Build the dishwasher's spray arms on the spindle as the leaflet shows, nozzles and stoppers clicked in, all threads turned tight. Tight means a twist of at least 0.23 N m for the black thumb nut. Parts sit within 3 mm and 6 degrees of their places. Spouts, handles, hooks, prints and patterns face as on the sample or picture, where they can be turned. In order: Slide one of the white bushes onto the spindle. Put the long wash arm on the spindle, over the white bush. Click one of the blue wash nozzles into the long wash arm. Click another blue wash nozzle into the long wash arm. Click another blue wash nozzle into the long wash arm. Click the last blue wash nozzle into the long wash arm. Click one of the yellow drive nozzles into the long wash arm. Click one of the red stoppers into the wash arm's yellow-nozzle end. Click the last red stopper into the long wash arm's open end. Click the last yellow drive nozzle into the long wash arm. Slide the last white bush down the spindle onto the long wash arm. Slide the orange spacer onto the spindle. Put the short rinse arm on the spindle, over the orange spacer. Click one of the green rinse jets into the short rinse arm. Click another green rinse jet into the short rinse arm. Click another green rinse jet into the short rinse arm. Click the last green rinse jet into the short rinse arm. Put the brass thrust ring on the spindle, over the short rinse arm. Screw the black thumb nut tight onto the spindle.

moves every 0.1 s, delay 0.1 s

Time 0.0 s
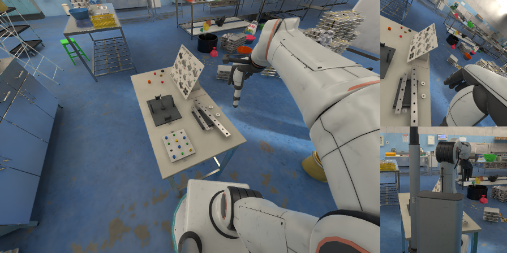C553 R553597374500600499508501600136t521485675i530648677m506649678r482650673l460647646e540532238

hold
B499501498
B495505493
R500499499 B490511485
B485517477
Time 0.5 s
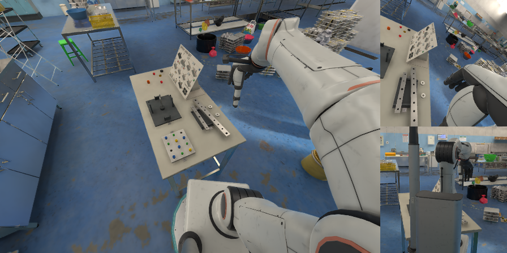C553 R553597373500600499508501600136t521485675i530648677m506649678r482650673l460647646e540532238

B480522470
B476527464
B472532458
B469537451
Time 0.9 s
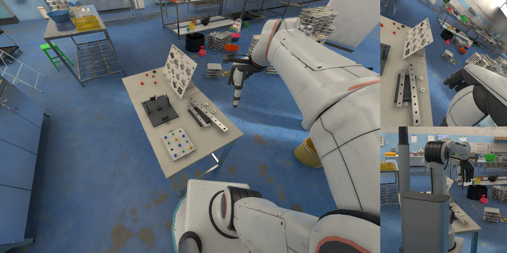C553 R553597373500600499508501600136t521485675i530648677m506649678r482650673l460647646e541532239

B466540446
B463544441
B460548436
B458550433
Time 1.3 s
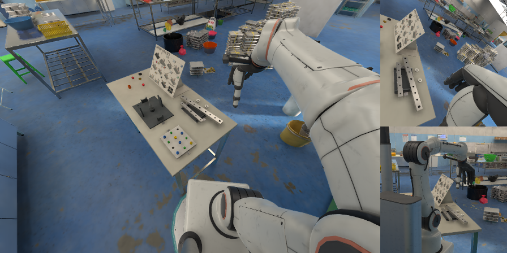C553 R553597373500600499508501600136t521485675i530648677m506649678r482650673l460647646e542532240

B456553430
B456553429
B455554428
B454556426
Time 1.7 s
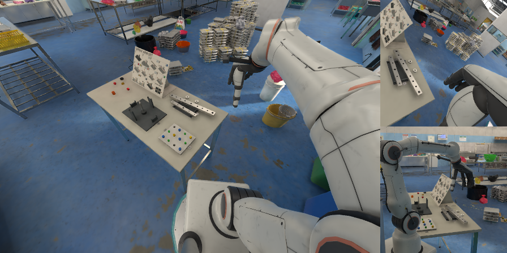C553 R553596373500600499508501600136t521485675i530648677m506649678r482650673l460647646e543532241

B455555427
B457553430
B457553430
B458551433
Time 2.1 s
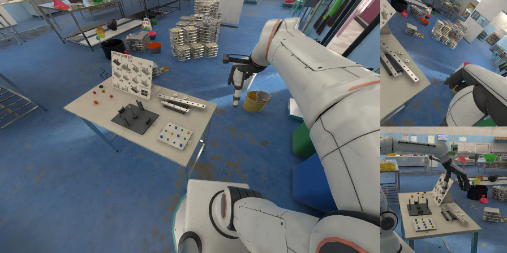C553 R553597373500600499508501600136t521484675i530648677m506649678r482650673l460647646e543532240

B459548436
B463544441
B466540445
B469536451
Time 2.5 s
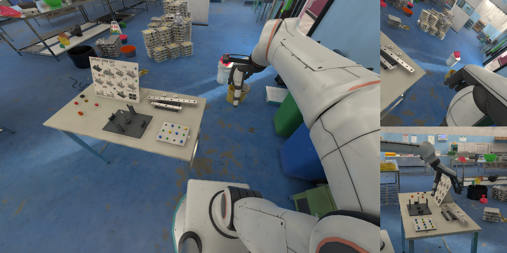C553 R553596374500600499508500600136t521484675i530648677m506649678r482650673l460647646e542532240

B472531458
B476527463
B481522470
B486516478
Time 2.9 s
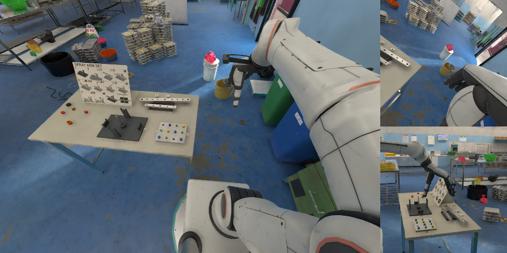C553 R553596374500600499508501600136t521484675i530648677m506649678r482650673l460647646e541532239

B490510485
B495505492
hold
hold
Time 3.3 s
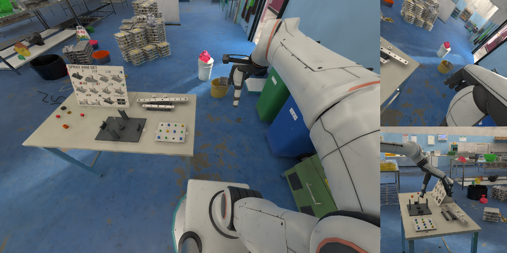C553 R553596374500600500508500600136t521484675i530648677m506649678r482650673l460647646e540532238

hold
hold
hold
B500502500
B500507500
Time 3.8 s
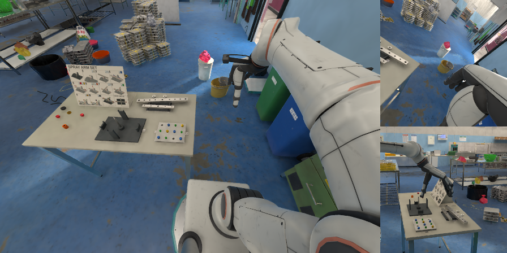C553 R553597373500600499508501600136t521484675i530648677m506649678r482650673l460647646e540532238

B501514500
B501522500
B501529501
B501536501
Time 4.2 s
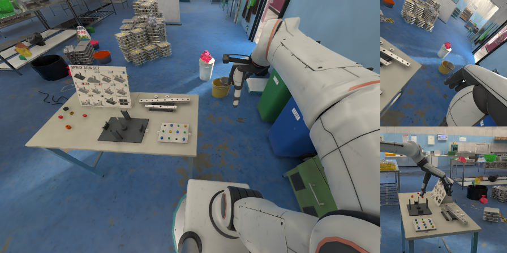C553 R553597373500600499508501600136t521484675i530648677m506649678r482650673l460647646e541532238

B501542501
B501547501
B502552501
B502557501
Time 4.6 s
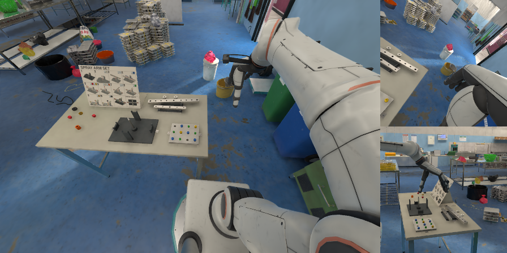C553 R553597373500600499508501600136t521484675i530648677m506649678r482650673l460647646e542532238

B502561501
B502565501
B502567501
B502569501
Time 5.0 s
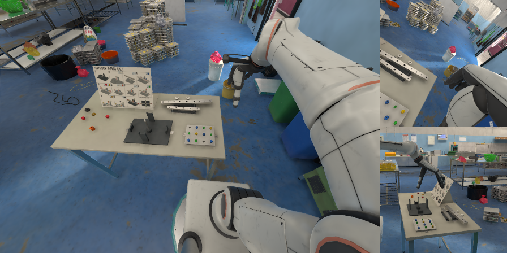C553 R553597373500600499508501600136t521484675i530648677m506649678r482650673l460647646e543532238

B502571501
B503572502
B503571502
B502569501
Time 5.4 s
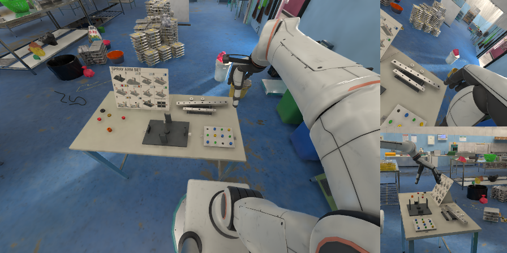C553 R553596373500600499508501600136t521484675i530648677m506649678r482650673l460647646e544532238

B502567501
B502567501
B502564501
B502560501
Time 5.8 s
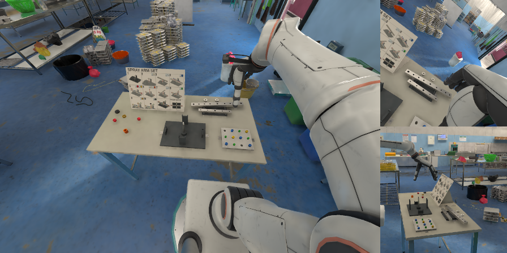C553 R553597373500600499508501600136t521484675i530648677m506649678r482650673l460647646e543532238

B502555501
B502549501
B501544501
B501538501
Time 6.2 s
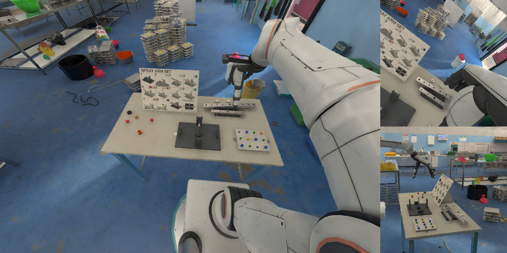C553 R553597373501600499508501600136t521484675i530648677m506649678r482650673l460647646e542532238

B501532501
B501525500
B500518500
B500511500
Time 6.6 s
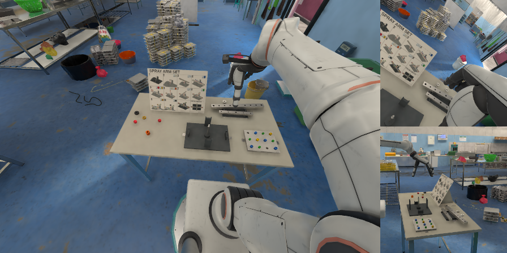C553 R553596373501600499508501600136t521484675i530648677m506649678r482650673l460647646e541532238

hold
hold
hold
hold
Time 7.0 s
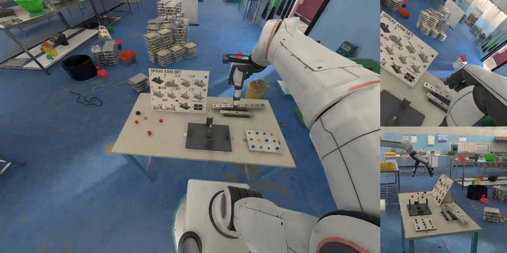C553 R553597373500600499508501600136t521484675i530648677m506649678r482650673l460647646e540532238

hold
R500502500
R501507500e500508500
R501515499e500516500
R500521499e500520500
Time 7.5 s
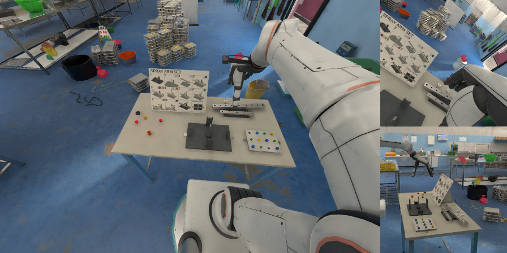C553 R553597374500600499508501600136t521484675i530648677m506649678r482650673l460647646e540532238

R500525500e500520500
R500523500e500520500
R501519499e500520500
R501519499e500520499
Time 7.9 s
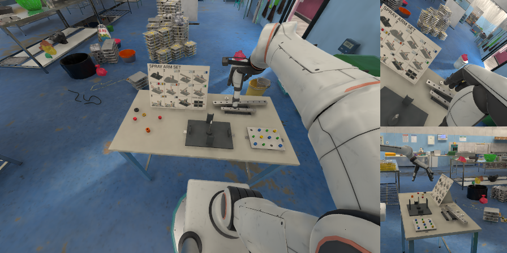C553 R553598374500600499508501600136t521484675i530648677m506649678r482650673l460647646e540532238

R500520500e500520500
R500520500e500520500
R500519500e500520500
R501518499e500520500
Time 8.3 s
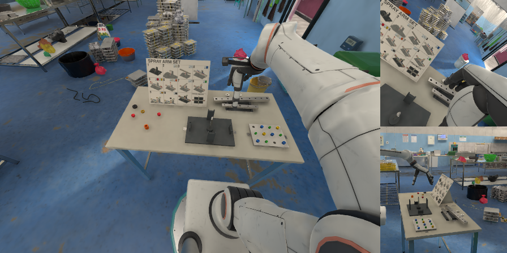C553 R553598374500600499508501600136t521484675i530648677m506649678r482650673l460647646e540532238

R501518499e500521500
R500514499e500521500
R500507500e500513500
hold
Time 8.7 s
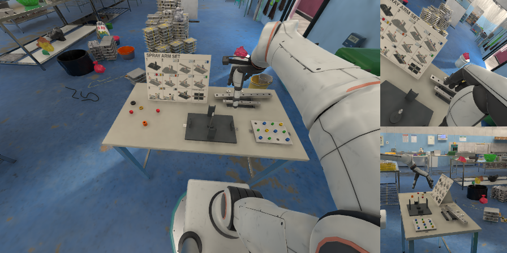C553 R553597373500600499508501600136t521484675i530648677m506649678r482650673l460647646e540532238

hold
hold
hold
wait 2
Ri501500500m501500500r500485502l500497502
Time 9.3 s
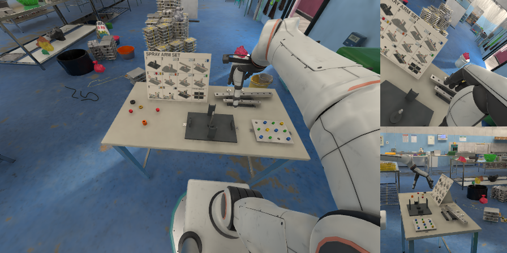C553 R553597373500600499508501600136t521484675i530648677m506649678r482650673l460647646e540532238

Ri503500500m502500500r501441491l502469509
Ri503500500m503500500r502417458l509424494
Rr503430425l510414454
Rr502469435l506446436
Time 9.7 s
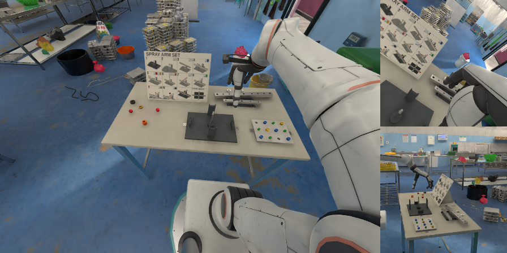C553 R553597373500600499508501600136t521485675i532648677m508649678r483588660l464608655e540532238

Ri501500500l501487452
Rr501500491l499502479
Ri500498501r501500497l501502491
R501497503500499500500t500506501i500491501m500494500
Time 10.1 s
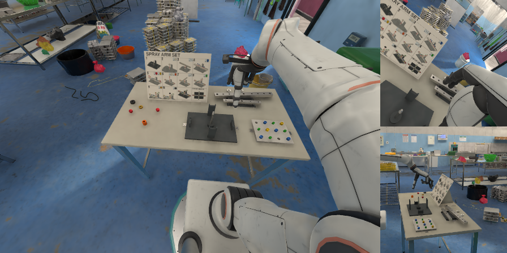C553 R553597373500600499508501600136t521484675i534648677m509649678r485557596l469555589e540532238

R503493509500498500500t500511502i500486501m500488500
R506491518500497500500t500512501i500488500m500488500
R508493526500495500500t500513500i500490499m500488500
R510495533500494500500t500510500i500489500m500488500
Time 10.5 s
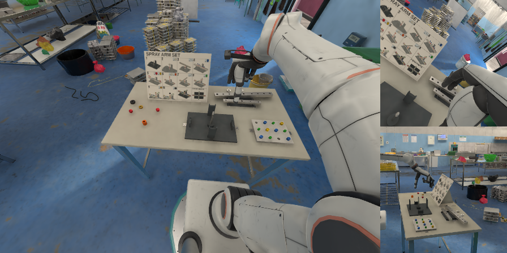C553 R554594378501600499505501600120t522495677i534634678m509638678r486557594l470556585e540531243

R511497538500494500500t500511500i500488500m500488500
R512499540501494500500t500512500i500487500m500488500
R512501539501493501500t500510500i500488500m500488500
R512502538501493501500t500510500i500488500m500488500
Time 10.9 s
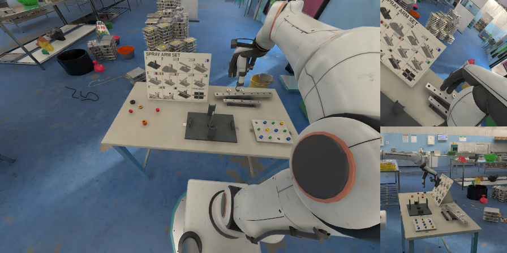C553 R559593394501600498496502600091t522509677i533619678m509623678r486557594l470556585e543530260

R512503538502494500500t500510500i500488500m500488500
R512505539502494500500t500510500i500488500m500488500
R512506539501494500500t500510500i500495500m500488500
R511509538501494500500t500510500i500496500m500495500
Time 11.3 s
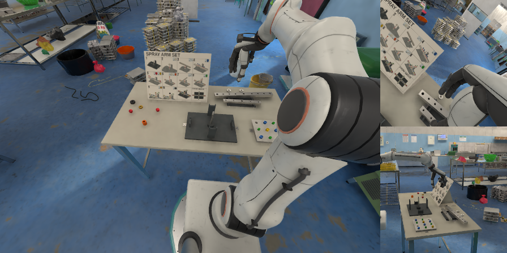C553 R564594411500600498485502599063t522522677i533604678m509608678r486557594l470556585e548533280

R511510538502493500500t500499500i500499500m501500500
R511513536502493500500t500508499i500493499m500495499r500501498l500500499
R511515535502494500500t500502500i500499500m500497500r499500500l500499500
R510518533501494500500t500505500m500498500r500500501
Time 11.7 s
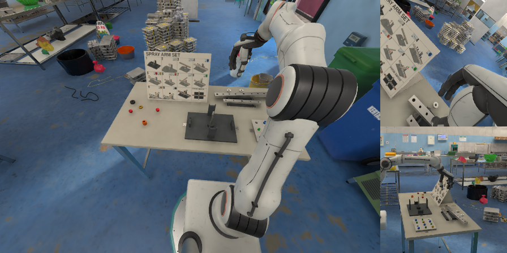C553 R569599428500600498474502597051t521528677i533599678m509602678r486557593l470556584e554540298

R509521533501494500500t500510498i500497499m500496499r500500499l501500499
R509525530501494501500t500501500i500501500m500501500r500500501l501500500
R508528527502494501500
R507531523502493500500r500500501l500500501
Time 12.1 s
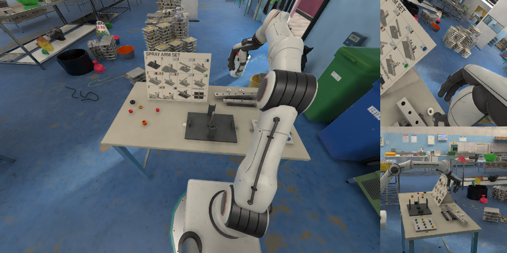C553 R573609442500600498465502594038t522538676i533596677m509597677r486557593l470555584e560553315

R506533519501493500500
R505536516501494500500
R504538513501494500500
R503537509501494500500
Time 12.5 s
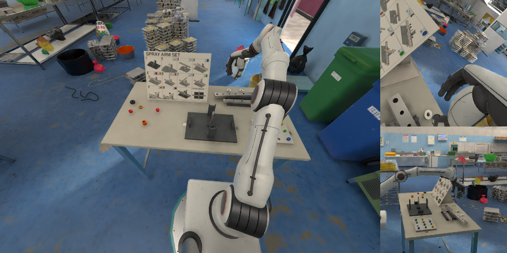C553 R576624451500600499456501590045t521533677i533599678m509600678r486557594l470555585e564566326

R502535507501494500500
R501529504501495500500
R501523501501496500500
R501513500
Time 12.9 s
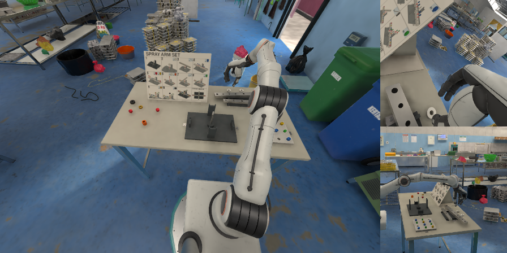C553 R577640455500600499448501585045t521533677i533599678m509600678r486557594l470555585e566575331

R500504499
hold
R500499499500500500500
hold
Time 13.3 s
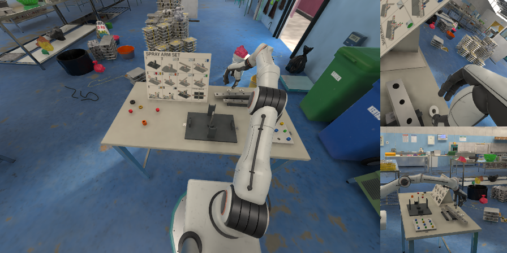C553 R577644455500600500446500584045t521533677i533599678m509600678r486557594l470555585e566576332

Rt500502500
R500506499t500504500i500499500m500499500
R502518498t500509498i500497499m500497499r500501497l500500498
R502524498t500503500i500499500m500499500r500500499l500500499
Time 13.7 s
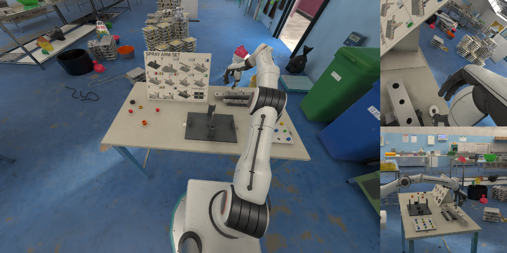C553 R577645455500600500446500584044t522535677i533599678m509600678r486557594l470555585e567576332

R501520499t500498500i500499500m500499500r500500501l501500500
R500513499l501500501
R501509499
R500505499
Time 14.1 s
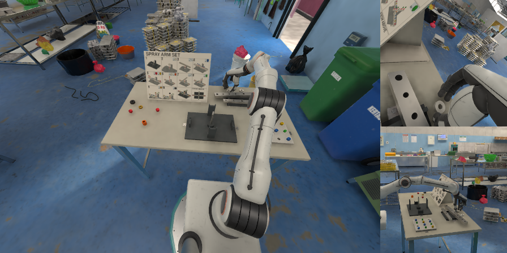C553 R578654455500600499446501584040t521536676i533598678m509598678r486557594l470555584e567578332

hold
hold
Ri500501500
R500501499500501500500t500504500i500496500m500496500
hold
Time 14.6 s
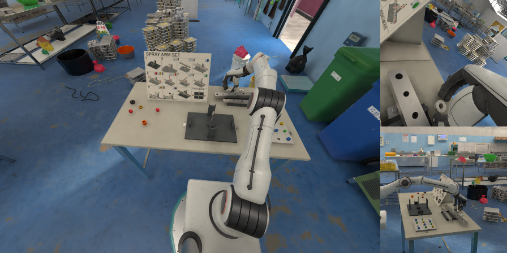C553 R578655455500600499446501584041t521536676i533597678m509598678r486557594l470555585e567578333

Rm500496500
Rt500504500i500496500m500496500
Ri500496500m500496500
Rt500504500i500496500m500496500
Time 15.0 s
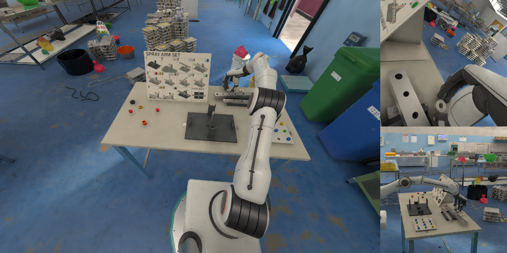C553 R578655455500600499447501585032t522538677i533592678m509592678r486557594l470555585e567578333

Rt500505500i500496500m500496500
Ri500496500m500496500
Rt500505500i500496500m500496500
Rt500501500i500496500m500495500
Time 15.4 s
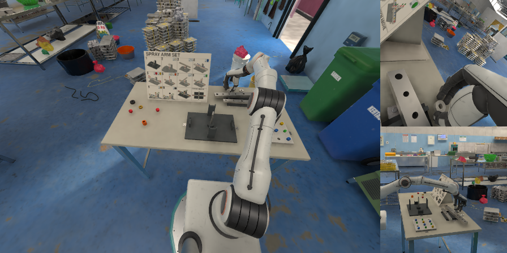C553 R578654455500600499447501585025t522541677i534587678m509587678r486557594l470555585e567578333

Rt500504499i500500499m500500499r500500499
R499501499t500508498i500499499m500499499r500500497l500500498
R500499499t501513497i499498499m500498498r500500496l501500496
R500496499i499496499r500500496
R499487499t501510498i499495499m500495499r500500496l501501496
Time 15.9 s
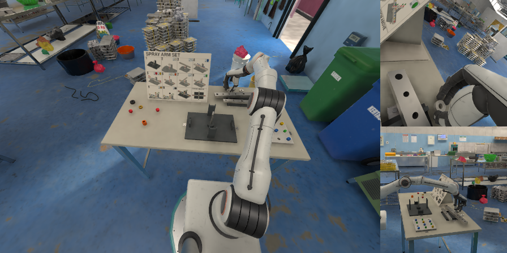C553 R578655455500600499447501585023t522543677i534587678m509587678r486557591l470555582e567578333

R499475497m500494498r500500496l501501496
R496461492r500500496
R493452485500499500500r499501496l500501497
R488451476r499501496l500501497
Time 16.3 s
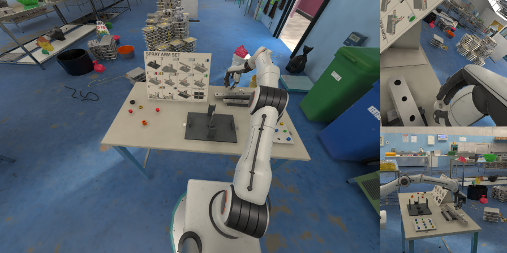C553 R577645454500600500447500585023t522543677i534587678m509587678r487557586l471556578e566574330

R485456469
R481464463r500501497l500501497
R479470459
R477476455
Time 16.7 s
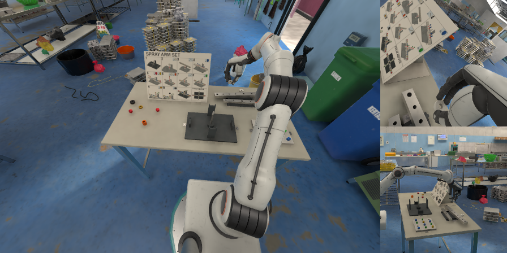C553 R571626442500600500446500584023t522543677i534587678m509587678r486558582l470558574e561556317

R477481453r499502498l500501499
R476485453
R476488452
R476491451r500502499
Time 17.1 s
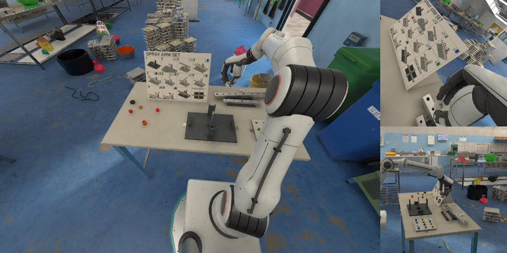C553 R561617422500600501446499584023t522543677i534587678m509587678r486560580l469559572e554540297

R475493450
R475494450
R475496450
R475498450
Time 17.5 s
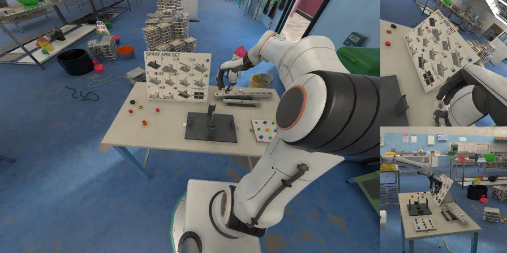C553 R550614401500600501447499585023t522543677i534587678m509587678r486561579l469559572e547532276

R475500450
R475502450
R476504452
R482508463
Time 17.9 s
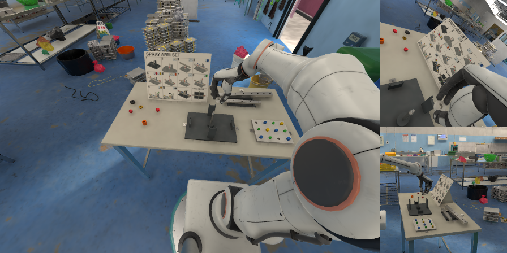C553 R539614380501600501447500585023t522543677i534587678m509587678r486561579l469559572e542530254

R489511478
R495508490
R499502497499500501500
hold
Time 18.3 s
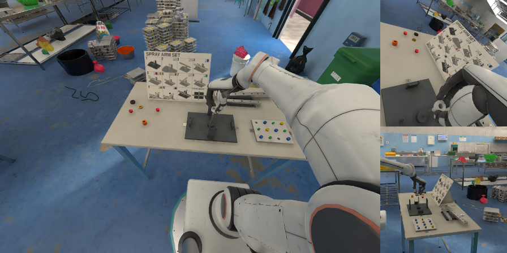C553 R533617369501600500446500584023t522543677i534587678m509587678r486561579l469559572e541531243

hold
R500504501499500500500
R500509501498500500500
R501511501
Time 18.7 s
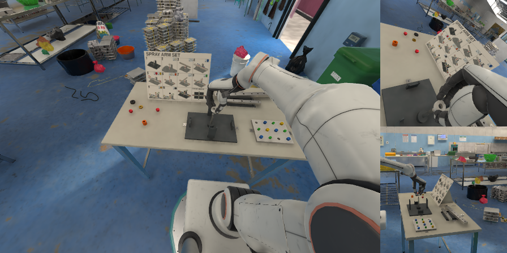C553 R533618369500600499447500585023t522543677i534587678m509587678r486561579l469559572e541531244

R501510500
hold
R500502499
hold
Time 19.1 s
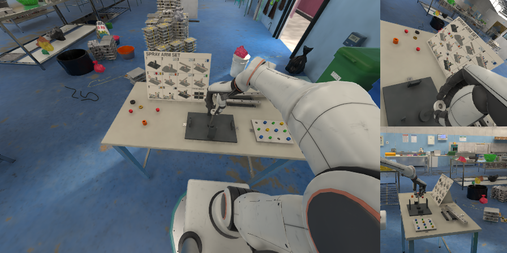C553 R534622369500600498447502584023t522543677i534587678m509587678r486561579l469559572e541531246

hold
R501506500
R501514500
R500528500
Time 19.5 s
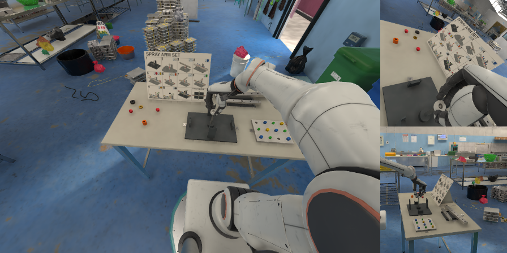C553 R534623369500600498446502584023t522543677i534587678m509587678r486561579l469559572e541531246

R500538500
R500544499
R501542499
R501529499
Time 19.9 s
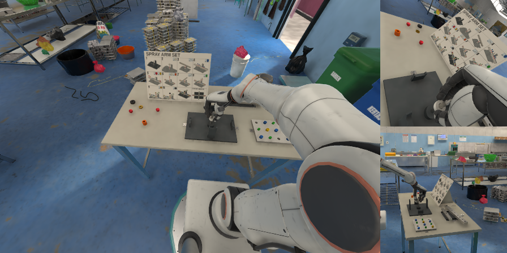C553 R533638369500600498446502584022t522543677i534587678m509587678r486561579l469559572e542530252

R501514499
R500504499
R500500500
hold
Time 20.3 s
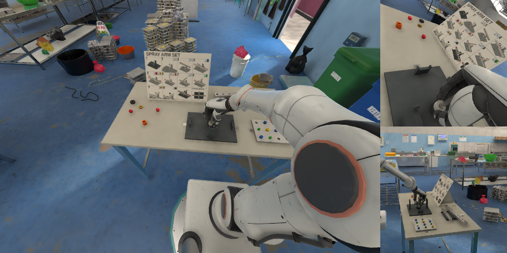C553 R534647369500600498447502584022t522543677i534587678m509587677r486561579l469559572e543530256

hold
Rt500505499i500498499m500498499
R500499499500501500500t500499500i500499500m500499500
Ri500501500m500501500
R500500500500499501500t500499500i500502500m500502500
R501500500t500498500i500503500m500503500
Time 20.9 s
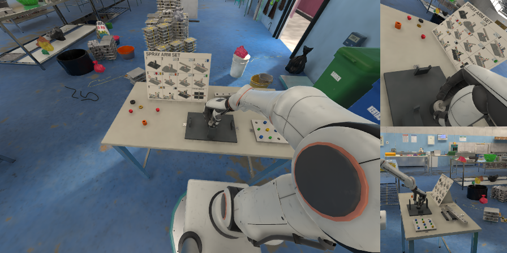C553 R533646369500600498447502585025t522541677i534587678m509587678r486561579l469559572e542530256

R501498500500500500500t500497500i500503500m500503500
R500489499t500492500i500509500m500509500r500498505l501498504
R501477500t500491500i500511500m500512500l500498504
R503461502500501500500r500497509l501497508
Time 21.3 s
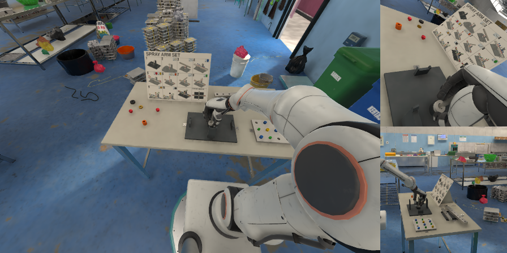C553 R533645369499600498447501585033t521537677i534592678m509592678r486560580l469559573e542530255

R506452505500503500500r500499506l500499505
R517458517500505500500r500500505l500500504
R529469529499507500500i500501500r500500503l501500502
R536482537499508500500r500500503l501500502
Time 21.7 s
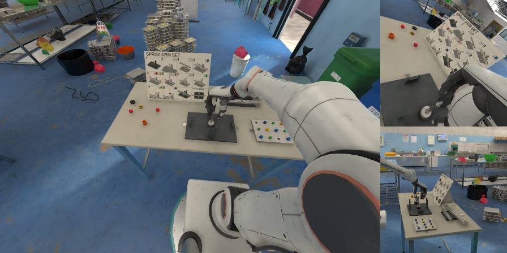C553 R537627373500600499450500587049t521531677i534601678m509602678r486558589l469556581e542530251

R538489539500508500500t500501500r500500503l501500502
R539494539500508500500r500499502l500500502
R540496540501509499500r500499502
R540499540501509499500l501499501
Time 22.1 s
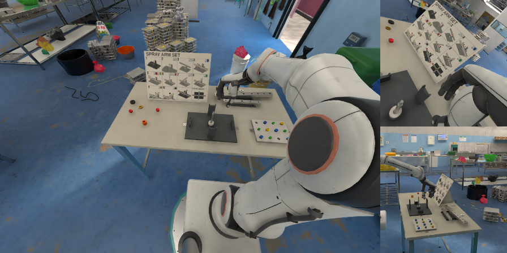C553 R553621389499600497461502592049t521531677i534602678m509602678r486558593l469556583e545530265

R539500539501508499500
R539502539502508499500
R539503540502509499500
R538505539502509499500
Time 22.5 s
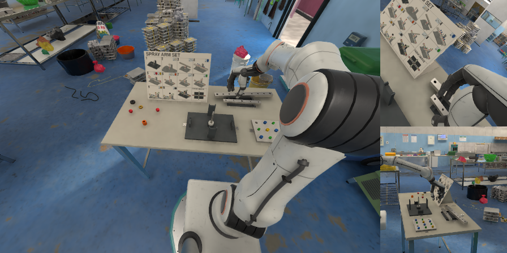C553 R570621406499600498473502596049t521531677i534602678m509602678r486557594l470555584e551533282

R539507540502508499500
R538510538502508499500
R537515537501508499500
R534522534501508499500
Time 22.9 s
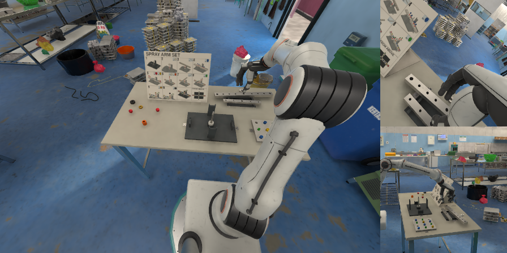C553 R587625424498600498485502599049t521531677i534602678m509602678r486557594l470555584e559541299

R529529530502508499500
R519529520503507498500
R509524509502505498500
R502512502
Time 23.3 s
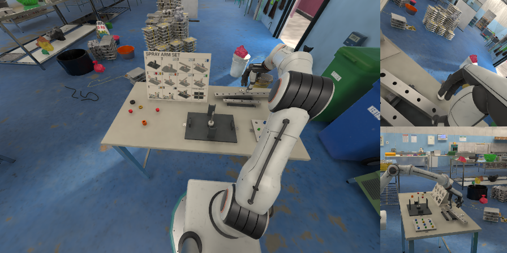C553 R599636436499600498496502600049t521532677i534602678m509602678r486557594l470555584e565551311

hold
R499500499
R499500499501500500500
hold
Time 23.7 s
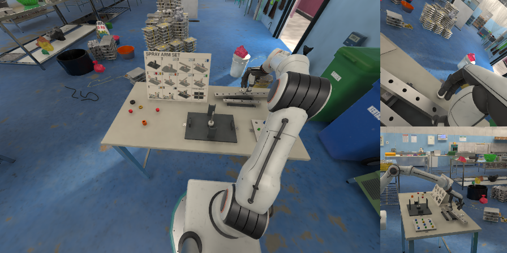C553 R600640437500600499498501600049t521532677i534602678m509602678r486557594l470555584e566552312

hold
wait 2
R500498499
hold
hold
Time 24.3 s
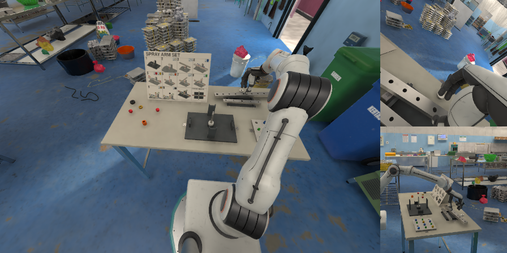C553 R600640437500600499498501600049t521532677i534602678m509602678r486557594l470555584e566552311

hold
R499510498t500503499i500499500m500499500
R499520498t500508499i499497500m500497500r500500498l500500499
R500521499t500503500i500499500m500499500r499500500l500500501
R500515499t500506499i500497499m500497499r500500498l500501499
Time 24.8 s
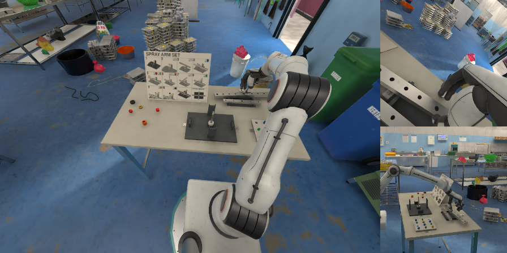C553 R600644437500600499498501600045t522535676i534601678m509601678r486557594l470555584e566552312

R500511499t500496500i501500500m499500500r500500501l500500501
R500509499i500500501m500500501
R500505499i500501501m500501501
hold
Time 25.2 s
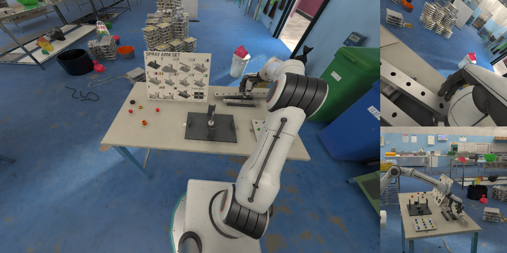C553 R600650437500600499498501600044t522535676i534600678m509600678r486557594l470555584e566554313

hold
hold
R500499500t500504501i500494500m500494500
R500500500
Rt500505500i500493499m500494499
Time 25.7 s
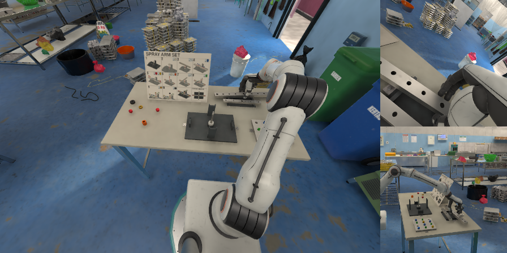C553 R600650437500600499498501600044t521534676i534598678m509599678r486557594l469555585e566554314

Rt500506500i500493500m500494500
Rt500501500i500494500m500495500
Rt500501500i500499500m500500499
Rt501516496i498494498m500495497r500500498l501500498
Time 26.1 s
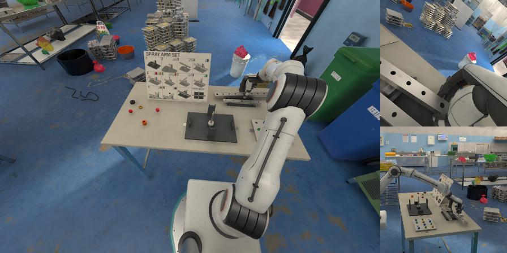C553 R600651437500600500498500600033t522537677i534591679m509592679r486557594l469555585e566554314

Rt503531491i498488496m499489495r500500496l501501496
Rt504540485i497482493m499483493r500500496
Rt504538486r500500496l501501496
Rt504538486i497480493m499482493r500500496l501501496
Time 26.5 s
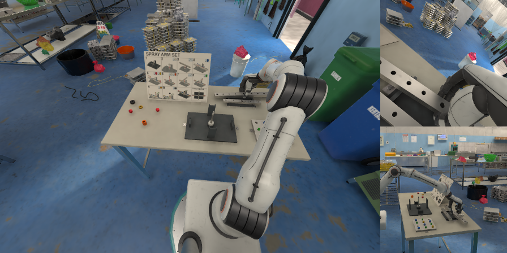C553 R600651437500600499498501600030t521540677i534591678m509591677r486557591l470556582e566554314

Rr500500496
R500496499r500501496l500501497
R499492499r500501496l500501497
R499480498
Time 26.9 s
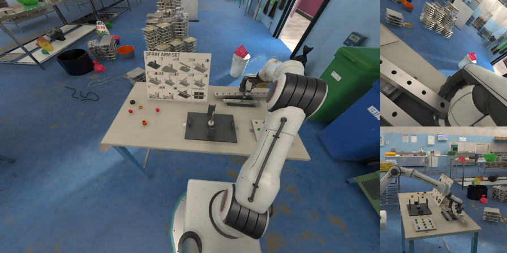C553 R600651437500600499498501600030t522541676i533591678m508591677r486557586l470557577e566554314

R497466496500501500500r499501496l500501497
R491454490
R483450483500501500500
R476454475500502500500r500502499l500501499
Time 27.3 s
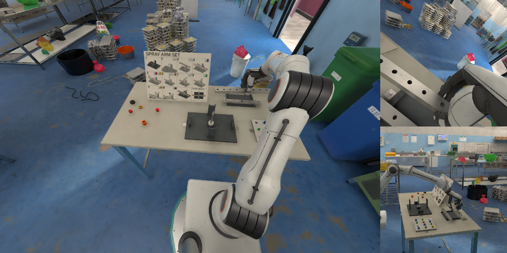C553 R598639435499600500499500600030t522541676i533591678m508591677r486558581l469559573e564549309

R471461469
R467469465499501500500
R464475463499501500500t503537487r499502499
R462481461499502500500
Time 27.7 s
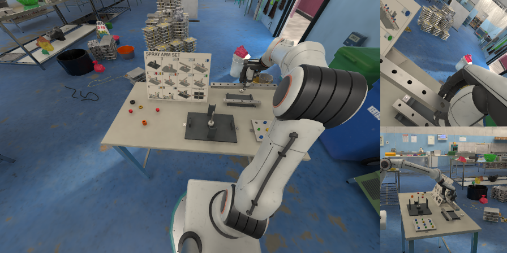C553 R586622423500600500502500600030t522541676i533591678m508591677r486560580l469560573e556538293

R461484460
R462488460498501501500
R461491459498501501500
R461493459499501501500
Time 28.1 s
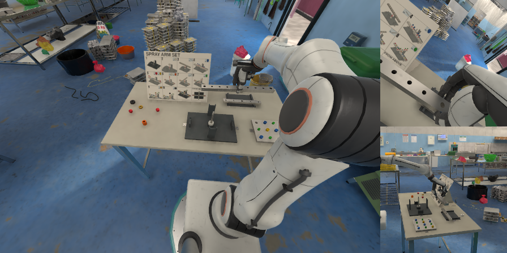C553 R570615406500600501504499600030t521541676i533591678m508591677r485561580l469560572e547531274

R461494459499501500500
R460495458499501500500
R461497459498501501500
R461499459498501501500
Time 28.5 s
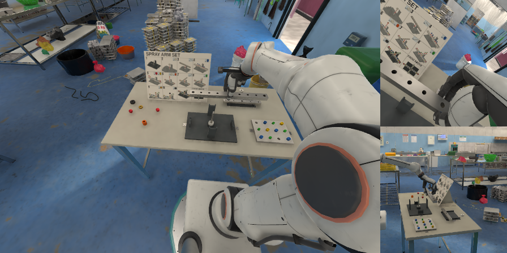C553 R553613388501600501507499600030t521541676i533591678m508591677r485561580l469560572e542530253

R462502460499501501500
R468507467499501501500
R477511476
R488508488498500501500
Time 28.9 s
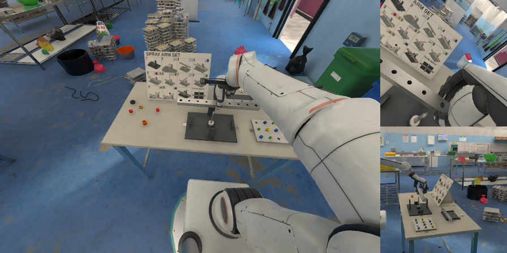C553 R537615372501600501509499600030t521541676i533591678m508591677r485561580l469560572e544532236

hold
R500499500
hold
hold
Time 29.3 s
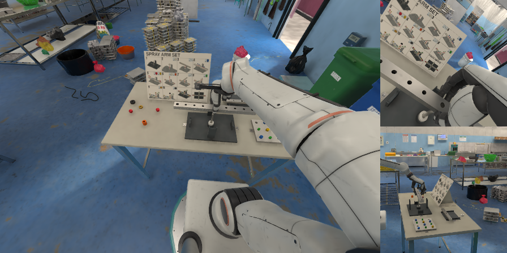C553 R534617369500600500509500600030t521541676i533591678m508591677r485561580l469560572e545533234

hold
hold
R501498500
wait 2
R500504499499500499500
R500510499498500498500
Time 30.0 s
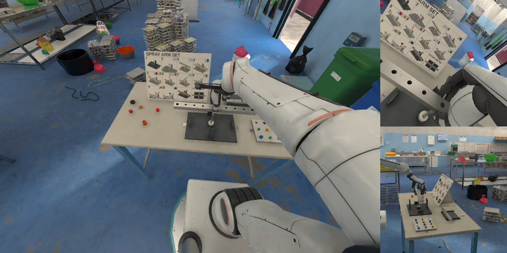C553 R534617369500600499509501600030t521541676i533591678m508591677r485561580l469560572e545533235

R500511500
R500509500
R500510499
R501514499
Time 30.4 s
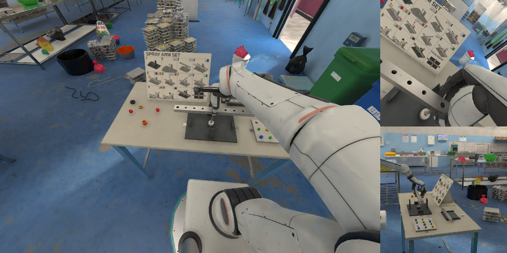C553 R534622369502600497509503600030t521541676i533591678m508591677r485561580l469560572e545532237

R501524499
R500532500
R500536500
R500533500
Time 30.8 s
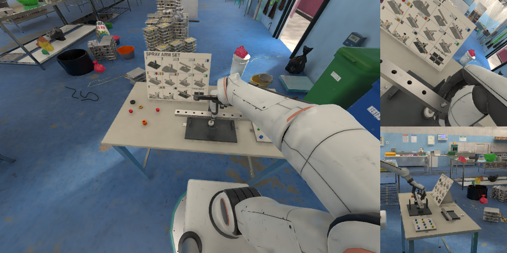C553 R534633369502600497509503600030t521541676i533591678m508591678r485561580l469560572e545531241

R501524499
R501512499
hold
R500499499
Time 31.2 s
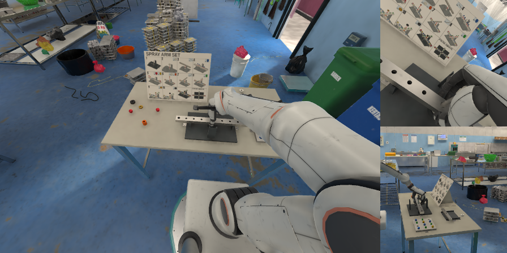C553 R534644369502600497509502600030t521540677i533591678m508591677r485561580l469560572e544531246

hold
hold
Rt502529491i498485496m500486495
R500499500500501500500t500510498i499495499m500495499
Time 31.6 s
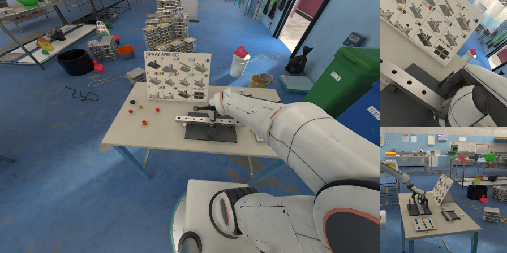C553 R534644369502600498509502600030t521540677i533591678m508591677r485561580l469560572e544531246

Rt500499500i500501500m500501500
R501499500500499500500t500499500
Rt500499500i500502500m500502500
Rt500499500i500502500m500502500
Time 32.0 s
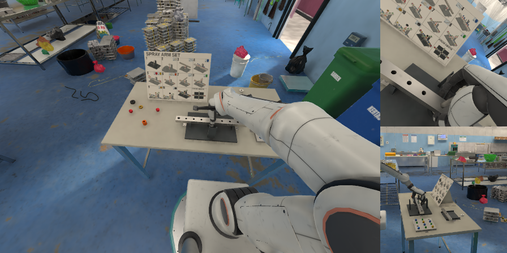C553 R534644369502600498509502600034t521537677i533593678m509593678r485561580l469560572e544531246

R500495499t500495500i500506500m500506500r500499502l500499502
R500487499t500495499i500505500m500505500r500500505l500500504
R500470499t500497500m500503500r500498505l501498505
R501455499t501500500r500497509l502497508
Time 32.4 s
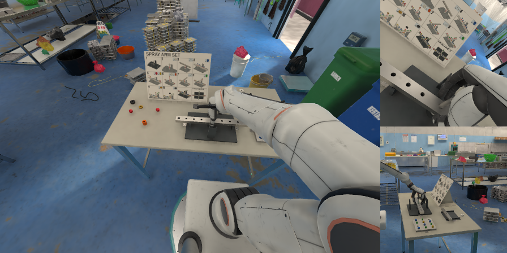C553 R534641369502600498509502600043t521534677i533598678m509598678r485560582l468559574e544531244

R501448500t500501500l502496505
R500451500r500499507l500500504
R500470499t500501500r500500503l500500503
R501489499r500500503
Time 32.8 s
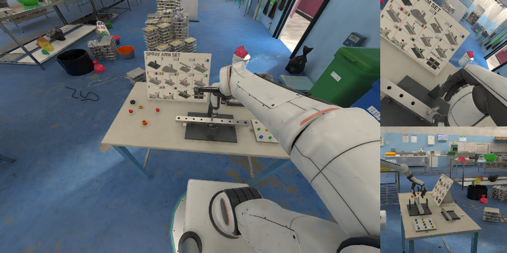C553 R534619369502600499509501600044t521534677i533599678m509599678r486557592l469556582e545533236

hold
hold
R500500500
R500500500
Rt500499500i500502500m500499500
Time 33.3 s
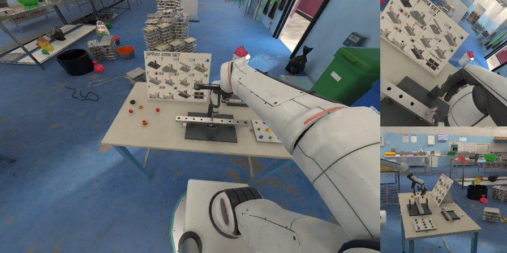C553 R534618369502600498509502600043t521534677i533599678m509599678r486557594l469556584e545533236

Rt500488502i499515503m499487492
Rt500471503i495531503m498469468
Rt500461500i493541499m499469448
Rt500464496i490532495m503483445
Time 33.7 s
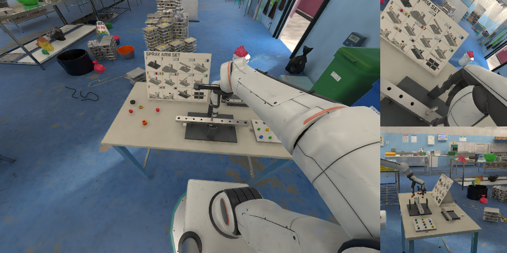C553 R534618369502600498509502600063t521514680i530623682m505573655r486557594l469556584e545533236

Rt500478496i492518495m502494468
Rm500496486
Rt500497499i499502499m500498492
hold
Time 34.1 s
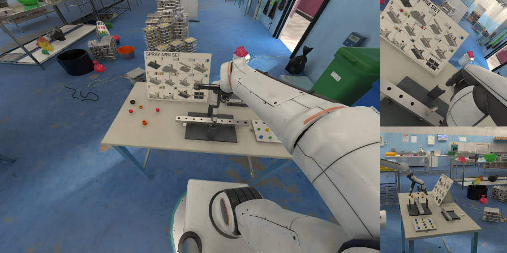C553 R534618369502600498509502600099t521485675i521649676m509561611r486557594l469556584e545533236

R503498500500499500500t500505501i500495502
R508495500500497500500t500510501i500490502
R513493501500496500500t500515501i500485502
R515492501500495500500t500513500i500487500
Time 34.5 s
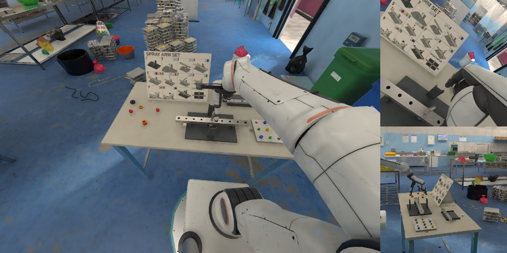C553 R536617369502600498506502600087t521493676i521640678m508562606r486557594l469556584e545533235

R518493501500494500500t500512500i500489500
R524495501500493500500t500513500i500489500
R529498501500492501500t500514500i500488500
R531499501501491501500t500512500i500489500
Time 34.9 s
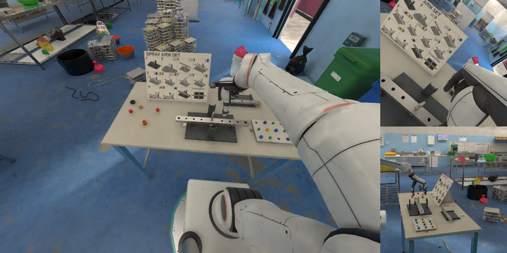C553 R545615370502600498496502600062t521510677i522624678m508562606r486557594l469556584e541533236

R531499501501491500500t501509497i500489495
R530499501500491499500t500509492i500488488
R530501501500491500500t500510484i501488480
R531501502500491500500t500507486i502489484
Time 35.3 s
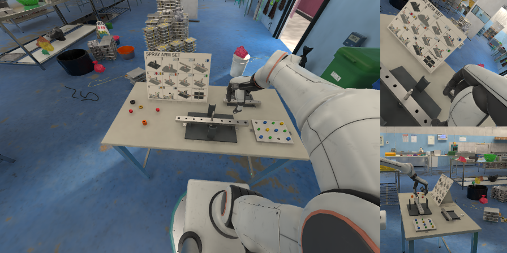C553 R558614370501600499482501598039t522524671i522606669m508562606r486557594l469556584e538532241

R531502501500491500500i502490491
R530502501500491500500t502506493i501496498
R530503501500492500500t502511495i500496500
R530503502500492500500t500502500i500498499
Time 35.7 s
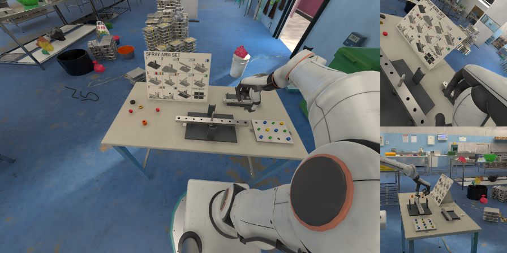C553 R571615371500600500468500595025t523532657i524596657m508562606r486557594l469556584e539530250

R530503502500491500500t500506499i502490496m501500497r500500497l501500498
R530504501500491500500t500498499i500497500m501500500r501500500l501500501
R529505501501491500500t501500498m500500501
R529506501500491500500t501502499i499503502r500500501
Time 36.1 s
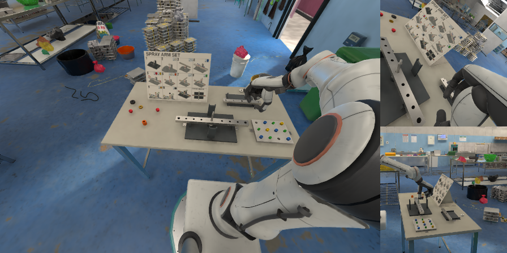C553 R584617372499600501456499590018t523537655i525591656m509561604r486557593l470556584e544530260

R529507501500492500500t501507498i501495498m500500499r499500499l500500499
R528508501500492500500t501514495i502488495m500500495r499500496l500500496
R528510501500491500500t500501500i500501500m500501500r500500501l500499500
R527511501500491500500r500500502
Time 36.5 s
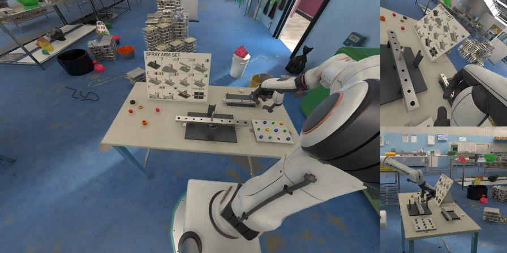C553 R596620372498600501444498583006t525546652i526585653m509561602r486557591l470556582e553531270

R526513501500491500500
R525514501500492500500m500500501
R524516501500492500500
R520519501500491500500
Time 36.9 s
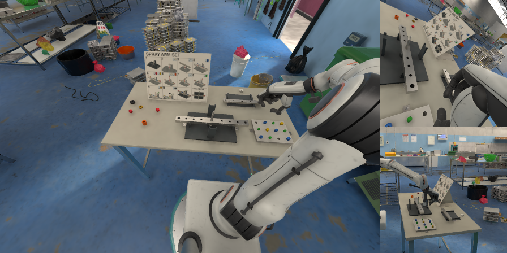C553 R608626373498600501433497574016t524541655i525592656m509562605r486557594l470555585e563535279

R518522500500491500500
R516523500500491500500
R512522500500492500500
R507519500500494500500
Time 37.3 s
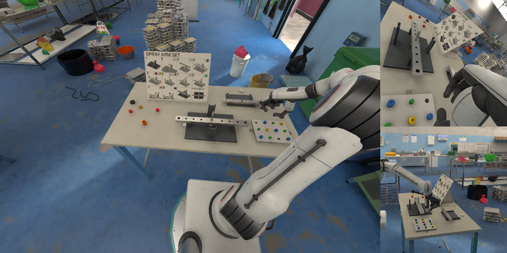C553 R616636373497600501423497564016t524540655i525592656m509562605r486557594l469555585e573541287

R504515500501495500500
R502513499501496500500
R501510499500497500500
R500504499
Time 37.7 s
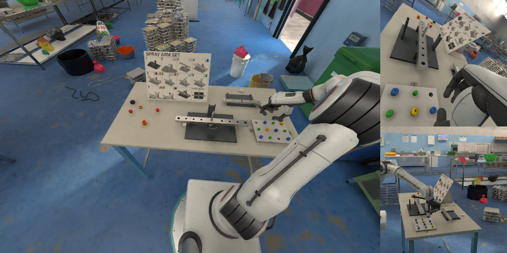C553 R617643373496600502419495558016t524540655i525592656m509562605r486557594l470555585e578544291

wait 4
R499499499
hold
R499499499
hold
hold
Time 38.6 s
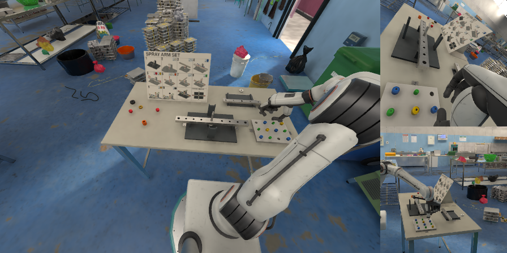C553 R617644373496600502418496558016t524540655i525592656m509562605r486557594l470555585e579545292

R499509499t501503500
R499520499t500506499i500497499m500500498r500501498l501501498
R500523499t500502500i500499500m500499500r500501500l501501500
R500517500t500504499i500497499m500500498r500500498l500501499
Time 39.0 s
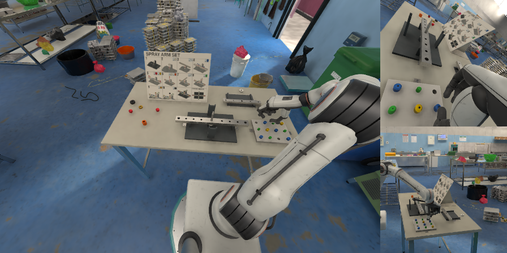C553 R617650373496600501418496558011t524544654i525591656m509562604r486557593l470556584e580546293

R499511499t501506498i501494498m500500495r500500496l500500496
R499507499t501508497i501492497m500500495l501500496
R500503499t500496501i500502501m500500503r500500502l500500502
Rm500499505r500500503l500500503
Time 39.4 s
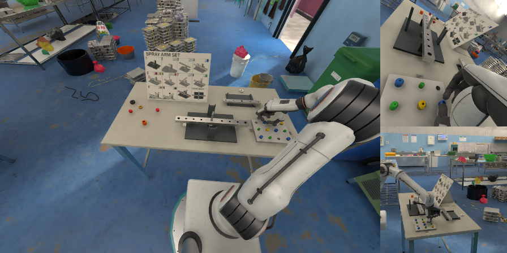C553 R617655373496600501418496558002t525550652i526585654m509562600r486557589l470556580e581547294

R499499499m500500503r500500503
Rm500501502r500500501l501500501
Rt500505500i500498500r500500501
Rt500507500i500496500
R499500500t500506500
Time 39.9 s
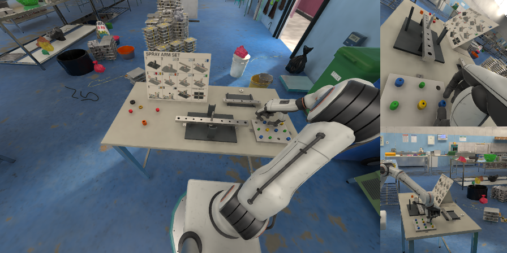C553 R617655373496600502418496558011t525544654i525591656m509562605r486557593l470556584e581547294

Ri500496500
Rt500496500i501496500
Ri501496500
Ri500496500
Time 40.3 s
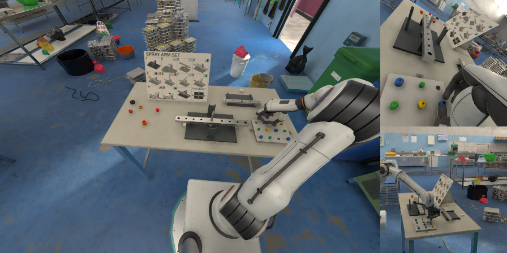C553 R617655373496600502418496558004t525548654i525586656m509562606r486557594l470556584e581547294

Ri500496500
Ri500496500
R500497499i501496500
R500496499t500502500i500501500
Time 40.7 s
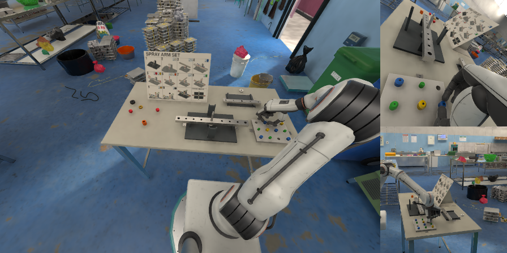C553 R617655373496600502418496558005t525545654i526581656m509562606r486557594l470556584e581547294

R499493499t500504499i500499499m500500499r500500499
R499490499t500506498i500497498m500500496r500500496l500500497
R498482499t500506498i500496498m500499495l500500496
R496474499500501499500t500501501i500500501m499500501r500500502l500500501
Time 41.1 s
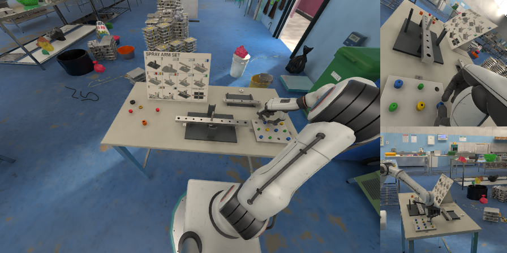C553 R617652373496600502418496558001t525548654i526579656m509562604r486557592l470556584e580547294

R489461499500502499500t500503502i500498502
R479454499500503500500t500503502i500498502
R467455499500503501500t500505500i501496500
R458462498500503501500t500505500i500497500m500500501
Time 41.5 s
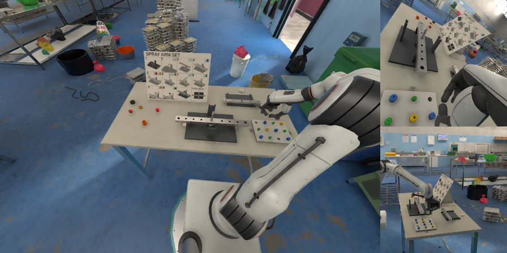C553 R613637373497600502420496560000t525553655i526577657m509562604r486557594l470556584e573541288

R452470498500503500500t500505500
R449476498500503500500t500504500
R448482498500503501500t500501499i500497498r500500499
R446486498500503501500t500501499i501496498m500500497r500500496l501500497
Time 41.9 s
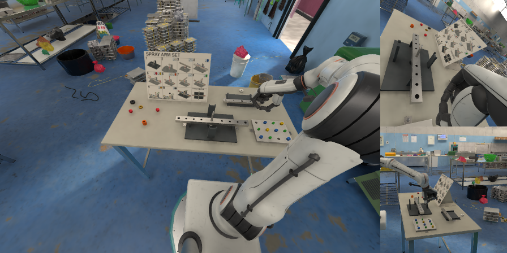C553 R593623373498600502423497564000t525557655i526576658m509562605r486557594l470556585e559533278

R444490498500503501500m500500495l501500496
R444492499500503501500t500502499r500500496
R445494499500503501500m500500496r500501496l500501497
R445496498501503501500m500500497
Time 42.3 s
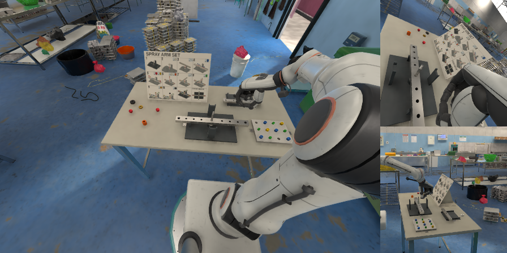C553 R569619373498600502426497568000t524557655i527574657m509562601r486557590l470556581e547530266

R444498498501503501500m500500497r499501497l500501498
R445499498501503501500
R445501499501503501500
R445504499501503501500t500501499
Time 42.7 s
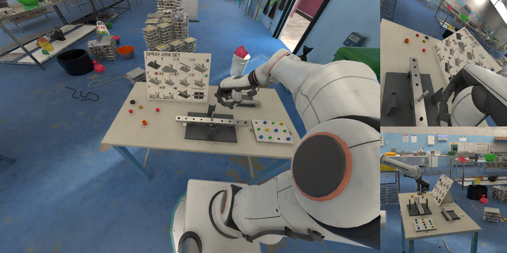C553 R547618372498600502429498571000t524557655i527574657m509562598r486558587l470557579e542530255

R445509499501503501500
R447515498501503501500
R453524499501503502500i500498499
R459532499501503502500
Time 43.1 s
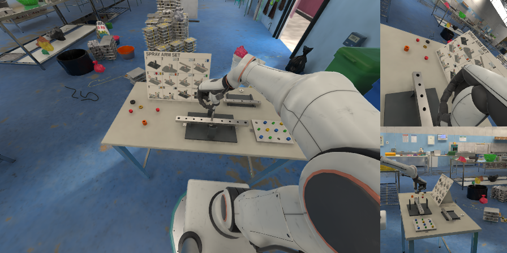C553 R520622372499600502433498574000t524556655i527574657m509562597r486558586l469557578e543530250

R476532500501502501500
R489527500501501501500i501499499
R498516500501501501500
hold
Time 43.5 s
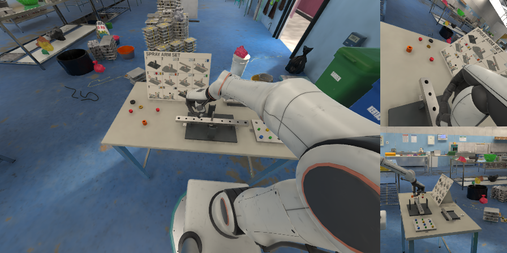C553 R508635372498600501436498576000t524556654i527574657m509562597r486558586l469557578e543530254

hold
hold
hold
hold
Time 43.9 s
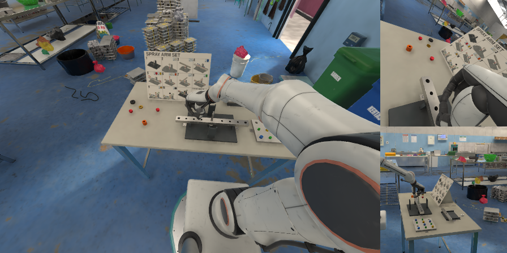C553 R508636372498600502436497577000t524556654i528574657m509562597r486558586l469557578e543530255

R501500500
Ri500498499
hold
R501499500
hold
R501498500
R503490499t500497500i500504500m500500502r500500502l501499501
R507479499500499500500t500489500i499513500m500499504r500500503l501498504
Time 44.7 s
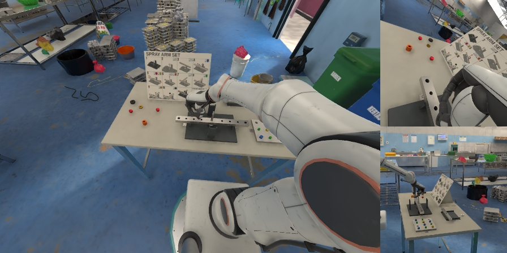C553 R508636372498600502436497577000t524556654i527574657m509562597r486558586l469557578e543530255

R520470500500497500500t500484502i498518500m500500507r500501505l501498504
R534467501500497500500t500487501i498514500m500500506r500501504l501498504
R545472500499497500500t500494500i498507500m500501504r500500503l500500503
R551479500499497500500r500499502
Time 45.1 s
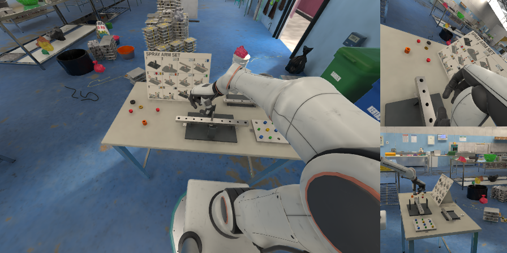C553 R516625372498600503434496575013t524542656i526591657m509561604r486558591l470555583e543530251

R554488501499497500500r500499502
R556492501499497500500
R555496501499497499500
R555498501499497499500
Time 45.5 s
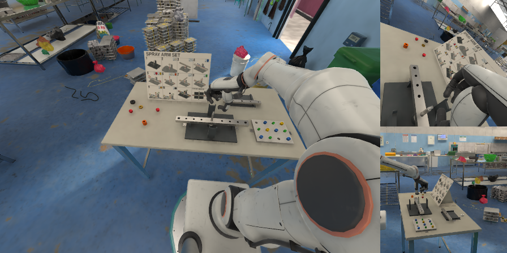C553 R538618372496600503430495572016t524540655i525593657m509562605r486557594l469555585e542530254

R556500501499496499500
R556501501499496499500
R555503501499497499500
R555504501499497499500
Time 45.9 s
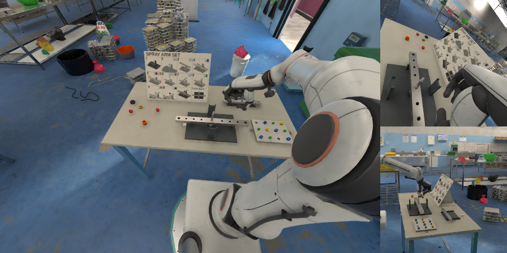C553 R562618373496600503427495568016t524540655i524593657m509562605r486557594l469555585e546530263

R555506500499497499500
R555508500499497499500
R554511501499497499500
R554514501499497499500
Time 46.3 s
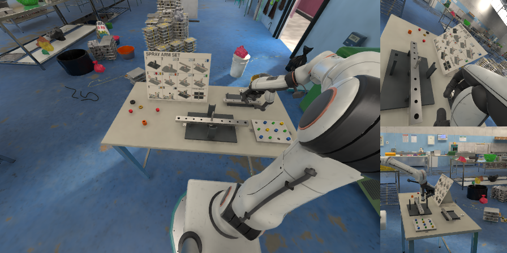C553 R586620373496600503424495564016t524541655i524593657m509562605r486557594l469555585e555532275

R551519500499497499500
R548525500500497499500
R540533500500497499500
R532539500500497499500
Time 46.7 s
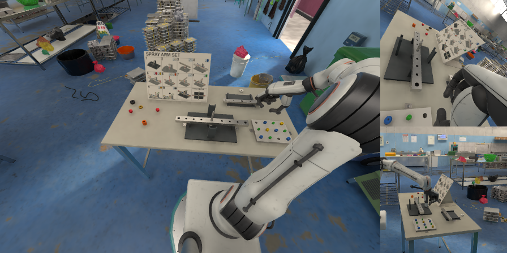C553 R608628373496600502421495561016t524541655i524593657m509562605r486557594l469555585e570539285

R519535500500498499500
R508526500500498499500
R501513500
hold
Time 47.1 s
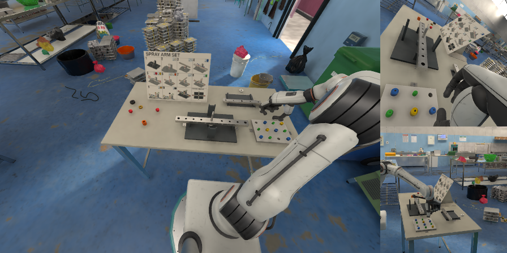C553 R618643373495600502418495558016t524540655i524593657m509562605r486557594l469555585e579545292

hold
hold
hold
hold
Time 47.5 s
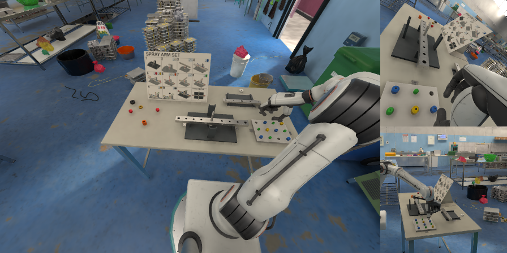C553 R618644374496600502418496557016t524540655i524593657m509562605r486557594l469555585e579545292

R499499498
hold
hold
R499499499
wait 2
R499510499t500501499i500499499
R500520499t501506498i501495498m500500498r500500498l501500498
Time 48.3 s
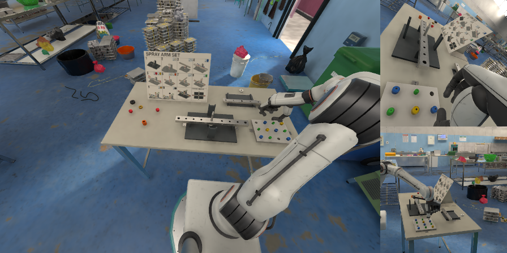C553 R617644373496600502418496557016t524540655i524593657m509562605r486557594l469555585e579545292

R500522499t500501500i500499500m500500501r500499500l501500500
R500517500t500505498i500495498m500500498r500500498l501500498
R499512499t499499501i499500501m500500501r500500501l500500501
R499508499t500501499i500497499m500500499r500501500l500501500
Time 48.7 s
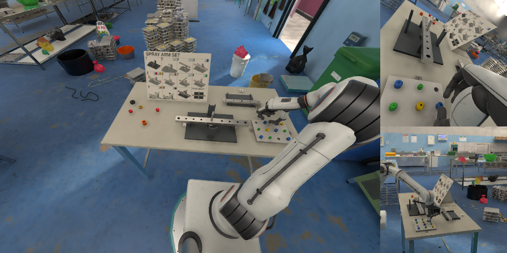C553 R618653373496600502418496557011t525544654i525590656m509562605r486557593l470555584e581547294

Rt500497501i500502501m500500502r500500501l500500501
Rt500499501i500501501r500500501
hold
hold
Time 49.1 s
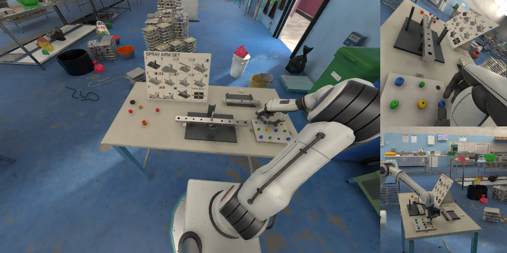C553 R618655373496600502418496557012t524543654i525591656m509562605r486557594l470555584e581547294

R499500499t500503500i500497500
Rt500505500i500495500
Rt500505500i500495500
Ri501495500
Rt500502500i501495500
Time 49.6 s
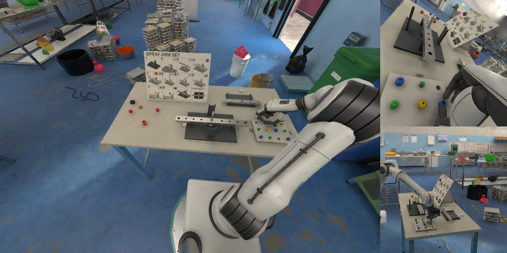C553 R617655373496600502418496557006t524547655i525587657m509562605r486557594l470555584e581547294

Rt500502500i501494500
Rt500498500i500499500
Rt500501499i500498498m500500499r500500499
Rt500504498i500496497m500500496r500500496l501501497
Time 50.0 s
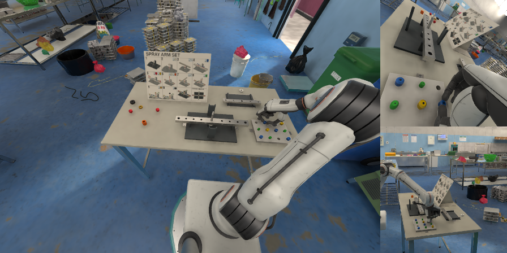C553 R617655373496600502418496557003t524548655i526583658m509562605r486557594l470555584e581547294

Rt501506497i501495497m500499495l501501496
Rt501505498i501496498m500500495r500500496
Rt501504499i501497499m500500495r500500496l501501496
Ri500497499m500500495r500500496
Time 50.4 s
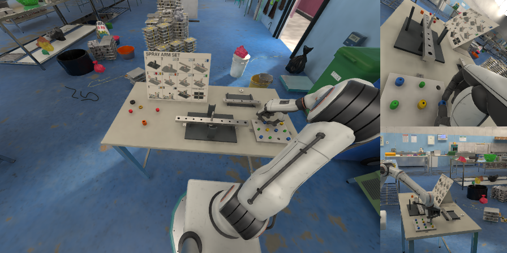C553 R617655373496600502418496557002t524549654i526582656m509561601r486557590l470556581e581547294

R500498500m500500496r500501496l500501497
R500496500m500501498
R499493499
R499490499
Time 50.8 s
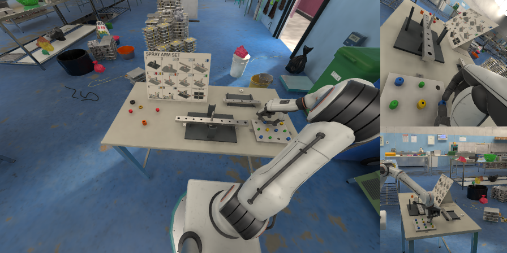C553 R618655373496600502418496557002t525549655i526582656m509562595r486558585l470558577e581547294

R499487499
R499485499
R500489499
hold
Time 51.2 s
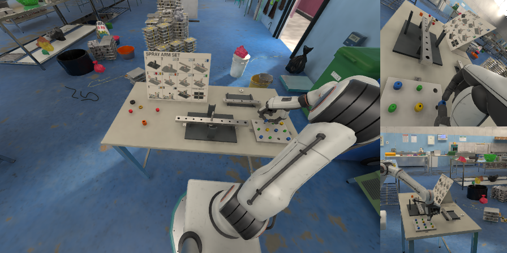C553 R617650373496600502418496557002t525549655i526582656m509562595r486558585l470558577e580546293

hold
hold
R498489499
R496476499500501500500
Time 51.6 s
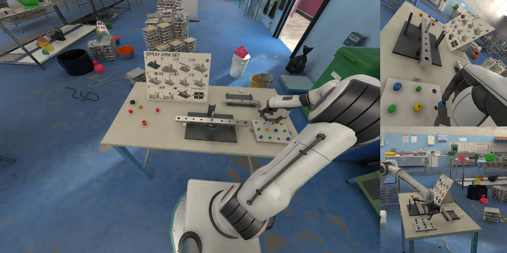C553 R618649373496600502418496557002t525549655i526582656m509562595r486558585l470558577e580546293

R487462499
R477456499500501500500
R465458499500502500500
R456466498
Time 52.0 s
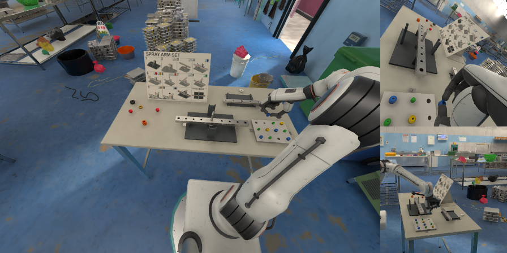C553 R612634373496600502419496558002t525549655i526582656m509562595r486558585l470558577e573541288

R451475498499501500500
R448479498
R446485498500502501500
R445489498
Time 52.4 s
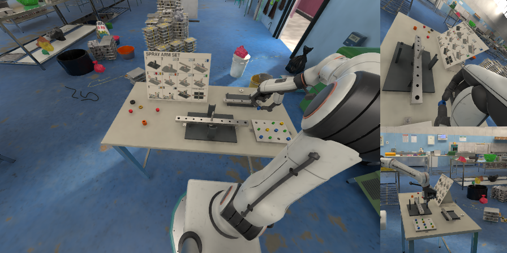C553 R592622373498600502420497560002t525549655i526582656m509562595r486558585l470558577e559534279

R445491498500502501500
R445493499
R444496499501501501500
R445498498501501501500
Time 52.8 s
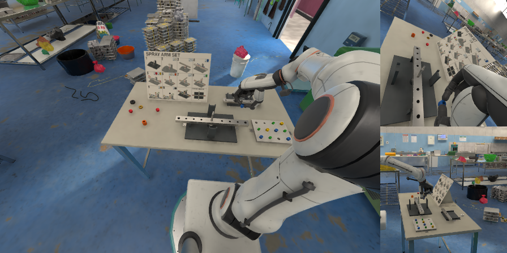C553 R568618373498600501422497563002t525549655i526582656m509562595r486558585l470558577e548530268

R445499498501502501500
R445500499
R444502499501501502500
R445505499501502502500
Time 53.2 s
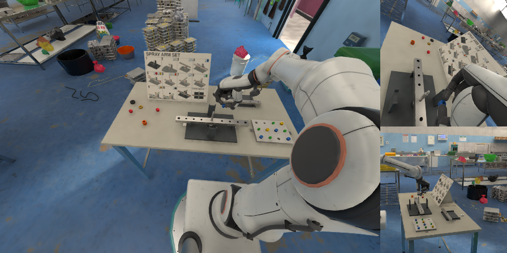C553 R543618372498600502423498564002t525549655i526582656m509562595r486558585l470558577e543530258

R446510498
R447515498501501501500
R452524499501502501500
R460532499
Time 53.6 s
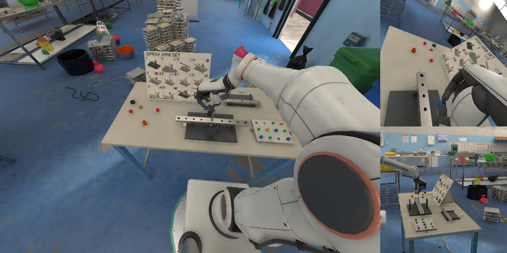C553 R522621372498600501425497566002t525549655i526582656m509562595r486558585l470558577e543530254

R476532499
R490526500501501501500
R498514500
hold
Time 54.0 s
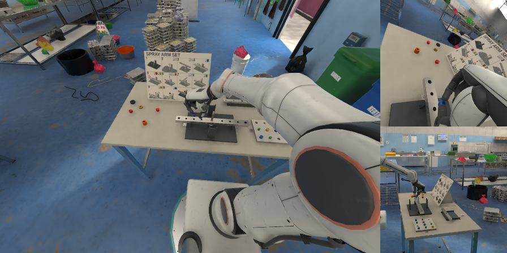C553 R508635372498600501426498567002t525549655i526582656m509562595r486558585l470558577e543530258

R501500500
R501500500500500501500t500504498r499501500
hold
hold
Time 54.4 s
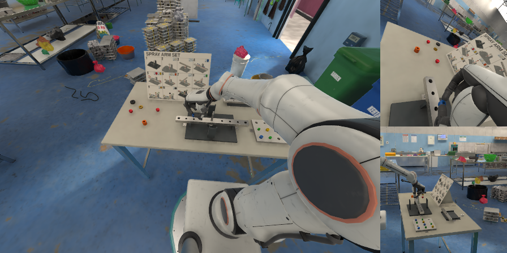C553 R507636372497600502426497568002t525549655i526582656m509562595r486558585l470558577e543530258

hold
hold
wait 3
R503505499501500501500
R504510498
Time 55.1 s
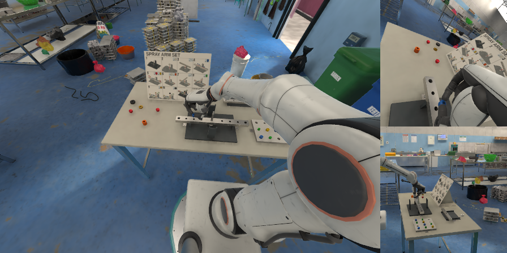C553 R508637372497600502426496568002t525549654i526582656m509562595r486558585l470558577e543530258

R502510498
R500506499
R500505500
R500504501
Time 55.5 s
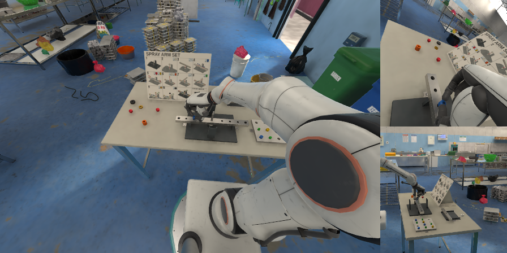C553 R508641372496600503426495568002t525549654i526582656m509562595r486558585l470558577e543530260

R500503501
R501503500
hold
R501502499
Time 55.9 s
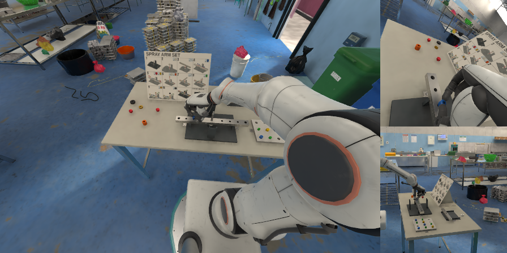C553 R508642372496600503426495568002t525549654i526583656m509562595r486558585l470558577e543530261

hold
hold
R500507499t500503499m500500501
R500513499m500500502r500500501l501499501
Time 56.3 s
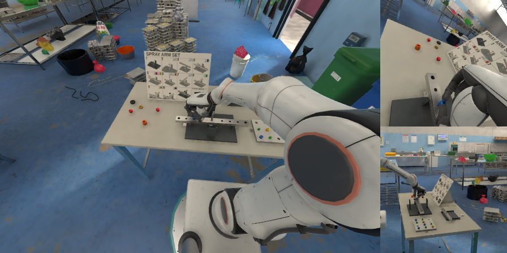C553 R508642372496600503427495568002t525549654i526583656m509562595r486558585l470558577e543530261

R501516499500500500500m500500503r500500502l501499502
R501518499t501504500i501495499
R500515499t501505500
Rt501506500i501494499
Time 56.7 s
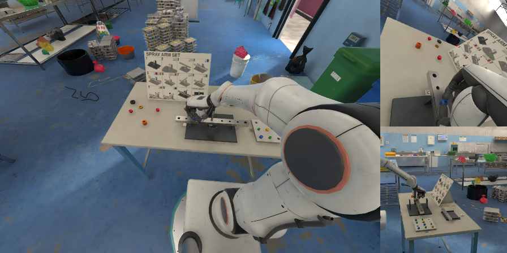C553 R508645373496600503427495568002t524549652i526582655m509562598r486558587l470557579e543530263

hold
Rt501507500i501493499m500500499r500501499l500500499
R501509499
R500503499t501508499i501492498m500500498r500501498
R500498499
R500495499t501509498i501490497m500500498l501501499
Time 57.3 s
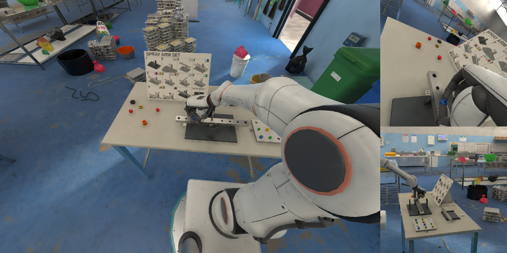C553 R508645372496600503427495568002t524549653i526582656m509562596r486559586l469557578e543530263

R501493499
R501493499t502511496i502489495m500500498r500500498l501501498
R501496500
Rt502513495i502488494r500501498
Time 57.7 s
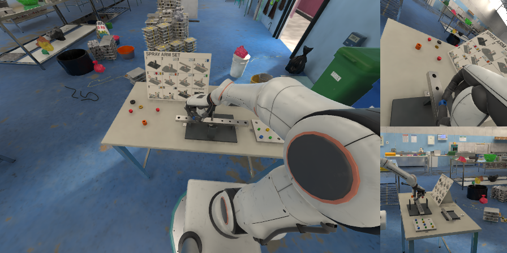C553 R508643372496600503426495568002t524548654i526582657m509562594r486559584l470558576e543530261

hold
Rt501510496i502491495m500501499l500500499
R500501499t501503499i501497499m500500499r500499500l500500499
R500503499t500499500i500501500m500500501l500500501
Rt500498500m500499501l500500501
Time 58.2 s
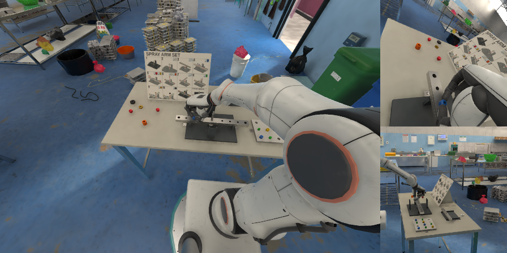C553 R508643372496600503426495568002t524549655i526582657m509563593r486560583l469558575e543530261

Rt500498499i500501499
Rt500498499i500502499
R501498500t500494500i499507499m500500502r500500502l501499501
R501489499t500493500i498509499m500500506r500498504l501498504
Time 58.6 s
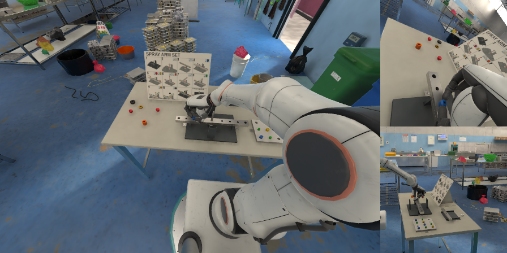C553 R508644372496600503426495568007t524545654i526585657m509562594r486559583l469558576e543530262

R503478499t501496500i499507500m499500508r500497505l501498504
R514466496500501500500m499500507r500498505l501498504
R526461493500502500500m500500505l501499503
R538466490m500500503r500500503
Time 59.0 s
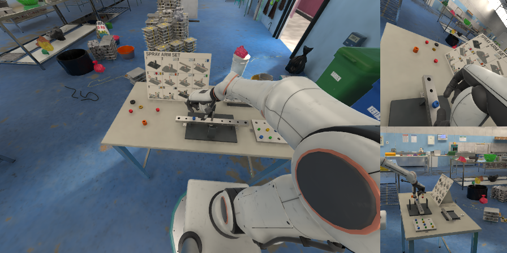C553 R512633371496600504427495568016t525540654i524593656m509562603r486556589l470555581e543530256

R546476487499502500500r500500503l500500502
R551485486l500500502
R554490486498502499500r499501502
R555495486l500501501
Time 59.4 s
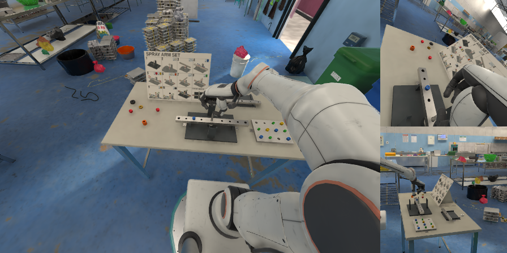C553 R532623366495600505429493570016t525540654i524594656m509562605r486556593l470555584e541530247

R554498486498501499500m500500501l500501501
R555500486498502499500
R555501487498502498500
R555503486498502498500
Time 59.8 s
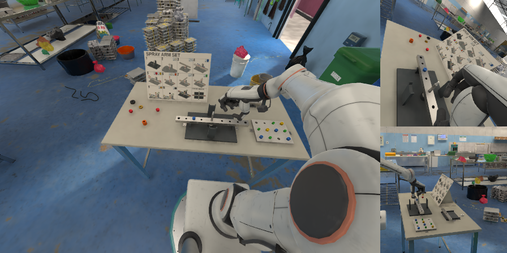C553 R552621360495600504431494572016t525540654i524594656m509561605r486557594l469556585e538530249

R554505486
R554508486499501499500
R553511486499502499500
R553516486498502499500
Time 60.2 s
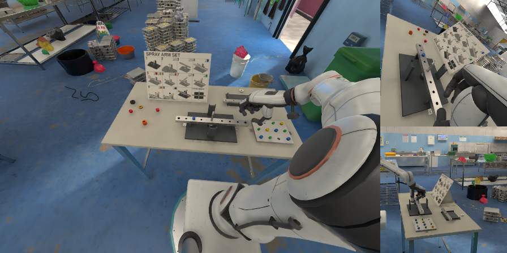C553 R579624354496600504433494574016t525540654i524594656m509561605r486557594l469556585e541530256

R550521488498502499500
R544530489
R536537490499501498500
R522535494499501498500
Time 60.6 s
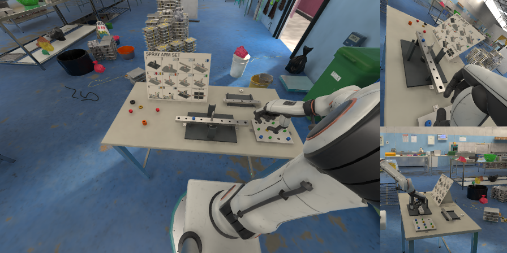C553 R599634348495600503435495576016t525540654i524594656m509561606r486557594l469556585e551530265

R509527497
R502514499500501498500
hold
hold
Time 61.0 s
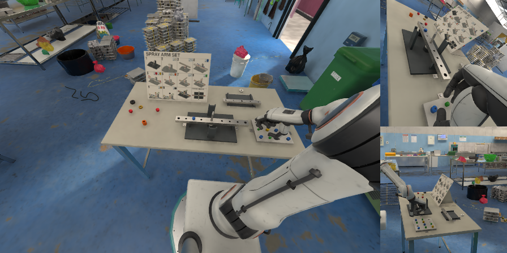C553 R603644347497600503436496577016t525540654i524594656m509561606r486557594l469556585e557532269

R500500500500500500500
hold
hold
hold
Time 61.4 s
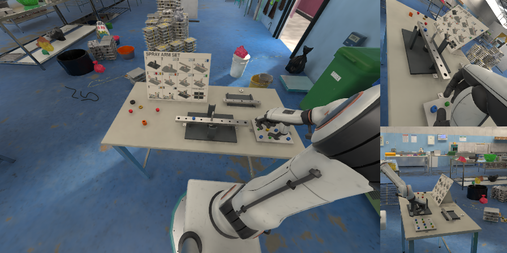C553 R603644347497600502436496577016t525540654i524594656m509561606r486557594l469556585e557532269

hold
R499499499
hold
R499500500
R499500500
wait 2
R500510500i500499500
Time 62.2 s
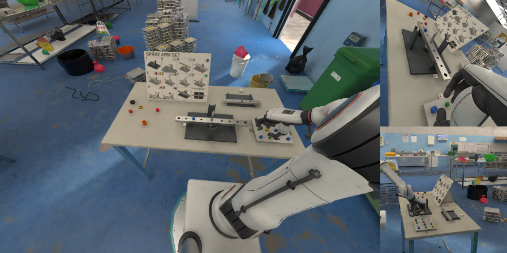C553 R603644347497600502436496577016t525540654i524594656m509561606r486557594l469556585e557532269

R500520500t500504499i501495498m500500498r500500498l501500499
R500522500t500502500i500498500m500501500r500500501l501500500
R500518499t500503499i500497499m500500499r500500499l501500499
R499513499t500508497i501492497m500500496r500501497l500501497
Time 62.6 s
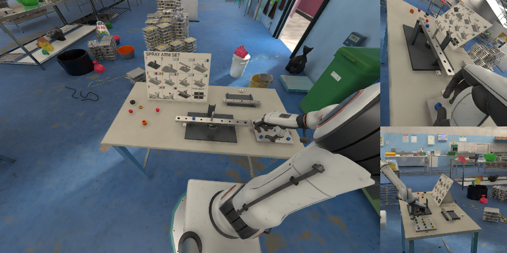C553 R603652347497600502436496577012t525543654i525591656m509562605r486557593l470556584e560533271

R500508499t500499500i500499500m500500501r500500501l500500501
Rt500503500i500496499m500500499r500500499l500500499
Rt500496502i499504502m500500503r500500502l500499502
R499499500r500500501
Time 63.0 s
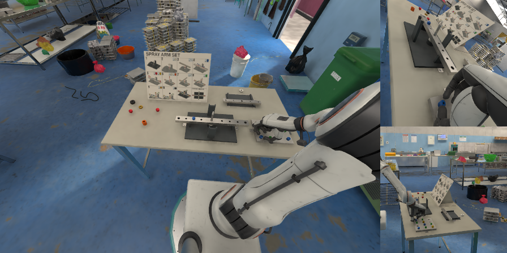C553 R603655347497600502436496577007t525546653i525587655m509561603r486557592l469556583e562533273

R499500500t500497501
Rt500503501i500498501
Rt500506501i501496501l501500500
Ri501495500
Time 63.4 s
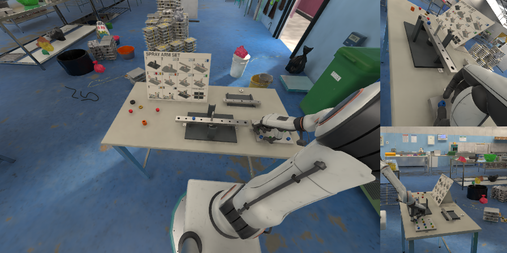C553 R603655347497600502436496577009t525545655i525589657m509561605r486557594l469555585e562533273

Ri501494500
R500500500t500497500i500495500
Ri500495500
Rt500500499i500499499
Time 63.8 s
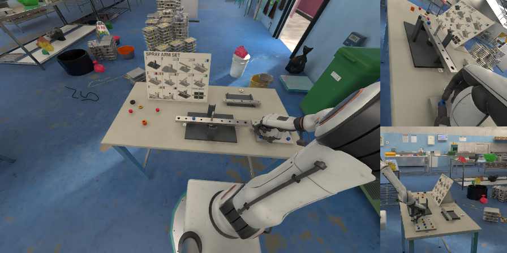C553 R603655347497600503436496577004t525547655i526583657m509561605r486557594l470555585e562533273

R499500499t500504498i500498498m500501498r500500498l500500498
Rm500500496r500500496l501500496
Rt500504499i500497499m500500495r500500496
Rm500500495r500500496l501501496
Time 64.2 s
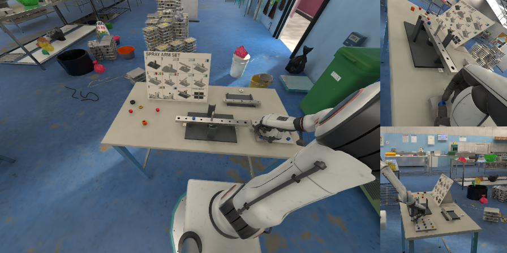C553 R603655347497600503436496577003t524548654i526582656m509562602r486557591l470555582e562533273

R500498500m500500496r500501496
R500497500i501496499m500501496l500501497
R500494500t501504499r500501498l500501498
R499490499r500502498
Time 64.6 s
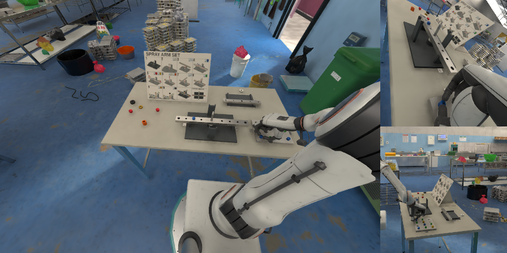C553 R603654347497600502436496577002t524548654i526582657m509562596r486557587l470557578e562533273

R499483499
R499475500
R495462501
R490451502
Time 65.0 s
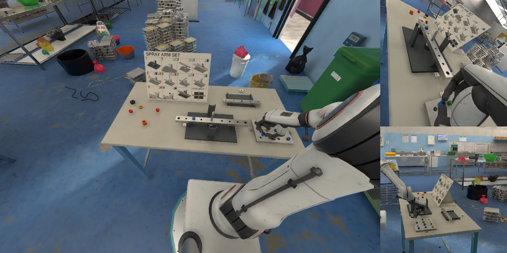C553 R602645347497600503436496577002t525548655i526582657m509563596r486559585l470557577e558532270

R481448504
R473452507
R463462510
R455472513
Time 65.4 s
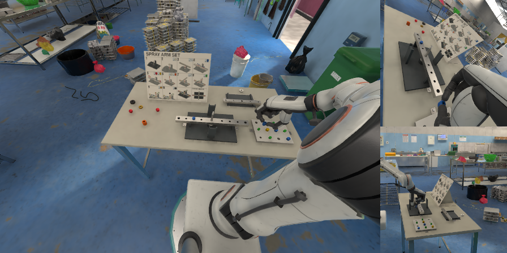C553 R593624350498600503436496577002t525548655i526582657m509563596r486559585l470557577e547530262

R449484514
R446492514
R446497514
R445499515
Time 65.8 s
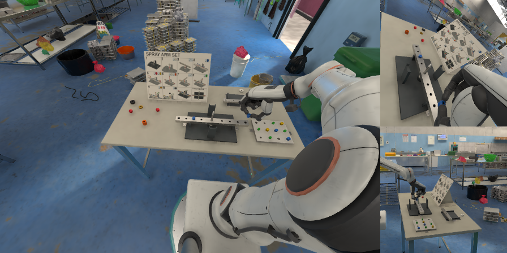C553 R571618356498600502436498577002t525549655i526582657m509563596r486559585l470557577e539530253

R445500515
R445500515
R445500515
R446501514
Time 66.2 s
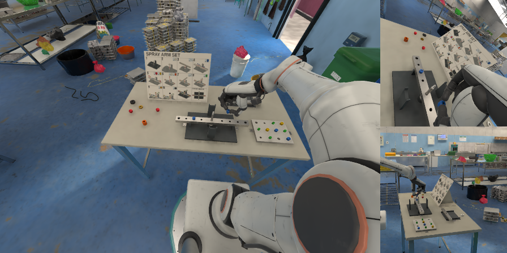C553 R548618363498600501436498577002t525549655i526582657m509563596r486559585l470557577e538531246

R446505514
R449512514
R459527511
R471540508
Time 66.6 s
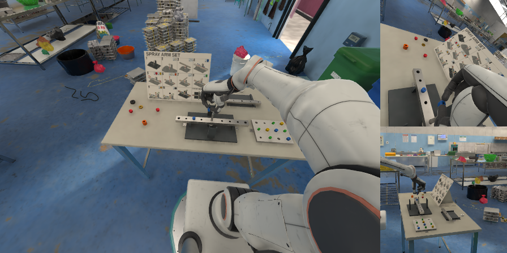C553 R525621369499600501436498577002t525549655i526582657m509563596r486559585l470557577e541530247

R484539504
R495528501
R500515499
R501505499
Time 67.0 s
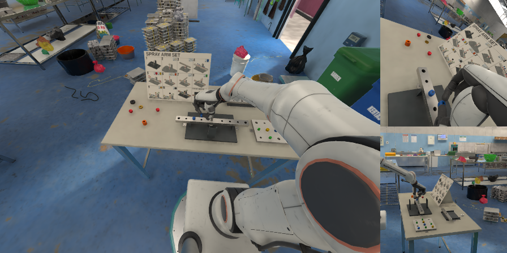C553 R519636371498600501436498577002t525549655i526582657m509563596r486559585l470557577e543530253

hold
hold
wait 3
R501500500
hold
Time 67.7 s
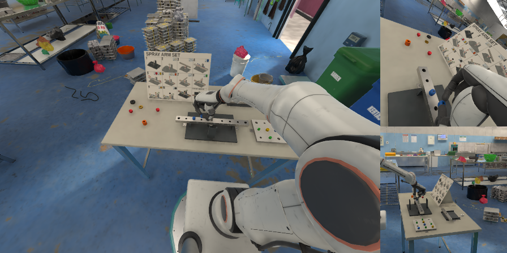C553 R519636371497600502436497577002t525549655i526582657m509563596r486559585l470557577e543530254

hold
hold
R501505499
R501510498
R501510498
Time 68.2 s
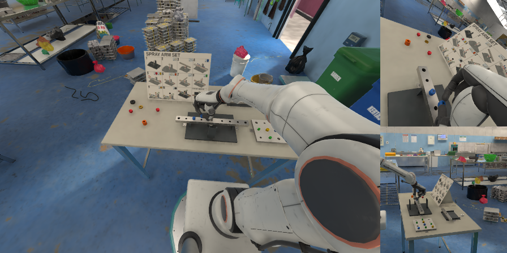C553 R519637371497600502436497577002t525549655i526582657m509563596r486559585l470557577e543530254

R500507499
R500505501
R500504501
R501503501
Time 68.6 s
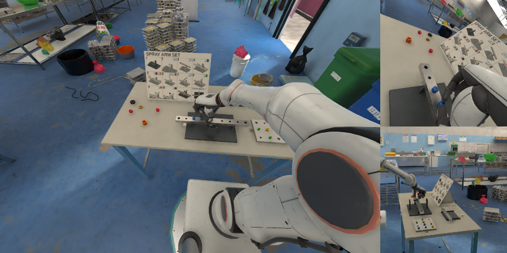C553 R519641371497600502436497577002t525549655i526582657m509563596r486559585l470557577e543530256

R501503500
R501503499
hold
hold
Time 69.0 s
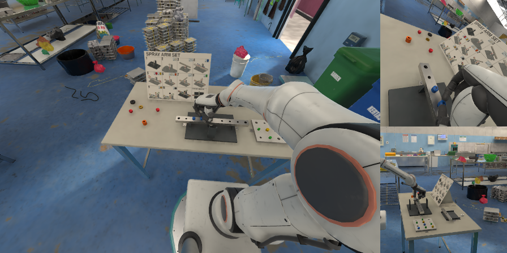C553 R519642371497600502436497577002t525549654i526581657m509563596r486559585l470557577e543530257

R500508499
R501513499m500499502r499499501l500500501
R501517499i500496499m500499503r499499502l501499502
R501519499t500505499i500496499
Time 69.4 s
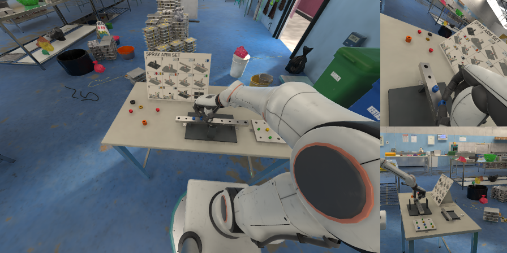C553 R519642372497600502436496577002t525548654i526581656m509563596r486559585l470557577e543530258

R500517498t500506499i500495499r500500501
Rt501507499i501494499m500501500
hold
Rt501508499i501493498m500500499r500501499l500501499
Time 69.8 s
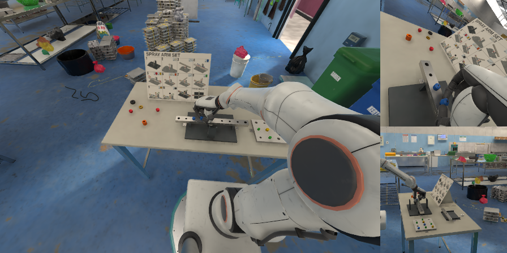C553 R519645372497600502436496577002t524548653i526582655m509562598r486558587l470556579e543530259

R500509498
R500504498t501509499i501492498m500500498r500501498l500501499
R500498498
R500494498t501510498i501490497m500501498l501500499
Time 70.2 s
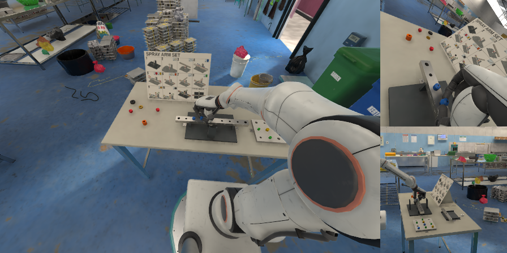C553 R519645372497600502436497577002t524549654i526582656m509562597r486559586l469557578e543530259

R500493499
R500494499t501511495i502489494m500500498r500500498l501500498
R501497500
R501499500t502513495i503488494
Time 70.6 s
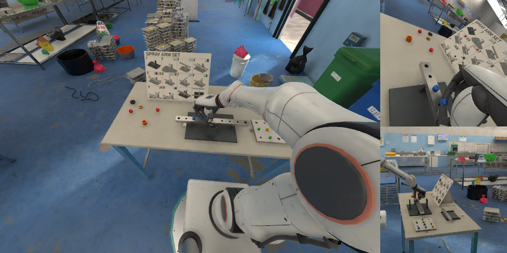C553 R519643371497600502436497577002t524549654i526582657m509563594r486559584l470557576e543530257

hold
Rt502514494i502487493m500501498r499501498l500501499
R500495499i501486493l500501498
R500491499m500501497r500501497l500501498
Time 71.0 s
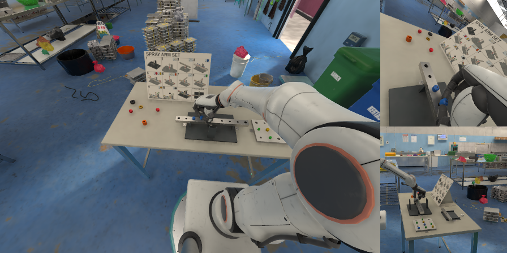C553 R519642371497600502436497577002t524549654i526582657m509563593r486559583l469558575e543530257

R500486500t502513494i503487493r500502497l500501498
R501484500t502512495i503488494m500500498
R501489500i502488494
Rm500500499
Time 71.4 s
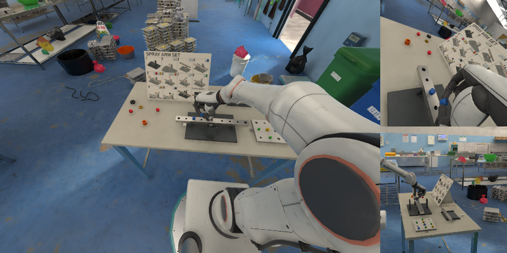C553 R519637371497600502436496577002t524549654i527582657m509564590r486561580l469559573e543530254

hold
Ri502489494
R500500499501500500500t502511495
R500504498506500496500
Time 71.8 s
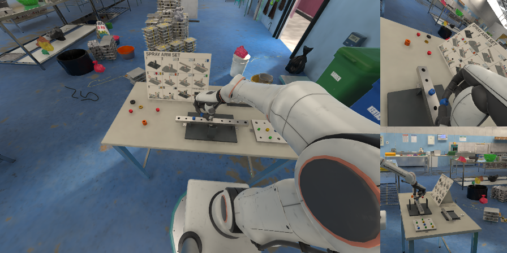C553 R519637371497600502436497577002t524549654i526582657m509564589r486561580l469559573e543530254

R500509497511500491500
R499511497513500489500
R500510497512500490500
R501510498508500494500
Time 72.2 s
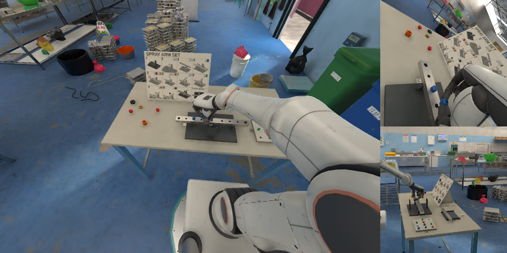C553 R520640371510598517435493576003t524549654i526582657m509564589r486561580l469559573e543530248

R501510499
R500507499
R500504499
hold
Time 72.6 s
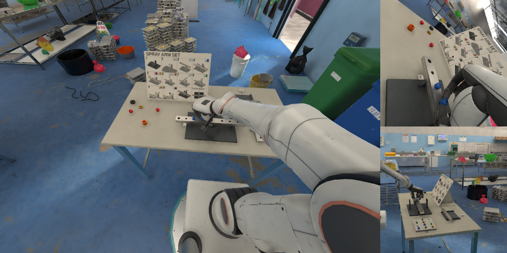C553 R520644371513597522435492576003t524549654i526582657m509564589r486561580l469559573e544530246

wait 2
Rt501506498i501494498
R500501500500501500500t500499500i500499500
Ri500501500
R501501500500500500500t500499500i500502500
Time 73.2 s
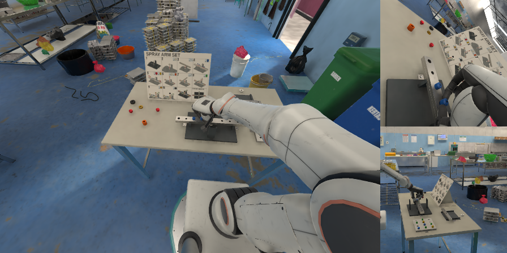C553 R520644371513597522436492576004t524548654i526582657m509564589r486561580l469559573e544530247

R501501500500499500500t501498500i500502500
R501500500t501497500i500502499
R501498500497500503500t500494501i499507500m500499506r500497504l501498503
R500496500493500506500t500494501i499506500m500498510r500496505l500498504
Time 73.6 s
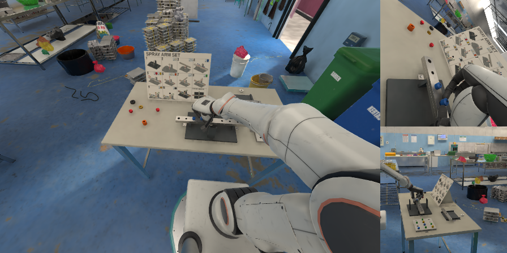C553 R520644371513597522435492576007t525546654i525585657m509564589r486561580l469559573e544530247

R500495501491500507500m500498511r500498509l501497508
R501494502491500507500t500501500m499500508r500500506l501499505
R501495501491500507500i500499500m499500506r500500504
R501495501492500507500i500499500r500500503l501500502
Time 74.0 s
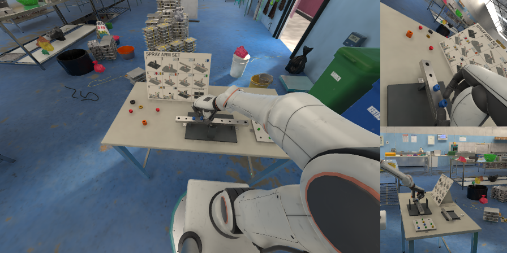C553 R519643371505599512436494576014t524541655i524591657m509561600r486558587l469556579e543530252

R501497500495500504500r500500503l500500502
Rr500500503l500500502
Rm500501501r500500503l500500502
Rr500499502
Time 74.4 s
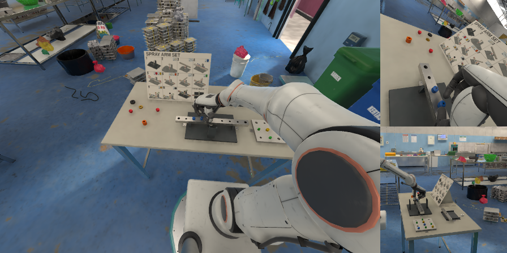C553 R519641371497600502436497577012t524543655i525591657m509561605r486558592l469556582e543530256

Rt500502500i501497500l501499502
Rt500504500i501495500
Rt500504500i501494500
R500500500t500503500i500494500
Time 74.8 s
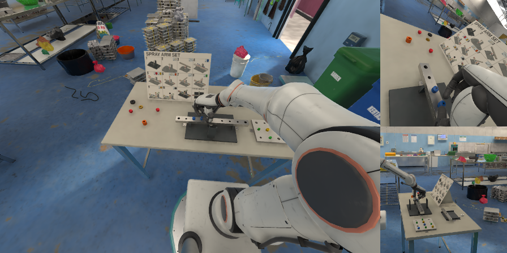C553 R519641371497600502436497577008t525546655i525587657m509562605r486557594l470555585e543530256

Rt500503500i500494500
Ri500494500
Rt500499500i500499499
Rt500501498i501497497m500500498r500500498l500500498
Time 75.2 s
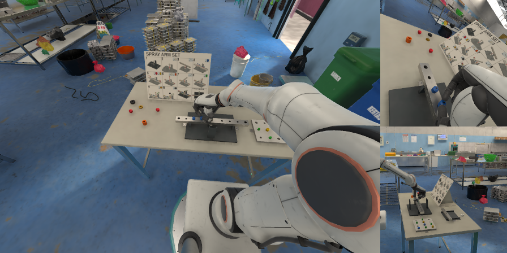C553 R519641371497600502436497577003t524548655i525582658m509562605r486557594l470555585e543530256

R501499499t500504497i501495496m500499495r500500496l501500496
R501496499t501505497r500500496l501501496
R501493500t501506498i501494498m500500495r500500496l501501496
R500489500m500500495r500500496l501501496
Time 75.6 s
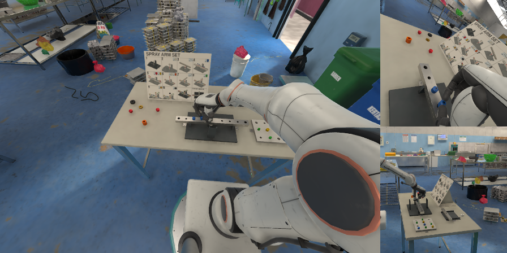C553 R519640371498600502436496577002t524547654i526581656m509561601r486557590l470556581e543530255

R500487499r500500496
R501491499m500500496r500501496l500501497
Rm500500496r500501496l500501497
hold
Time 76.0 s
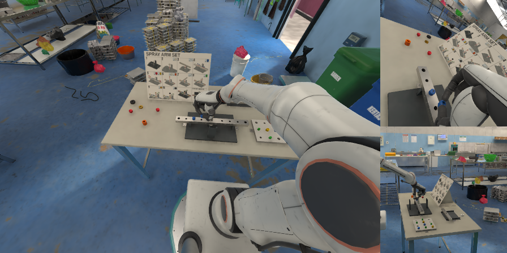C553 R519636371497600503436496577003t525547654i526581656m509561595r486557585l470557577e543530253

Rm500501496r499501496l500501497
R500501499501500501500
R500505498504500504500
R502509497507500507500m500502498r500502499l500501499
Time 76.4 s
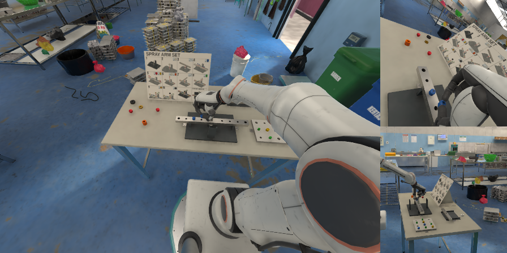C553 R519637371496600504436495577003t525547654i526581656m509562590r486558581l469558573e543530253

R502510498505500505500
R501508500502500502500
R500505501r499502499
R501504501
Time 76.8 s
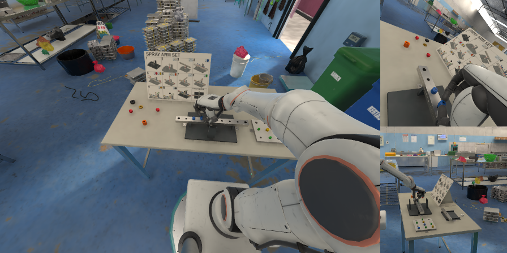C553 R519641371490599510437486576004t525547654i526581656m509564589r486560580l469559573e542530253

R501503500
R500502500
R500502499
R500502499
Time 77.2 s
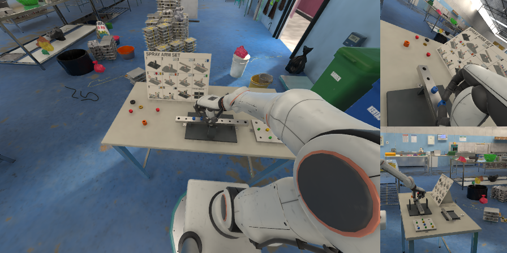C553 R519642371490599510437486576004t525547654i526581656m509564589r485561580l469559572e542530255

hold
hold
R499501500496500496500t500503499i500498499
R498500501493500493500t500500501i500499500
R499499501495500494500t500499500i500501500
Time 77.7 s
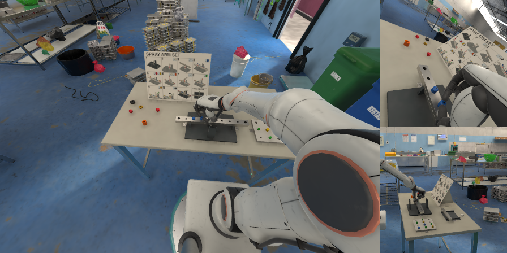C553 R519642371492599507436489576004t524547654i526581656m509564589r485561580l469559572e543530255

R501499500498500498500t500498500i500502500
R501498500t500497500i500502500
R501496500t500497500i500503500
R500493499t500497500i499507500m500498506r500499502l501498503
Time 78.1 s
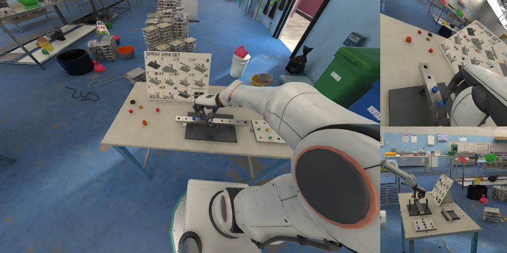C553 R519642371497600502436496577007t524545654i526583656m509564589r485561580l469559572e543530256

R500491499t500499500i499506500m500497510r500497509l500498504
R500493500m500497511r500499507l501497508
R501497500m500500509r500499504l500499505
Rm500501506r500500503l501500503
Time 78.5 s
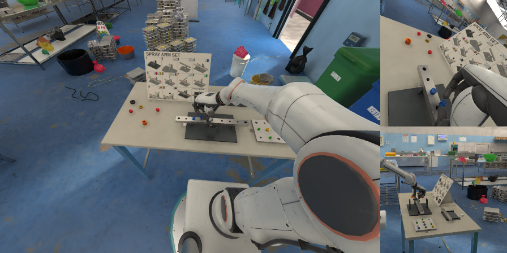C553 R519639371497600503436496577011t524543654i525590656m509561598r486558587l469557577e543530255

Rm500500503r500500503l501500502
Rm500500502r500500503l501500502
Rr500500503l500500502
Rr500500503l500500502
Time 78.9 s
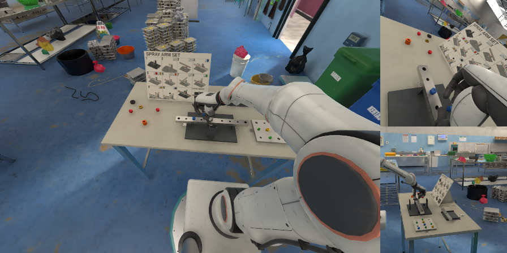C553 R519639371497600503436496577011t524543654i525590656m509561604r486558590l469556581e543530255

Rr500499502
Rr500499502l501499502
hold
hold
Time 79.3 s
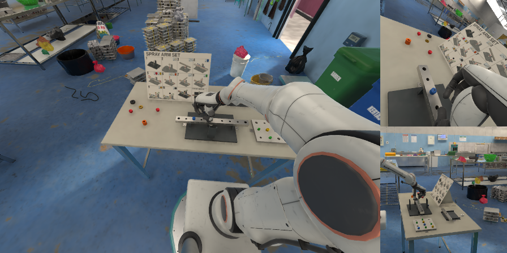C553 R519639371497600503436496577011t524543654i525590656m509561605r486558593l469556584e543530255

hold
hold
hold
hold
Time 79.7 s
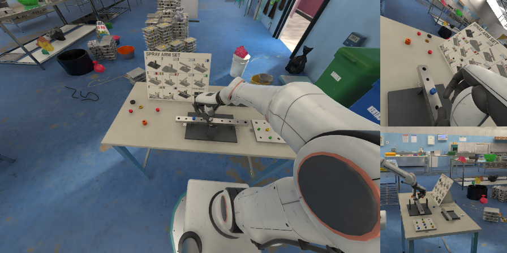C553 R519639371497600503436496577011t524543654i525590656m509561605r486557594l470555585e543530255

hold
hold
hold
hold
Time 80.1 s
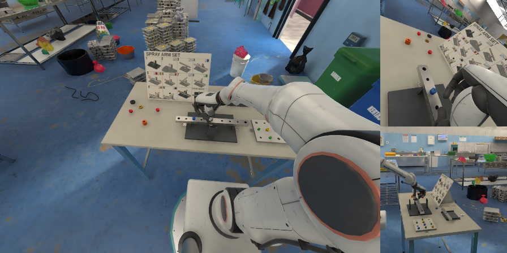C553 R519639371497600503436496577011t524543654i525590656m509561605r486557594l470555585e543530255

hold
hold
hold
hold
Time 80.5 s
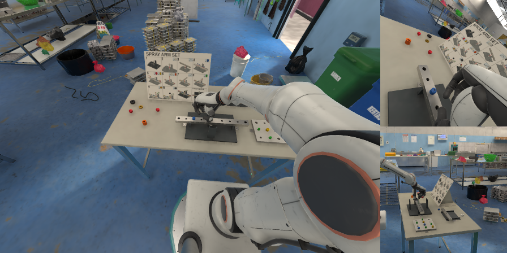C553 R519639371497600503436496577011t524543654i525590656m509561605r486557594l470555585e543530255

hold
hold
hold
R501489500t500496500i499503500
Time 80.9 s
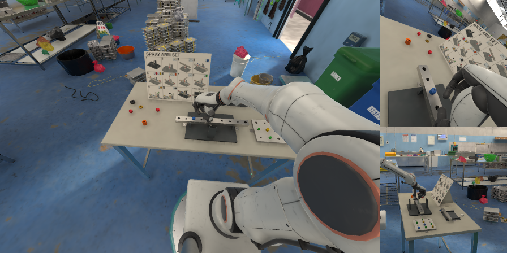C553 R519639371497600503436496577011t524543654i525590656m509561605r486557594l470555585e543530255

R501477501500501500500
R504462504500502500500t500497500
R509455510500503500500i500501500m500500501
R520467522500503500500
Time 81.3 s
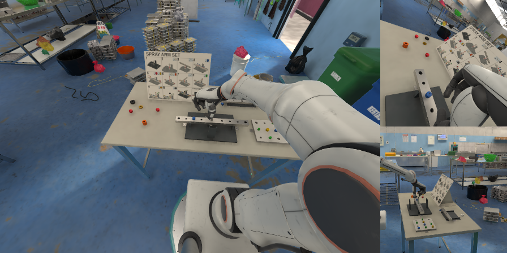C553 R520629372497600503437496578016t524540654i524593657m509561605r486557594l470555585e543530251

R530483534499503500500
R536496541499502500500
R537499542500502500500
R536500541500503500500
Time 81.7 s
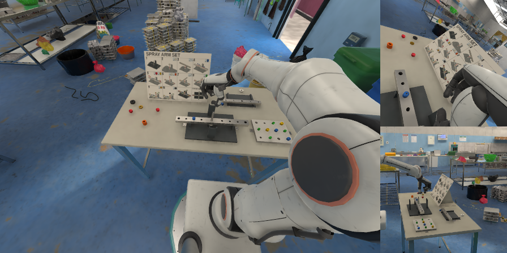C553 R531620385497600502440497580017t524540654i524593657m509561606r486557594l470555585e543530261

R535500540501503499500
R536499542501503499500
R536501541501503500500
R533510537501503500500
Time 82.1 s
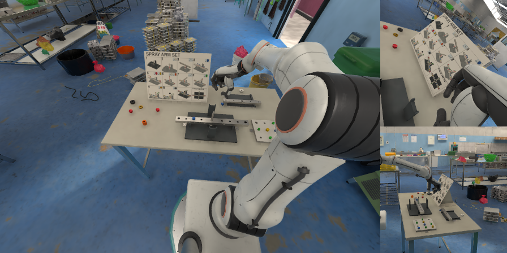C553 R547620404497600501444497583017t524540654i524593657m509561606r486557594l470555585e548533280

R528521532502503499500
R519535521502503499500
R510545511502503499500
R503541503502503499500
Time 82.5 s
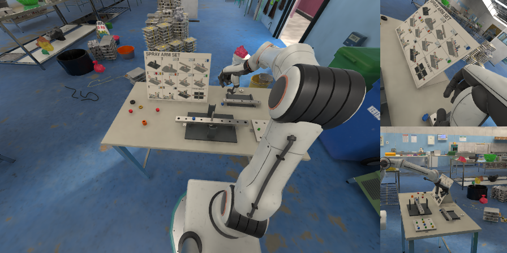C553 R559629417497600501447497585017t524540654i524593657m509561606r486557594l470555585e554539295

R500529500
R500514499501501500500
hold
hold
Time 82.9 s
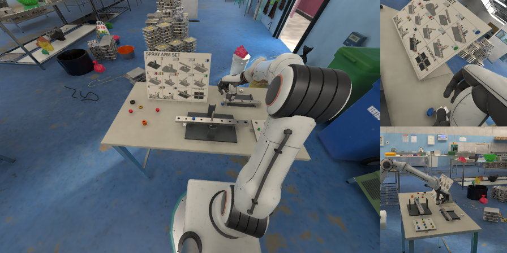C553 R560643419497600502449497586017t524540654i524593657m509561606r486557594l470555585e555541299

hold
hold
hold
R499499498
hold
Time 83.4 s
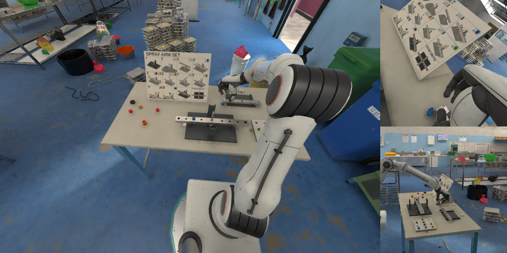C553 R560643419498600503450497586017t524540654i524593657m509561606r486557594l470555585e555541299

hold
hold
R500506499500506500500
R500514498500513499500
R500518497499515499500
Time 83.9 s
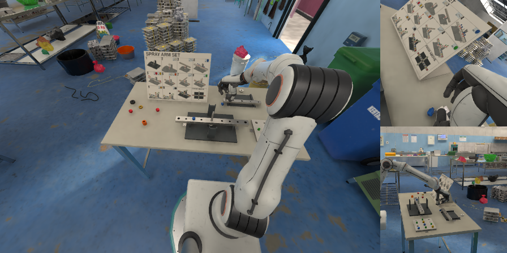C553 R560644418498600503453497588017t524540654i524593657m509561606r486557594l470555585e554540298

R500518497499514499500
R501519498500510499500
R500519498500507499500
R500518498
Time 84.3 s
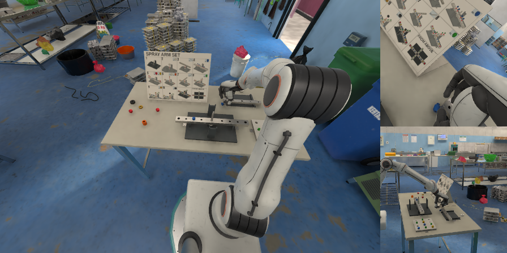C553 R560652418499600501471499596017t524540654i524593657m509561606r486557594l470555585e553540298

R500517499
R500513499
R500508499
hold
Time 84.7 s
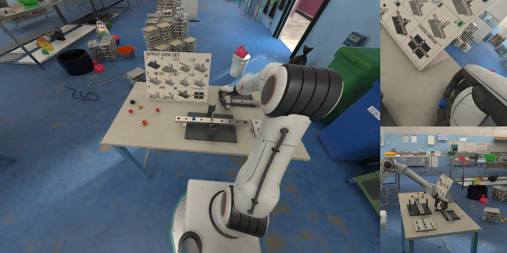C553 R560660417499600501474499597017t524540654i524593657m509561605r486557594l470555585e553541300

hold
Rm499501501
hold
R500501499500500501500t500503500i500497500
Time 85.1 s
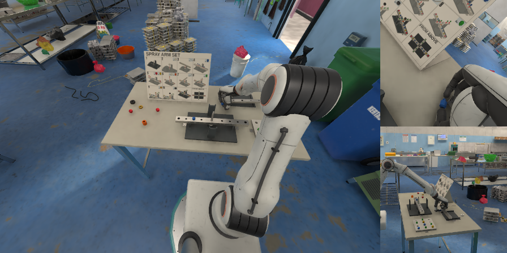C553 R560660418500600502474498596017t524540654i524593656m509562605r486557594l470555585e553541301

R500498499500498501500t500505500i500495500m500500501
R500496498500496500500
Rt500503500i500495500
Ri501495500
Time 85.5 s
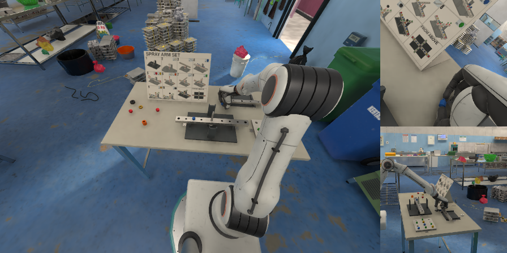C553 R560659417500600502471498596010t524544654i525590657m509561605r486557594l470555585e553541300

R500498499t500502500i501495500
Rt500499500i500499499
Rt500500499i500498498m500500499r500500499
Rt501503498i501496497m500500496r500500496l501501497
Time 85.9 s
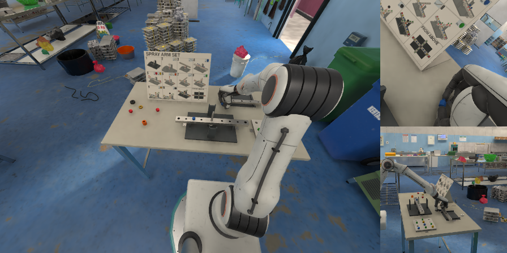C553 R560659417499600502471498596009t524544655i525587657m509562605r486557594l470555585e553541300

Rt501505498i501495498m500499495l501501496
Rm500500495r500500496
R499498499t500506499i500495499m500500495r500500496l501501496
R498498498m500500496r500500496
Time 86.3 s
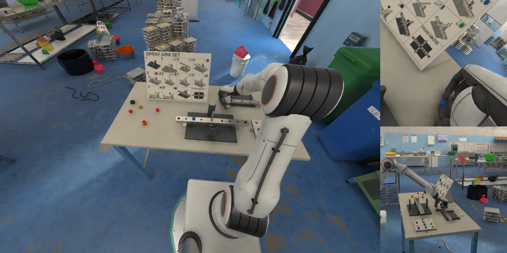C553 R560659417499600502471498596007t525545654i526585656m509561600r486557589l470556581e553541300

R496498492m500500496r500501496l501501497
R496498487i501494498m500500496r500501496l500501497
R498498482t501505498m500500496r500501496l500501497
R500499480m500500496r500501496l500501497
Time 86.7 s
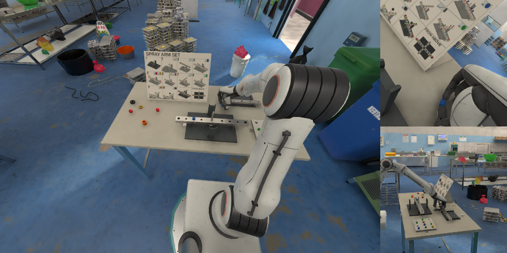C553 R559658414499600502471498596006t524546654i525585657m509561594r486558584l470558576e552540298

R502500483m500501497r500501497l500501497
R503501488
R503502492m500502498r499502498
hold
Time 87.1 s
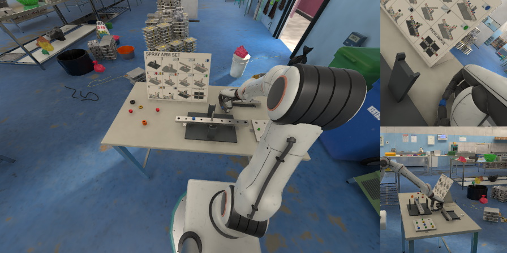C553 R559659407499600502471498596007t524546654i525585657m509562591r486559581l469559573e552537293

hold
hold
Rt500503499i500497499
R500499499500501500500t500499500i500499500
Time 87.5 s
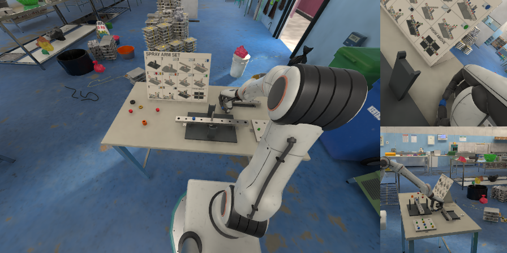C553 R560659407499600502471498596007t524546654i525585657m509564589r486560580l469559573e552537293

Ri500501500
R500499499501499500500t500498500i500502500
Rt500498500i500503500
Rt500497500
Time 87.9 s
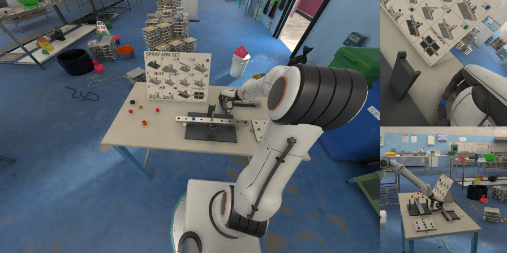C553 R559659407499600502470497595011t524544654i525587657m509564589r486560580l469559573e552537293

R500498499t500495500i499506499m500499506r500500504l501498503
R500495499t500497500m500499508r500498505l501496505
R500488499500502501500m500500508r501496506l501498507
R500482498500505501500m500500508r500498507l500499505
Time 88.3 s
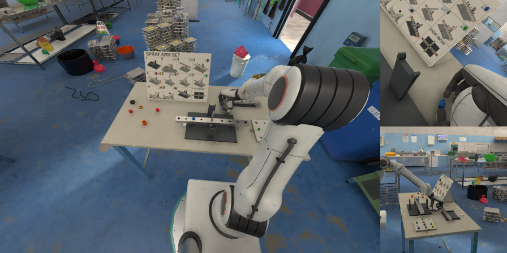C553 R559658407499600503470497595017t524540654i524592656m509563594r486559583l469557576e552537292

R501481498501511502500m500499507r500499506
R501484498502516504500m500499506r500501505l500500502
R500485498502518504500m500500503r500500503l501500502
R500485499502518504500m500500502r500500503l501500502
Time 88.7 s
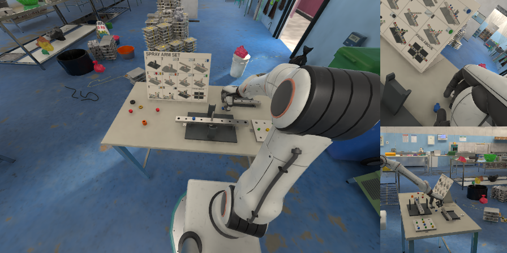C553 R560650407495600505490495599017t524539654i524594656m509562604r486557591l469556581e550535286

R500486499502516503500l501500502
R501488498502515503500l500500502
R500488498502515503500
R500489498501513503500
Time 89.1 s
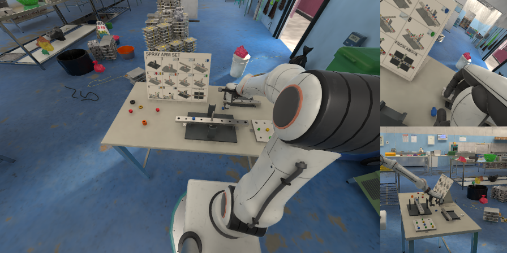C553 R560645407491599510515492599017t524539654i524594656m509561605r486557594l470556584e547533280

R500490498501512503500
R500490498501512502500
R500490498501513502500
R501490498501513503500
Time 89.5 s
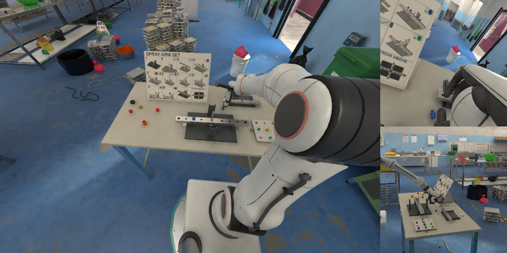C553 R559641406490599513534491594017t524539654i524594656m509561605r486557594l469556584e546532276

R501489497502513503500
R501489496502515503500
R501489495502517503500
R501495494501518504500
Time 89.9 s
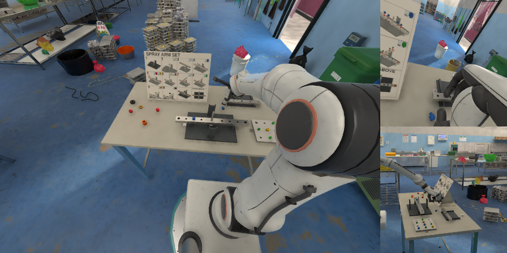C553 R560636406488598519554491584017t524539654i524594656m509561605r486557594l469556584e544531272

R501502493501518504500
R500509495502518504500
R500512497502518504500
R500514497502519504500
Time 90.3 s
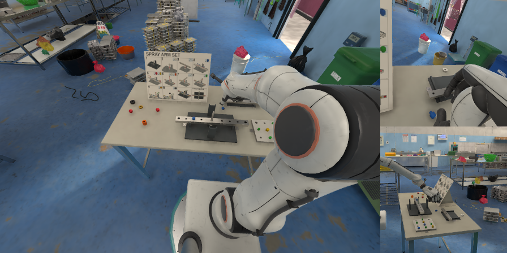C553 R560638404488596525575492566017t524539654i524594656m509561605r486557594l469556584e543531271

R500514498502519504500
R500515498502519504500
R500513499501517503500
R500511499501513503500
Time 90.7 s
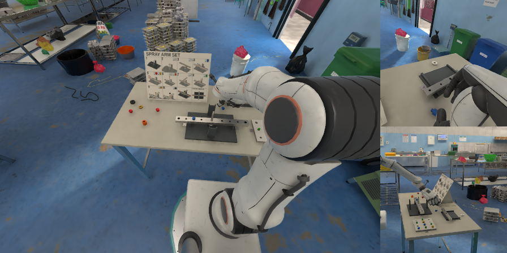C553 R560644403490595531591496541017t524539654i524594656m509561605r486557594l469556584e542532276

R500507499501509502500
R500503499
R500500499500501500500
hold
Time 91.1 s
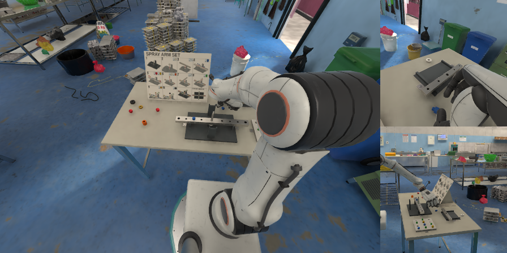C553 R560647403492594533595497531017t524539654i524594656m509561605r486557594l469556584e541533280

hold
R500511502500502500500
R500523504500505500500t501504499i501496499m500500499r500500499l501500499
R500526505t500502500i500498500m500501500r499500500l501500501
R500521504500501500500t500504499i500496499m500500499r500500499l501500500
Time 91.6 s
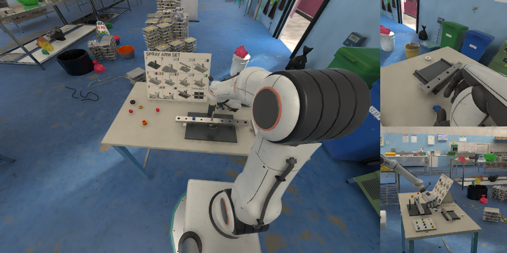C553 R560652404493594533596497527016t524540654i524593656m509561605r486557594l470556584e540534285

R500514502t500509497i501491496m500500496r500501496l500500497
R500508501t500499500i500499500m500500501r501500500l500499500
R500503500t501503499i501496499m500500499r500500499l500500499
Rt500495502i499504502m500500503r500500503l500500502
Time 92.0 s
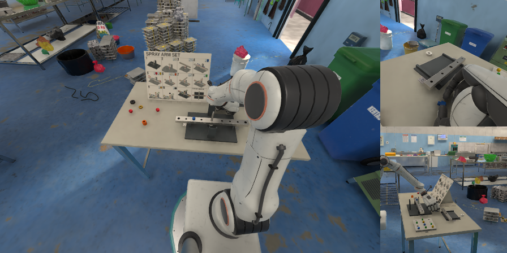C553 R560659406493594533596497526006t524547652i525586654m509561602r486557591l470556582e540536290

hold
hold
hold
hold
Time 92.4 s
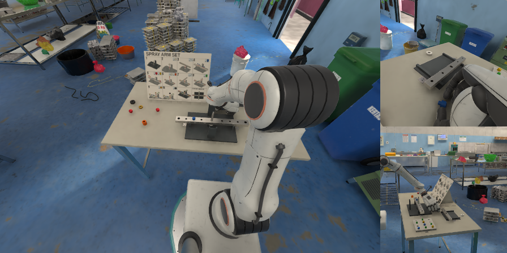C553 R560659406493594533596497526013t524542654i525590656m509561605r486557594l469556584e540536291

R501499499
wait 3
R501499499500501500500t500508500i500496500
hold
R500499499i501496500
Ri501496500
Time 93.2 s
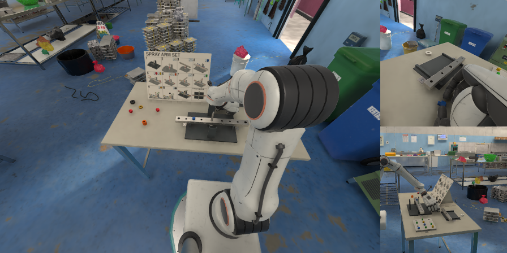C553 R560659406494594533597497526006t524548654i525588656m509561605r486557594l469556584e540536291

R500499499500499500500i501496500
Rt500501500i500496500
Rt500502500i500499500
Rt500499500
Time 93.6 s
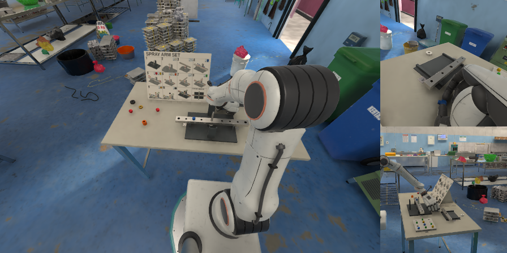C553 R560659406494594533596497526001t524550654i526584656m509561605r486557594l469556584e540536291

Rt500501499i500497499m500501498r500500498l501500499
Rt500503498i500495498m500500495r500500496l501501496
R501497499t501504498r500500496
R501494499t501506498i501495498m500500495r500500496l501501496
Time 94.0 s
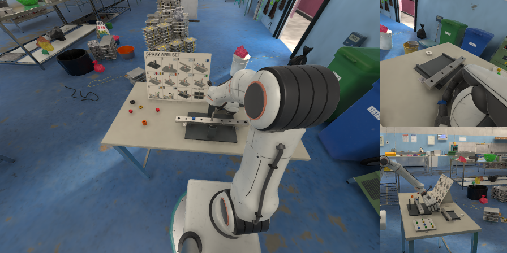C553 R560659406494594533596497526001t524550654i525583656m509562603r486557592l470556583e540536291

R501487499499500500500t501504498i501496498m500500496r499500496l501501497
R502481499496501499500t500503499i500497499m500500496r499500496l500501497
R509476496490501498500m500500496r500501496l500501497
R515477491485501496500m500500496r500501496l500501497
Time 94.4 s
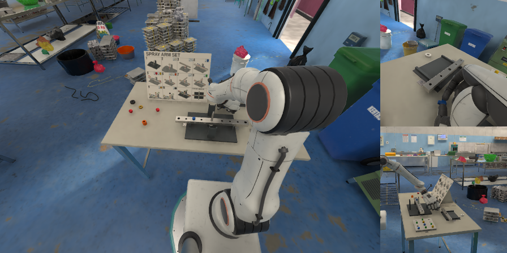C553 R560654406494595531597497526001t525550654i526583656m509562597r486557587l470557578e540535288

R521481487482501496500t500504498i501496498m500501496r500501496l500501497
R523487484481501496500t500505498i501495498m500501497l500501497
R525491483481501496500i501494497m500501497r500501497
R526494483482501496500t501506497m500501498r500502498
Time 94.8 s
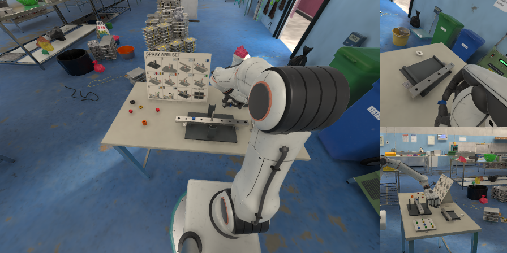C553 R569646399500600506597498525001t524550654i526583657m509563592r486558582l469559574e541536290

R527496483481502495500t501507497i501493497m500501498l500500499
R527497483481502495500r499502499
R526499483482501495500t500508497r499502499
R527500483482501495500
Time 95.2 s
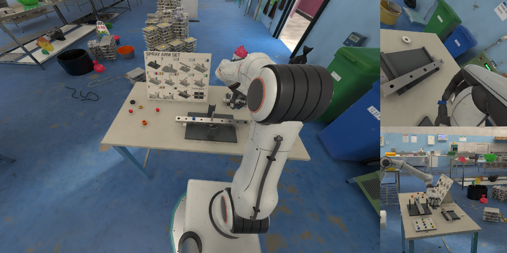C553 R580644391505598479597499523002t525550654i525583657m509564589r486560580l469559573e543538296

R527500483481501495500
R527501482481501495500
R527502482481501495500
R528504482481501495500
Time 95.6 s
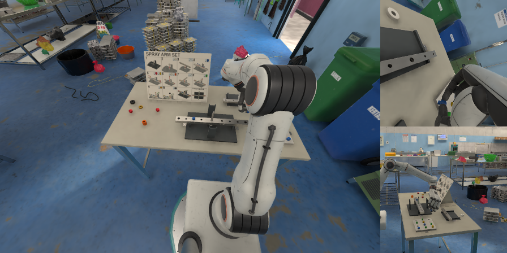C553 R592643382511588453598500522002t524550655i525583657m509564589r485561580l469559573e546543305

R527506482481502495500
R525508482482501495500
R519511487486501496500
R511511493490500497500
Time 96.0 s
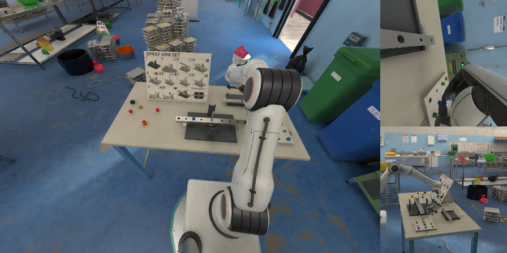C553 R603645373514571431598499520002t524550655i525583657m509564589r485561580l469559573e550550314

R505507497494500498500t501506497r500500499
Rt500504498i501495497
Rt500503499i501496498m500500501r500500501
Rm500500502r500499502l501500501
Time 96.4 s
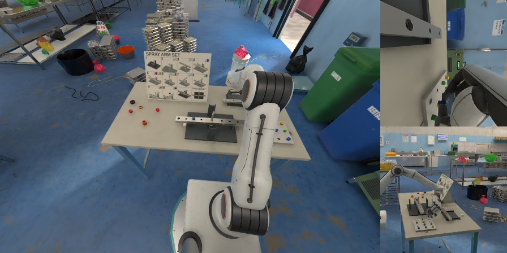C553 R606648371515564424598499519002t524550655i525583657m509564589r486561579l469559572e551555319

R500500499l501499502
R500506499m500499502
R499513499
R499513499
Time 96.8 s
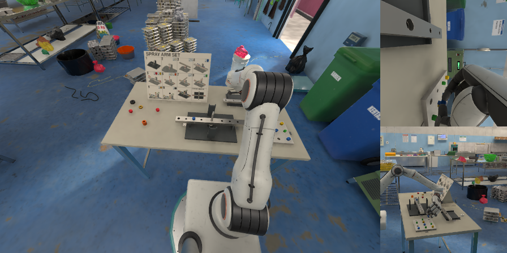C553 R606649371516564424598499519002t524550655i526583657m509563591r486560581l469558574e551555319

R500509499
R500505499
R500503499
hold
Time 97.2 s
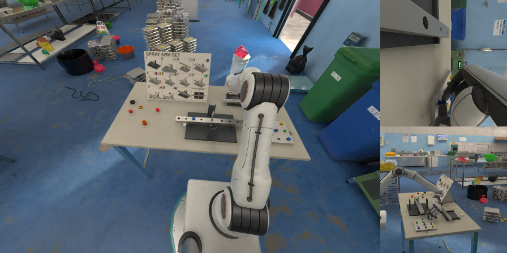C553 R606654371516563424598499519001t524550655i526583657m509563592r486560582l469558574e551557321

hold
hold
Rt500502499i500498499
R500499499501500499500t500501500i500499500
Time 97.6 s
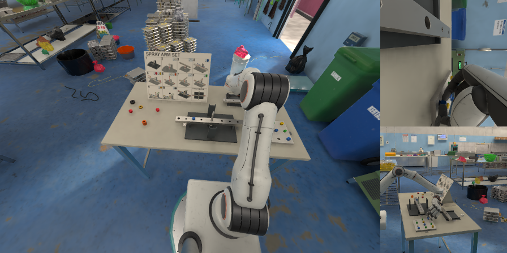C553 R606654371516564424598499519001t524550655i526583657m509563592r486560582l469558574e551557321

Rt500499500i500501500
R500499499500500500500t500498500i500502500
Rt500497500i500503500
Rt500497500i500503500
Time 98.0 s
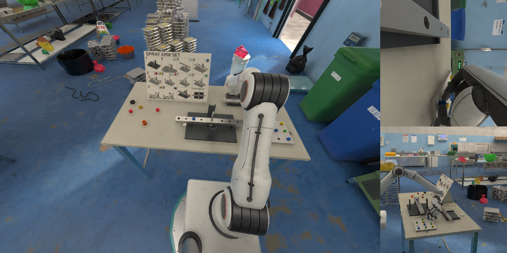C553 R606654371516564425598498519004t524549655i526584657m509563592r486560582l469558574e551557321

Rt500494500i499506500m500499506r500497504l501498503
Rm500500509r500496505l501497504
R500495499t500497500m500500509r500496506l501498508
R500490499m499500507r500500507
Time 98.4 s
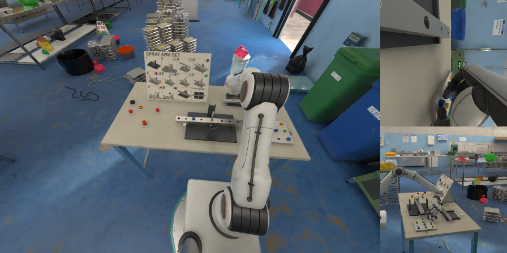C553 R606654371516564425598498519012t524543655i525590657m509562599r486557586l469555578e551557321

R500481499m499500503
R500475499m500500503r500501504l500500502
R500482499m500500502r500500503l500500502
R500493499r500500502
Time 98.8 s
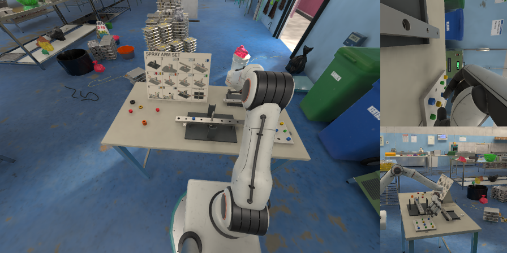C553 R606646371516564425598498519013t524543655i525591657m509562604r486557592l469555583e551554318

hold
hold
R500498499503498502500t500498500i499502500
R500497498506496503500
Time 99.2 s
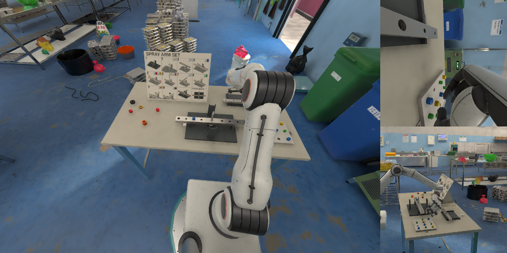C553 R606645371516564425598498520012t524543655i525591657m509562605r486557594l469555585e551553318

R500494497511495504500
R500494497514494505500
R500493496516493506500
R500494497517493506500
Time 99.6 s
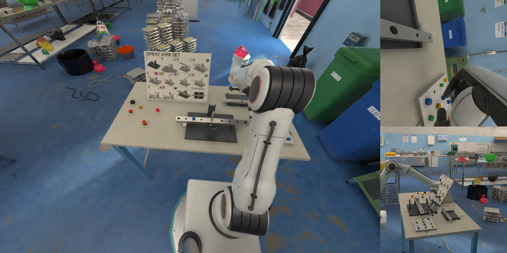C553 R606644371517577438596501528015t524541655i524593657m509562605r486557594l469555585e550546308

R500494498517493506500
R501494498517493506500
R501495498516493507500
R500496498516493506500
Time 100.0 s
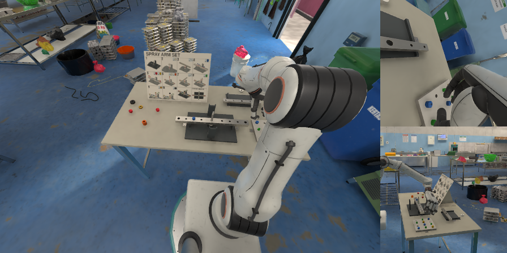C553 R606643372515591460592502538015t524541655i524593657m509562605r486557594l469555585e549536291

R501498498517493506500
R501499498516494506500
R501500497516493506500
R501501497515493506500
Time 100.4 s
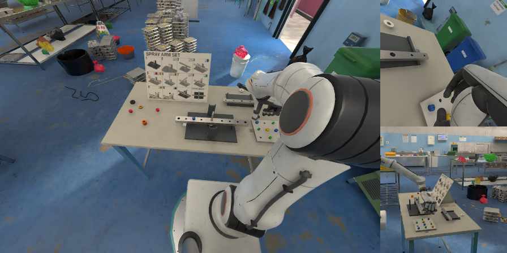C553 R606643373509598484588500548015t524541655i524593657m509562605r486557594l469555585e548532276

R501501496513495505500
R501501497509497503500
R501500498505498501500
hold
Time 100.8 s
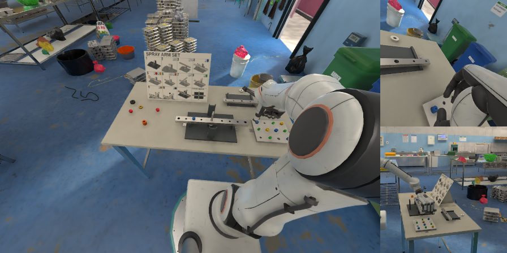C553 R606644373503600501584497554015t524541655i524593657m509562605r486557594l469555585e546530266

R500500500
hold
R500501500t500501499i500499499
R501510499t501504499i501497499m500500499r500500499l501500499
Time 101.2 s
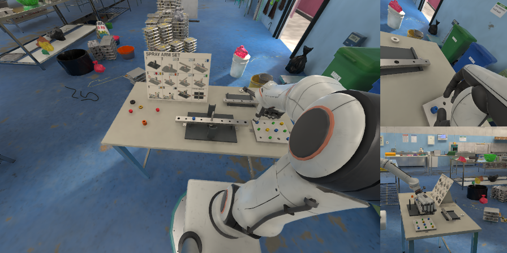C553 R606644373503600502584496554015t524541655i524593657m509562605r486557594l469555585e545530265

R501519498t500502500m500500501r499500500l501500500
R501522498t500503500i500497499m500500499r500500499l501500499
R500518500500500500500t501505499i501495498m500500496r500501496l500501497
R500513499t501507497i501493497r500500496l501500496
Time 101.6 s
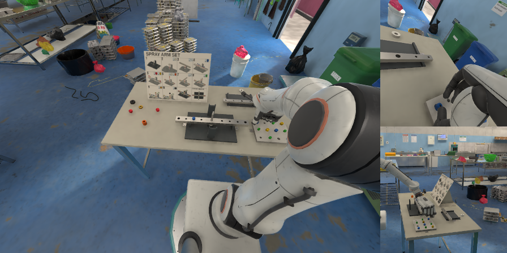C553 R606652372503600501584497554010t524544654i525590656m509562605r486557593l470555584e547530269

R500507499t500498501i500501501m500500502r500500502l500500502
R500503499i499504502m500500503r500500503l500500503
Rm500500503r500500503l500500503
Rm500500501
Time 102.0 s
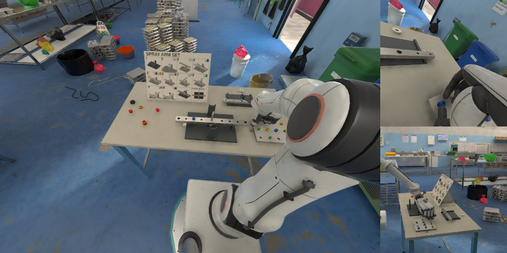C553 R606655372503600501584497554010t524544655i525590656m509561604r486557593l470556584e548531271

hold
Rt500505500i500497500
R500500500t500507500i500495500
hold
Ri501495500
R500500499t500497500i501495500
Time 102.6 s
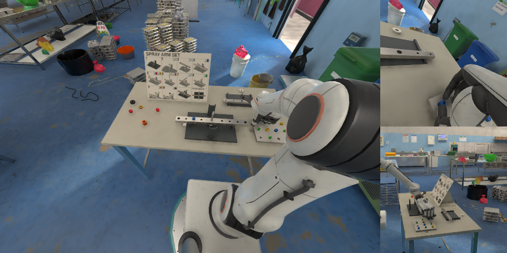C553 R606655372503600501584497554004t524549655i525587657m509561605r486557594l470556585e548531272

Ri501495500
Rt500500499i500499499
Rt500504498i500498498m500501498r500501498l501500498
Rm500500496r500500496l501500496
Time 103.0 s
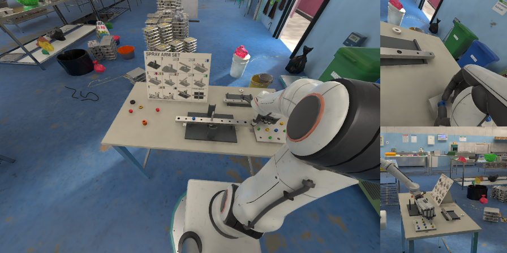C553 R606655372503600501584497554004t524547655i526582657m509561605r486557594l470556585e548531272

Rt500504499i500497499m500500495r500500496
R500499500t501503499m500500495r500500496l500500496
R500498500m500500496r500501496l500501497
R500496499t501504499m500501496l500501497
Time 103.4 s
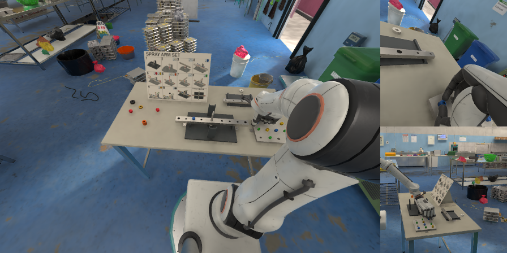C553 R606655372503600501584497554002t524549654i526582656m509562600r486557589l470556580e548531272

R500493499r500501497l500501498
R500490499r499501498
R499484499500499500500
R495478499i501496498
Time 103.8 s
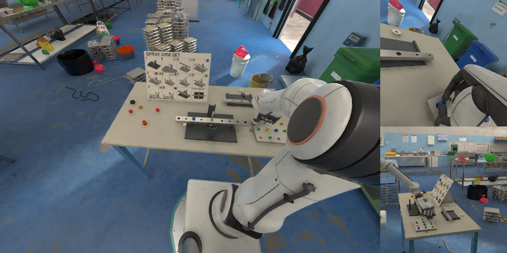C553 R606653372503600501584496554002t525549654i526583656m509563596r486558585l469557577e547531270

R484469498500497500500
R471465497500495500500
R460469496500494500500
R452478495499494501500
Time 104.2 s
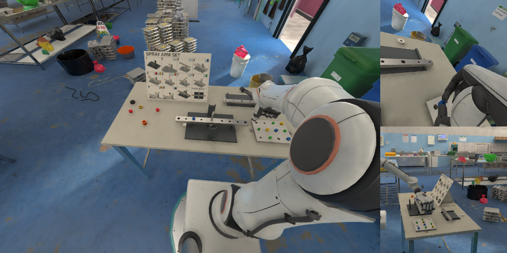C553 R600640372504600502582496558002t525549654i526583656m509563596r486558585l469557577e543530260

R449487494499494501500
R448491494499494501500
R448495494499494501500
R447498495499494502500
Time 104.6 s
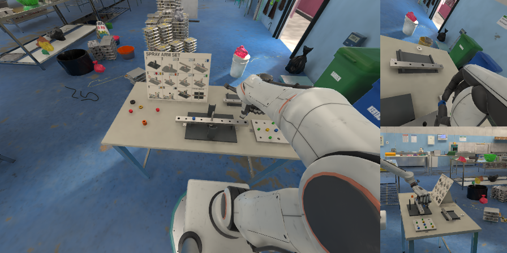C553 R578633370505600502576495565002t525549654i526582656m509563596r486558585l469557577e542530248

R446501494499494502500
R448504495500494502500
R463509496500495502500
R479512497499497502500
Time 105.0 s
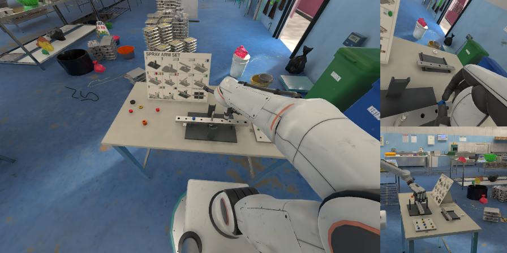C553 R558633368504600503571495570002t525549654i526582656m509563596r486558585l469557577e545531243

R490509499
hold
hold
hold
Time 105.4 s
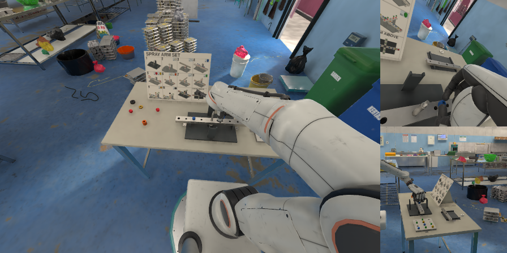C553 R550636367503600502569496573002t525549654i526582656m509563596r486558585l469557577e545531245

R499505499501500499500
R498510498502500498500
R499511499
R500507500501500499500
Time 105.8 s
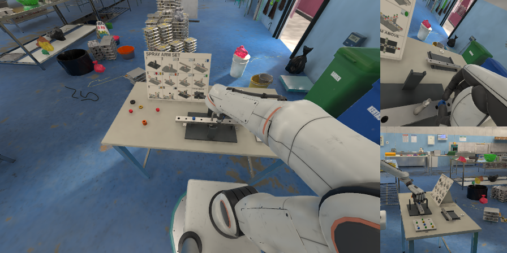C553 R549639367505600504569494573002t525549654i526582656m509563596r486558585l469557577e545531245

R502505500
R502504500
R502504500
R501503499
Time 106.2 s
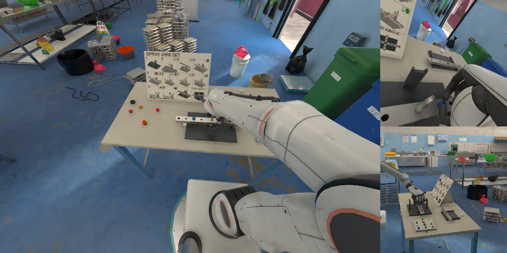C553 R550641367505600505569493572002t525549654i526582656m509563596r486558585l469557577e545530247

R500502499
R500502499
hold
hold
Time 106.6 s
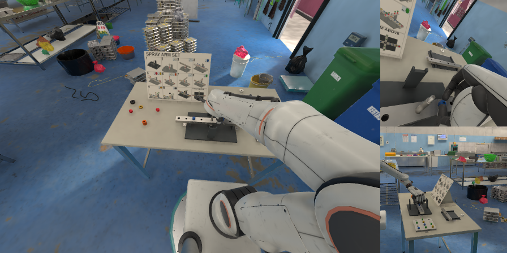C553 R550642367505600505569493572002t525549654i526582656m509563596r486558585l469557577e545530247

Rm500500501r500500501l501500501
R500503499m500499502r500500502
R500505499m500499503l501499502
R501506499r500500502
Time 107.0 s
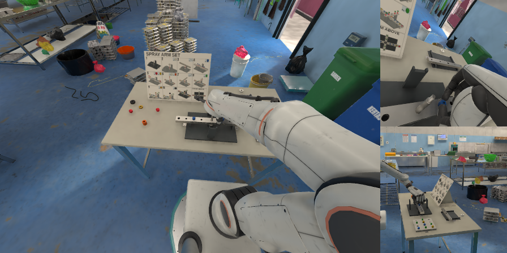C553 R549642367505600505569493572002t524549654i526582656m509562597r486558586l469557578e545530247

Rm500500502
hold
hold
R500507499t500505499i501495499
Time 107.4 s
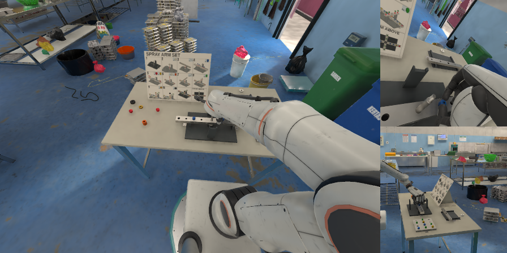C553 R550642367505600505569493572001t524549654i526582655m509562599r486558588l470556579e545530248

R500510499m500500499r500500499
R500512499
R501514499t500507498i500494498m500501498l500501499
R501515499t501508498i500493498r500501498
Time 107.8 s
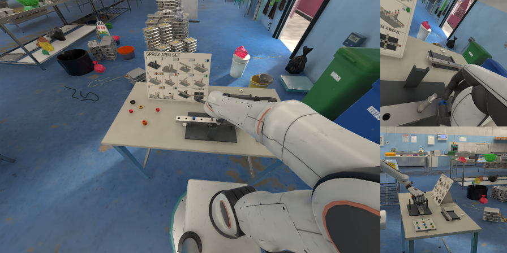C553 R549643368505600505568492573002t524549653i526582655m509562598r486558587l470556579e545530248

R501513500
R501511498t502508498i501492498m500500498l501500499
hold
R501510498499500500500t502509498i501491497m500500498r500501498l501500498
hold
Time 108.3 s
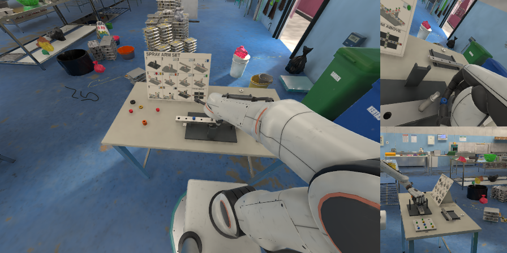C553 R549645368505600505568492573001t523550652i526582655m509563596r486559586l470557578e545530250

R501509498t502510498i501490497m500500498l500501498
R501503498
R501497498t503511498i502489497m500500498r499500498
R501494498t502512496
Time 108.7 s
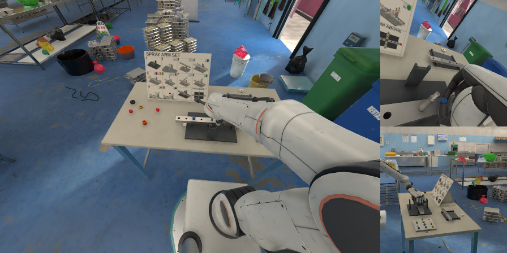C553 R549645367505600505568493573001t523550653i526582655m509563594r486560584l469558576e545530249

R501493499t502513495i502487495m500501499r500501498l501500499
R500495500t502512495i502488494m500501498r500501498l500501498
R500498500t501507497i501493496m500501497r500501497l500501498
Rr500501497l500501498
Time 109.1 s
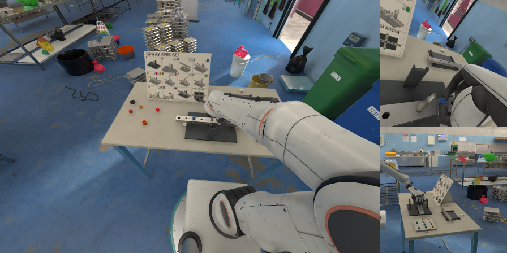C553 R549642367505600505568493573001t524550654i526582657m509563592r486560582l469558575e545530247

Rm500500498
hold
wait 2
R501501500
hold
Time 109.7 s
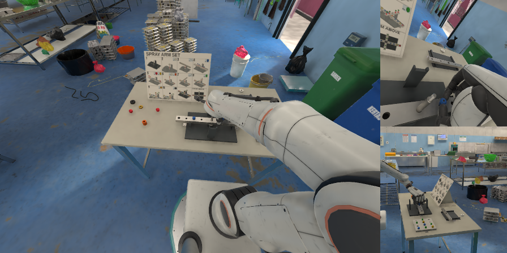C553 R549642367505600505568493573002t524550654i526583656m509564589r486561579l469559572e545530247

R500500500
hold
hold
R501498500
R501497500
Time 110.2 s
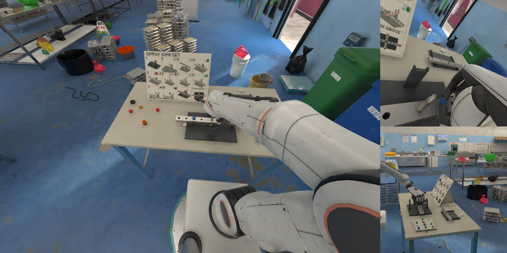C553 R549643367505600504568493573002t524550654i526583656m509564589r486561579l469559572e545530248

R500497500
hold
hold
R501500499
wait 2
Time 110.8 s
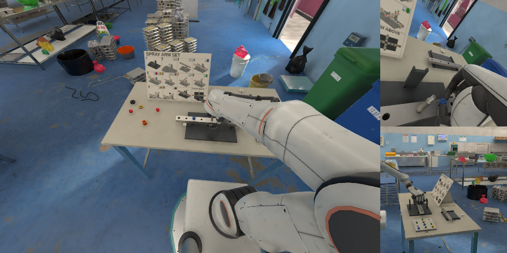C553 R549642367505600505568493573002t524550654i526583656m509564589r486561579l469559572e545530247

R500497500500493500500t501506497i501493497
R500495500500486500500t501506498i501494498
R501494500500484500500
R501493500500483500500i501493497
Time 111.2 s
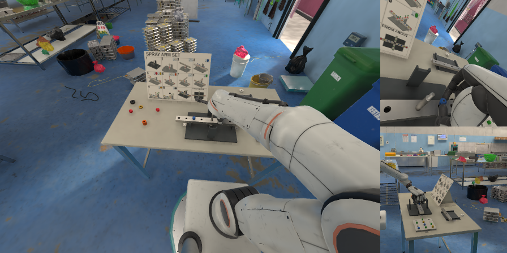C553 R549641367505600505558493581002t524550654i525583657m509564589r486561579l469559572e545531244

R501493500500484501500t501508497i502492496
R501494500501484501500
R500496500501484501500t501509496i502491496
R500498499500484500500t501510496i501490495
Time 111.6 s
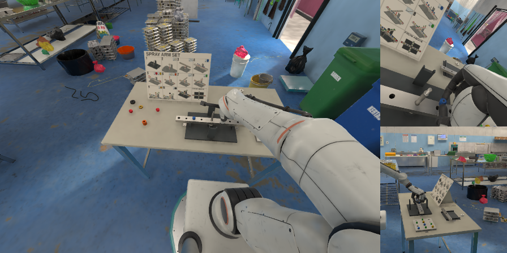C553 R549638367503600506536494593002t524550654i526583656m509564589r486561579l469559572e544532238

R501499500500485500500
R501500500500487501500
R501500500500488501500i502491496
R501500499500490502500
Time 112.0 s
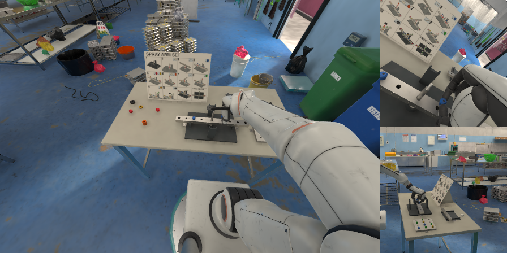C553 R549638367501600506515494599002t523550654i526582656m509564589r486561579l469559572e541532236

R501500499500490502500
R501500500500490503500
R501500501500489504500
R501500501500488504500
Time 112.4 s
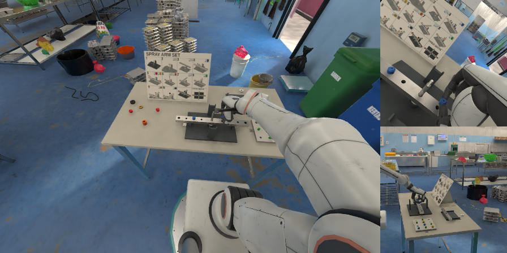C553 R549638367497600506499494600002t523550654i526583657m509564589r486561579l469559572e539532238

R501500500500488505500
R501499500499486506500
R501499501498484506500
R502500502498483506500
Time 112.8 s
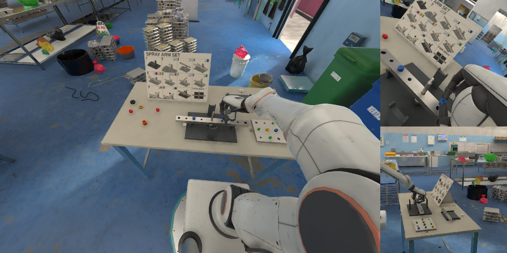C553 R549638368489599504480494598002t523550654i526583657m509564589r486561579l469559572e539531245

R502500502498483506500
R502500501497484506500
R501501501496484506500
R501501501496483505500
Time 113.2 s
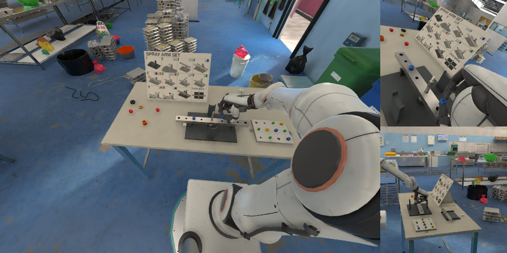C553 R549638368480598497456494590002t523550654i526583657m509564589r486561579l469559572e542530257

R501501501496483505500
R500501501495484505500
R500501501496486504500
hold
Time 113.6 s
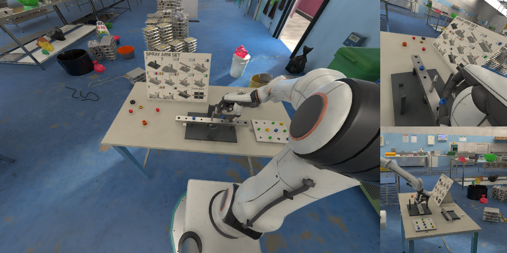C553 R549638368476596486436495576002t523550654i526583657m509564589r486561579l469559572e549531271

R501499499499498501500
Rt502508497i501492496
R500500499t501505498i500494497
Rt501504498i500496498
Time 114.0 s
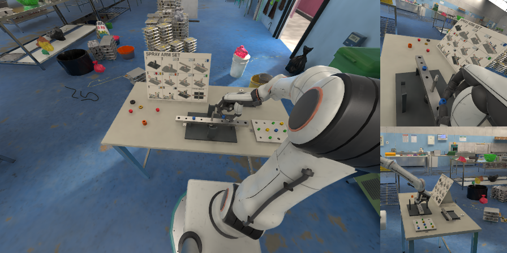C553 R549638368475595484433495574002t524550654i526583656m509564589r486561579l469559572e551532275

Rr499500500
R499499499m500500501
Rr500500501l501500501
hold
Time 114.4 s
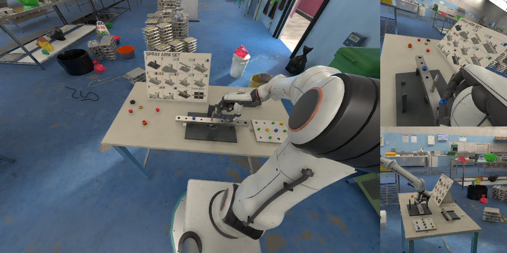C553 R549638368475595483433495574003t524549654i525583657m509564589r485561579l469559572e551532275

hold
R500506499
R500512498
R500512498
R500508499
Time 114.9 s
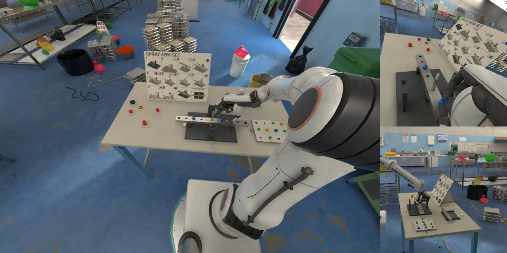C553 R549641368475595483433495574003t524549654i525583657m509564590r486561580l469559573e551532276

R500504499
R500503499
R500503500
R500503500
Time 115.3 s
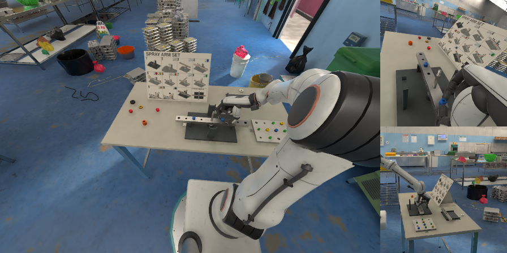C553 R549643368475595483433495574003t524549654i525583656m509564590r486561580l469559573e552532277

Ri501495498
R500502499t500506498i501494497r499500499l500500499
Rt500507498i501493497m500500499
Rt500508498i501492497r500501499
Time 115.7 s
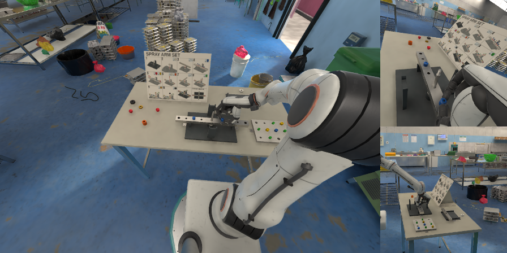C553 R549644368475595483433495574002t524549654i526583656m509564590r486561580l469559573e552532278

Rt500506498i501494498
R500501499t500502499i500498499m500500501r500500501
R500500499t500499500i500501500m500500501r500499500
Rt500498500i500501500
Ri500502500
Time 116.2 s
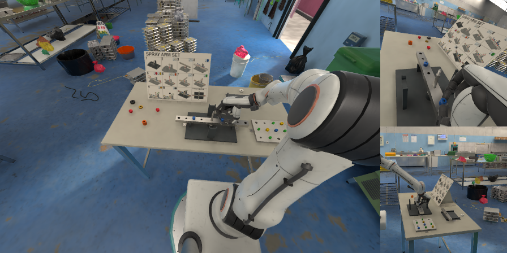C553 R549644368475595483433495574003t523549654i525583656m509564590r486561580l468559572e552532277

Rt501497500i500502500
Rt500495501i499505500m500499502r500499502l500499502
Rt500496500i499505500m500499508r500496504l500499504
R500499499501500500500t500498500m500499508r500498509l501498504
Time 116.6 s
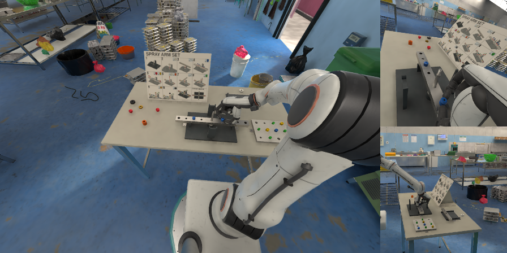C553 R549644368475595483433495574008t524545654i525586656m509563590r486560580l468559573e552532277

R499498499504500496500t501499500m499500509r500499506l502498507
R498496498507500492500m499499508r500500504l501499505
R498494498508500490500m500500503r500500503l500500504
R498494498509500490500m500500503r500500503l500500502
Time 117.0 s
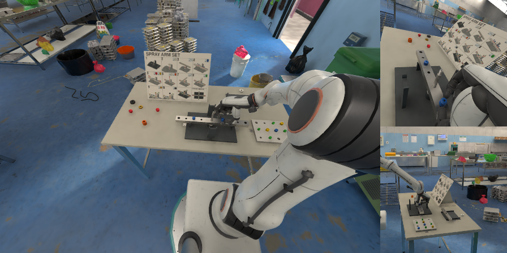C553 R548644368481597488432495574012t524543654i525590656m509562602r486557588l469556580e550531273

R498495498509500490500m500500502r500500503l500500502
R498496498508500491500r500500503l501500502
R499497499505501495500r500500503
Rl501499501
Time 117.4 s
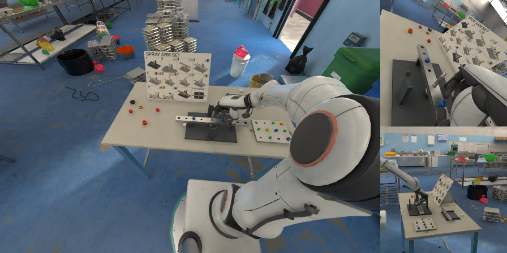C553 R548642368496600501432496573012t524543654i525591656m509561604r486557592l469557583e544530262

R500500499500500500500m500501501l500499501
R500500499l500499501
R500498500
R500492500t500503499i500498499m500500499r500500499l501500499
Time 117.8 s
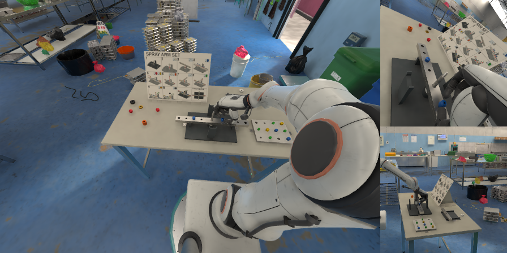C553 R548642368497600502432496574012t524543654i525591656m509562605r486557594l469556584e544530261

R499487500t500500501i500500501m500500501r499500500l501500500
R494489506503500503500t500502500i500498500m500500499r500500499l500500499
R489494512506500505500t501504499i501495499m500500496r500500496l500501497
R486497515507500506500t500499500i500499500m500500501r500500501l500500501
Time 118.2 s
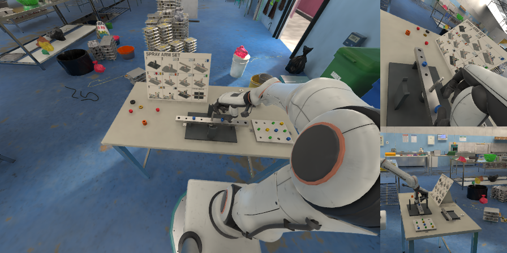C553 R546637370494600505433492573010t524544654i525590657m509562604r486557593l470556584e543530259

R486498514507500506500t500498500m500500502r500500502
R492502508504500504500l500500502
R498506502l500500501
R501508498
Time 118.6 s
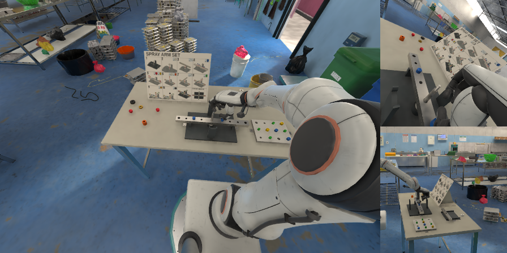C553 R541638375488599512433483572011t525543654i525590657m509561605r486557594l469556584e544530262

R503509496500500500500t500500501
hold
R501506498
Rt501495503
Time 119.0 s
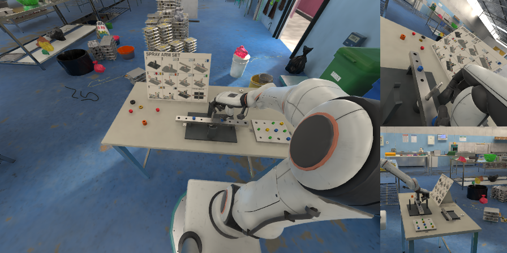C553 R542639375488599512433483572007t524547653i525590657m509561605r486557594l469556585e544530263

hold
R500506498t501494504
R501509497500500500500t501493504
R501514497t501492504
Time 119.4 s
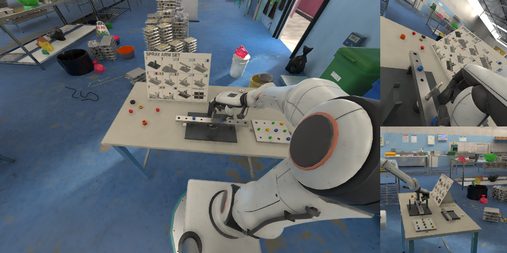C553 R542639375489599512433484572007t524547653i525590657m509561605r486557594l469556585e545530263

R501517497
R501518496500500501500t501489505
R501515497t500489506
Rt500487507
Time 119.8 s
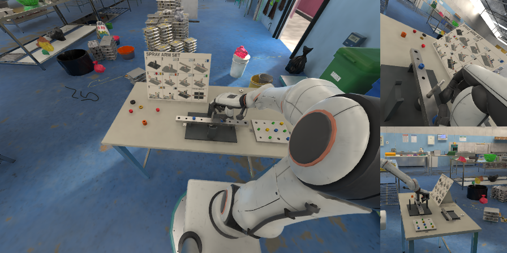C553 R543642375490599510433485573006t525549651i525590657m509561605r486557594l469556585e545530264

Rt500486508
R500514497501499501500t499485508
Rt499484509
Rt499483509
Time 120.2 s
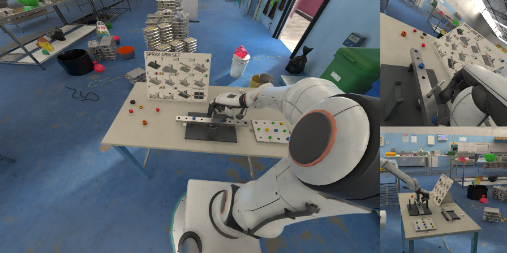C553 R543641375491599510433487573006t525548652i525590657m509561605r486557594l469556585e545530264

R500513497t499482509
R500506498502500503500t498481509
R499497499503500503500t498481509
R499490499503499503500t499482507
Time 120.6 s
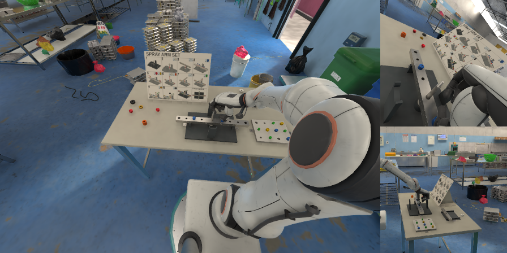C553 R542640375490599510433486573010t525544656i525590657m509561605r486557594l469556585e545530264

R500486498t499486504
R506491494499500499500t500494501
R512497488495500496500t500509496
R515502485493500494500t501514494
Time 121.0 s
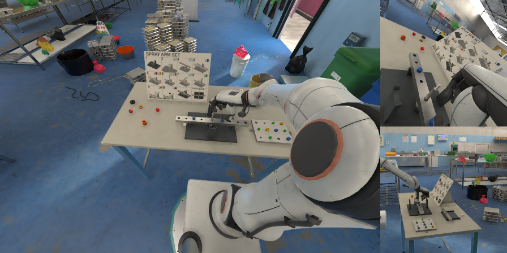C553 R543636373491599510433486573026t523529661i525590657m509561605r486557594l469556585e544530261

R515504486494500494500t501513495
R509508491496500496500
R503511496t500503499
R500513499
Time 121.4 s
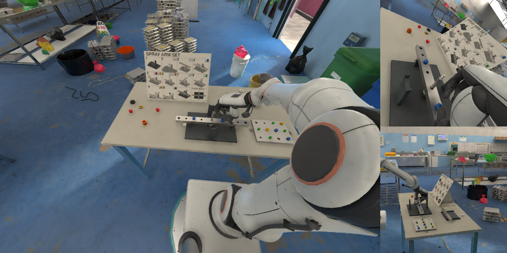C553 R549639368497600502432496573011t525543655i525590657m509561605r486557594l469556585e543530259

R500512500
R500508500
hold
hold
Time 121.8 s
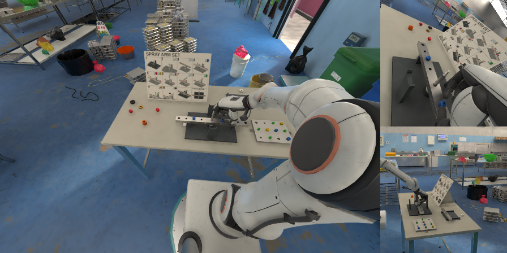C553 R549644368497600502432497573010t524544655i525590657m509561605r486557594l469556585e544530262

hold
hold
hold
R501499500
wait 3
Rt500504500i501495500
R500500499500501500500
Ri500495500
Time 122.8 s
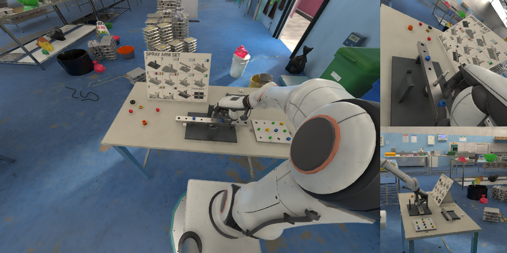C553 R549643368497600502432497573009t524545655i525589657m509561605r486557594l469556585e544530262

R500499499500499500500t500498500i500495500
Ri500495500
R500500500i501494500
Rt500502499i500498499l501500499
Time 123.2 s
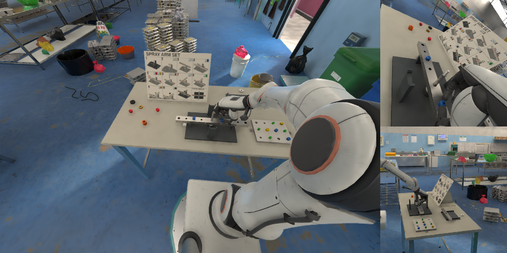C553 R549643368497600502432497573005t524545655i525583657m509561605r486557594l469556585e544530262

Rt501506498i501496497m500500497r500500497l501500497
R501500499t501509496i501493495m500499495r500500496l501501496
Rt501509497i502492496r500500496
R500496500t501509497i502491496m500500495r500500496l501501496
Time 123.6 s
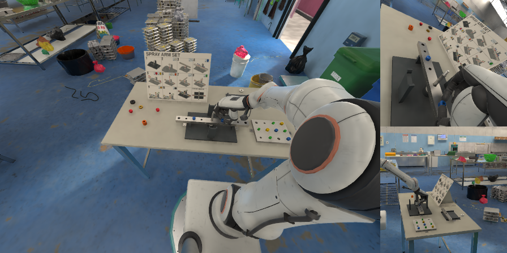C553 R549643368497600502432497573002t525547654i526581656m509561602r486557592l470556582e544530262

R500494500m500500495r500500496
R500495500r500500496l501501497
Rt500506498i500494497m500500496r500501496l500501497
Rt500504498i500496498m500501497l500501497
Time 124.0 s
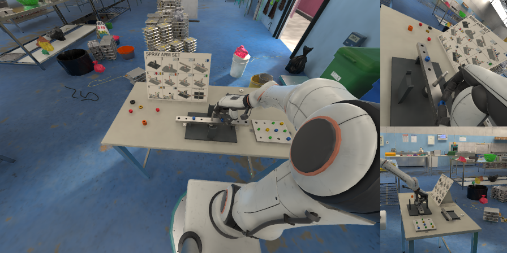C553 R549642368497600502432497573001t525548655i526580657m509561596r486557587l470557578e544530261

Rt500505498m500502499r499502498l500500499
Rt501504498m500501501
R500499499t500501499i500499499m500500501r500500501
R500500499t500499500i500501500m500499500
Rt500498500m500499500
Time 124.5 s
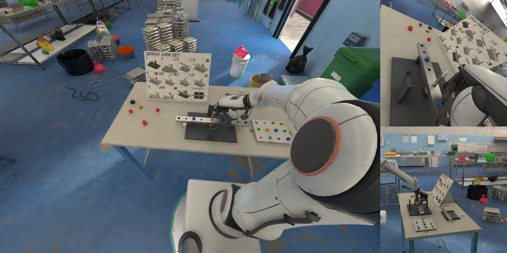C553 R549642368497600502432497573002t524548655i526580657m509562595r486558584l470558576e544530261

Rt500497500i500503500
Rt500495500i499507500m500500503r500499503l500500502
R501498499t500491500i499512500m500498505l500500504
R506489499500501500500t500495500i499509500m499500508l500500504
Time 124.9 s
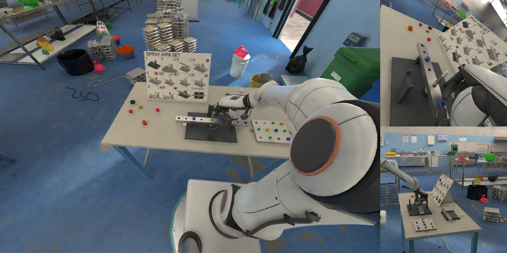C553 R549642368497600502432497573008t524544655i525586657m509561596r486557586l469557577e544530261

R513480498500503500500m499501507r500500503
R531482496500505500500m500502505l500500502
R547490494500507500500r500500503l500500502
R556495493500509501500r499500503
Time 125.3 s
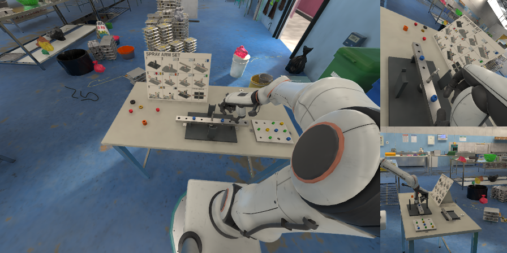C553 R558636367497600503436496577016t524540655i525593657m509562604r487557590l469557581e543530259

R557498493499509500500m500500501r499500503l500499502
R556501493499508499500
R556501493499508499500
R558502493499509499500l501499501
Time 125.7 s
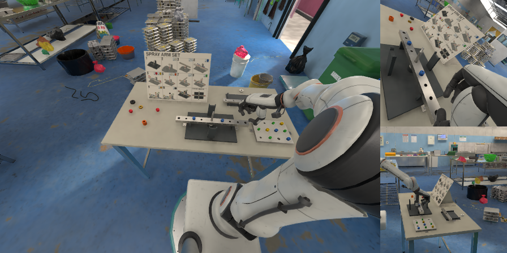C553 R583635364497600503447495584016t524540655i525593657m509562605r486557593l469557583e546530263

R557503493500509499500
R556504493500508499500r500500501
R555505493499508499500
R556509493499509498500
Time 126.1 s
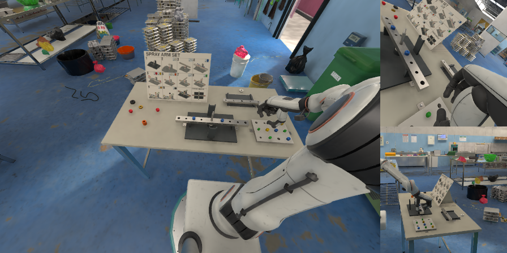C553 R607636361496600504458495591016t524540655i525593657m509562605r486557594l470556584e555531269

R552512493500508498500
R541516495500507498500
R527518497500506499500
R514513498
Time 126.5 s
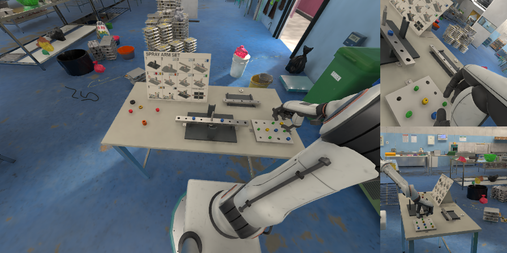C553 R627642359497600504469496595016t524540655i525593657m509562605r486556594l470556584e565534274

hold
hold
hold
hold
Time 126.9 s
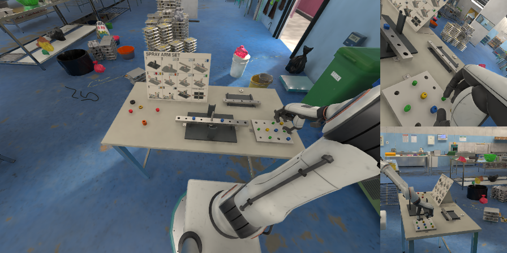C553 R629644358498600504470496595016t524540655i525593657m509562605r486556594l470556584e568535275

hold
R499510499t500501499i500498499
R499520499t500506498i500494498m500500498r500501498l500500498
R500523499t500501500i500498500m499500500r500501500l501500500
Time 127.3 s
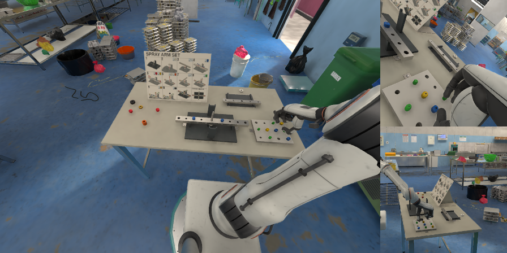C553 R629647358498600504470496595015t524540654i525592656m509562605r486557594l470556584e569535275

R500519500t501506499i501495499m500500498r500501498l501500498
R500512500500500499500t500499501i500501501m500500502r500500501l500500501
R499507500
R499503499
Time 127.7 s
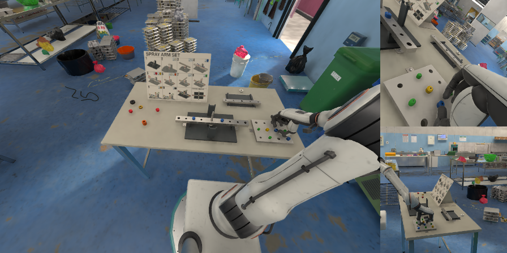C553 R629654359498600504470496595010t525544654i525589656m509561605r486557593l470556584e572537278

hold
hold
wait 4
R498499499
hold
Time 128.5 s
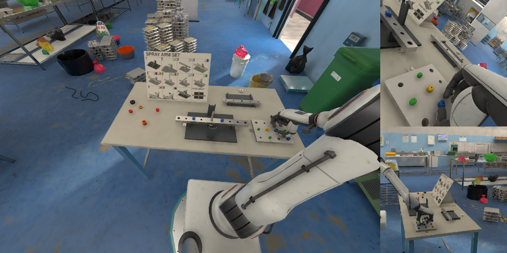C553 R629655358498600504470496595012t524542654i525590657m509561606r486557594l469556584e572537278

hold
hold
R500500500t500506500i500495500
R500501500
Ri500495500
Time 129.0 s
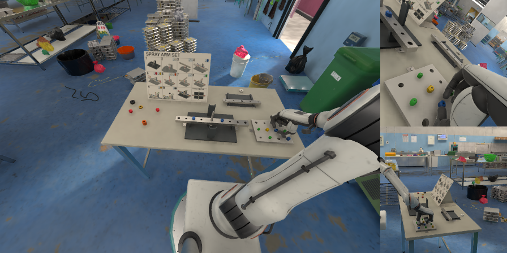C553 R629655358498600504470496595008t524545655i525588657m509561606r486557594l469556584e572537278

Rt500502500i501495500
Rt500502500i501495500
Rt500497500i501494500
Rt500499499i500498498m500500499
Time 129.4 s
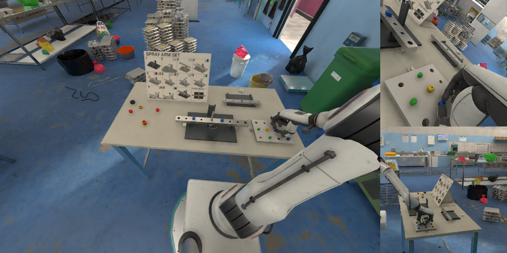C553 R629655358498600504470496595003t524548655i526583657m509561606r486557594l469556584e572537278

Rt500503498i500497497m500500496r500500497l501500498
Rt501507497i500497497m500499495r500500496l501501496
Rm500500495r500500496
R500498500t501506498i501496499m500500495r500500496l501501496
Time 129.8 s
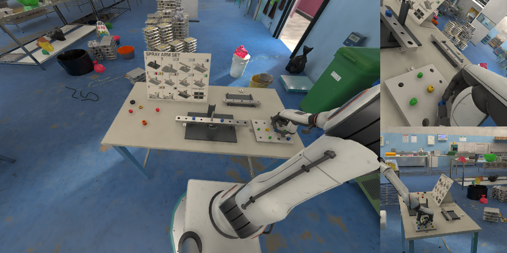C553 R629655358498600504470496595003t524548654i526581656m509561602r486557591l470556582e572537278

R500496500m500500495r500500496l501501497
R499493499m500500496r500501496l501501497
R499490499t501506498i501494498m500500496r500501496l500501497
R498484499m500500496r500501496l500501497
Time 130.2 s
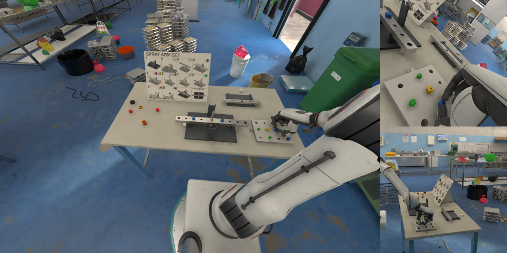C553 R629653358498600504470496595002t525549654i526582657m509561596r486557586l470558577e571537277

R495477500t500504499i500496499m500500496r500501496l500501497
R482470502m500502498r499502498
R468467504m500502501r499502500l500499500
R457471505
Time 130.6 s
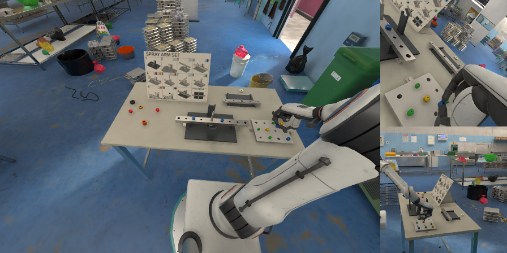C553 R624643359499600504470496595002t524548654i526582657m509563591r486559582l469559574e565534274

R452479505m500500503r500500502l501499502
R450487505
R449490506
R448493506
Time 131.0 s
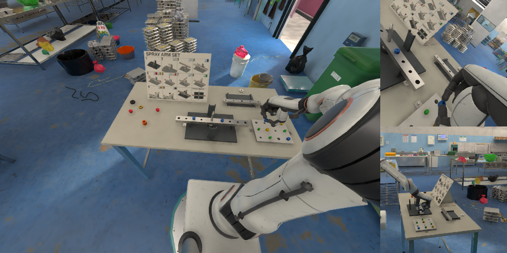C553 R603634362499600503470497595002t524549654i526582657m509563594r486559584l470558576e551530266

R448495505
R448497505
R447498506
R447500506
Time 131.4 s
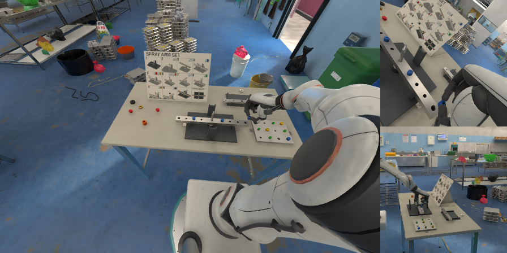C553 R583633364499600503470497595002t524549654i526582657m509563594r486559584l470558576e541530256

R450503506
R464508504
R478511502
R490508501
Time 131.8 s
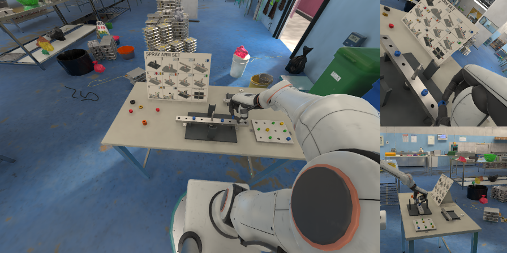C553 R562635367500600503470497595002t524549654i526582657m509563595r486559584l470558576e538530248

hold
hold
hold
hold
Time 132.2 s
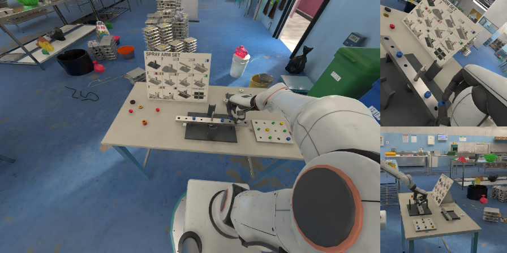C553 R560636367499600503470497595002t524549654i526582657m509563595r486559584l470558576e539530248

hold
hold
R501500500
hold
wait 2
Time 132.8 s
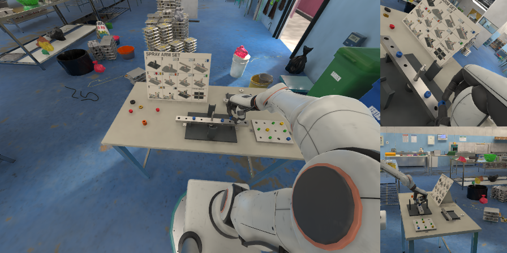C553 R560637367499600503470496595002t524549654i526582657m509563595r486559584l470558576e539530249

R500504499498500499500
R500509499497500499500
R500510499
R501507500
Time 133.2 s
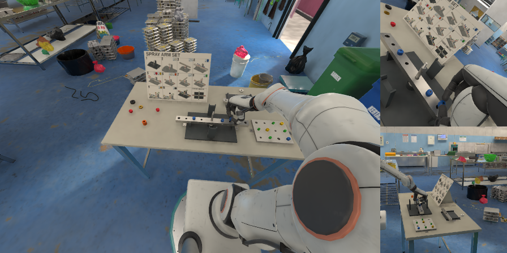C553 R560639367499600501470499595002t524549654i526582657m509563595r486559584l470558576e539530250

R501505500
R501504501
R500503501
R500503500
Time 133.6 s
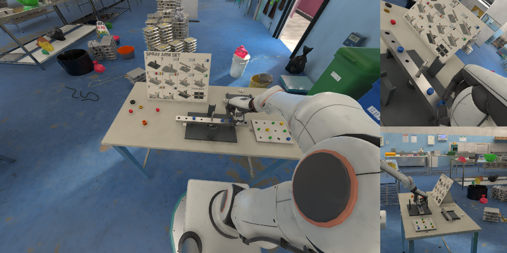C553 R561641367499600501470499595002t524549654i526582657m509563595r486559584l470558576e540530252

hold
R500502499
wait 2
R500501499t500502500i500498499
Rt501500500i500499500
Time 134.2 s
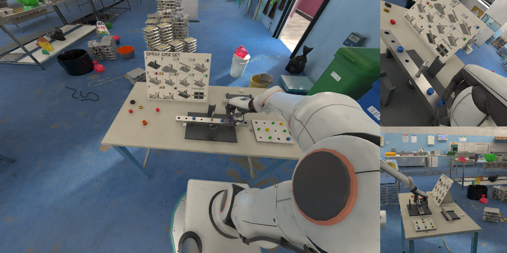C553 R561642367499600501470499595002t524549654i526582657m509563595r486559584l470558576e540530252

Rt500499500i500501500
Rt500498500i500502500
Rt500497500i500503500
Rt500497500i500503500
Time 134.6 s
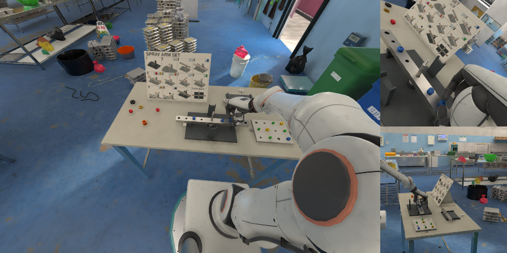C553 R561642367499600501470499595005t524547654i525584657m509563595r486559584l470558576e540530252

R500500500t500494501i499506500m500500503r500500503l500499502
R500498500t500494501m500499507l501497504
R501491500501500500500i499503499m500499508l501497504
R501486499503500501500t501500500m500500503r500500503l501498504
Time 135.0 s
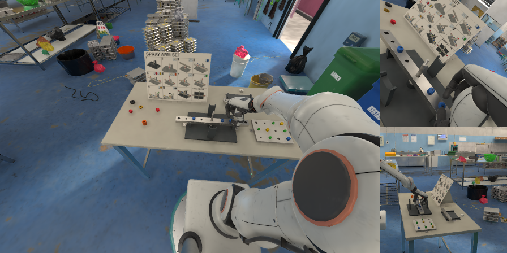C553 R560641367500600501470499595014t524541655i525590657m509562600r486559587l470555579e540530252

R500489499t500503500m499500503
R500496499m499500503r500500503l500500502
Rr500500503l500501502
Rm500500502
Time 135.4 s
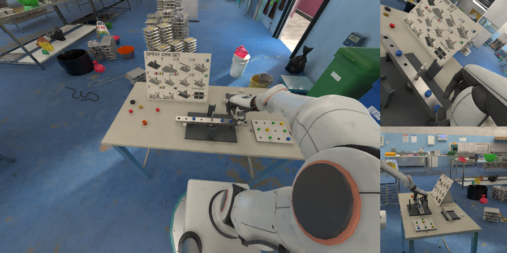C553 R561638367499600503470497595012t524543655i525590656m509561604r486559590l470554582e539530249

R500499499500501500500t500498500i500502500r500499502l500501502
R501494499500508501500
R501488498501514502500r500499501
R500486497501517502500r500499501l501500500
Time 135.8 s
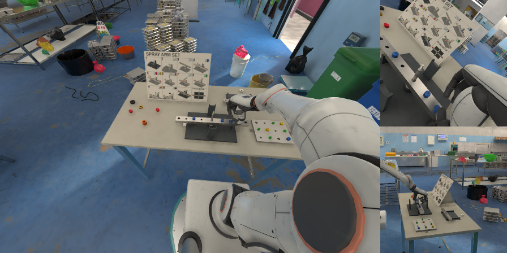C553 R561636367498600503478496597014t524541655i525592657m509561605r486558593l469555585e538530247

R501486497501518502500
R501486497501518502500
R501487497501517502500
R501491497501517501500
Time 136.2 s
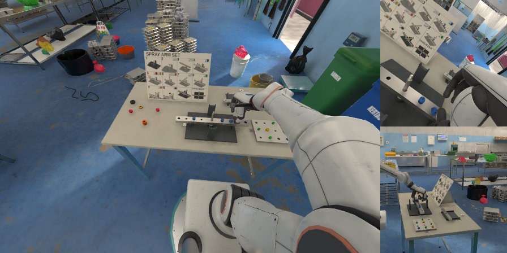C553 R561630366495600506505494600015t524541655i525592657m509562605r486557594l470555585e536532238

R501497497500518501500
R500500498500518502500
R500500498501516502500
R501500498501517502500
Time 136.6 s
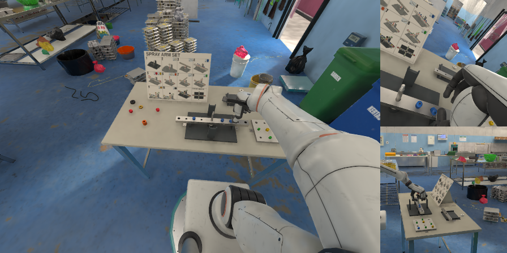C553 R561629365494600508532494595015t524541655i525592657m509562605r486557594l470555585e536534231

R501500497500517502500
R501500497500518502500
R501500498500518501500
R501500498500518501500
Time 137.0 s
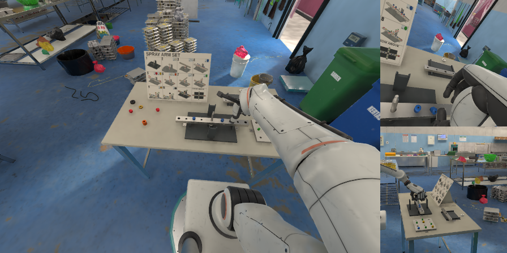C553 R561628364494599511556494583015t524541655i525592657m509562605r486557594l470555585e539535229

R500500498500518502500
R500501497500518502500
R501501497500517502500
R501501498500517502500
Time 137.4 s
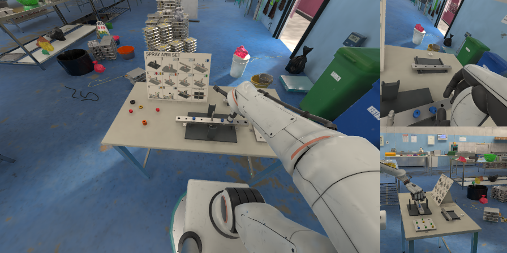C553 R562628363495599514576495565015t524541655i525592657m509562605r486557594l470555585e542534230

R501500498500518502500
R501500498500518502500
R500501497500517502500
R500501498500511501500
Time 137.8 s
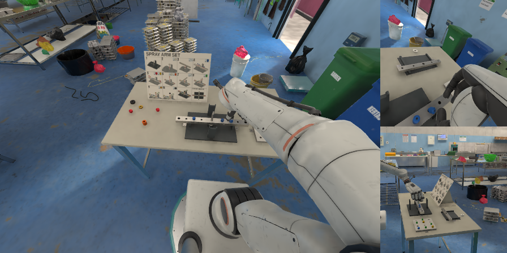C553 R562628362496599516591497542015t524541655i525592657m509562605r486557594l470555585e545533235

hold
hold
hold
R498516503500502500500t500502500i500498500
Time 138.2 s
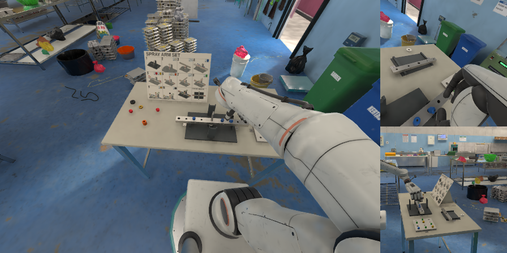C553 R562629362496599517593497536015t524541655i525592657m509562605r486557594l470555585e545532237

R497531505500504500500t500503499i500498499m500500499r500500499
R498533506499503500500t500501500i500499500m500501500r500499500
R499524504
R499515502m500500501r500500501
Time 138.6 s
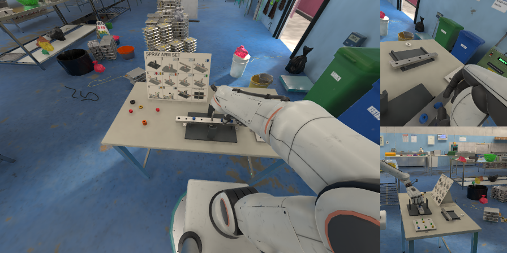C553 R561640364497599516595497532012t524543655i525591656m509562605r486557593l470555584e544531245

R500509501
hold
hold
hold
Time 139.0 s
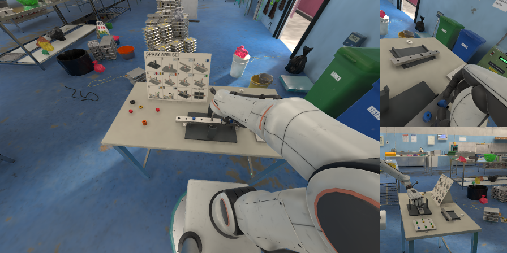C553 R561643364497599516595498532013t524542655i525591657m509562605r486557594l470555584e544530249

hold
R500500500500501500500t500503500i500497500
Rt500505500i500495500
Ri500495500
Rt500503500i500495500
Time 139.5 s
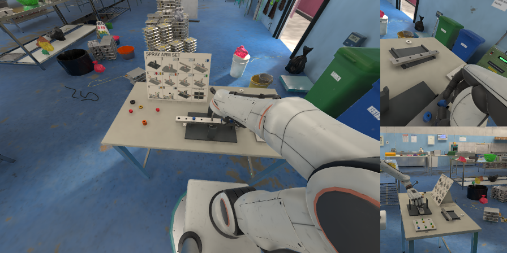C553 R561643364497599516595497531009t524545655i525589657m509561605r486557594l470555584e544530249

Rt500502500i501495500
Rt500502500i501494500
Rt500503500i501494500
Rt500500499i500498499r500500499
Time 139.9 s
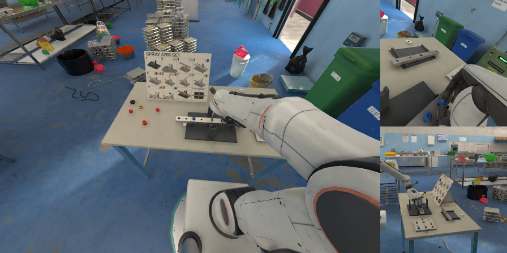C553 R561643364497599516595497531004t524548655i526584657m509561605r486557594l470555584e544530250

Rt500503497i500497497m500500497r500501497l500501498
R501500499t501505497i501495496m500499495r500500496l501500496
R501499498r500500496l501501496
R501497498499499500500t501506498i501495498m500500495r500500496l501501496
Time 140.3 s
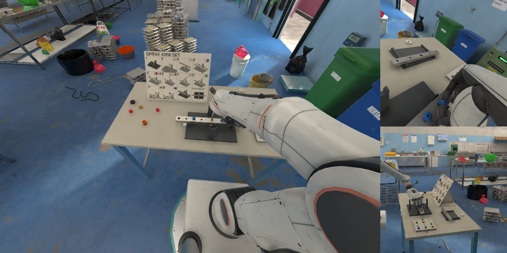C553 R561643364497599516595497531003t524548654i526582656m509561603r486557591l470556582e544530249

R500496500494497497500m500500495r500500496l501501496
R500496503488495494500r500500496
R499496504485495493500m500500496r499501496l500501497
R498496504485495493500m500500496r499501496l500500497
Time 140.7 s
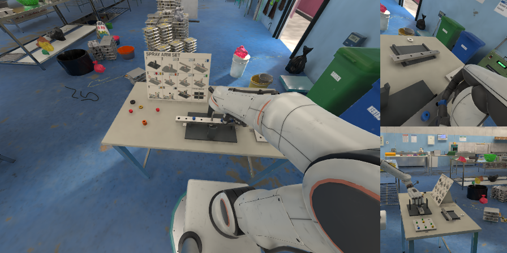C553 R561642364501600507593496536002t525549654i526582656m509561597r487557586l471557578e544530253

R498497503485495492500m500500496r499501496l500501497
R499498503485495492500m500501496r500501497l500501497
R499498503485495493500
R499499504485495493500m500502498r500502498l500501498
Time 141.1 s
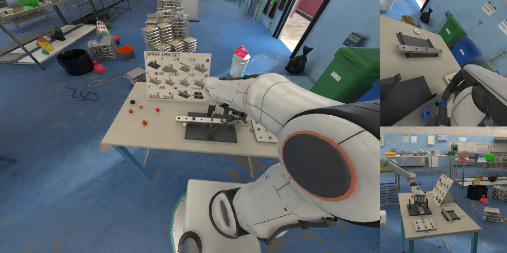C553 R561641364513598484590495544002t525549654i526582656m509561592r486558582l470558574e542530265

R498500504485495493500
R498500503485495493500
R499500503485494493500m500501499r499502499
R499501503485495493500
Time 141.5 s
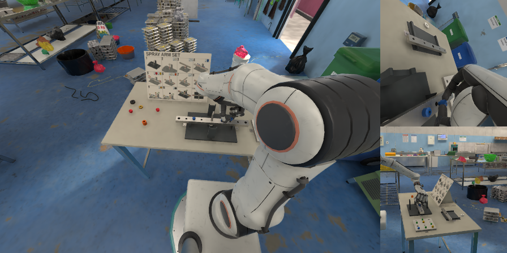C553 R561640364525590464586497551003t525549654i526582656m509563590r486560580l469559572e538532277

R499500501491497496500
R500500500
hold
hold
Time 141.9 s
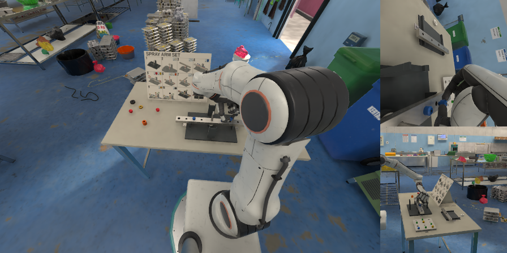C553 R561640365533582453583499556003t525549654i526582656m509564589r485561579l469559572e536534284

hold
R501499499
hold
R501499499
R501499499500500499500
hold
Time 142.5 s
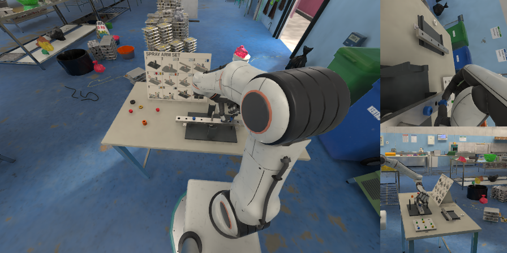C553 R561640365533582453583499556003t525549654i526582656m509564589r485561579l469559572e536534284

R501500499500500500500
hold
R501502499502500503500t501504499
R501504499504500505500t501503499i501496498
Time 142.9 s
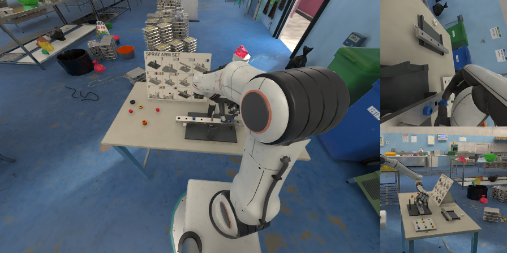C553 R561640365533582454583499556003t525549654i526582656m509564589r485561579l469559572e536534284

R501504498m500500501l500500501
R501503499t500503499i500497499r500500501
Rm500500502l501499502
R500500499m500499502r500499502
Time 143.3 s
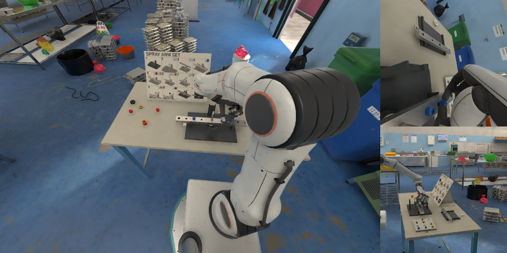C553 R561642365529585456583500556004t525548654i526583657m509564590r485561580l468559573e537533282

Rm500499502
Rm500499502l501500501
Rt501502499r500500501l501500501
hold
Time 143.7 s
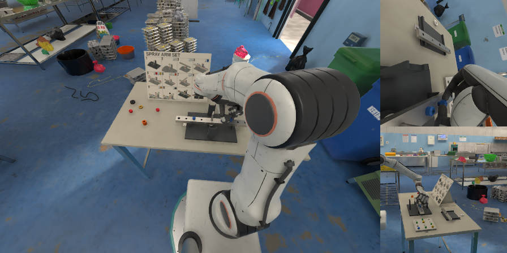C553 R561642365529585456583500556003t525548654i525583657m509563592r486560582l469558574e537533282

R500500499m500500501
Rt500503499l501500501
hold
hold
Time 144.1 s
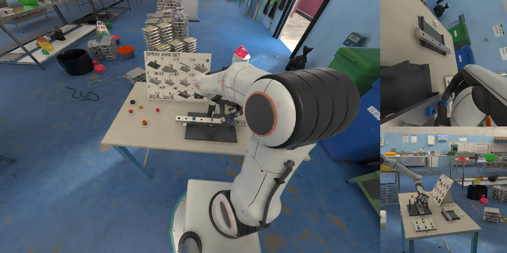C553 R561642365529585456583500556003t525548654i525583657m509562593r486560583l470558575e537533282

R500500499500501500500t500501500i500498500
Rt501500500i500499500l500500499
Rt500499500i500501500
Rt500498500i500502500
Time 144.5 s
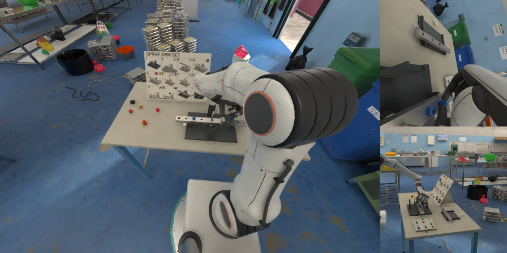C553 R561642365529585456583500555004t525548654i525583657m509563593r486560583l469558575e537533283

Rt500497500i500503500
Rt500497500i499503500
Rt500497500i499505499m500499504r500499503l501498503
Rm500499508l501498505
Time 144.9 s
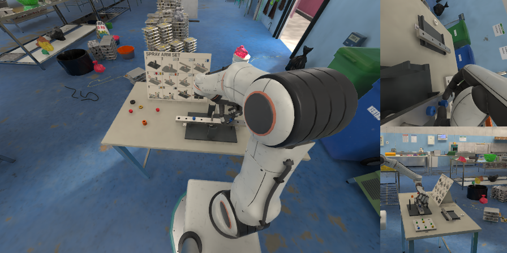C553 R561642365529585456583500555009t525544654i525587657m509563593r486560583l469558575e537533283

Rm500500509r500496506
Ri500501500m500500507r500497505
Rm500500503r500498505l500500502
Rm500500503l500500502
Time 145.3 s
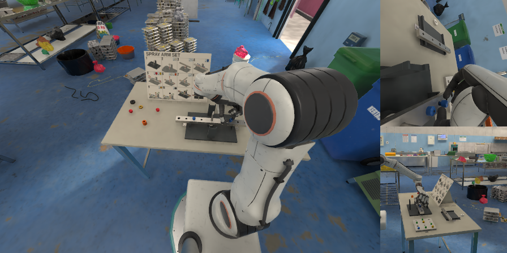C553 R561642365529585456583500555012t525543654i525590656m509562603r486556589l470556579e537533283

Rr500500503l500500502
Rr500501502l501500502
Rr500501502l501500502
R501498499t500498500i500502500l501500502
R501495499l500500502
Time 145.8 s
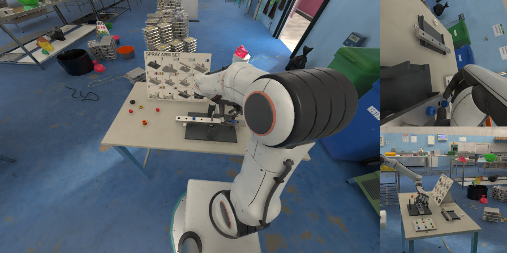C553 R561642365529585456583500555012t525543654i525590656m509561605r486557593l470556583e537533283

R501490499501499502500
R501486498505496506500
R503485497509494511500
R504490496511493513500
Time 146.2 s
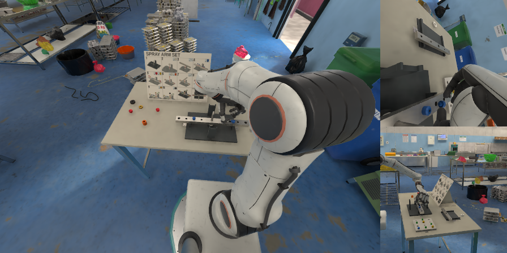C553 R561639365527587459582502558015t524541654i525592656m509562605r486557594l469556584e539532277

R504496496511493513500
R504498497511494513500
R504498497511494513500
R504498497511493513500
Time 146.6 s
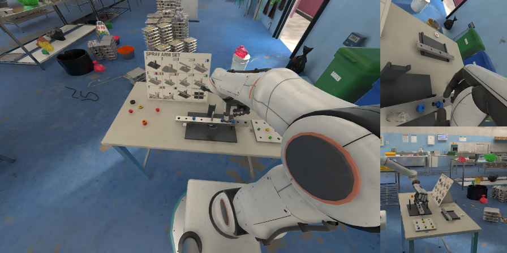C553 R562637365512596476574507566015t524541654i525592656m509562605r486557594l469556584e543530260

R504499497511493513500
R504499497511493513500
R504499497511494512500
R504499497510494511500
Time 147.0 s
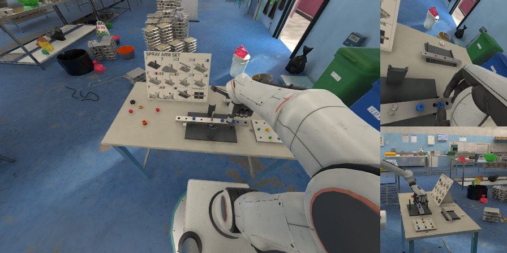C553 R562637365494599491565510576015t524541654i525592656m509562605r486557594l469556584e542531246

R504500498510494511500
R504500498509495511500
R504500498508496510500
R504501498507496508500
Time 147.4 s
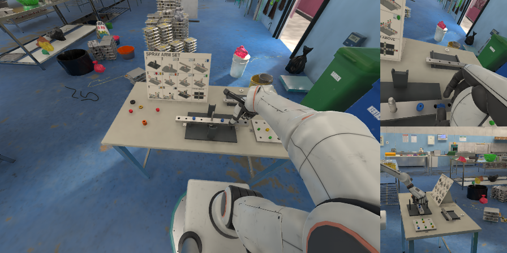C553 R562637365478597504556509582015t524541654i525592656m509562605r486557594l469556584e538532239

R504501498507496508500
R503501498507495509500
R503501499507495509500
R503501499508495510500
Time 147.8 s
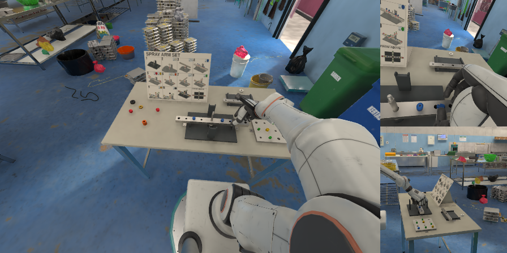C553 R563637364467594512550507586015t524541654i525592656m509562605r486557594l469556584e535532240

R503502499509495511500
R503504499510494512500
R504506500510493513500
R504505500508495510500
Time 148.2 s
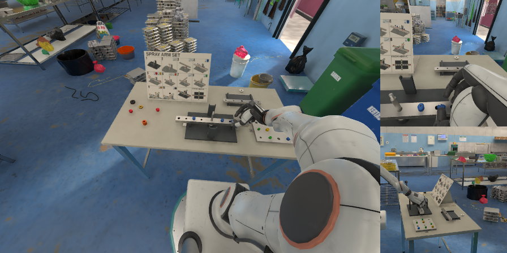C553 R563637364450584521541502591015t524541654i525592656m509562605r486557594l469556584e535531248

R502502500504498505500
hold
R499500500500500500500
hold
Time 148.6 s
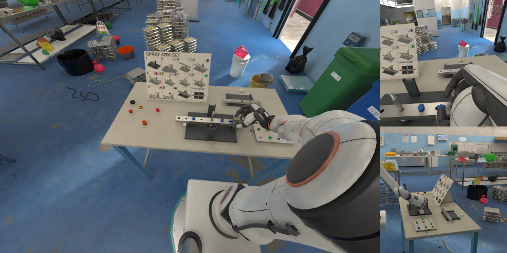C553 R564638365441577524537499593015t524541654i525592656m509562605r486557594l469556584e539530254

hold
R500500499
R500501499500501500500t500502500
R499507499500503500500t500501500i500499500
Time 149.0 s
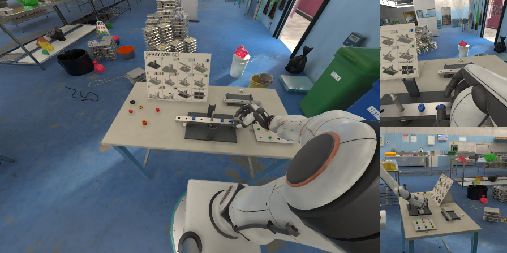C553 R564638365442577524537499593015t524541654i525592656m509562605r486557594l469556584e539530254

R498513500500504500500
R499512500
R500507500
R500503499
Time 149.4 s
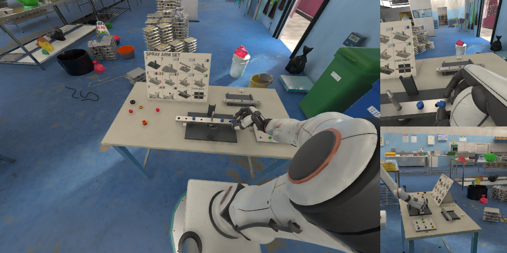C553 R563643365443577527541499591013t525542654i525592656m509562605r486557594l469556584e540530255

hold
Rl501499500
hold
hold
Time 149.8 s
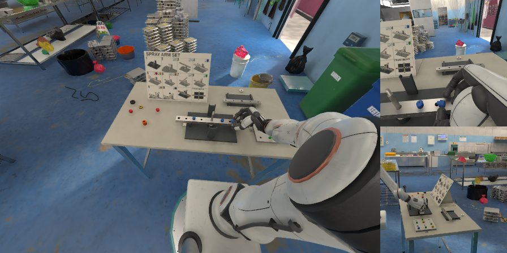C553 R564643365443578526540498591013t525542654i525592656m509562605r486557594l470555585e540530255

hold
R500500500500501501500t500502500i500497500
Rt500504500i500495500
Rt500504500i500495500
Rt500503500i501495500
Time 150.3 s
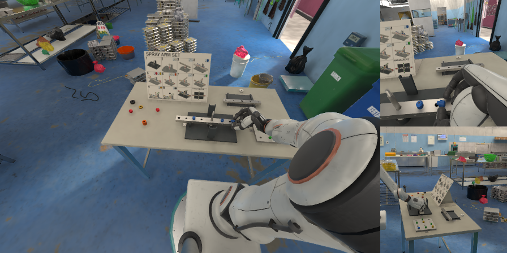C553 R564643365443578527541499591010t525544654i525589657m509562605r486557594l470555584e540530255

Rt500502500i501495500
Rt500502500i501495500
Rt500503500i500495500
Rt500504500i500495500
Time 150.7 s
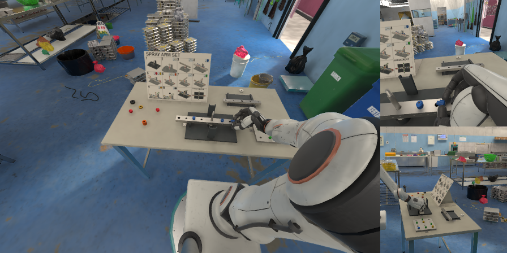C553 R564643365443578527541499591004t525547655i526583657m509562605r486557594l470555584e540530255

Rt500499500i500499500
Rt500502499i501497498m500500498r500500499l500501499
R499498500t500505497i501494496m500499495r500500496l500500496
R500495500500500499500t501507497i501493496l501500496
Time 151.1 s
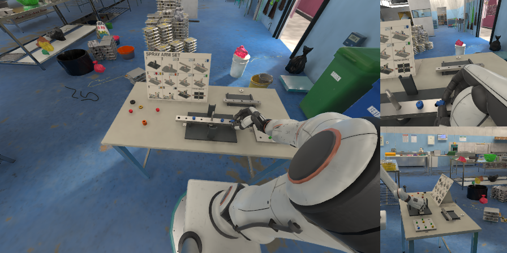C553 R564643365443578527541499591003t525547655i526581657m509562605r486557594l470555584e540530255

R502490500497499493500t501506497i501495497m500500495r500500496l501501496
R504485500494499486500t501504499i501496499m500500495r500500496l501501496
R506486500493500483500t500504499r500500496
R506490501493500483500m500500496r500501496l500501497
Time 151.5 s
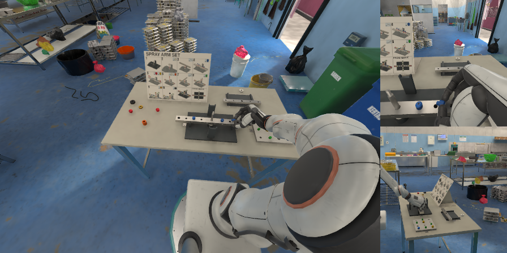C553 R565640365451584522540499592001t525548654i526581656m509561598r486557588l470556579e536530249

R505493501493500483500t500506498i500495498m500500496r500501496l500501497
R505493502494500484500t501507497i501494497m500500496r499501496l500501497
R504494501494500485500i501493496m500501496r499501497l500501497
R504496501494500486500t501508497r499501497
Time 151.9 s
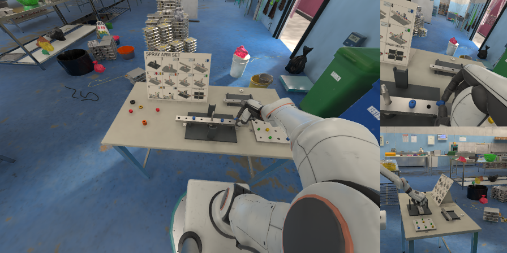C553 R568637365474596513540498592001t524549655i526580657m509561593r486557583l470558575e534532241

R504496501495500487500m500502498r500502498l500501498
R504497501495500487500m500502498l500501499
R504498500494500487500r500502499
R504498500494500487500
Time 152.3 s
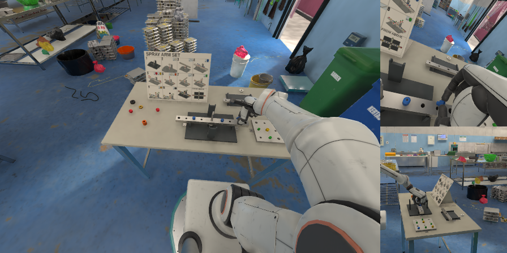C553 R571636365494600505540498592002t524549655i526580657m509563590r486559580l469559573e536532239

R505499501494500486500
R505500500493500485500
R505500500493500484500
R506501501493499482500
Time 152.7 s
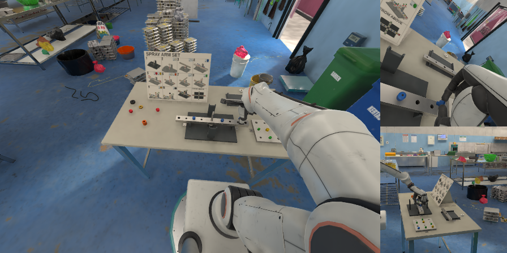C553 R574635364514599496539498592002t524549655i526580657m509564589r486560580l469559572e540532240

R506502501492499482500
R506503501492500482500
R506504500493500482500
R506505500493500482500
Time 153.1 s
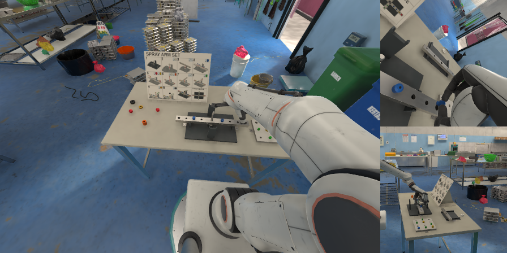C553 R578635364540591485538498592002t524549655i526580657m509564589r486560580l469559572e543530248

R506505500492500483500
R506505501492500483500
R506506501492500482500
R506506500493500484500
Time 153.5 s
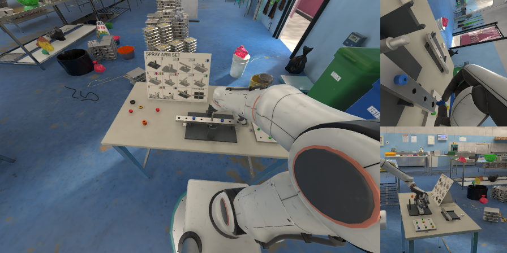C553 R582636364562575476538498593002t524549655i526580657m509564589r486560580l469559572e543530260

R504504500495500490500
hold
R500500499500499499500t501507497i501494497r499501499
R500500498t501504498i501496498
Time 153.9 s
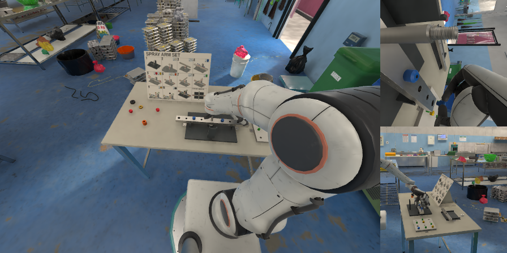C553 R584637364572563471537499593002t524549655i526580657m509564589r486560580l469559572e541530269

R501500498500500500500i501497498m500500501r500501500l501500501
Rm500499502r500500501
Rm500499503r500500502l501499502
R500502500t500503499i500497499r500499502
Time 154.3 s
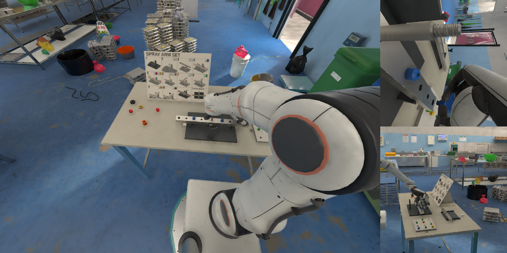C553 R584637364573563472537499593002t525549654i526581657m509564590r486561580l469559573e541530268

R500508499m500500503r500499502l501499502
R500511499r500499502l501499502
R500510499t501502499m500500503
R500506500r500500502l501499502
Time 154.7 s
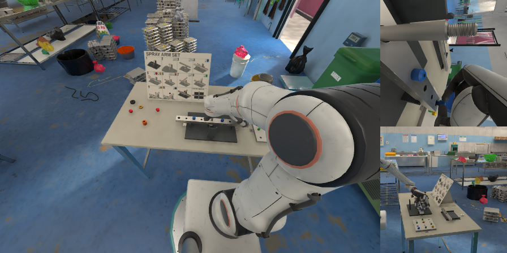C553 R584640364573563472537499593002t524549654i526581657m509563593r486559583l469558575e541531271

Rm500499502
Rt500502499
Rm500500501
R501500499
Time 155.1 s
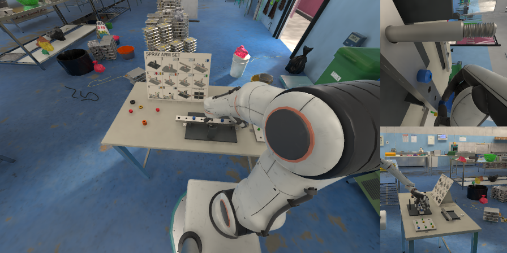C553 R584642364573563472537499593002t525548654i526581657m509562595r486559585l470557577e540531272

Rt500501500i500499500
Rt501500500i500500501
Rt500499500i500501500
Rt500498500i500502499
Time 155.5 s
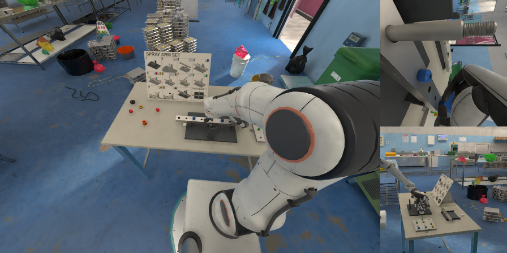C553 R584642364573563472537499593003t525548655i526581658m509562596r486559585l470557577e540531272

Rt500497500i500502499
Rt500497500i499503500
Rt500494500i499508500m500500503r500500503l500499502
Rr500498504l500499505
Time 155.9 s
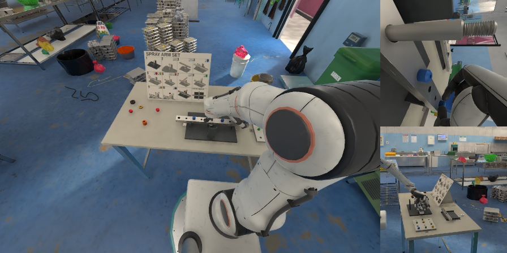C553 R584642364573563472537499593007t525545654i525584657m509562596r486559585l470557577e540531272

R501499499502502503500t500497500m499501505r500497505l500499506
R501497499506506507500i500501500m499499506r500498504l501499503
R502495499509508510500m500499505r500500503l501500502
R502495499510509512500t500501500m500500503r500500502l501500502
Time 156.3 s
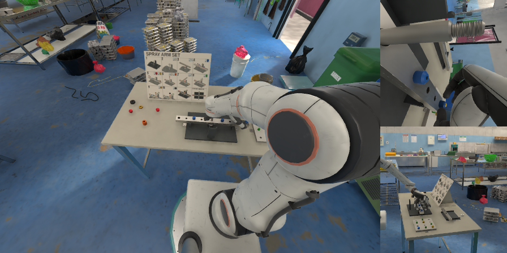C553 R584642363568567472541497591015t524541654i525591657m509562602r486556591l470556583e541531270

R502496499510509512500t500502500m500500502r500501502
R502497499509508511500l500500501
R502498499509508511500m500500501
R503498498510509511500
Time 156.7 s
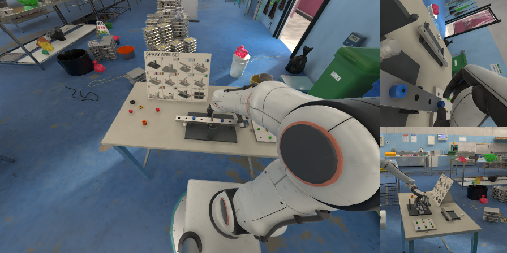C553 R584642363552582474553493584013t524542654i525591657m509561605r486557593l470555585e542530264

R503498498510509511500
R502498498510509511500
R502499498509509511500
R502500498509509511500
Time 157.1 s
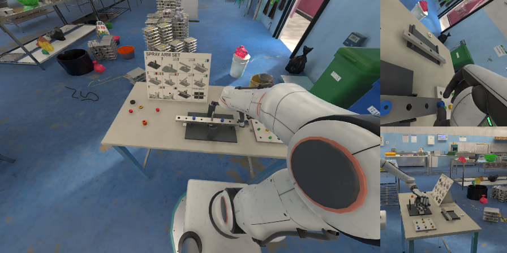C553 R583642363534592482566491575013t524542654i525591657m509561605r486557593l470555585e543530258

R502501499509509511500
R502501498510509511500
R502501498510508511500
R502501498510508511500
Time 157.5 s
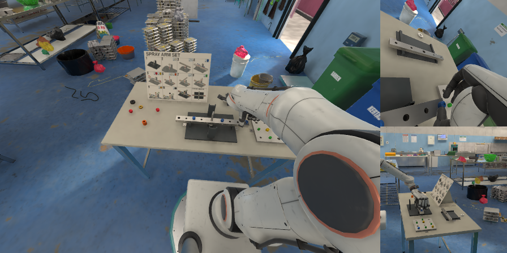C553 R583643363515598492577493563013t524542654i525591657m509561605r486557593l470555585e542530254

R501501498507506508500
R501500499503503504500
R500500500501501501500
hold
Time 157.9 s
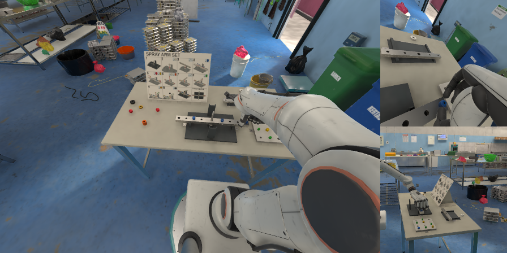C553 R583643364503600502583497556013t524542654i525591657m509561605r486557593l470555585e541530250

R500500499
Rt500504500i500494500
R501499498
R501500498t500504500i501494499
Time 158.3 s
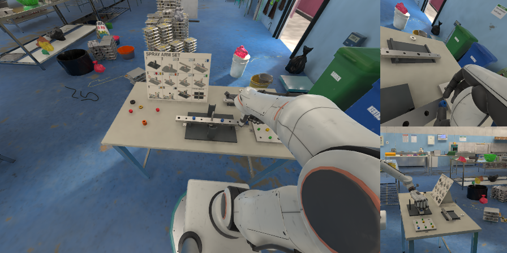C553 R583643364503600502583496555012t524542654i525591657m509561605r486557593l470555585e541530250

R501500499t500503500i501494499
Ri501494500
Rt500503500
Rt500500499i500499499
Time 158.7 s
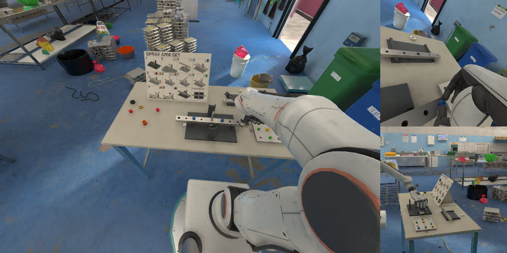C553 R583643363503600502583496556004t524547655i526583657m509561605r486557593l470555585e541530250

Rt500502498i500498497m500500497r500500498l500500498
Rt501504497i501496496m500499495r500500496l501500496
Ri501496498m500500495r500500496l501501496
R500499500t501506499i501495499m500500495r500500496l501501496
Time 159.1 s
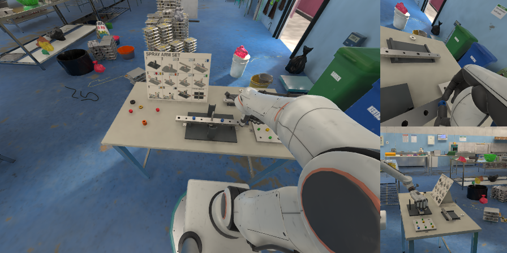C553 R583643363503600502583496556003t524547654i526581655m509561603r486557591l470556583e541530250

R500497500m500500495r500500496l501501496
R500495500m500500496r499500496
R500493499t500504498m500500496r499501496l500501497
R496488500i500496498m500501497l500501497
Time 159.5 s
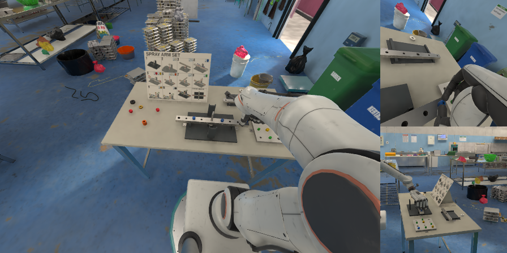C553 R583642363503600502583496555002t525548655i526581657m509561596r486557586l470557578e541530249

R489483501
R475484502
R458490504m500500501r500501501l500500501
R453497505
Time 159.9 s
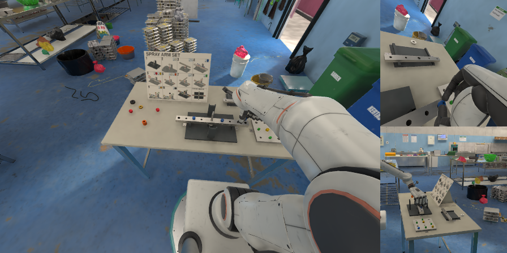C553 R577636364503600502583496555002t524548654i526581656m509562593r486558583l470558575e542531246

R461503504
R476505502
R490503500
hold
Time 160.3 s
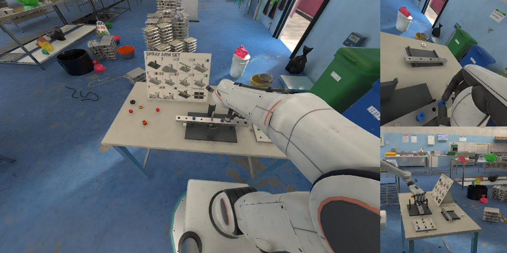C553 R561636365505600502583495555002t524548654i526581656m509562594r486559584l469558576e544530248

hold
R501500500
hold
hold
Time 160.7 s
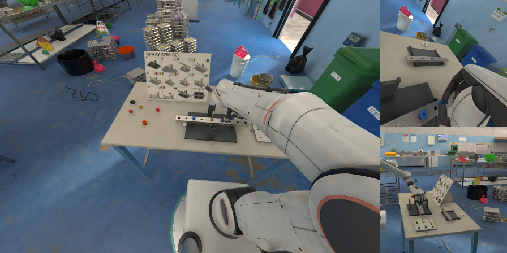C553 R561636365504600502583496556002t524548654i526581656m509562594r486559584l469558576e544530248

R500500501
hold
hold
hold
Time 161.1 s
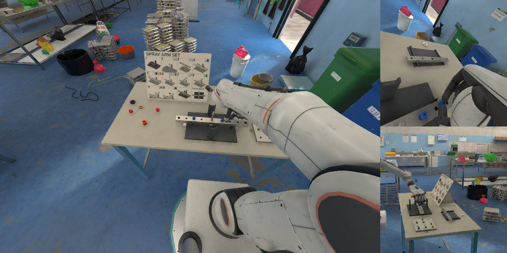C553 R561637366503600502583496556002t524548654i526581656m509562594r486559584l469558576e544530248

R500505499500500501500
R500510498
R500510499
R501507499
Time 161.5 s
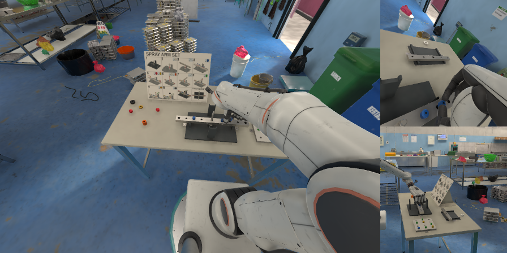C553 R561639365503600501583497556002t524548654i526581656m509562594r486559584l469558576e544530249

R501505499
R502504499
R502503500
R501503500
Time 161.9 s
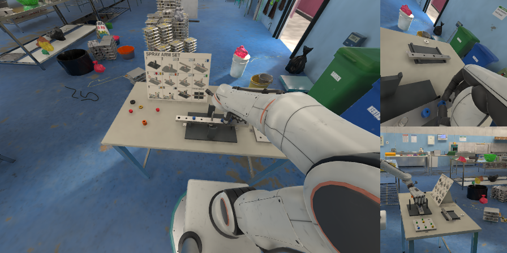C553 R561642365503600502583497556002t524548654i526581656m509562594r486559584l469558576e544530250

hold
R500502499
hold
hold
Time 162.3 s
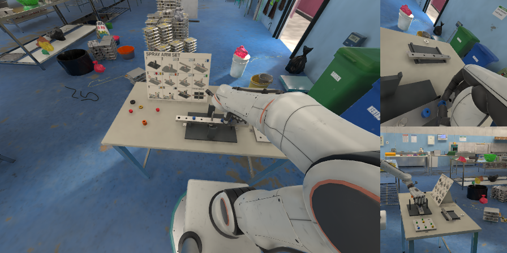C553 R561642365502600502583497555002t524548654i526581656m509562594r486559584l469558576e544530251

R500503500t501504499
Rm500500502r500500501l501499501
R500504500i501495498m500500503r500500502l501499502
R500505500t501505499m500500504r500500502l501499502
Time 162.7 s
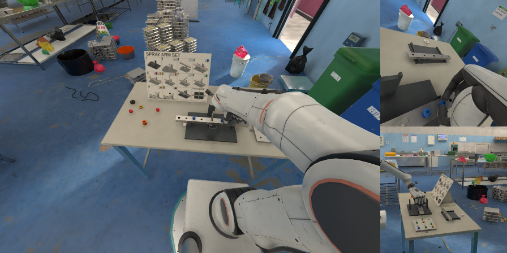C553 R561642366502600502583497555002t524548654i526581656m509562595r486558585l469557577e544530251

R500507499i501494498r500500502
R500507499t501506499
R501507499t501507498i501493498
hold
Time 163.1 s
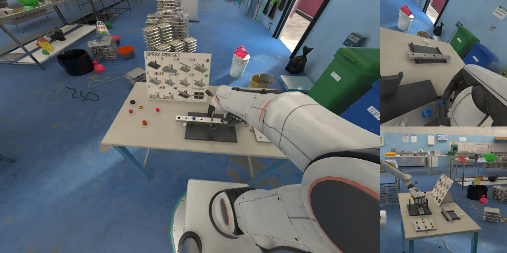C553 R561643366502600502583497556002t524548654i526581655m509562598r486558587l470557579e544530251

hold
R500503499t501509498i501492497m500500499r500500499
R501500499
R501500499t502510497i502491496l500500499
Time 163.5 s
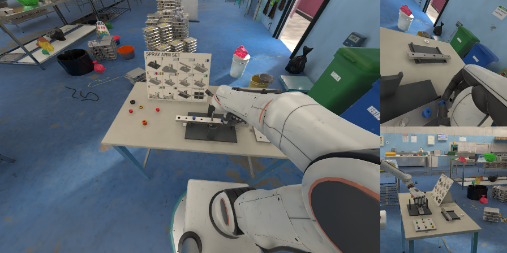C553 R561642366502600502583497555002t524548654i526581656m509562598r486558587l470557579e544530251

R502501499
Rt502511496i502490496m500501499r499501499
Ri501489495m500501498r499501498l501501499
Rt501512495
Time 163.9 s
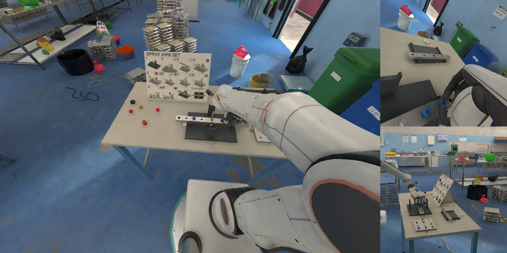C553 R561642366502600502583497556002t525548654i526581656m509562597r486559586l469557578e544530251

Rt501513495i502488494
hold
Rt502514494i503487494m500500499r500500499l500500499
R502501499
Rt502515494i502486493m500500498r500501498
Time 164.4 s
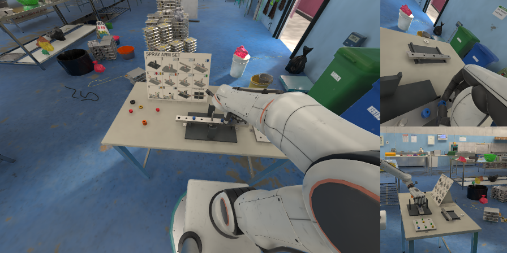C553 R561642366502600502583497555002t525548654i526581656m509563595r486559585l469558577e544530251

R501502500t502516493l501500499
R501502501t502517493i502485492
R501502501
R501502501t502518492i503484491m500500499r500500499l500501499
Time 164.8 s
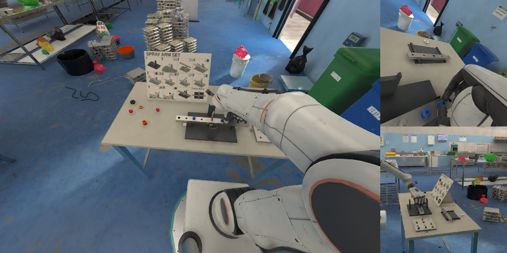C553 R561642366502600502583497556002t525548654i526580656m509563593r486560583l469558576e544530251

hold
Rt503519491m500500499r500501499
Rt503520491i504483490m500501499r500501499l501500499
hold
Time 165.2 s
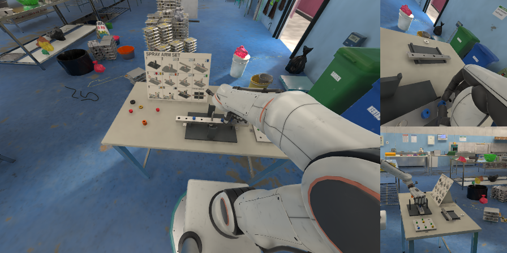C553 R561642366502600502583497556002t524548654i526580656m509563592r486560582l469559575e544530251

R500503498t503520490i502481489m500500499r500500499
R498503498
R499506498t507521490i495481488m500500499r499501499l500501499
R500509498
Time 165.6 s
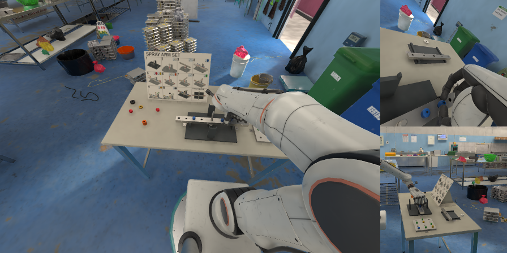C553 R561642366502600502583497556002t523549654i527581657m509563591r486560581l469558574e544530251

R500511499
R500512499t504522489m500500498r500501499
R500513499
R500514499
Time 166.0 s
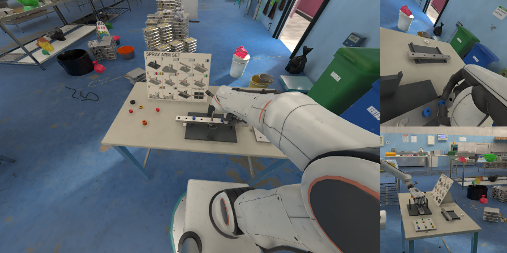C553 R561643366502600503583497556002t524549654i528581656m509564590r485561581l469560573e543530252

hold
hold
R500506499t503521491r500500499l500500499
R500501500t502520492i501481490
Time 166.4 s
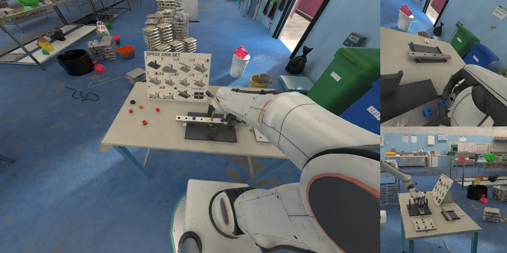C553 R561644366502600503583497555002t524549653i528581656m509563589r486561580l469560573e543530252

R500498500499500500500t502519492i501482490
R500495500t502518492i500483490l501500500
R500495500
Rt503517491
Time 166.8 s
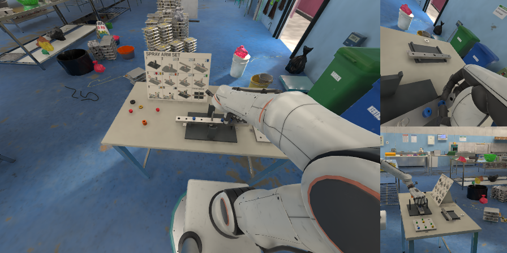C553 R561643366502600501583497555002t523549655i526581657m509563589r486561579l468560572e543530251

Ri503484491
hold
Rt503513494i502488494
R501500500t501504498i501496498
R501501500t500499500i500501500
Rt500498500
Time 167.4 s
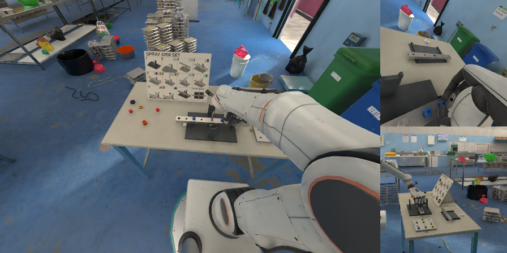C553 R561643366502600502583497556002t523549655i526581657m509563589r486561579l469560572e543530251

Rt500498500i500502500
Rt500497500i499503500
R501498499t500494500i499507500m500499503r500499502l500499502
R507489497500498500500t501492500i499510500m500499508r500500505
R516480495500497500500t501495500m500497510r500498505l501497507
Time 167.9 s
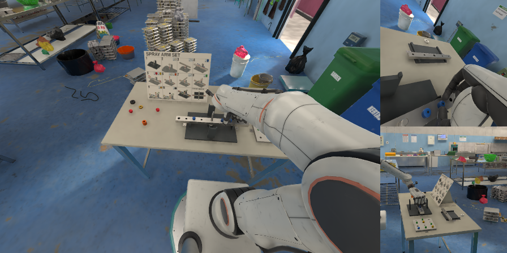C553 R561642365502600501583497556010t523543655i525586657m509563591r486560581l468559573e544530251

R532482491500495500500m500499510r500495506l502496506
R547489487500492500500m499500508r500496506l501498507
R555495484500491500500t501501500r500498505l501500505
R555498483500491499500m500501503l500501504
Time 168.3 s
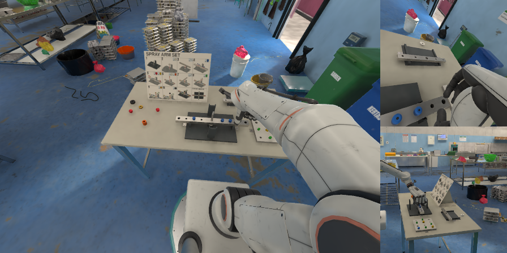C553 R577636361501600501577498564016t524540655i525593657m509561603r486556589l469555581e541531242

R550500485501492499500r500500503
R547500486501492499500l501500502
R544501487500493498500r500501502
R541501488500494498500r500501502
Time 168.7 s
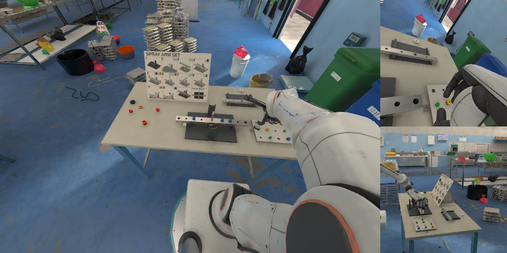C553 R598636355500600502567498574016t524540655i525593657m509562605r486556592l470556585e535532241

R537501489500495499500
R537502488500495499500
R538503488500494499500
R537503489501494499500
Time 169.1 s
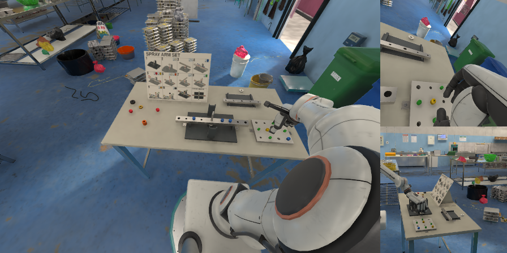C553 R615636350500600502561498579016t524540655i525593657m509562605r486557594l470556585e534531248

R539504489501494499500
R541507488500493499500
R542510488500493498500
R536515489500493498500
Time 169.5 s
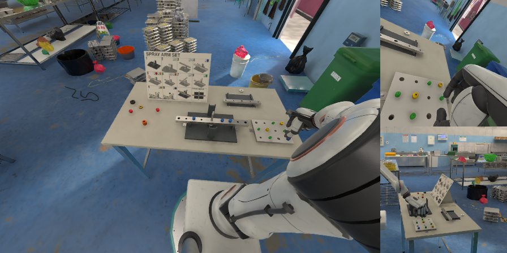C553 R632639346500600503552497585016t525540655i525593657m509562605r486557594l470556585e542530258

R525517492500494499500
R512511496
hold
hold
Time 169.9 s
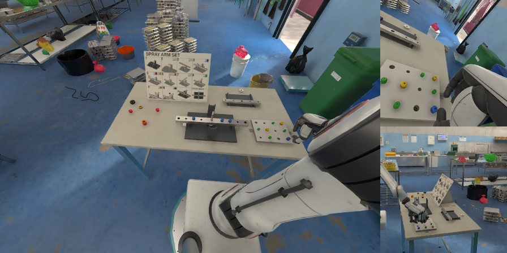C553 R641644343500600504546497589016t525540655i525593657m509562605r486557594l470556585e552530264

hold
hold
hold
R499499500
R498499500
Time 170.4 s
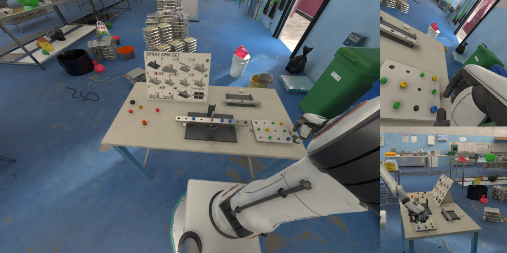C553 R641644343501600503547496588016t525540655i525593657m509562605r486557594l470556585e552530264

hold
hold
R500510499t500501500i500499500
R500520499i500498499l500500499
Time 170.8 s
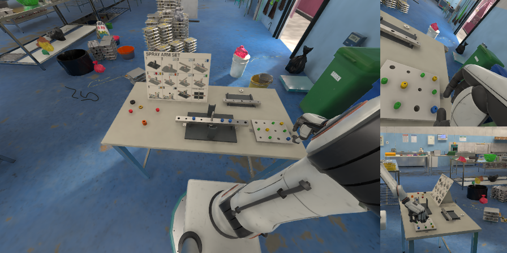C553 R641644343501600503547496588016t525540655i525593657m509562605r486557594l470556585e551530263

R499523500t500506498i501494498m500500498r500500497l500500497
R500518500t500501499i500499499m500500501r499500500l500499500
R500513500t500505498i500495498m500500498r500500498l500500498
R500507500t500499501i500501501m500500502r500500502l500500501
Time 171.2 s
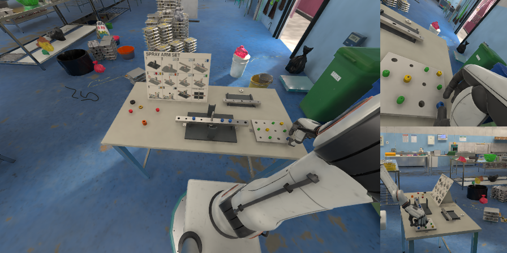C553 R641654343501600503546497588011t525544654i525590655m509562604r486557593l470555584e556531266

R499503499t500500501i500498500m499500500r500501500
Rt500498501i500502501m499500502r500500502
Rm500500501
hold
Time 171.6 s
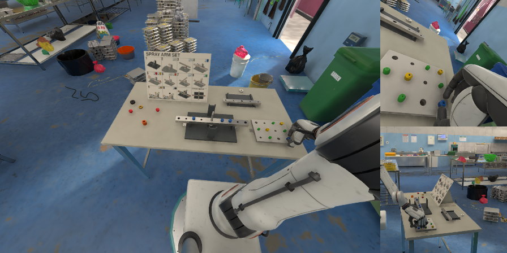C553 R641655343501600503547497588011t524544654i525589656m509562605r486557594l469556584e557531267

Rt500503501i500498501
R500500501t500505501i500496501
Rt500505500i500496500
Rt500504500i500495500
R499500500t500498500i501495500
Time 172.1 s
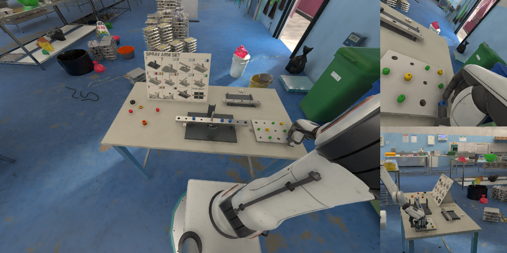C553 R641655343501600503547497588005t525548655i525587657m509562606r486557594l469556584e557531267

Ri501495500
Ri500498500
Rt500503499i500499499m500500499r500500499
Rt500506498i500497498m500500496r500501496l501500497
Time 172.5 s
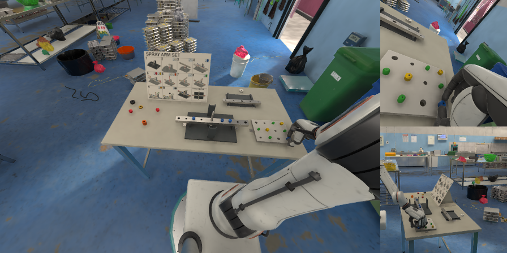C553 R641655343501600503547496588005t524546655i526582657m509562606r486557594l469556584e557531267

Rt501507497i501495497m500499495r500500496l501501496
Rm500500495r500500496
R500498499t501503499i501497499m500500495r500500496l501501496
R500496499i500497499m500500495r500500496
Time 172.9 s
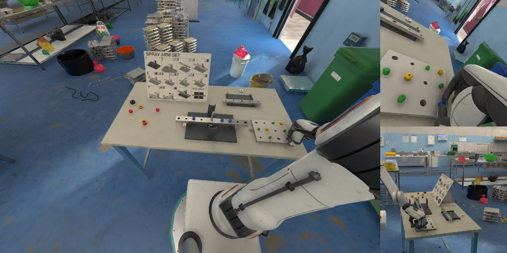C553 R641655343501600503547497588002t525549654i526582656m509561601r486557590l470557581e557531267

R500493500t500503499m500500496r500501496l500501497
R499490500m500501497
R499482500500498500500
R498473500500496500500
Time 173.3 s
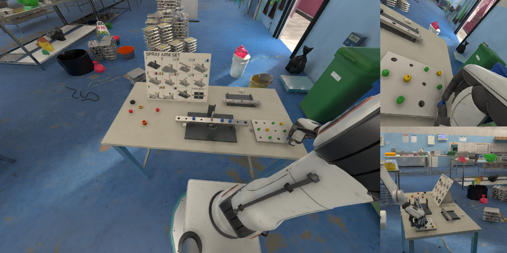C553 R641653343501600503547496588002t524548654i526582656m509562595r486558585l470558577e556531266

R495460501499492500500
R489451502499489500500
R481448504500488500500
R473453506500488501500
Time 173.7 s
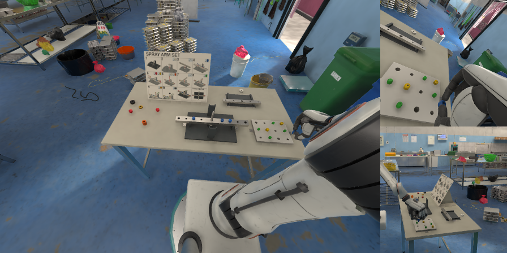C553 R638636344502600503536496593003t524548654i526582656m509563594r486558585l470558577e549530262

R462462508500488501500
R454472510500488501500
R448484511500488502500
R446492512499488502500
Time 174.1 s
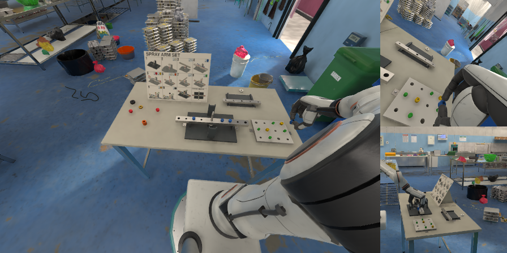C553 R623620347502600504519496598003t524548654i526582656m509563594r486558585l470558577e538530255

R445498513500488501500
R443499513500487501500
R443500513500487502500
R444500513500488502500
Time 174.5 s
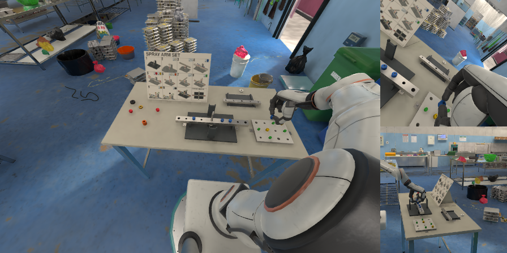C553 R600618352501600503501497600003t524548654i526582656m509563594r486558585l470558577e531531247

R444500513501488502500
R445500512501487502500
R445500512500487502500
R445500512500488502500
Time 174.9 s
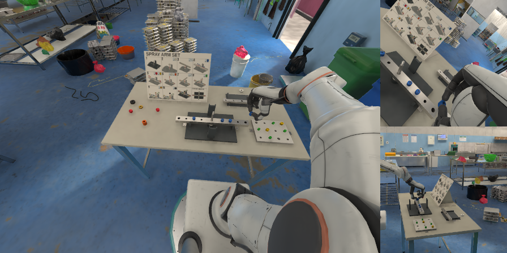C553 R575617358500600503483497598003t524548654i526582656m509563594r486558585l470558577e531532240

R444501512501488502500
R445501512501488502500
R444500513501488502500
R445500513501488502500
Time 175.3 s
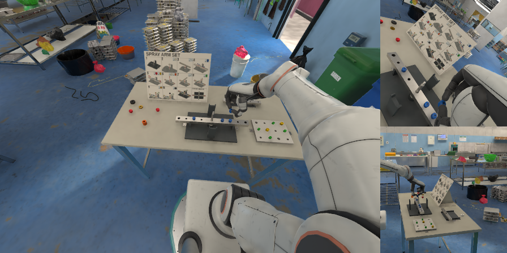C553 R551618364500600502465498594003t524548654i526582656m509563594r486558585l470558577e536533237

R445505512501488502500
R448511512501488502500
R456526510501487502500
R468539507501488502500
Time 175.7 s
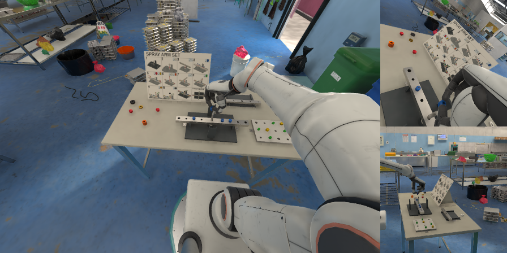C553 R528620369499600502449498586003t524548654i526582656m509563594r486558585l470558577e541531242

R483539503501491502500
R494529501501494502500
R499517500
R500506500501499501500
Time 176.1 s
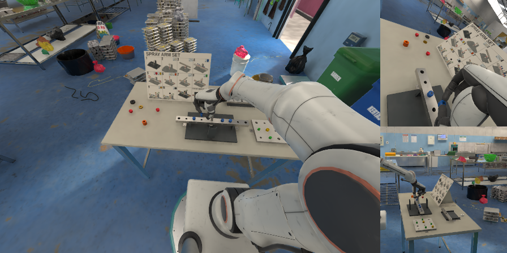C553 R519635371498600502437497578003t524548654i526582656m509563594r486558585l470558577e543530252

hold
hold
hold
hold
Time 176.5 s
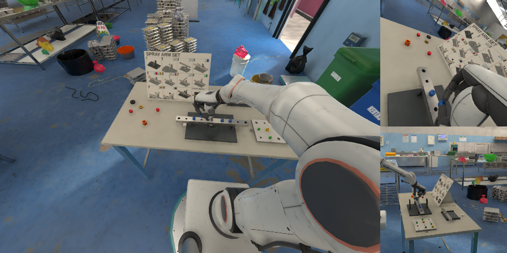C553 R519636371497600503436496577003t524548654i526582656m509563594r486558585l470558577e543530253

R501500499
R502500499
hold
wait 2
R501505499
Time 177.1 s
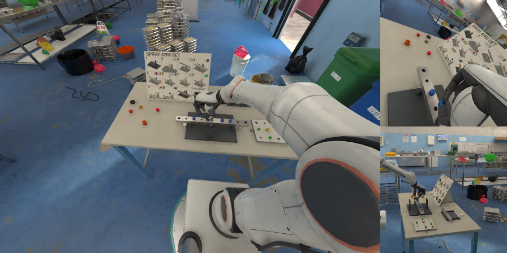C553 R519636371497600503436496577003t524548654i526582656m509563594r486558585l470558577e543530253

R502510498500500501500
R502509498
R501506499
R500505501
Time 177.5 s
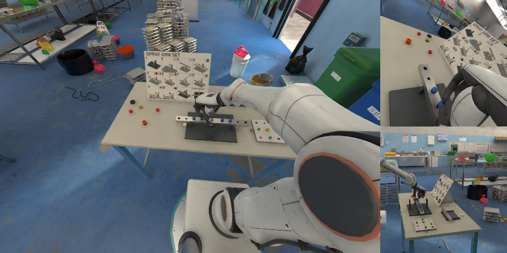C553 R519640370496600502436496577003t524548654i526582656m509563594r486558585l470558577e543530255

R500505501
R500503501i501496498m500500501r499501500
R500503499
hold
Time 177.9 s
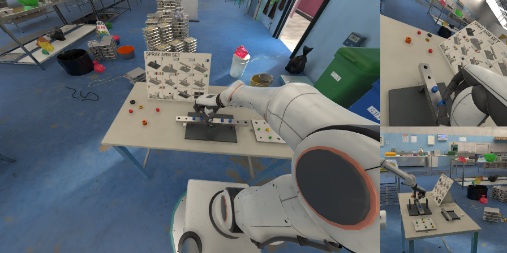C553 R519642371496600503436496577002t524549654i526582656m509563594r486558585l470558577e543530256

hold
hold
R501502499t500503500m500500502r500500501l501499501
R501503499m500500503r500500502l501499502
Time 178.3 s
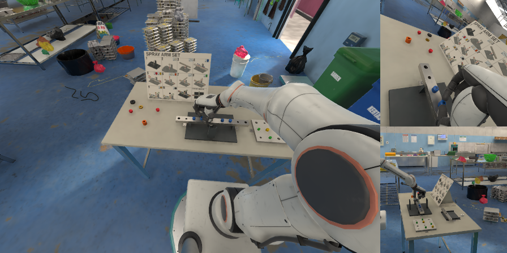C553 R519642371496600503436496577002t524548654i526582656m509562595r486558585l469558577e543530256

R501504499m500500504r500500503l501499503
R500505499
R500507499r500500502
R500508499m500500501
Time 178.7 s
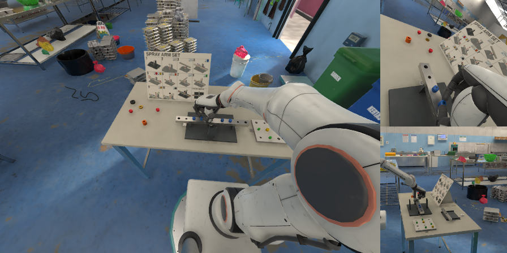C553 R519642371496600503436495577002t524548654i526581655m509562599r486558588l470557580e543530257

R501510499t501504499i500496499
R501512499t501505499i500495499r500500499
R500513499
R500513498t501507499m500500499l500500499
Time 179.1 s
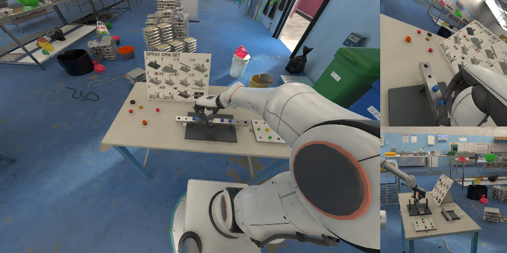C553 R519643372496600503436495577002t524548653i526581655m509562600r486558589l470557580e543530258

R500513498i501494499
Rt501508499r500501499
hold
Rt501509498i501492498m500500499r500501499l501500499
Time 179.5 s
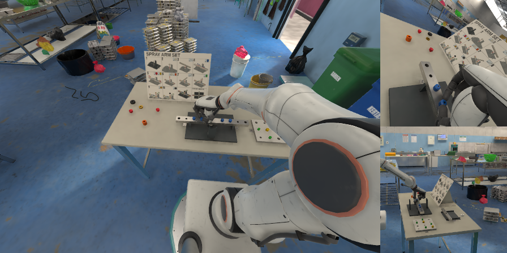C553 R519644372496600503436495577002t524548653i526581654m509562599r486558588l469557579e543530258

R501508498
R500504499t501511498i501491498m500500498r500500498
R500499499t502511497i502491497m500500498l500501499
R500496499t502512496i502490496m500500497r499501498l500501498
R501495499t502512495i502489495r499501498
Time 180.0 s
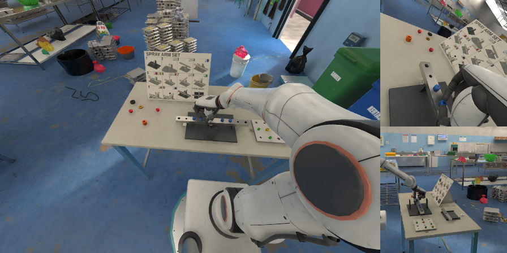C553 R519644371496600503436495577002t524548654i526581655m510562597r486558586l470557578e543530257

R500495500t502513495m500500498r500501498l500500498
Rt502514494i502487494m500501498r500501498
Ri502487493m500501498r500501498l501500498
R501498499t503515493i503486493m500501498r500501498
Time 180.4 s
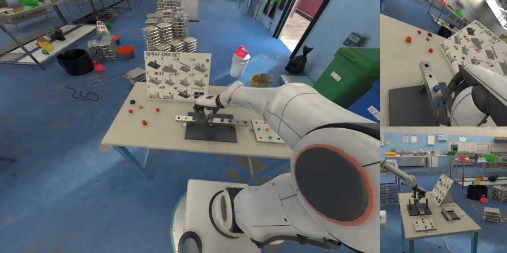C553 R519643371496600503436496577002t524549655i526581656m510563594r486559584l469558576e543530257

Rt502512495i502489495l500501499
R501500499t501504498i501496498m500500501r500500501l500500501
R500502500t499499500i499501500
R500502500t500499500i500502500
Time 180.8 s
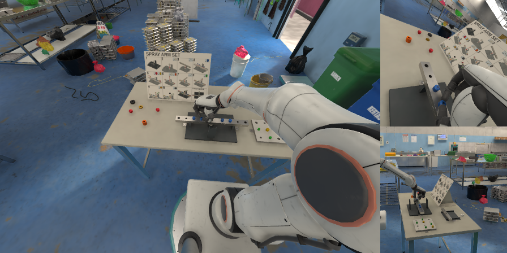C553 R519643371496600503436496577002t524549655i526581657m510563592r486560582l469558575e543530257

Rt500498500i500502500
Rt500497500i500502500
R501499499t500494500i499507499m500499502r500499501l500499501
R501490499t500491500i498510500m500499506r500497504l501498504
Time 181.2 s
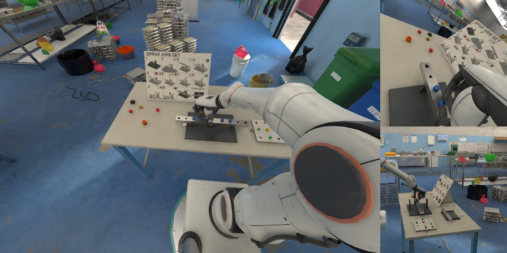C553 R519643371496600503436496577006t524546655i526583657m510563594r486560584l469558576e543530257

R501478499t501495500m499499508r500497505l501498504
R502462499m499499508r500497505l501498504
R506453499r500500503l501499503
R521456498m500500503r500500503
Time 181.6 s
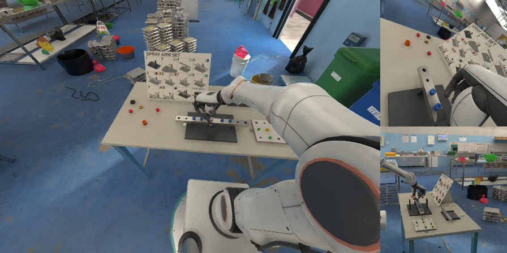C553 R519634371496600503436495577017t524539655i524593657m509562602r486556589l470555580e543530252

R537467496t500501500r500500503l500500502
R547479495r500500503l500500502
R552488494
R555494494m500500501l500501502
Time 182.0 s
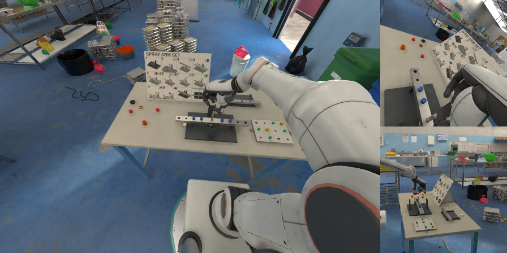C553 R533619370496600504436495577016t524540655i524594657m509561604r486556592l470555583e541530247

R555498494
R554501494
R556502494
R555503494
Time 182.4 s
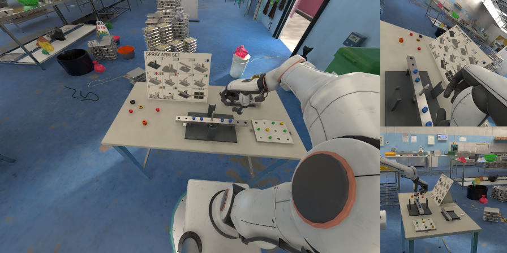C553 R553617367495600504436494577016t524540655i524594657m509561605r486557593l469555585e540530252

R555505494
R554507494
R554509494499500498500
R554512493
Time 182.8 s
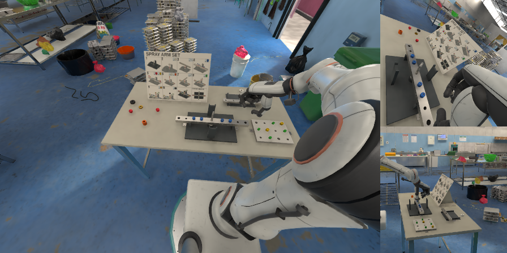C553 R579619364495600504436494577016t524540655i524594657m509561605r486557593l469555585e545530262

R553515494
R550519495
R547525494
R540533495499500499500
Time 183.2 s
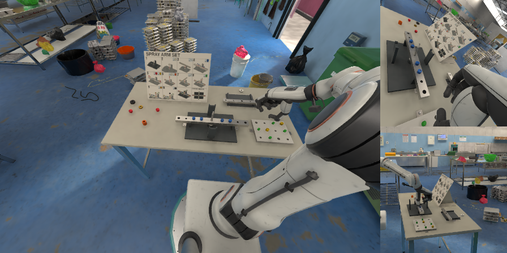C553 R600624362496600503436495577016t524540655i524594657m509561605r486557593l469555585e557532271

R532539496
R519535498
R508527499
R501514499
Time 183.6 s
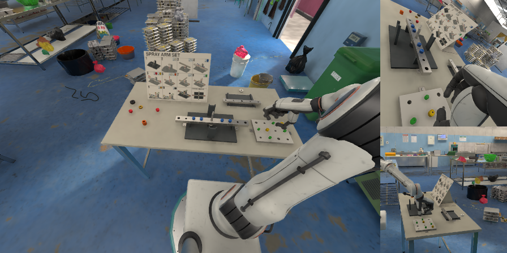C553 R616640360495600502436495577016t524540655i524594657m509561605r486557593l469555585e569536278

hold
hold
hold
hold
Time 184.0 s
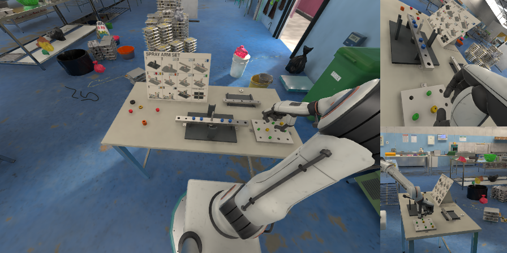C553 R617644360496600502436496577016t524540655i524594657m509561605r486557593l469555585e570537279

hold
R499499500
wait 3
R499510499t500501499i501498499
R499520499t500506497i501493497m500501498r500501498l501500498
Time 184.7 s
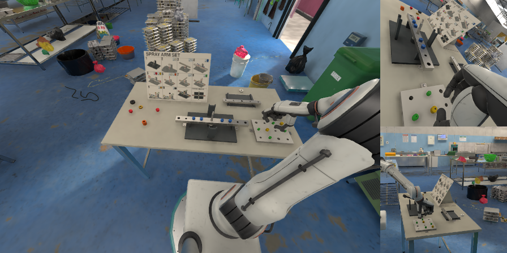C553 R617644360497600503436496577016t524540655i524594657m509561605r486557593l469555585e570537279

R500522499t500501499i500498499m500501500r500501500l501500500
R500518499t501506498i501494498m500500498r499501498l501500498
R500512500t500498501i500501501m500500502r499500501l500500501
R499508500t500501500i500498500m500500501l500500499
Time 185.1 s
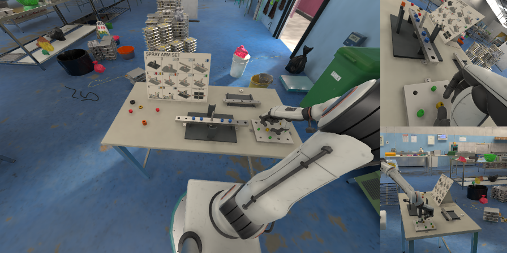C553 R617653360496600502436496577009t525545653i525588655m509562604r486557592l470556584e573538281

Rt499497502i499502502m500500502r500500502l500500501
R499500499t500499501
hold
hold
R500500499t500504500i501497500
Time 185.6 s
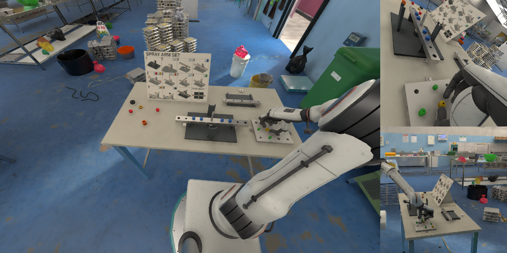C553 R616655360497600502436496577012t524543655i525590657m509561605r486557594l470556585e573539282

Rt500506500i501494500
hold
Ri500494500
Rt500502500i500494500
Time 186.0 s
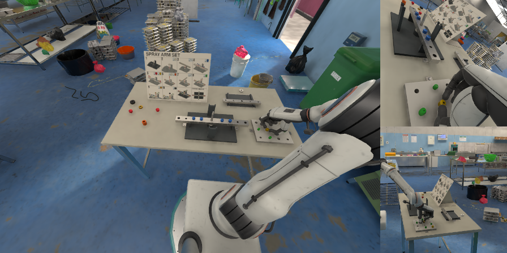C553 R617655360497600502436496577004t525548655i526585657m509561605r486557594l470556585e573539282

Ri501494500
Rt500499499i500498498m500500499r500500499
Rt500502498i500498497m500500496r500500497l501500497
Rm500499495r500500496l501500496
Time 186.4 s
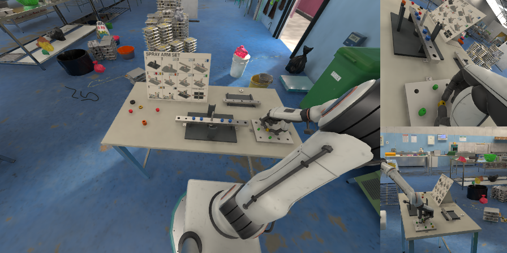C553 R617655360497600502436496577003t524547655i526582657m509561605r486557593l470556585e573539282

Rt501505498i501496499m500500495r500500496
R499498500m500500496r500500496l500501496
R499496500m500501496r500501496
R499494499t500504499m500501497l500501497
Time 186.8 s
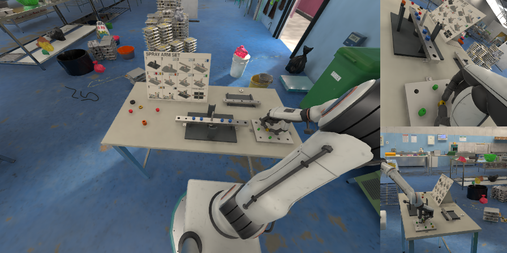C553 R616655360497600502436496577002t525548654i526581657m509561599r486557588l470556579e573539282

R500490499m500501497r500501497l500501498
R499483500t501506498i501495498m500501497r500501497l500501497
R497476500t501507498m500501496r500501497
R489464501i500494497m500500496r500501497l501501497
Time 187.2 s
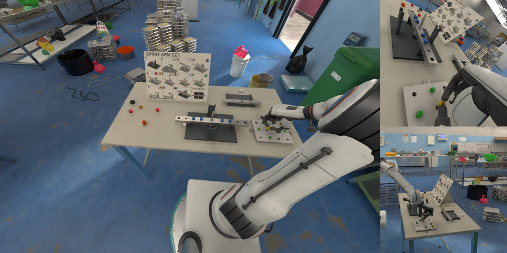C553 R616649360497600503436496577002t524549654i526581657m509563594r486558584l469558576e571538281

R479455502m500501496r499501497
R468457502
R459463503t501507497i501494497r499502498l500501498
R453471504
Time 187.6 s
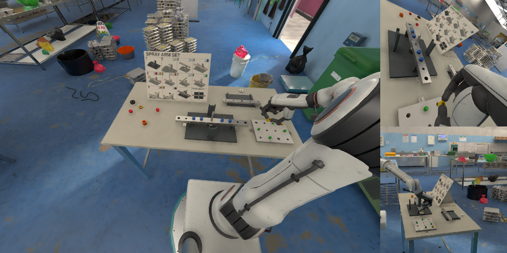C553 R606631361497600503436496577002t524549655i526581657m509564590r486559581l469559574e561533274

R450477505
R447482506
R447486505
R446489505
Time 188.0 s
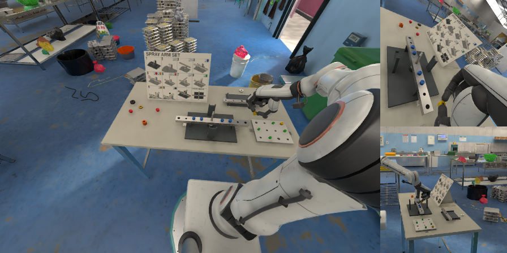C553 R584622364498600502436497577003t524549655i526581657m509564590r485561580l469560572e548530265

R444491506
R445494506
R445495505
R446497505
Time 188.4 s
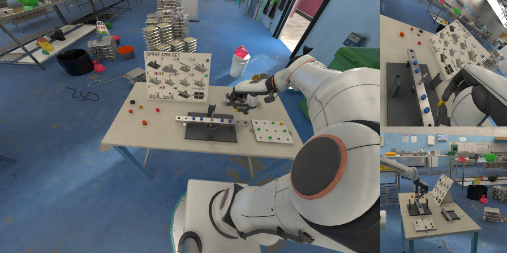C553 R559618366498600501436498577002t524549655i526581657m509564590r485561580l469560572e541530255

R445498506
R444499506
R445501505
R445503506
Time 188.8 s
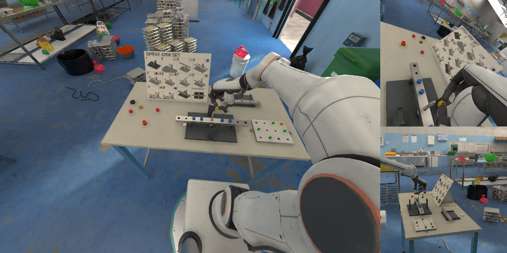C553 R535618369498600501436498577002t524549655i526581657m509564590r485561580l469560572e540530248

R446506506
R446510506
R448515506
R453525505
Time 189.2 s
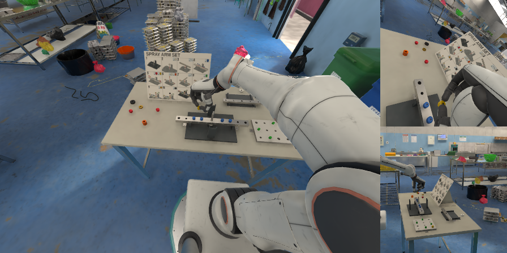C553 R514620371498600501436498577002t524549655i526581657m509564590r485561580l469560572e543530248

R460533504
R476532502
R489526501
R498514500
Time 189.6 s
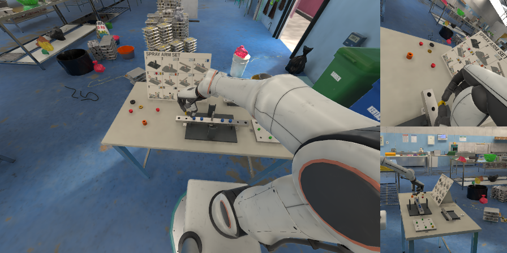C553 R497634373498600501436498577002t524549655i526581657m509564590r485561580l469560572e543530256

R501504500501500501500
hold
hold
hold
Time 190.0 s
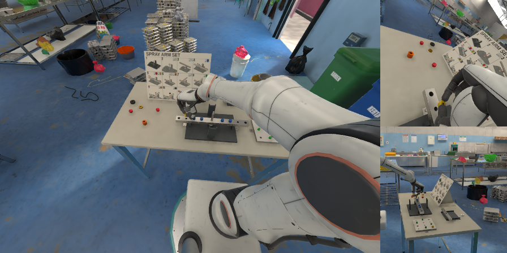C553 R497636373498600502436497577002t524549655i526581657m509564590r485561580l469560572e543530258

hold
R501500500
R502500500
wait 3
R500504498
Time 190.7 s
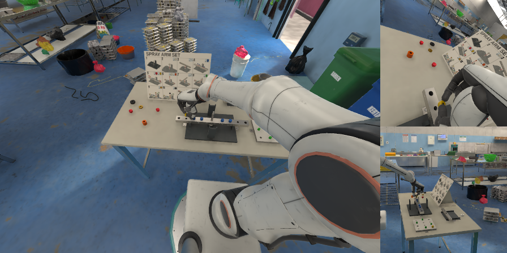C553 R497636373497600502436497577002t524549655i526581657m509564590r485561580l469560572e543530258

R501509497
R501510498
R501507500
R500505501
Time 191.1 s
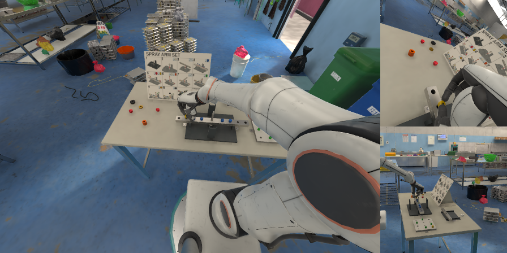C553 R497640373497600502436497577002t524549655i526581657m509564590r485561580l469560572e543530259

R500503501
R501503500
R501504499
Rt502507496i501495498m500500499r500501499
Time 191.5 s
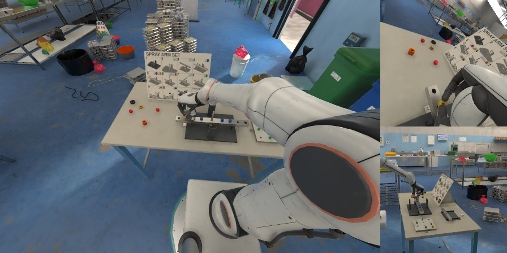C553 R497641373497600502436497577003t524549655i526581657m509564590r485561580l469560572e542530260

hold
hold
hold
Rt502513495i502490496m500499502r500499501l501499502
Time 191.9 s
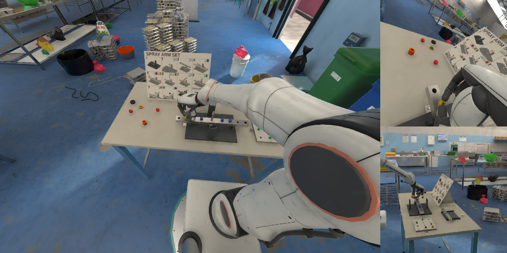C553 R497642373497600502436497577003t525548654i526581656m509564589r486561579l469560572e542530260

R501503500t502521490i503483491r500499502
R501504500t503524488i504479489m500500501r500500501
R501506500r500501499l500500499
R501508499m500501499
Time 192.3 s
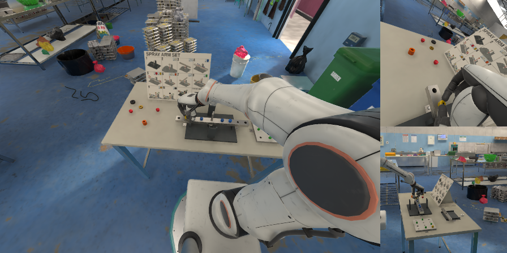C553 R497642373497600502436496577002t525549654i526581657m509563591r486560581l469559574e542530261

R501510499i504479488l500501499
R500511500m500500499
R501513500t502523489i504478487r500500499
R501512499
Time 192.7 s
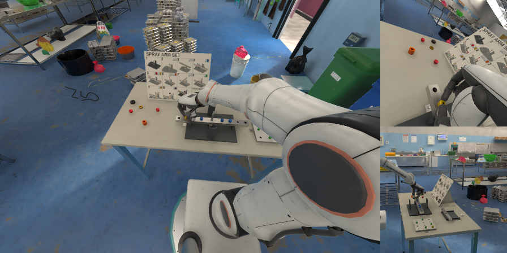C553 R497643374497600503436496577002t525549654i527581657m509564590r486561580l469559572e542530261

R501514498
hold
hold
R501508499t503521491i503478487
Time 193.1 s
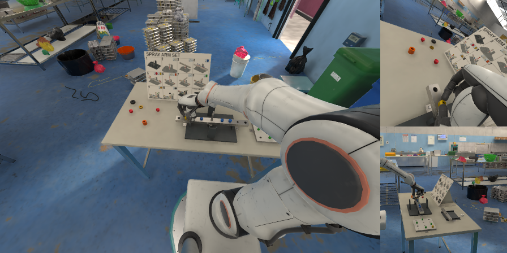C553 R497644374497600503436496577002t524549653i527582657m509564589r486561580l469560572e542530262

R500502498t503520492i503479488
R500498498t503519493i503480489
R500495499t502518493i502481489
hold
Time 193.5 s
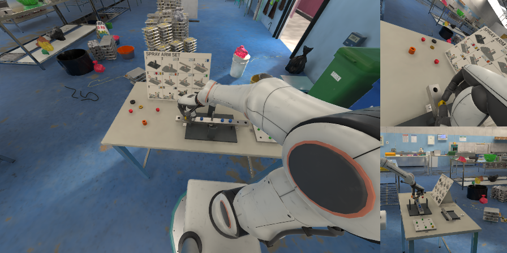C553 R497643373498600502436497577002t523550654i525581658m509564589r486561580l469560572e542530261

R501497500t503517492i503482489
hold
hold
R500500499t503513494i502487493
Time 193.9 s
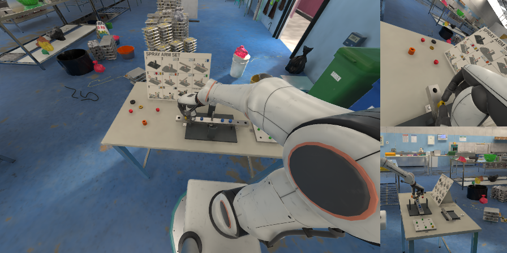C553 R497642373498600502436497577002t523549655i526580658m509564589r486561580l469560572e542530260

Rt501505498i501496498
Rt500499500i500501500
Rt500498500
Rt500497500i500502500
R500498500t500497500i499503500
R499490500t501494500i499509500m500498507r500498506l500500503
R494482501t501489500i499513499m500497510r500498505l501497507
R477483506t501491500i499511499m500498511r500496506l502495506
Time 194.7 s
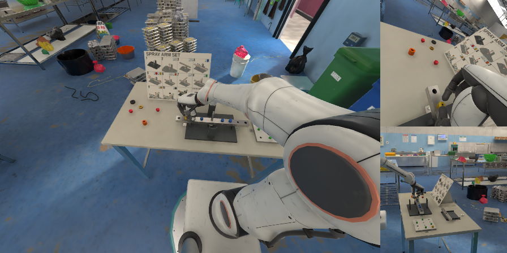C553 R496640373498600502436497577008t523545655i525585658m509563591r486560581l468560573e543530260

R459487512t500496499m499500508r500498507l501498506
R449493514m499501506r500499506l500501504
R448497514r500501505l500501504
R448499514r500500503
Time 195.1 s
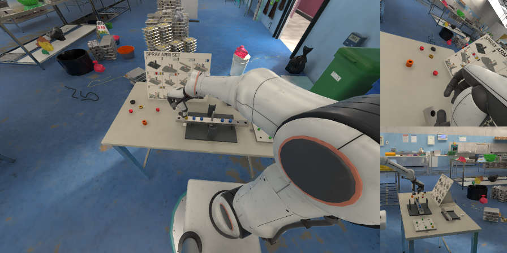C553 R481635378498600502436498577020t523537654i524596657m509561603r486557590l469556581e540530265

R449499514t501500501m500500501r500500503
R449499514l501499501
R448500514
R449501514
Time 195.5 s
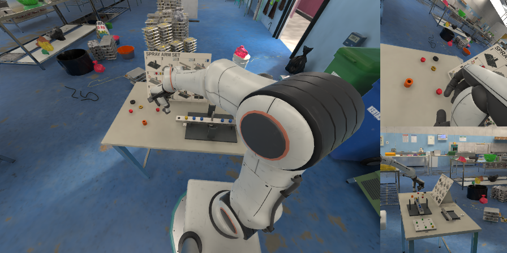C553 R458635384499600501436498577020t524537655i524596657m508562605r486557594l470556584e532533277

R449502514
R448502514
R449503514
R450505514
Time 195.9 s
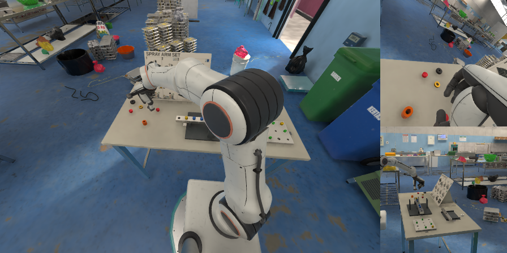C553 R435636391499600501436498577020t524537655i524596657m508561605r486557594l470556584e520539289

R449507514
R450511513
R454514512
R467518509
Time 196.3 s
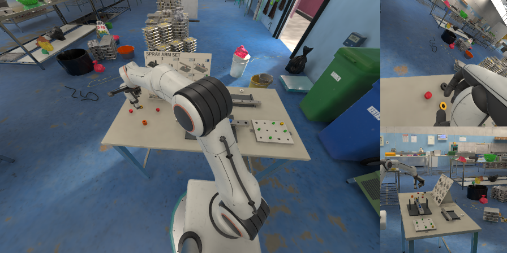C553 R413639397499600501436499577020t524537655i524596657m508561605r486557594l470556584e506549299

R483517506
R494509502
R499502500
hold
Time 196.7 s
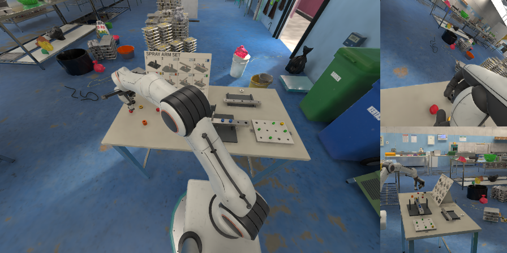C553 R403646400499600502436498577020t524537655i524596657m508562605r486557594l470556584e499557304

hold
R501509499t500502500i500497500
R502519499t500503499i500496499m500500499r500500499
R502523499t500502500i500498500m500500501
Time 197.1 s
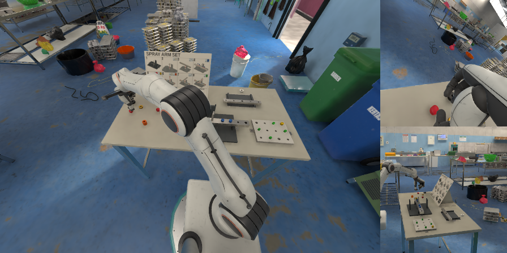C553 R403648401498600502436497577020t524538655i524596657m508562605r486557594l470556584e499557304

R501517499t500503499i500496499m500500499
R501512499t500507497i501492497m500500496r500500496l500501497
R501508499t500499500i500498500m500501500r499500500l500500501
Rt500498501i500503501m500501502r500500501
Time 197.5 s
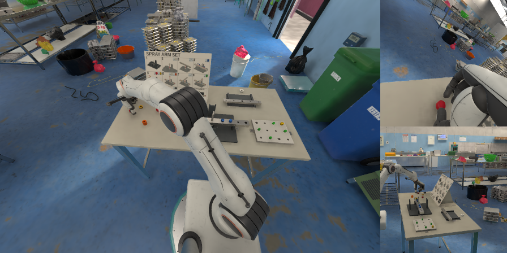C553 R403656400498600502436497577013t524542654i525591656m509561603r486557593l470556583e498559305

Rt500496502
hold
Rm500500501
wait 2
R501498498
hold
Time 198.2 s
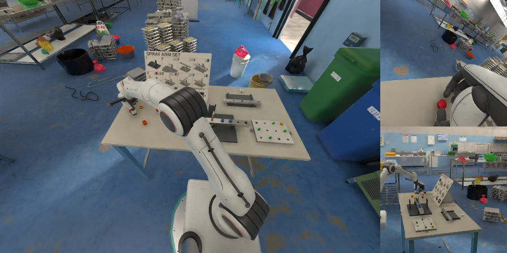C553 R403657401498600502436497577017t524540655i525594657m509562605r486557594l470555585e497559305

hold
hold
Rt500506500i500495500
R501500499
Ri500495500
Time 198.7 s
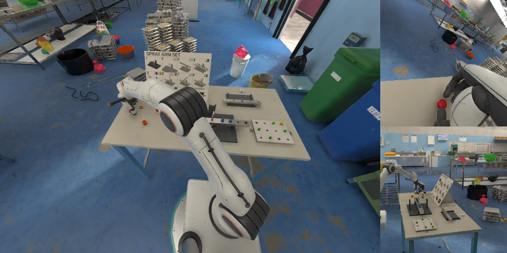C553 R403657400498600502436497577013t524543655i525591657m509562605r486557594l470555585e498559305

Ri500495500
Ri500495500
Rt500502500i501494500
Rt500499499i500498499l500500499
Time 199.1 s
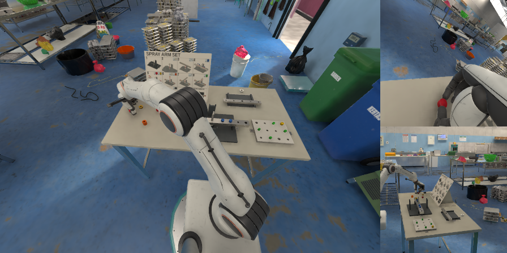C553 R404657400498600502436497577008t524545655i525587657m509562605r486557594l470555585e497559305

Rt501502498i501497498m500500497r500501497l500500497
Rt501505497i501496497m500499495r500500496l501501496
R501498499r500500496l501501496
R501496499t500506498i500494498m500500495r500500496l501501496
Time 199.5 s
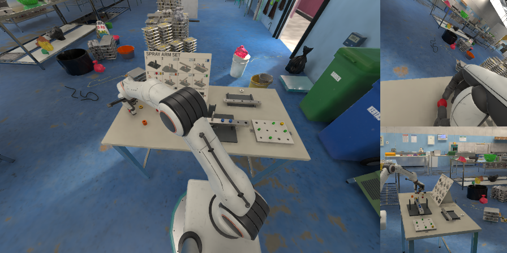C553 R404657400498600502436497577007t525545654i526585656m509562603r486557591l470556582e497559305

R501493499m500500495r500500496l501501497
R502484499r500501496l501501497
R506473498t501506499i501494498m500500496r499501496l500501497
R518464494t501506498m500500496r499501496l500501497
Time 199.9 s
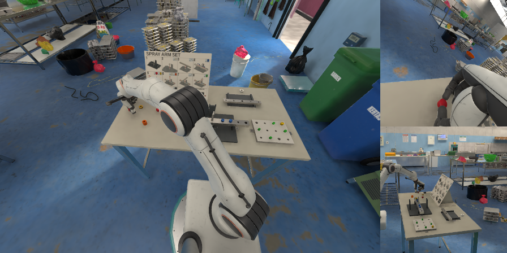C553 R404653400498600502436497577006t524546654i525585657m509561596r486558586l470557577e498558305

R532462489
R543466486m500501496r500501497l500501497
R549474484
R552482483
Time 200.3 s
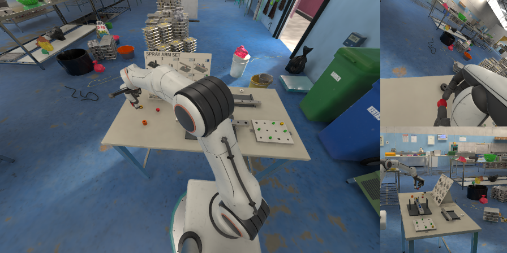C553 R416639397497600503436496577006t524546654i525585657m509562592r486558582l469559574e508547297

R553487483m500502498r499502498
R555491482
R554493482
R555495482
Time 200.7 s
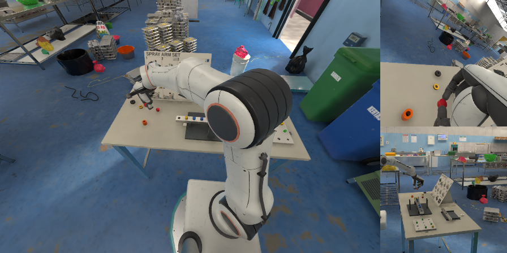C553 R438633389497600503436495577007t524546654i525585657m509564589r485560580l469559573e523536285

R555497483
R556498482
R555499482
R555501483
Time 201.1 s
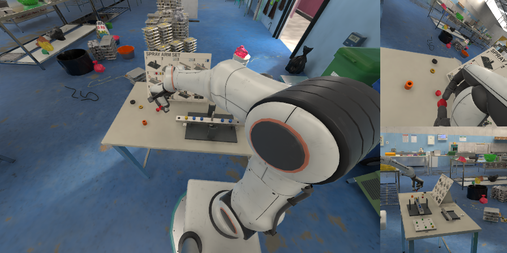C553 R464631381496600503436495577007t524546654i525585657m509564589r485560580l469559573e535531272

R553504484
R541509487
R528513491
R515509495
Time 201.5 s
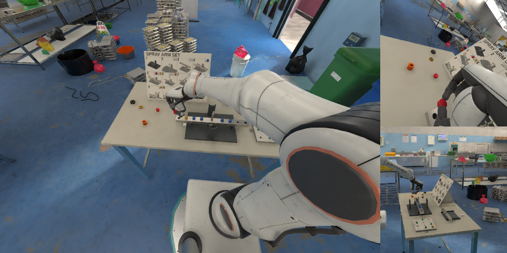C553 R483634375496600503436495577007t524546654i525585657m509564589r485560580l469559573e542530261

R506503498
hold
hold
R501500500
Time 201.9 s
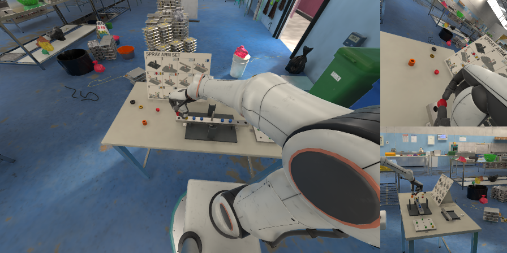C553 R486635374497600502436497577007t524546654i525585657m509564589r485560580l469559573e542530260

R501501500
R502507499502500501500
R502513498504500502500
R502512498503500502500
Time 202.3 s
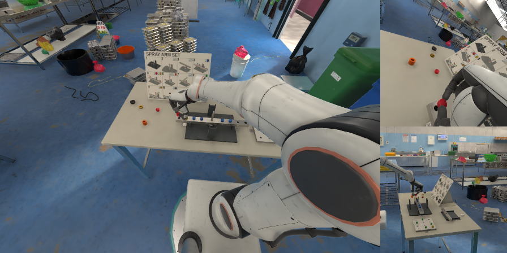C553 R486638374497600504436495577007t524546654i525585657m509564589r485560580l469559573e542530260

R502508499
R501505501
R501504501
R501503501
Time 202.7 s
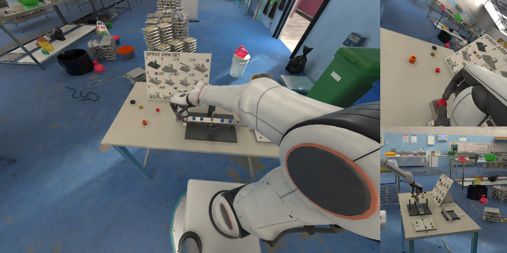C553 R486641374496600506436493576007t524546654i525585657m509564589r485560580l469559573e542530261

R501502499
R501501499
hold
hold
hold
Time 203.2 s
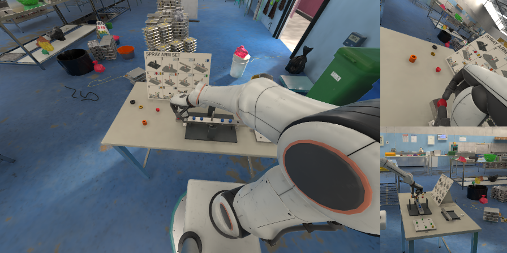C553 R486642374495600506436493577007t524546654i525585657m509564589r485560580l469559573e542530262

R501500499t501508497i501492496m500500501r500501500
R501501499t502515494i503486492m500499503r500500502l501499501
R500502499t503522490i504479488m500499502r500500501
R500503499t503523489
R501504499t503523489i504478488m500501499r500501499l500501499
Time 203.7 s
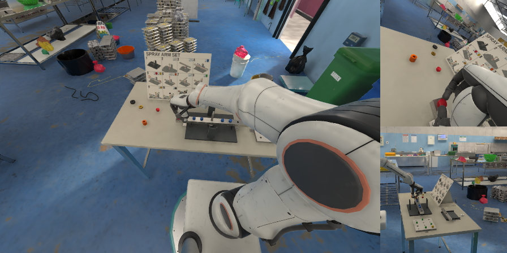C553 R486643374495600506436493577006t525546654i525584656m509563591r486560581l469558574e541530262

R502505499r500501498
R501507499m500501499
R501510499i497478487m500500499
R500512498
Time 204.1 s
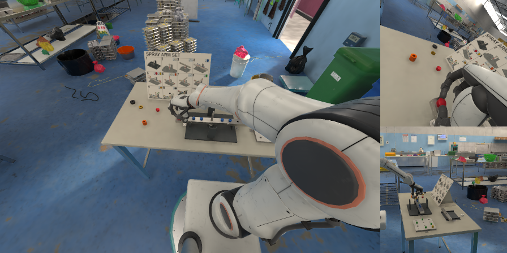C553 R486644374495600506436492577006t523547654i534584657m509564590r486561580l469559572e541530263

R501512499
hold
R503511500
hold
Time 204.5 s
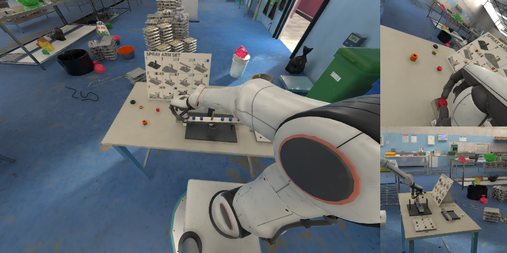C553 R486645374495600506436492576006t521547653i529585657m509564589r486561580l469559572e541530264

hold
R502503499t505520492i501479488
R501496499t504519493i500480489
R500492498t503518493i498481490
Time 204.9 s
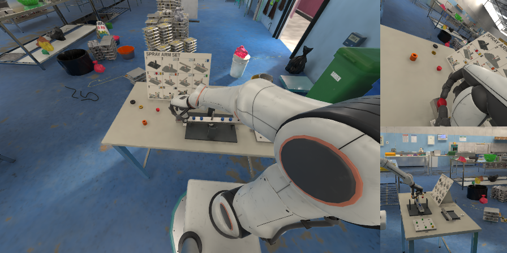C553 R486645374496600506436493577006t524547653i534584657m509564589r486561580l469559572e541530264

R500491499i496482491
R502493500i503482491
Rt506518492i503483491
R502498499t505517492
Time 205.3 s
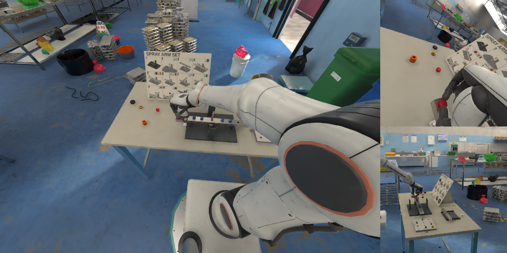C553 R486642374496600506436493576006t522547655i526584657m509564589r486561580l469559572e542530262

hold
Rt503513494i502487493
R501501499t501505498i501495498
R501503499t500499500i501500500
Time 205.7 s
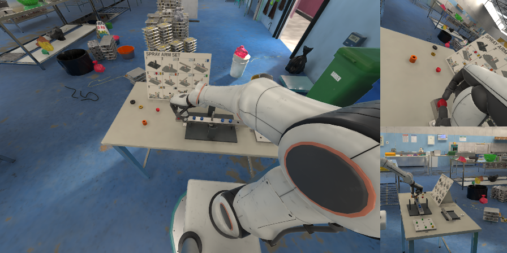C553 R486642374495600506436493576006t522547655i525585657m509564589r486561580l469559572e542530262

Rt500499500i500501500
Rt500497500i500503500
Ri499503500
R500498500t500494500i499507500m500499502r500499502l500499502
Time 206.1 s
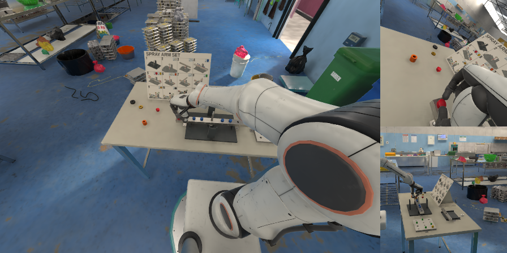C553 R486643374495600506436493577009t522545655i525586657m509564589r486561580l469559572e542530262

R500490501t501492500i499509499m500499508r500496505l500500504
R496481503m500497511r500497509l501497507
R482481513t501497500m500498510r500499506l501499504
R467487525499500499500m500500508r500500504l501498506
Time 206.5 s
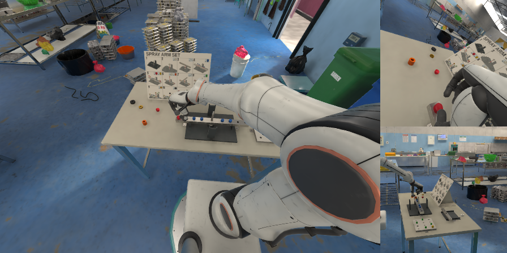C553 R484638375495600506436492577020t523537655i524595656m509561599r486557587l469557578e542530261

R460495531498500499500r500500503l501498504
R458499532r500500503l501498504
R458502531500500500500m500500501r500500503l501500502
R459504530500500500500m500500501r500500503l500500502
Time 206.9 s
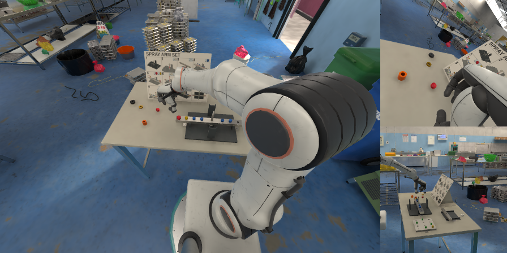C553 R467636389497600503436496577020t524537655i524596656m509562605r486557591l470555583e535532276

R460510530
R463516528501500501500r500500502
R474520519
R487519509501500501500l501500500
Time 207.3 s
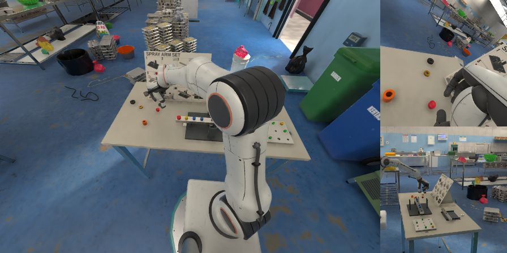C553 R450642401499600502436498577020t524537655i524596656m509562605r486557594l469555585e524539292

R496510502
hold
hold
hold
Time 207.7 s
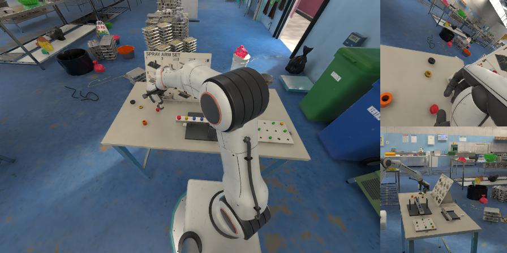C553 R448646403498600502436497577020t524537655i524596656m509562605r486557594l470555585e521541296

R501510499t501502500i500497500
R501520499t501504499i500497499m500500499r500500499l500500499
R501523499t501502500i500498500m500500501r499500500l500501500
R501518499t500503499i500497499m500500499r500500499l500500499
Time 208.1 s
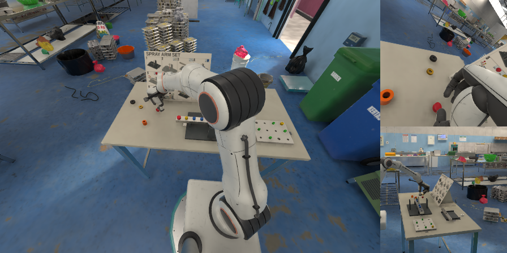C553 R448652403498600502436497577017t524540654i524594656m509562605r486557594l470555584e521542297

R501511499t500507498i501492498m500500496r500500496l501501497
R501507499t500499500i500499500m499500500r501500500l501500500
R501503499t500497501i500502501m500500502r500500502l500500501
hold
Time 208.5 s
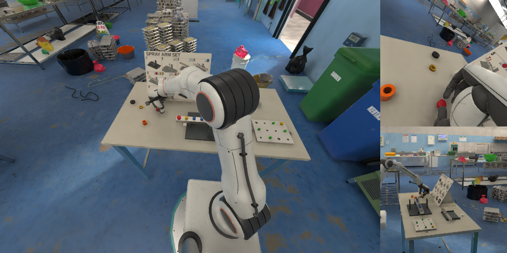C553 R448657403498600502436497577012t524543653i525590655m509562603r486557592l470556583e519544300

Rl500500501
hold
Rt500504500i500498500
R501499499t500506500i500495500
R501500499
Ri500495500
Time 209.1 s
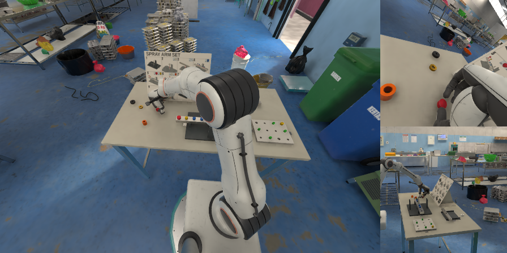C553 R448657403498600502436497577012t524543654i525591656m509562605r486557594l470556585e519544300

Ri500495500
Rt500501500i501495500
Rt500499499i500499499r500500499
Rt500501498i500498498m500500497r500500497l500500497
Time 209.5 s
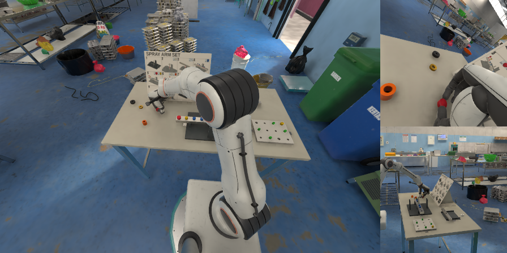C553 R448657403498600502436497577008t524545655i525586657m509562605r486557594l470556585e519544300

Rt501504498i501496498m500499495r500500496l501500496
Rr500500496l501501496
Rt501506499i501495499m500500495r500500496l501501496
R501497499m500500495r500500496
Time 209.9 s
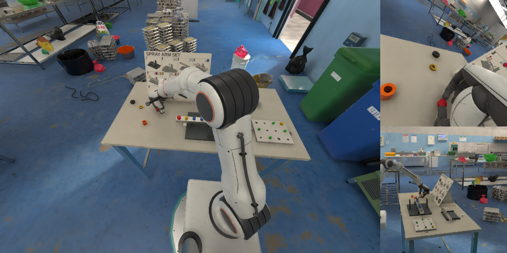C553 R448657403498600502436497577007t525545654i526585656m509561601r486557590l470556581e519544300

R501493499t500506499i500494498r500501496l501501497
R502485499m500500496r500501496l500501497
R504476498500501500500t500506498i501494497m500500496r500501496l500501497
R514464496500502500500t501504499i501496499m500501496r499501496l500501497
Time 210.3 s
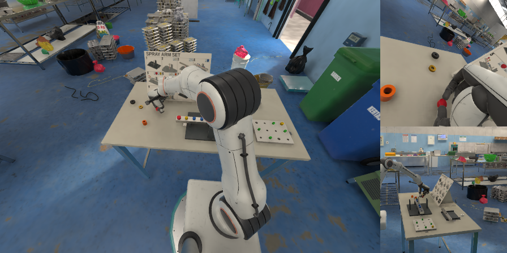C553 R448654403498600502436497577006t525546654i525585657m509561596r486558585l470558577e520543299

R525457493500502500500
R536459489500502500500i501496498m500501501r499501500l500500501
R544466487499503500500
R549475486499503500500
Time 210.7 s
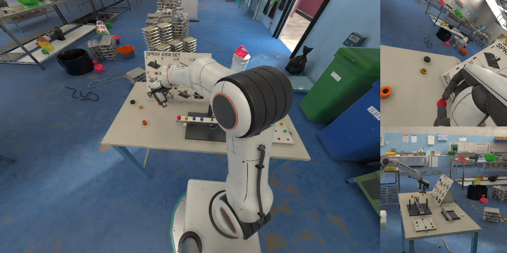C553 R458638400497600503438496579006t525546655i526585657m509562592r486558582l469558574e527537289

R552480486499503499500t500504498m500500502r500500501l501499501
R553484485499502499500
R554486484499502499500
R554489484499503499500
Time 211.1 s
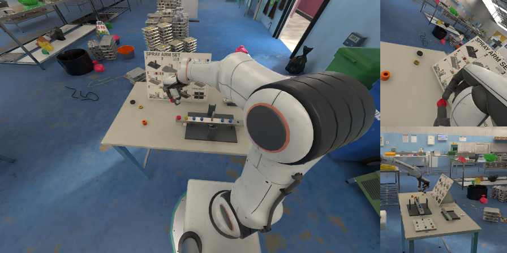C553 R480629394497600503442495581007t525546655i526585657m509562595r486558584l469558576e537532275

R555491484499503499500
R556493484499502499500
R556495485499502499500
R555496485499503499500
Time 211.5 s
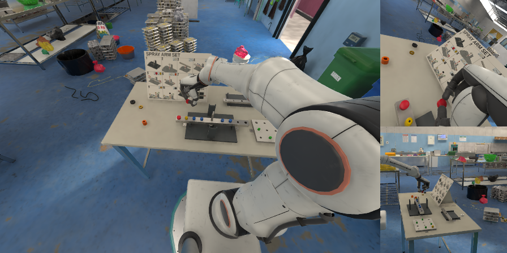C553 R503625388497600504445495584007t525546655i526585657m509562595r486558584l469557576e542530263

R555497484499503499500
R555497484498503499500
R555498485498503498500
R555500485499502498500
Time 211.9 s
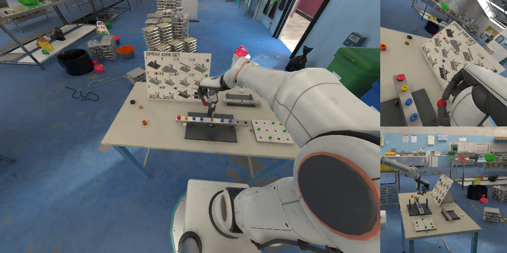C553 R526623381496600504449495586007t525546655i526585657m509562595r486558584l469557576e543530254

R555500485499502499500
R555501485499503499500
R556503484499503498500
R555505484499503499500
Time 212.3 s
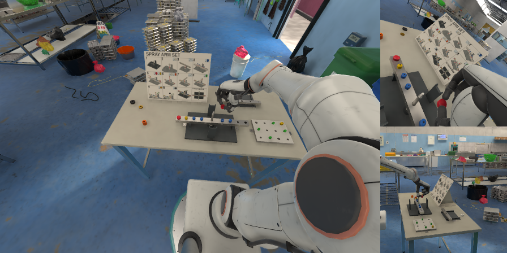C553 R550623374497600504453495588007t525546655i526585657m509562595r486558584l469557576e540530251

R554508485498503499500
R553515486
R547522487499502499500
R533524491499502499500
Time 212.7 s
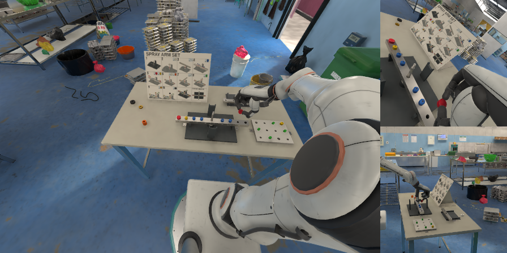C553 R573626368497600504456495590007t525546655i526585657m509562595r486558584l469557576e541530256

R517522495499502499500
R507515498
hold
hold
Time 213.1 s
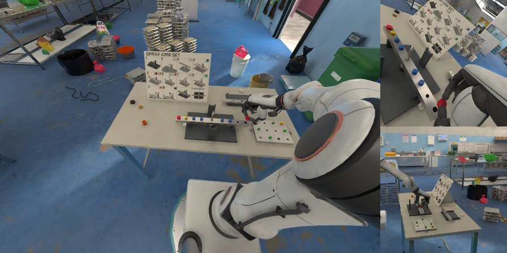C553 R582635365496600503458496591007t525546655i526585657m509562595r486558584l469557576e545530261

hold
hold
hold
R499500500
hold
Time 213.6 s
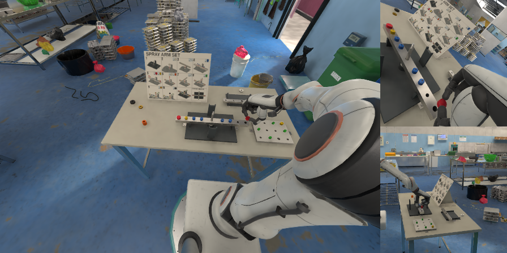C553 R583635365497600503458496591007t525546655i526585657m509562595r486558584l469557576e545530261

hold
hold
R500507498501500500500
R501514496502500501500
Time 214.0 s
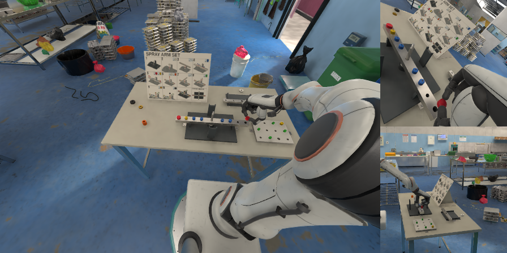C553 R582636365498600503458496591007t525546655i526585657m509562595r486558584l469557576e545530261

R501514497502500501500
R501508499
R500505501
R500504501
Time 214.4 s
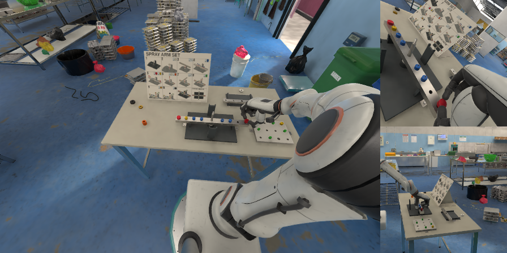C553 R583641365497600505458494591007t525546655i526585657m509562595r486558584l469557576e546530262

R500503501
R500502500
R500501499
hold
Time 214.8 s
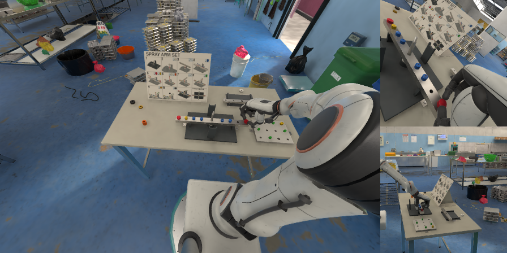C553 R582642365497600505458494591007t525546655i526585657m509562595r486558584l469557576e547530263

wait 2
R500501500m500500502r500500502l501499502
Rm500500503r500500503l501499503
R500502499m500500504r500500504l501499503
R500503499
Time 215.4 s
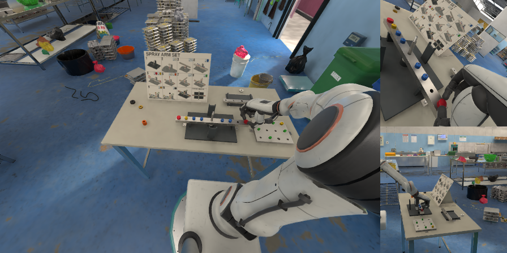C553 R583643365497600505458494591007t525546655i526585657m509562597r486558586l470557578e547530264

R500504500t501504499m500500502r500500502l500500502
R499505500
R499508499i500496499m500500501
R499510499t501505499
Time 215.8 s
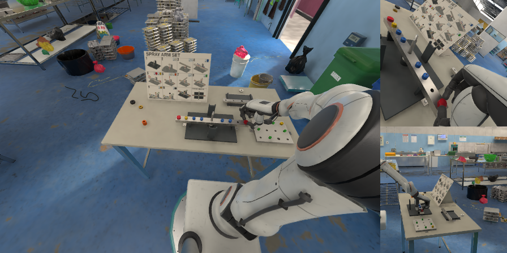C553 R583644365497600506458494591006t525546654i526585656m509562600r486558589l469556581e547530264

R499511500
R499513500t500506499i501494498m500500499r500500499l501500499
R499513499
Rt500507499i501493499
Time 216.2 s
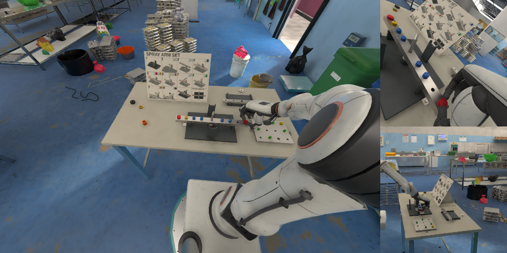C553 R583645366497600506458493591007t525545653i526585655m509562599r486558589l470556580e548530265

hold
Rt501508499i501492499m500500499r500500499l500500499
R499508499t501509498i501491498m500500498r500500498
R500502499t501510498l500501498
R500496500i502490498m500500498r500501498
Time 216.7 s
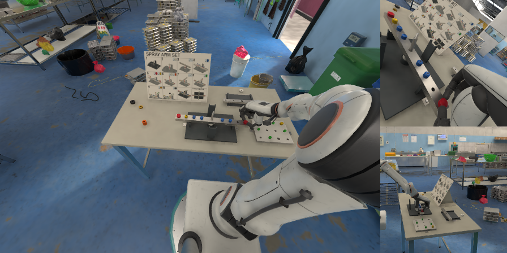C553 R583645365496600506458493591007t525545653i525584655m509562598r486558587l469556579e548530265

R500492500t501511497i502490497l501501498
R500491500i502489495m500500498r499501498
R500494500t501512495i502488494m500501498
Rt501513495i502487494m500501498r499501498l500500499
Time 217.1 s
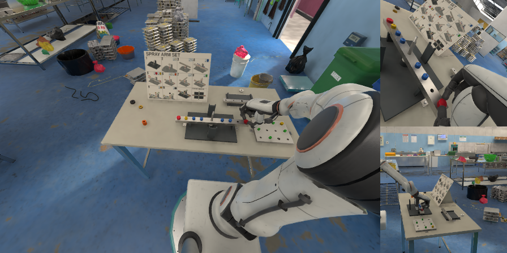C553 R582642365497600505458494591006t525546655i526584657m509562596r486559585l470558577e547530263

Rt501514494m500501498r500501498l500500498
Ri502486493m500500498r500501498
Rt501511495i502489495
R501501499t501504499i501496499m500500501r500500501l500500501
R500504499t500499500i500501500
Rt500498500i500501500
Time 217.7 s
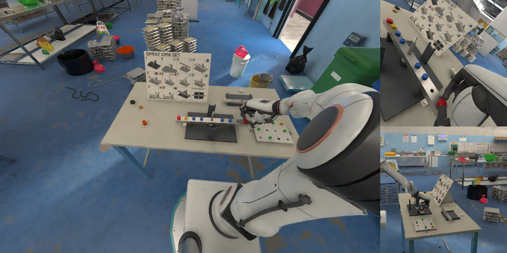C553 R583643365497600505458494591007t525546655i526584657m509563593r486560583l469558575e547530263

Rt500498499i500502499
R500500500t500498499i500502499
R500499500t500495500i499507499m500499502r500499502l501500501
R502490500m500499506r500498504l501498504
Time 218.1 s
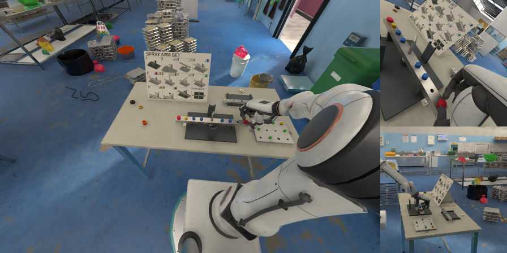C553 R583644365497600505458494591011t524543655i525587656m509563594r486560584l469558576e547530264

R506482500t500498500m500499508r500498506l501498504
R524482501m499500507r500499507l501498504
R542488504499500500500m499500505r500499504l501499503
R551494505499500500500t500501500r500500503
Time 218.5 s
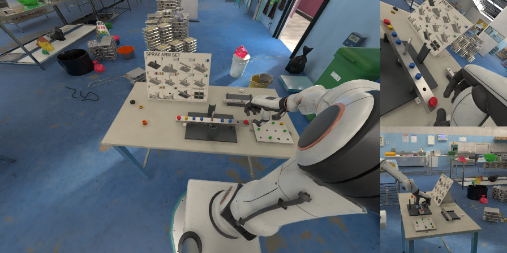C553 R590637366497600506458494591017t524540655i525593656m509562603r486557591l470555581e548530264

R552498505m500500502r500500502l500500502
R551500505l500500502
R552501505499500499500
R551503505
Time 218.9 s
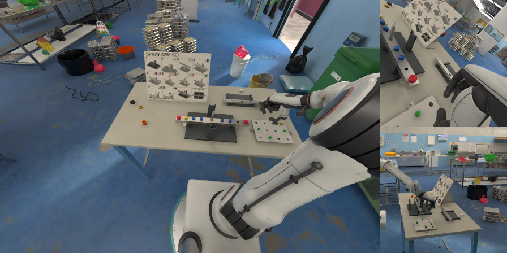C553 R612636368496600505458494591016t525540655i525593656m509562605r486557594l469555584e560533274

R552504505
R551508504
R548511504
R533514503499500499500
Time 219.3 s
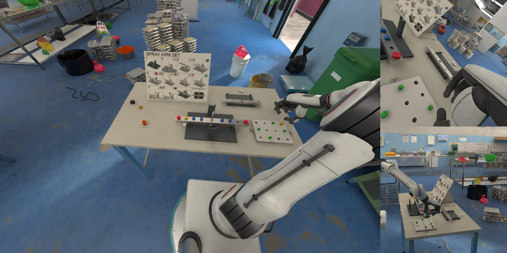C553 R635639370496600504458495591016t525540655i525593656m509562605r486557594l469555584e575540282

R518514502
R507509501
R501502500501501498500
hold
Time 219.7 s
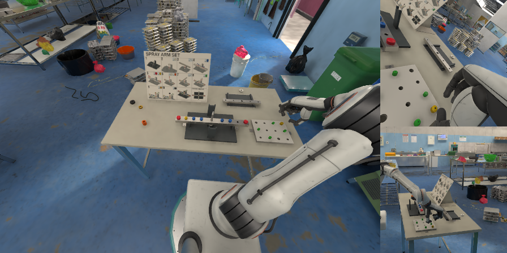C553 R643644371497600503458496591016t524540655i525593656m509562605r486557594l469555584e584545287

hold
hold
hold
R498499499
hold
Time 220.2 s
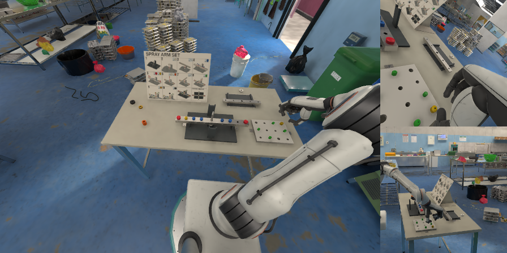C553 R643644371498600503458496591016t524540655i525593656m509562605r486557594l469555584e583545286

hold
hold
R499509499
R499519499t500505499i500496499m500500499r500500498l501501499
R499522499t500502500i500498500m500500501r499500500l501501501
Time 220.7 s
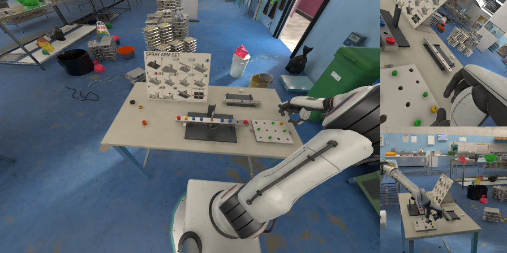C553 R643646371498600503458496591016t524540655i525593656m509562605r486557594l469555584e583545286

R499518500t500503499i500496499m500500499r500500499l501501500
R499512500t501508497i502491497m500500496r500501497l500501497
R499507499t500499500i500499500m500501500r501500500l500499500
R499503499t500504499i500496499m500500499r500500498l500500499
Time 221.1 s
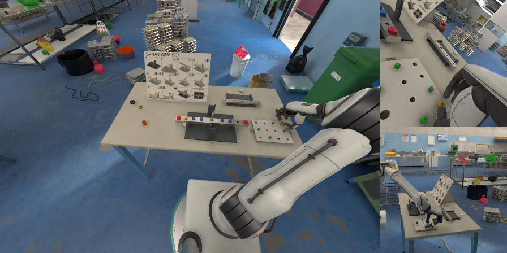C553 R643654371498600503458496591008t525545653i525588655m509561603r486557592l470556583e585547288

Rt499495502i499504502m500500503r500500502l500500502
hold
Rr500500502l501500502
Rt500504501i500498501
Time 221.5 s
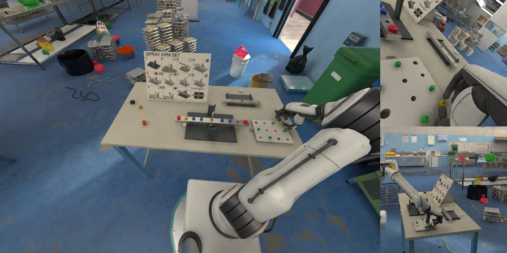C553 R643655371498600503458496591010t524544654i525589656m509561604r486557593l469556584e586547288

Rt500507500i500496500
R499500499i500495500
Ri500495500
Rt500497500i500495500
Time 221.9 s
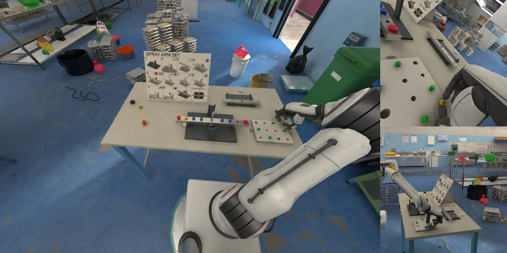C553 R643655371498600503458496591004t524549655i525587657m509561605r486557594l470556585e586547288

Ri500495500
Rt500500499i500499499
Rt501504498i501498498m500500498r500500498l500500498
Rt501507498i501497498m500500495r500500496l500500496
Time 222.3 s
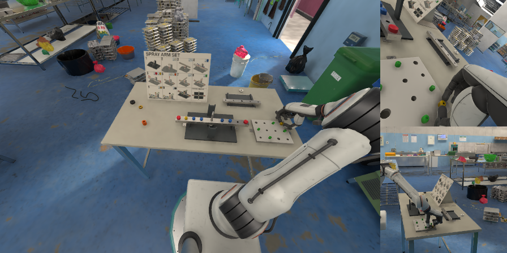C553 R643655371498600503458496591004t524547654i525582657m509561605r486557594l470556585e586547288

Ri501496498r500500496l501500496
Rm500500495r500500496l501501496
R499497499t500503499i500497499m500500496r500500496l501501496
R499496499m500500496r500500496
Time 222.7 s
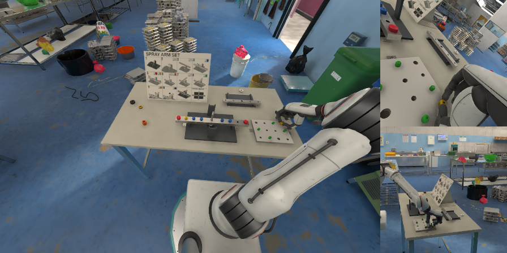C553 R643655371498600503458496591001t524549654i526583656m509562599r486557589l470556580e586547288

R499493500m500501497r499501497l500501497
R499490500r499502498
R498483499500501500500
R494477499500503500500
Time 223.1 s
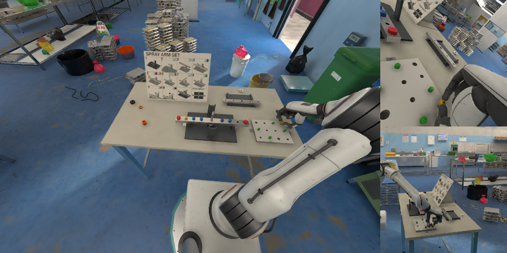C553 R643653371498600503458496591002t524549654i526583657m509562595r486558585l470558576e585546288

R481470498500506500500
R466466497500509500500
R455470495500510500500
R451479495499509500500
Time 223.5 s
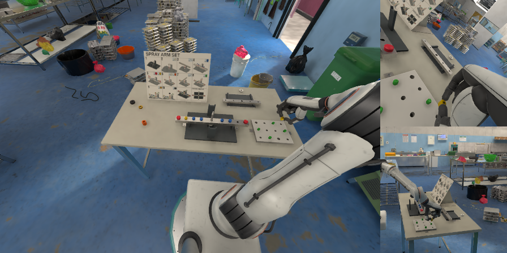C553 R635641370498600504467496594002t524549654i526583657m509563595r486559584l470558576e574539282

R447486495499510500500
R447490495500510500500
R446493495501510500500
R446495496500509501500
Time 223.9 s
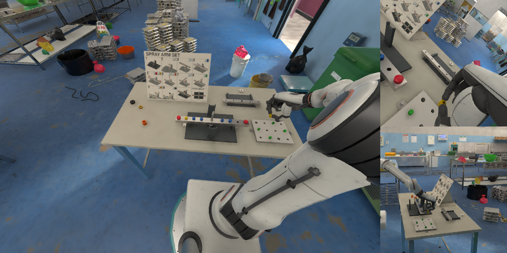C553 R613634369499600503482497598002t524549654i526583657m509563595r486559584l470558576e555531269

R445496496500509501500
R446497495500510501500
R447500495500510501500
R450503496500509501500
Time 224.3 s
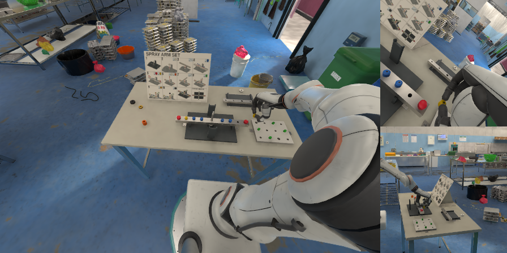C553 R589632367500600503497497600002t524549654i526583657m509563595r486559584l470558576e540530254

R462508497500507501500
R476510498500505501500
R490507499
hold
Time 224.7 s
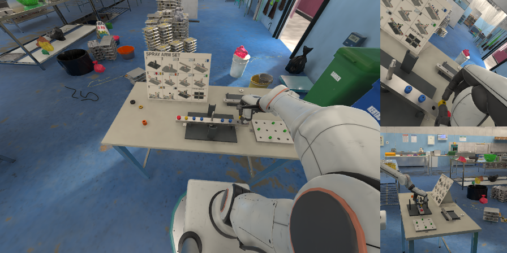C553 R572636366501600503508497600002t524549654i526583657m509563595r486559584l470558576e536531243

hold
hold
hold
hold
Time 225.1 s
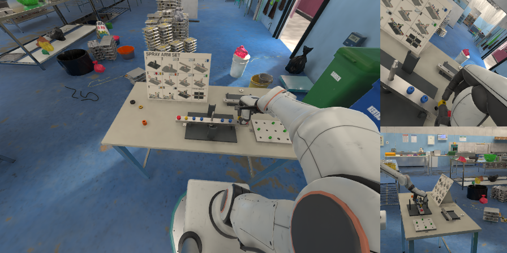C553 R571636366500600503509497600002t524549654i526583657m509563595r486559584l470558576e536531243

R501500500
R502501500
hold
hold
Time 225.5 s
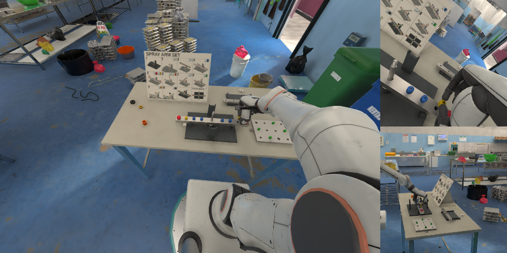C553 R572637366500600503509497600002t524549654i526583657m509563595r486559584l470558576e536531244

R500499500
R500500500
R499505499502500500500
R499510497503500499500
R500509497
R500507499
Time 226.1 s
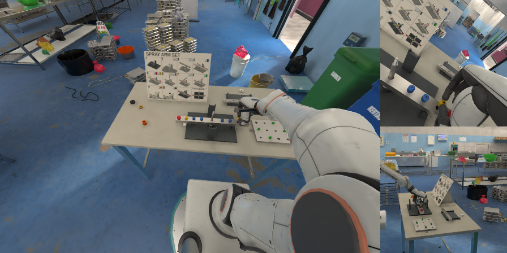C553 R572639365500600505509495599002t524549654i526583657m509563595r486559584l470558576e536531243

R501506501
R501504501
R501503500
R500503500
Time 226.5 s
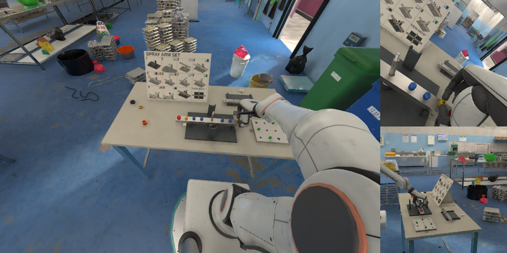C553 R572641365501600506509494599002t524550654i526583657m509563595r486559584l470558576e537531245

hold
hold
hold
R500502499t501503500i500496499m500500502r500500502l500499502
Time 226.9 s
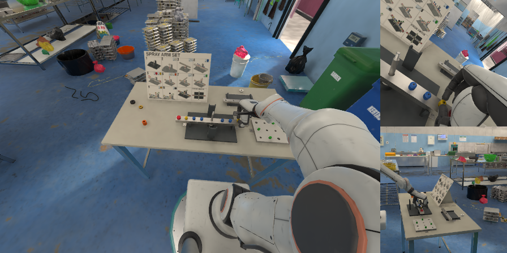C553 R572642366501600506509494599002t524550654i526583656m509563595r486559584l470558576e537531245

R500503499m500499503r500500503l501499503
R500504499m500499504l501499503
R500505500m500500503r500500502l501499502
R500507500t501503499
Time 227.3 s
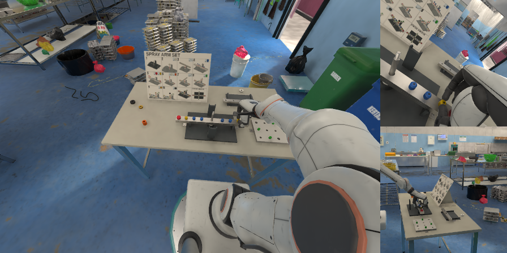C553 R572642366501600506509494599001t524549654i526583656m509561598r486558587l470557579e537531245

R500508500m500500502r500499501l500500501
R500509500t501504499i501496498m500500501
R499510500t501505499
R499510499
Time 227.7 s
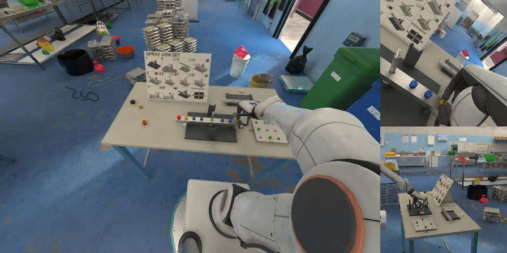C553 R572644366501600506509494599002t525549653i526582656m509561600r486558589l469556580e538531246

R499511499t501506499i500494498m500501499r500501499l501500499
R499511500
Rt501507499i501493499m500500498r500501498
hold
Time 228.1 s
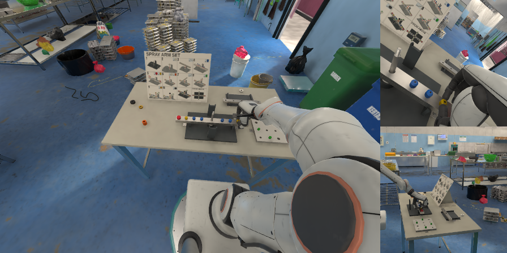C553 R572645366501600506509494599002t524549653i526582654m509562599r486558588l470556580e538531247

R499509499t501509498i501492498l500500499
R499508499
R499504499t501510498i501491498m500500499r500500499l500501499
R499498499m500501498r500500498l501501498
R499495499t501511497i502490497m500501498
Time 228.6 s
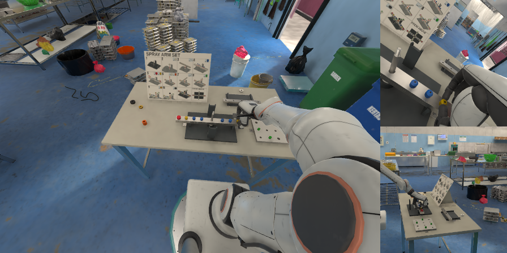C553 R572645366501600506509494599002t524549653i526582655m509562598r486558587l469557579e538531247

R500494500t501511495i502489495m500500498r499501498
R500494500t501513494i502488494m500500498r499501498l500501499
Rm500500498l500501498
Rt502514494i503487494m500501498r500501498
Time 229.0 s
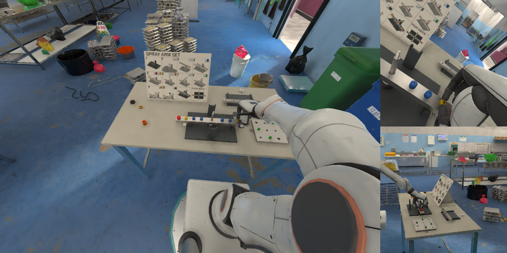C553 R572643365501600506509494599002t524549655i526582656m509562595r486559584l470558577e537531245

hold
Rt501511495i502490495m500500499
R500501500t500504498i500496498
R500503500t500499500i499500500m500499501r500499501l500500501
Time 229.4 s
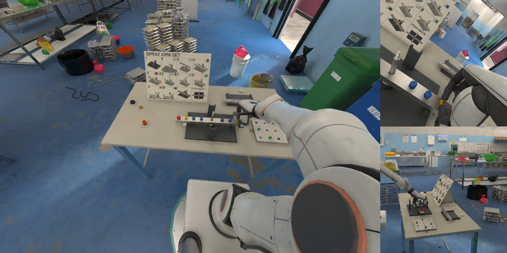C553 R572642365501600506509494599002t524549655i527582656m509563593r486560583l469558575e537531245

Rt500498500i499501500
Rt500498499i499502499m500500501
Rt500498499i499503499
R501499500t500495500i499507499m500500502r500500501l501499501
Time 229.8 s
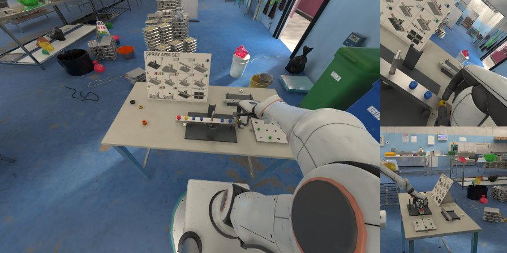C553 R572643366501600506509494599005t524547655i525583656m509562594r486559584l469558576e537531246

R501490501500501500500t500490501i499511500m500499506r500499503l501498504
R502482504500503501500t499488500i498513500m499499508l501498504
R506482518500507501500t500491500m499500508r500500503l501498504
R511488533500511500500r500500503l501499504
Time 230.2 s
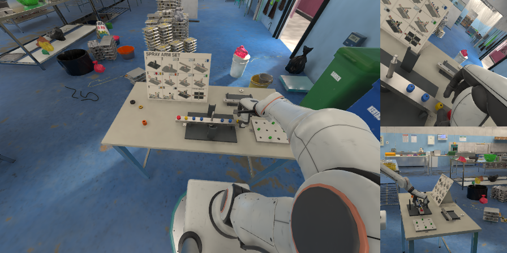C553 R572639367500600506511494599020t523537655i524595656m509561600r486558586l469556579e537531244

R514494542499513500500t500499500m500500503r500500503
R515497544500514500500r500500503l500500503
R516499545500514500500r500500503
R516499547500514500500r500500503
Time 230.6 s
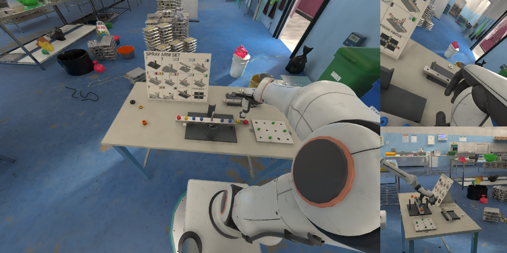C553 R578636383500600504529496596026t523533655i524599656m509562605r486558590l470555583e543530258

R517500548500515499500r500499502
R517500549501516499500
R517499550501516499500
R518499551501516499500
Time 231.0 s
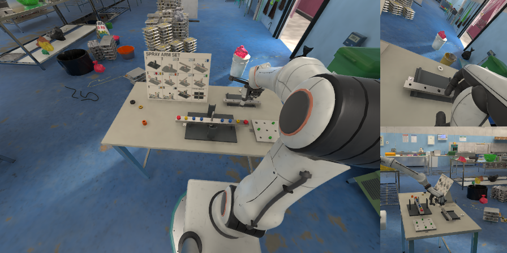C553 R585636404500600503550498587026t523533655i524599656m509561605r486557593l469555584e548532278

R518499550501516499500
R518500549500516499500
R518502550500516499500
R516505547501515499500
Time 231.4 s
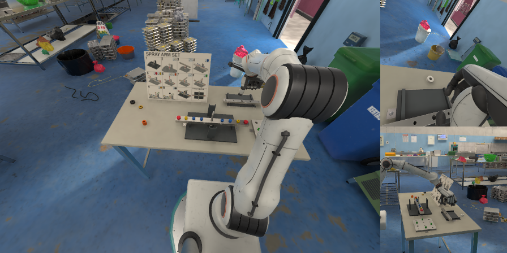C553 R593636426501600501570499572026t523533655i524599656m509561605r486557593l469555584e552541301

R516507544501514499500
R514512539500513499500
R513517535500512499500
R510521529501511499500
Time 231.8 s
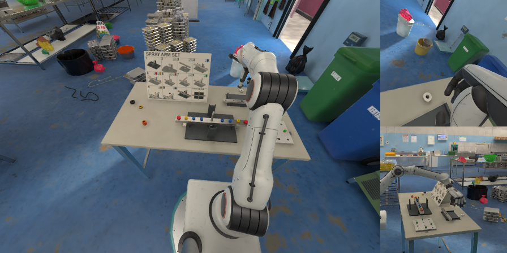C553 R600639445501600500584499555026t523533655i524599656m509561605r486557593l469555584e555558322

R506522518501509499500
R502518508501506499500
R501509502501503499500
hold
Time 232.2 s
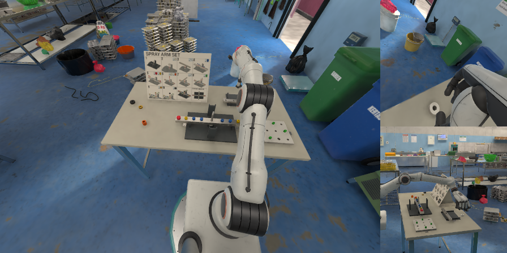C553 R603649454501600500590499543026t523533655i524599656m509561605r486557593l469555584e556574333

hold
hold
R500500499
hold
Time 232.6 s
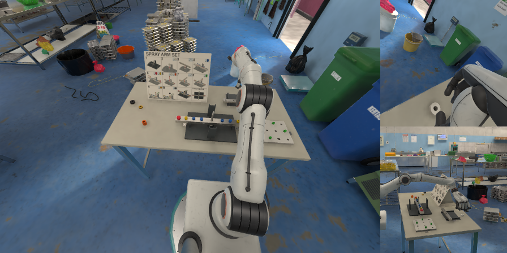C553 R603649454502600500591498542026t523533655i524599656m509561605r486557593l469555584e556574333

hold
R499499498
hold
hold
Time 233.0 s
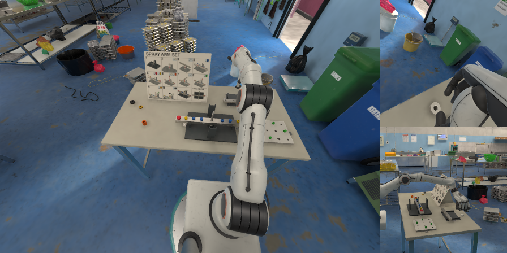C553 R603649454502600500591498542026t523533655i524599656m509561605r486557593l469555584e555574333

hold
R501509499t500502500i500499501
R501519499t500504499i500499500
R500523499t501506499i501496499m500500497r500500498l501501498
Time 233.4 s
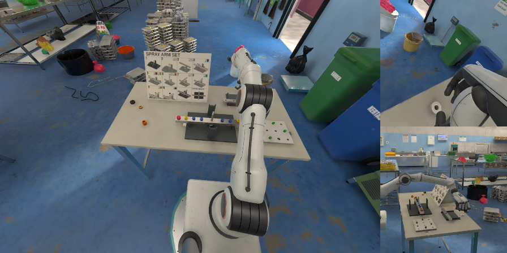C553 R603652454502600500591498542025t523534655i524599656m509561605r486557593l469555584e556574333

R500517499t500501500i500499500m500500501r500500501l501500500
R500512499r500500501
R500508499
Rl500500501
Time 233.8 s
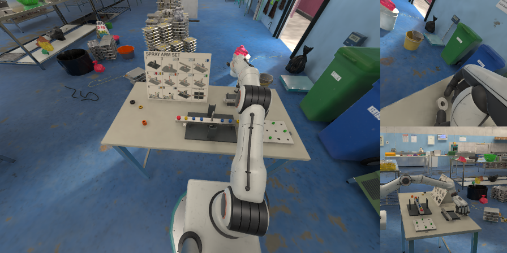C553 R603660454502600500591498542022t523536655i524598656m509561605r486557594l470555584e556576334

Rt500499500
hold
R500499499
Rt501503500i500497500
R500500499t501506500i501495500
R500501499t501505500
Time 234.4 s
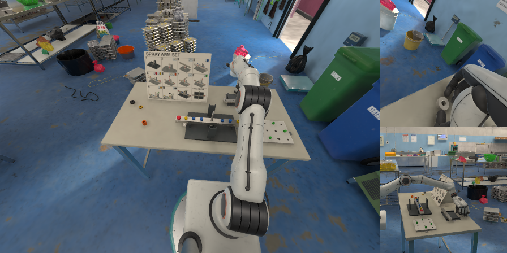C553 R603660454502600500591498542021t524537655i524596657m509561606r486557594l470555585e556576335

Ri501495500
Rt500501500i500495500
Rt500501500i500495500
Rt500502500i500495500
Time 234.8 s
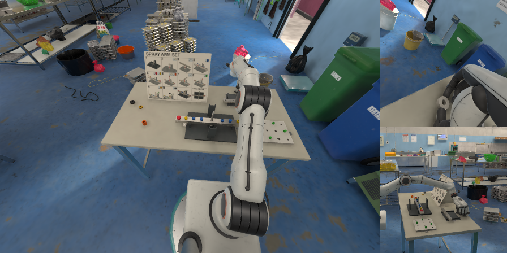C553 R603660454502600500591498542014t524541655i525591656m509561606r486557594l470555585e556576335

Rt500499500i500499500m500500499
Rt500502499i500498499m500501497r500500497l500501498
Rt501504498i501496498m500499495r500500496l501500496
Rt501505498m500500495r500500496l501501496
R499498499t501506498i501494498m500500495r500500496l501501496
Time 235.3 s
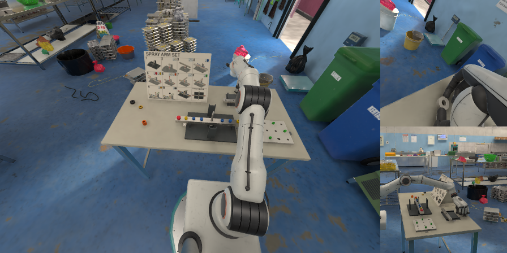C553 R603661454502600500591498542013t524541654i525589656m509562603r486557591l470556583e556576335

R499494499m500500495r500500496l501501496
R500485498m500500496r500500496
R499475497m500500496r500501496l500501497
R495462492m500500496r499501496l500501497
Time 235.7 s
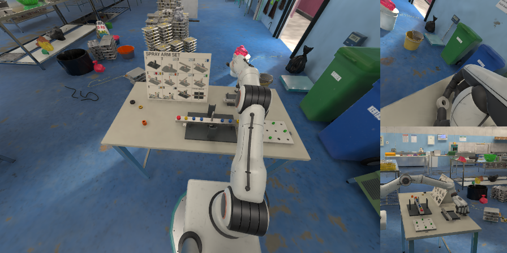C553 R603658454502600500591498542011t525542654i525588656m509561596r486557586l470557578e556575334

R490453486m500500496r499501496l500501497
R484451478m500501496r499501497l500501497
R478458472
R473465466m500502498r500502498l500501498
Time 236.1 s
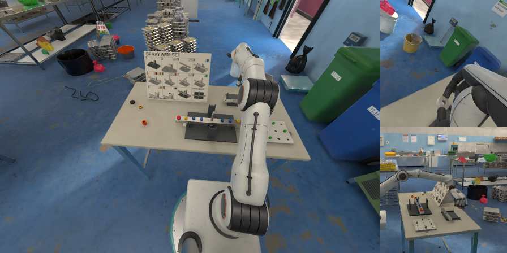C553 R599640448502600501591497542012t525542654i525588656m509562591r486558582l469558574e553564327

R471471462
R469476459
R468481458r499502499
R467485458
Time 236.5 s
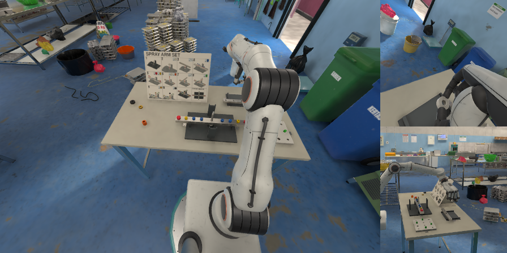C553 R587627433503600502591497542013t525542654i525588656m509564589r486560580l469559572e547548311

R467488457
R466490457
R466492456
R466494456
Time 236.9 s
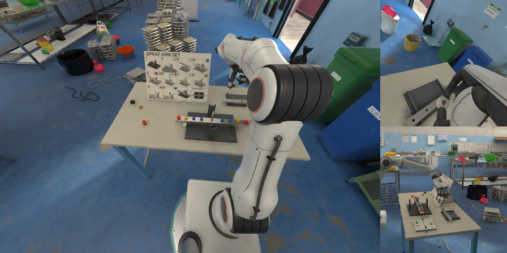C553 R572621415503600502591497542013t525542654i525588656m509564589r485561579l469559572e542537293

R466496456
R466497457
R467498456
R466499456
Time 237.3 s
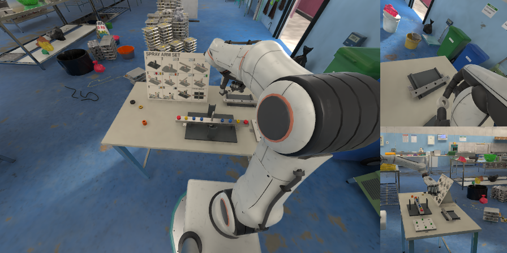C553 R557619396503600502591496542013t525542654i525588656m509564589r485561579l469559572e540532276

R466500456
R466503456
R467506458
R475509468
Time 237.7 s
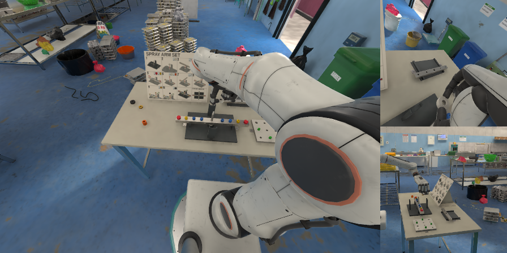C553 R542619378503600502591496542013t525542654i525588656m509564589r485561579l469559572e542530262

R485510480
R493508490
hold
hold
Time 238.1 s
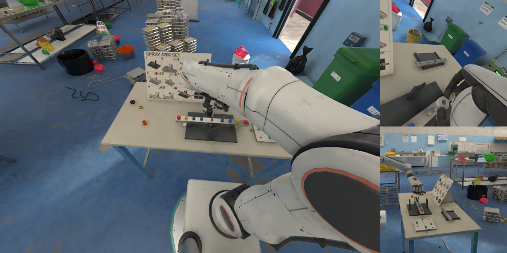C553 R534623368503600501591496542013t525542654i525588656m509564589r485561579l469559572e543530257

hold
hold
R501505499
R501510498501500501500
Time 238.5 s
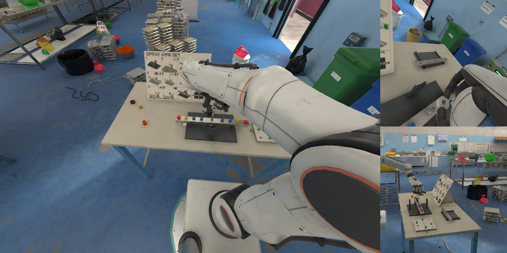C553 R534623368503600500591497542013t525542654i525588656m509564589r485561579l469559572e543530257

R501512499
R501510499
R501512499
R500517499
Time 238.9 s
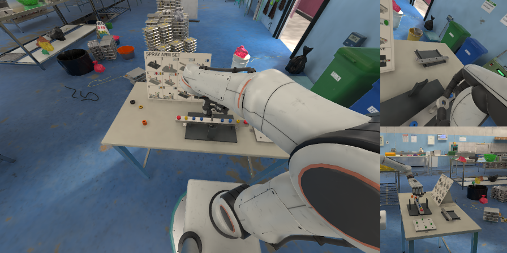C553 R534627368502600501591498542013t525542654i525588656m509564589r485561579l469559572e543530258

R500531500
R500541500
R501534499
R501515499
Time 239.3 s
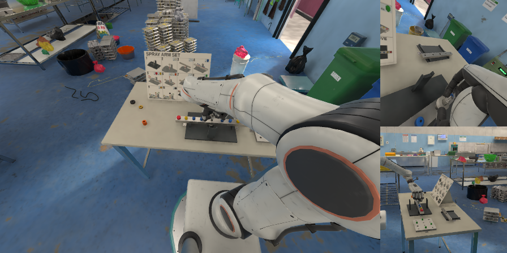C553 R534641368502600501591498542013t525542654i525588656m509564589r485561579l469559572e541530263

hold
R500500499
hold
hold
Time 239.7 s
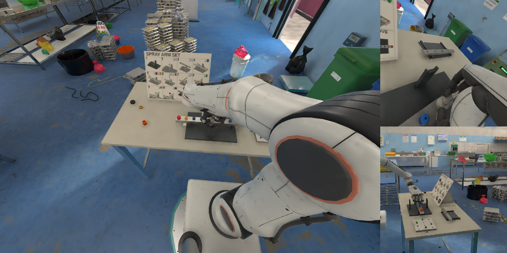C553 R534645368502600501591498542013t525542654i525588656m509564589r485561579l469559572e540530265

R501500500500501500500t500504499i501495498
Rt500501500i500498500
Rt500499500i500501500
R500499499t500499500i500502500
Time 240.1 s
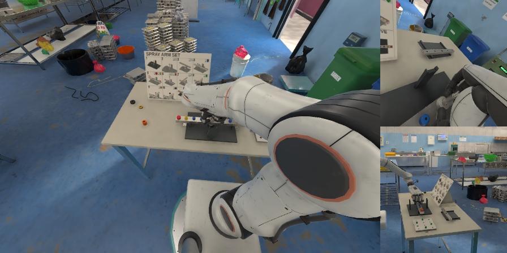C553 R535645368502600501591498541013t525542654i525588656m509564589r485561579l469559572e540530265

R500500499500499500500t500498500i500502500
R501498499t500498500i500502500
R501489499t499494501i499507500m500499503r500499502l500499502
R500477500t500496500m500499508
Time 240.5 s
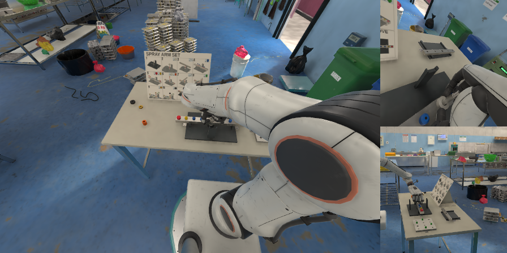C553 R534644367502600501591498542016t524540654i525591656m509564589r485561579l469559572e540530265

R498461500m500497510r500497508l501497507
R493452500m500499510r500498506l501499504
R477457500m500500508l501498507
R460469502r500500503l501499506
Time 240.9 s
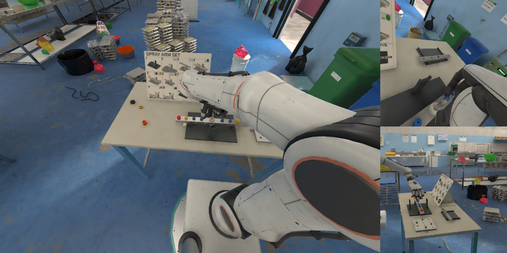C553 R533629368502600502591498542022t524536654i524597656m509561600r486558586l469557578e542530259

R449481503r500500503
R446490503t499501500m500500501r500500503
R444496503499500500500m500500501r500500503l501500501
R443499503r500500503l501500501
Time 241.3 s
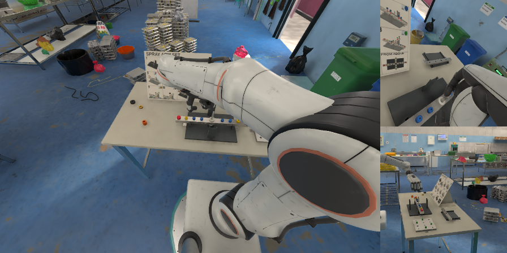C553 R513619369503600502591497542023t524536654i524597656m509562605r486558590l469556584e538530265

R444501503
R444502503r500499502
R445503503
R444505502
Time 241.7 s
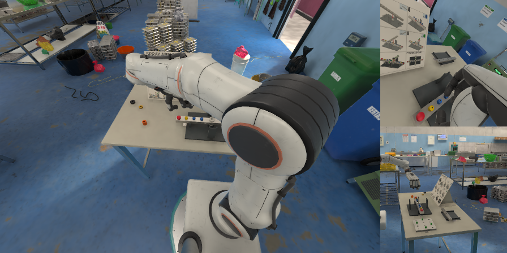C553 R488619370504600501591496542022t524536654i524597656m509562605r486558593l470556585e526533276

R444507502
R445509503
R446512503
R447516502
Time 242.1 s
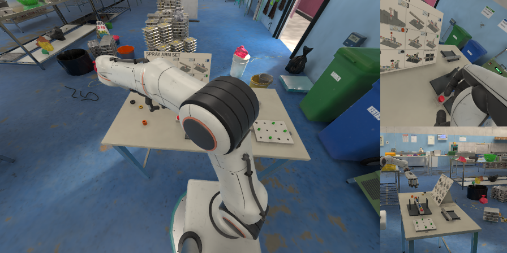C553 R464622372504600501591496541022t524536654i524597656m509562605r486557594l470556585e511540286

R448521502
R452526503
R458535502
R467542502500500502500
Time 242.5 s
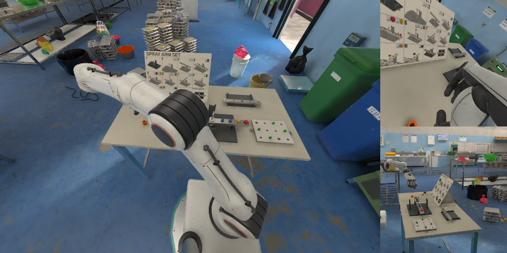C553 R442631373504600501591496541022t524536654i524597656m509562605r486557594l470556585e494553293

R481537501
R492528500
R498513500500499501500
hold
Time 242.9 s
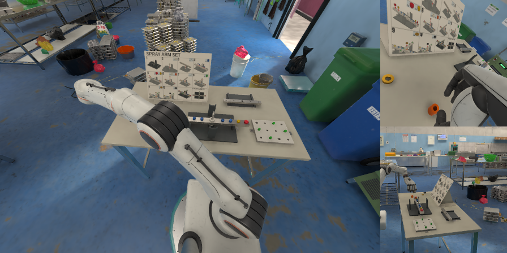C553 R432646374503600500591497541022t524536654i524597656m509562605r486557594l470556585e486563297

hold
hold
hold
hold
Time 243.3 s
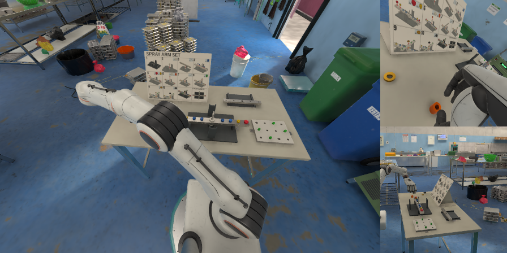C553 R432647374503600500591497542022t524536654i524597656m509562605r486557594l470556585e486563297

R502499499
hold
hold
R501499500
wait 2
R501509499t500501500i500499500
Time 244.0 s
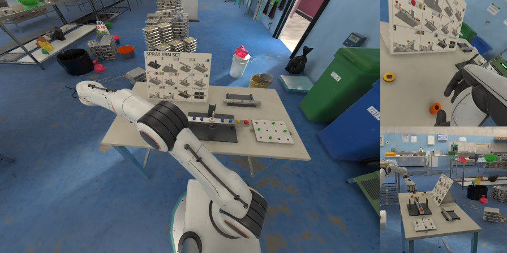C553 R432647374503600500591497542022t524536654i524597656m509562605r486557594l470556585e486563297

R501519499t501505499i501495499m500500498r500501498l500500498
R501522499t500501500i500499500m500500501r500501500l501500500
R501517499t501506499i501495498m500500498r500500498l500500498
R501512499t500499501i500501501m500500501r500500501l500500501
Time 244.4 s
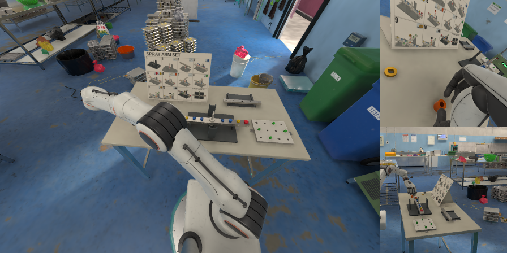C553 R432655374503600500591497542018t524539654i524595656m509562605r486557593l470556584e485565298

R501507499t500501500i500497500m500500499r500500499l500500499
R501503499t499497501i499502501m500500502r500500501l500500501
Rt500498500m500500501r500500501
hold
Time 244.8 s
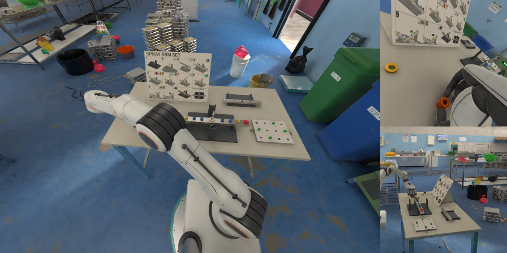C553 R432658374503600500591497542017t524539654i524594656m509561605r486557593l469556584e484566298

hold
Rt500504500i500498500
R500500499t500506500i500495500
hold
Ri500495500
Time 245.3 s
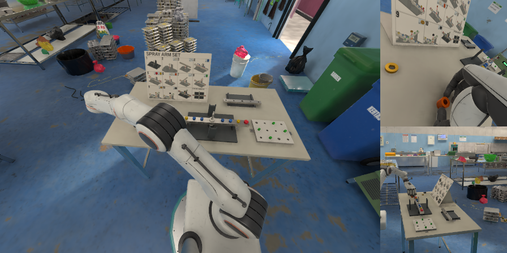C553 R432659374503600500591497542013t524542654i524592656m509561605r486557594l469556584e484566298

Ri500495500
hold
Rt500498500i500499500
Rt500501499i500498499m500500498r500500499l501500499
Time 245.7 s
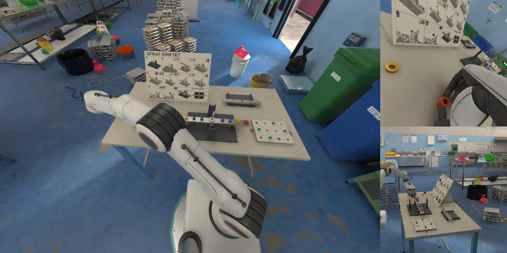C553 R432659374503600500591497542010t524543655i525588657m509561605r486557594l469556584e484566298

Rt501503498i501496498m500499495r500500496l501501496
Rt501505498
R501497500t501506499i501494498m500500495r500500496l501501496
R501493500m500500495r500500496l501501497
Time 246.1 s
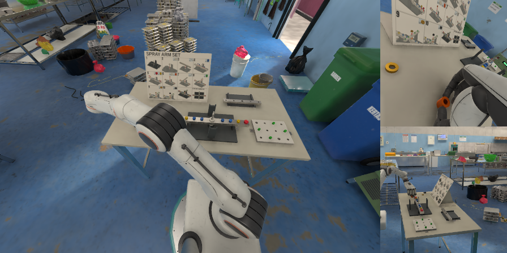C553 R432659374503600500591497542009t524544653i525587656m509561600r486557590l470557581e484566298

R502483499500499501500r500501496l501501497
R504472498t501506498m500500496r500501496l500501497
R511460498500498500500m500500496r500501496l500501497
R519453498500497500500m500500496r500501496l500501497
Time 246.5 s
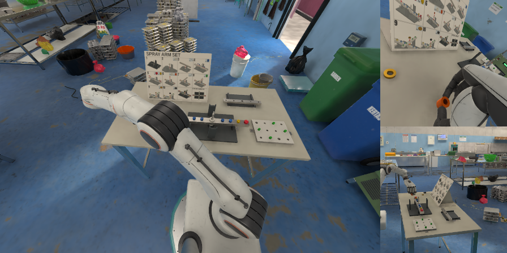C553 R433650373502600500590498543008t525544654i525587656m509561595r486558585l470558577e486563297

R530452498500497500500m500501496r500501496l500501497
R538459498500497499500
R545466497500497499500m500502498r499502498l500501498
R549473496500497499500
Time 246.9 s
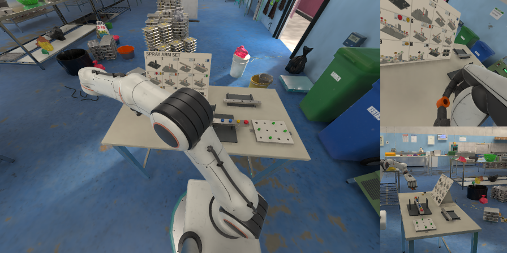C553 R446631373502600501588498548009t525545654i525587656m509562590r486559581l469559573e498550291

R553478496500497499500
R555482497500497499500
R555486497500497499500
R556489496500497499500
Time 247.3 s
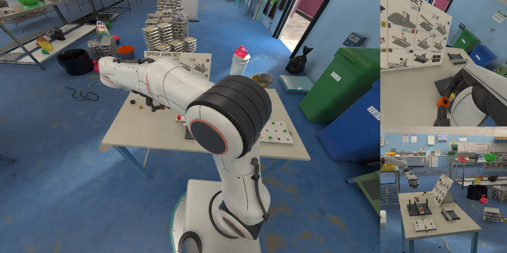C553 R469622372501600501585499552009t525545654i525587656m509563590r486560580l469560572e516537282

R557491496500497499500
R557493497500497499500
R556495497500497498500
R557496496500497498500
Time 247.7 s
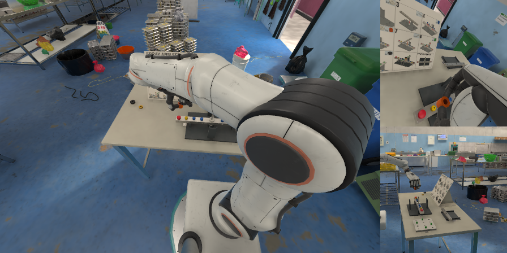C553 R493618370501600501582499557009t525545654i525587656m509563590r486560580l469560572e532531271

R556497496500497499500
R558499497500497499500
R557501497500497499500
R555504497501497499500
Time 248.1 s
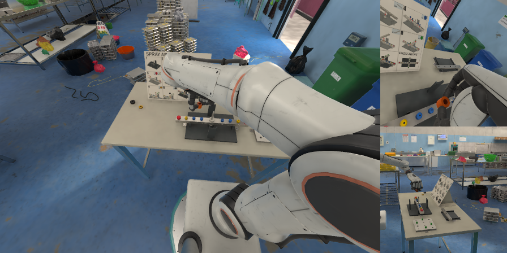C553 R518618369501600500579499561009t525545654i525587656m509563590r486560580l469560572e543530258

R544508497501498499500
R529511498500498498500
R515508499500499498500
R505502500
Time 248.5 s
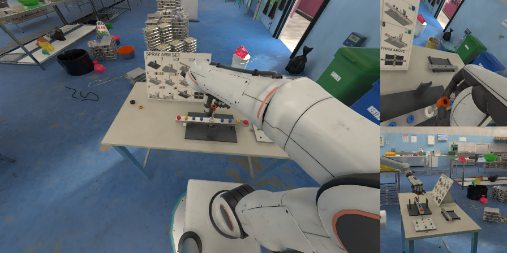C553 R534621368501600500576499564009t525545654i525587656m509563590r486560580l469560572e546530249

hold
hold
hold
hold
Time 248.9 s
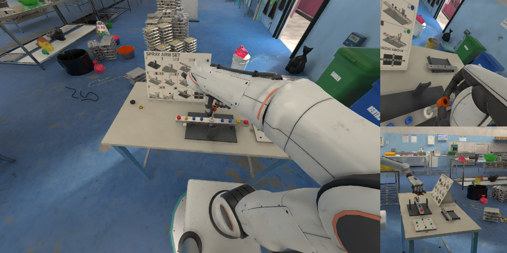C553 R535621368502600500577498564009t525545654i525587656m509563590r486560580l469560572e546530249

R501505500
R501510499501500500500
R501512499
R501511499
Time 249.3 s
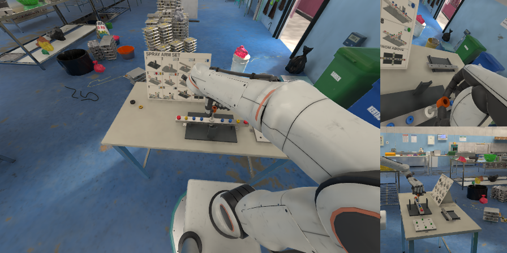C553 R535624368502600501577498564009t525545654i525587656m509563590r486560580l469560572e546530249

R501512500
R501516500
R501525500
R500531499
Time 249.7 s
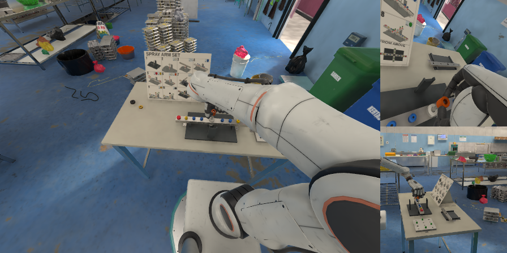C553 R535631368502600501577498564009t525545654i525587656m509563590r486560580l469560572e546530251

R500524499
R501513500
R501504500
hold
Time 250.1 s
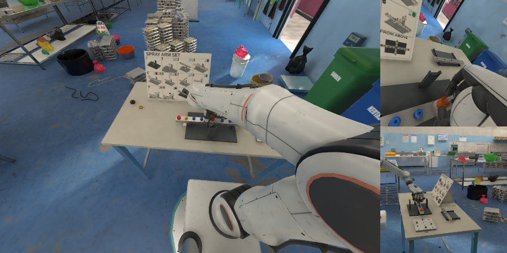C553 R535640368502600501577498564009t525545654i525587656m509563590r486560580l469560572e544530255

hold
R501499499500501500500t500504499i500496498r500501499
Rt500501500i500499500
Rt500499500i500501500r500499500
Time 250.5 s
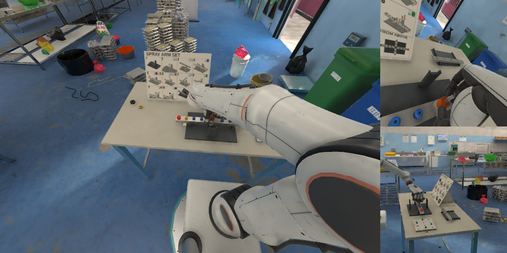C553 R535640368502600501577498564009t525544654i525587656m509563590r486561580l469560572e544530255

Rt500499500i500501500r500499500
Rt500498500i500502500
R500498500t500498500i500502500
R500489500t499494501i499506500m500499502r500500502l500499502
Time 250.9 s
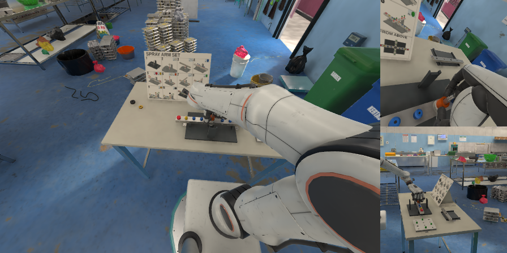C553 R535640368502600501577498563012t524542654i525589657m509563590r486560580l469560572e544530255

R501478500500499500500t499494500i499507500m500499508r500499505
R504464501500497500500m500498510l501497507
R508455505500495500500m500499510r500498509l502496506
R520462516500492500500m500500507l501498507
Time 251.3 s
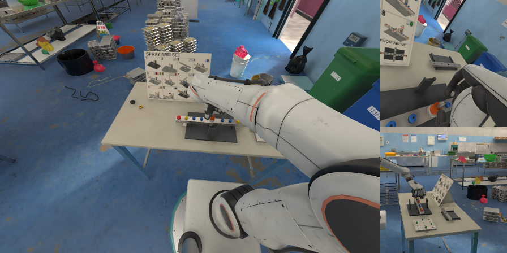C553 R536628369502600502575497566021t524536655i524596657m509561598r486559585l469557577e545530251

R533477528500489500500m500501505r500499506l501499506
R541491534500487500500l500500504
R542497536500487500500r500500503
R542501535501488500500m500500501
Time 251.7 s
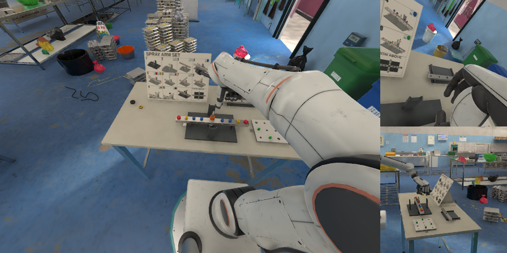C553 R550620381501600500563499578022t523536654i524596657m509562605r486557592l470555584e544530250

R543502536501487500500
R542504535502487500500
R542506535502487499500
R542510535502488499500
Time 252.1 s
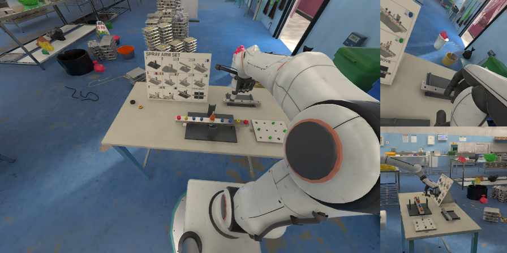C553 R568621396500600500546500589022t524536654i524596657m509562605r486557594l470555584e543530263

R541513534502488500500
R540519532502488500500
R538525531502487500500
R532534526501487500500
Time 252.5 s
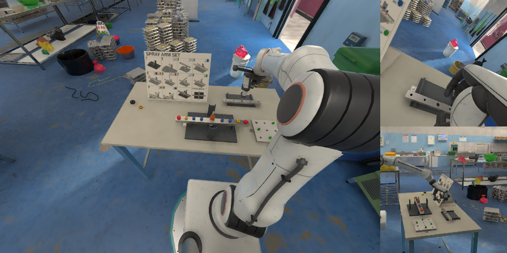C553 R585628411500600500527501596022t524536654i524596657m509562605r486557594l470555584e549533281

R526539521501488500500
R515536512502491500500
R506527505502494500500
R501514500
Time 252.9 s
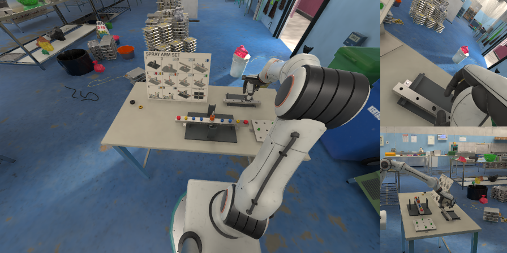C553 R594643419499600499511501599022t524536654i524596657m509562605r486557594l470555584e558540296

R500505499501499500500
hold
hold
hold
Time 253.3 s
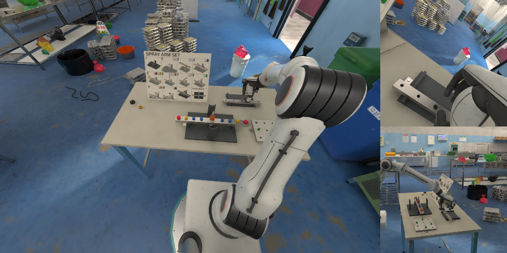C553 R595645419499600500509500600022t524536654i524596657m509562605r486557594l470555584e559541297

hold
R498499499
R497500499
hold
hold
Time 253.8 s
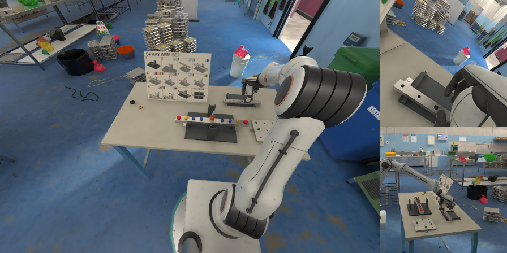C553 R594645419499600500509500600022t524536654i524596657m509562605r486557594l470555584e559541297

hold
R500509499t500502500i500498499
R500519499t501505499i501495498m500500498r500500498l501500498
R500522499t500502500i500498499m499500500r499500500l501500500
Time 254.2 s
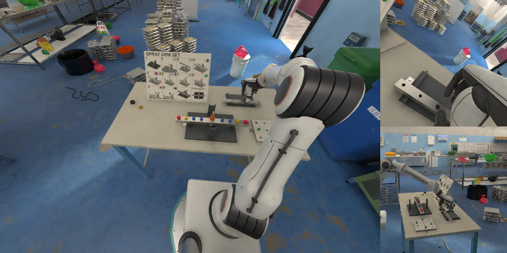C553 R594648419499600500509500600020t524537654i524595656m509562605r486557594l470555584e559541298

R500517499t500504499i500497499m500500498r500500498l500500499
R500512498t500499501i500502501m500500501r500500501l500500501
R500508498l500500501
hold
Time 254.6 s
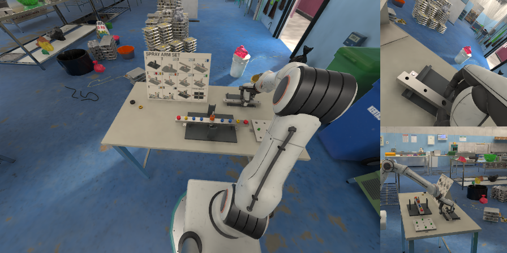C553 R594656419499600500509500600017t524540654i524594656m509562604r486557593l470555584e560543301

Rt500499500
hold
R500499500
Rt501503500i500497500
Rt500505500i500495500
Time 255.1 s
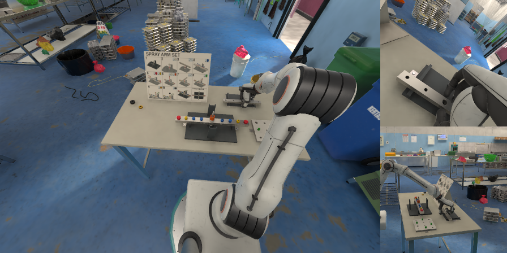C553 R594656419499600500509500600019t524538655i524595656m509562605r486557594l470555585e561543301

R500500499
Rt500503500i500495500
Rt500497500i501495500
Ri501495500
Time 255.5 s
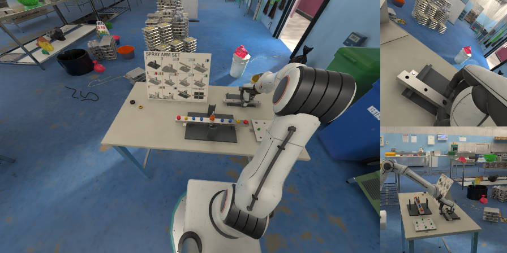C553 R594657419499600500509500600012t524543655i525590657m509562605r486557594l470555585e561543301

Ri501495500
Rt500503499i500498499
Rt501509498i501495497m500500496r500501496l500501497
Rt501513496i501491495r500500496l501501496
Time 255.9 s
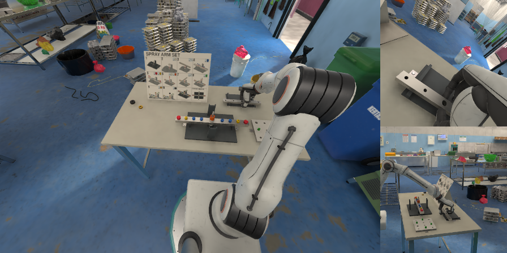C553 R594657419499600500509500600012t524540655i526585657m509562605r486557594l470555585e561543301

Rm500500495r500500496
R500497500t501512496i502489495m500500495r500500496l501501496
R500494499r500500496
R500487499500503500500m500500496r500501496l501501497
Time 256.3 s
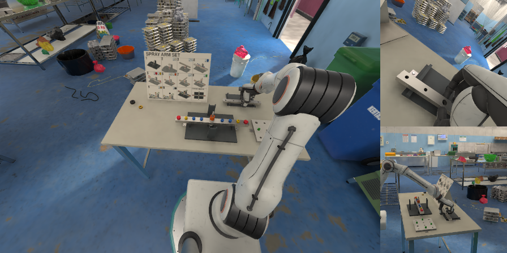C553 R594657419499600500509500600009t524544654i525585656m509562599r486557589l470557580e561543301

R499479498500506500500i502488495m500500496r500501496l500501497
R496470497500511499500
R494464494500515499500m500500496r499501496l500501497
R490463491500517500500
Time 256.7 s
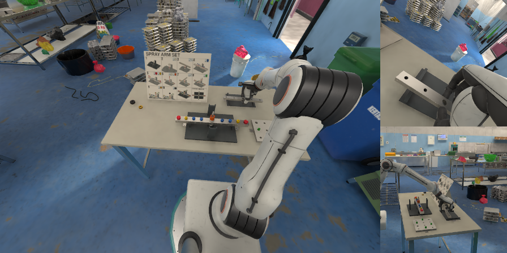C553 R593649418500600500519500598008t524544654i526585657m509562594r486558584l470558576e558540297

R486465488500517500500m500501497r499501497l500501497
R481468484499518500500
R478470481499519499500m500502498r500502498
R475475478499519499500
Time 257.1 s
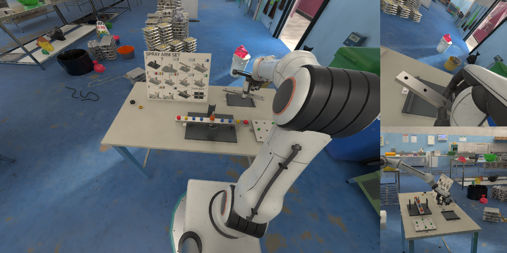C553 R587634414499600501544499590009t524544655i526585657m509563590r486559580l469559573e551535287

R472479476499519500500
R471483474499518500500
R471486474498518499500
R469488473498519500500
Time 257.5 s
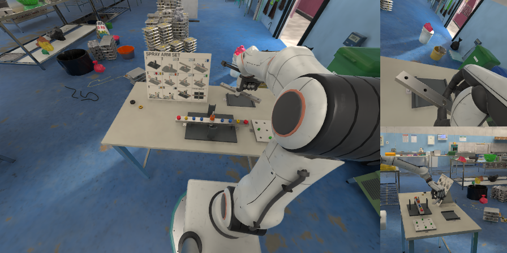C553 R576625404500600502568499574010t524544655i526585657m509564589r486560579l469559572e545532276

R468490472498519500500
R468492472498519500500
R469495472498519501500
R469497472498518501500
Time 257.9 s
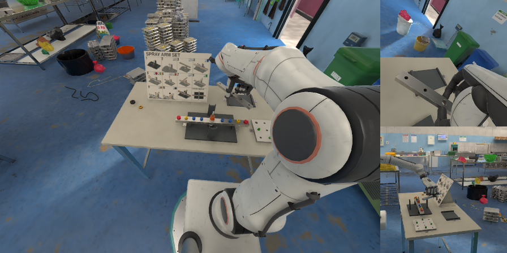C553 R562620392502600502586498551010t524544655i526585657m509564589r486560579l469559572e542530270

R468498472498518501500
R468499473498519501500
R468499472498519501500
R469502472498519501500
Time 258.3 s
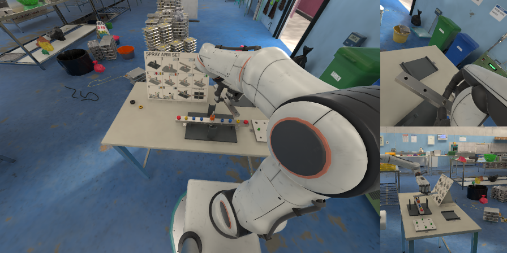C553 R549619381502600502597498524010t524544655i526585657m509564589r486560579l469559572e540530268

R469505472498519501500
R474508478497516501500
R483510485497512501500
R492509492498507501500
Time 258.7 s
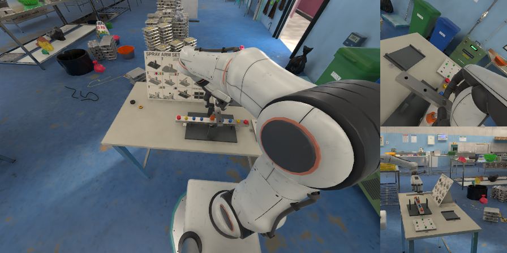C553 R536620370502600501600498497010t524544655i526585657m509564589r486560579l469559572e538531271

R497504496
hold
hold
hold
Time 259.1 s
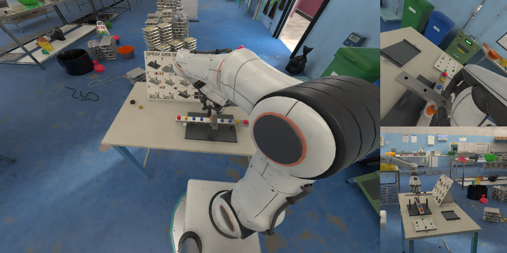C553 R533623368502600500600498491010t524544655i526585657m509564589r486560579l469559572e537531273

hold
hold
R502499499
hold
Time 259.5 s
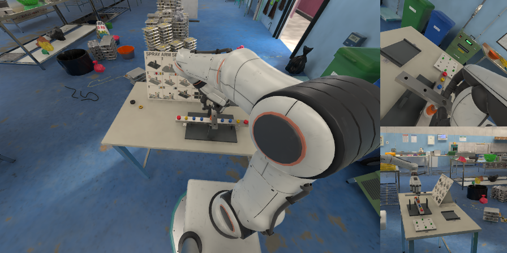C553 R534623368501600499600499491010t524544655i526585657m509564589r486560579l469559572e537531273

hold
R501500499
R501505499501501500500
R502509499
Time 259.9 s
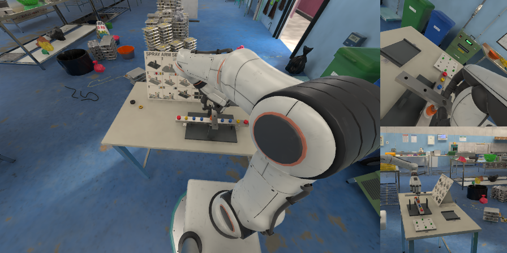C553 R534623368501600499600499491010t524544655i526585657m509564589r486560579l469559572e537531273

R502510499501501500500
R501509499
R500511499
R500513499
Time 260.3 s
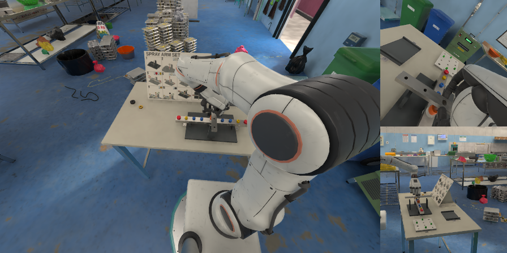C553 R534629367502600500599499489010t524544655i526585657m509564589r486560579l469559572e536531274

R501512499
R501510499
R501509499
R501507499
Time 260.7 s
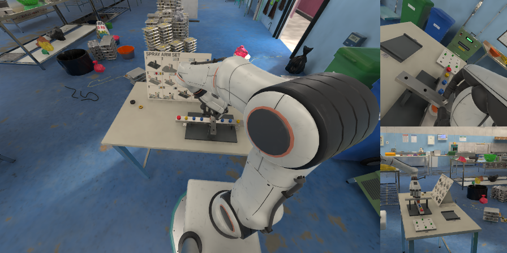C553 R534634367502600500599498489010t524544655i526585657m509564589r486560579l469559572e535532276

hold
hold
R501500500t501509497i501491496
R501500500500501500500t500503499i500497499
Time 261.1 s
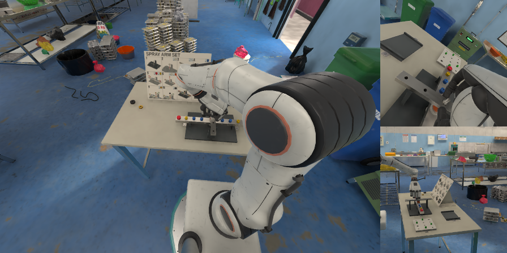C553 R534636367502600500599498489010t524544655i526585657m509564589r486560579l469559572e535532276

Rt500499500i500501500
R500500499500499500500t500499500
Rt500498500i500502500
R501498499t500498500i500502500
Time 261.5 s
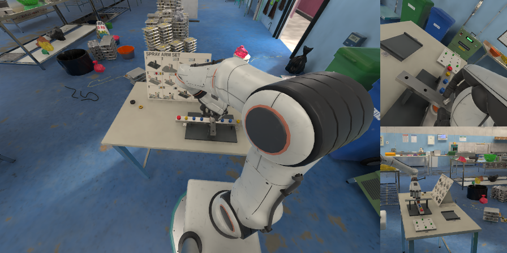C553 R534636367502600500599498490012t524542655i525587657m509564589r486560579l469559572e535532277

R501489499t500495500i500506499m500499503r500499502l500499502
R502477499500501500500t500497500i499506500m500499508r500496504
R507465499500502500500t500499500i499504500m500497510r500498508l501497507
R516460498500504500500t500502500m500499510r500499506l501499504
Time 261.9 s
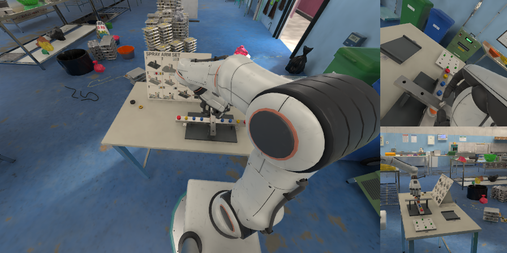C553 R535629367502600500599498489019t524538655i525593656m509563595r486558583l469558574e536532275

R533470495499508500500m500500508r500500504l501498507
R548488493499511500500r500500503l501499506
R555498493499512499500m500500503r500500503
R557501493499513499500r500500503
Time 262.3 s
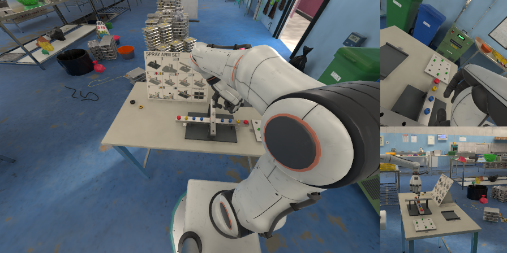C553 R550619365501600500597499477017t524540655i524593657m509562604r486557589l470556583e539531270

R556504493499513499500r500500503l500500501
R556506493499513498500r500500503
R556509492500513498500
R555513492500512498500
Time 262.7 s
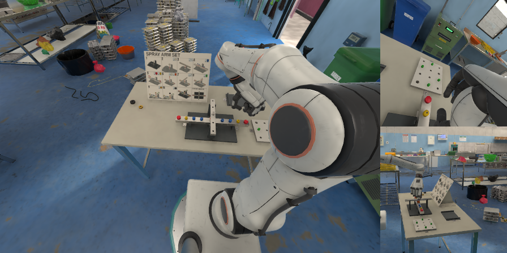C553 R575621363501600499591498458016t524540655i524593657m509561605r486557593l469556584e542531272

R552519493499512498500
R550525494499513498500
R543534495499513498500
R533539495500511498500
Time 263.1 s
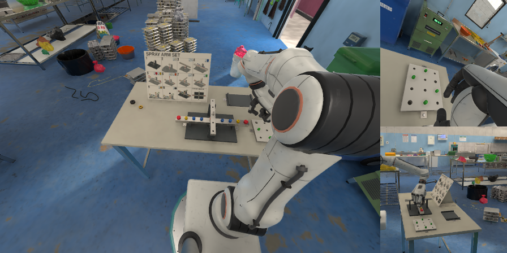C553 R596630360501600497581497442016t524540655i524593657m509561605r486557593l469556584e546532279

R520536497500509498500
R508527498500507499500
R502515499
hold
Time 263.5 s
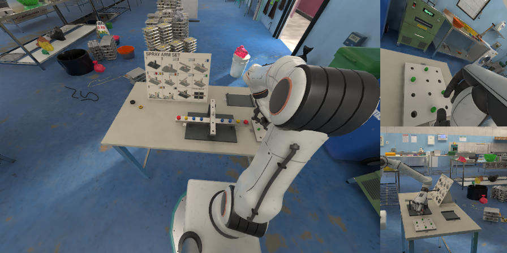C553 R604644359502600496573496432016t524540655i524593657m509561605r486557593l469556584e550536289

hold
R500500499
R500502499t500502500i500497500
R500510499t500502499i500498499
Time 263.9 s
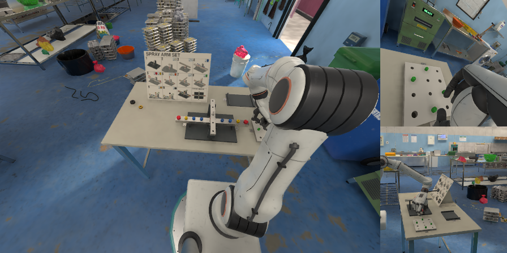C553 R604644359502600497574496432016t524540655i524593657m509561605r486557593l469556584e551536289

R500519499t501509497i501491497m500500497r500500498l501500498
R500522499t500503500i500497500m500500501r500500501l501500500
R500518499t501505498i501494498m500500499r500500499l501500499
R500512499t500497502i500501502m500501502r500500501l500500501
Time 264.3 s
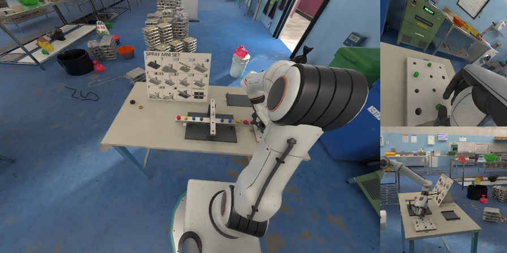C553 R604651359502600496574496432007t524546653i525587655m509561603r486557592l470556583e551537292

R500507499t500501500i500497500m500501500
Rt500498502i500502502m499500502l500500501
Ri500502500
Rm500500501
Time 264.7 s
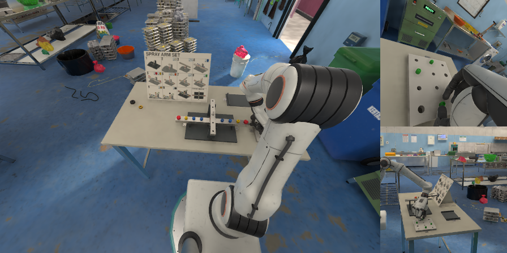C553 R604655359502600497574496432008t525545654i525587656m509562605r486557593l470556584e552538294

hold
Rt500504500i500497500
R499500499t500506500i500495501
Ri500495500
Rt500503500i501495500
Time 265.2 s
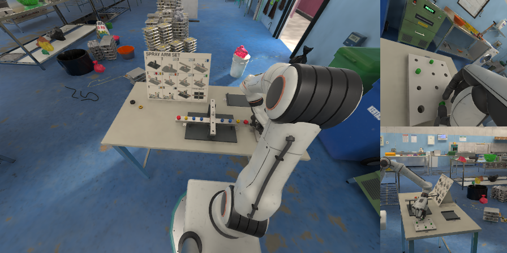C553 R604655358502600497574496432003t525549655i525585657m509562606r486557593l470556584e552538294

Rt500502500i501494500
Rt500497500
Rt500499499i500499499
Rt500503498i500499498m500500498r500500498l500500499
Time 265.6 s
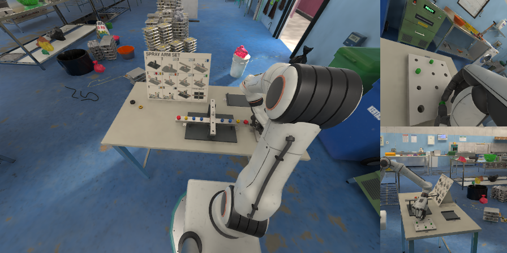C553 R604655358502600497574496432001t525549655i526580657m509562606r486557593l470556584e552538294

Rt500507497i500497497m500499495r500500496l501500496
Rr500500496
Rt501505498i501495498m500500495r500500496l501501496
R500498499t501503499i501497499m500500495r500500496l501501496
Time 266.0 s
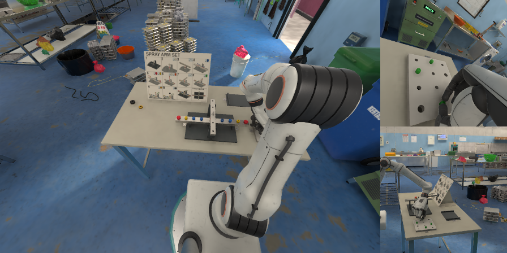C553 R604655358502600497574496432000t524551654i526581656m509561601r486557590l470556581e552538294

R500497499r500500496
R500494500m500501496r499501497l500501497
R500489500
R498479499500499500500
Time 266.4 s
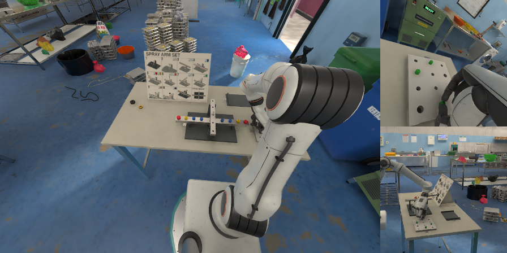C553 R604654359502600497574496432000t525551654i526581656m509562595r486557585l470557577e552538293

R495468498500497500500
R487459498500495500500
R477454497500493499500
R466459496500493499500
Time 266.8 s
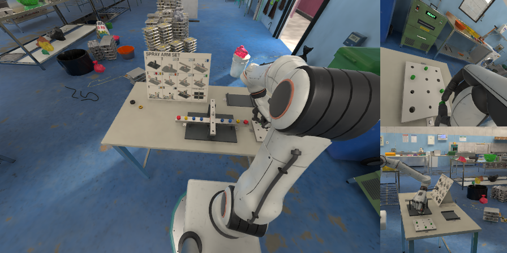C553 R600638358503600497577496437000t525551654i526581656m509562595r486558585l470558576e549535286

R458467496499493500500
R452475496499493501500
R448481495500493501500
R446487494500493501500
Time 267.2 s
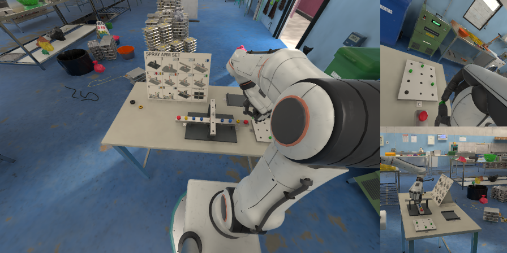C553 R581625357504600498584495446000t525551654i526581656m509562595r486558585l470558576e544531274

R443491495499493501500
R444495495499493501500
R444497495499493501500
R443499495499493502500
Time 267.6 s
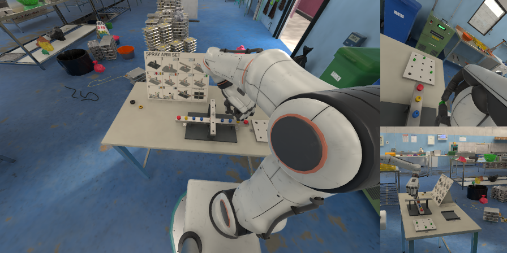C553 R557621355505600498589495455000t525551654i526581656m509562595r486558585l470558576e541530269

R445503495500493502500
R455509496500494502500
R469513497499495502500
R484510498
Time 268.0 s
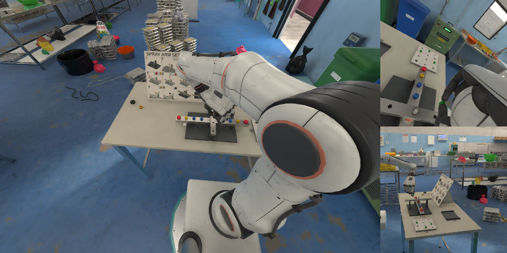C553 R535623354505600498593495464000t525551654i526581656m509562595r486558585l470558576e538531270

hold
hold
hold
R499505501500500500500
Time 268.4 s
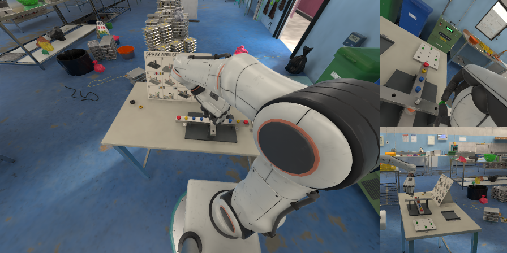C553 R533625353504600498594496465000t525551654i526581656m509562595r486558585l470558576e537531271

R498510501
R499509500
R500506499
R501505499
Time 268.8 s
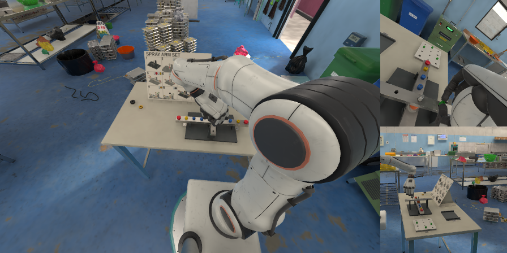C553 R532628354504600498594495465000t525551654i526581656m509562595r486558585l470558576e536531272

R502504498
R502503499
R501502499
hold
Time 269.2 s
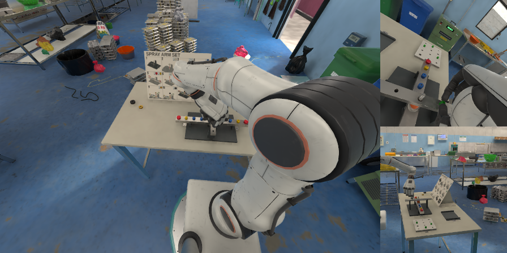C553 R532630353504600498594495466000t525551654i526581656m509562595r486558585l470558576e536531273

Rt501503499i500497499m500500501r500501500l500500501
Rt501504499m499500500r500502499l501500500
R501501500m500501498r500502498l500501498
Rt501503499r500501498
R501500500t500501500i500499500m501500500r500499500l500499500
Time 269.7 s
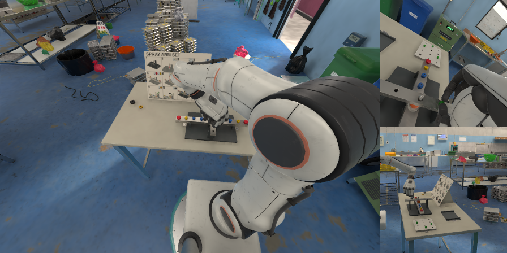C553 R532630353504600498594495466000t525552654i526580656m509563594r486559584l469558576e536531273

R501500499500501500500t500499500i500501500m500499502r500499502l500499502
Rt500498500
R501500500500500500500t500497500i500502500
R501500500500499500500t500497500i500503500
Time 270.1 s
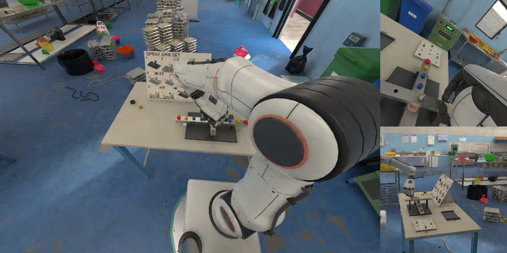C553 R532630353504600498593495465000t525551654i526581656m509562595r486558584l469557576e536531273

Rt500496500i499506500m500500502r500499501l501500501
Rm500500503r500498504l501498503
R500498499m500500507r500498504l501498504
R500493499m500500503r500498504l501498504
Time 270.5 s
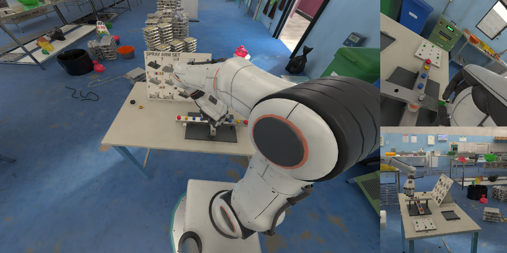C553 R532630353504600498594495466006t525547654i525586656m509562597r486557586l469557578e536531273

R501489499m500500503r500500503l501500502
R501491500m500500503r500500503l501500503
R501497500
Rm499500503r500501502l500500502
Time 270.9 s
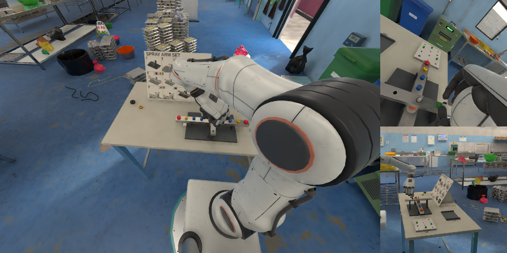C553 R532627353504600498594495466008t525546654i525588656m509562602r486556591l470555582e537531272

R501500499m499500502r500501502
R502499499
R509499496499500497500m500500501
R517498494498500493500
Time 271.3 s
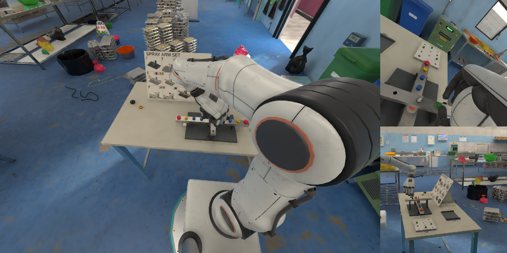C553 R532627353504600498594495465008t525546654i525588656m509562605r486557594l470555584e537531272

R520498493497500491500
R519498493497500491500
R512502496498500495500
R504505499
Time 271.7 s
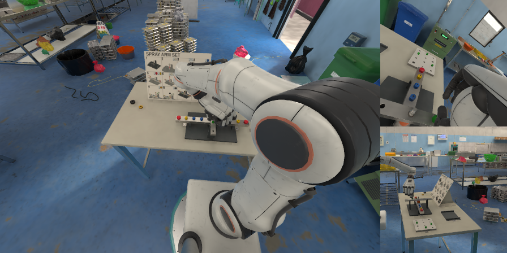C553 R541626350516599494593483466008t525546654i525588656m509561605r486557594l470555584e537531272

R499508500
R496509501500500501500
R496512500
R498515500500500501500t500495503
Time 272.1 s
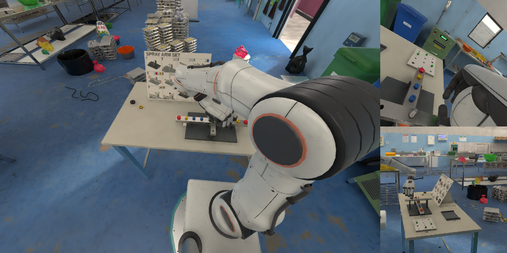C553 R541629351516599494593483466004t525550652i525588656m509561605r486557594l470555584e536531273

R500515499t500493505
Rt500489507
Rt500488508
Rt501486509
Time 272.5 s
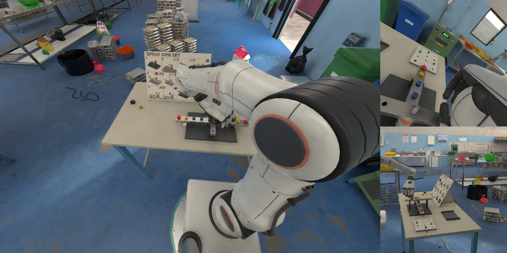C553 R540630351513599496593487466000t524553649i525588656m509561605r486557594l470555584e537531273

R501511498t501484510
R502504498t501483510
R503497498497500495500t501482510
R503491499t500482509
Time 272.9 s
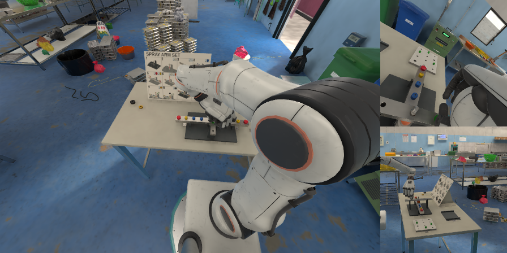C553 R540629351513599495593487466003t525550653i525588656m509561605r486557594l470555584e537531272

R501489499
R494493501500500501500t499493502
R486499505502500506500t499503498
R482503506503501508500t500510494
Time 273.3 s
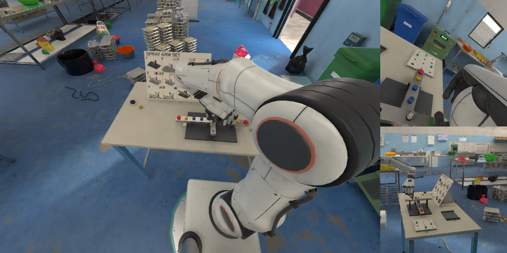C553 R540625351515599494593484466020t525533661i525588656m509561605r486557594l470555584e537531271

R483505505503500508500t500511494
R489506503502500506500
R497507501t500504499
R501509500
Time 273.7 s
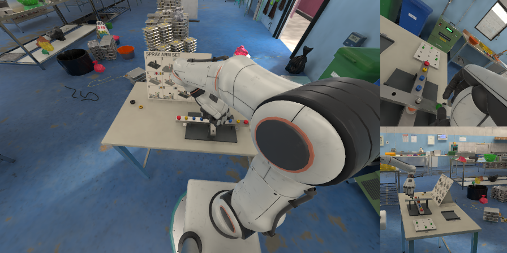C553 R532627353505600498594495465009t524544655i525588656m509561605r486557594l470555584e537531272

R501509499
R501505499
hold
hold
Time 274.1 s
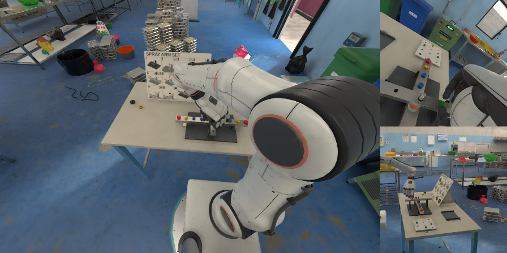C553 R532631353504600498594496465007t525546655i525588656m509561605r486557594l470555584e536531273

Rt500501499i500498500
Rt500503499i500495500
Rt500503500
Rt500503500i501495500
Rt500503500i501495500
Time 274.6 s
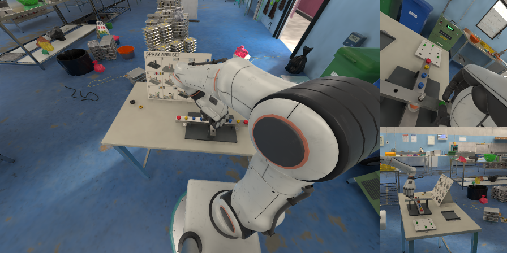C553 R532631353504600498594496465003t525548654i525584657m509561605r486557594l470555584e536531273

Rt500503500i501495500
Rt500498500i500495500
Rt500501499i500498498r500500499
Rt501505497i501495496m500500496r500500496l501501497
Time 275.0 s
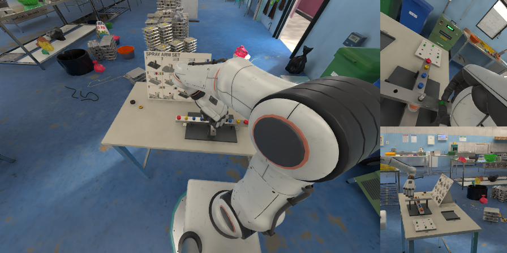C553 R532631353504600498594496465001t525549655i526580657m509561605r486557594l470555584e536531273

Rt501510496i501493495m500500495l501501496
R501497500r500500496
R501494500t501507498i501495498m500500495r500500496l501501496
R501495500t501506498r500500496
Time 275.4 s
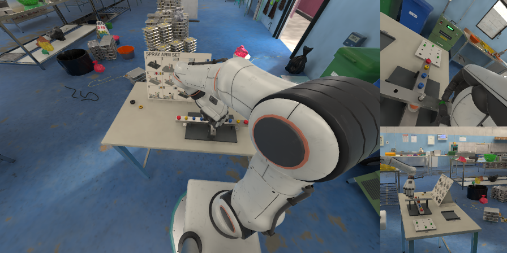C553 R532630353504600498594496465000t525551654i526579656m509562600r486557589l470556580e536531273

Rm500500496r500501496l500501497
R501499499t500503499i500497499m500501497r499501497l500501497
Rm500501499r499502499l500500499
Rt500502499i500498499r500501500
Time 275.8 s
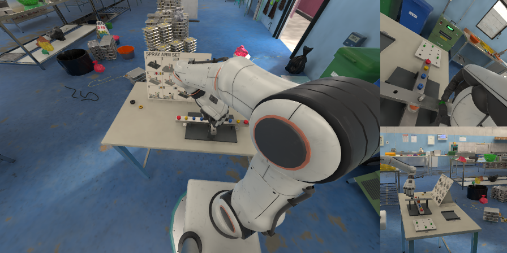C553 R533630353504600498594496465000t525551654i526579656m509562595r486558585l470558576e536531272

R501502499t500501500i500499500m500499501r500500501
R501504499t500499500i500501500
R501503500t500498500i500502500r500499500
Rt500497500i500503500
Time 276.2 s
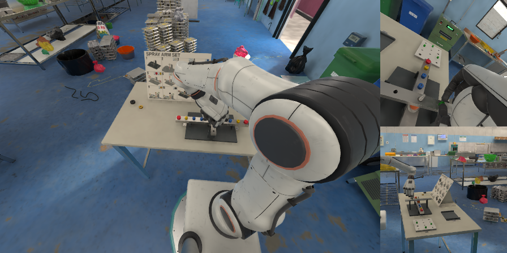C553 R533630353504600498594496465000t524551654i526580656m509561596r486558585l470557577e536531272

Rt500497500i500503500
R501499499t500494500i499507500m500500502r500500502l500500502
R502490499500501500500t500494500i499509500m500500503r500500503
R508481499500502500500m500499505r500498504l500499502
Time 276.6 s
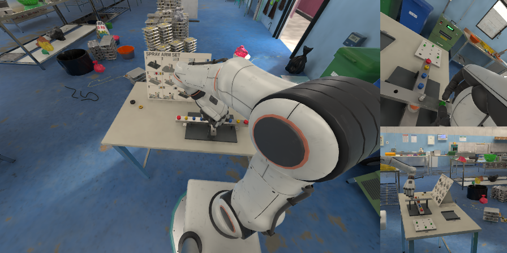C553 R533630353504600498594496465007t524546654i526586656m509561597r486557586l469557578e536531273

R526482497500507500500m500500507r500498504l500500502
R545487494500511500500r500500503l500500502
R555494493500513500500m500501504r500500502l500500502
R556498494500514500500r500501502l500500502
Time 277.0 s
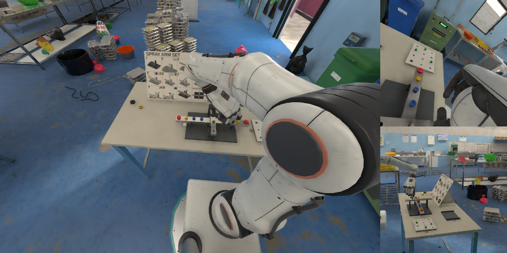C553 R546624352503600498589496454013t524542654i525591656m509561604r486556591l469557580e539530269

R556501494500514499500r499501502l500500502
R556502494500514498500r499501502l501500502
R556504493500514498500l501500502
R555505493499513499500l501499502
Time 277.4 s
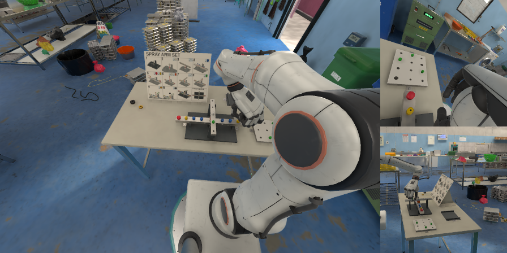C553 R570624349502600497577497437013t524542654i525591656m509562605r486557593l469557583e542530269

R556507494499514499500
R554509494500514498500
R554513494500514498500
R552517494500513498500
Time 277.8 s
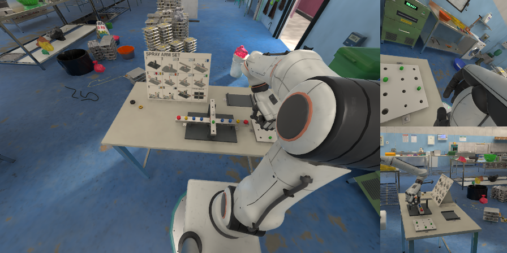C553 R594628346501600496562497422013t524542654i525591656m509562605r486557594l470556584e546531275

R548525495500513498500
R542531495500513498500
R526530497500510499500
R512525498500506499500
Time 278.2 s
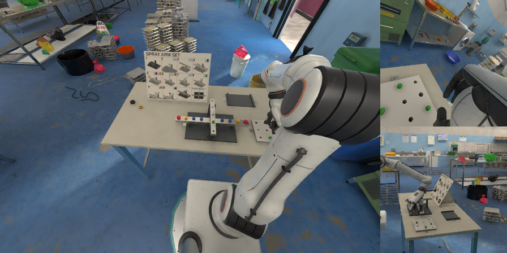C553 R613639344500600496546496411013t524542654i525591656m509562605r486557594l470556584e554535285

R503514499500503499500
hold
hold
R500499500
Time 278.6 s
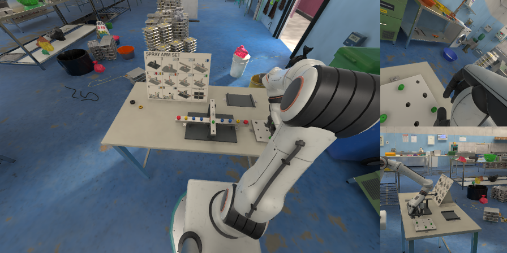C553 R615644344501600495542496409013t524542654i525591656m509562605r486557594l470556584e557537290

hold
R500505499
R500515499t500505499i500496499m500500498r500500498l500500499
R500521499t500502500i500498500m500501500r501500500l500500501
R499520500t500504499i500496499r500500499l501500500
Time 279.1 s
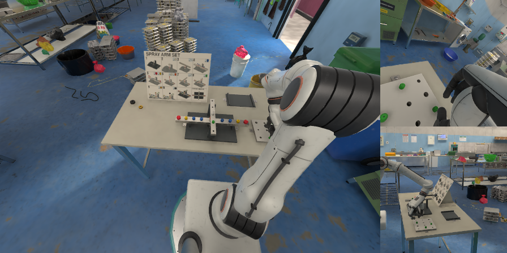C553 R615647344501600496542496409012t524543654i525591656m509562605r486557593l470556584e557537291

R499515500t501508497i501492497m500500497r500501497l501500497
R500510499t500499500i500499500m500500501r500500501l501500500
R500505499t501503499i501496499m500500498r500501499l500500498
Rt499495502i499504502m500500503r500500503l500500502
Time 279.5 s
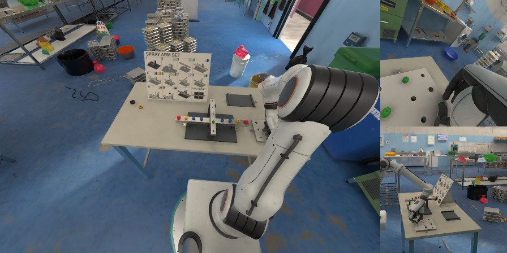C553 R615655344501600495542495409002t525550652i526584654m509562603r486557591l470556583e558539294

hold
Rr500500502
Rt500499501
R500500499
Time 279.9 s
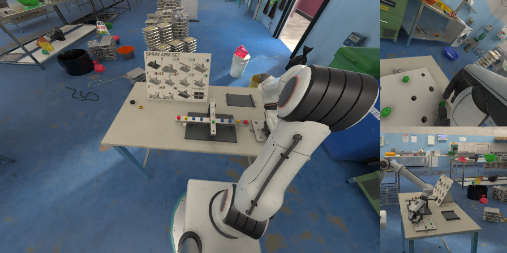C553 R615655344501600496542496409009t524545655i525588656m509562606r486557594l470556584e558539294

Rt500505500i500498500
Rt500506500i500495500
R500500499
Rt500503500i500495500
Rt500498500i501495500
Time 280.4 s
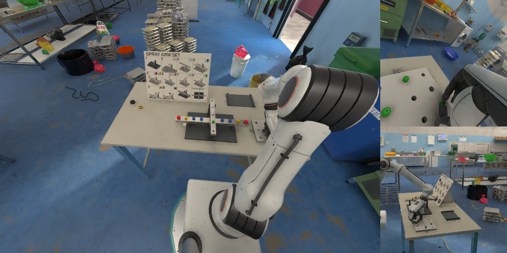C553 R615655344501600496542496409001t524550655i525584657m509562606r486557594l470556584e559539294

Rt500497500i501495500
Rt500499500i500499500
Rt501503499i500499499m499500499r500500499l500500499
Rt501506498i500498498m500500496r500500496l500500497
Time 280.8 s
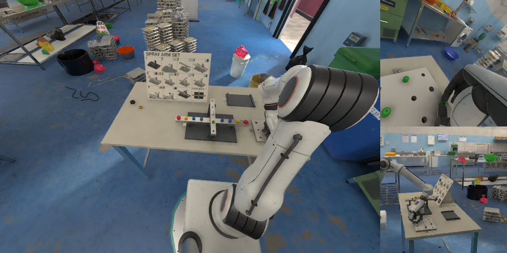C553 R615655344501600496542496409001t524548655i526580657m509562606r486557594l470556584e559539294

Rt501506498i501495497m500499495l501500496
Rm500500495r500500496l501501496
R499498500t500503499i501497499m500500495r500500496l501501496
R499496500i500497499m500500495r500500496
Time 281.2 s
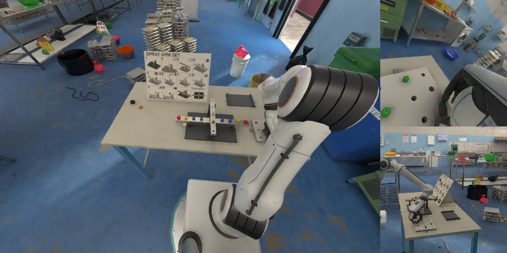C553 R615655344501600496542496409000t525551654i526580656m509562600r486557589l470556580e559539294

R500493499m500500496r499501496l500501497
R500490499m500501498
R498480499
R495469499500501499500
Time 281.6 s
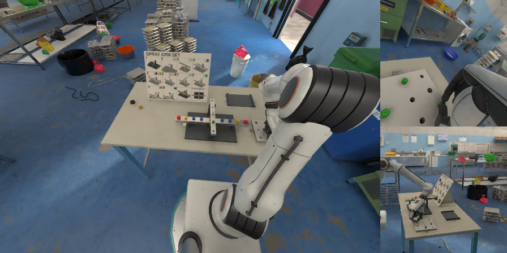C553 R614652344501600496542496409000t524551654i526580656m509562595r486558585l469558577e558538293

R486460498
R475456498500502500500
R464459497
R456467497499502500500
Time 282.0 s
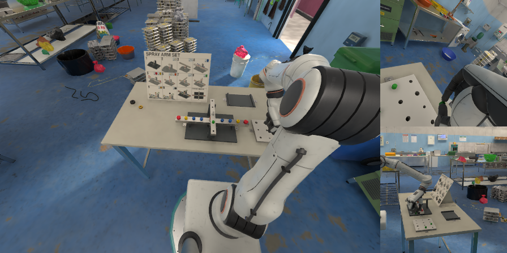C553 R607634344502600496540496408000t524551654i526580656m509562595r486558585l469558576e553535285

R449475497499502500500
R446481497499502501500
R446486496
R444490496500502502500
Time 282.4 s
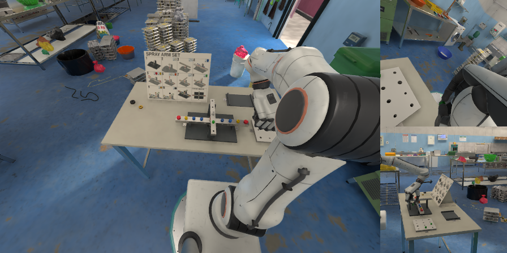C553 R585624343502600496538495408000t524551654i526580656m509562595r486558585l469558576e547532277

R444493497
R443495497499502501500
R443497496499502501500
R443499496500502502500
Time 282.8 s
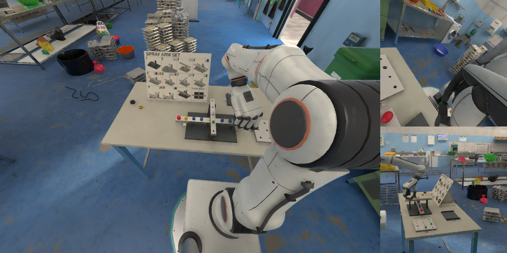C553 R561621342503600496536495407000t524551654i526580656m509562595r486558585l469558576e543531274

R443500496500502502500
R445503497500502502500
R456508497
R469512498499501502500
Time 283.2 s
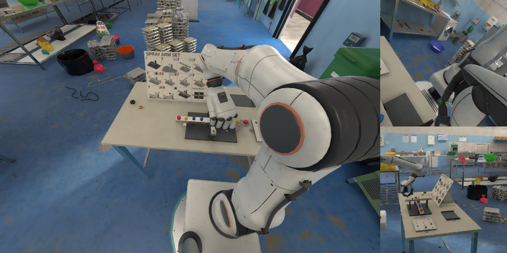C553 R537621341503600496533495406000t524551654i526580656m509562595r486558585l469558576e540531274

R483509498
R495503499500501502500
hold
hold
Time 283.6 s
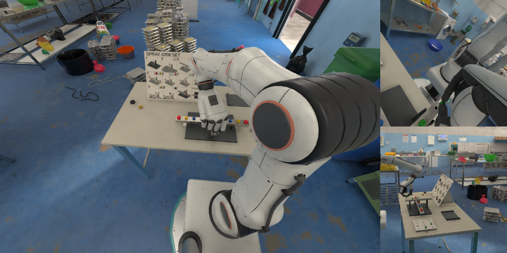C553 R530624340502600495532495405000t524551654i526580656m509562595r486558585l469558576e538532277

R501505501501500501500
R502510501
R501510500
R501507499
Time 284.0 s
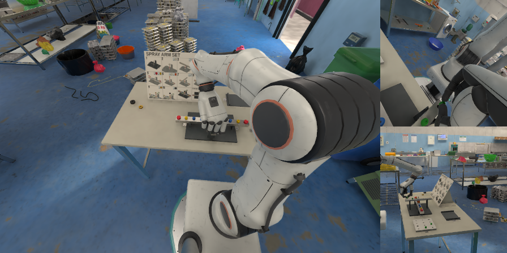C553 R531627341501600496532496405000t524551654i526580656m509562595r486558585l469558576e538532277

R500504498
R501503498
R501503499
R501503499
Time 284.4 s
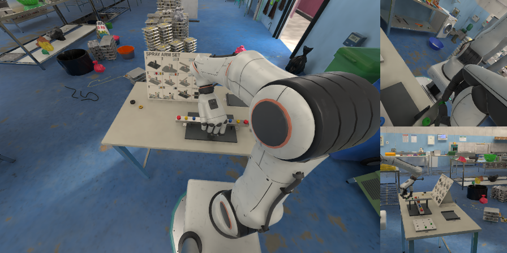C553 R531630340501600496532496405000t524551654i526580656m509562595r486558585l469558576e538532278

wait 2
R500499500
hold
Rr500501500
Rt500501500i500499500
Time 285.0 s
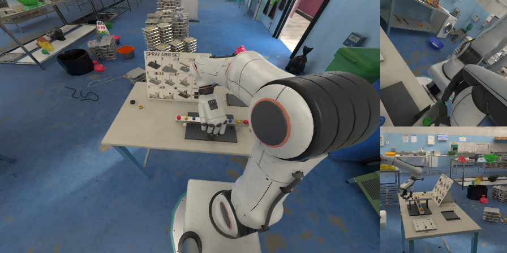C553 R530630340501600496532496405000t524551654i526580656m509562595r486558585l469558576e538532278

R501500499t500499500i500501500r500499500
Rt500498500r500499500
Rt500498500i500502500
Rt500497500i499503500
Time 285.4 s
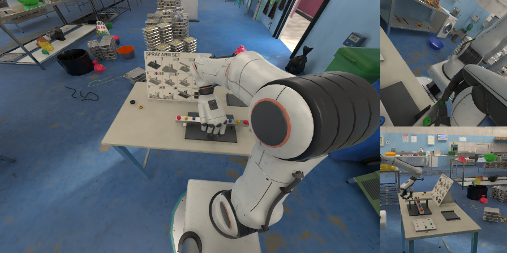C553 R530630340501600496532496405001t524549655i526581657m509563595r486557585l469558576e538532278

Rt500496500i499506500m500500502r500500501l500500501
Rt500497500m500499505r500500503l501498503
R501498499t500499500m500498505l501498504
R501493500m500498505r500500503l501498504
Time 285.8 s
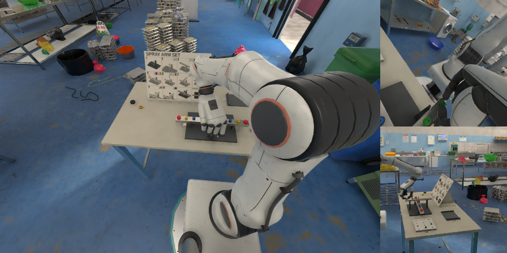C553 R531630340501600496532496405007t524546654i525586657m509562596r486557586l469557577e538532278

R500489500m500500503r500500503l501499503
R500492499499500500500m500500503r500500503l500500503
Rm500501503r500500503
Rr500500503l500500502
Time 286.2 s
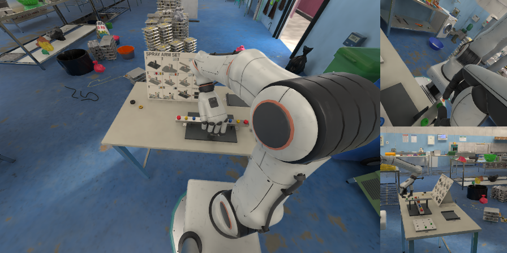C553 R530627340501600496532496405007t524546654i525588657m509561603r486557591l470555582e538532277

hold
R501499500501501500500t500503500i500497500m499501501
R501499505502508500500t500502499i500498499
R502499510503515500500t501509497i501491496m500501498r500501498l501501498
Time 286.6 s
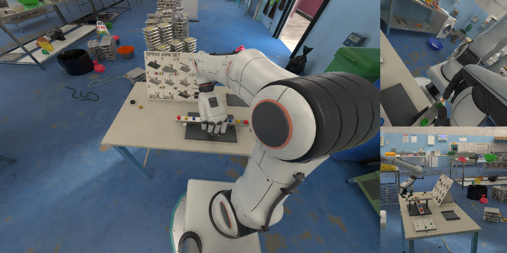C553 R530627340501600496532496405007t524546654i525587657m509561605r486557593l470555584e538532277

R502500512503517500500t500503500i500497500m500500501r500500501l500500501
R501499512504518501500t501505498i501494498m500500499r500500499l500500499
R501499512504518501500t500497502i500501502m500500502r500500501l500500501
R502500511504517501500t500501500i500497499m500501500l501500500
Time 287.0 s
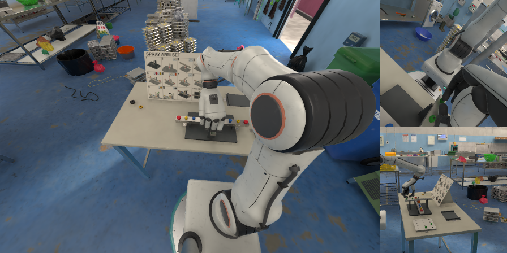C553 R531627346501600500507500400000t525552653i526582656m509561604r486557593l469555584e539533281

R501503506503510501500t499498502i499502502m500500502l501500501
R501505501m500500501
R500507496502500500500
R500509492504500500500
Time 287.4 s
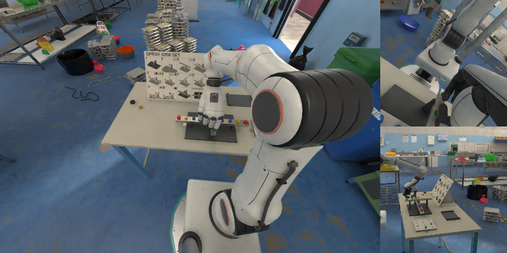C553 R531629349500600503491504400000t524551654i525583657m509561605r486557593l470555584e540533282

R500514492505500500500
R500518493505499500500t500499501i499505503
R501518496i498508505
Ri498511507
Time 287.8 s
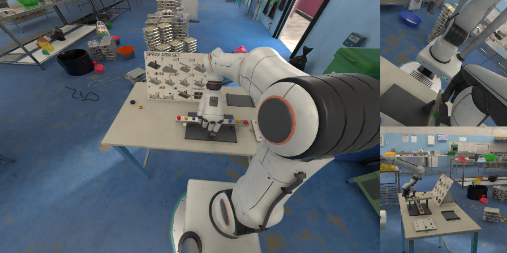C553 R530630348501600510490510401000t524552653i527576651m509561605r486557593l470555584e540532277

R502516499t501497503i497513509
Rt501497504i497515510
Rt501496504i496516511
R502517498t501496504i497518512m499500500
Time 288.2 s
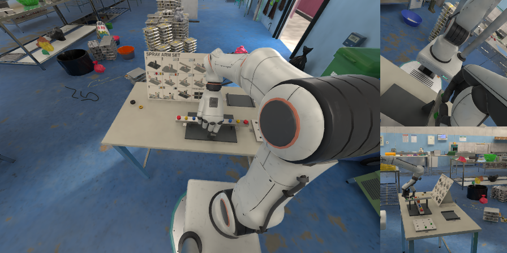C553 R530630347501599510490511401000t524552653i527575651m509561605r486557593l470555584e540532277

R502519497t501495504i496520512
Rt501495505i496521513
Rt501494505i496523513
Ri495525514
Ri495526514
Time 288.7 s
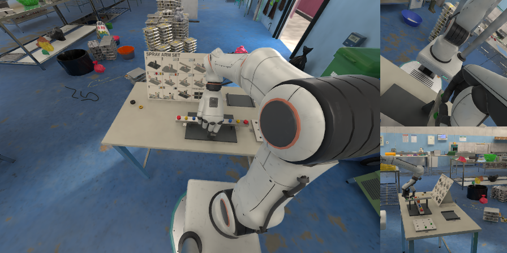C553 R530630347501599511491511401000t524552654i527576652m508561605r486557593l470555584e540532276

R502518498t501491505i495529513
R502509500497500501500t501486505i494535512
R502499503495500501500t501485505i494537512m499500500
R502494505496500500500t501485504i494535509
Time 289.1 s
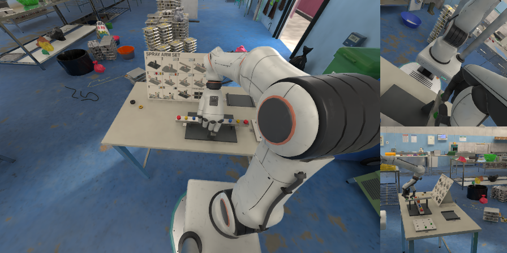C553 R531629348501600507491507401002t525549655i526584657m508561605r486557593l470555584e540532278

R501492503497499500500t501489503i496528506
R500495496498492500500t500498500i497517503
R500499490498485500500t499506497i500497499
R500499486497482500500t499508497i504479495
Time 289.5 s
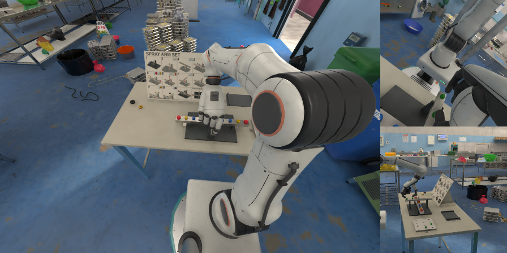C553 R531626348500600502499502400030t525537658i521614664m507561605r486557593l470555584e540533281

R500500486496482499500t499507497i504477493m501500500
R500502487496482499500i503483495
R500503488497483499500t501501499
R501505492498490500500t500501500i500497499
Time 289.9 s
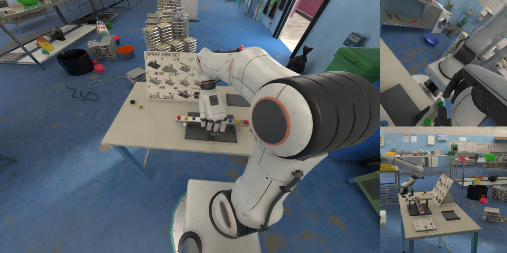C553 R531626342501600497526497404009t524545654i525590657m508561605r486557593l470555584e538532278

R501508497
R501510499
R500509500t500499500
hold
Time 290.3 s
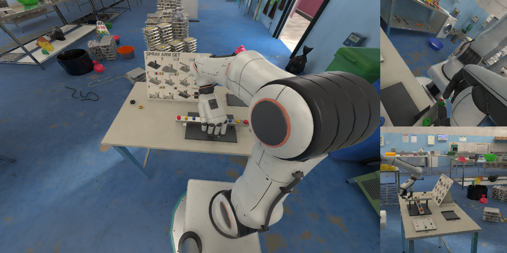C553 R531630340501600496532496405008t524546655i525589657m509561605r486557593l470555584e538532278

R500501499500500500500
R501500499
hold
Rt500503500i500497500
Rt500505500i500495500
Ri500495500
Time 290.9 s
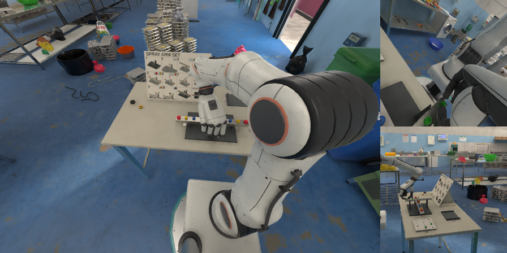C553 R531631340501600496532496405008t524545655i525588657m509561605r486557593l470555584e538532279

Rt500503500i501494500
Rt500502500i501494500
Rt500503500i501494500
Rt500499500i500499499
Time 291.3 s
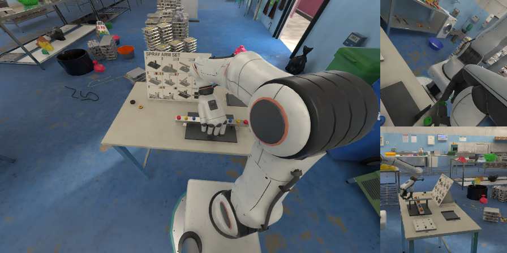C553 R531631340501600496532496405000t524550655i526582657m509561605r486557593l470555584e538532279

R501500499t500502498i500496497m500501499r500500499l500500499
R501500499t501506496i501493495m500500496r500500496l500500496
Rt501508496i501492496m500500495l501500496
Rm500500495r499500496l501501496
R500496499t501508497i502492497m500500495r499500496l501501496
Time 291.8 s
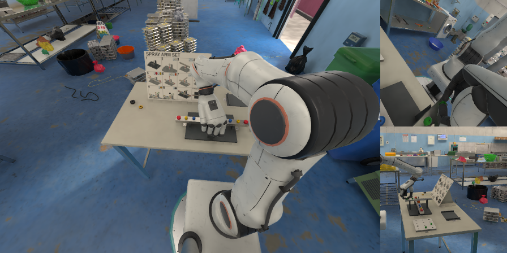C553 R531631340501600496532496405000t525551654i526580656m509561601r486557590l470555581e538532278

R500494499m500500496r500500496
R500495499t501509496m500500496r500501496l500501497
Rt501510496i501492496m500500496r500501496l500501497
Rm500500496r500501496l500501497
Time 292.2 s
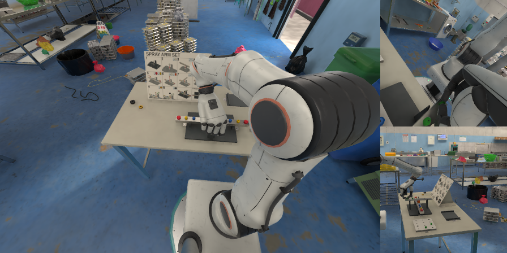C553 R530629340501600496532496405000t525550654i527579657m509562596r486557585l470557577e538532278

Rm500500496r500501496l500501497
Rt501509496m500501497
R501501499t500504498i500496498m500501500r499500500l500501500
R501504500t500499500i501500500m500500502r500499502l500499502
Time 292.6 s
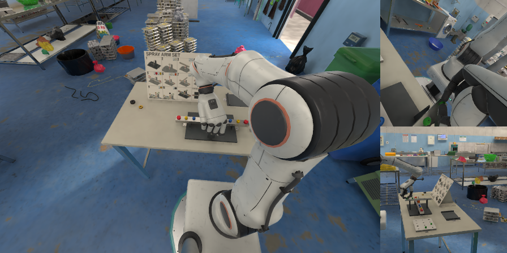C553 R530629340501600496532496405000t525551654i526579657m509562591r486559581l469558573e538532278

R501504500i500501500
Rt500498500i500502500r500500501
Rt500498500i499502500
Rt500496500i500503500
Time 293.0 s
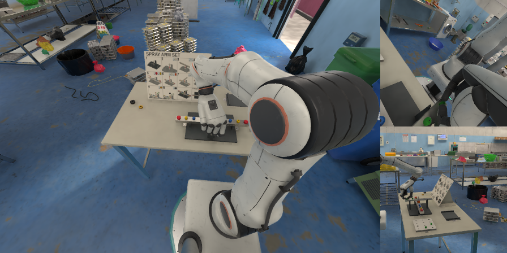C553 R531631340501600496532496405002t524549654i526581657m509562593r486558583l469557575e538532279

R503493499500499500500t500492500i499509499m500499506r500499503l501500502
R506483500t500494500m500500509r500497504
R520480502500497500500t500497500m500500509r500499508l502497505
R540486505500494500500i499502500m500501506r500501505l501497505
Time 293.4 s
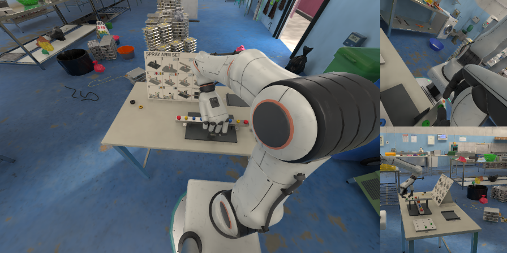C553 R533626341501600496533496406012t524542654i525590656m509561600r486556586l469557577e538532277

R553493506500492500500m500500504r500501505
R558497507500491499500l500500502
R558499507500491498500r500500503l500501502
R556500508500491498500
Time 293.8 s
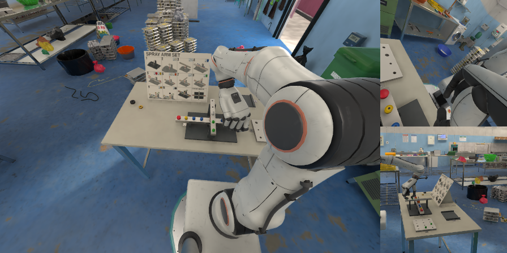C553 R555623344500600496545496411013t524542654i525591656m509561605r486556592l470554582e541531274

R556501508500492498500l500501502
R556501507500492498500
R557502507500491499500
R557503507500491499500
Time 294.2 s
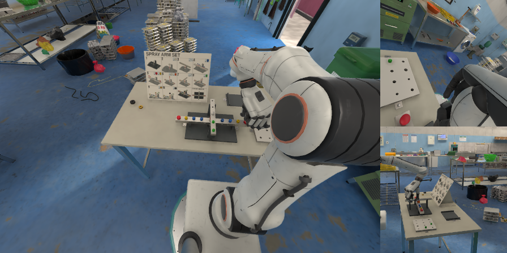C553 R579624347501600496556496417013t524542654i524591656m509561605r486557594l470555584e544531275

R556504508501491498500
R556505508501491498500
R556506507501492498500
R557508507501492498500
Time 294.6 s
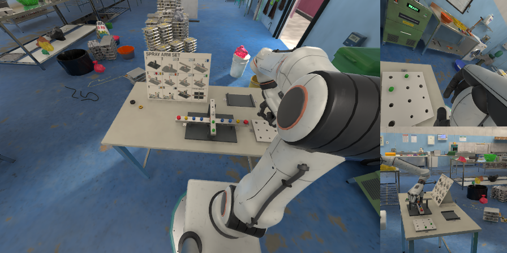C553 R604626350500600496566497425013t524542654i524591656m509561605r486557594l470555584e548532279

R556510507501491498500
R554513507501491498500
R551519507501491498500
R547526507501491498500
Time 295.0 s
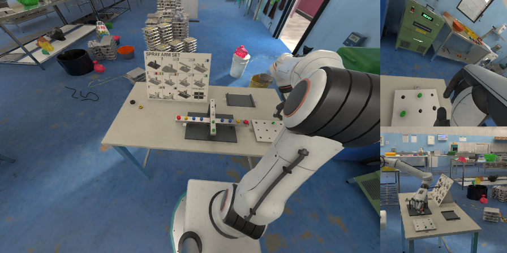C553 R628631353501600496575497434013t524542654i524591656m509561605r486557594l470555584e555535284

R537528505501493498500
R522528503501494498500
R508519501501496498500
R501509500
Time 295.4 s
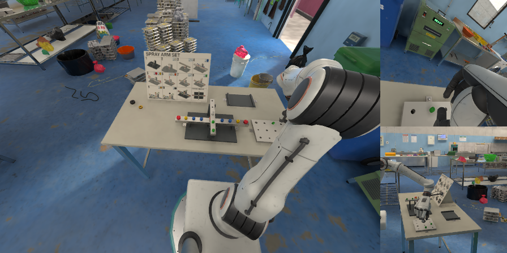C553 R641643355501600496581497442013t524542654i524591656m509561605r486557594l470555584e561538290

hold
hold
hold
hold
hold
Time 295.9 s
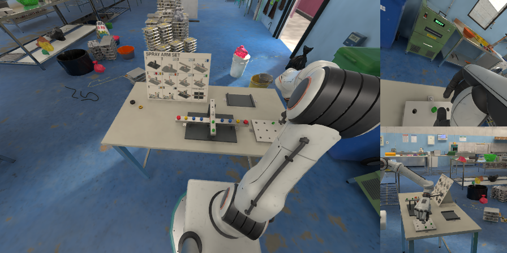C553 R641644355503600497582496442013t524542654i524591656m509561605r486557594l470555584e561538291

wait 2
R499510499t500503500i500497500
R499520499t500504499i500497499m500501500r500501499l501500499
R499522499t500501500i500498500m500501501r499500500l501500500
R500516500t500502499i500497499m500501500r500500499
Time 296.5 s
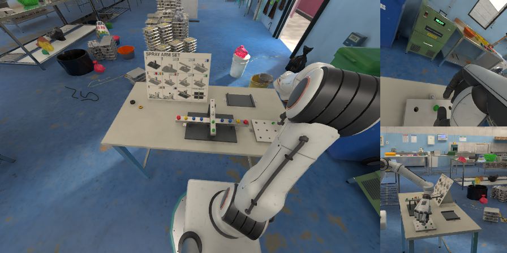C553 R641649355502600497582496442010t524544654i525590656m509561605r486557594l470555584e562539292

R500512499t501507497i502492497m500500496r500500496l500501497
R499508499t501500500i500499500m500500501r500501500l500500501
R499503499t500498502r500500502
Ri499504502
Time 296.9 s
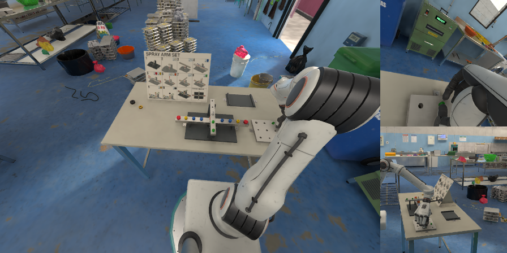C553 R641655355503600497582496442003t525549652i526585654m509562602r486557591l470556582e563540295

Rt499498501r500500501
hold
Rt500504500i500498501
R500500499t500506500i500495500
hold
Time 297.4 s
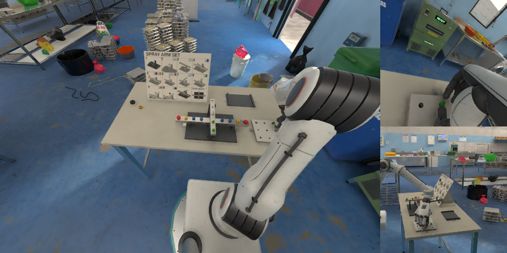C553 R641655355503600497582496442008t524545655i525588657m509562606r486557594l470555585e563540295

R500500499t500503500i501494500
Rt500502500i501495500
Rt500497500i501495500
Rt500499499i500499499
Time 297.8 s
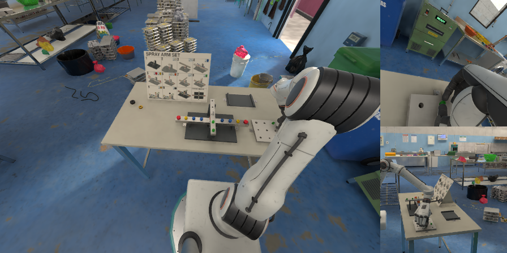C553 R641656355503600497582496442000t524551655i526582657m509562606r486557594l470555585e564540295

Rt500503498i500498498m500500497r500500497l500500498
Rt501507497i501497497m500499495r500500496l501500496
Ri501496498r500500496
Ri501495498m500500495r500500496l501501496
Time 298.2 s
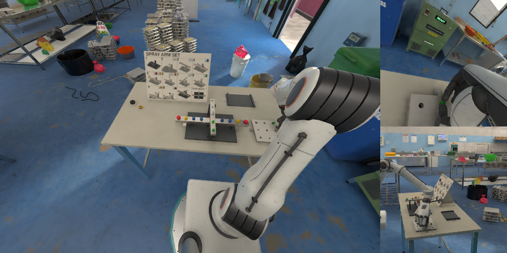C553 R641656355503600497582496442000t524550654i526581656m509562603r486557592l470556583e564540295

R500498499m500500495r500500496l501501496
R500496499r500500496
R499493499t500505498m500500496r500501496l500501497
R499489499m500500496r500501496l500501497
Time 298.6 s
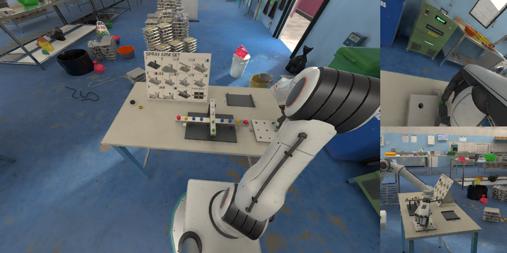C553 R641655355503600497582496442000t525551654i526580656m509561597r486557587l471557578e563540294

R498480500
R495471501t501505498m500501496r499501496l500501497
R484462503
R473458506
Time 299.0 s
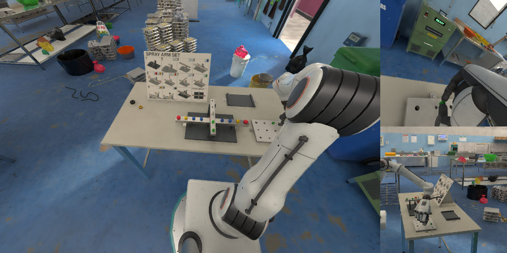C553 R640647355503600497582496442000t524551654i526580656m509562592r486558582l470558575e561538291

R462461508i500495498m500502498r500502499l500501499
R455470510
R450477512
R447482512t501506498r499502499
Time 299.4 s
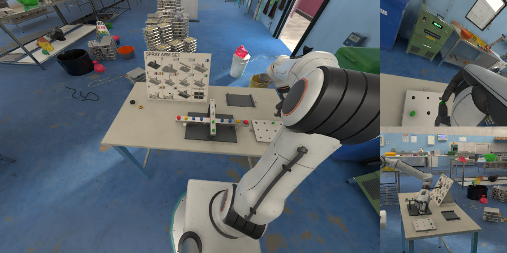C553 R625631359503600498582496442000t525551654i526580656m509564589r486560580l469559573e554535285

R447486512
R446489513
R446491513
R445493513
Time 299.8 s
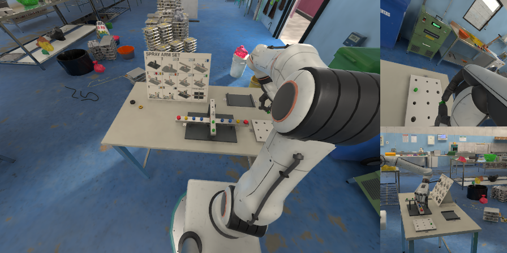C553 R602624365504600497582495442000t525551654i526580656m509564589r485561580l469559573e548534284

R445495513
R446496513
R445498513
R444499513
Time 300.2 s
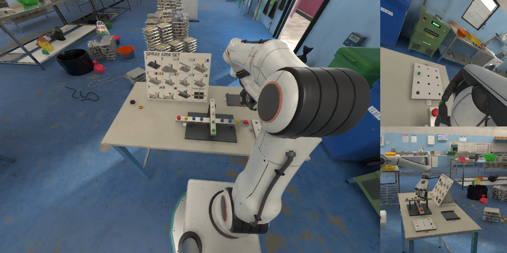C553 R579621371504600497582495442000t525551654i526580656m509564589r485561580l469559573e543535287

R444500513
R444500513
R446502513
R448505513
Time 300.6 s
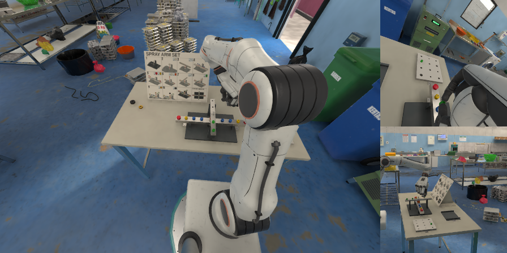C553 R554620377504600497582495442000t525551654i526580656m509564589r485561580l469559573e537537293

R457509510
R471511506
R485508503
hold
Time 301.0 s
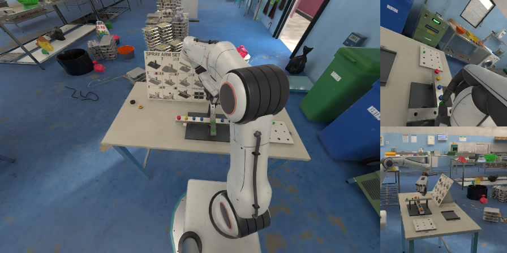C553 R536624382504600497582495442000t525551654i526580656m509564589r485561580l469559573e531542300

hold
hold
hold
hold
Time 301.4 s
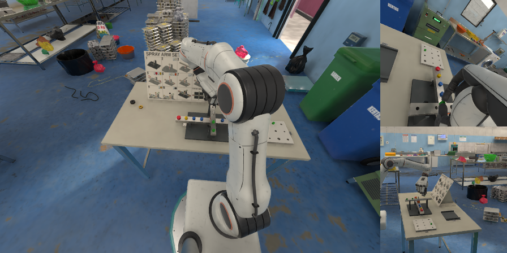C553 R535625382503600497582496442000t525551654i526580656m509564589r485561580l469559573e530542301

R502499499
hold
hold
hold
R500504500500500499500
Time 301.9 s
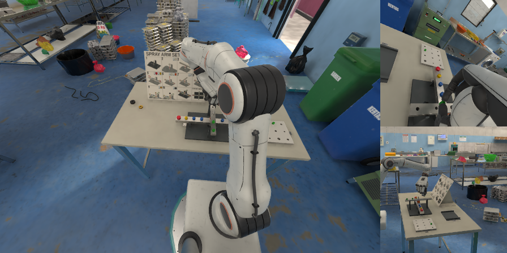C553 R535625382503600497582496442000t525551654i526580656m509564589r485561580l469559573e530542301

R499509501
R499510500
R500507499
R501504497500500500500
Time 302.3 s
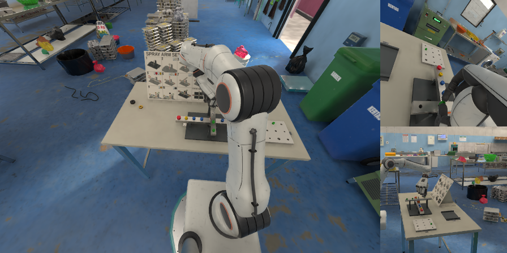C553 R534628383504600497582495442000t525551654i526580656m509564589r485561580l469559573e530543302

R502503497
R501502498
R501502499
hold
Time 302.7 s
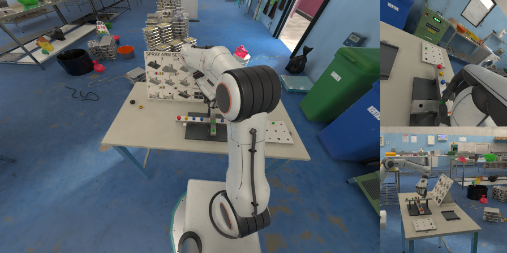C553 R535630382504600497582494443000t525551654i526580656m509564589r485561580l469559573e530543302

hold
hold
Rt501503499i501497499
R501499499500501500500t501500500i500499500
Rt500499500i500501500
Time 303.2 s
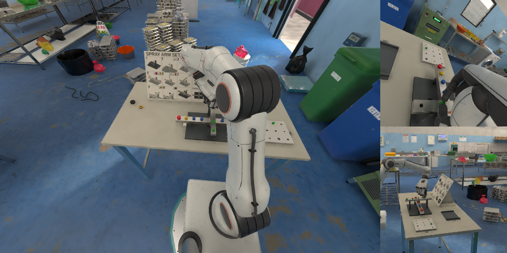C553 R535630382504600497582494442000t525551654i526580657m509564589r485561580l469559573e530543303

R501500499500499500500t500498500i500502500
Rt500498499i500503499
Rt500497500i500503500
Rt500496500i499505500m500498506r500497504l501498503
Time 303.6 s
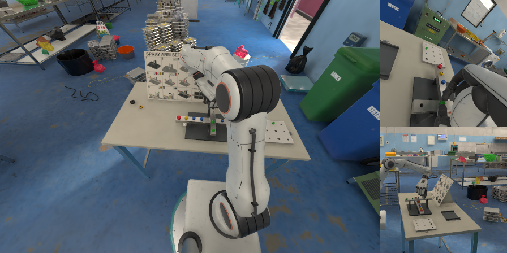C553 R535631382504600496582494443003t525549654i526583657m509564589r485561580l469559573e530543303

R501498499m500497510r501496505l500498504
R501492499500500501500m500497511r500498509l501497508
R501488499501500501500m500500509r500499506l500499505
R501491498m500501506l501500504
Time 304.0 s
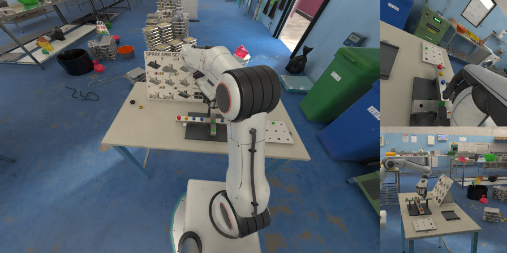C553 R535629382504600496582495443008t525545654i525587657m509561599r486557585l469557577e530543302

Rm500500503r500500503l501500502
Rm499500502r500500503l501500502
Rr500500503l500500502
R502499498r500500503l500500502
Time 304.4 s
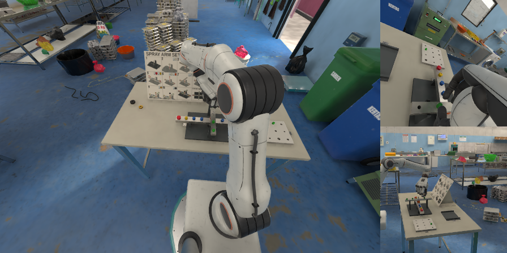C553 R535627382504600497582495443008t525545654i525588657m509561604r486557591l470556582e530542301

R508498494498500497500
R515497490495500494500l501499501
R518497488494501493500l501499501
R516498489495501493500
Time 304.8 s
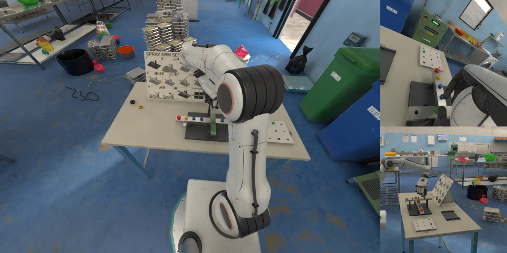C553 R538627380508599494582490443008t525545654i525588657m509561605r486557594l469556584e530542301

R510502493497500495500
R504505497
R499507500500500500500
R497509501501500501500
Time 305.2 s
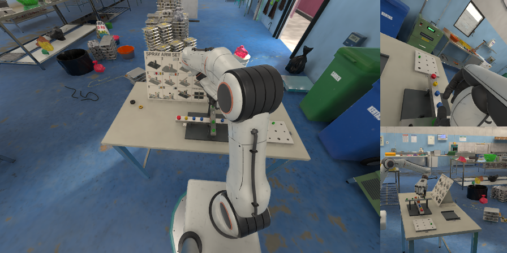C553 R543627377515598489580482444008t525545654i525588657m509561605r486557594l470555585e530543302

R497512501501500501500
R498516500500500501500t500496504
R500515499t499494505
R501514498t500491507
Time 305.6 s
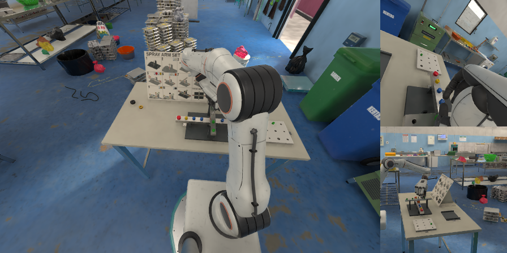C553 R541630379512599492581485443001t525552649i525588657m509561605r486557594l470555585e530543303

Rt500489508
Rt500487509
R501512498t500485509
R502505497t500484510
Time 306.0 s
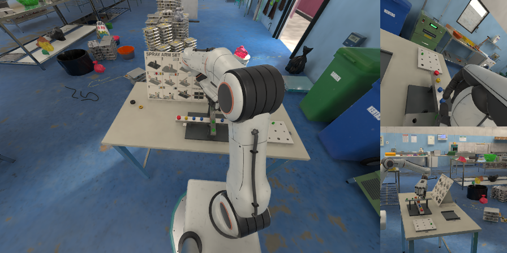C553 R541630379511599493581487443001t524553650i525588657m509561605r486557594l470555585e530542302

R503497496496500497500t500482510
R503491497496500496500t500483508
R501488498t500486505
R495493503501500501500t500494502
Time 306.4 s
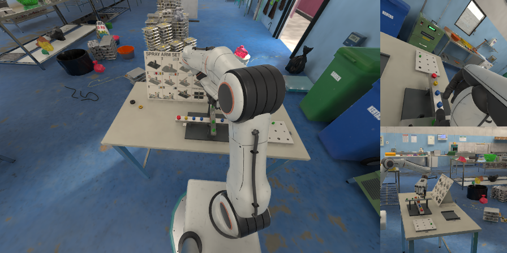C553 R542626377514599490581483443016t525537660i525588657m509561605r486557594l470555585e530542301

R488499508504500505500t500505497
R484503510505500507500t500511495
R484505509505500508500t500510495
R491506505t500506497
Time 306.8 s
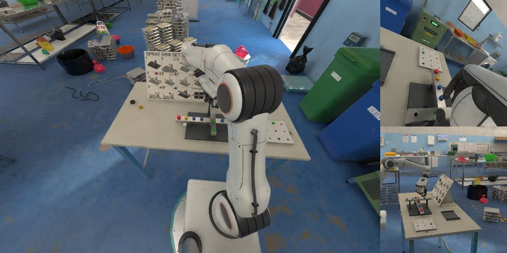C553 R537626381507600495582492443012t525541657i525588657m509561605r486557594l470555585e530542302

R497507501502500502500
R500508499
R501508499
hold
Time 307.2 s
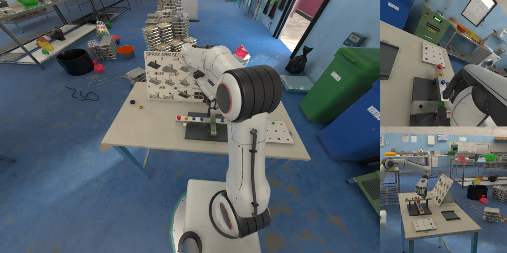C553 R535630382504600497582495443008t525545655i525588657m509561605r486557594l470555585e530543302

R501501499
hold
hold
R501499498i500497500
Rt500503500i501495500
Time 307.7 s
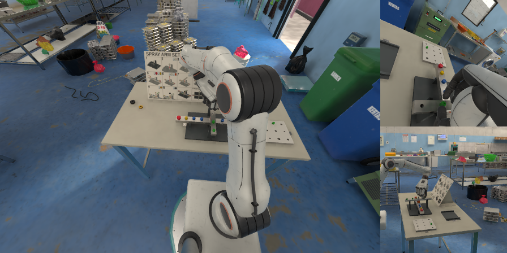C553 R535631382504600497582495443008t525545655i525588657m509561605r486557594l470555585e530543302

R502499498i501495500
Rt500504500i501494500
Rt500504500i500494500
Ri500494500
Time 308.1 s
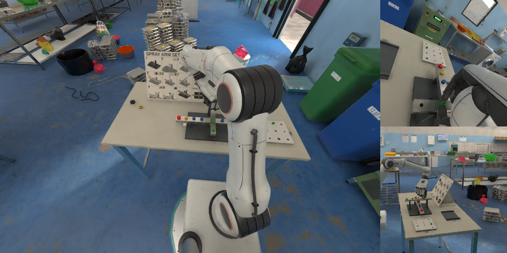C553 R535631382503600497582496443002t525549655i526582657m508561605r486557594l470555585e530542302

Rt500500499i500498499
Rt500503497i501495496m500501498r500500498l500501498
Rt501507496i502493495m501500495r500500496l501500496
R500499499t501508496i502492495r500500496l501501496
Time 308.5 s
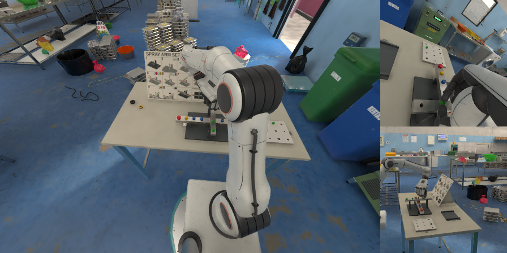C553 R535631382503600497582496443000t525549654i526580656m509562603r486557593l470556584e530542302

R501495499t501509496i501492496m500500495r500500496l501501496
R501493498t501508497m500500496r500500496l501501496
Rm500500496r500501496
R501498499t501509497m500500496r500501496l500501497
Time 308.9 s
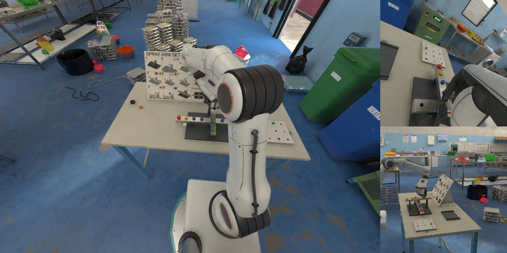C553 R535630382504600497582496443000t525550654i526579656m509562597r486557587l470557578e530542301

Ri502492496m500500496r500501496l500501497
Ri502491496m500500496r500501496l500501497
Rt500506497i501493497
R501502499t500502499i500498499m500500501r500500501l500500501
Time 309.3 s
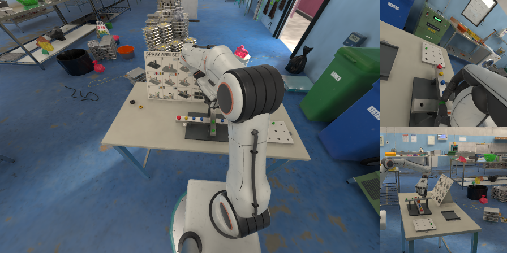C553 R535630382504600497582496443000t525550655i527579657m509562592r486558582l470558574e530542301

R501504499t500499500i500501500m500500503r500499503
R500503498t500499500
Rt500498499i499502499r500500501
Rt500497499i499502499
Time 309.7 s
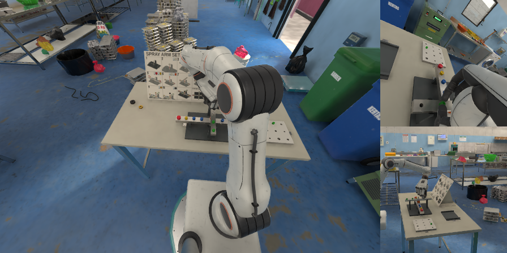C553 R535631382504600497582495443001t525549655i526580657m509562594r486557585l469558576e530542302

R502498499t500494500i499508499m500500502r500500501l500499502
R503489499t500493500i499509500m500500503r500499503
R508481498500498500500t500496501m500500503r500498504l500500504
R526482496500494501500m499500508r500498504l500500504
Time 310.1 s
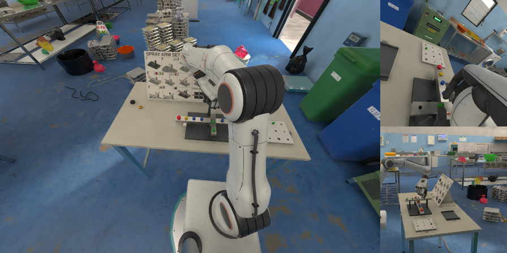C553 R536628382504600497582495443012t525542654i525589656m509562597r487557587l469557578e530542301

R546487494500490500500r499500503l500500504
R555493492500488500500m500500506r499500503
R557496492500488500500l500500502
R557499492500488499500r500501502l501499501
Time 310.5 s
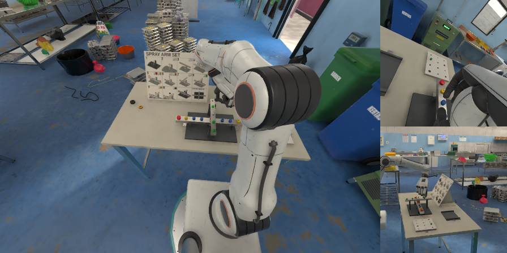C553 R555624379503600497590497456013t524542655i525591656m509561604r486556591l469557582e536537293

R555500493500488499500m500501501r500501502l501499501
R556501492501488499500r500501502l501499501
R556502492501488499500
R556504492501488498500l500499501
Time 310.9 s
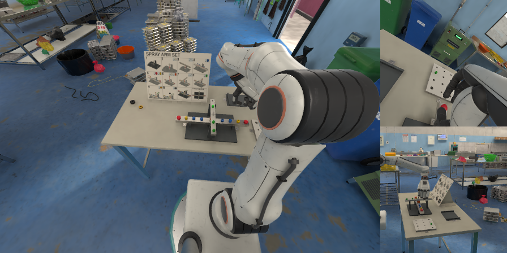C553 R579624376502600498596497473013t525542655i525591656m509562605r486557593l470556584e542533283

R556504493501489498500
R555506493501489499500
R554508493501488498500
R554512492501488498500
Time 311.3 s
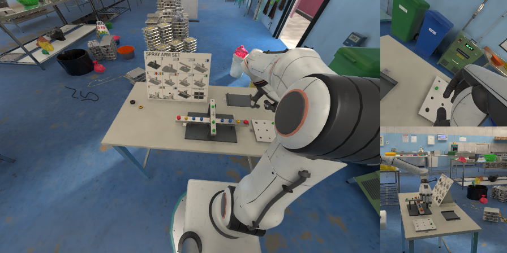C553 R603627374502600498600498491013t525542655i525591656m509562606r486557594l469555585e546532276

R553516493501488499500
R549523494501489499500
R543529494501489498500
R527529496501491498500
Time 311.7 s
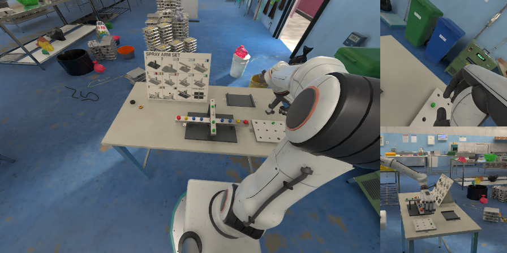C553 R625636371502600499600498509013t525542655i525591656m509562606r486557594l469555585e550532276

R512523498502494498500
R504514499
hold
R499500500500500499500
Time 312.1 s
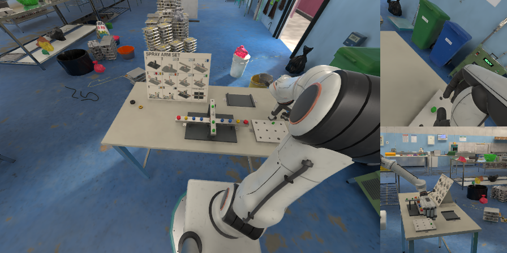C553 R631644370503600500599497517013t525542655i525591656m509562606r486557594l469555585e553533278

hold
R500501499t500503500i500498501
R500510499t500504499i500497499m500500499r500500499l501500499
R500519499t500502500i500498500m499500500r500501500l501500500
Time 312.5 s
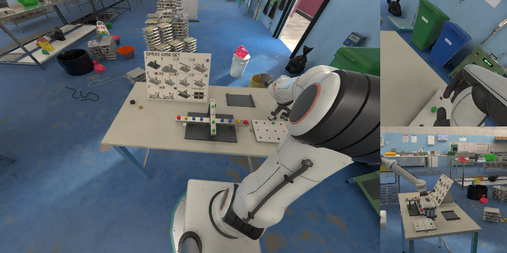C553 R631645370504600500598496517012t525543655i525590657m509562606r486557594l469555585e553533279

R500521500t500503498i501496498m500500499r500501499l501500499
R500518500t501507497i502492497m500500496r500500496l500501497
R499513499t500499500i500499500m500500501r500500501l500500501
R499508499i499503502m500500502r500500502
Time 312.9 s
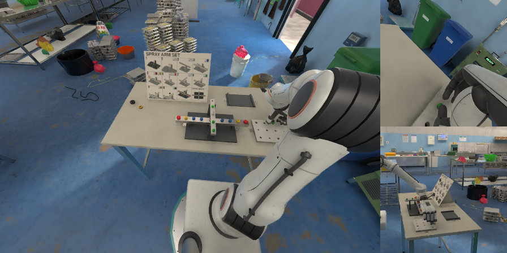C553 R631654370504600500598497517003t525549652i526584654m509562603r486557591l470556582e555534282

Rt499496502l500500502
hold
R500499499
hold
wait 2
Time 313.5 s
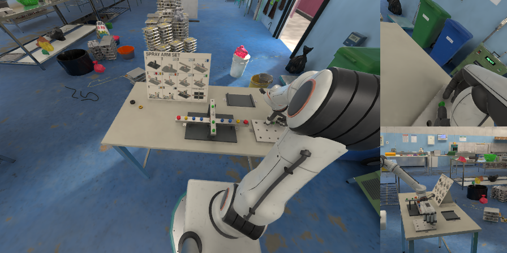C553 R631655370504600500598496517009t524545655i525588657m509562605r486557594l469556585e556535283

R499499500
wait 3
R499500499t500507500i500495500
hold
Ri500495500
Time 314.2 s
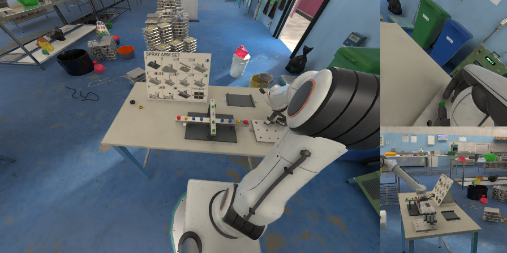C553 R631655370504600500598496517009t524545655i525588657m509562605r486557594l469556585e556535283

Rt500503500i501494500
Rt500497500
Rt500498500i500499499
R500500499t500501498i500498498m500500499r500500498l501500499
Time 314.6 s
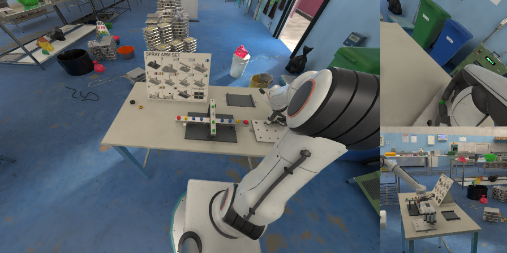C553 R630655370504600500598496517000t524551655i526582658m509562605r486557594l469556585e556534283

Rt501506497i500497497m500499495r500500496l501500496
Ri501495498r500500496
Ri501496498m500500495r500500496l501501496
R500498500t500502500i500497499m500500495r500500496l501501496
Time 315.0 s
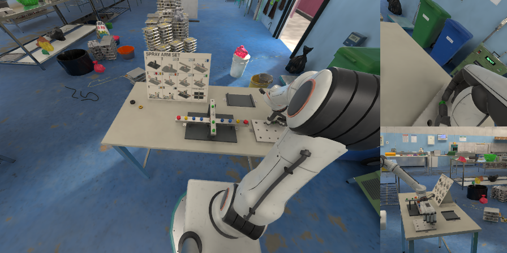C553 R631656370504600500598496517000t524551654i526581656m509561601r486557591l470556581e556535283

R500496500r500500496
R500493499t500503499m500501496r500501497l500501497
R499489499
R498480500500497500500r499502498
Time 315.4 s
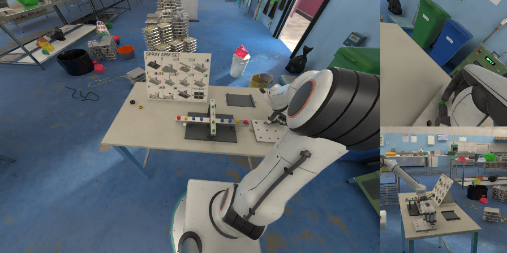C553 R631654370504600500598496517000t524551654i526580656m509561596r486557586l470557577e555534283

R495470501500494500500
R486460503500491500500
R474456505500489500500
R463461509500488500500
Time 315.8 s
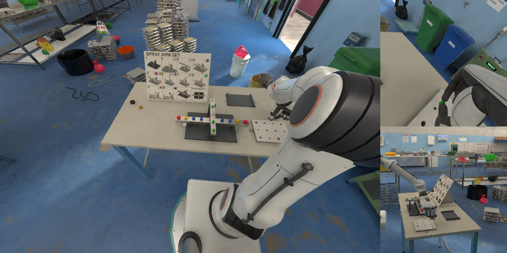C553 R628642371504600501597496525000t524551654i526580656m509562595r486559584l470558576e551532276

R456469511499487501500
R452477513499487501500
R448481514500487501500
R447486514500487501500
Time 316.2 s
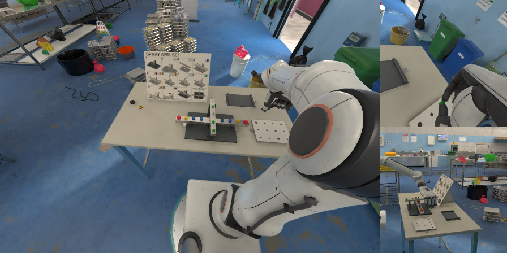C553 R610627376505600501590495543000t524551654i526580656m509562595r486559584l470558576e545530265

R446489514500487502500
R445492514500486502500
R445494514500486502500
R445496514500487502500
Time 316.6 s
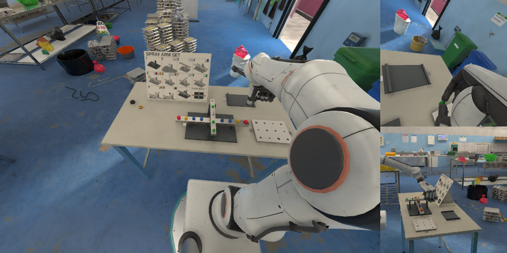C553 R587622383504600502580495560000t524551654i526580656m509562595r486559584l470558576e543530260

R445498515500487501500
R445499515500487501500
R445499515500487502500
R445501514500487502500
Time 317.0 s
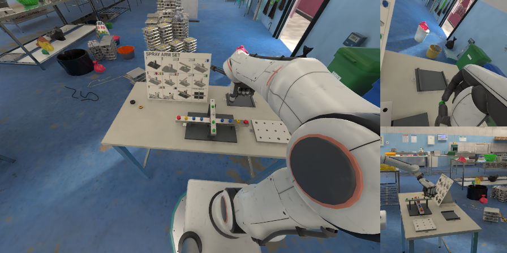C553 R563621389504600502567495574000t524551654i526580656m509562595r486559584l470558576e543530260

R447505514500487502500
R458509511500489502500
R471512508500492502500
R485509504501495502500
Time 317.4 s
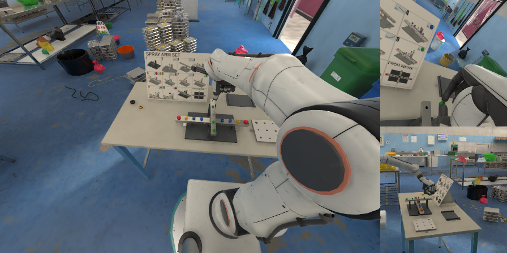C553 R541622395503600502552496585000t524551654i526580656m509562595r486559584l470558576e542530265

hold
hold
R501500499
hold
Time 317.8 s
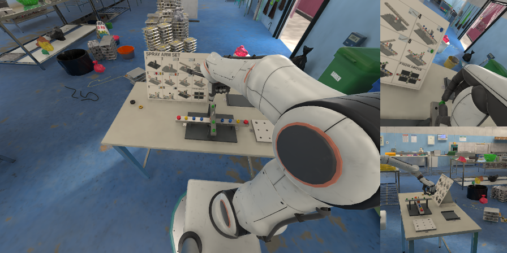C553 R537625397502600503549496587000t524551654i526580656m509562595r486559584l470558576e541530266

R500500499500500500500
R500502499
R499507498
R499510497500500499500
R500508498
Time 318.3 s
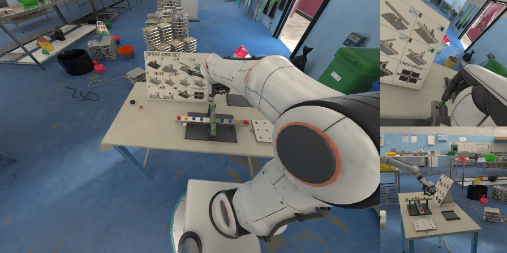C553 R537626396502600503549497587000t524551654i526580656m509562595r486559584l470558576e541530266

R501505499
R502505500
R502504500
R501503500
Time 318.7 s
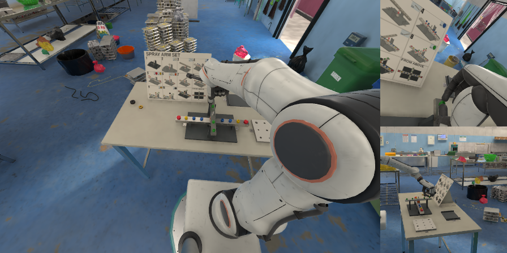C553 R537629396503600503549496587000t524551654i526580656m509562595r486559584l470558576e541530267

hold
Ri501497499m500500501l500500501
hold
Rt501503499
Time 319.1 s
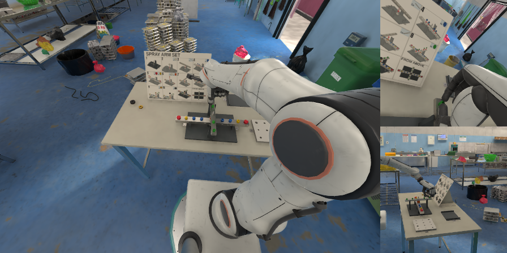C553 R537630396503600503549496587000t524551654i526580656m509562595r486559584l469558576e541530268

Rt501504499i500496499m500500499l501500499
Rt500502499i500498499m500500499l501500500
R500500499500501500500t500500499i500500499m500499500l500500501
Rt500499500i500501500m500500501l500500501
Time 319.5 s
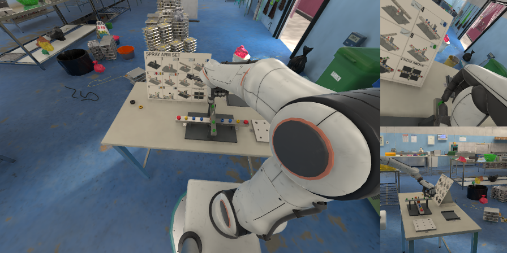C553 R537630396503600503549496587000t524551654i526580656m509562595r486559584l469558576e541530267

Rt500498500i500502500
R501499500501499500500t500497500i500503500
Rt500496500i500504500
R501499499t500496500i499505500m500500503r500500503l501500502
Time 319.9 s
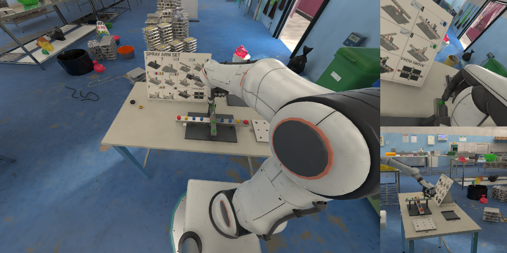C553 R537630396503600503549496587001t524550654i526582656m509562596r486559584l469558577e541530267

Rt500497501i499504501m500500506r500501504l501498504
R500496499i499503501m500500507r500501505l501498504
R500490499499500501500m500499505r500500503l501498504
R500489499t501500500m499500503r500500503l501500502
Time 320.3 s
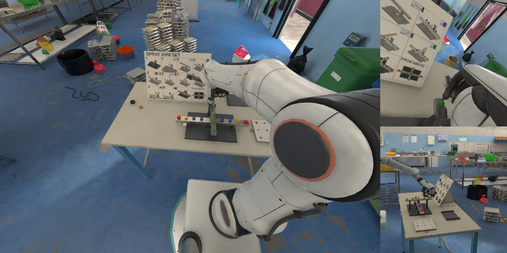C553 R537630396503600504549495587008t524546654i525587657m509562601r486559588l469556581e541530267

Rm499500503r500499502l501500502
Rr500499502l501500502
hold
Rr500499502l500500501
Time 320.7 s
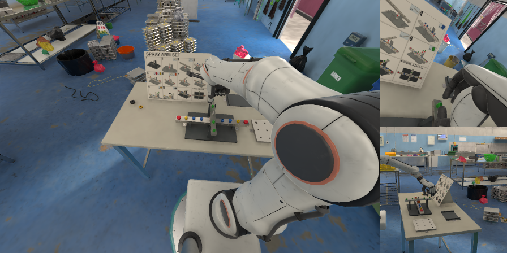C553 R537627396502600503549497587008t525545654i525588657m509561605r486558592l470555584e541530266

hold
Rr500499501
R502499500
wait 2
R501500499
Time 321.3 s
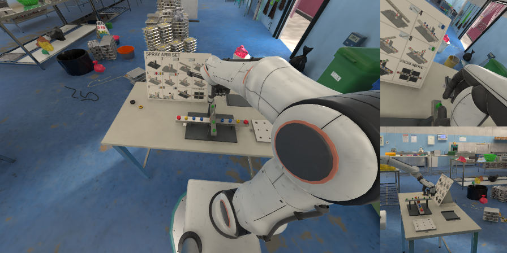C553 R537627396502600503549497587008t525545654i525588657m509561605r486557594l470555585e541530266

hold
R501499498500499500500t500503500i500497500
R500499494499492500500t500502500i500497499
R499499490497485501500t501509497i502491496m500500497r500500497l501500497
R499499488497483501500t499503500i500496500m500501500r500500501l501500500
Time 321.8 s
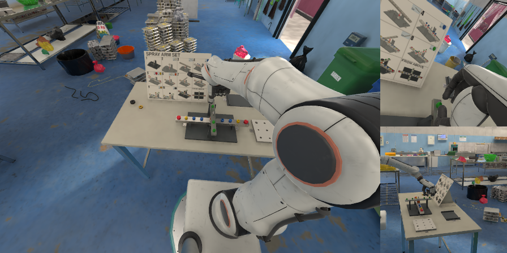C553 R537627396502600502547497588006t525547654i525587657m509561605r486557594l470555585e542530265

R500498488497482501500t500505498i501494498m500501499r500500499l500500499
R500499487496482502500t499497502i499501502m500500502r500500502l500500501
R500500489497483502500t500501500i500496499m500500501r500500499
R500502493498489501500t500498501i500502501m500500502r500500501
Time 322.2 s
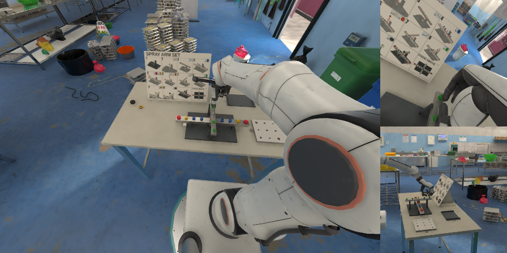C553 R536627390501600497519503598000t525552653i526581655m509562604r486557593l470555584e543530260

R501505497t500499501i500502501
R501508502498500501500
R501510506496500501500
R501514507495500501500
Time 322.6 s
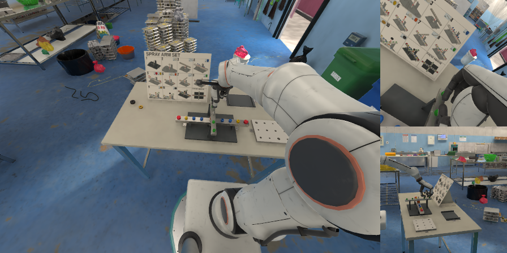C553 R536629389500600495509505599000t524550654i526582656m509562606r486557593l470555584e543530261

R501519505495500501500
R500518502i498508505
Ri497511507
Ri496513508
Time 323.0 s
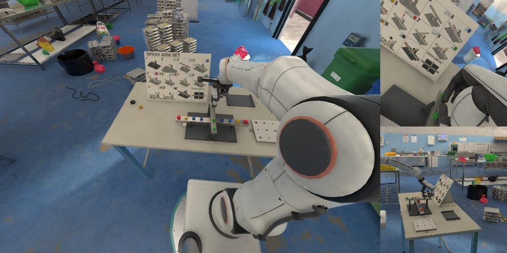C553 R537630392499600491508510599000t524551653i527575651m509562606r486557594l470555584e542530267

Ri496515509
R500517499t501498502i496517510
R500518501497501499500t501497503i496519511
R500519502i495521511
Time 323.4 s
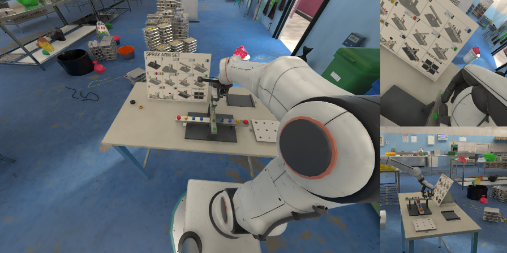C553 R537630392498600491508509599000t524552653i527575651m509562606r486557594l470555584e542530267

Ri495523512
Ri495524512m499500500
Ri495525513
Rt501498502i495526513
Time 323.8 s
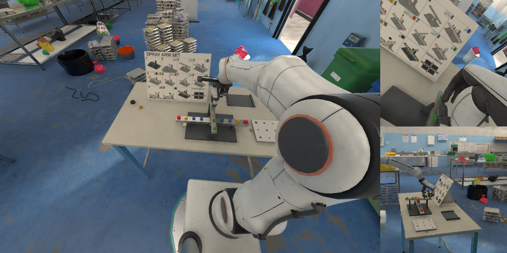C553 R537630393499600491509509599000t524551654i527577652m508562606r486557594l470555584e542530268

R500517499t502496502i495530513
R499509496500500499500t501492502i494535512
R499499492502500499500t501490502i494537511m499500500
R500494491502501499500t501490502i495535510
R501491495502502499500i495530507
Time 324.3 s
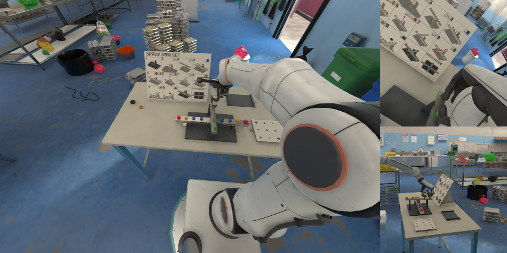C553 R536629390499600494509506599005t525548655i525587657m508562606r486557594l470555584e543530263

R501496502501508499500t499501499i497514503
R500498508502515499500t499504498i502487497
R500500511502518499500i504476493m501500500
R501500512503518499500i504477493
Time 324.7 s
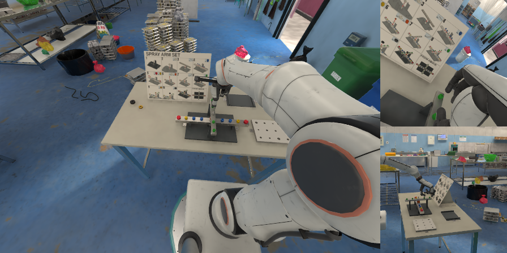C553 R536626390500600498521502598023t525543655i521612664m507562606r486557594l470555584e543530260

R501501512504518499500t500501500
R501502510504517498500
R500505506502511498500i500498499
R500508502
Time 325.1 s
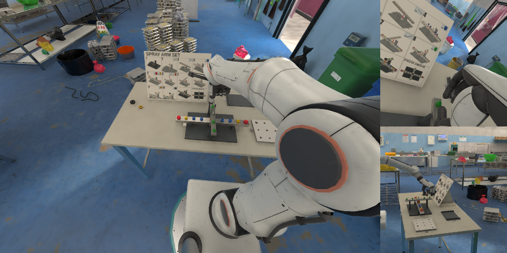C553 R537627396501600502546497589009t524545655i525590657m508562606r486557594l470555584e542530265

R501509500500500500500
R501509499
R500505499i500499500
hold
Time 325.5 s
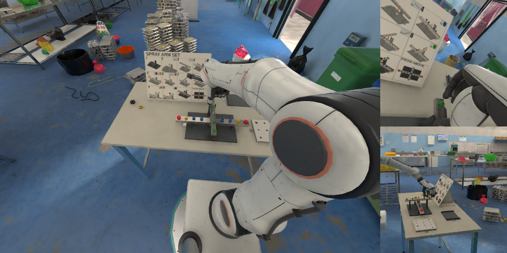C553 R537631396502600502549497587009t524545655i525589656m508562606r486557594l470555584e541530268

hold
hold
Rt500504500i500495500
R501500500500501500500
Rt500504500i500495500
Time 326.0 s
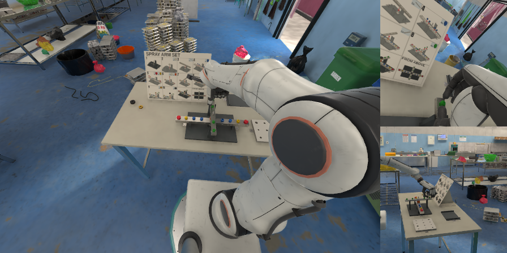C553 R537631396502600503549497587008t525546655i525588657m508562606r486557594l470555584e541530268

R501500500500500500500t500503500i501494500
R501499499t500498500
Ri501494500
Rt500499499i500499499
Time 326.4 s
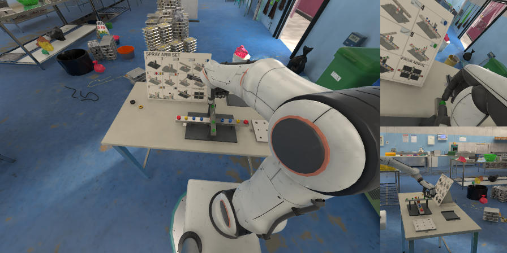C553 R537631396502600503549497587001t524549655i526582657m508561605r486557594l470555584e541530268

Rt500504498i500497497m500500498r500500499l501500499
Rt501508497i501494496m501500495r500500496l501501496
Rt501510497i501492496
R501496500t501508497m500500495r500500496l501501496
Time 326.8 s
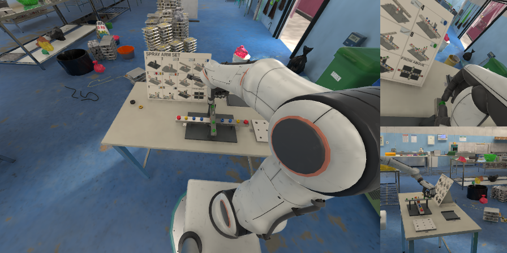C553 R537631396502600502549497587000t524549654i526579656m509562603r486557592l470556583e541530268

R501494500t501508497i501493497m500500495r500500496l501501497
R501495499t501509497i501492497r500501496l501501497
Rm500500496r500501496l500501497
R500499499t501509496m500500496r500501496l500501497
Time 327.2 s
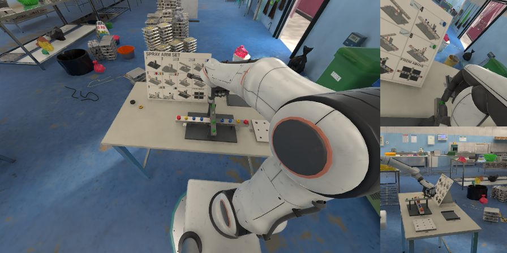C553 R537630396502600503549497587000t524550654i526579656m509562597r486557587l470557578e541530268

Rt501509496i502491496m500500496r500501496l500501497
Rm500500496r499501496l500501497
hold
R501500499t500505498i500496498m500500499r500500499
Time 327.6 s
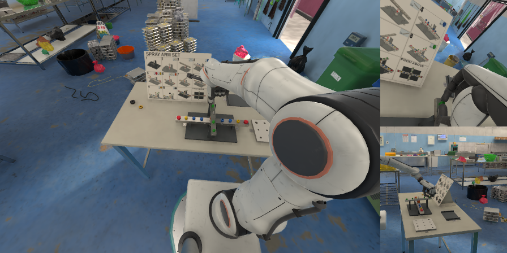C553 R537630396502600503549497587000t524551655i526579657m509562592r486558582l470559574e541530268

R501502499t499500500i499500500m500500502r501500502l500499502
R501503499t500499500i500501500
Rt500498500i500502499
Rt501497500i500502499
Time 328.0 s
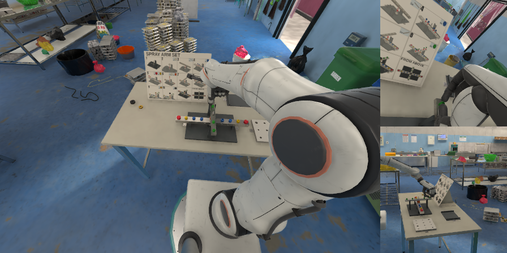C553 R537631396502600503549497587000t524550655i526580657m509562592r487558583l469558575e541530268

Rt500496500i499503500
R499494500t500492500i499509500m500500503r499499503l501500502
R497485500500499500500t499488501i498514500m500500507r499500505l500500504
R484481501500498500500t499488502i498514500m500500509r499500505l500500505
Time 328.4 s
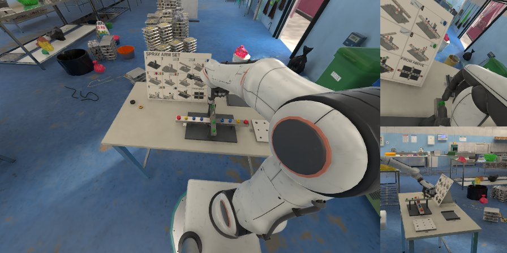C553 R537630396502600502549497587006t524545655i525584657m509562593r487558584l469558576e541530268

R464484503500497500500t500494501i499508500m500500508r500500505
R449490506500497500500t500498499m499500505l500500502
R445495507500497501500m499500503r500500503l500500502
R445499506499496501500t500500499r500500503
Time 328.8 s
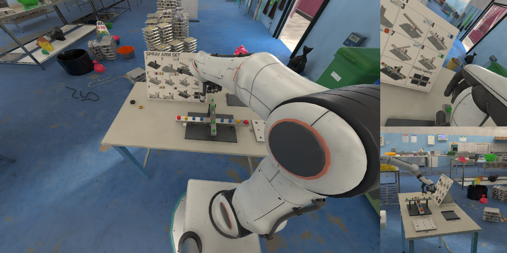C553 R523624398502600503546496589023t524535656i524598657m509561604r486558590l469558581e539530269

R444500506499496501500l501499502
R445501506500496501500r500499502
R444501506500496501500
R446501506500496501500l500499501
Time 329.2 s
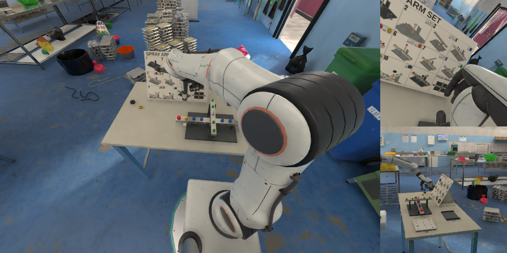C553 R501624401502600502542497591023t524535655i524598657m508561605r486558593l469557583e533533278

R446502506500496501500
R446503506500496501500
R446504506500496502500l501499501
R446505506500496502500
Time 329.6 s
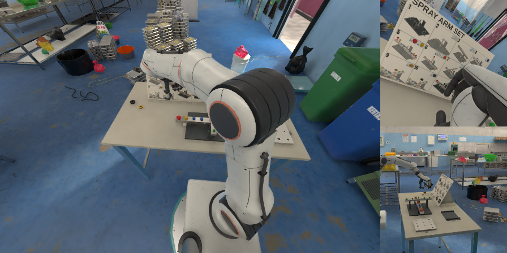C553 R474625404503600502536497593023t524535655i524598657m508561605r486557594l469556584e522537287

R447506506500496501500
R447507506500496501500
R447510506500496501500
R447513506500497501500
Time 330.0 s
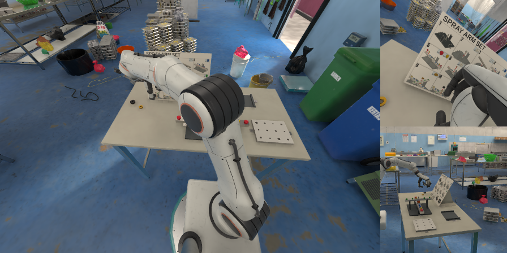C553 R450628407502600501531498595023t524535655i524598657m508561605r486557594l470555585e510545296

R448517506500496502500
R452523505501496502500
R459531505501497501500
R469533503500497501500
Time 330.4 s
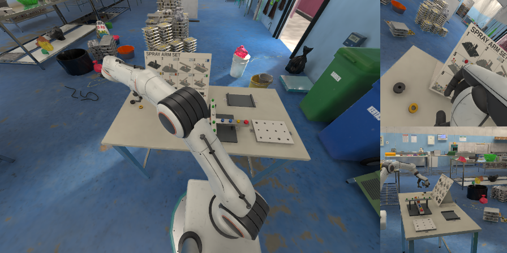C553 R427636410502600500526499597023t524535655i524598657m508561605r486557594l470555585e496559304

R484528502500497502500
R494518501501498502500
hold
hold
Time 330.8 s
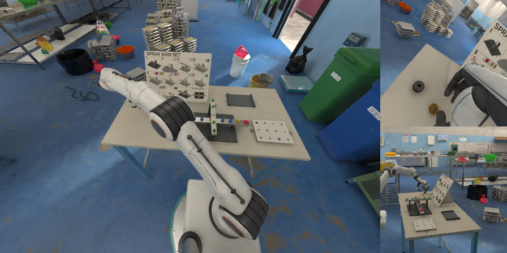C553 R418649411501600500522500598023t524535655i524598657m508561605r486557594l470555585e489568307

R502498499
hold
R501505499t500502500i500498500
R501516499t501506498i501495498m500500498r500501498l500501498
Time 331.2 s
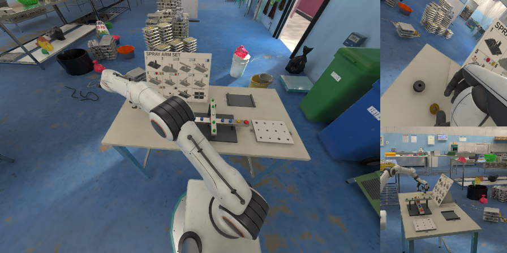C553 R418649411501600500522499598023t524535655i524598657m508561605r486557594l470555585e490568307

R501523499t500502499i500498499m500501500r500501500l500501500
R501522499t501506498i501495498m500500498r500500497l500500498
R501515499t500499501i500500501m500500502r500500501l500499501
R501509499t500502500i500496500m500500499r500500498l500500498
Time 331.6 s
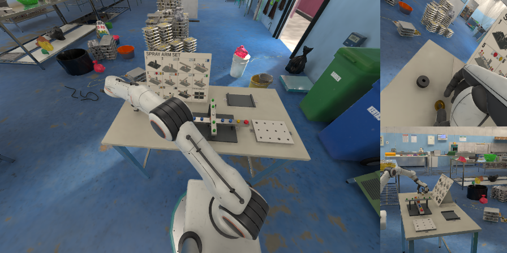C553 R418658411501600500522499598018t524539653i524595655m508562604r486557593l470556584e489570308

R501504499t499497501i499502501m500500502r500500502l500500501
Rt500498501
R501500499
Ri499503501l501500501
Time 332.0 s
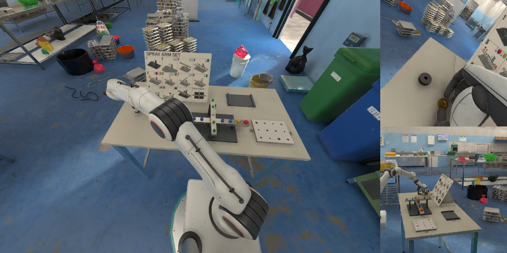C553 R418661412501600501522499598018t524539654i524594655m508561605r486557593l469556584e488570308

hold
Rt500506500i500496501
R501501499i500496501
hold
Ri500495500
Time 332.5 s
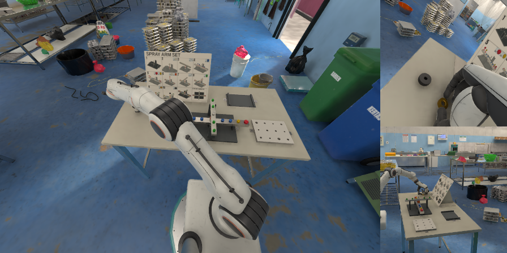C553 R418660412501600501522499598012t524543654i524592656m509561605r486557594l470555585e488570308

hold
Ri500496500
Rt500502500i500496500
Rt500499500i500499500
Rt500501499i500498499m500501498r500500497l500500498
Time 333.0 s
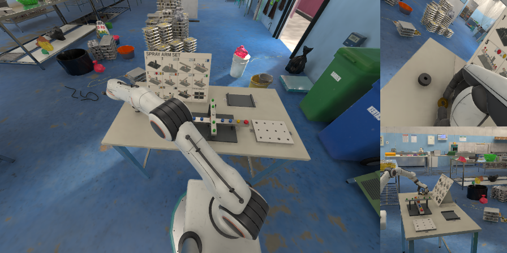C553 R418660412501600501522499598010t524544654i525589656m509561605r486557594l470555585e488570308

Rt501502499i501497499m500500495r500500496l501500496
Rr500500496
Rt501504499i501496500m500500495r500500496l501501496
Ri500497500m500500496r500500496l501501496
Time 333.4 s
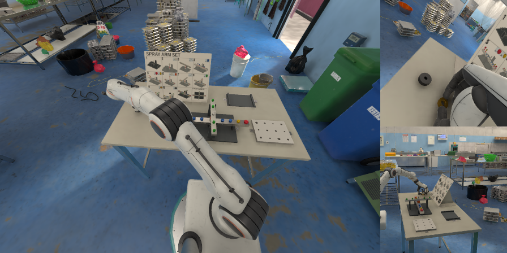C553 R418661412501600501522499598009t524544654i526588655m509561600r486557590l470556581e488571309

Rm500500496r500500496
R501500499t500504499i500496499m500500496r499501496l500501497
R501498499m501500496r499501496l500500497
R501495498m501500496r499501496l500501497
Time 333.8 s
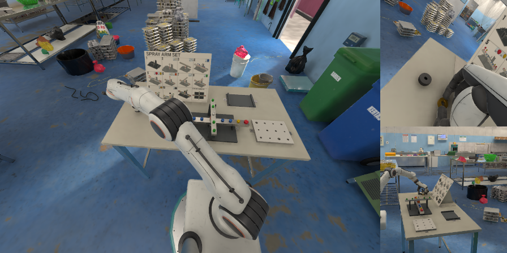C553 R418660412501600501522499598008t525545654i525587656m509562595r486557585l470557577e488571308

R501492498t500505499m500501496r500501496l500501497
R501488499
R501485499m500502498r500502498l500501498
R502481499500499500500
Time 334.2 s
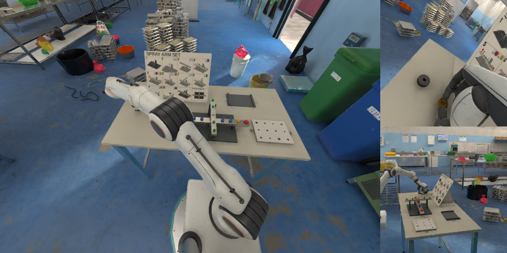C553 R418658411501600501522499598008t524545655i525587656m509562590r486558581l469558573e489570308

R502477499500498500500
R507470497500497500500i501495498m500501499r499502499l500501500
R516460494500495500500
R527455490500493500500
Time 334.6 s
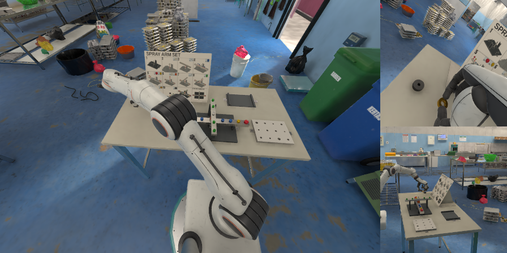C553 R420646411501600501518499598009t524545655i525587656m509564589r486560580l469559572e491565306

R536460487500493500500
R542468485500493500500
R545474483499493500500
R547479482499493500500
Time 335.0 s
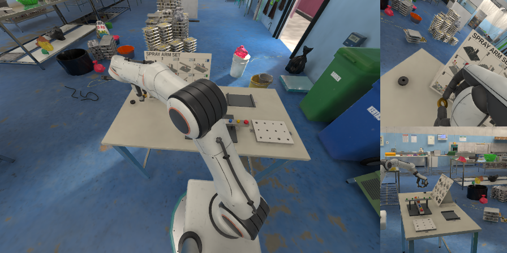C553 R435630405500600501507499600009t524545655i525587656m509564589r485561579l468560572e505548297

R549483482499493500500
R550485482499493500500
R551487482499493499500
R550490482500493499500
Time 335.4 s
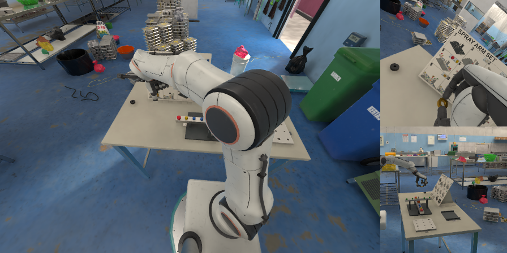C553 R457623398500600501496499600009t524545655i525587656m509564589r485561579l468560572e522536285

R550492482500493500500
R551493481499493500500
R552494481499493499500
R552495482499493499500
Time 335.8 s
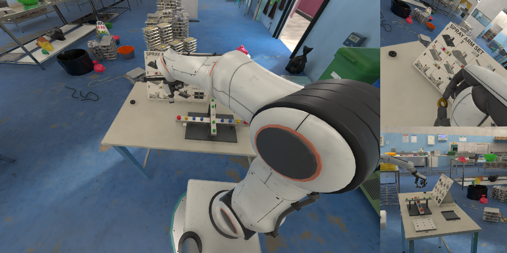C553 R478620390499600501485499599009t524545655i525587656m509564589r485561579l468560572e536531270

R552496482499493499500
R552497482499493499500
R551498482499493500500
R551499482499493500500
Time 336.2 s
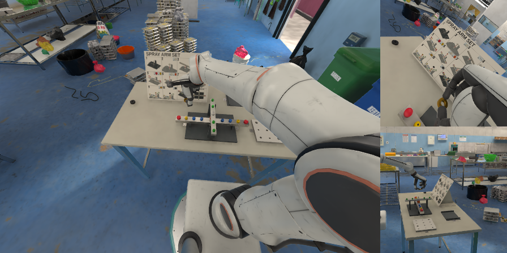C553 R501619382499600501474499596009t524545655i525587656m509564589r485561579l468560572e544530256

R551500482499493499500
R551501482499493498500
R552503482499493499500
R544506485499494499500
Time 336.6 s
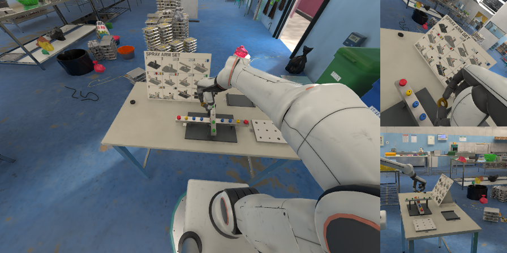C553 R523619374499600502463498593009t524545655i525587656m509564589r485561579l468560572e544531244

R531510489499495499500
R517510494
R507505498
hold
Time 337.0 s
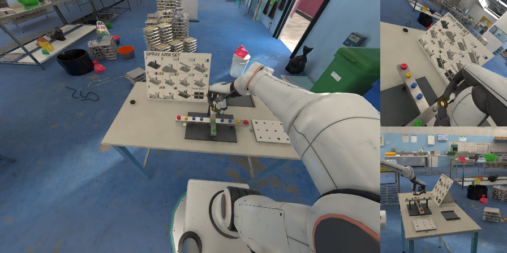C553 R534623370499600502458498591009t524545655i525587656m509564589r485561579l468560572e541531242

hold
R500505499499500499500
R500510499
R500511499
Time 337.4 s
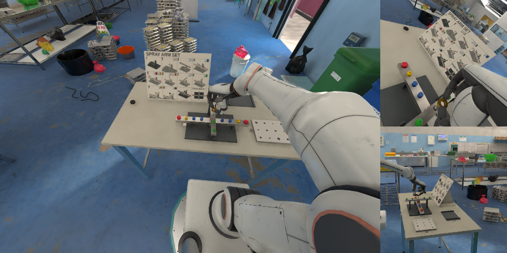C553 R534624369500600500458500591009t524545655i525587656m509564589r485561579l468560572e541531243

R501510499
R501512499
R500514500501500500500
R500511500
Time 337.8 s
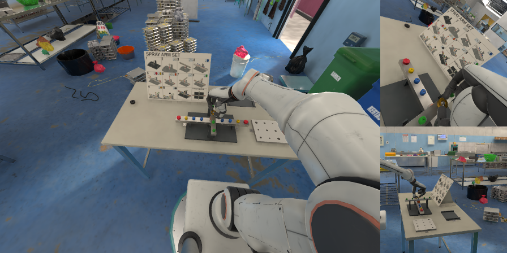C553 R535630369500600500458500591009t524545655i525587656m509564589r485561579l468560572e541531244

R500505500
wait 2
Rt501503499i501497499
R501500499500501500500t500501500i500499500
R501500499500500500500t500499500i500501500
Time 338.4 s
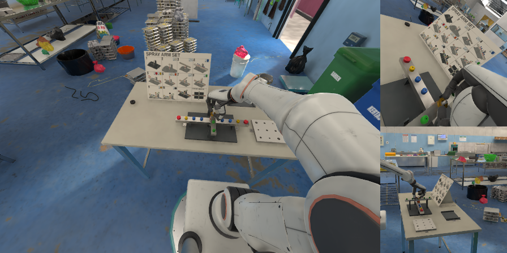C553 R534632369500600501458499591009t524545655i525587656m509564589r485561579l468560572e541531245

Rt500499500
Rt500498500i500502500
R500498500t500497500i500502500
R498489501t500494501i499506500m500499503r500499502l500499502
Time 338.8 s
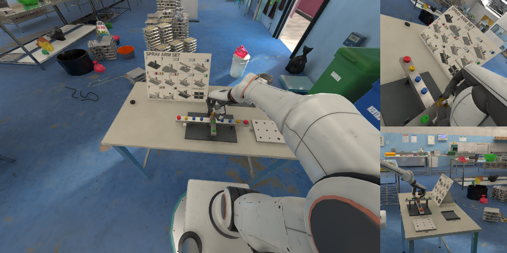C553 R534632369500600501458499591012t524544655i525588656m509564589r485561579l468560572e541531245

R493479502t499489500i498511500m500499508l500500504
R477477509500499500500i498510500m500499508r500497508l501498505
R460481516m499500509r500498506l502497508
R451488520500498500500m499499508l501498505
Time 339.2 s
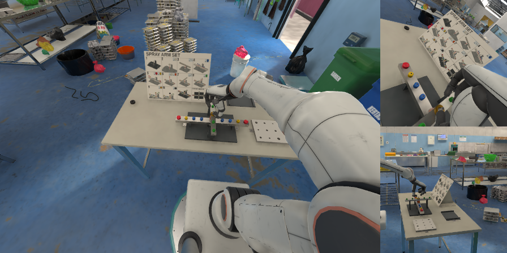C553 R530625371500600501458499591026t524534655i523599657m509563596r486559583l468559576e542531244

R449493520500498500500m500499507r500500503
R447497520m500499504r500500503l500500502
R448499520501499501500r500500503l501500502
R448499520501498501500m500500501r500500503l501500502
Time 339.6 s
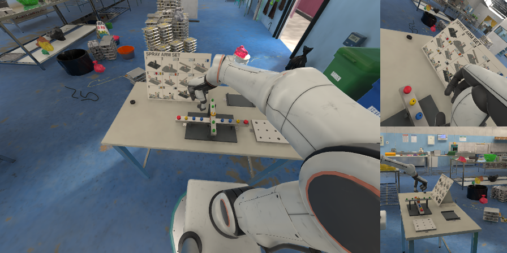C553 R508621380501600499456501590028t523532655i523601657m509562605r486558589l469557581e544530254

R448500520501498502500r500500503l501499502
R448501520
R448501520501499501500r500499502
R448501520501498501500
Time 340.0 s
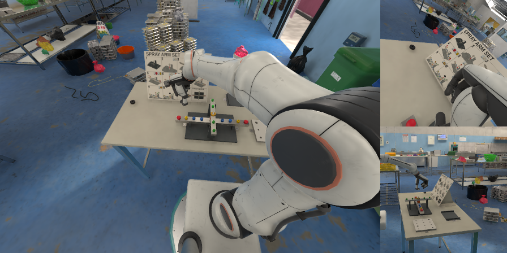C553 R485622389501600499454501589028t523532655i523601657m509562605r486558593l470556584e539530269

R448502520r500500501
R449503521501499502500
R450504520501498502500
R449505520
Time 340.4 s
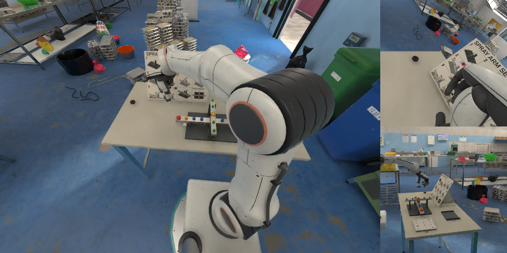C553 R462623398501600499452501588028t523532655i523601657m509562605r486557594l470556584e529534283

R449506520501499501500
R450507520501499501500
R449508520
R450510520501499501500
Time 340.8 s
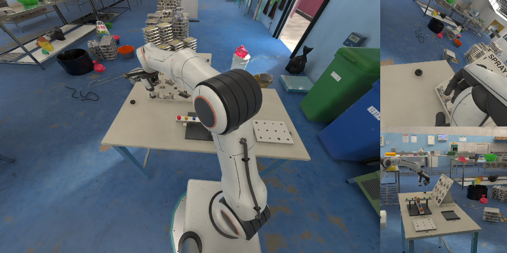C553 R439626407501600499450502587028t523532655i523601657m509562605r486557594l470556584e516543297

R451513520501498501500
R453516519501498502500
R455519519
R460524516501499502500
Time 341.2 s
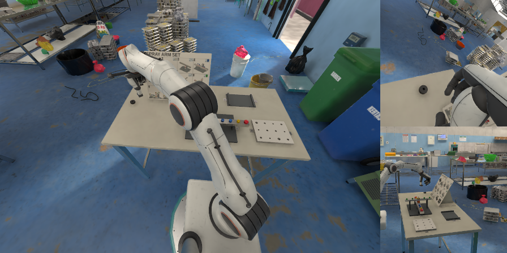C553 R417632416502600498448502586028t523532655i523601657m509562605r486557594l470556584e502559310

R466530514501498501500
R476530511
R486528507
R495519504
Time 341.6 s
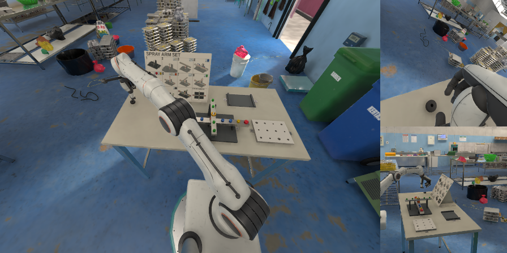C553 R402644422501600498447502585028t523532655i523601657m509562605r486557594l470556584e491581318

R500508502
hold
hold
hold
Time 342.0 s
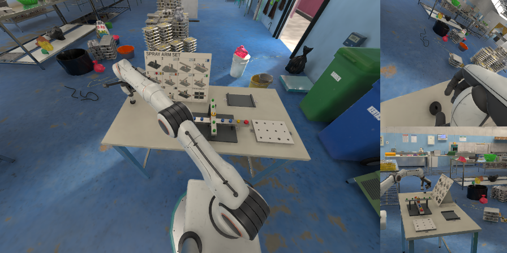C553 R400649423501600499447501585028t523532655i523601657m509562605r486557594l470556584e490584319

R502509499t500503500
R502519499t500506499i500497499m500500498r500500498l501500499
R501522499t500503500i500500499m500499500r500500499l501500500
R501518499t501500500i500499500m500500501r500500501
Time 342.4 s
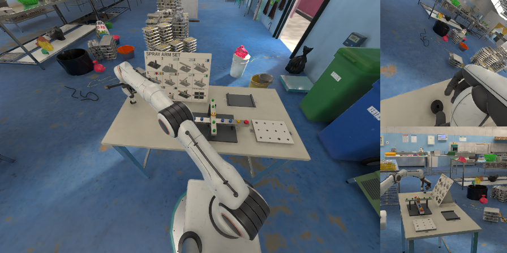C553 R401653423501600499447501585026t523534655i523600656m509562605r486557594l470556584e490583319

R501512499t500498500m500500501r500500501l500500501
R501506499
R501501499
hold
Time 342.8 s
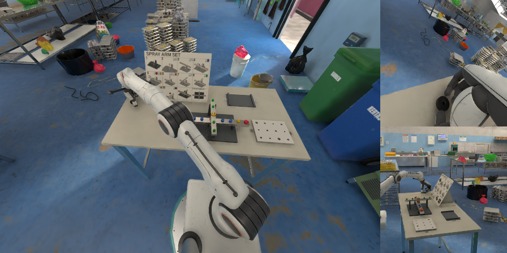C553 R401660423500600499447501585025t524534655i523599656m509562606r486557594l470556585e490584320

hold
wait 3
R501498498
hold
hold
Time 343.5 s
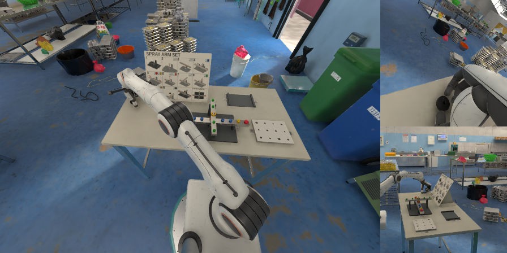C553 R401660423500600499447501585025t523534654i523599656m509562605r486557594l470556585e490584320

hold
Rt500504500i500497500
R501499499t501506500i501495500
Ri501495500
R501499499i501495500
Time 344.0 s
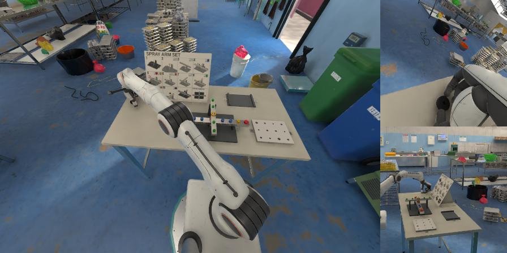C553 R401660423500600499447501585019t524538654i524596656m509562605r486557594l470556585e490584320

Ri500495500
Rt500501500i500495500
Rt500502500i500495500
Rt500499499i500499499
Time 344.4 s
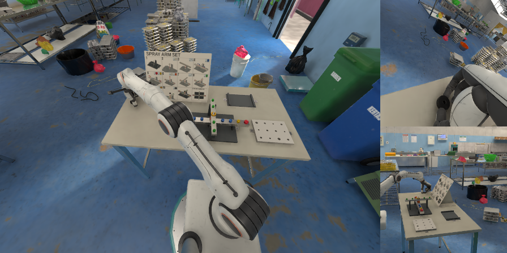C553 R401660423500600499447501585015t524540655i524591657m509562605r486557594l470556585e490584320

R501499499t500502499i501498498m500500498r500500498l500500498
Rt500504498i501496497m500499495r500500496l501500496
R501497499r500500496l501501496
R501492499t501506499i501495499m500500495r500500496l501501496
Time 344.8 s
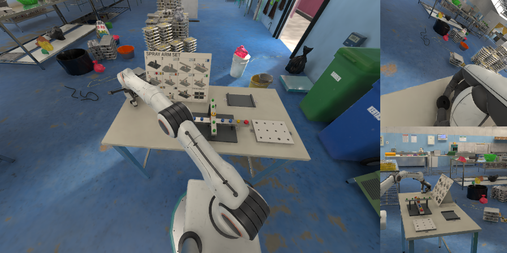C553 R401660423500600499447501585014t524540654i525590655m509561602r486557591l470556582e490584320

R503480498500503500500m500500495r500500496l501501496
R506468497500506500500r500500496
R514457493501510500500i501494498m500500496r500501496l500501497
R524454489500513500500i500494498m500500496r500501496l500501497
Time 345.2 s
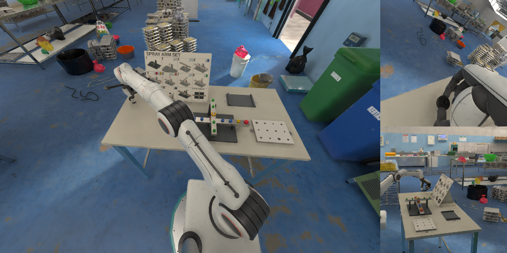C553 R402650423500600499452501588013t524541654i525590656m509561596r486557586l470557577e490581318

R533456485500514500500t501506498m500500496r500501496l500501497
R541463482500514499500m500501496r499501496l500501497
R545471480499514498500
R548475480499514498500m500502498r499502498l500501498
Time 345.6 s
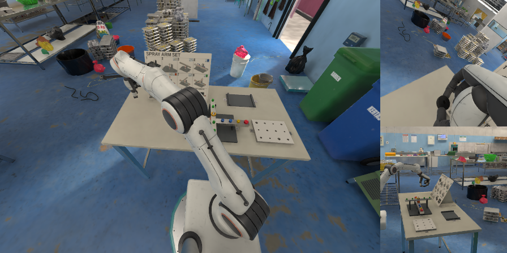C553 R417633416499600500472499596013t525541654i525589656m509562591r486558581l469559574e498561309

R551480479499514498500
R552483479499514499500
R552486478499515499500m500501499r500502499
R551488478499515498500
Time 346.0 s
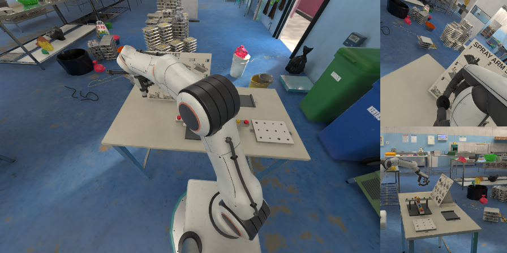C553 R439625408498600500494500600014t525541654i525589656m509563590r485560580l469559572e510546297

R552490478499514498500
R553492478499514498500
R553493478499514498500
R553494478498515498500
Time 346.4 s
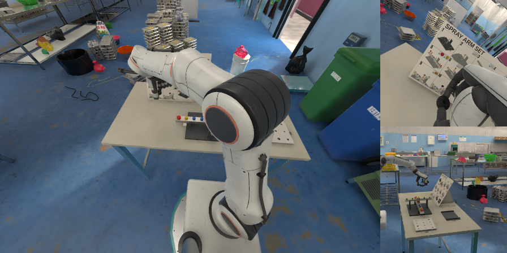C553 R461621398499600501515500599014t525541654i525589656m509564589r486561579l469559572e522536285

R554495478498515498500
R553497478499514498500
R554497477499514499500
R554498477499515499500
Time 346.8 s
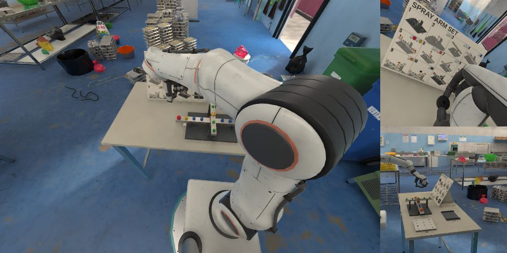C553 R483619389499600500536500593014t525541654i525589656m509564589r486561579l469559572e532532274

R554499478499515498500
R554500478499515498500
R554500478499515499500
R553500478499514499500
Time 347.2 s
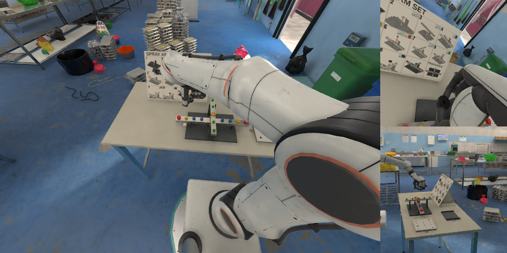C553 R506618380499600501556500583014t525541654i525589656m509564589r486561579l469559572e541530262

R554502478498514498500
R552504479498514498500
R544509482499513499500
R533511487499510499500
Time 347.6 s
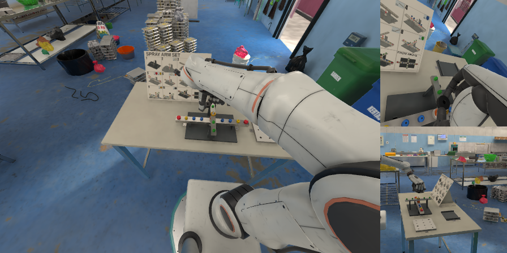C553 R528620370499600500572501569014t525541654i525589656m509564589r486561579l469559572e546530251

R517508493499506498500
hold
hold
hold
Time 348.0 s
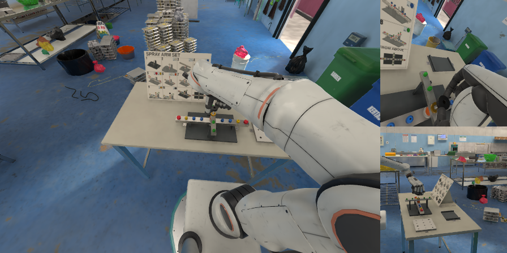C553 R535622368500600500577500564014t525541654i525589656m509564589r486561579l469559572e546530249

hold
hold
R501500500
R501500501
hold
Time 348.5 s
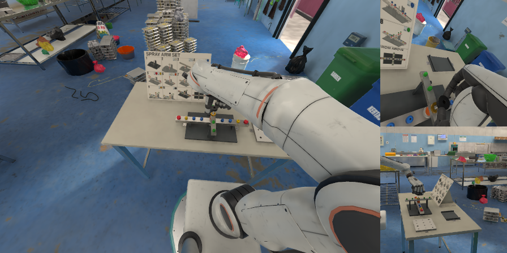C553 R535622368500600499577500564014t525541654i525589656m509564589r486561579l469559572e546530249

R500500500
hold
hold
R501505499
R501510498501500501500
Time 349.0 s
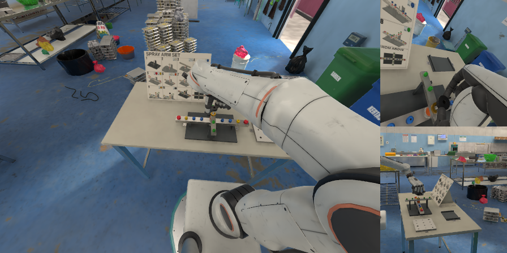C553 R535623368500600499577500564014t525541654i525589656m509564589r486561579l469559572e546530250

R501510499
R501508499
R501507499
R501506500
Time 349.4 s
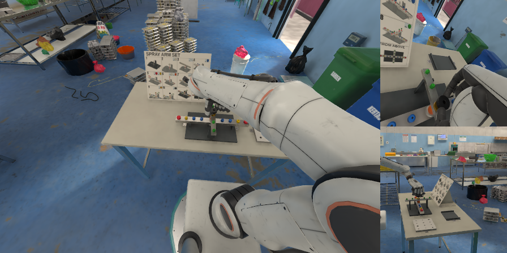C553 R535627368500600500577500564014t525541654i525589656m509564589r486561579l469559572e546530250

R501504500
hold
hold
R500500499500514501500t501511496i502489495m500499502r500500501l501499502
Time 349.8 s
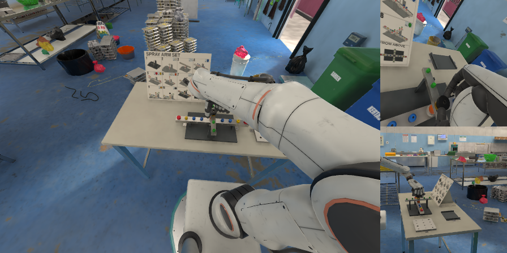C553 R535629368500600500577500564014t525541654i525589656m509564589r486561579l469559572e546530250

R500500499500529501500t502519493i503482492r500499502
R499500499500534500500t502523490i504479489m500500501r500500501l501500501
R499500499499534500500i504479489r500501499
R499500499499535500500i504479490m500501499l500501499
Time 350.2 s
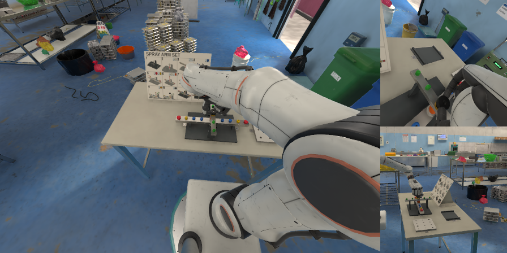C553 R534629368499600501596500528012t524542654i525588656m509563590r486560581l469559573e542530260

R499499499499532500500t503523491
R500499500499519500500m500500499
R501500500499506500500
R501500499
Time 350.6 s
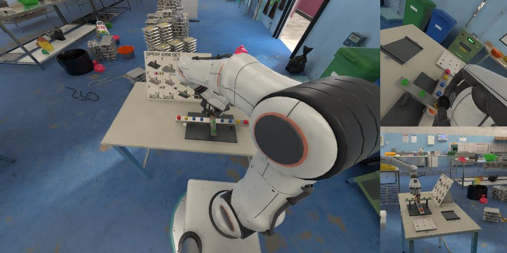C553 R534629367500600501600500491012t524542654i525588656m509564589r486561580l469560573e537531273

hold
Rt503517493i503483492
R501500499500501500500t501506498i501494498
Rt500499500i500500501
Ri500501500
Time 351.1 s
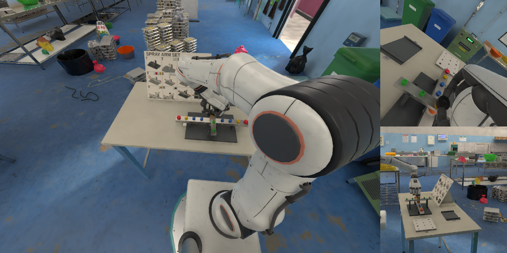C553 R534629367500600501600500490014t524541654i525589656m509564589r486561580l469560573e537531274

R500500500500499501500t500499500i500502500
R496500501499499500500t500498500i500502500
R491499501t499494501i499506499m500499503r500499502l500499502
R489500495499500500500t500495500i499507499m500499508r500500505l500500504
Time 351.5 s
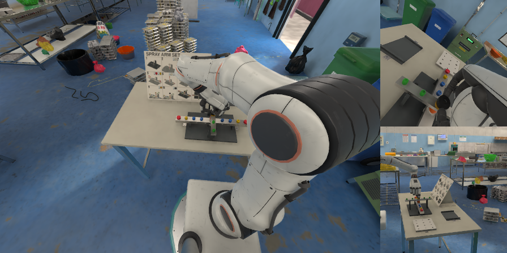C553 R533629368501600500600499491018t524539654i524594657m509564589r486561580l469560573e536531274

R489502487t500498500i499504499m500497510r500497508l500498505
R486502486i500500499m500499510r500499504l501497508
R481501490i500498499m500500508r500496506
R478500497i500496499r500498505l501498504
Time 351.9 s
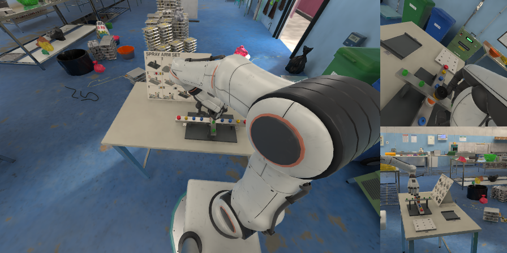C553 R527629364501600499600499491025t524536655i523602656m509561601r486559587l469556580e536531273

R475499502m500500503l501500502
R478499506i500496500r500500503l501500502
R482500509i500496500
R488500514i500496500
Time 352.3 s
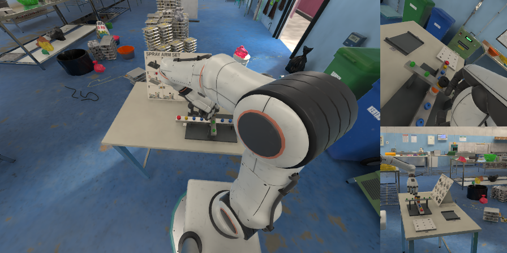C553 R518629365501600499600499490023t524536655i524599656m509561605r486557593l470556584e532532277

R493500519
R502500520i500499500
R509500518
R516499513i499502501
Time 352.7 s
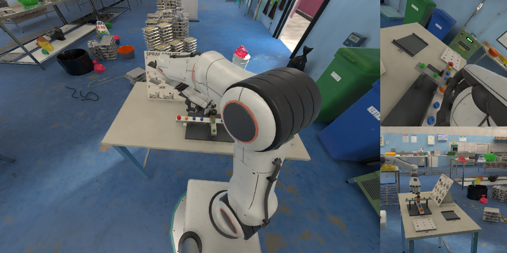C553 R515629372501600499600499490020t524536655i524594656m509561605r486557593l470556584e529534283

R520500507i499503501
R524500501i499505501
R527500496i499507501
R525500491i498507501
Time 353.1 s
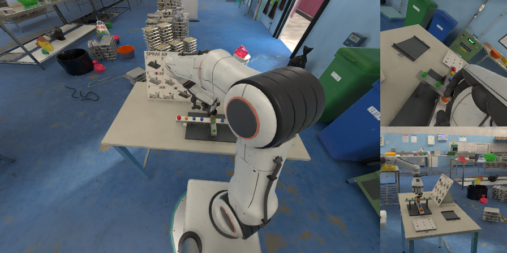C553 R524630375501600498600499491021t524536655i524595656m509561605r486557593l470556584e530535284

R521499489i499505501
R519498482
R517497478i499502501
R511497485
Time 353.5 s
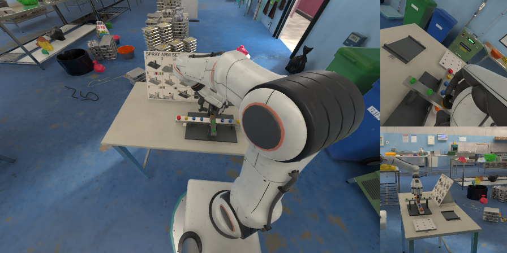C553 R532629370500600499600500491024t524536655i523600657m509561605r486557593l470556584e535532278

Ri500498500
Ri500497499
hold
hold
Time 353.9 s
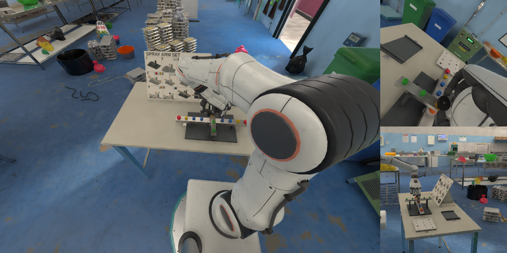C553 R534629368500600499600500491023t524536655i524598657m509561605r486557593l470556584e536531274

R501499499i500499500
R501499499500501500500
hold
R500500499500499500500
R496500500
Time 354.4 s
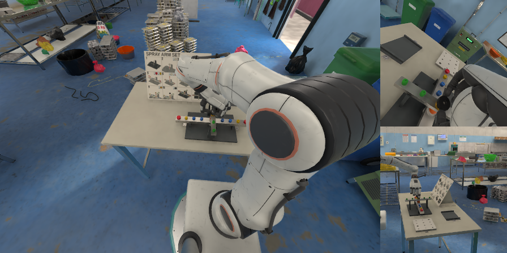C553 R534629368500600499600500490022t524536655i524597656m509561605r486557593l470556584e536532275

R492499500
R491500494
R490502487
R486502486
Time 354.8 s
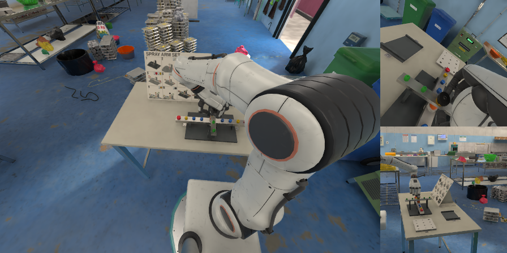C553 R531629366501600499600499491024t524536655i523600657m509561605r486557593l470556584e535532275

R481501490i501496499
R477501497i501495499
R475501503i501494499
R477500506
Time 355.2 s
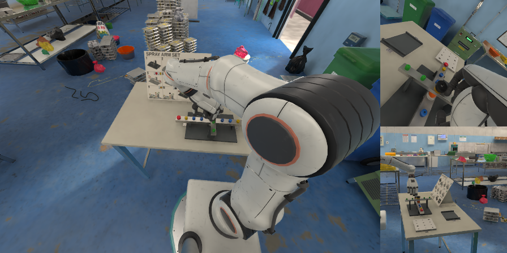C553 R522630363501600500600499491023t524536655i524598656m509561605r486557593l470556584e534532274

R482500509
R488500515
R494500518
R502500519
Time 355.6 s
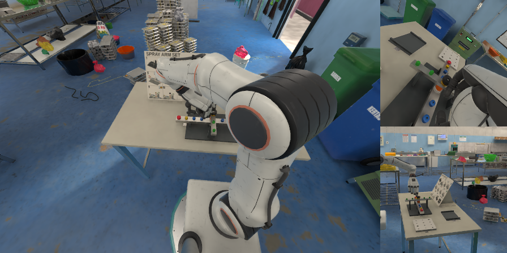C553 R515630368501600499600499491021t524536655i524595656m509561605r486557593l470556584e530533280

R509500518i500501500
R516500513
R520500508i500503500
R524500502i499504501
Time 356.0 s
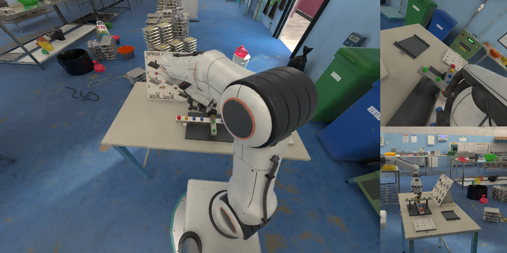C553 R519630375501600499600499491020t524536655i525593655m509561605r486557593l470556584e529535285

R527500496i498506501
R528500494
R526499492501501500500i499504501
R520498484i499503501
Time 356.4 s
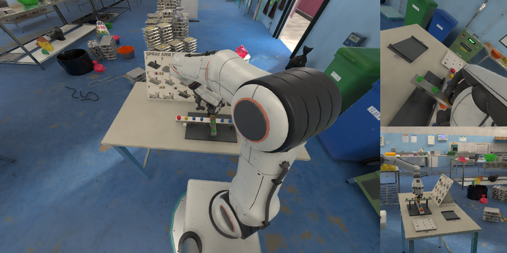C553 R529630374500600499600500492022t524536655i524598656m509561605r486557593l470556584e532534282

R514497478i499501501
R507497484i500499500
Ri500498500
hold
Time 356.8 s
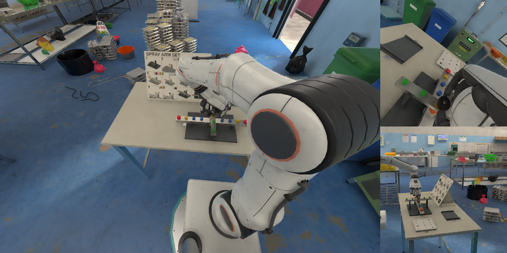C553 R534629368500600500600500491023t524536655i523599657m509561605r486557593l470556584e536531275

hold
R501499500500479500500
R502499500500458500500
R502498498500451500500
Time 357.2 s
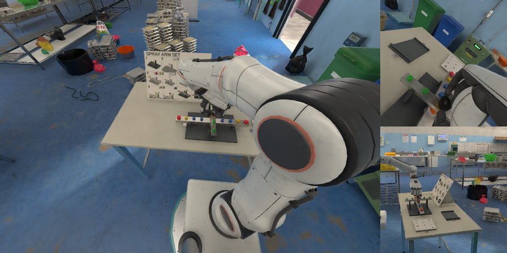C553 R534630368500600499599500512023t524536655i524598657m509561605r486557593l470556584e537531271

R501499499501451501500
R501499500501452501500
R501499500501455500500
R501499500502463500500
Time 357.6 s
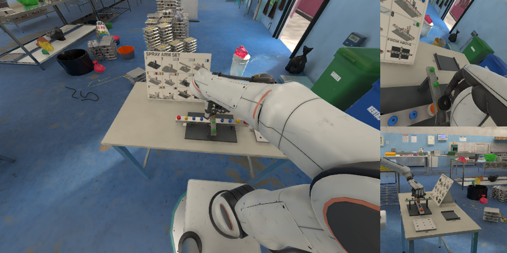C553 R534630368500600498565502576023t524536655i524598657m509561605r486557593l470556584e545530250

R501499500502472501500
R501499500501476501500
R501499500501478501500
R502498500501479501500
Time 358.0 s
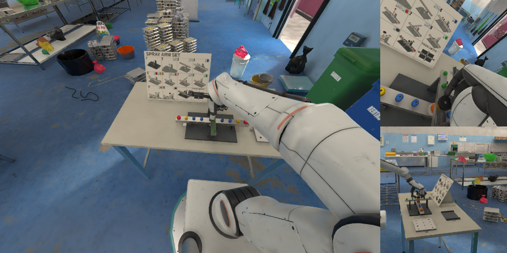C553 R534630369501600498527502596023t524536655i524598657m509561605r486557593l470556584e546532240

R502498501501480501500
R501499501501481501500
R501500500501482501500
R501500500500482501500
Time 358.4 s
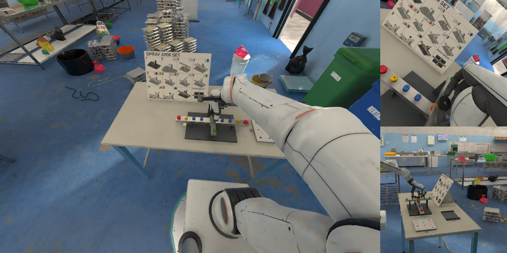C553 R534630369501600499497501600023t524536655i524598657m509561605r486557593l470556584e544532238

R501499500500481501500
R501499501500480501500
R500499501500480501500
R500500500500479501500
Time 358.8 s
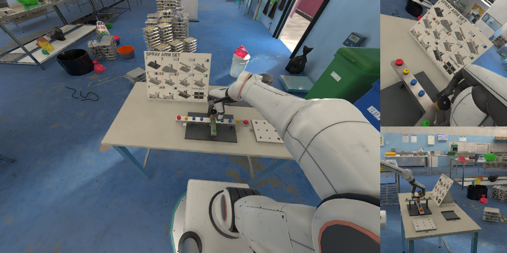C553 R534629369501600499468501595023t524536655i524598657m509561605r486557593l470556584e542531242

R500499500500479501500
R500500500500477501500
R501500501500472501500
R500500501500467501500
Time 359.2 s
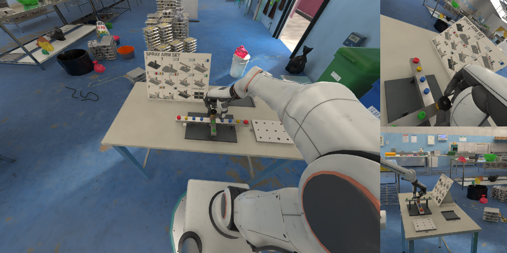C553 R534629369501600500442501581023t524536655i524598657m509561605r486557593l470556584e541530249

R500500500499463501500
R500500500498457500500
R500500500498453500500
R500500500498452501500
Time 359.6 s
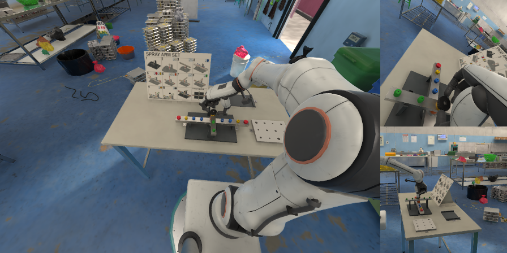C553 R533629370501600501404500528023t524536655i524598657m509561605r486557593l470556584e545530267

R500500499498452501500
R500501499498451500500
R499501499498462499500
R499500500497482499500
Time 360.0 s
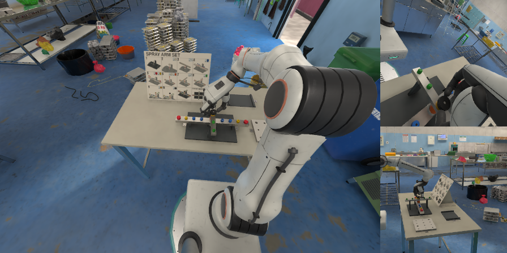C553 R533629369499600502407500464023t524536655i524598657m509561605r486557593l470556584e547535287

hold
R501500498
hold
Rt501505500i501494500
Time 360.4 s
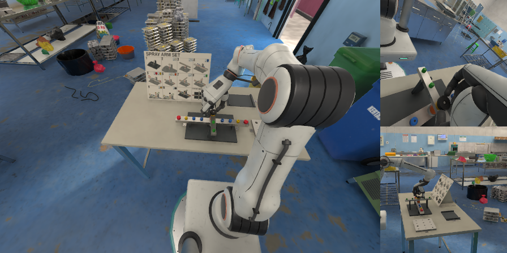C553 R533629369500600499414499450023t524536655i524598657m509561605r486557593l470556584e547537292

R501499499500501500500
Ri501494500
Rt500502500i500494500
Ri500494500
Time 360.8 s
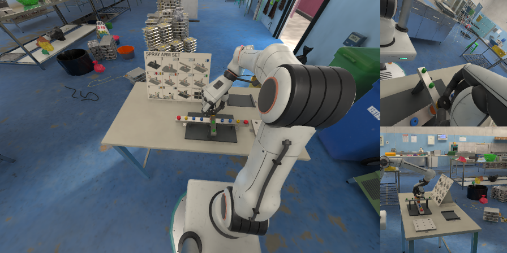C553 R533629369500600499413499450015t524540655i525591657m509561605r486557593l470556584e547537292

Rt500500499i501496498
Rt501509496i502489494m500500496r500501497l500500497
Rt502518492i504482489m500499495r500500496l501500496
R501499499500511500500t502520491i504480489r500500496l501501496
R501499499500532500500t502522491i504478489m500500495r500500496l501501496
R502498499501546500500t502521492m500500495r500500496
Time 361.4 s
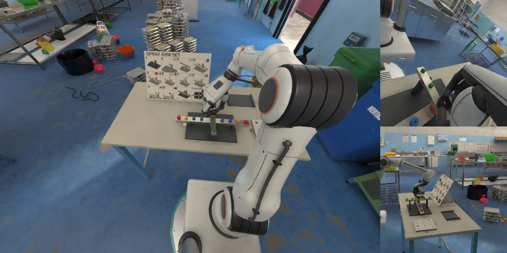C553 R533630369500600499410499456011t524542653i526588655m509561601r486557590l470556581e547536291

R502498499501550500500r500501496l500501497
R502498499502550500500m500500496r499501496l500501497
R502498499502547500500i504479490m500500496r499501496l500501497
R502498499502544500500
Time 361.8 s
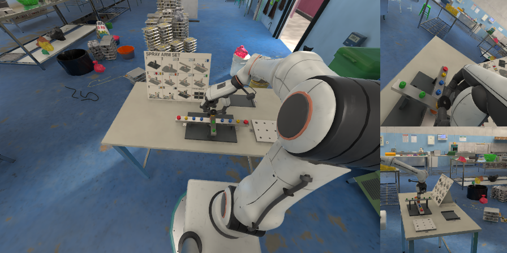C553 R533630369500600498404501527011t524542654i525588656m509561595r486558585l470557577e546531272

R501499499502538500500m500501497r500501497l500501497
R501499498502532500500
R501499498502529500500
R501499499501527499500m500502498r499502499l500501499
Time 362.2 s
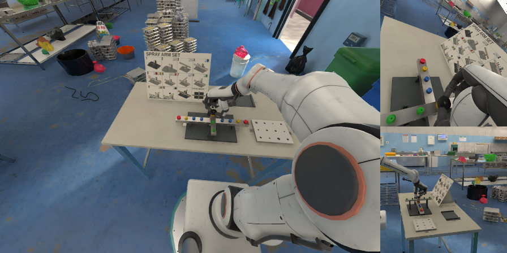C553 R534630369499600498434501575011t524542654i525588656m509562591r486558581l469559573e542530254

R501499499501517499500
hold
R500499499501501499500t503522491r500502499
hold
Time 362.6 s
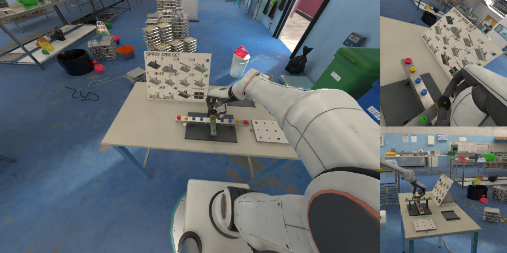C553 R534630369499600499456501590012t524542654i525588656m509564589r485560580l469560572e541531246

hold
R501499499500508500500
R501499499500516500500
R501499499500518500500
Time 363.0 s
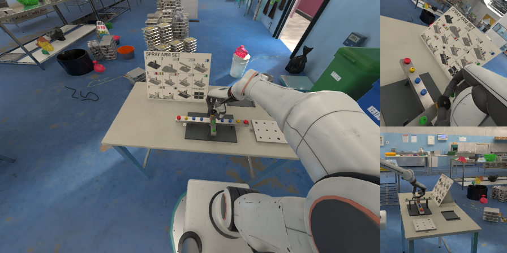C553 R534630369500600499460501592012t524542654i525588656m509564589r486561579l469560572e541531244

R501499499500518500500
R501499498500518500500
R500499498500519499500
R500499499500518499500
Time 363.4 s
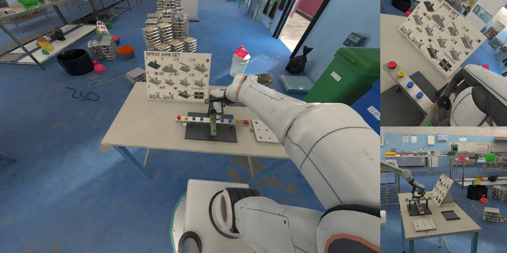C553 R534630369499600499487501599012t524543654i525588656m509564589r486561579l469560572e543532239

R500499499500518499500
R500500499500519500500
R500500499500518500500
R500499499500518499500
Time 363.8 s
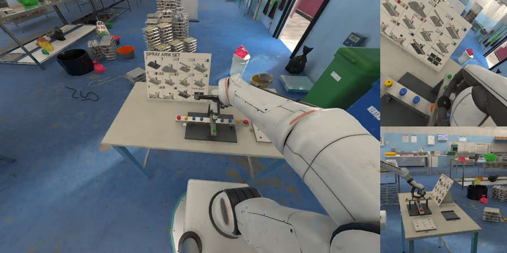C553 R534630369499600499516501599012t524543654i525588656m509564589r486561579l469560572e545532238

R500500499499522499500
R500500499499528499500
R500499499500532499500
R500499499500528499500
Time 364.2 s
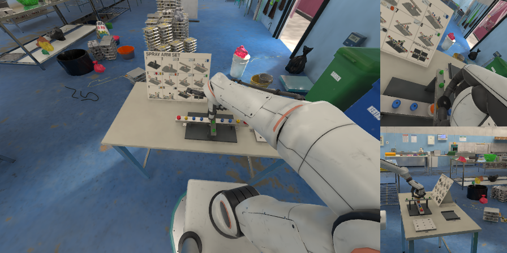C553 R534630369499600500549501587012t524543654i525588656m509564589r486561579l469560572e547531242

R500499499499517499500
hold
hold
R501499500
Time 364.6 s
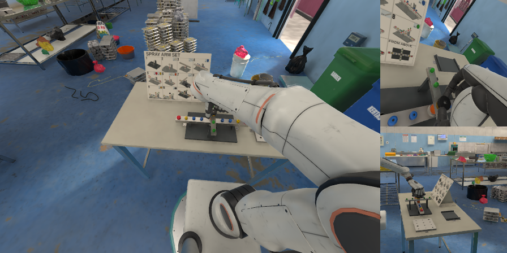C553 R534630368500600500570500571012t524543654i525588657m509564589r486561579l469560572e546530249

hold
R500499499500506500500
R500499499500526500500
R500500499500544500500
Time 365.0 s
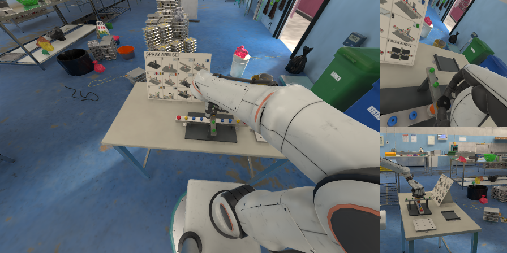C553 R534630368500600500572500569012t524543654i525588657m509564589r486561579l469560572e546530250

R500500499499552500500
R500499499499553500500
R500500500499554500500
R499500500498549500500
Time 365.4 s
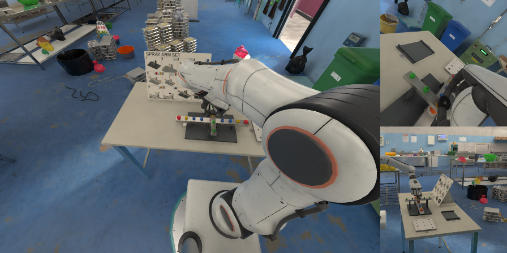C553 R534630368500600501600500503012t524542654i525588657m509564589r486561579l469560572e538531271

R500500500498529500500
hold
R501499499t505521491
hold
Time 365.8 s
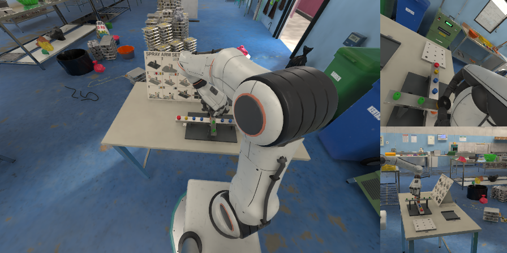C553 R534630368501600500591499458012t523543654i525588657m509564589r486561579l469560572e533534284

R501499499500500501500
hold
R501499500500514500500
R500499500500536500500
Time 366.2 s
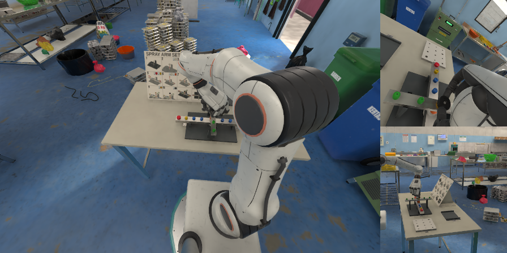C553 R534630368500600499591500458012t525542654i525588656m509564589r486561579l469560572e534534284

R500499501500550501500
R500499501500555501500
R501499501500555501500
R501499501500553501500
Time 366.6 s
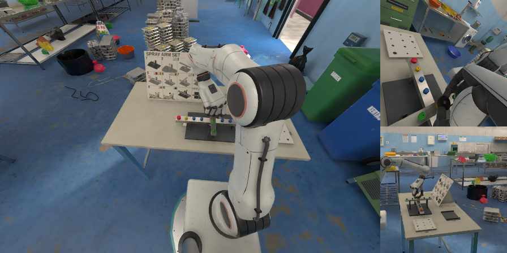C553 R533630368501600500545500411012t525543654i525588657m509564589r486561579l469560572e534539297

R501499501499539501500
R501499500499518501500
hold
hold
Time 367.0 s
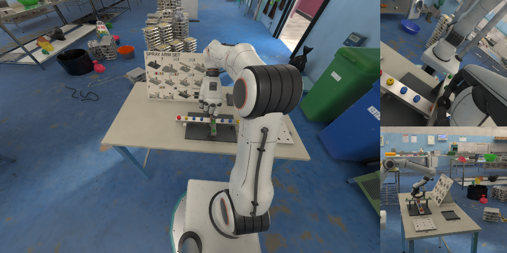C553 R533630368501600498490498400012t525543654i525588657m509564589r486561579l469560572e539542303

R501499499501513501500
R501499500501528501500
R502499500500534501500
R502499500501532501500
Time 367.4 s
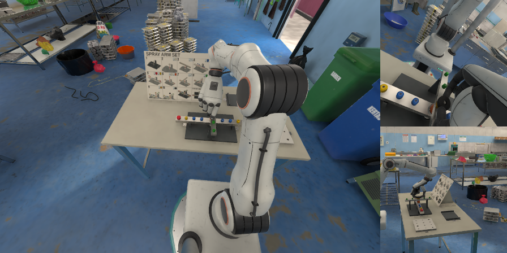C553 R533630369500600499470499405012t526543654i525588656m509564589r486561579l469560572e541541302

R502499500501519501500
R502499499501506501500
R501499499
hold
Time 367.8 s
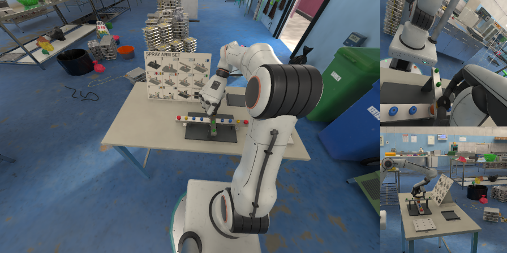C553 R533630369500600498442499418012t525543654i525588657m509564589r486561579l469560572e544540300

Rt501516493i503483492
Rt500506498i501494498
R501499499500501500500t500499500i500500501
Rt500499500i500501500
R501499499500496500500t500498500i500501500
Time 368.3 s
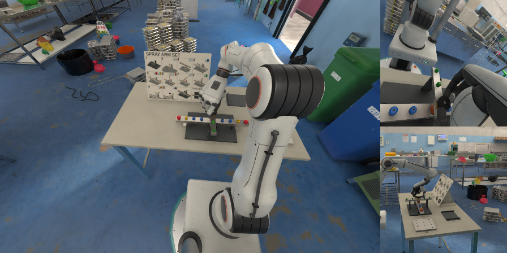C553 R533630369500600499442499418014t525541654i525589657m509564589r486561579l469560572e544540299

R501500498501478500500t500498500i500502499
R500500498501460500500t499495500i499506499m500499503r500499502l500499502
R500499498500451500500i499507499m500499508
R500500498499448499500m500497510r500497508l501498505
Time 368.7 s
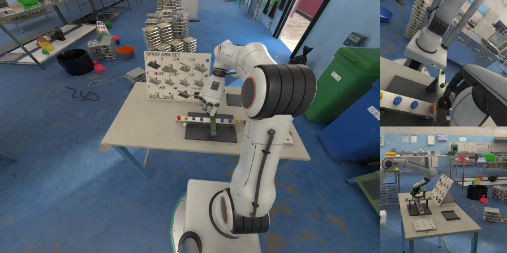C553 R533630369499600500471500404019t525538654i524593657m509563590r486561580l468560572e541541301

R500500498499447498500i500502500m500499510r500498505l502497508
R500499498500446498500m500500508r500496506l501498505
R501499498500446499500i500499500r500499507
R502499498499446499500t500501500m500500503l500500502
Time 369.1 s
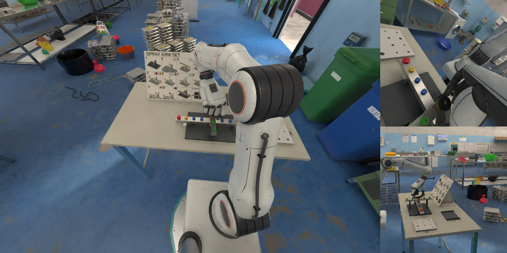C553 R533630368499600500549500413024t524535654i524598656m509561602r486557587l469556580e534539296

R502499499500446499500r500501505
R501498499501446499500l501500502
R501498498501447499500l501500502
R501499498501446499500l501500502
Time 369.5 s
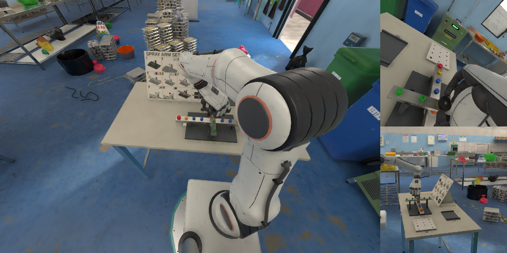C553 R534630368499600499597500475022t524536654i524597656m509561605r486557594l469556582e535533280

R501499499501447500500
R501499499501448500500l500499501
R501499499501453500500
R501499499501458501500
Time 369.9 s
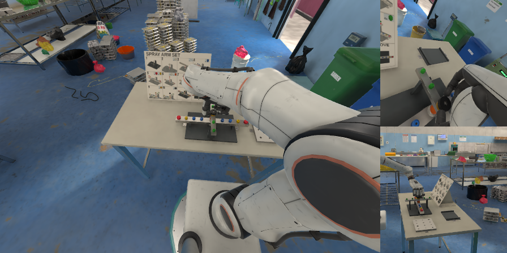C553 R534630369500600498585501553022t524536654i524597656m509561605r486557594l470556584e543530257

R501499500501462501500
R501498500502476501500
R501498499502492501500
hold
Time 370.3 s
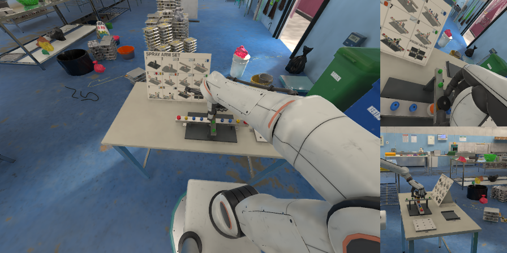C553 R534630369501600498546501589022t524536654i524597656m509561605r486557594l469555584e546531243

hold
Rt500502500i500498500
R500500500500501500500t500505500i500495500
hold
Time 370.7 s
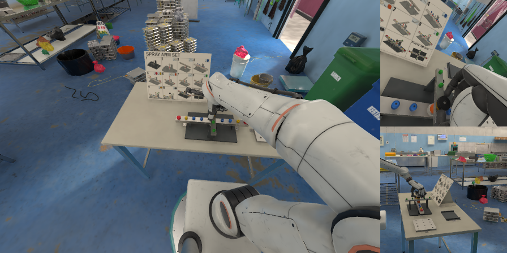C553 R535630369500600499545501589021t524537654i524596656m509561605r486557594l469555584e547531242

R500500500500500500500i500495500
Rt500497500i501495500
Ri501495500
Rt500499500i500499500
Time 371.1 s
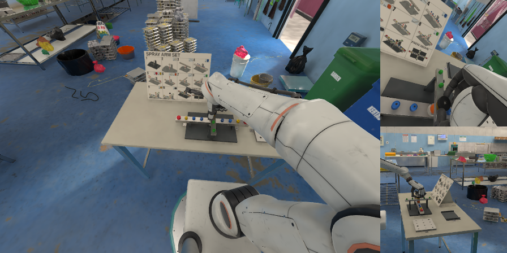C553 R534630369500600499546501589016t524539654i525591657m509561605r486557594l469555584e547531242

R501500499500502500500t501509497i501492496m500500498r500500497l501501498
R500500498500516500500t502518494i503485492m500500495r500500496l501501496
R500500499500532500500t502522491i504479489r500500496
R500499499500541500500m500500495r500500496l501501496
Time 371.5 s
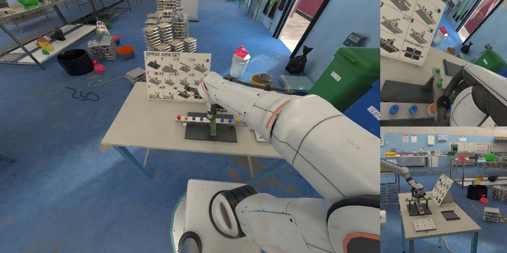C553 R534630368500600499560501580012t524542653i525589656m509561602r486557591l470556581e547531244

R500499499500546499500t503521492i504479490m500500495r500500496l501501497
R499499499499550499500r500500496l501501497
R499499500499552500500m500500496r500501496l500501497
R499499500499546500500m500500496r500501496l500501497
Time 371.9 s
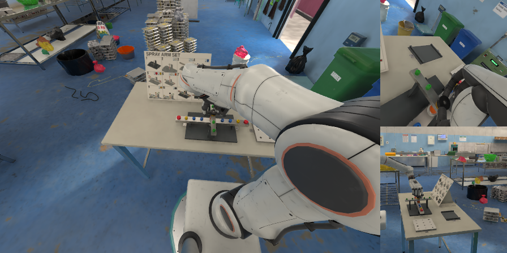C553 R534630368500600500598500520011t524543654i527588656m509561596r486557586l470557577e541530263

R500499500499526499500
R501500501499509500500m500501496r499501496l500501497
R501499500
hold
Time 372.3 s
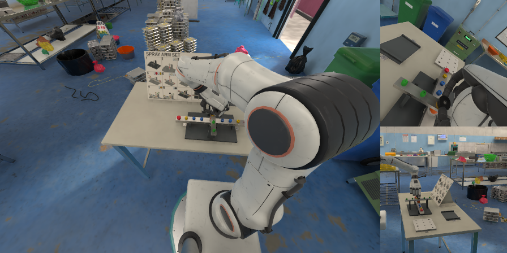C553 R534630368500600500599500487011t523543654i527588656m509562591r486558582l469559574e536532276

R501499500500506500500m500502498r500502498
R501499500500527500500
R500499500499545500500
R500500501499553500500
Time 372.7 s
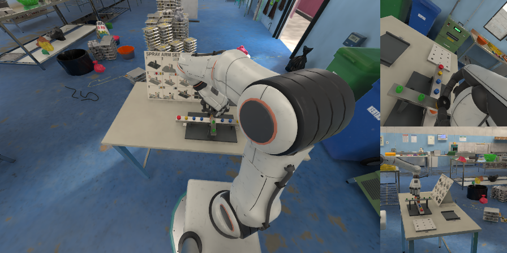C553 R534630368500600500592500460012t523543654i527588656m509564589r486560580l469559573e534533281

R500500501500554501500
R500500501500555501500
R501499500499548501500t507521491r499501499
R501499500499527501500
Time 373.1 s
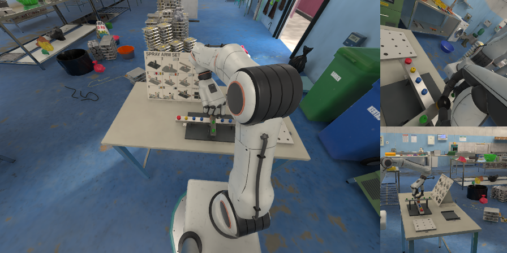C553 R533630368501600500536499407012t521543654i528588656m509564589r486560580l469559573e534540298

hold
hold
hold
hold
R501499499501524500500
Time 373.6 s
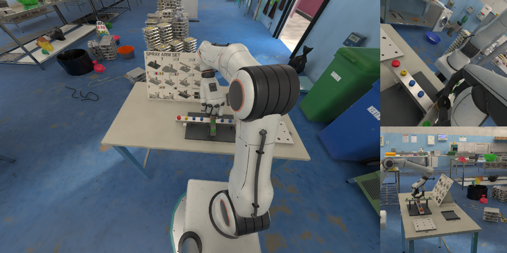C553 R533630368500600499522499402012t521543654i528588656m509564589r485560579l469559572e536541301

R500499500501543500500
R501499500500531501500t509521491
R501499499500512502500
R501499499500503501500
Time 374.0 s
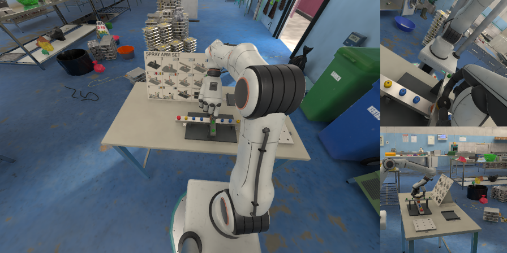C553 R533630369501600499483499401012t520543654i528588656m509564589r485560579l469559572e539542302

hold
Rt511521491
hold
hold
hold
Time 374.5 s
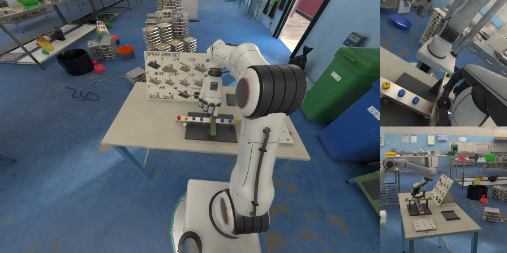C553 R533630369500600499481499402012t521543654i528588656m509564589r485560579l469559572e540542302

R501499498
Rt512521490i501479489
hold
hold
R501498499501522500500
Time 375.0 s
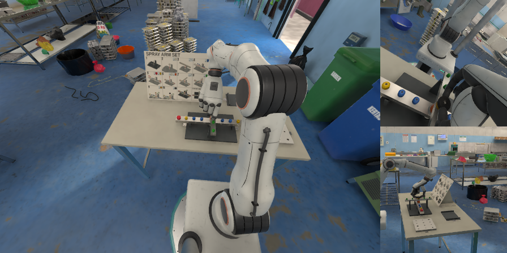C553 R533630368500600499482499402012t522543654i526588656m509564589r485560579l469559572e540542302

R501498500501542500500t511522491i503480490
R502498500500534501500
hold
R501498499501504501500
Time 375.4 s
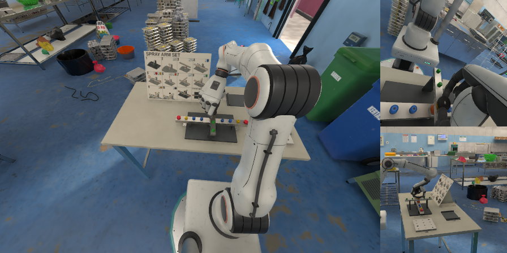C553 R533630369500600498445499417012t522543654i527588656m509564589r485560579l469559572e543540300

hold
hold
Rt510519492i501482491
R501499499500503500500t504508497i500492497
Rt500499500i501500500
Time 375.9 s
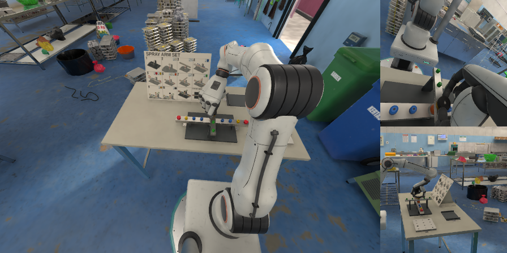C553 R533630369500600499444499417013t522542654i526588656m509564589r485560579l469559572e544540300

R501498499501499501500t501499500i501501500
R501499499501483501500t501499500i500502500
R500499498500466500500t501498500i499502500
R500500498500458499500t501496500i500504500m500500501r500500501l500500501
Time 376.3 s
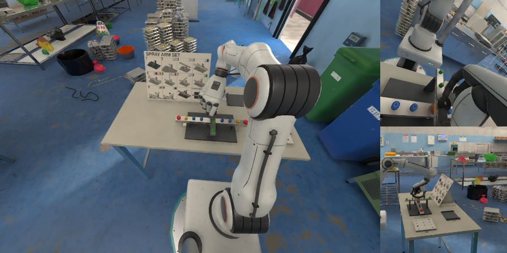C553 R533630369499600500460500408016t522540654i527591657m509564589r485560579l469559572e543540300

R500500498499457499500t501493500i498507499m500499507r501496504l500500504
R500500499499456499500m500499508r500497509l500498504
R500500499500457499500t501499501i498503500m500500508r500499506l501497508
R501499498500457498500m500500508r500500504l501498505
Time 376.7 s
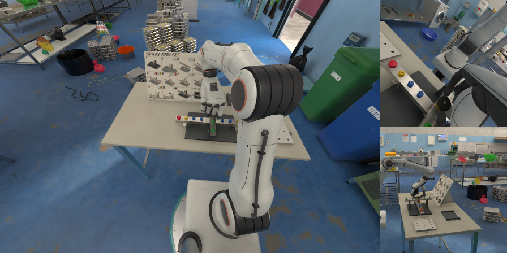C553 R533630368499600500524500403026t523533654i525598656m509563596r486557586l469558577e537541300

R501499498500456498500m500499507r500500503l500501504
R501499498499456499500m500498506r500500503l501500502
R502499498500460499500i499500500r500500503l501500502
R501499499500476499500r500500503
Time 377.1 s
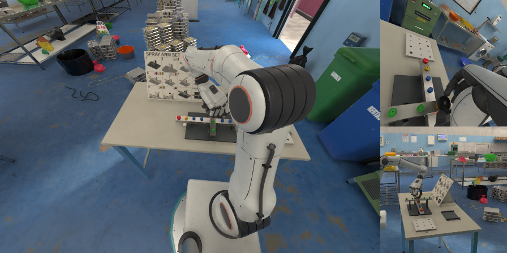C553 R534630368499600499579500438023t523535655i524598656m509562604r486557590l469557582e533537291

R500499499500491499500r500500503l500499502
hold
hold
R501500499500501500500t501503500i501497500r500500501
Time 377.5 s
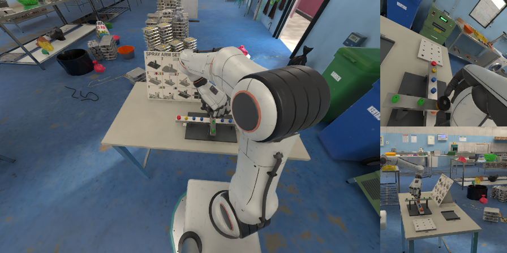C553 R533630368500600499587499451023t523535655i524598656m509561605r486557593l469556584e533535286

Rt501505500i501495500l501500500
R501499499i501495500
Rt500503500i500495500
R501499499t500502499i500495500
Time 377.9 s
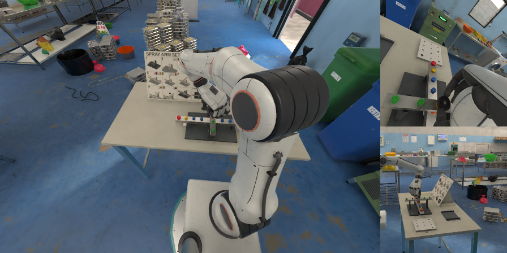C553 R534630368500600499587499450016t524539655i525593656m509561605r486557594l470556584e533535287

Rt499497499i500495500
Rt500502498i501497498
R501499499500503500500t501511496i502489495m500500497r500500496l500500497
R500499500500522500500t502520493i503482491m500499495l501500496
R500499500501543500500t503521492i504480490r500500496
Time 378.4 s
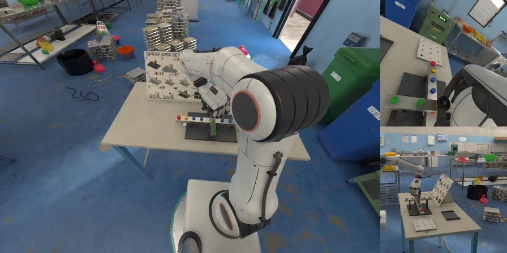C553 R534630368500600499586499448014t524540654i525589656m509561604r486557593l470556584e533535287

R500499500500553500500t504523491i504479489m500500495r500500496l501501496
R499499499500551501500t509523492m500500495r500500496
R499499499500532501500t513522491i502479490r500501496l501501497
R501499500500511501500m500500496r500501496l500501497
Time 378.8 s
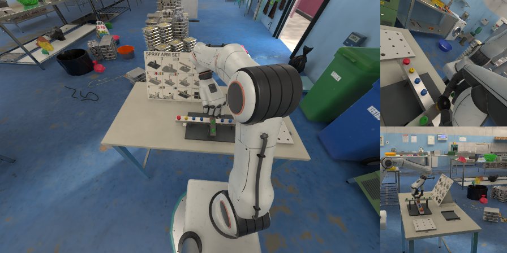C553 R533630368501600499541499409011t515542653i526588655m509561598r486557588l470556579e535540299

R501499500t515522491m500500496r500501496l500501497
hold
Rt511517494i503485494m500501498r500501498l500500498
R501499499t504506498i501494498m500500501r500500501l500500501
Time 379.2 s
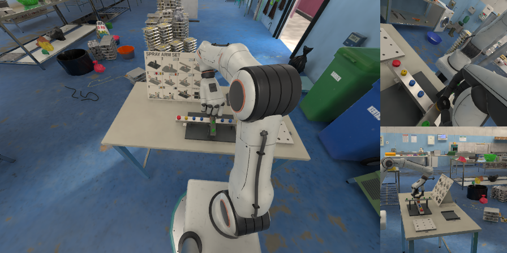C553 R533630368500600499523499403010t515543653i525587655m509561592r486558583l470558575e536541300

Rt500499500i500500499m500500502
Rt500499500i499501500
Rt501498500i499502500
Rt501498500i500502500
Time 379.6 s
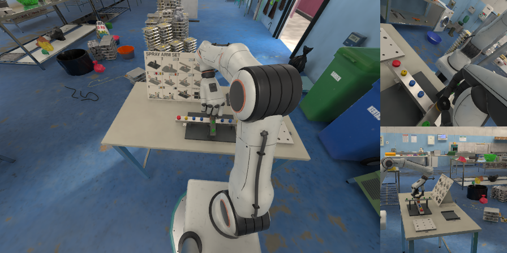C553 R533630368500600500523500403013t513541654i525589656m509561594r487558584l469558576e536541300

R500498499t502494502i499506500m500500502r500500502l501499502
R500493498500497500500t505492501i498510500m500500506r500498504l500499502
R501485498500493500500t507496500i499508500m500500508r500498504l500499502
R503472496500487500500t507499499i500504500m500501508r500498504l500499502
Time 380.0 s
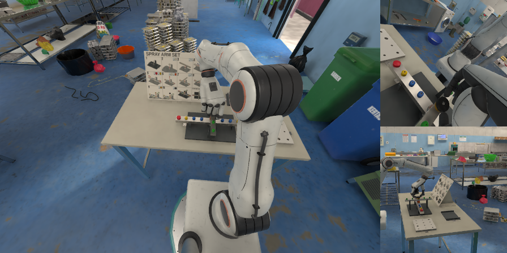C553 R533628368500600499526499403024t517534655i524598656m509561598r487557587l469557578e536540299

R505463494500483500500l500500502
R510461487500482499500i500499500m499501503r499500503l500500502
R516464481500482499500t501500500l500500502
R521470476500481499500m500500501r500501502l500500502
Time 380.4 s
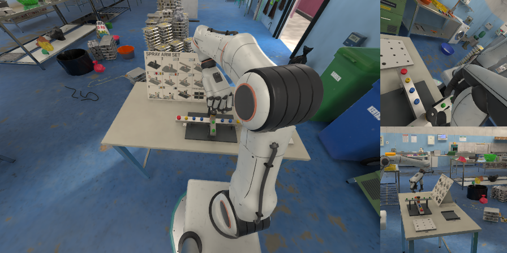C553 R536613364500600500549500413025t522534654i524599656m509562605r486555591l469556580e536537292

R521478475499483499500r500501502l501500502
R514488484499490499500r500501502l501500502
Rl501500502
hold
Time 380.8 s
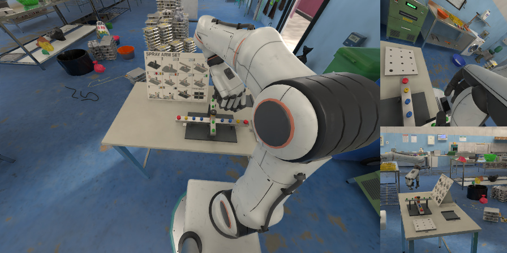C553 R543604357499600500566501425025t523534654i524599656m509562605r486557593l470556583e539532277

R500501500499500499500l500499502
hold
hold
hold
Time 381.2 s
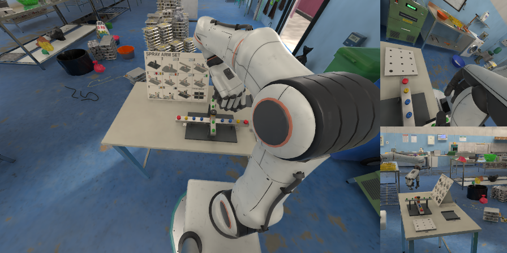C553 R543605357500600499566499425025t523534654i524599656m509562605r486557593l470555585e538532278

hold
hold
hold
hold
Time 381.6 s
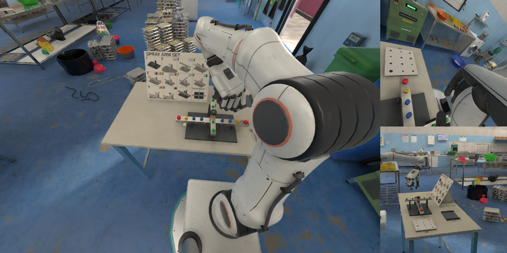C553 R543605357500600499566499425025t523534654i524599656m509562605r486557593l470555585e538532278

hold
hold
hold
hold
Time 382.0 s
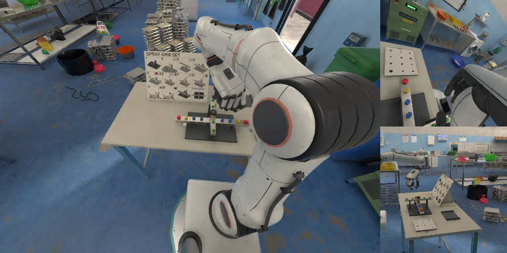C553 R543605357500600499566499425025t523534654i524599656m509562605r486557593l470555585e538532278

done
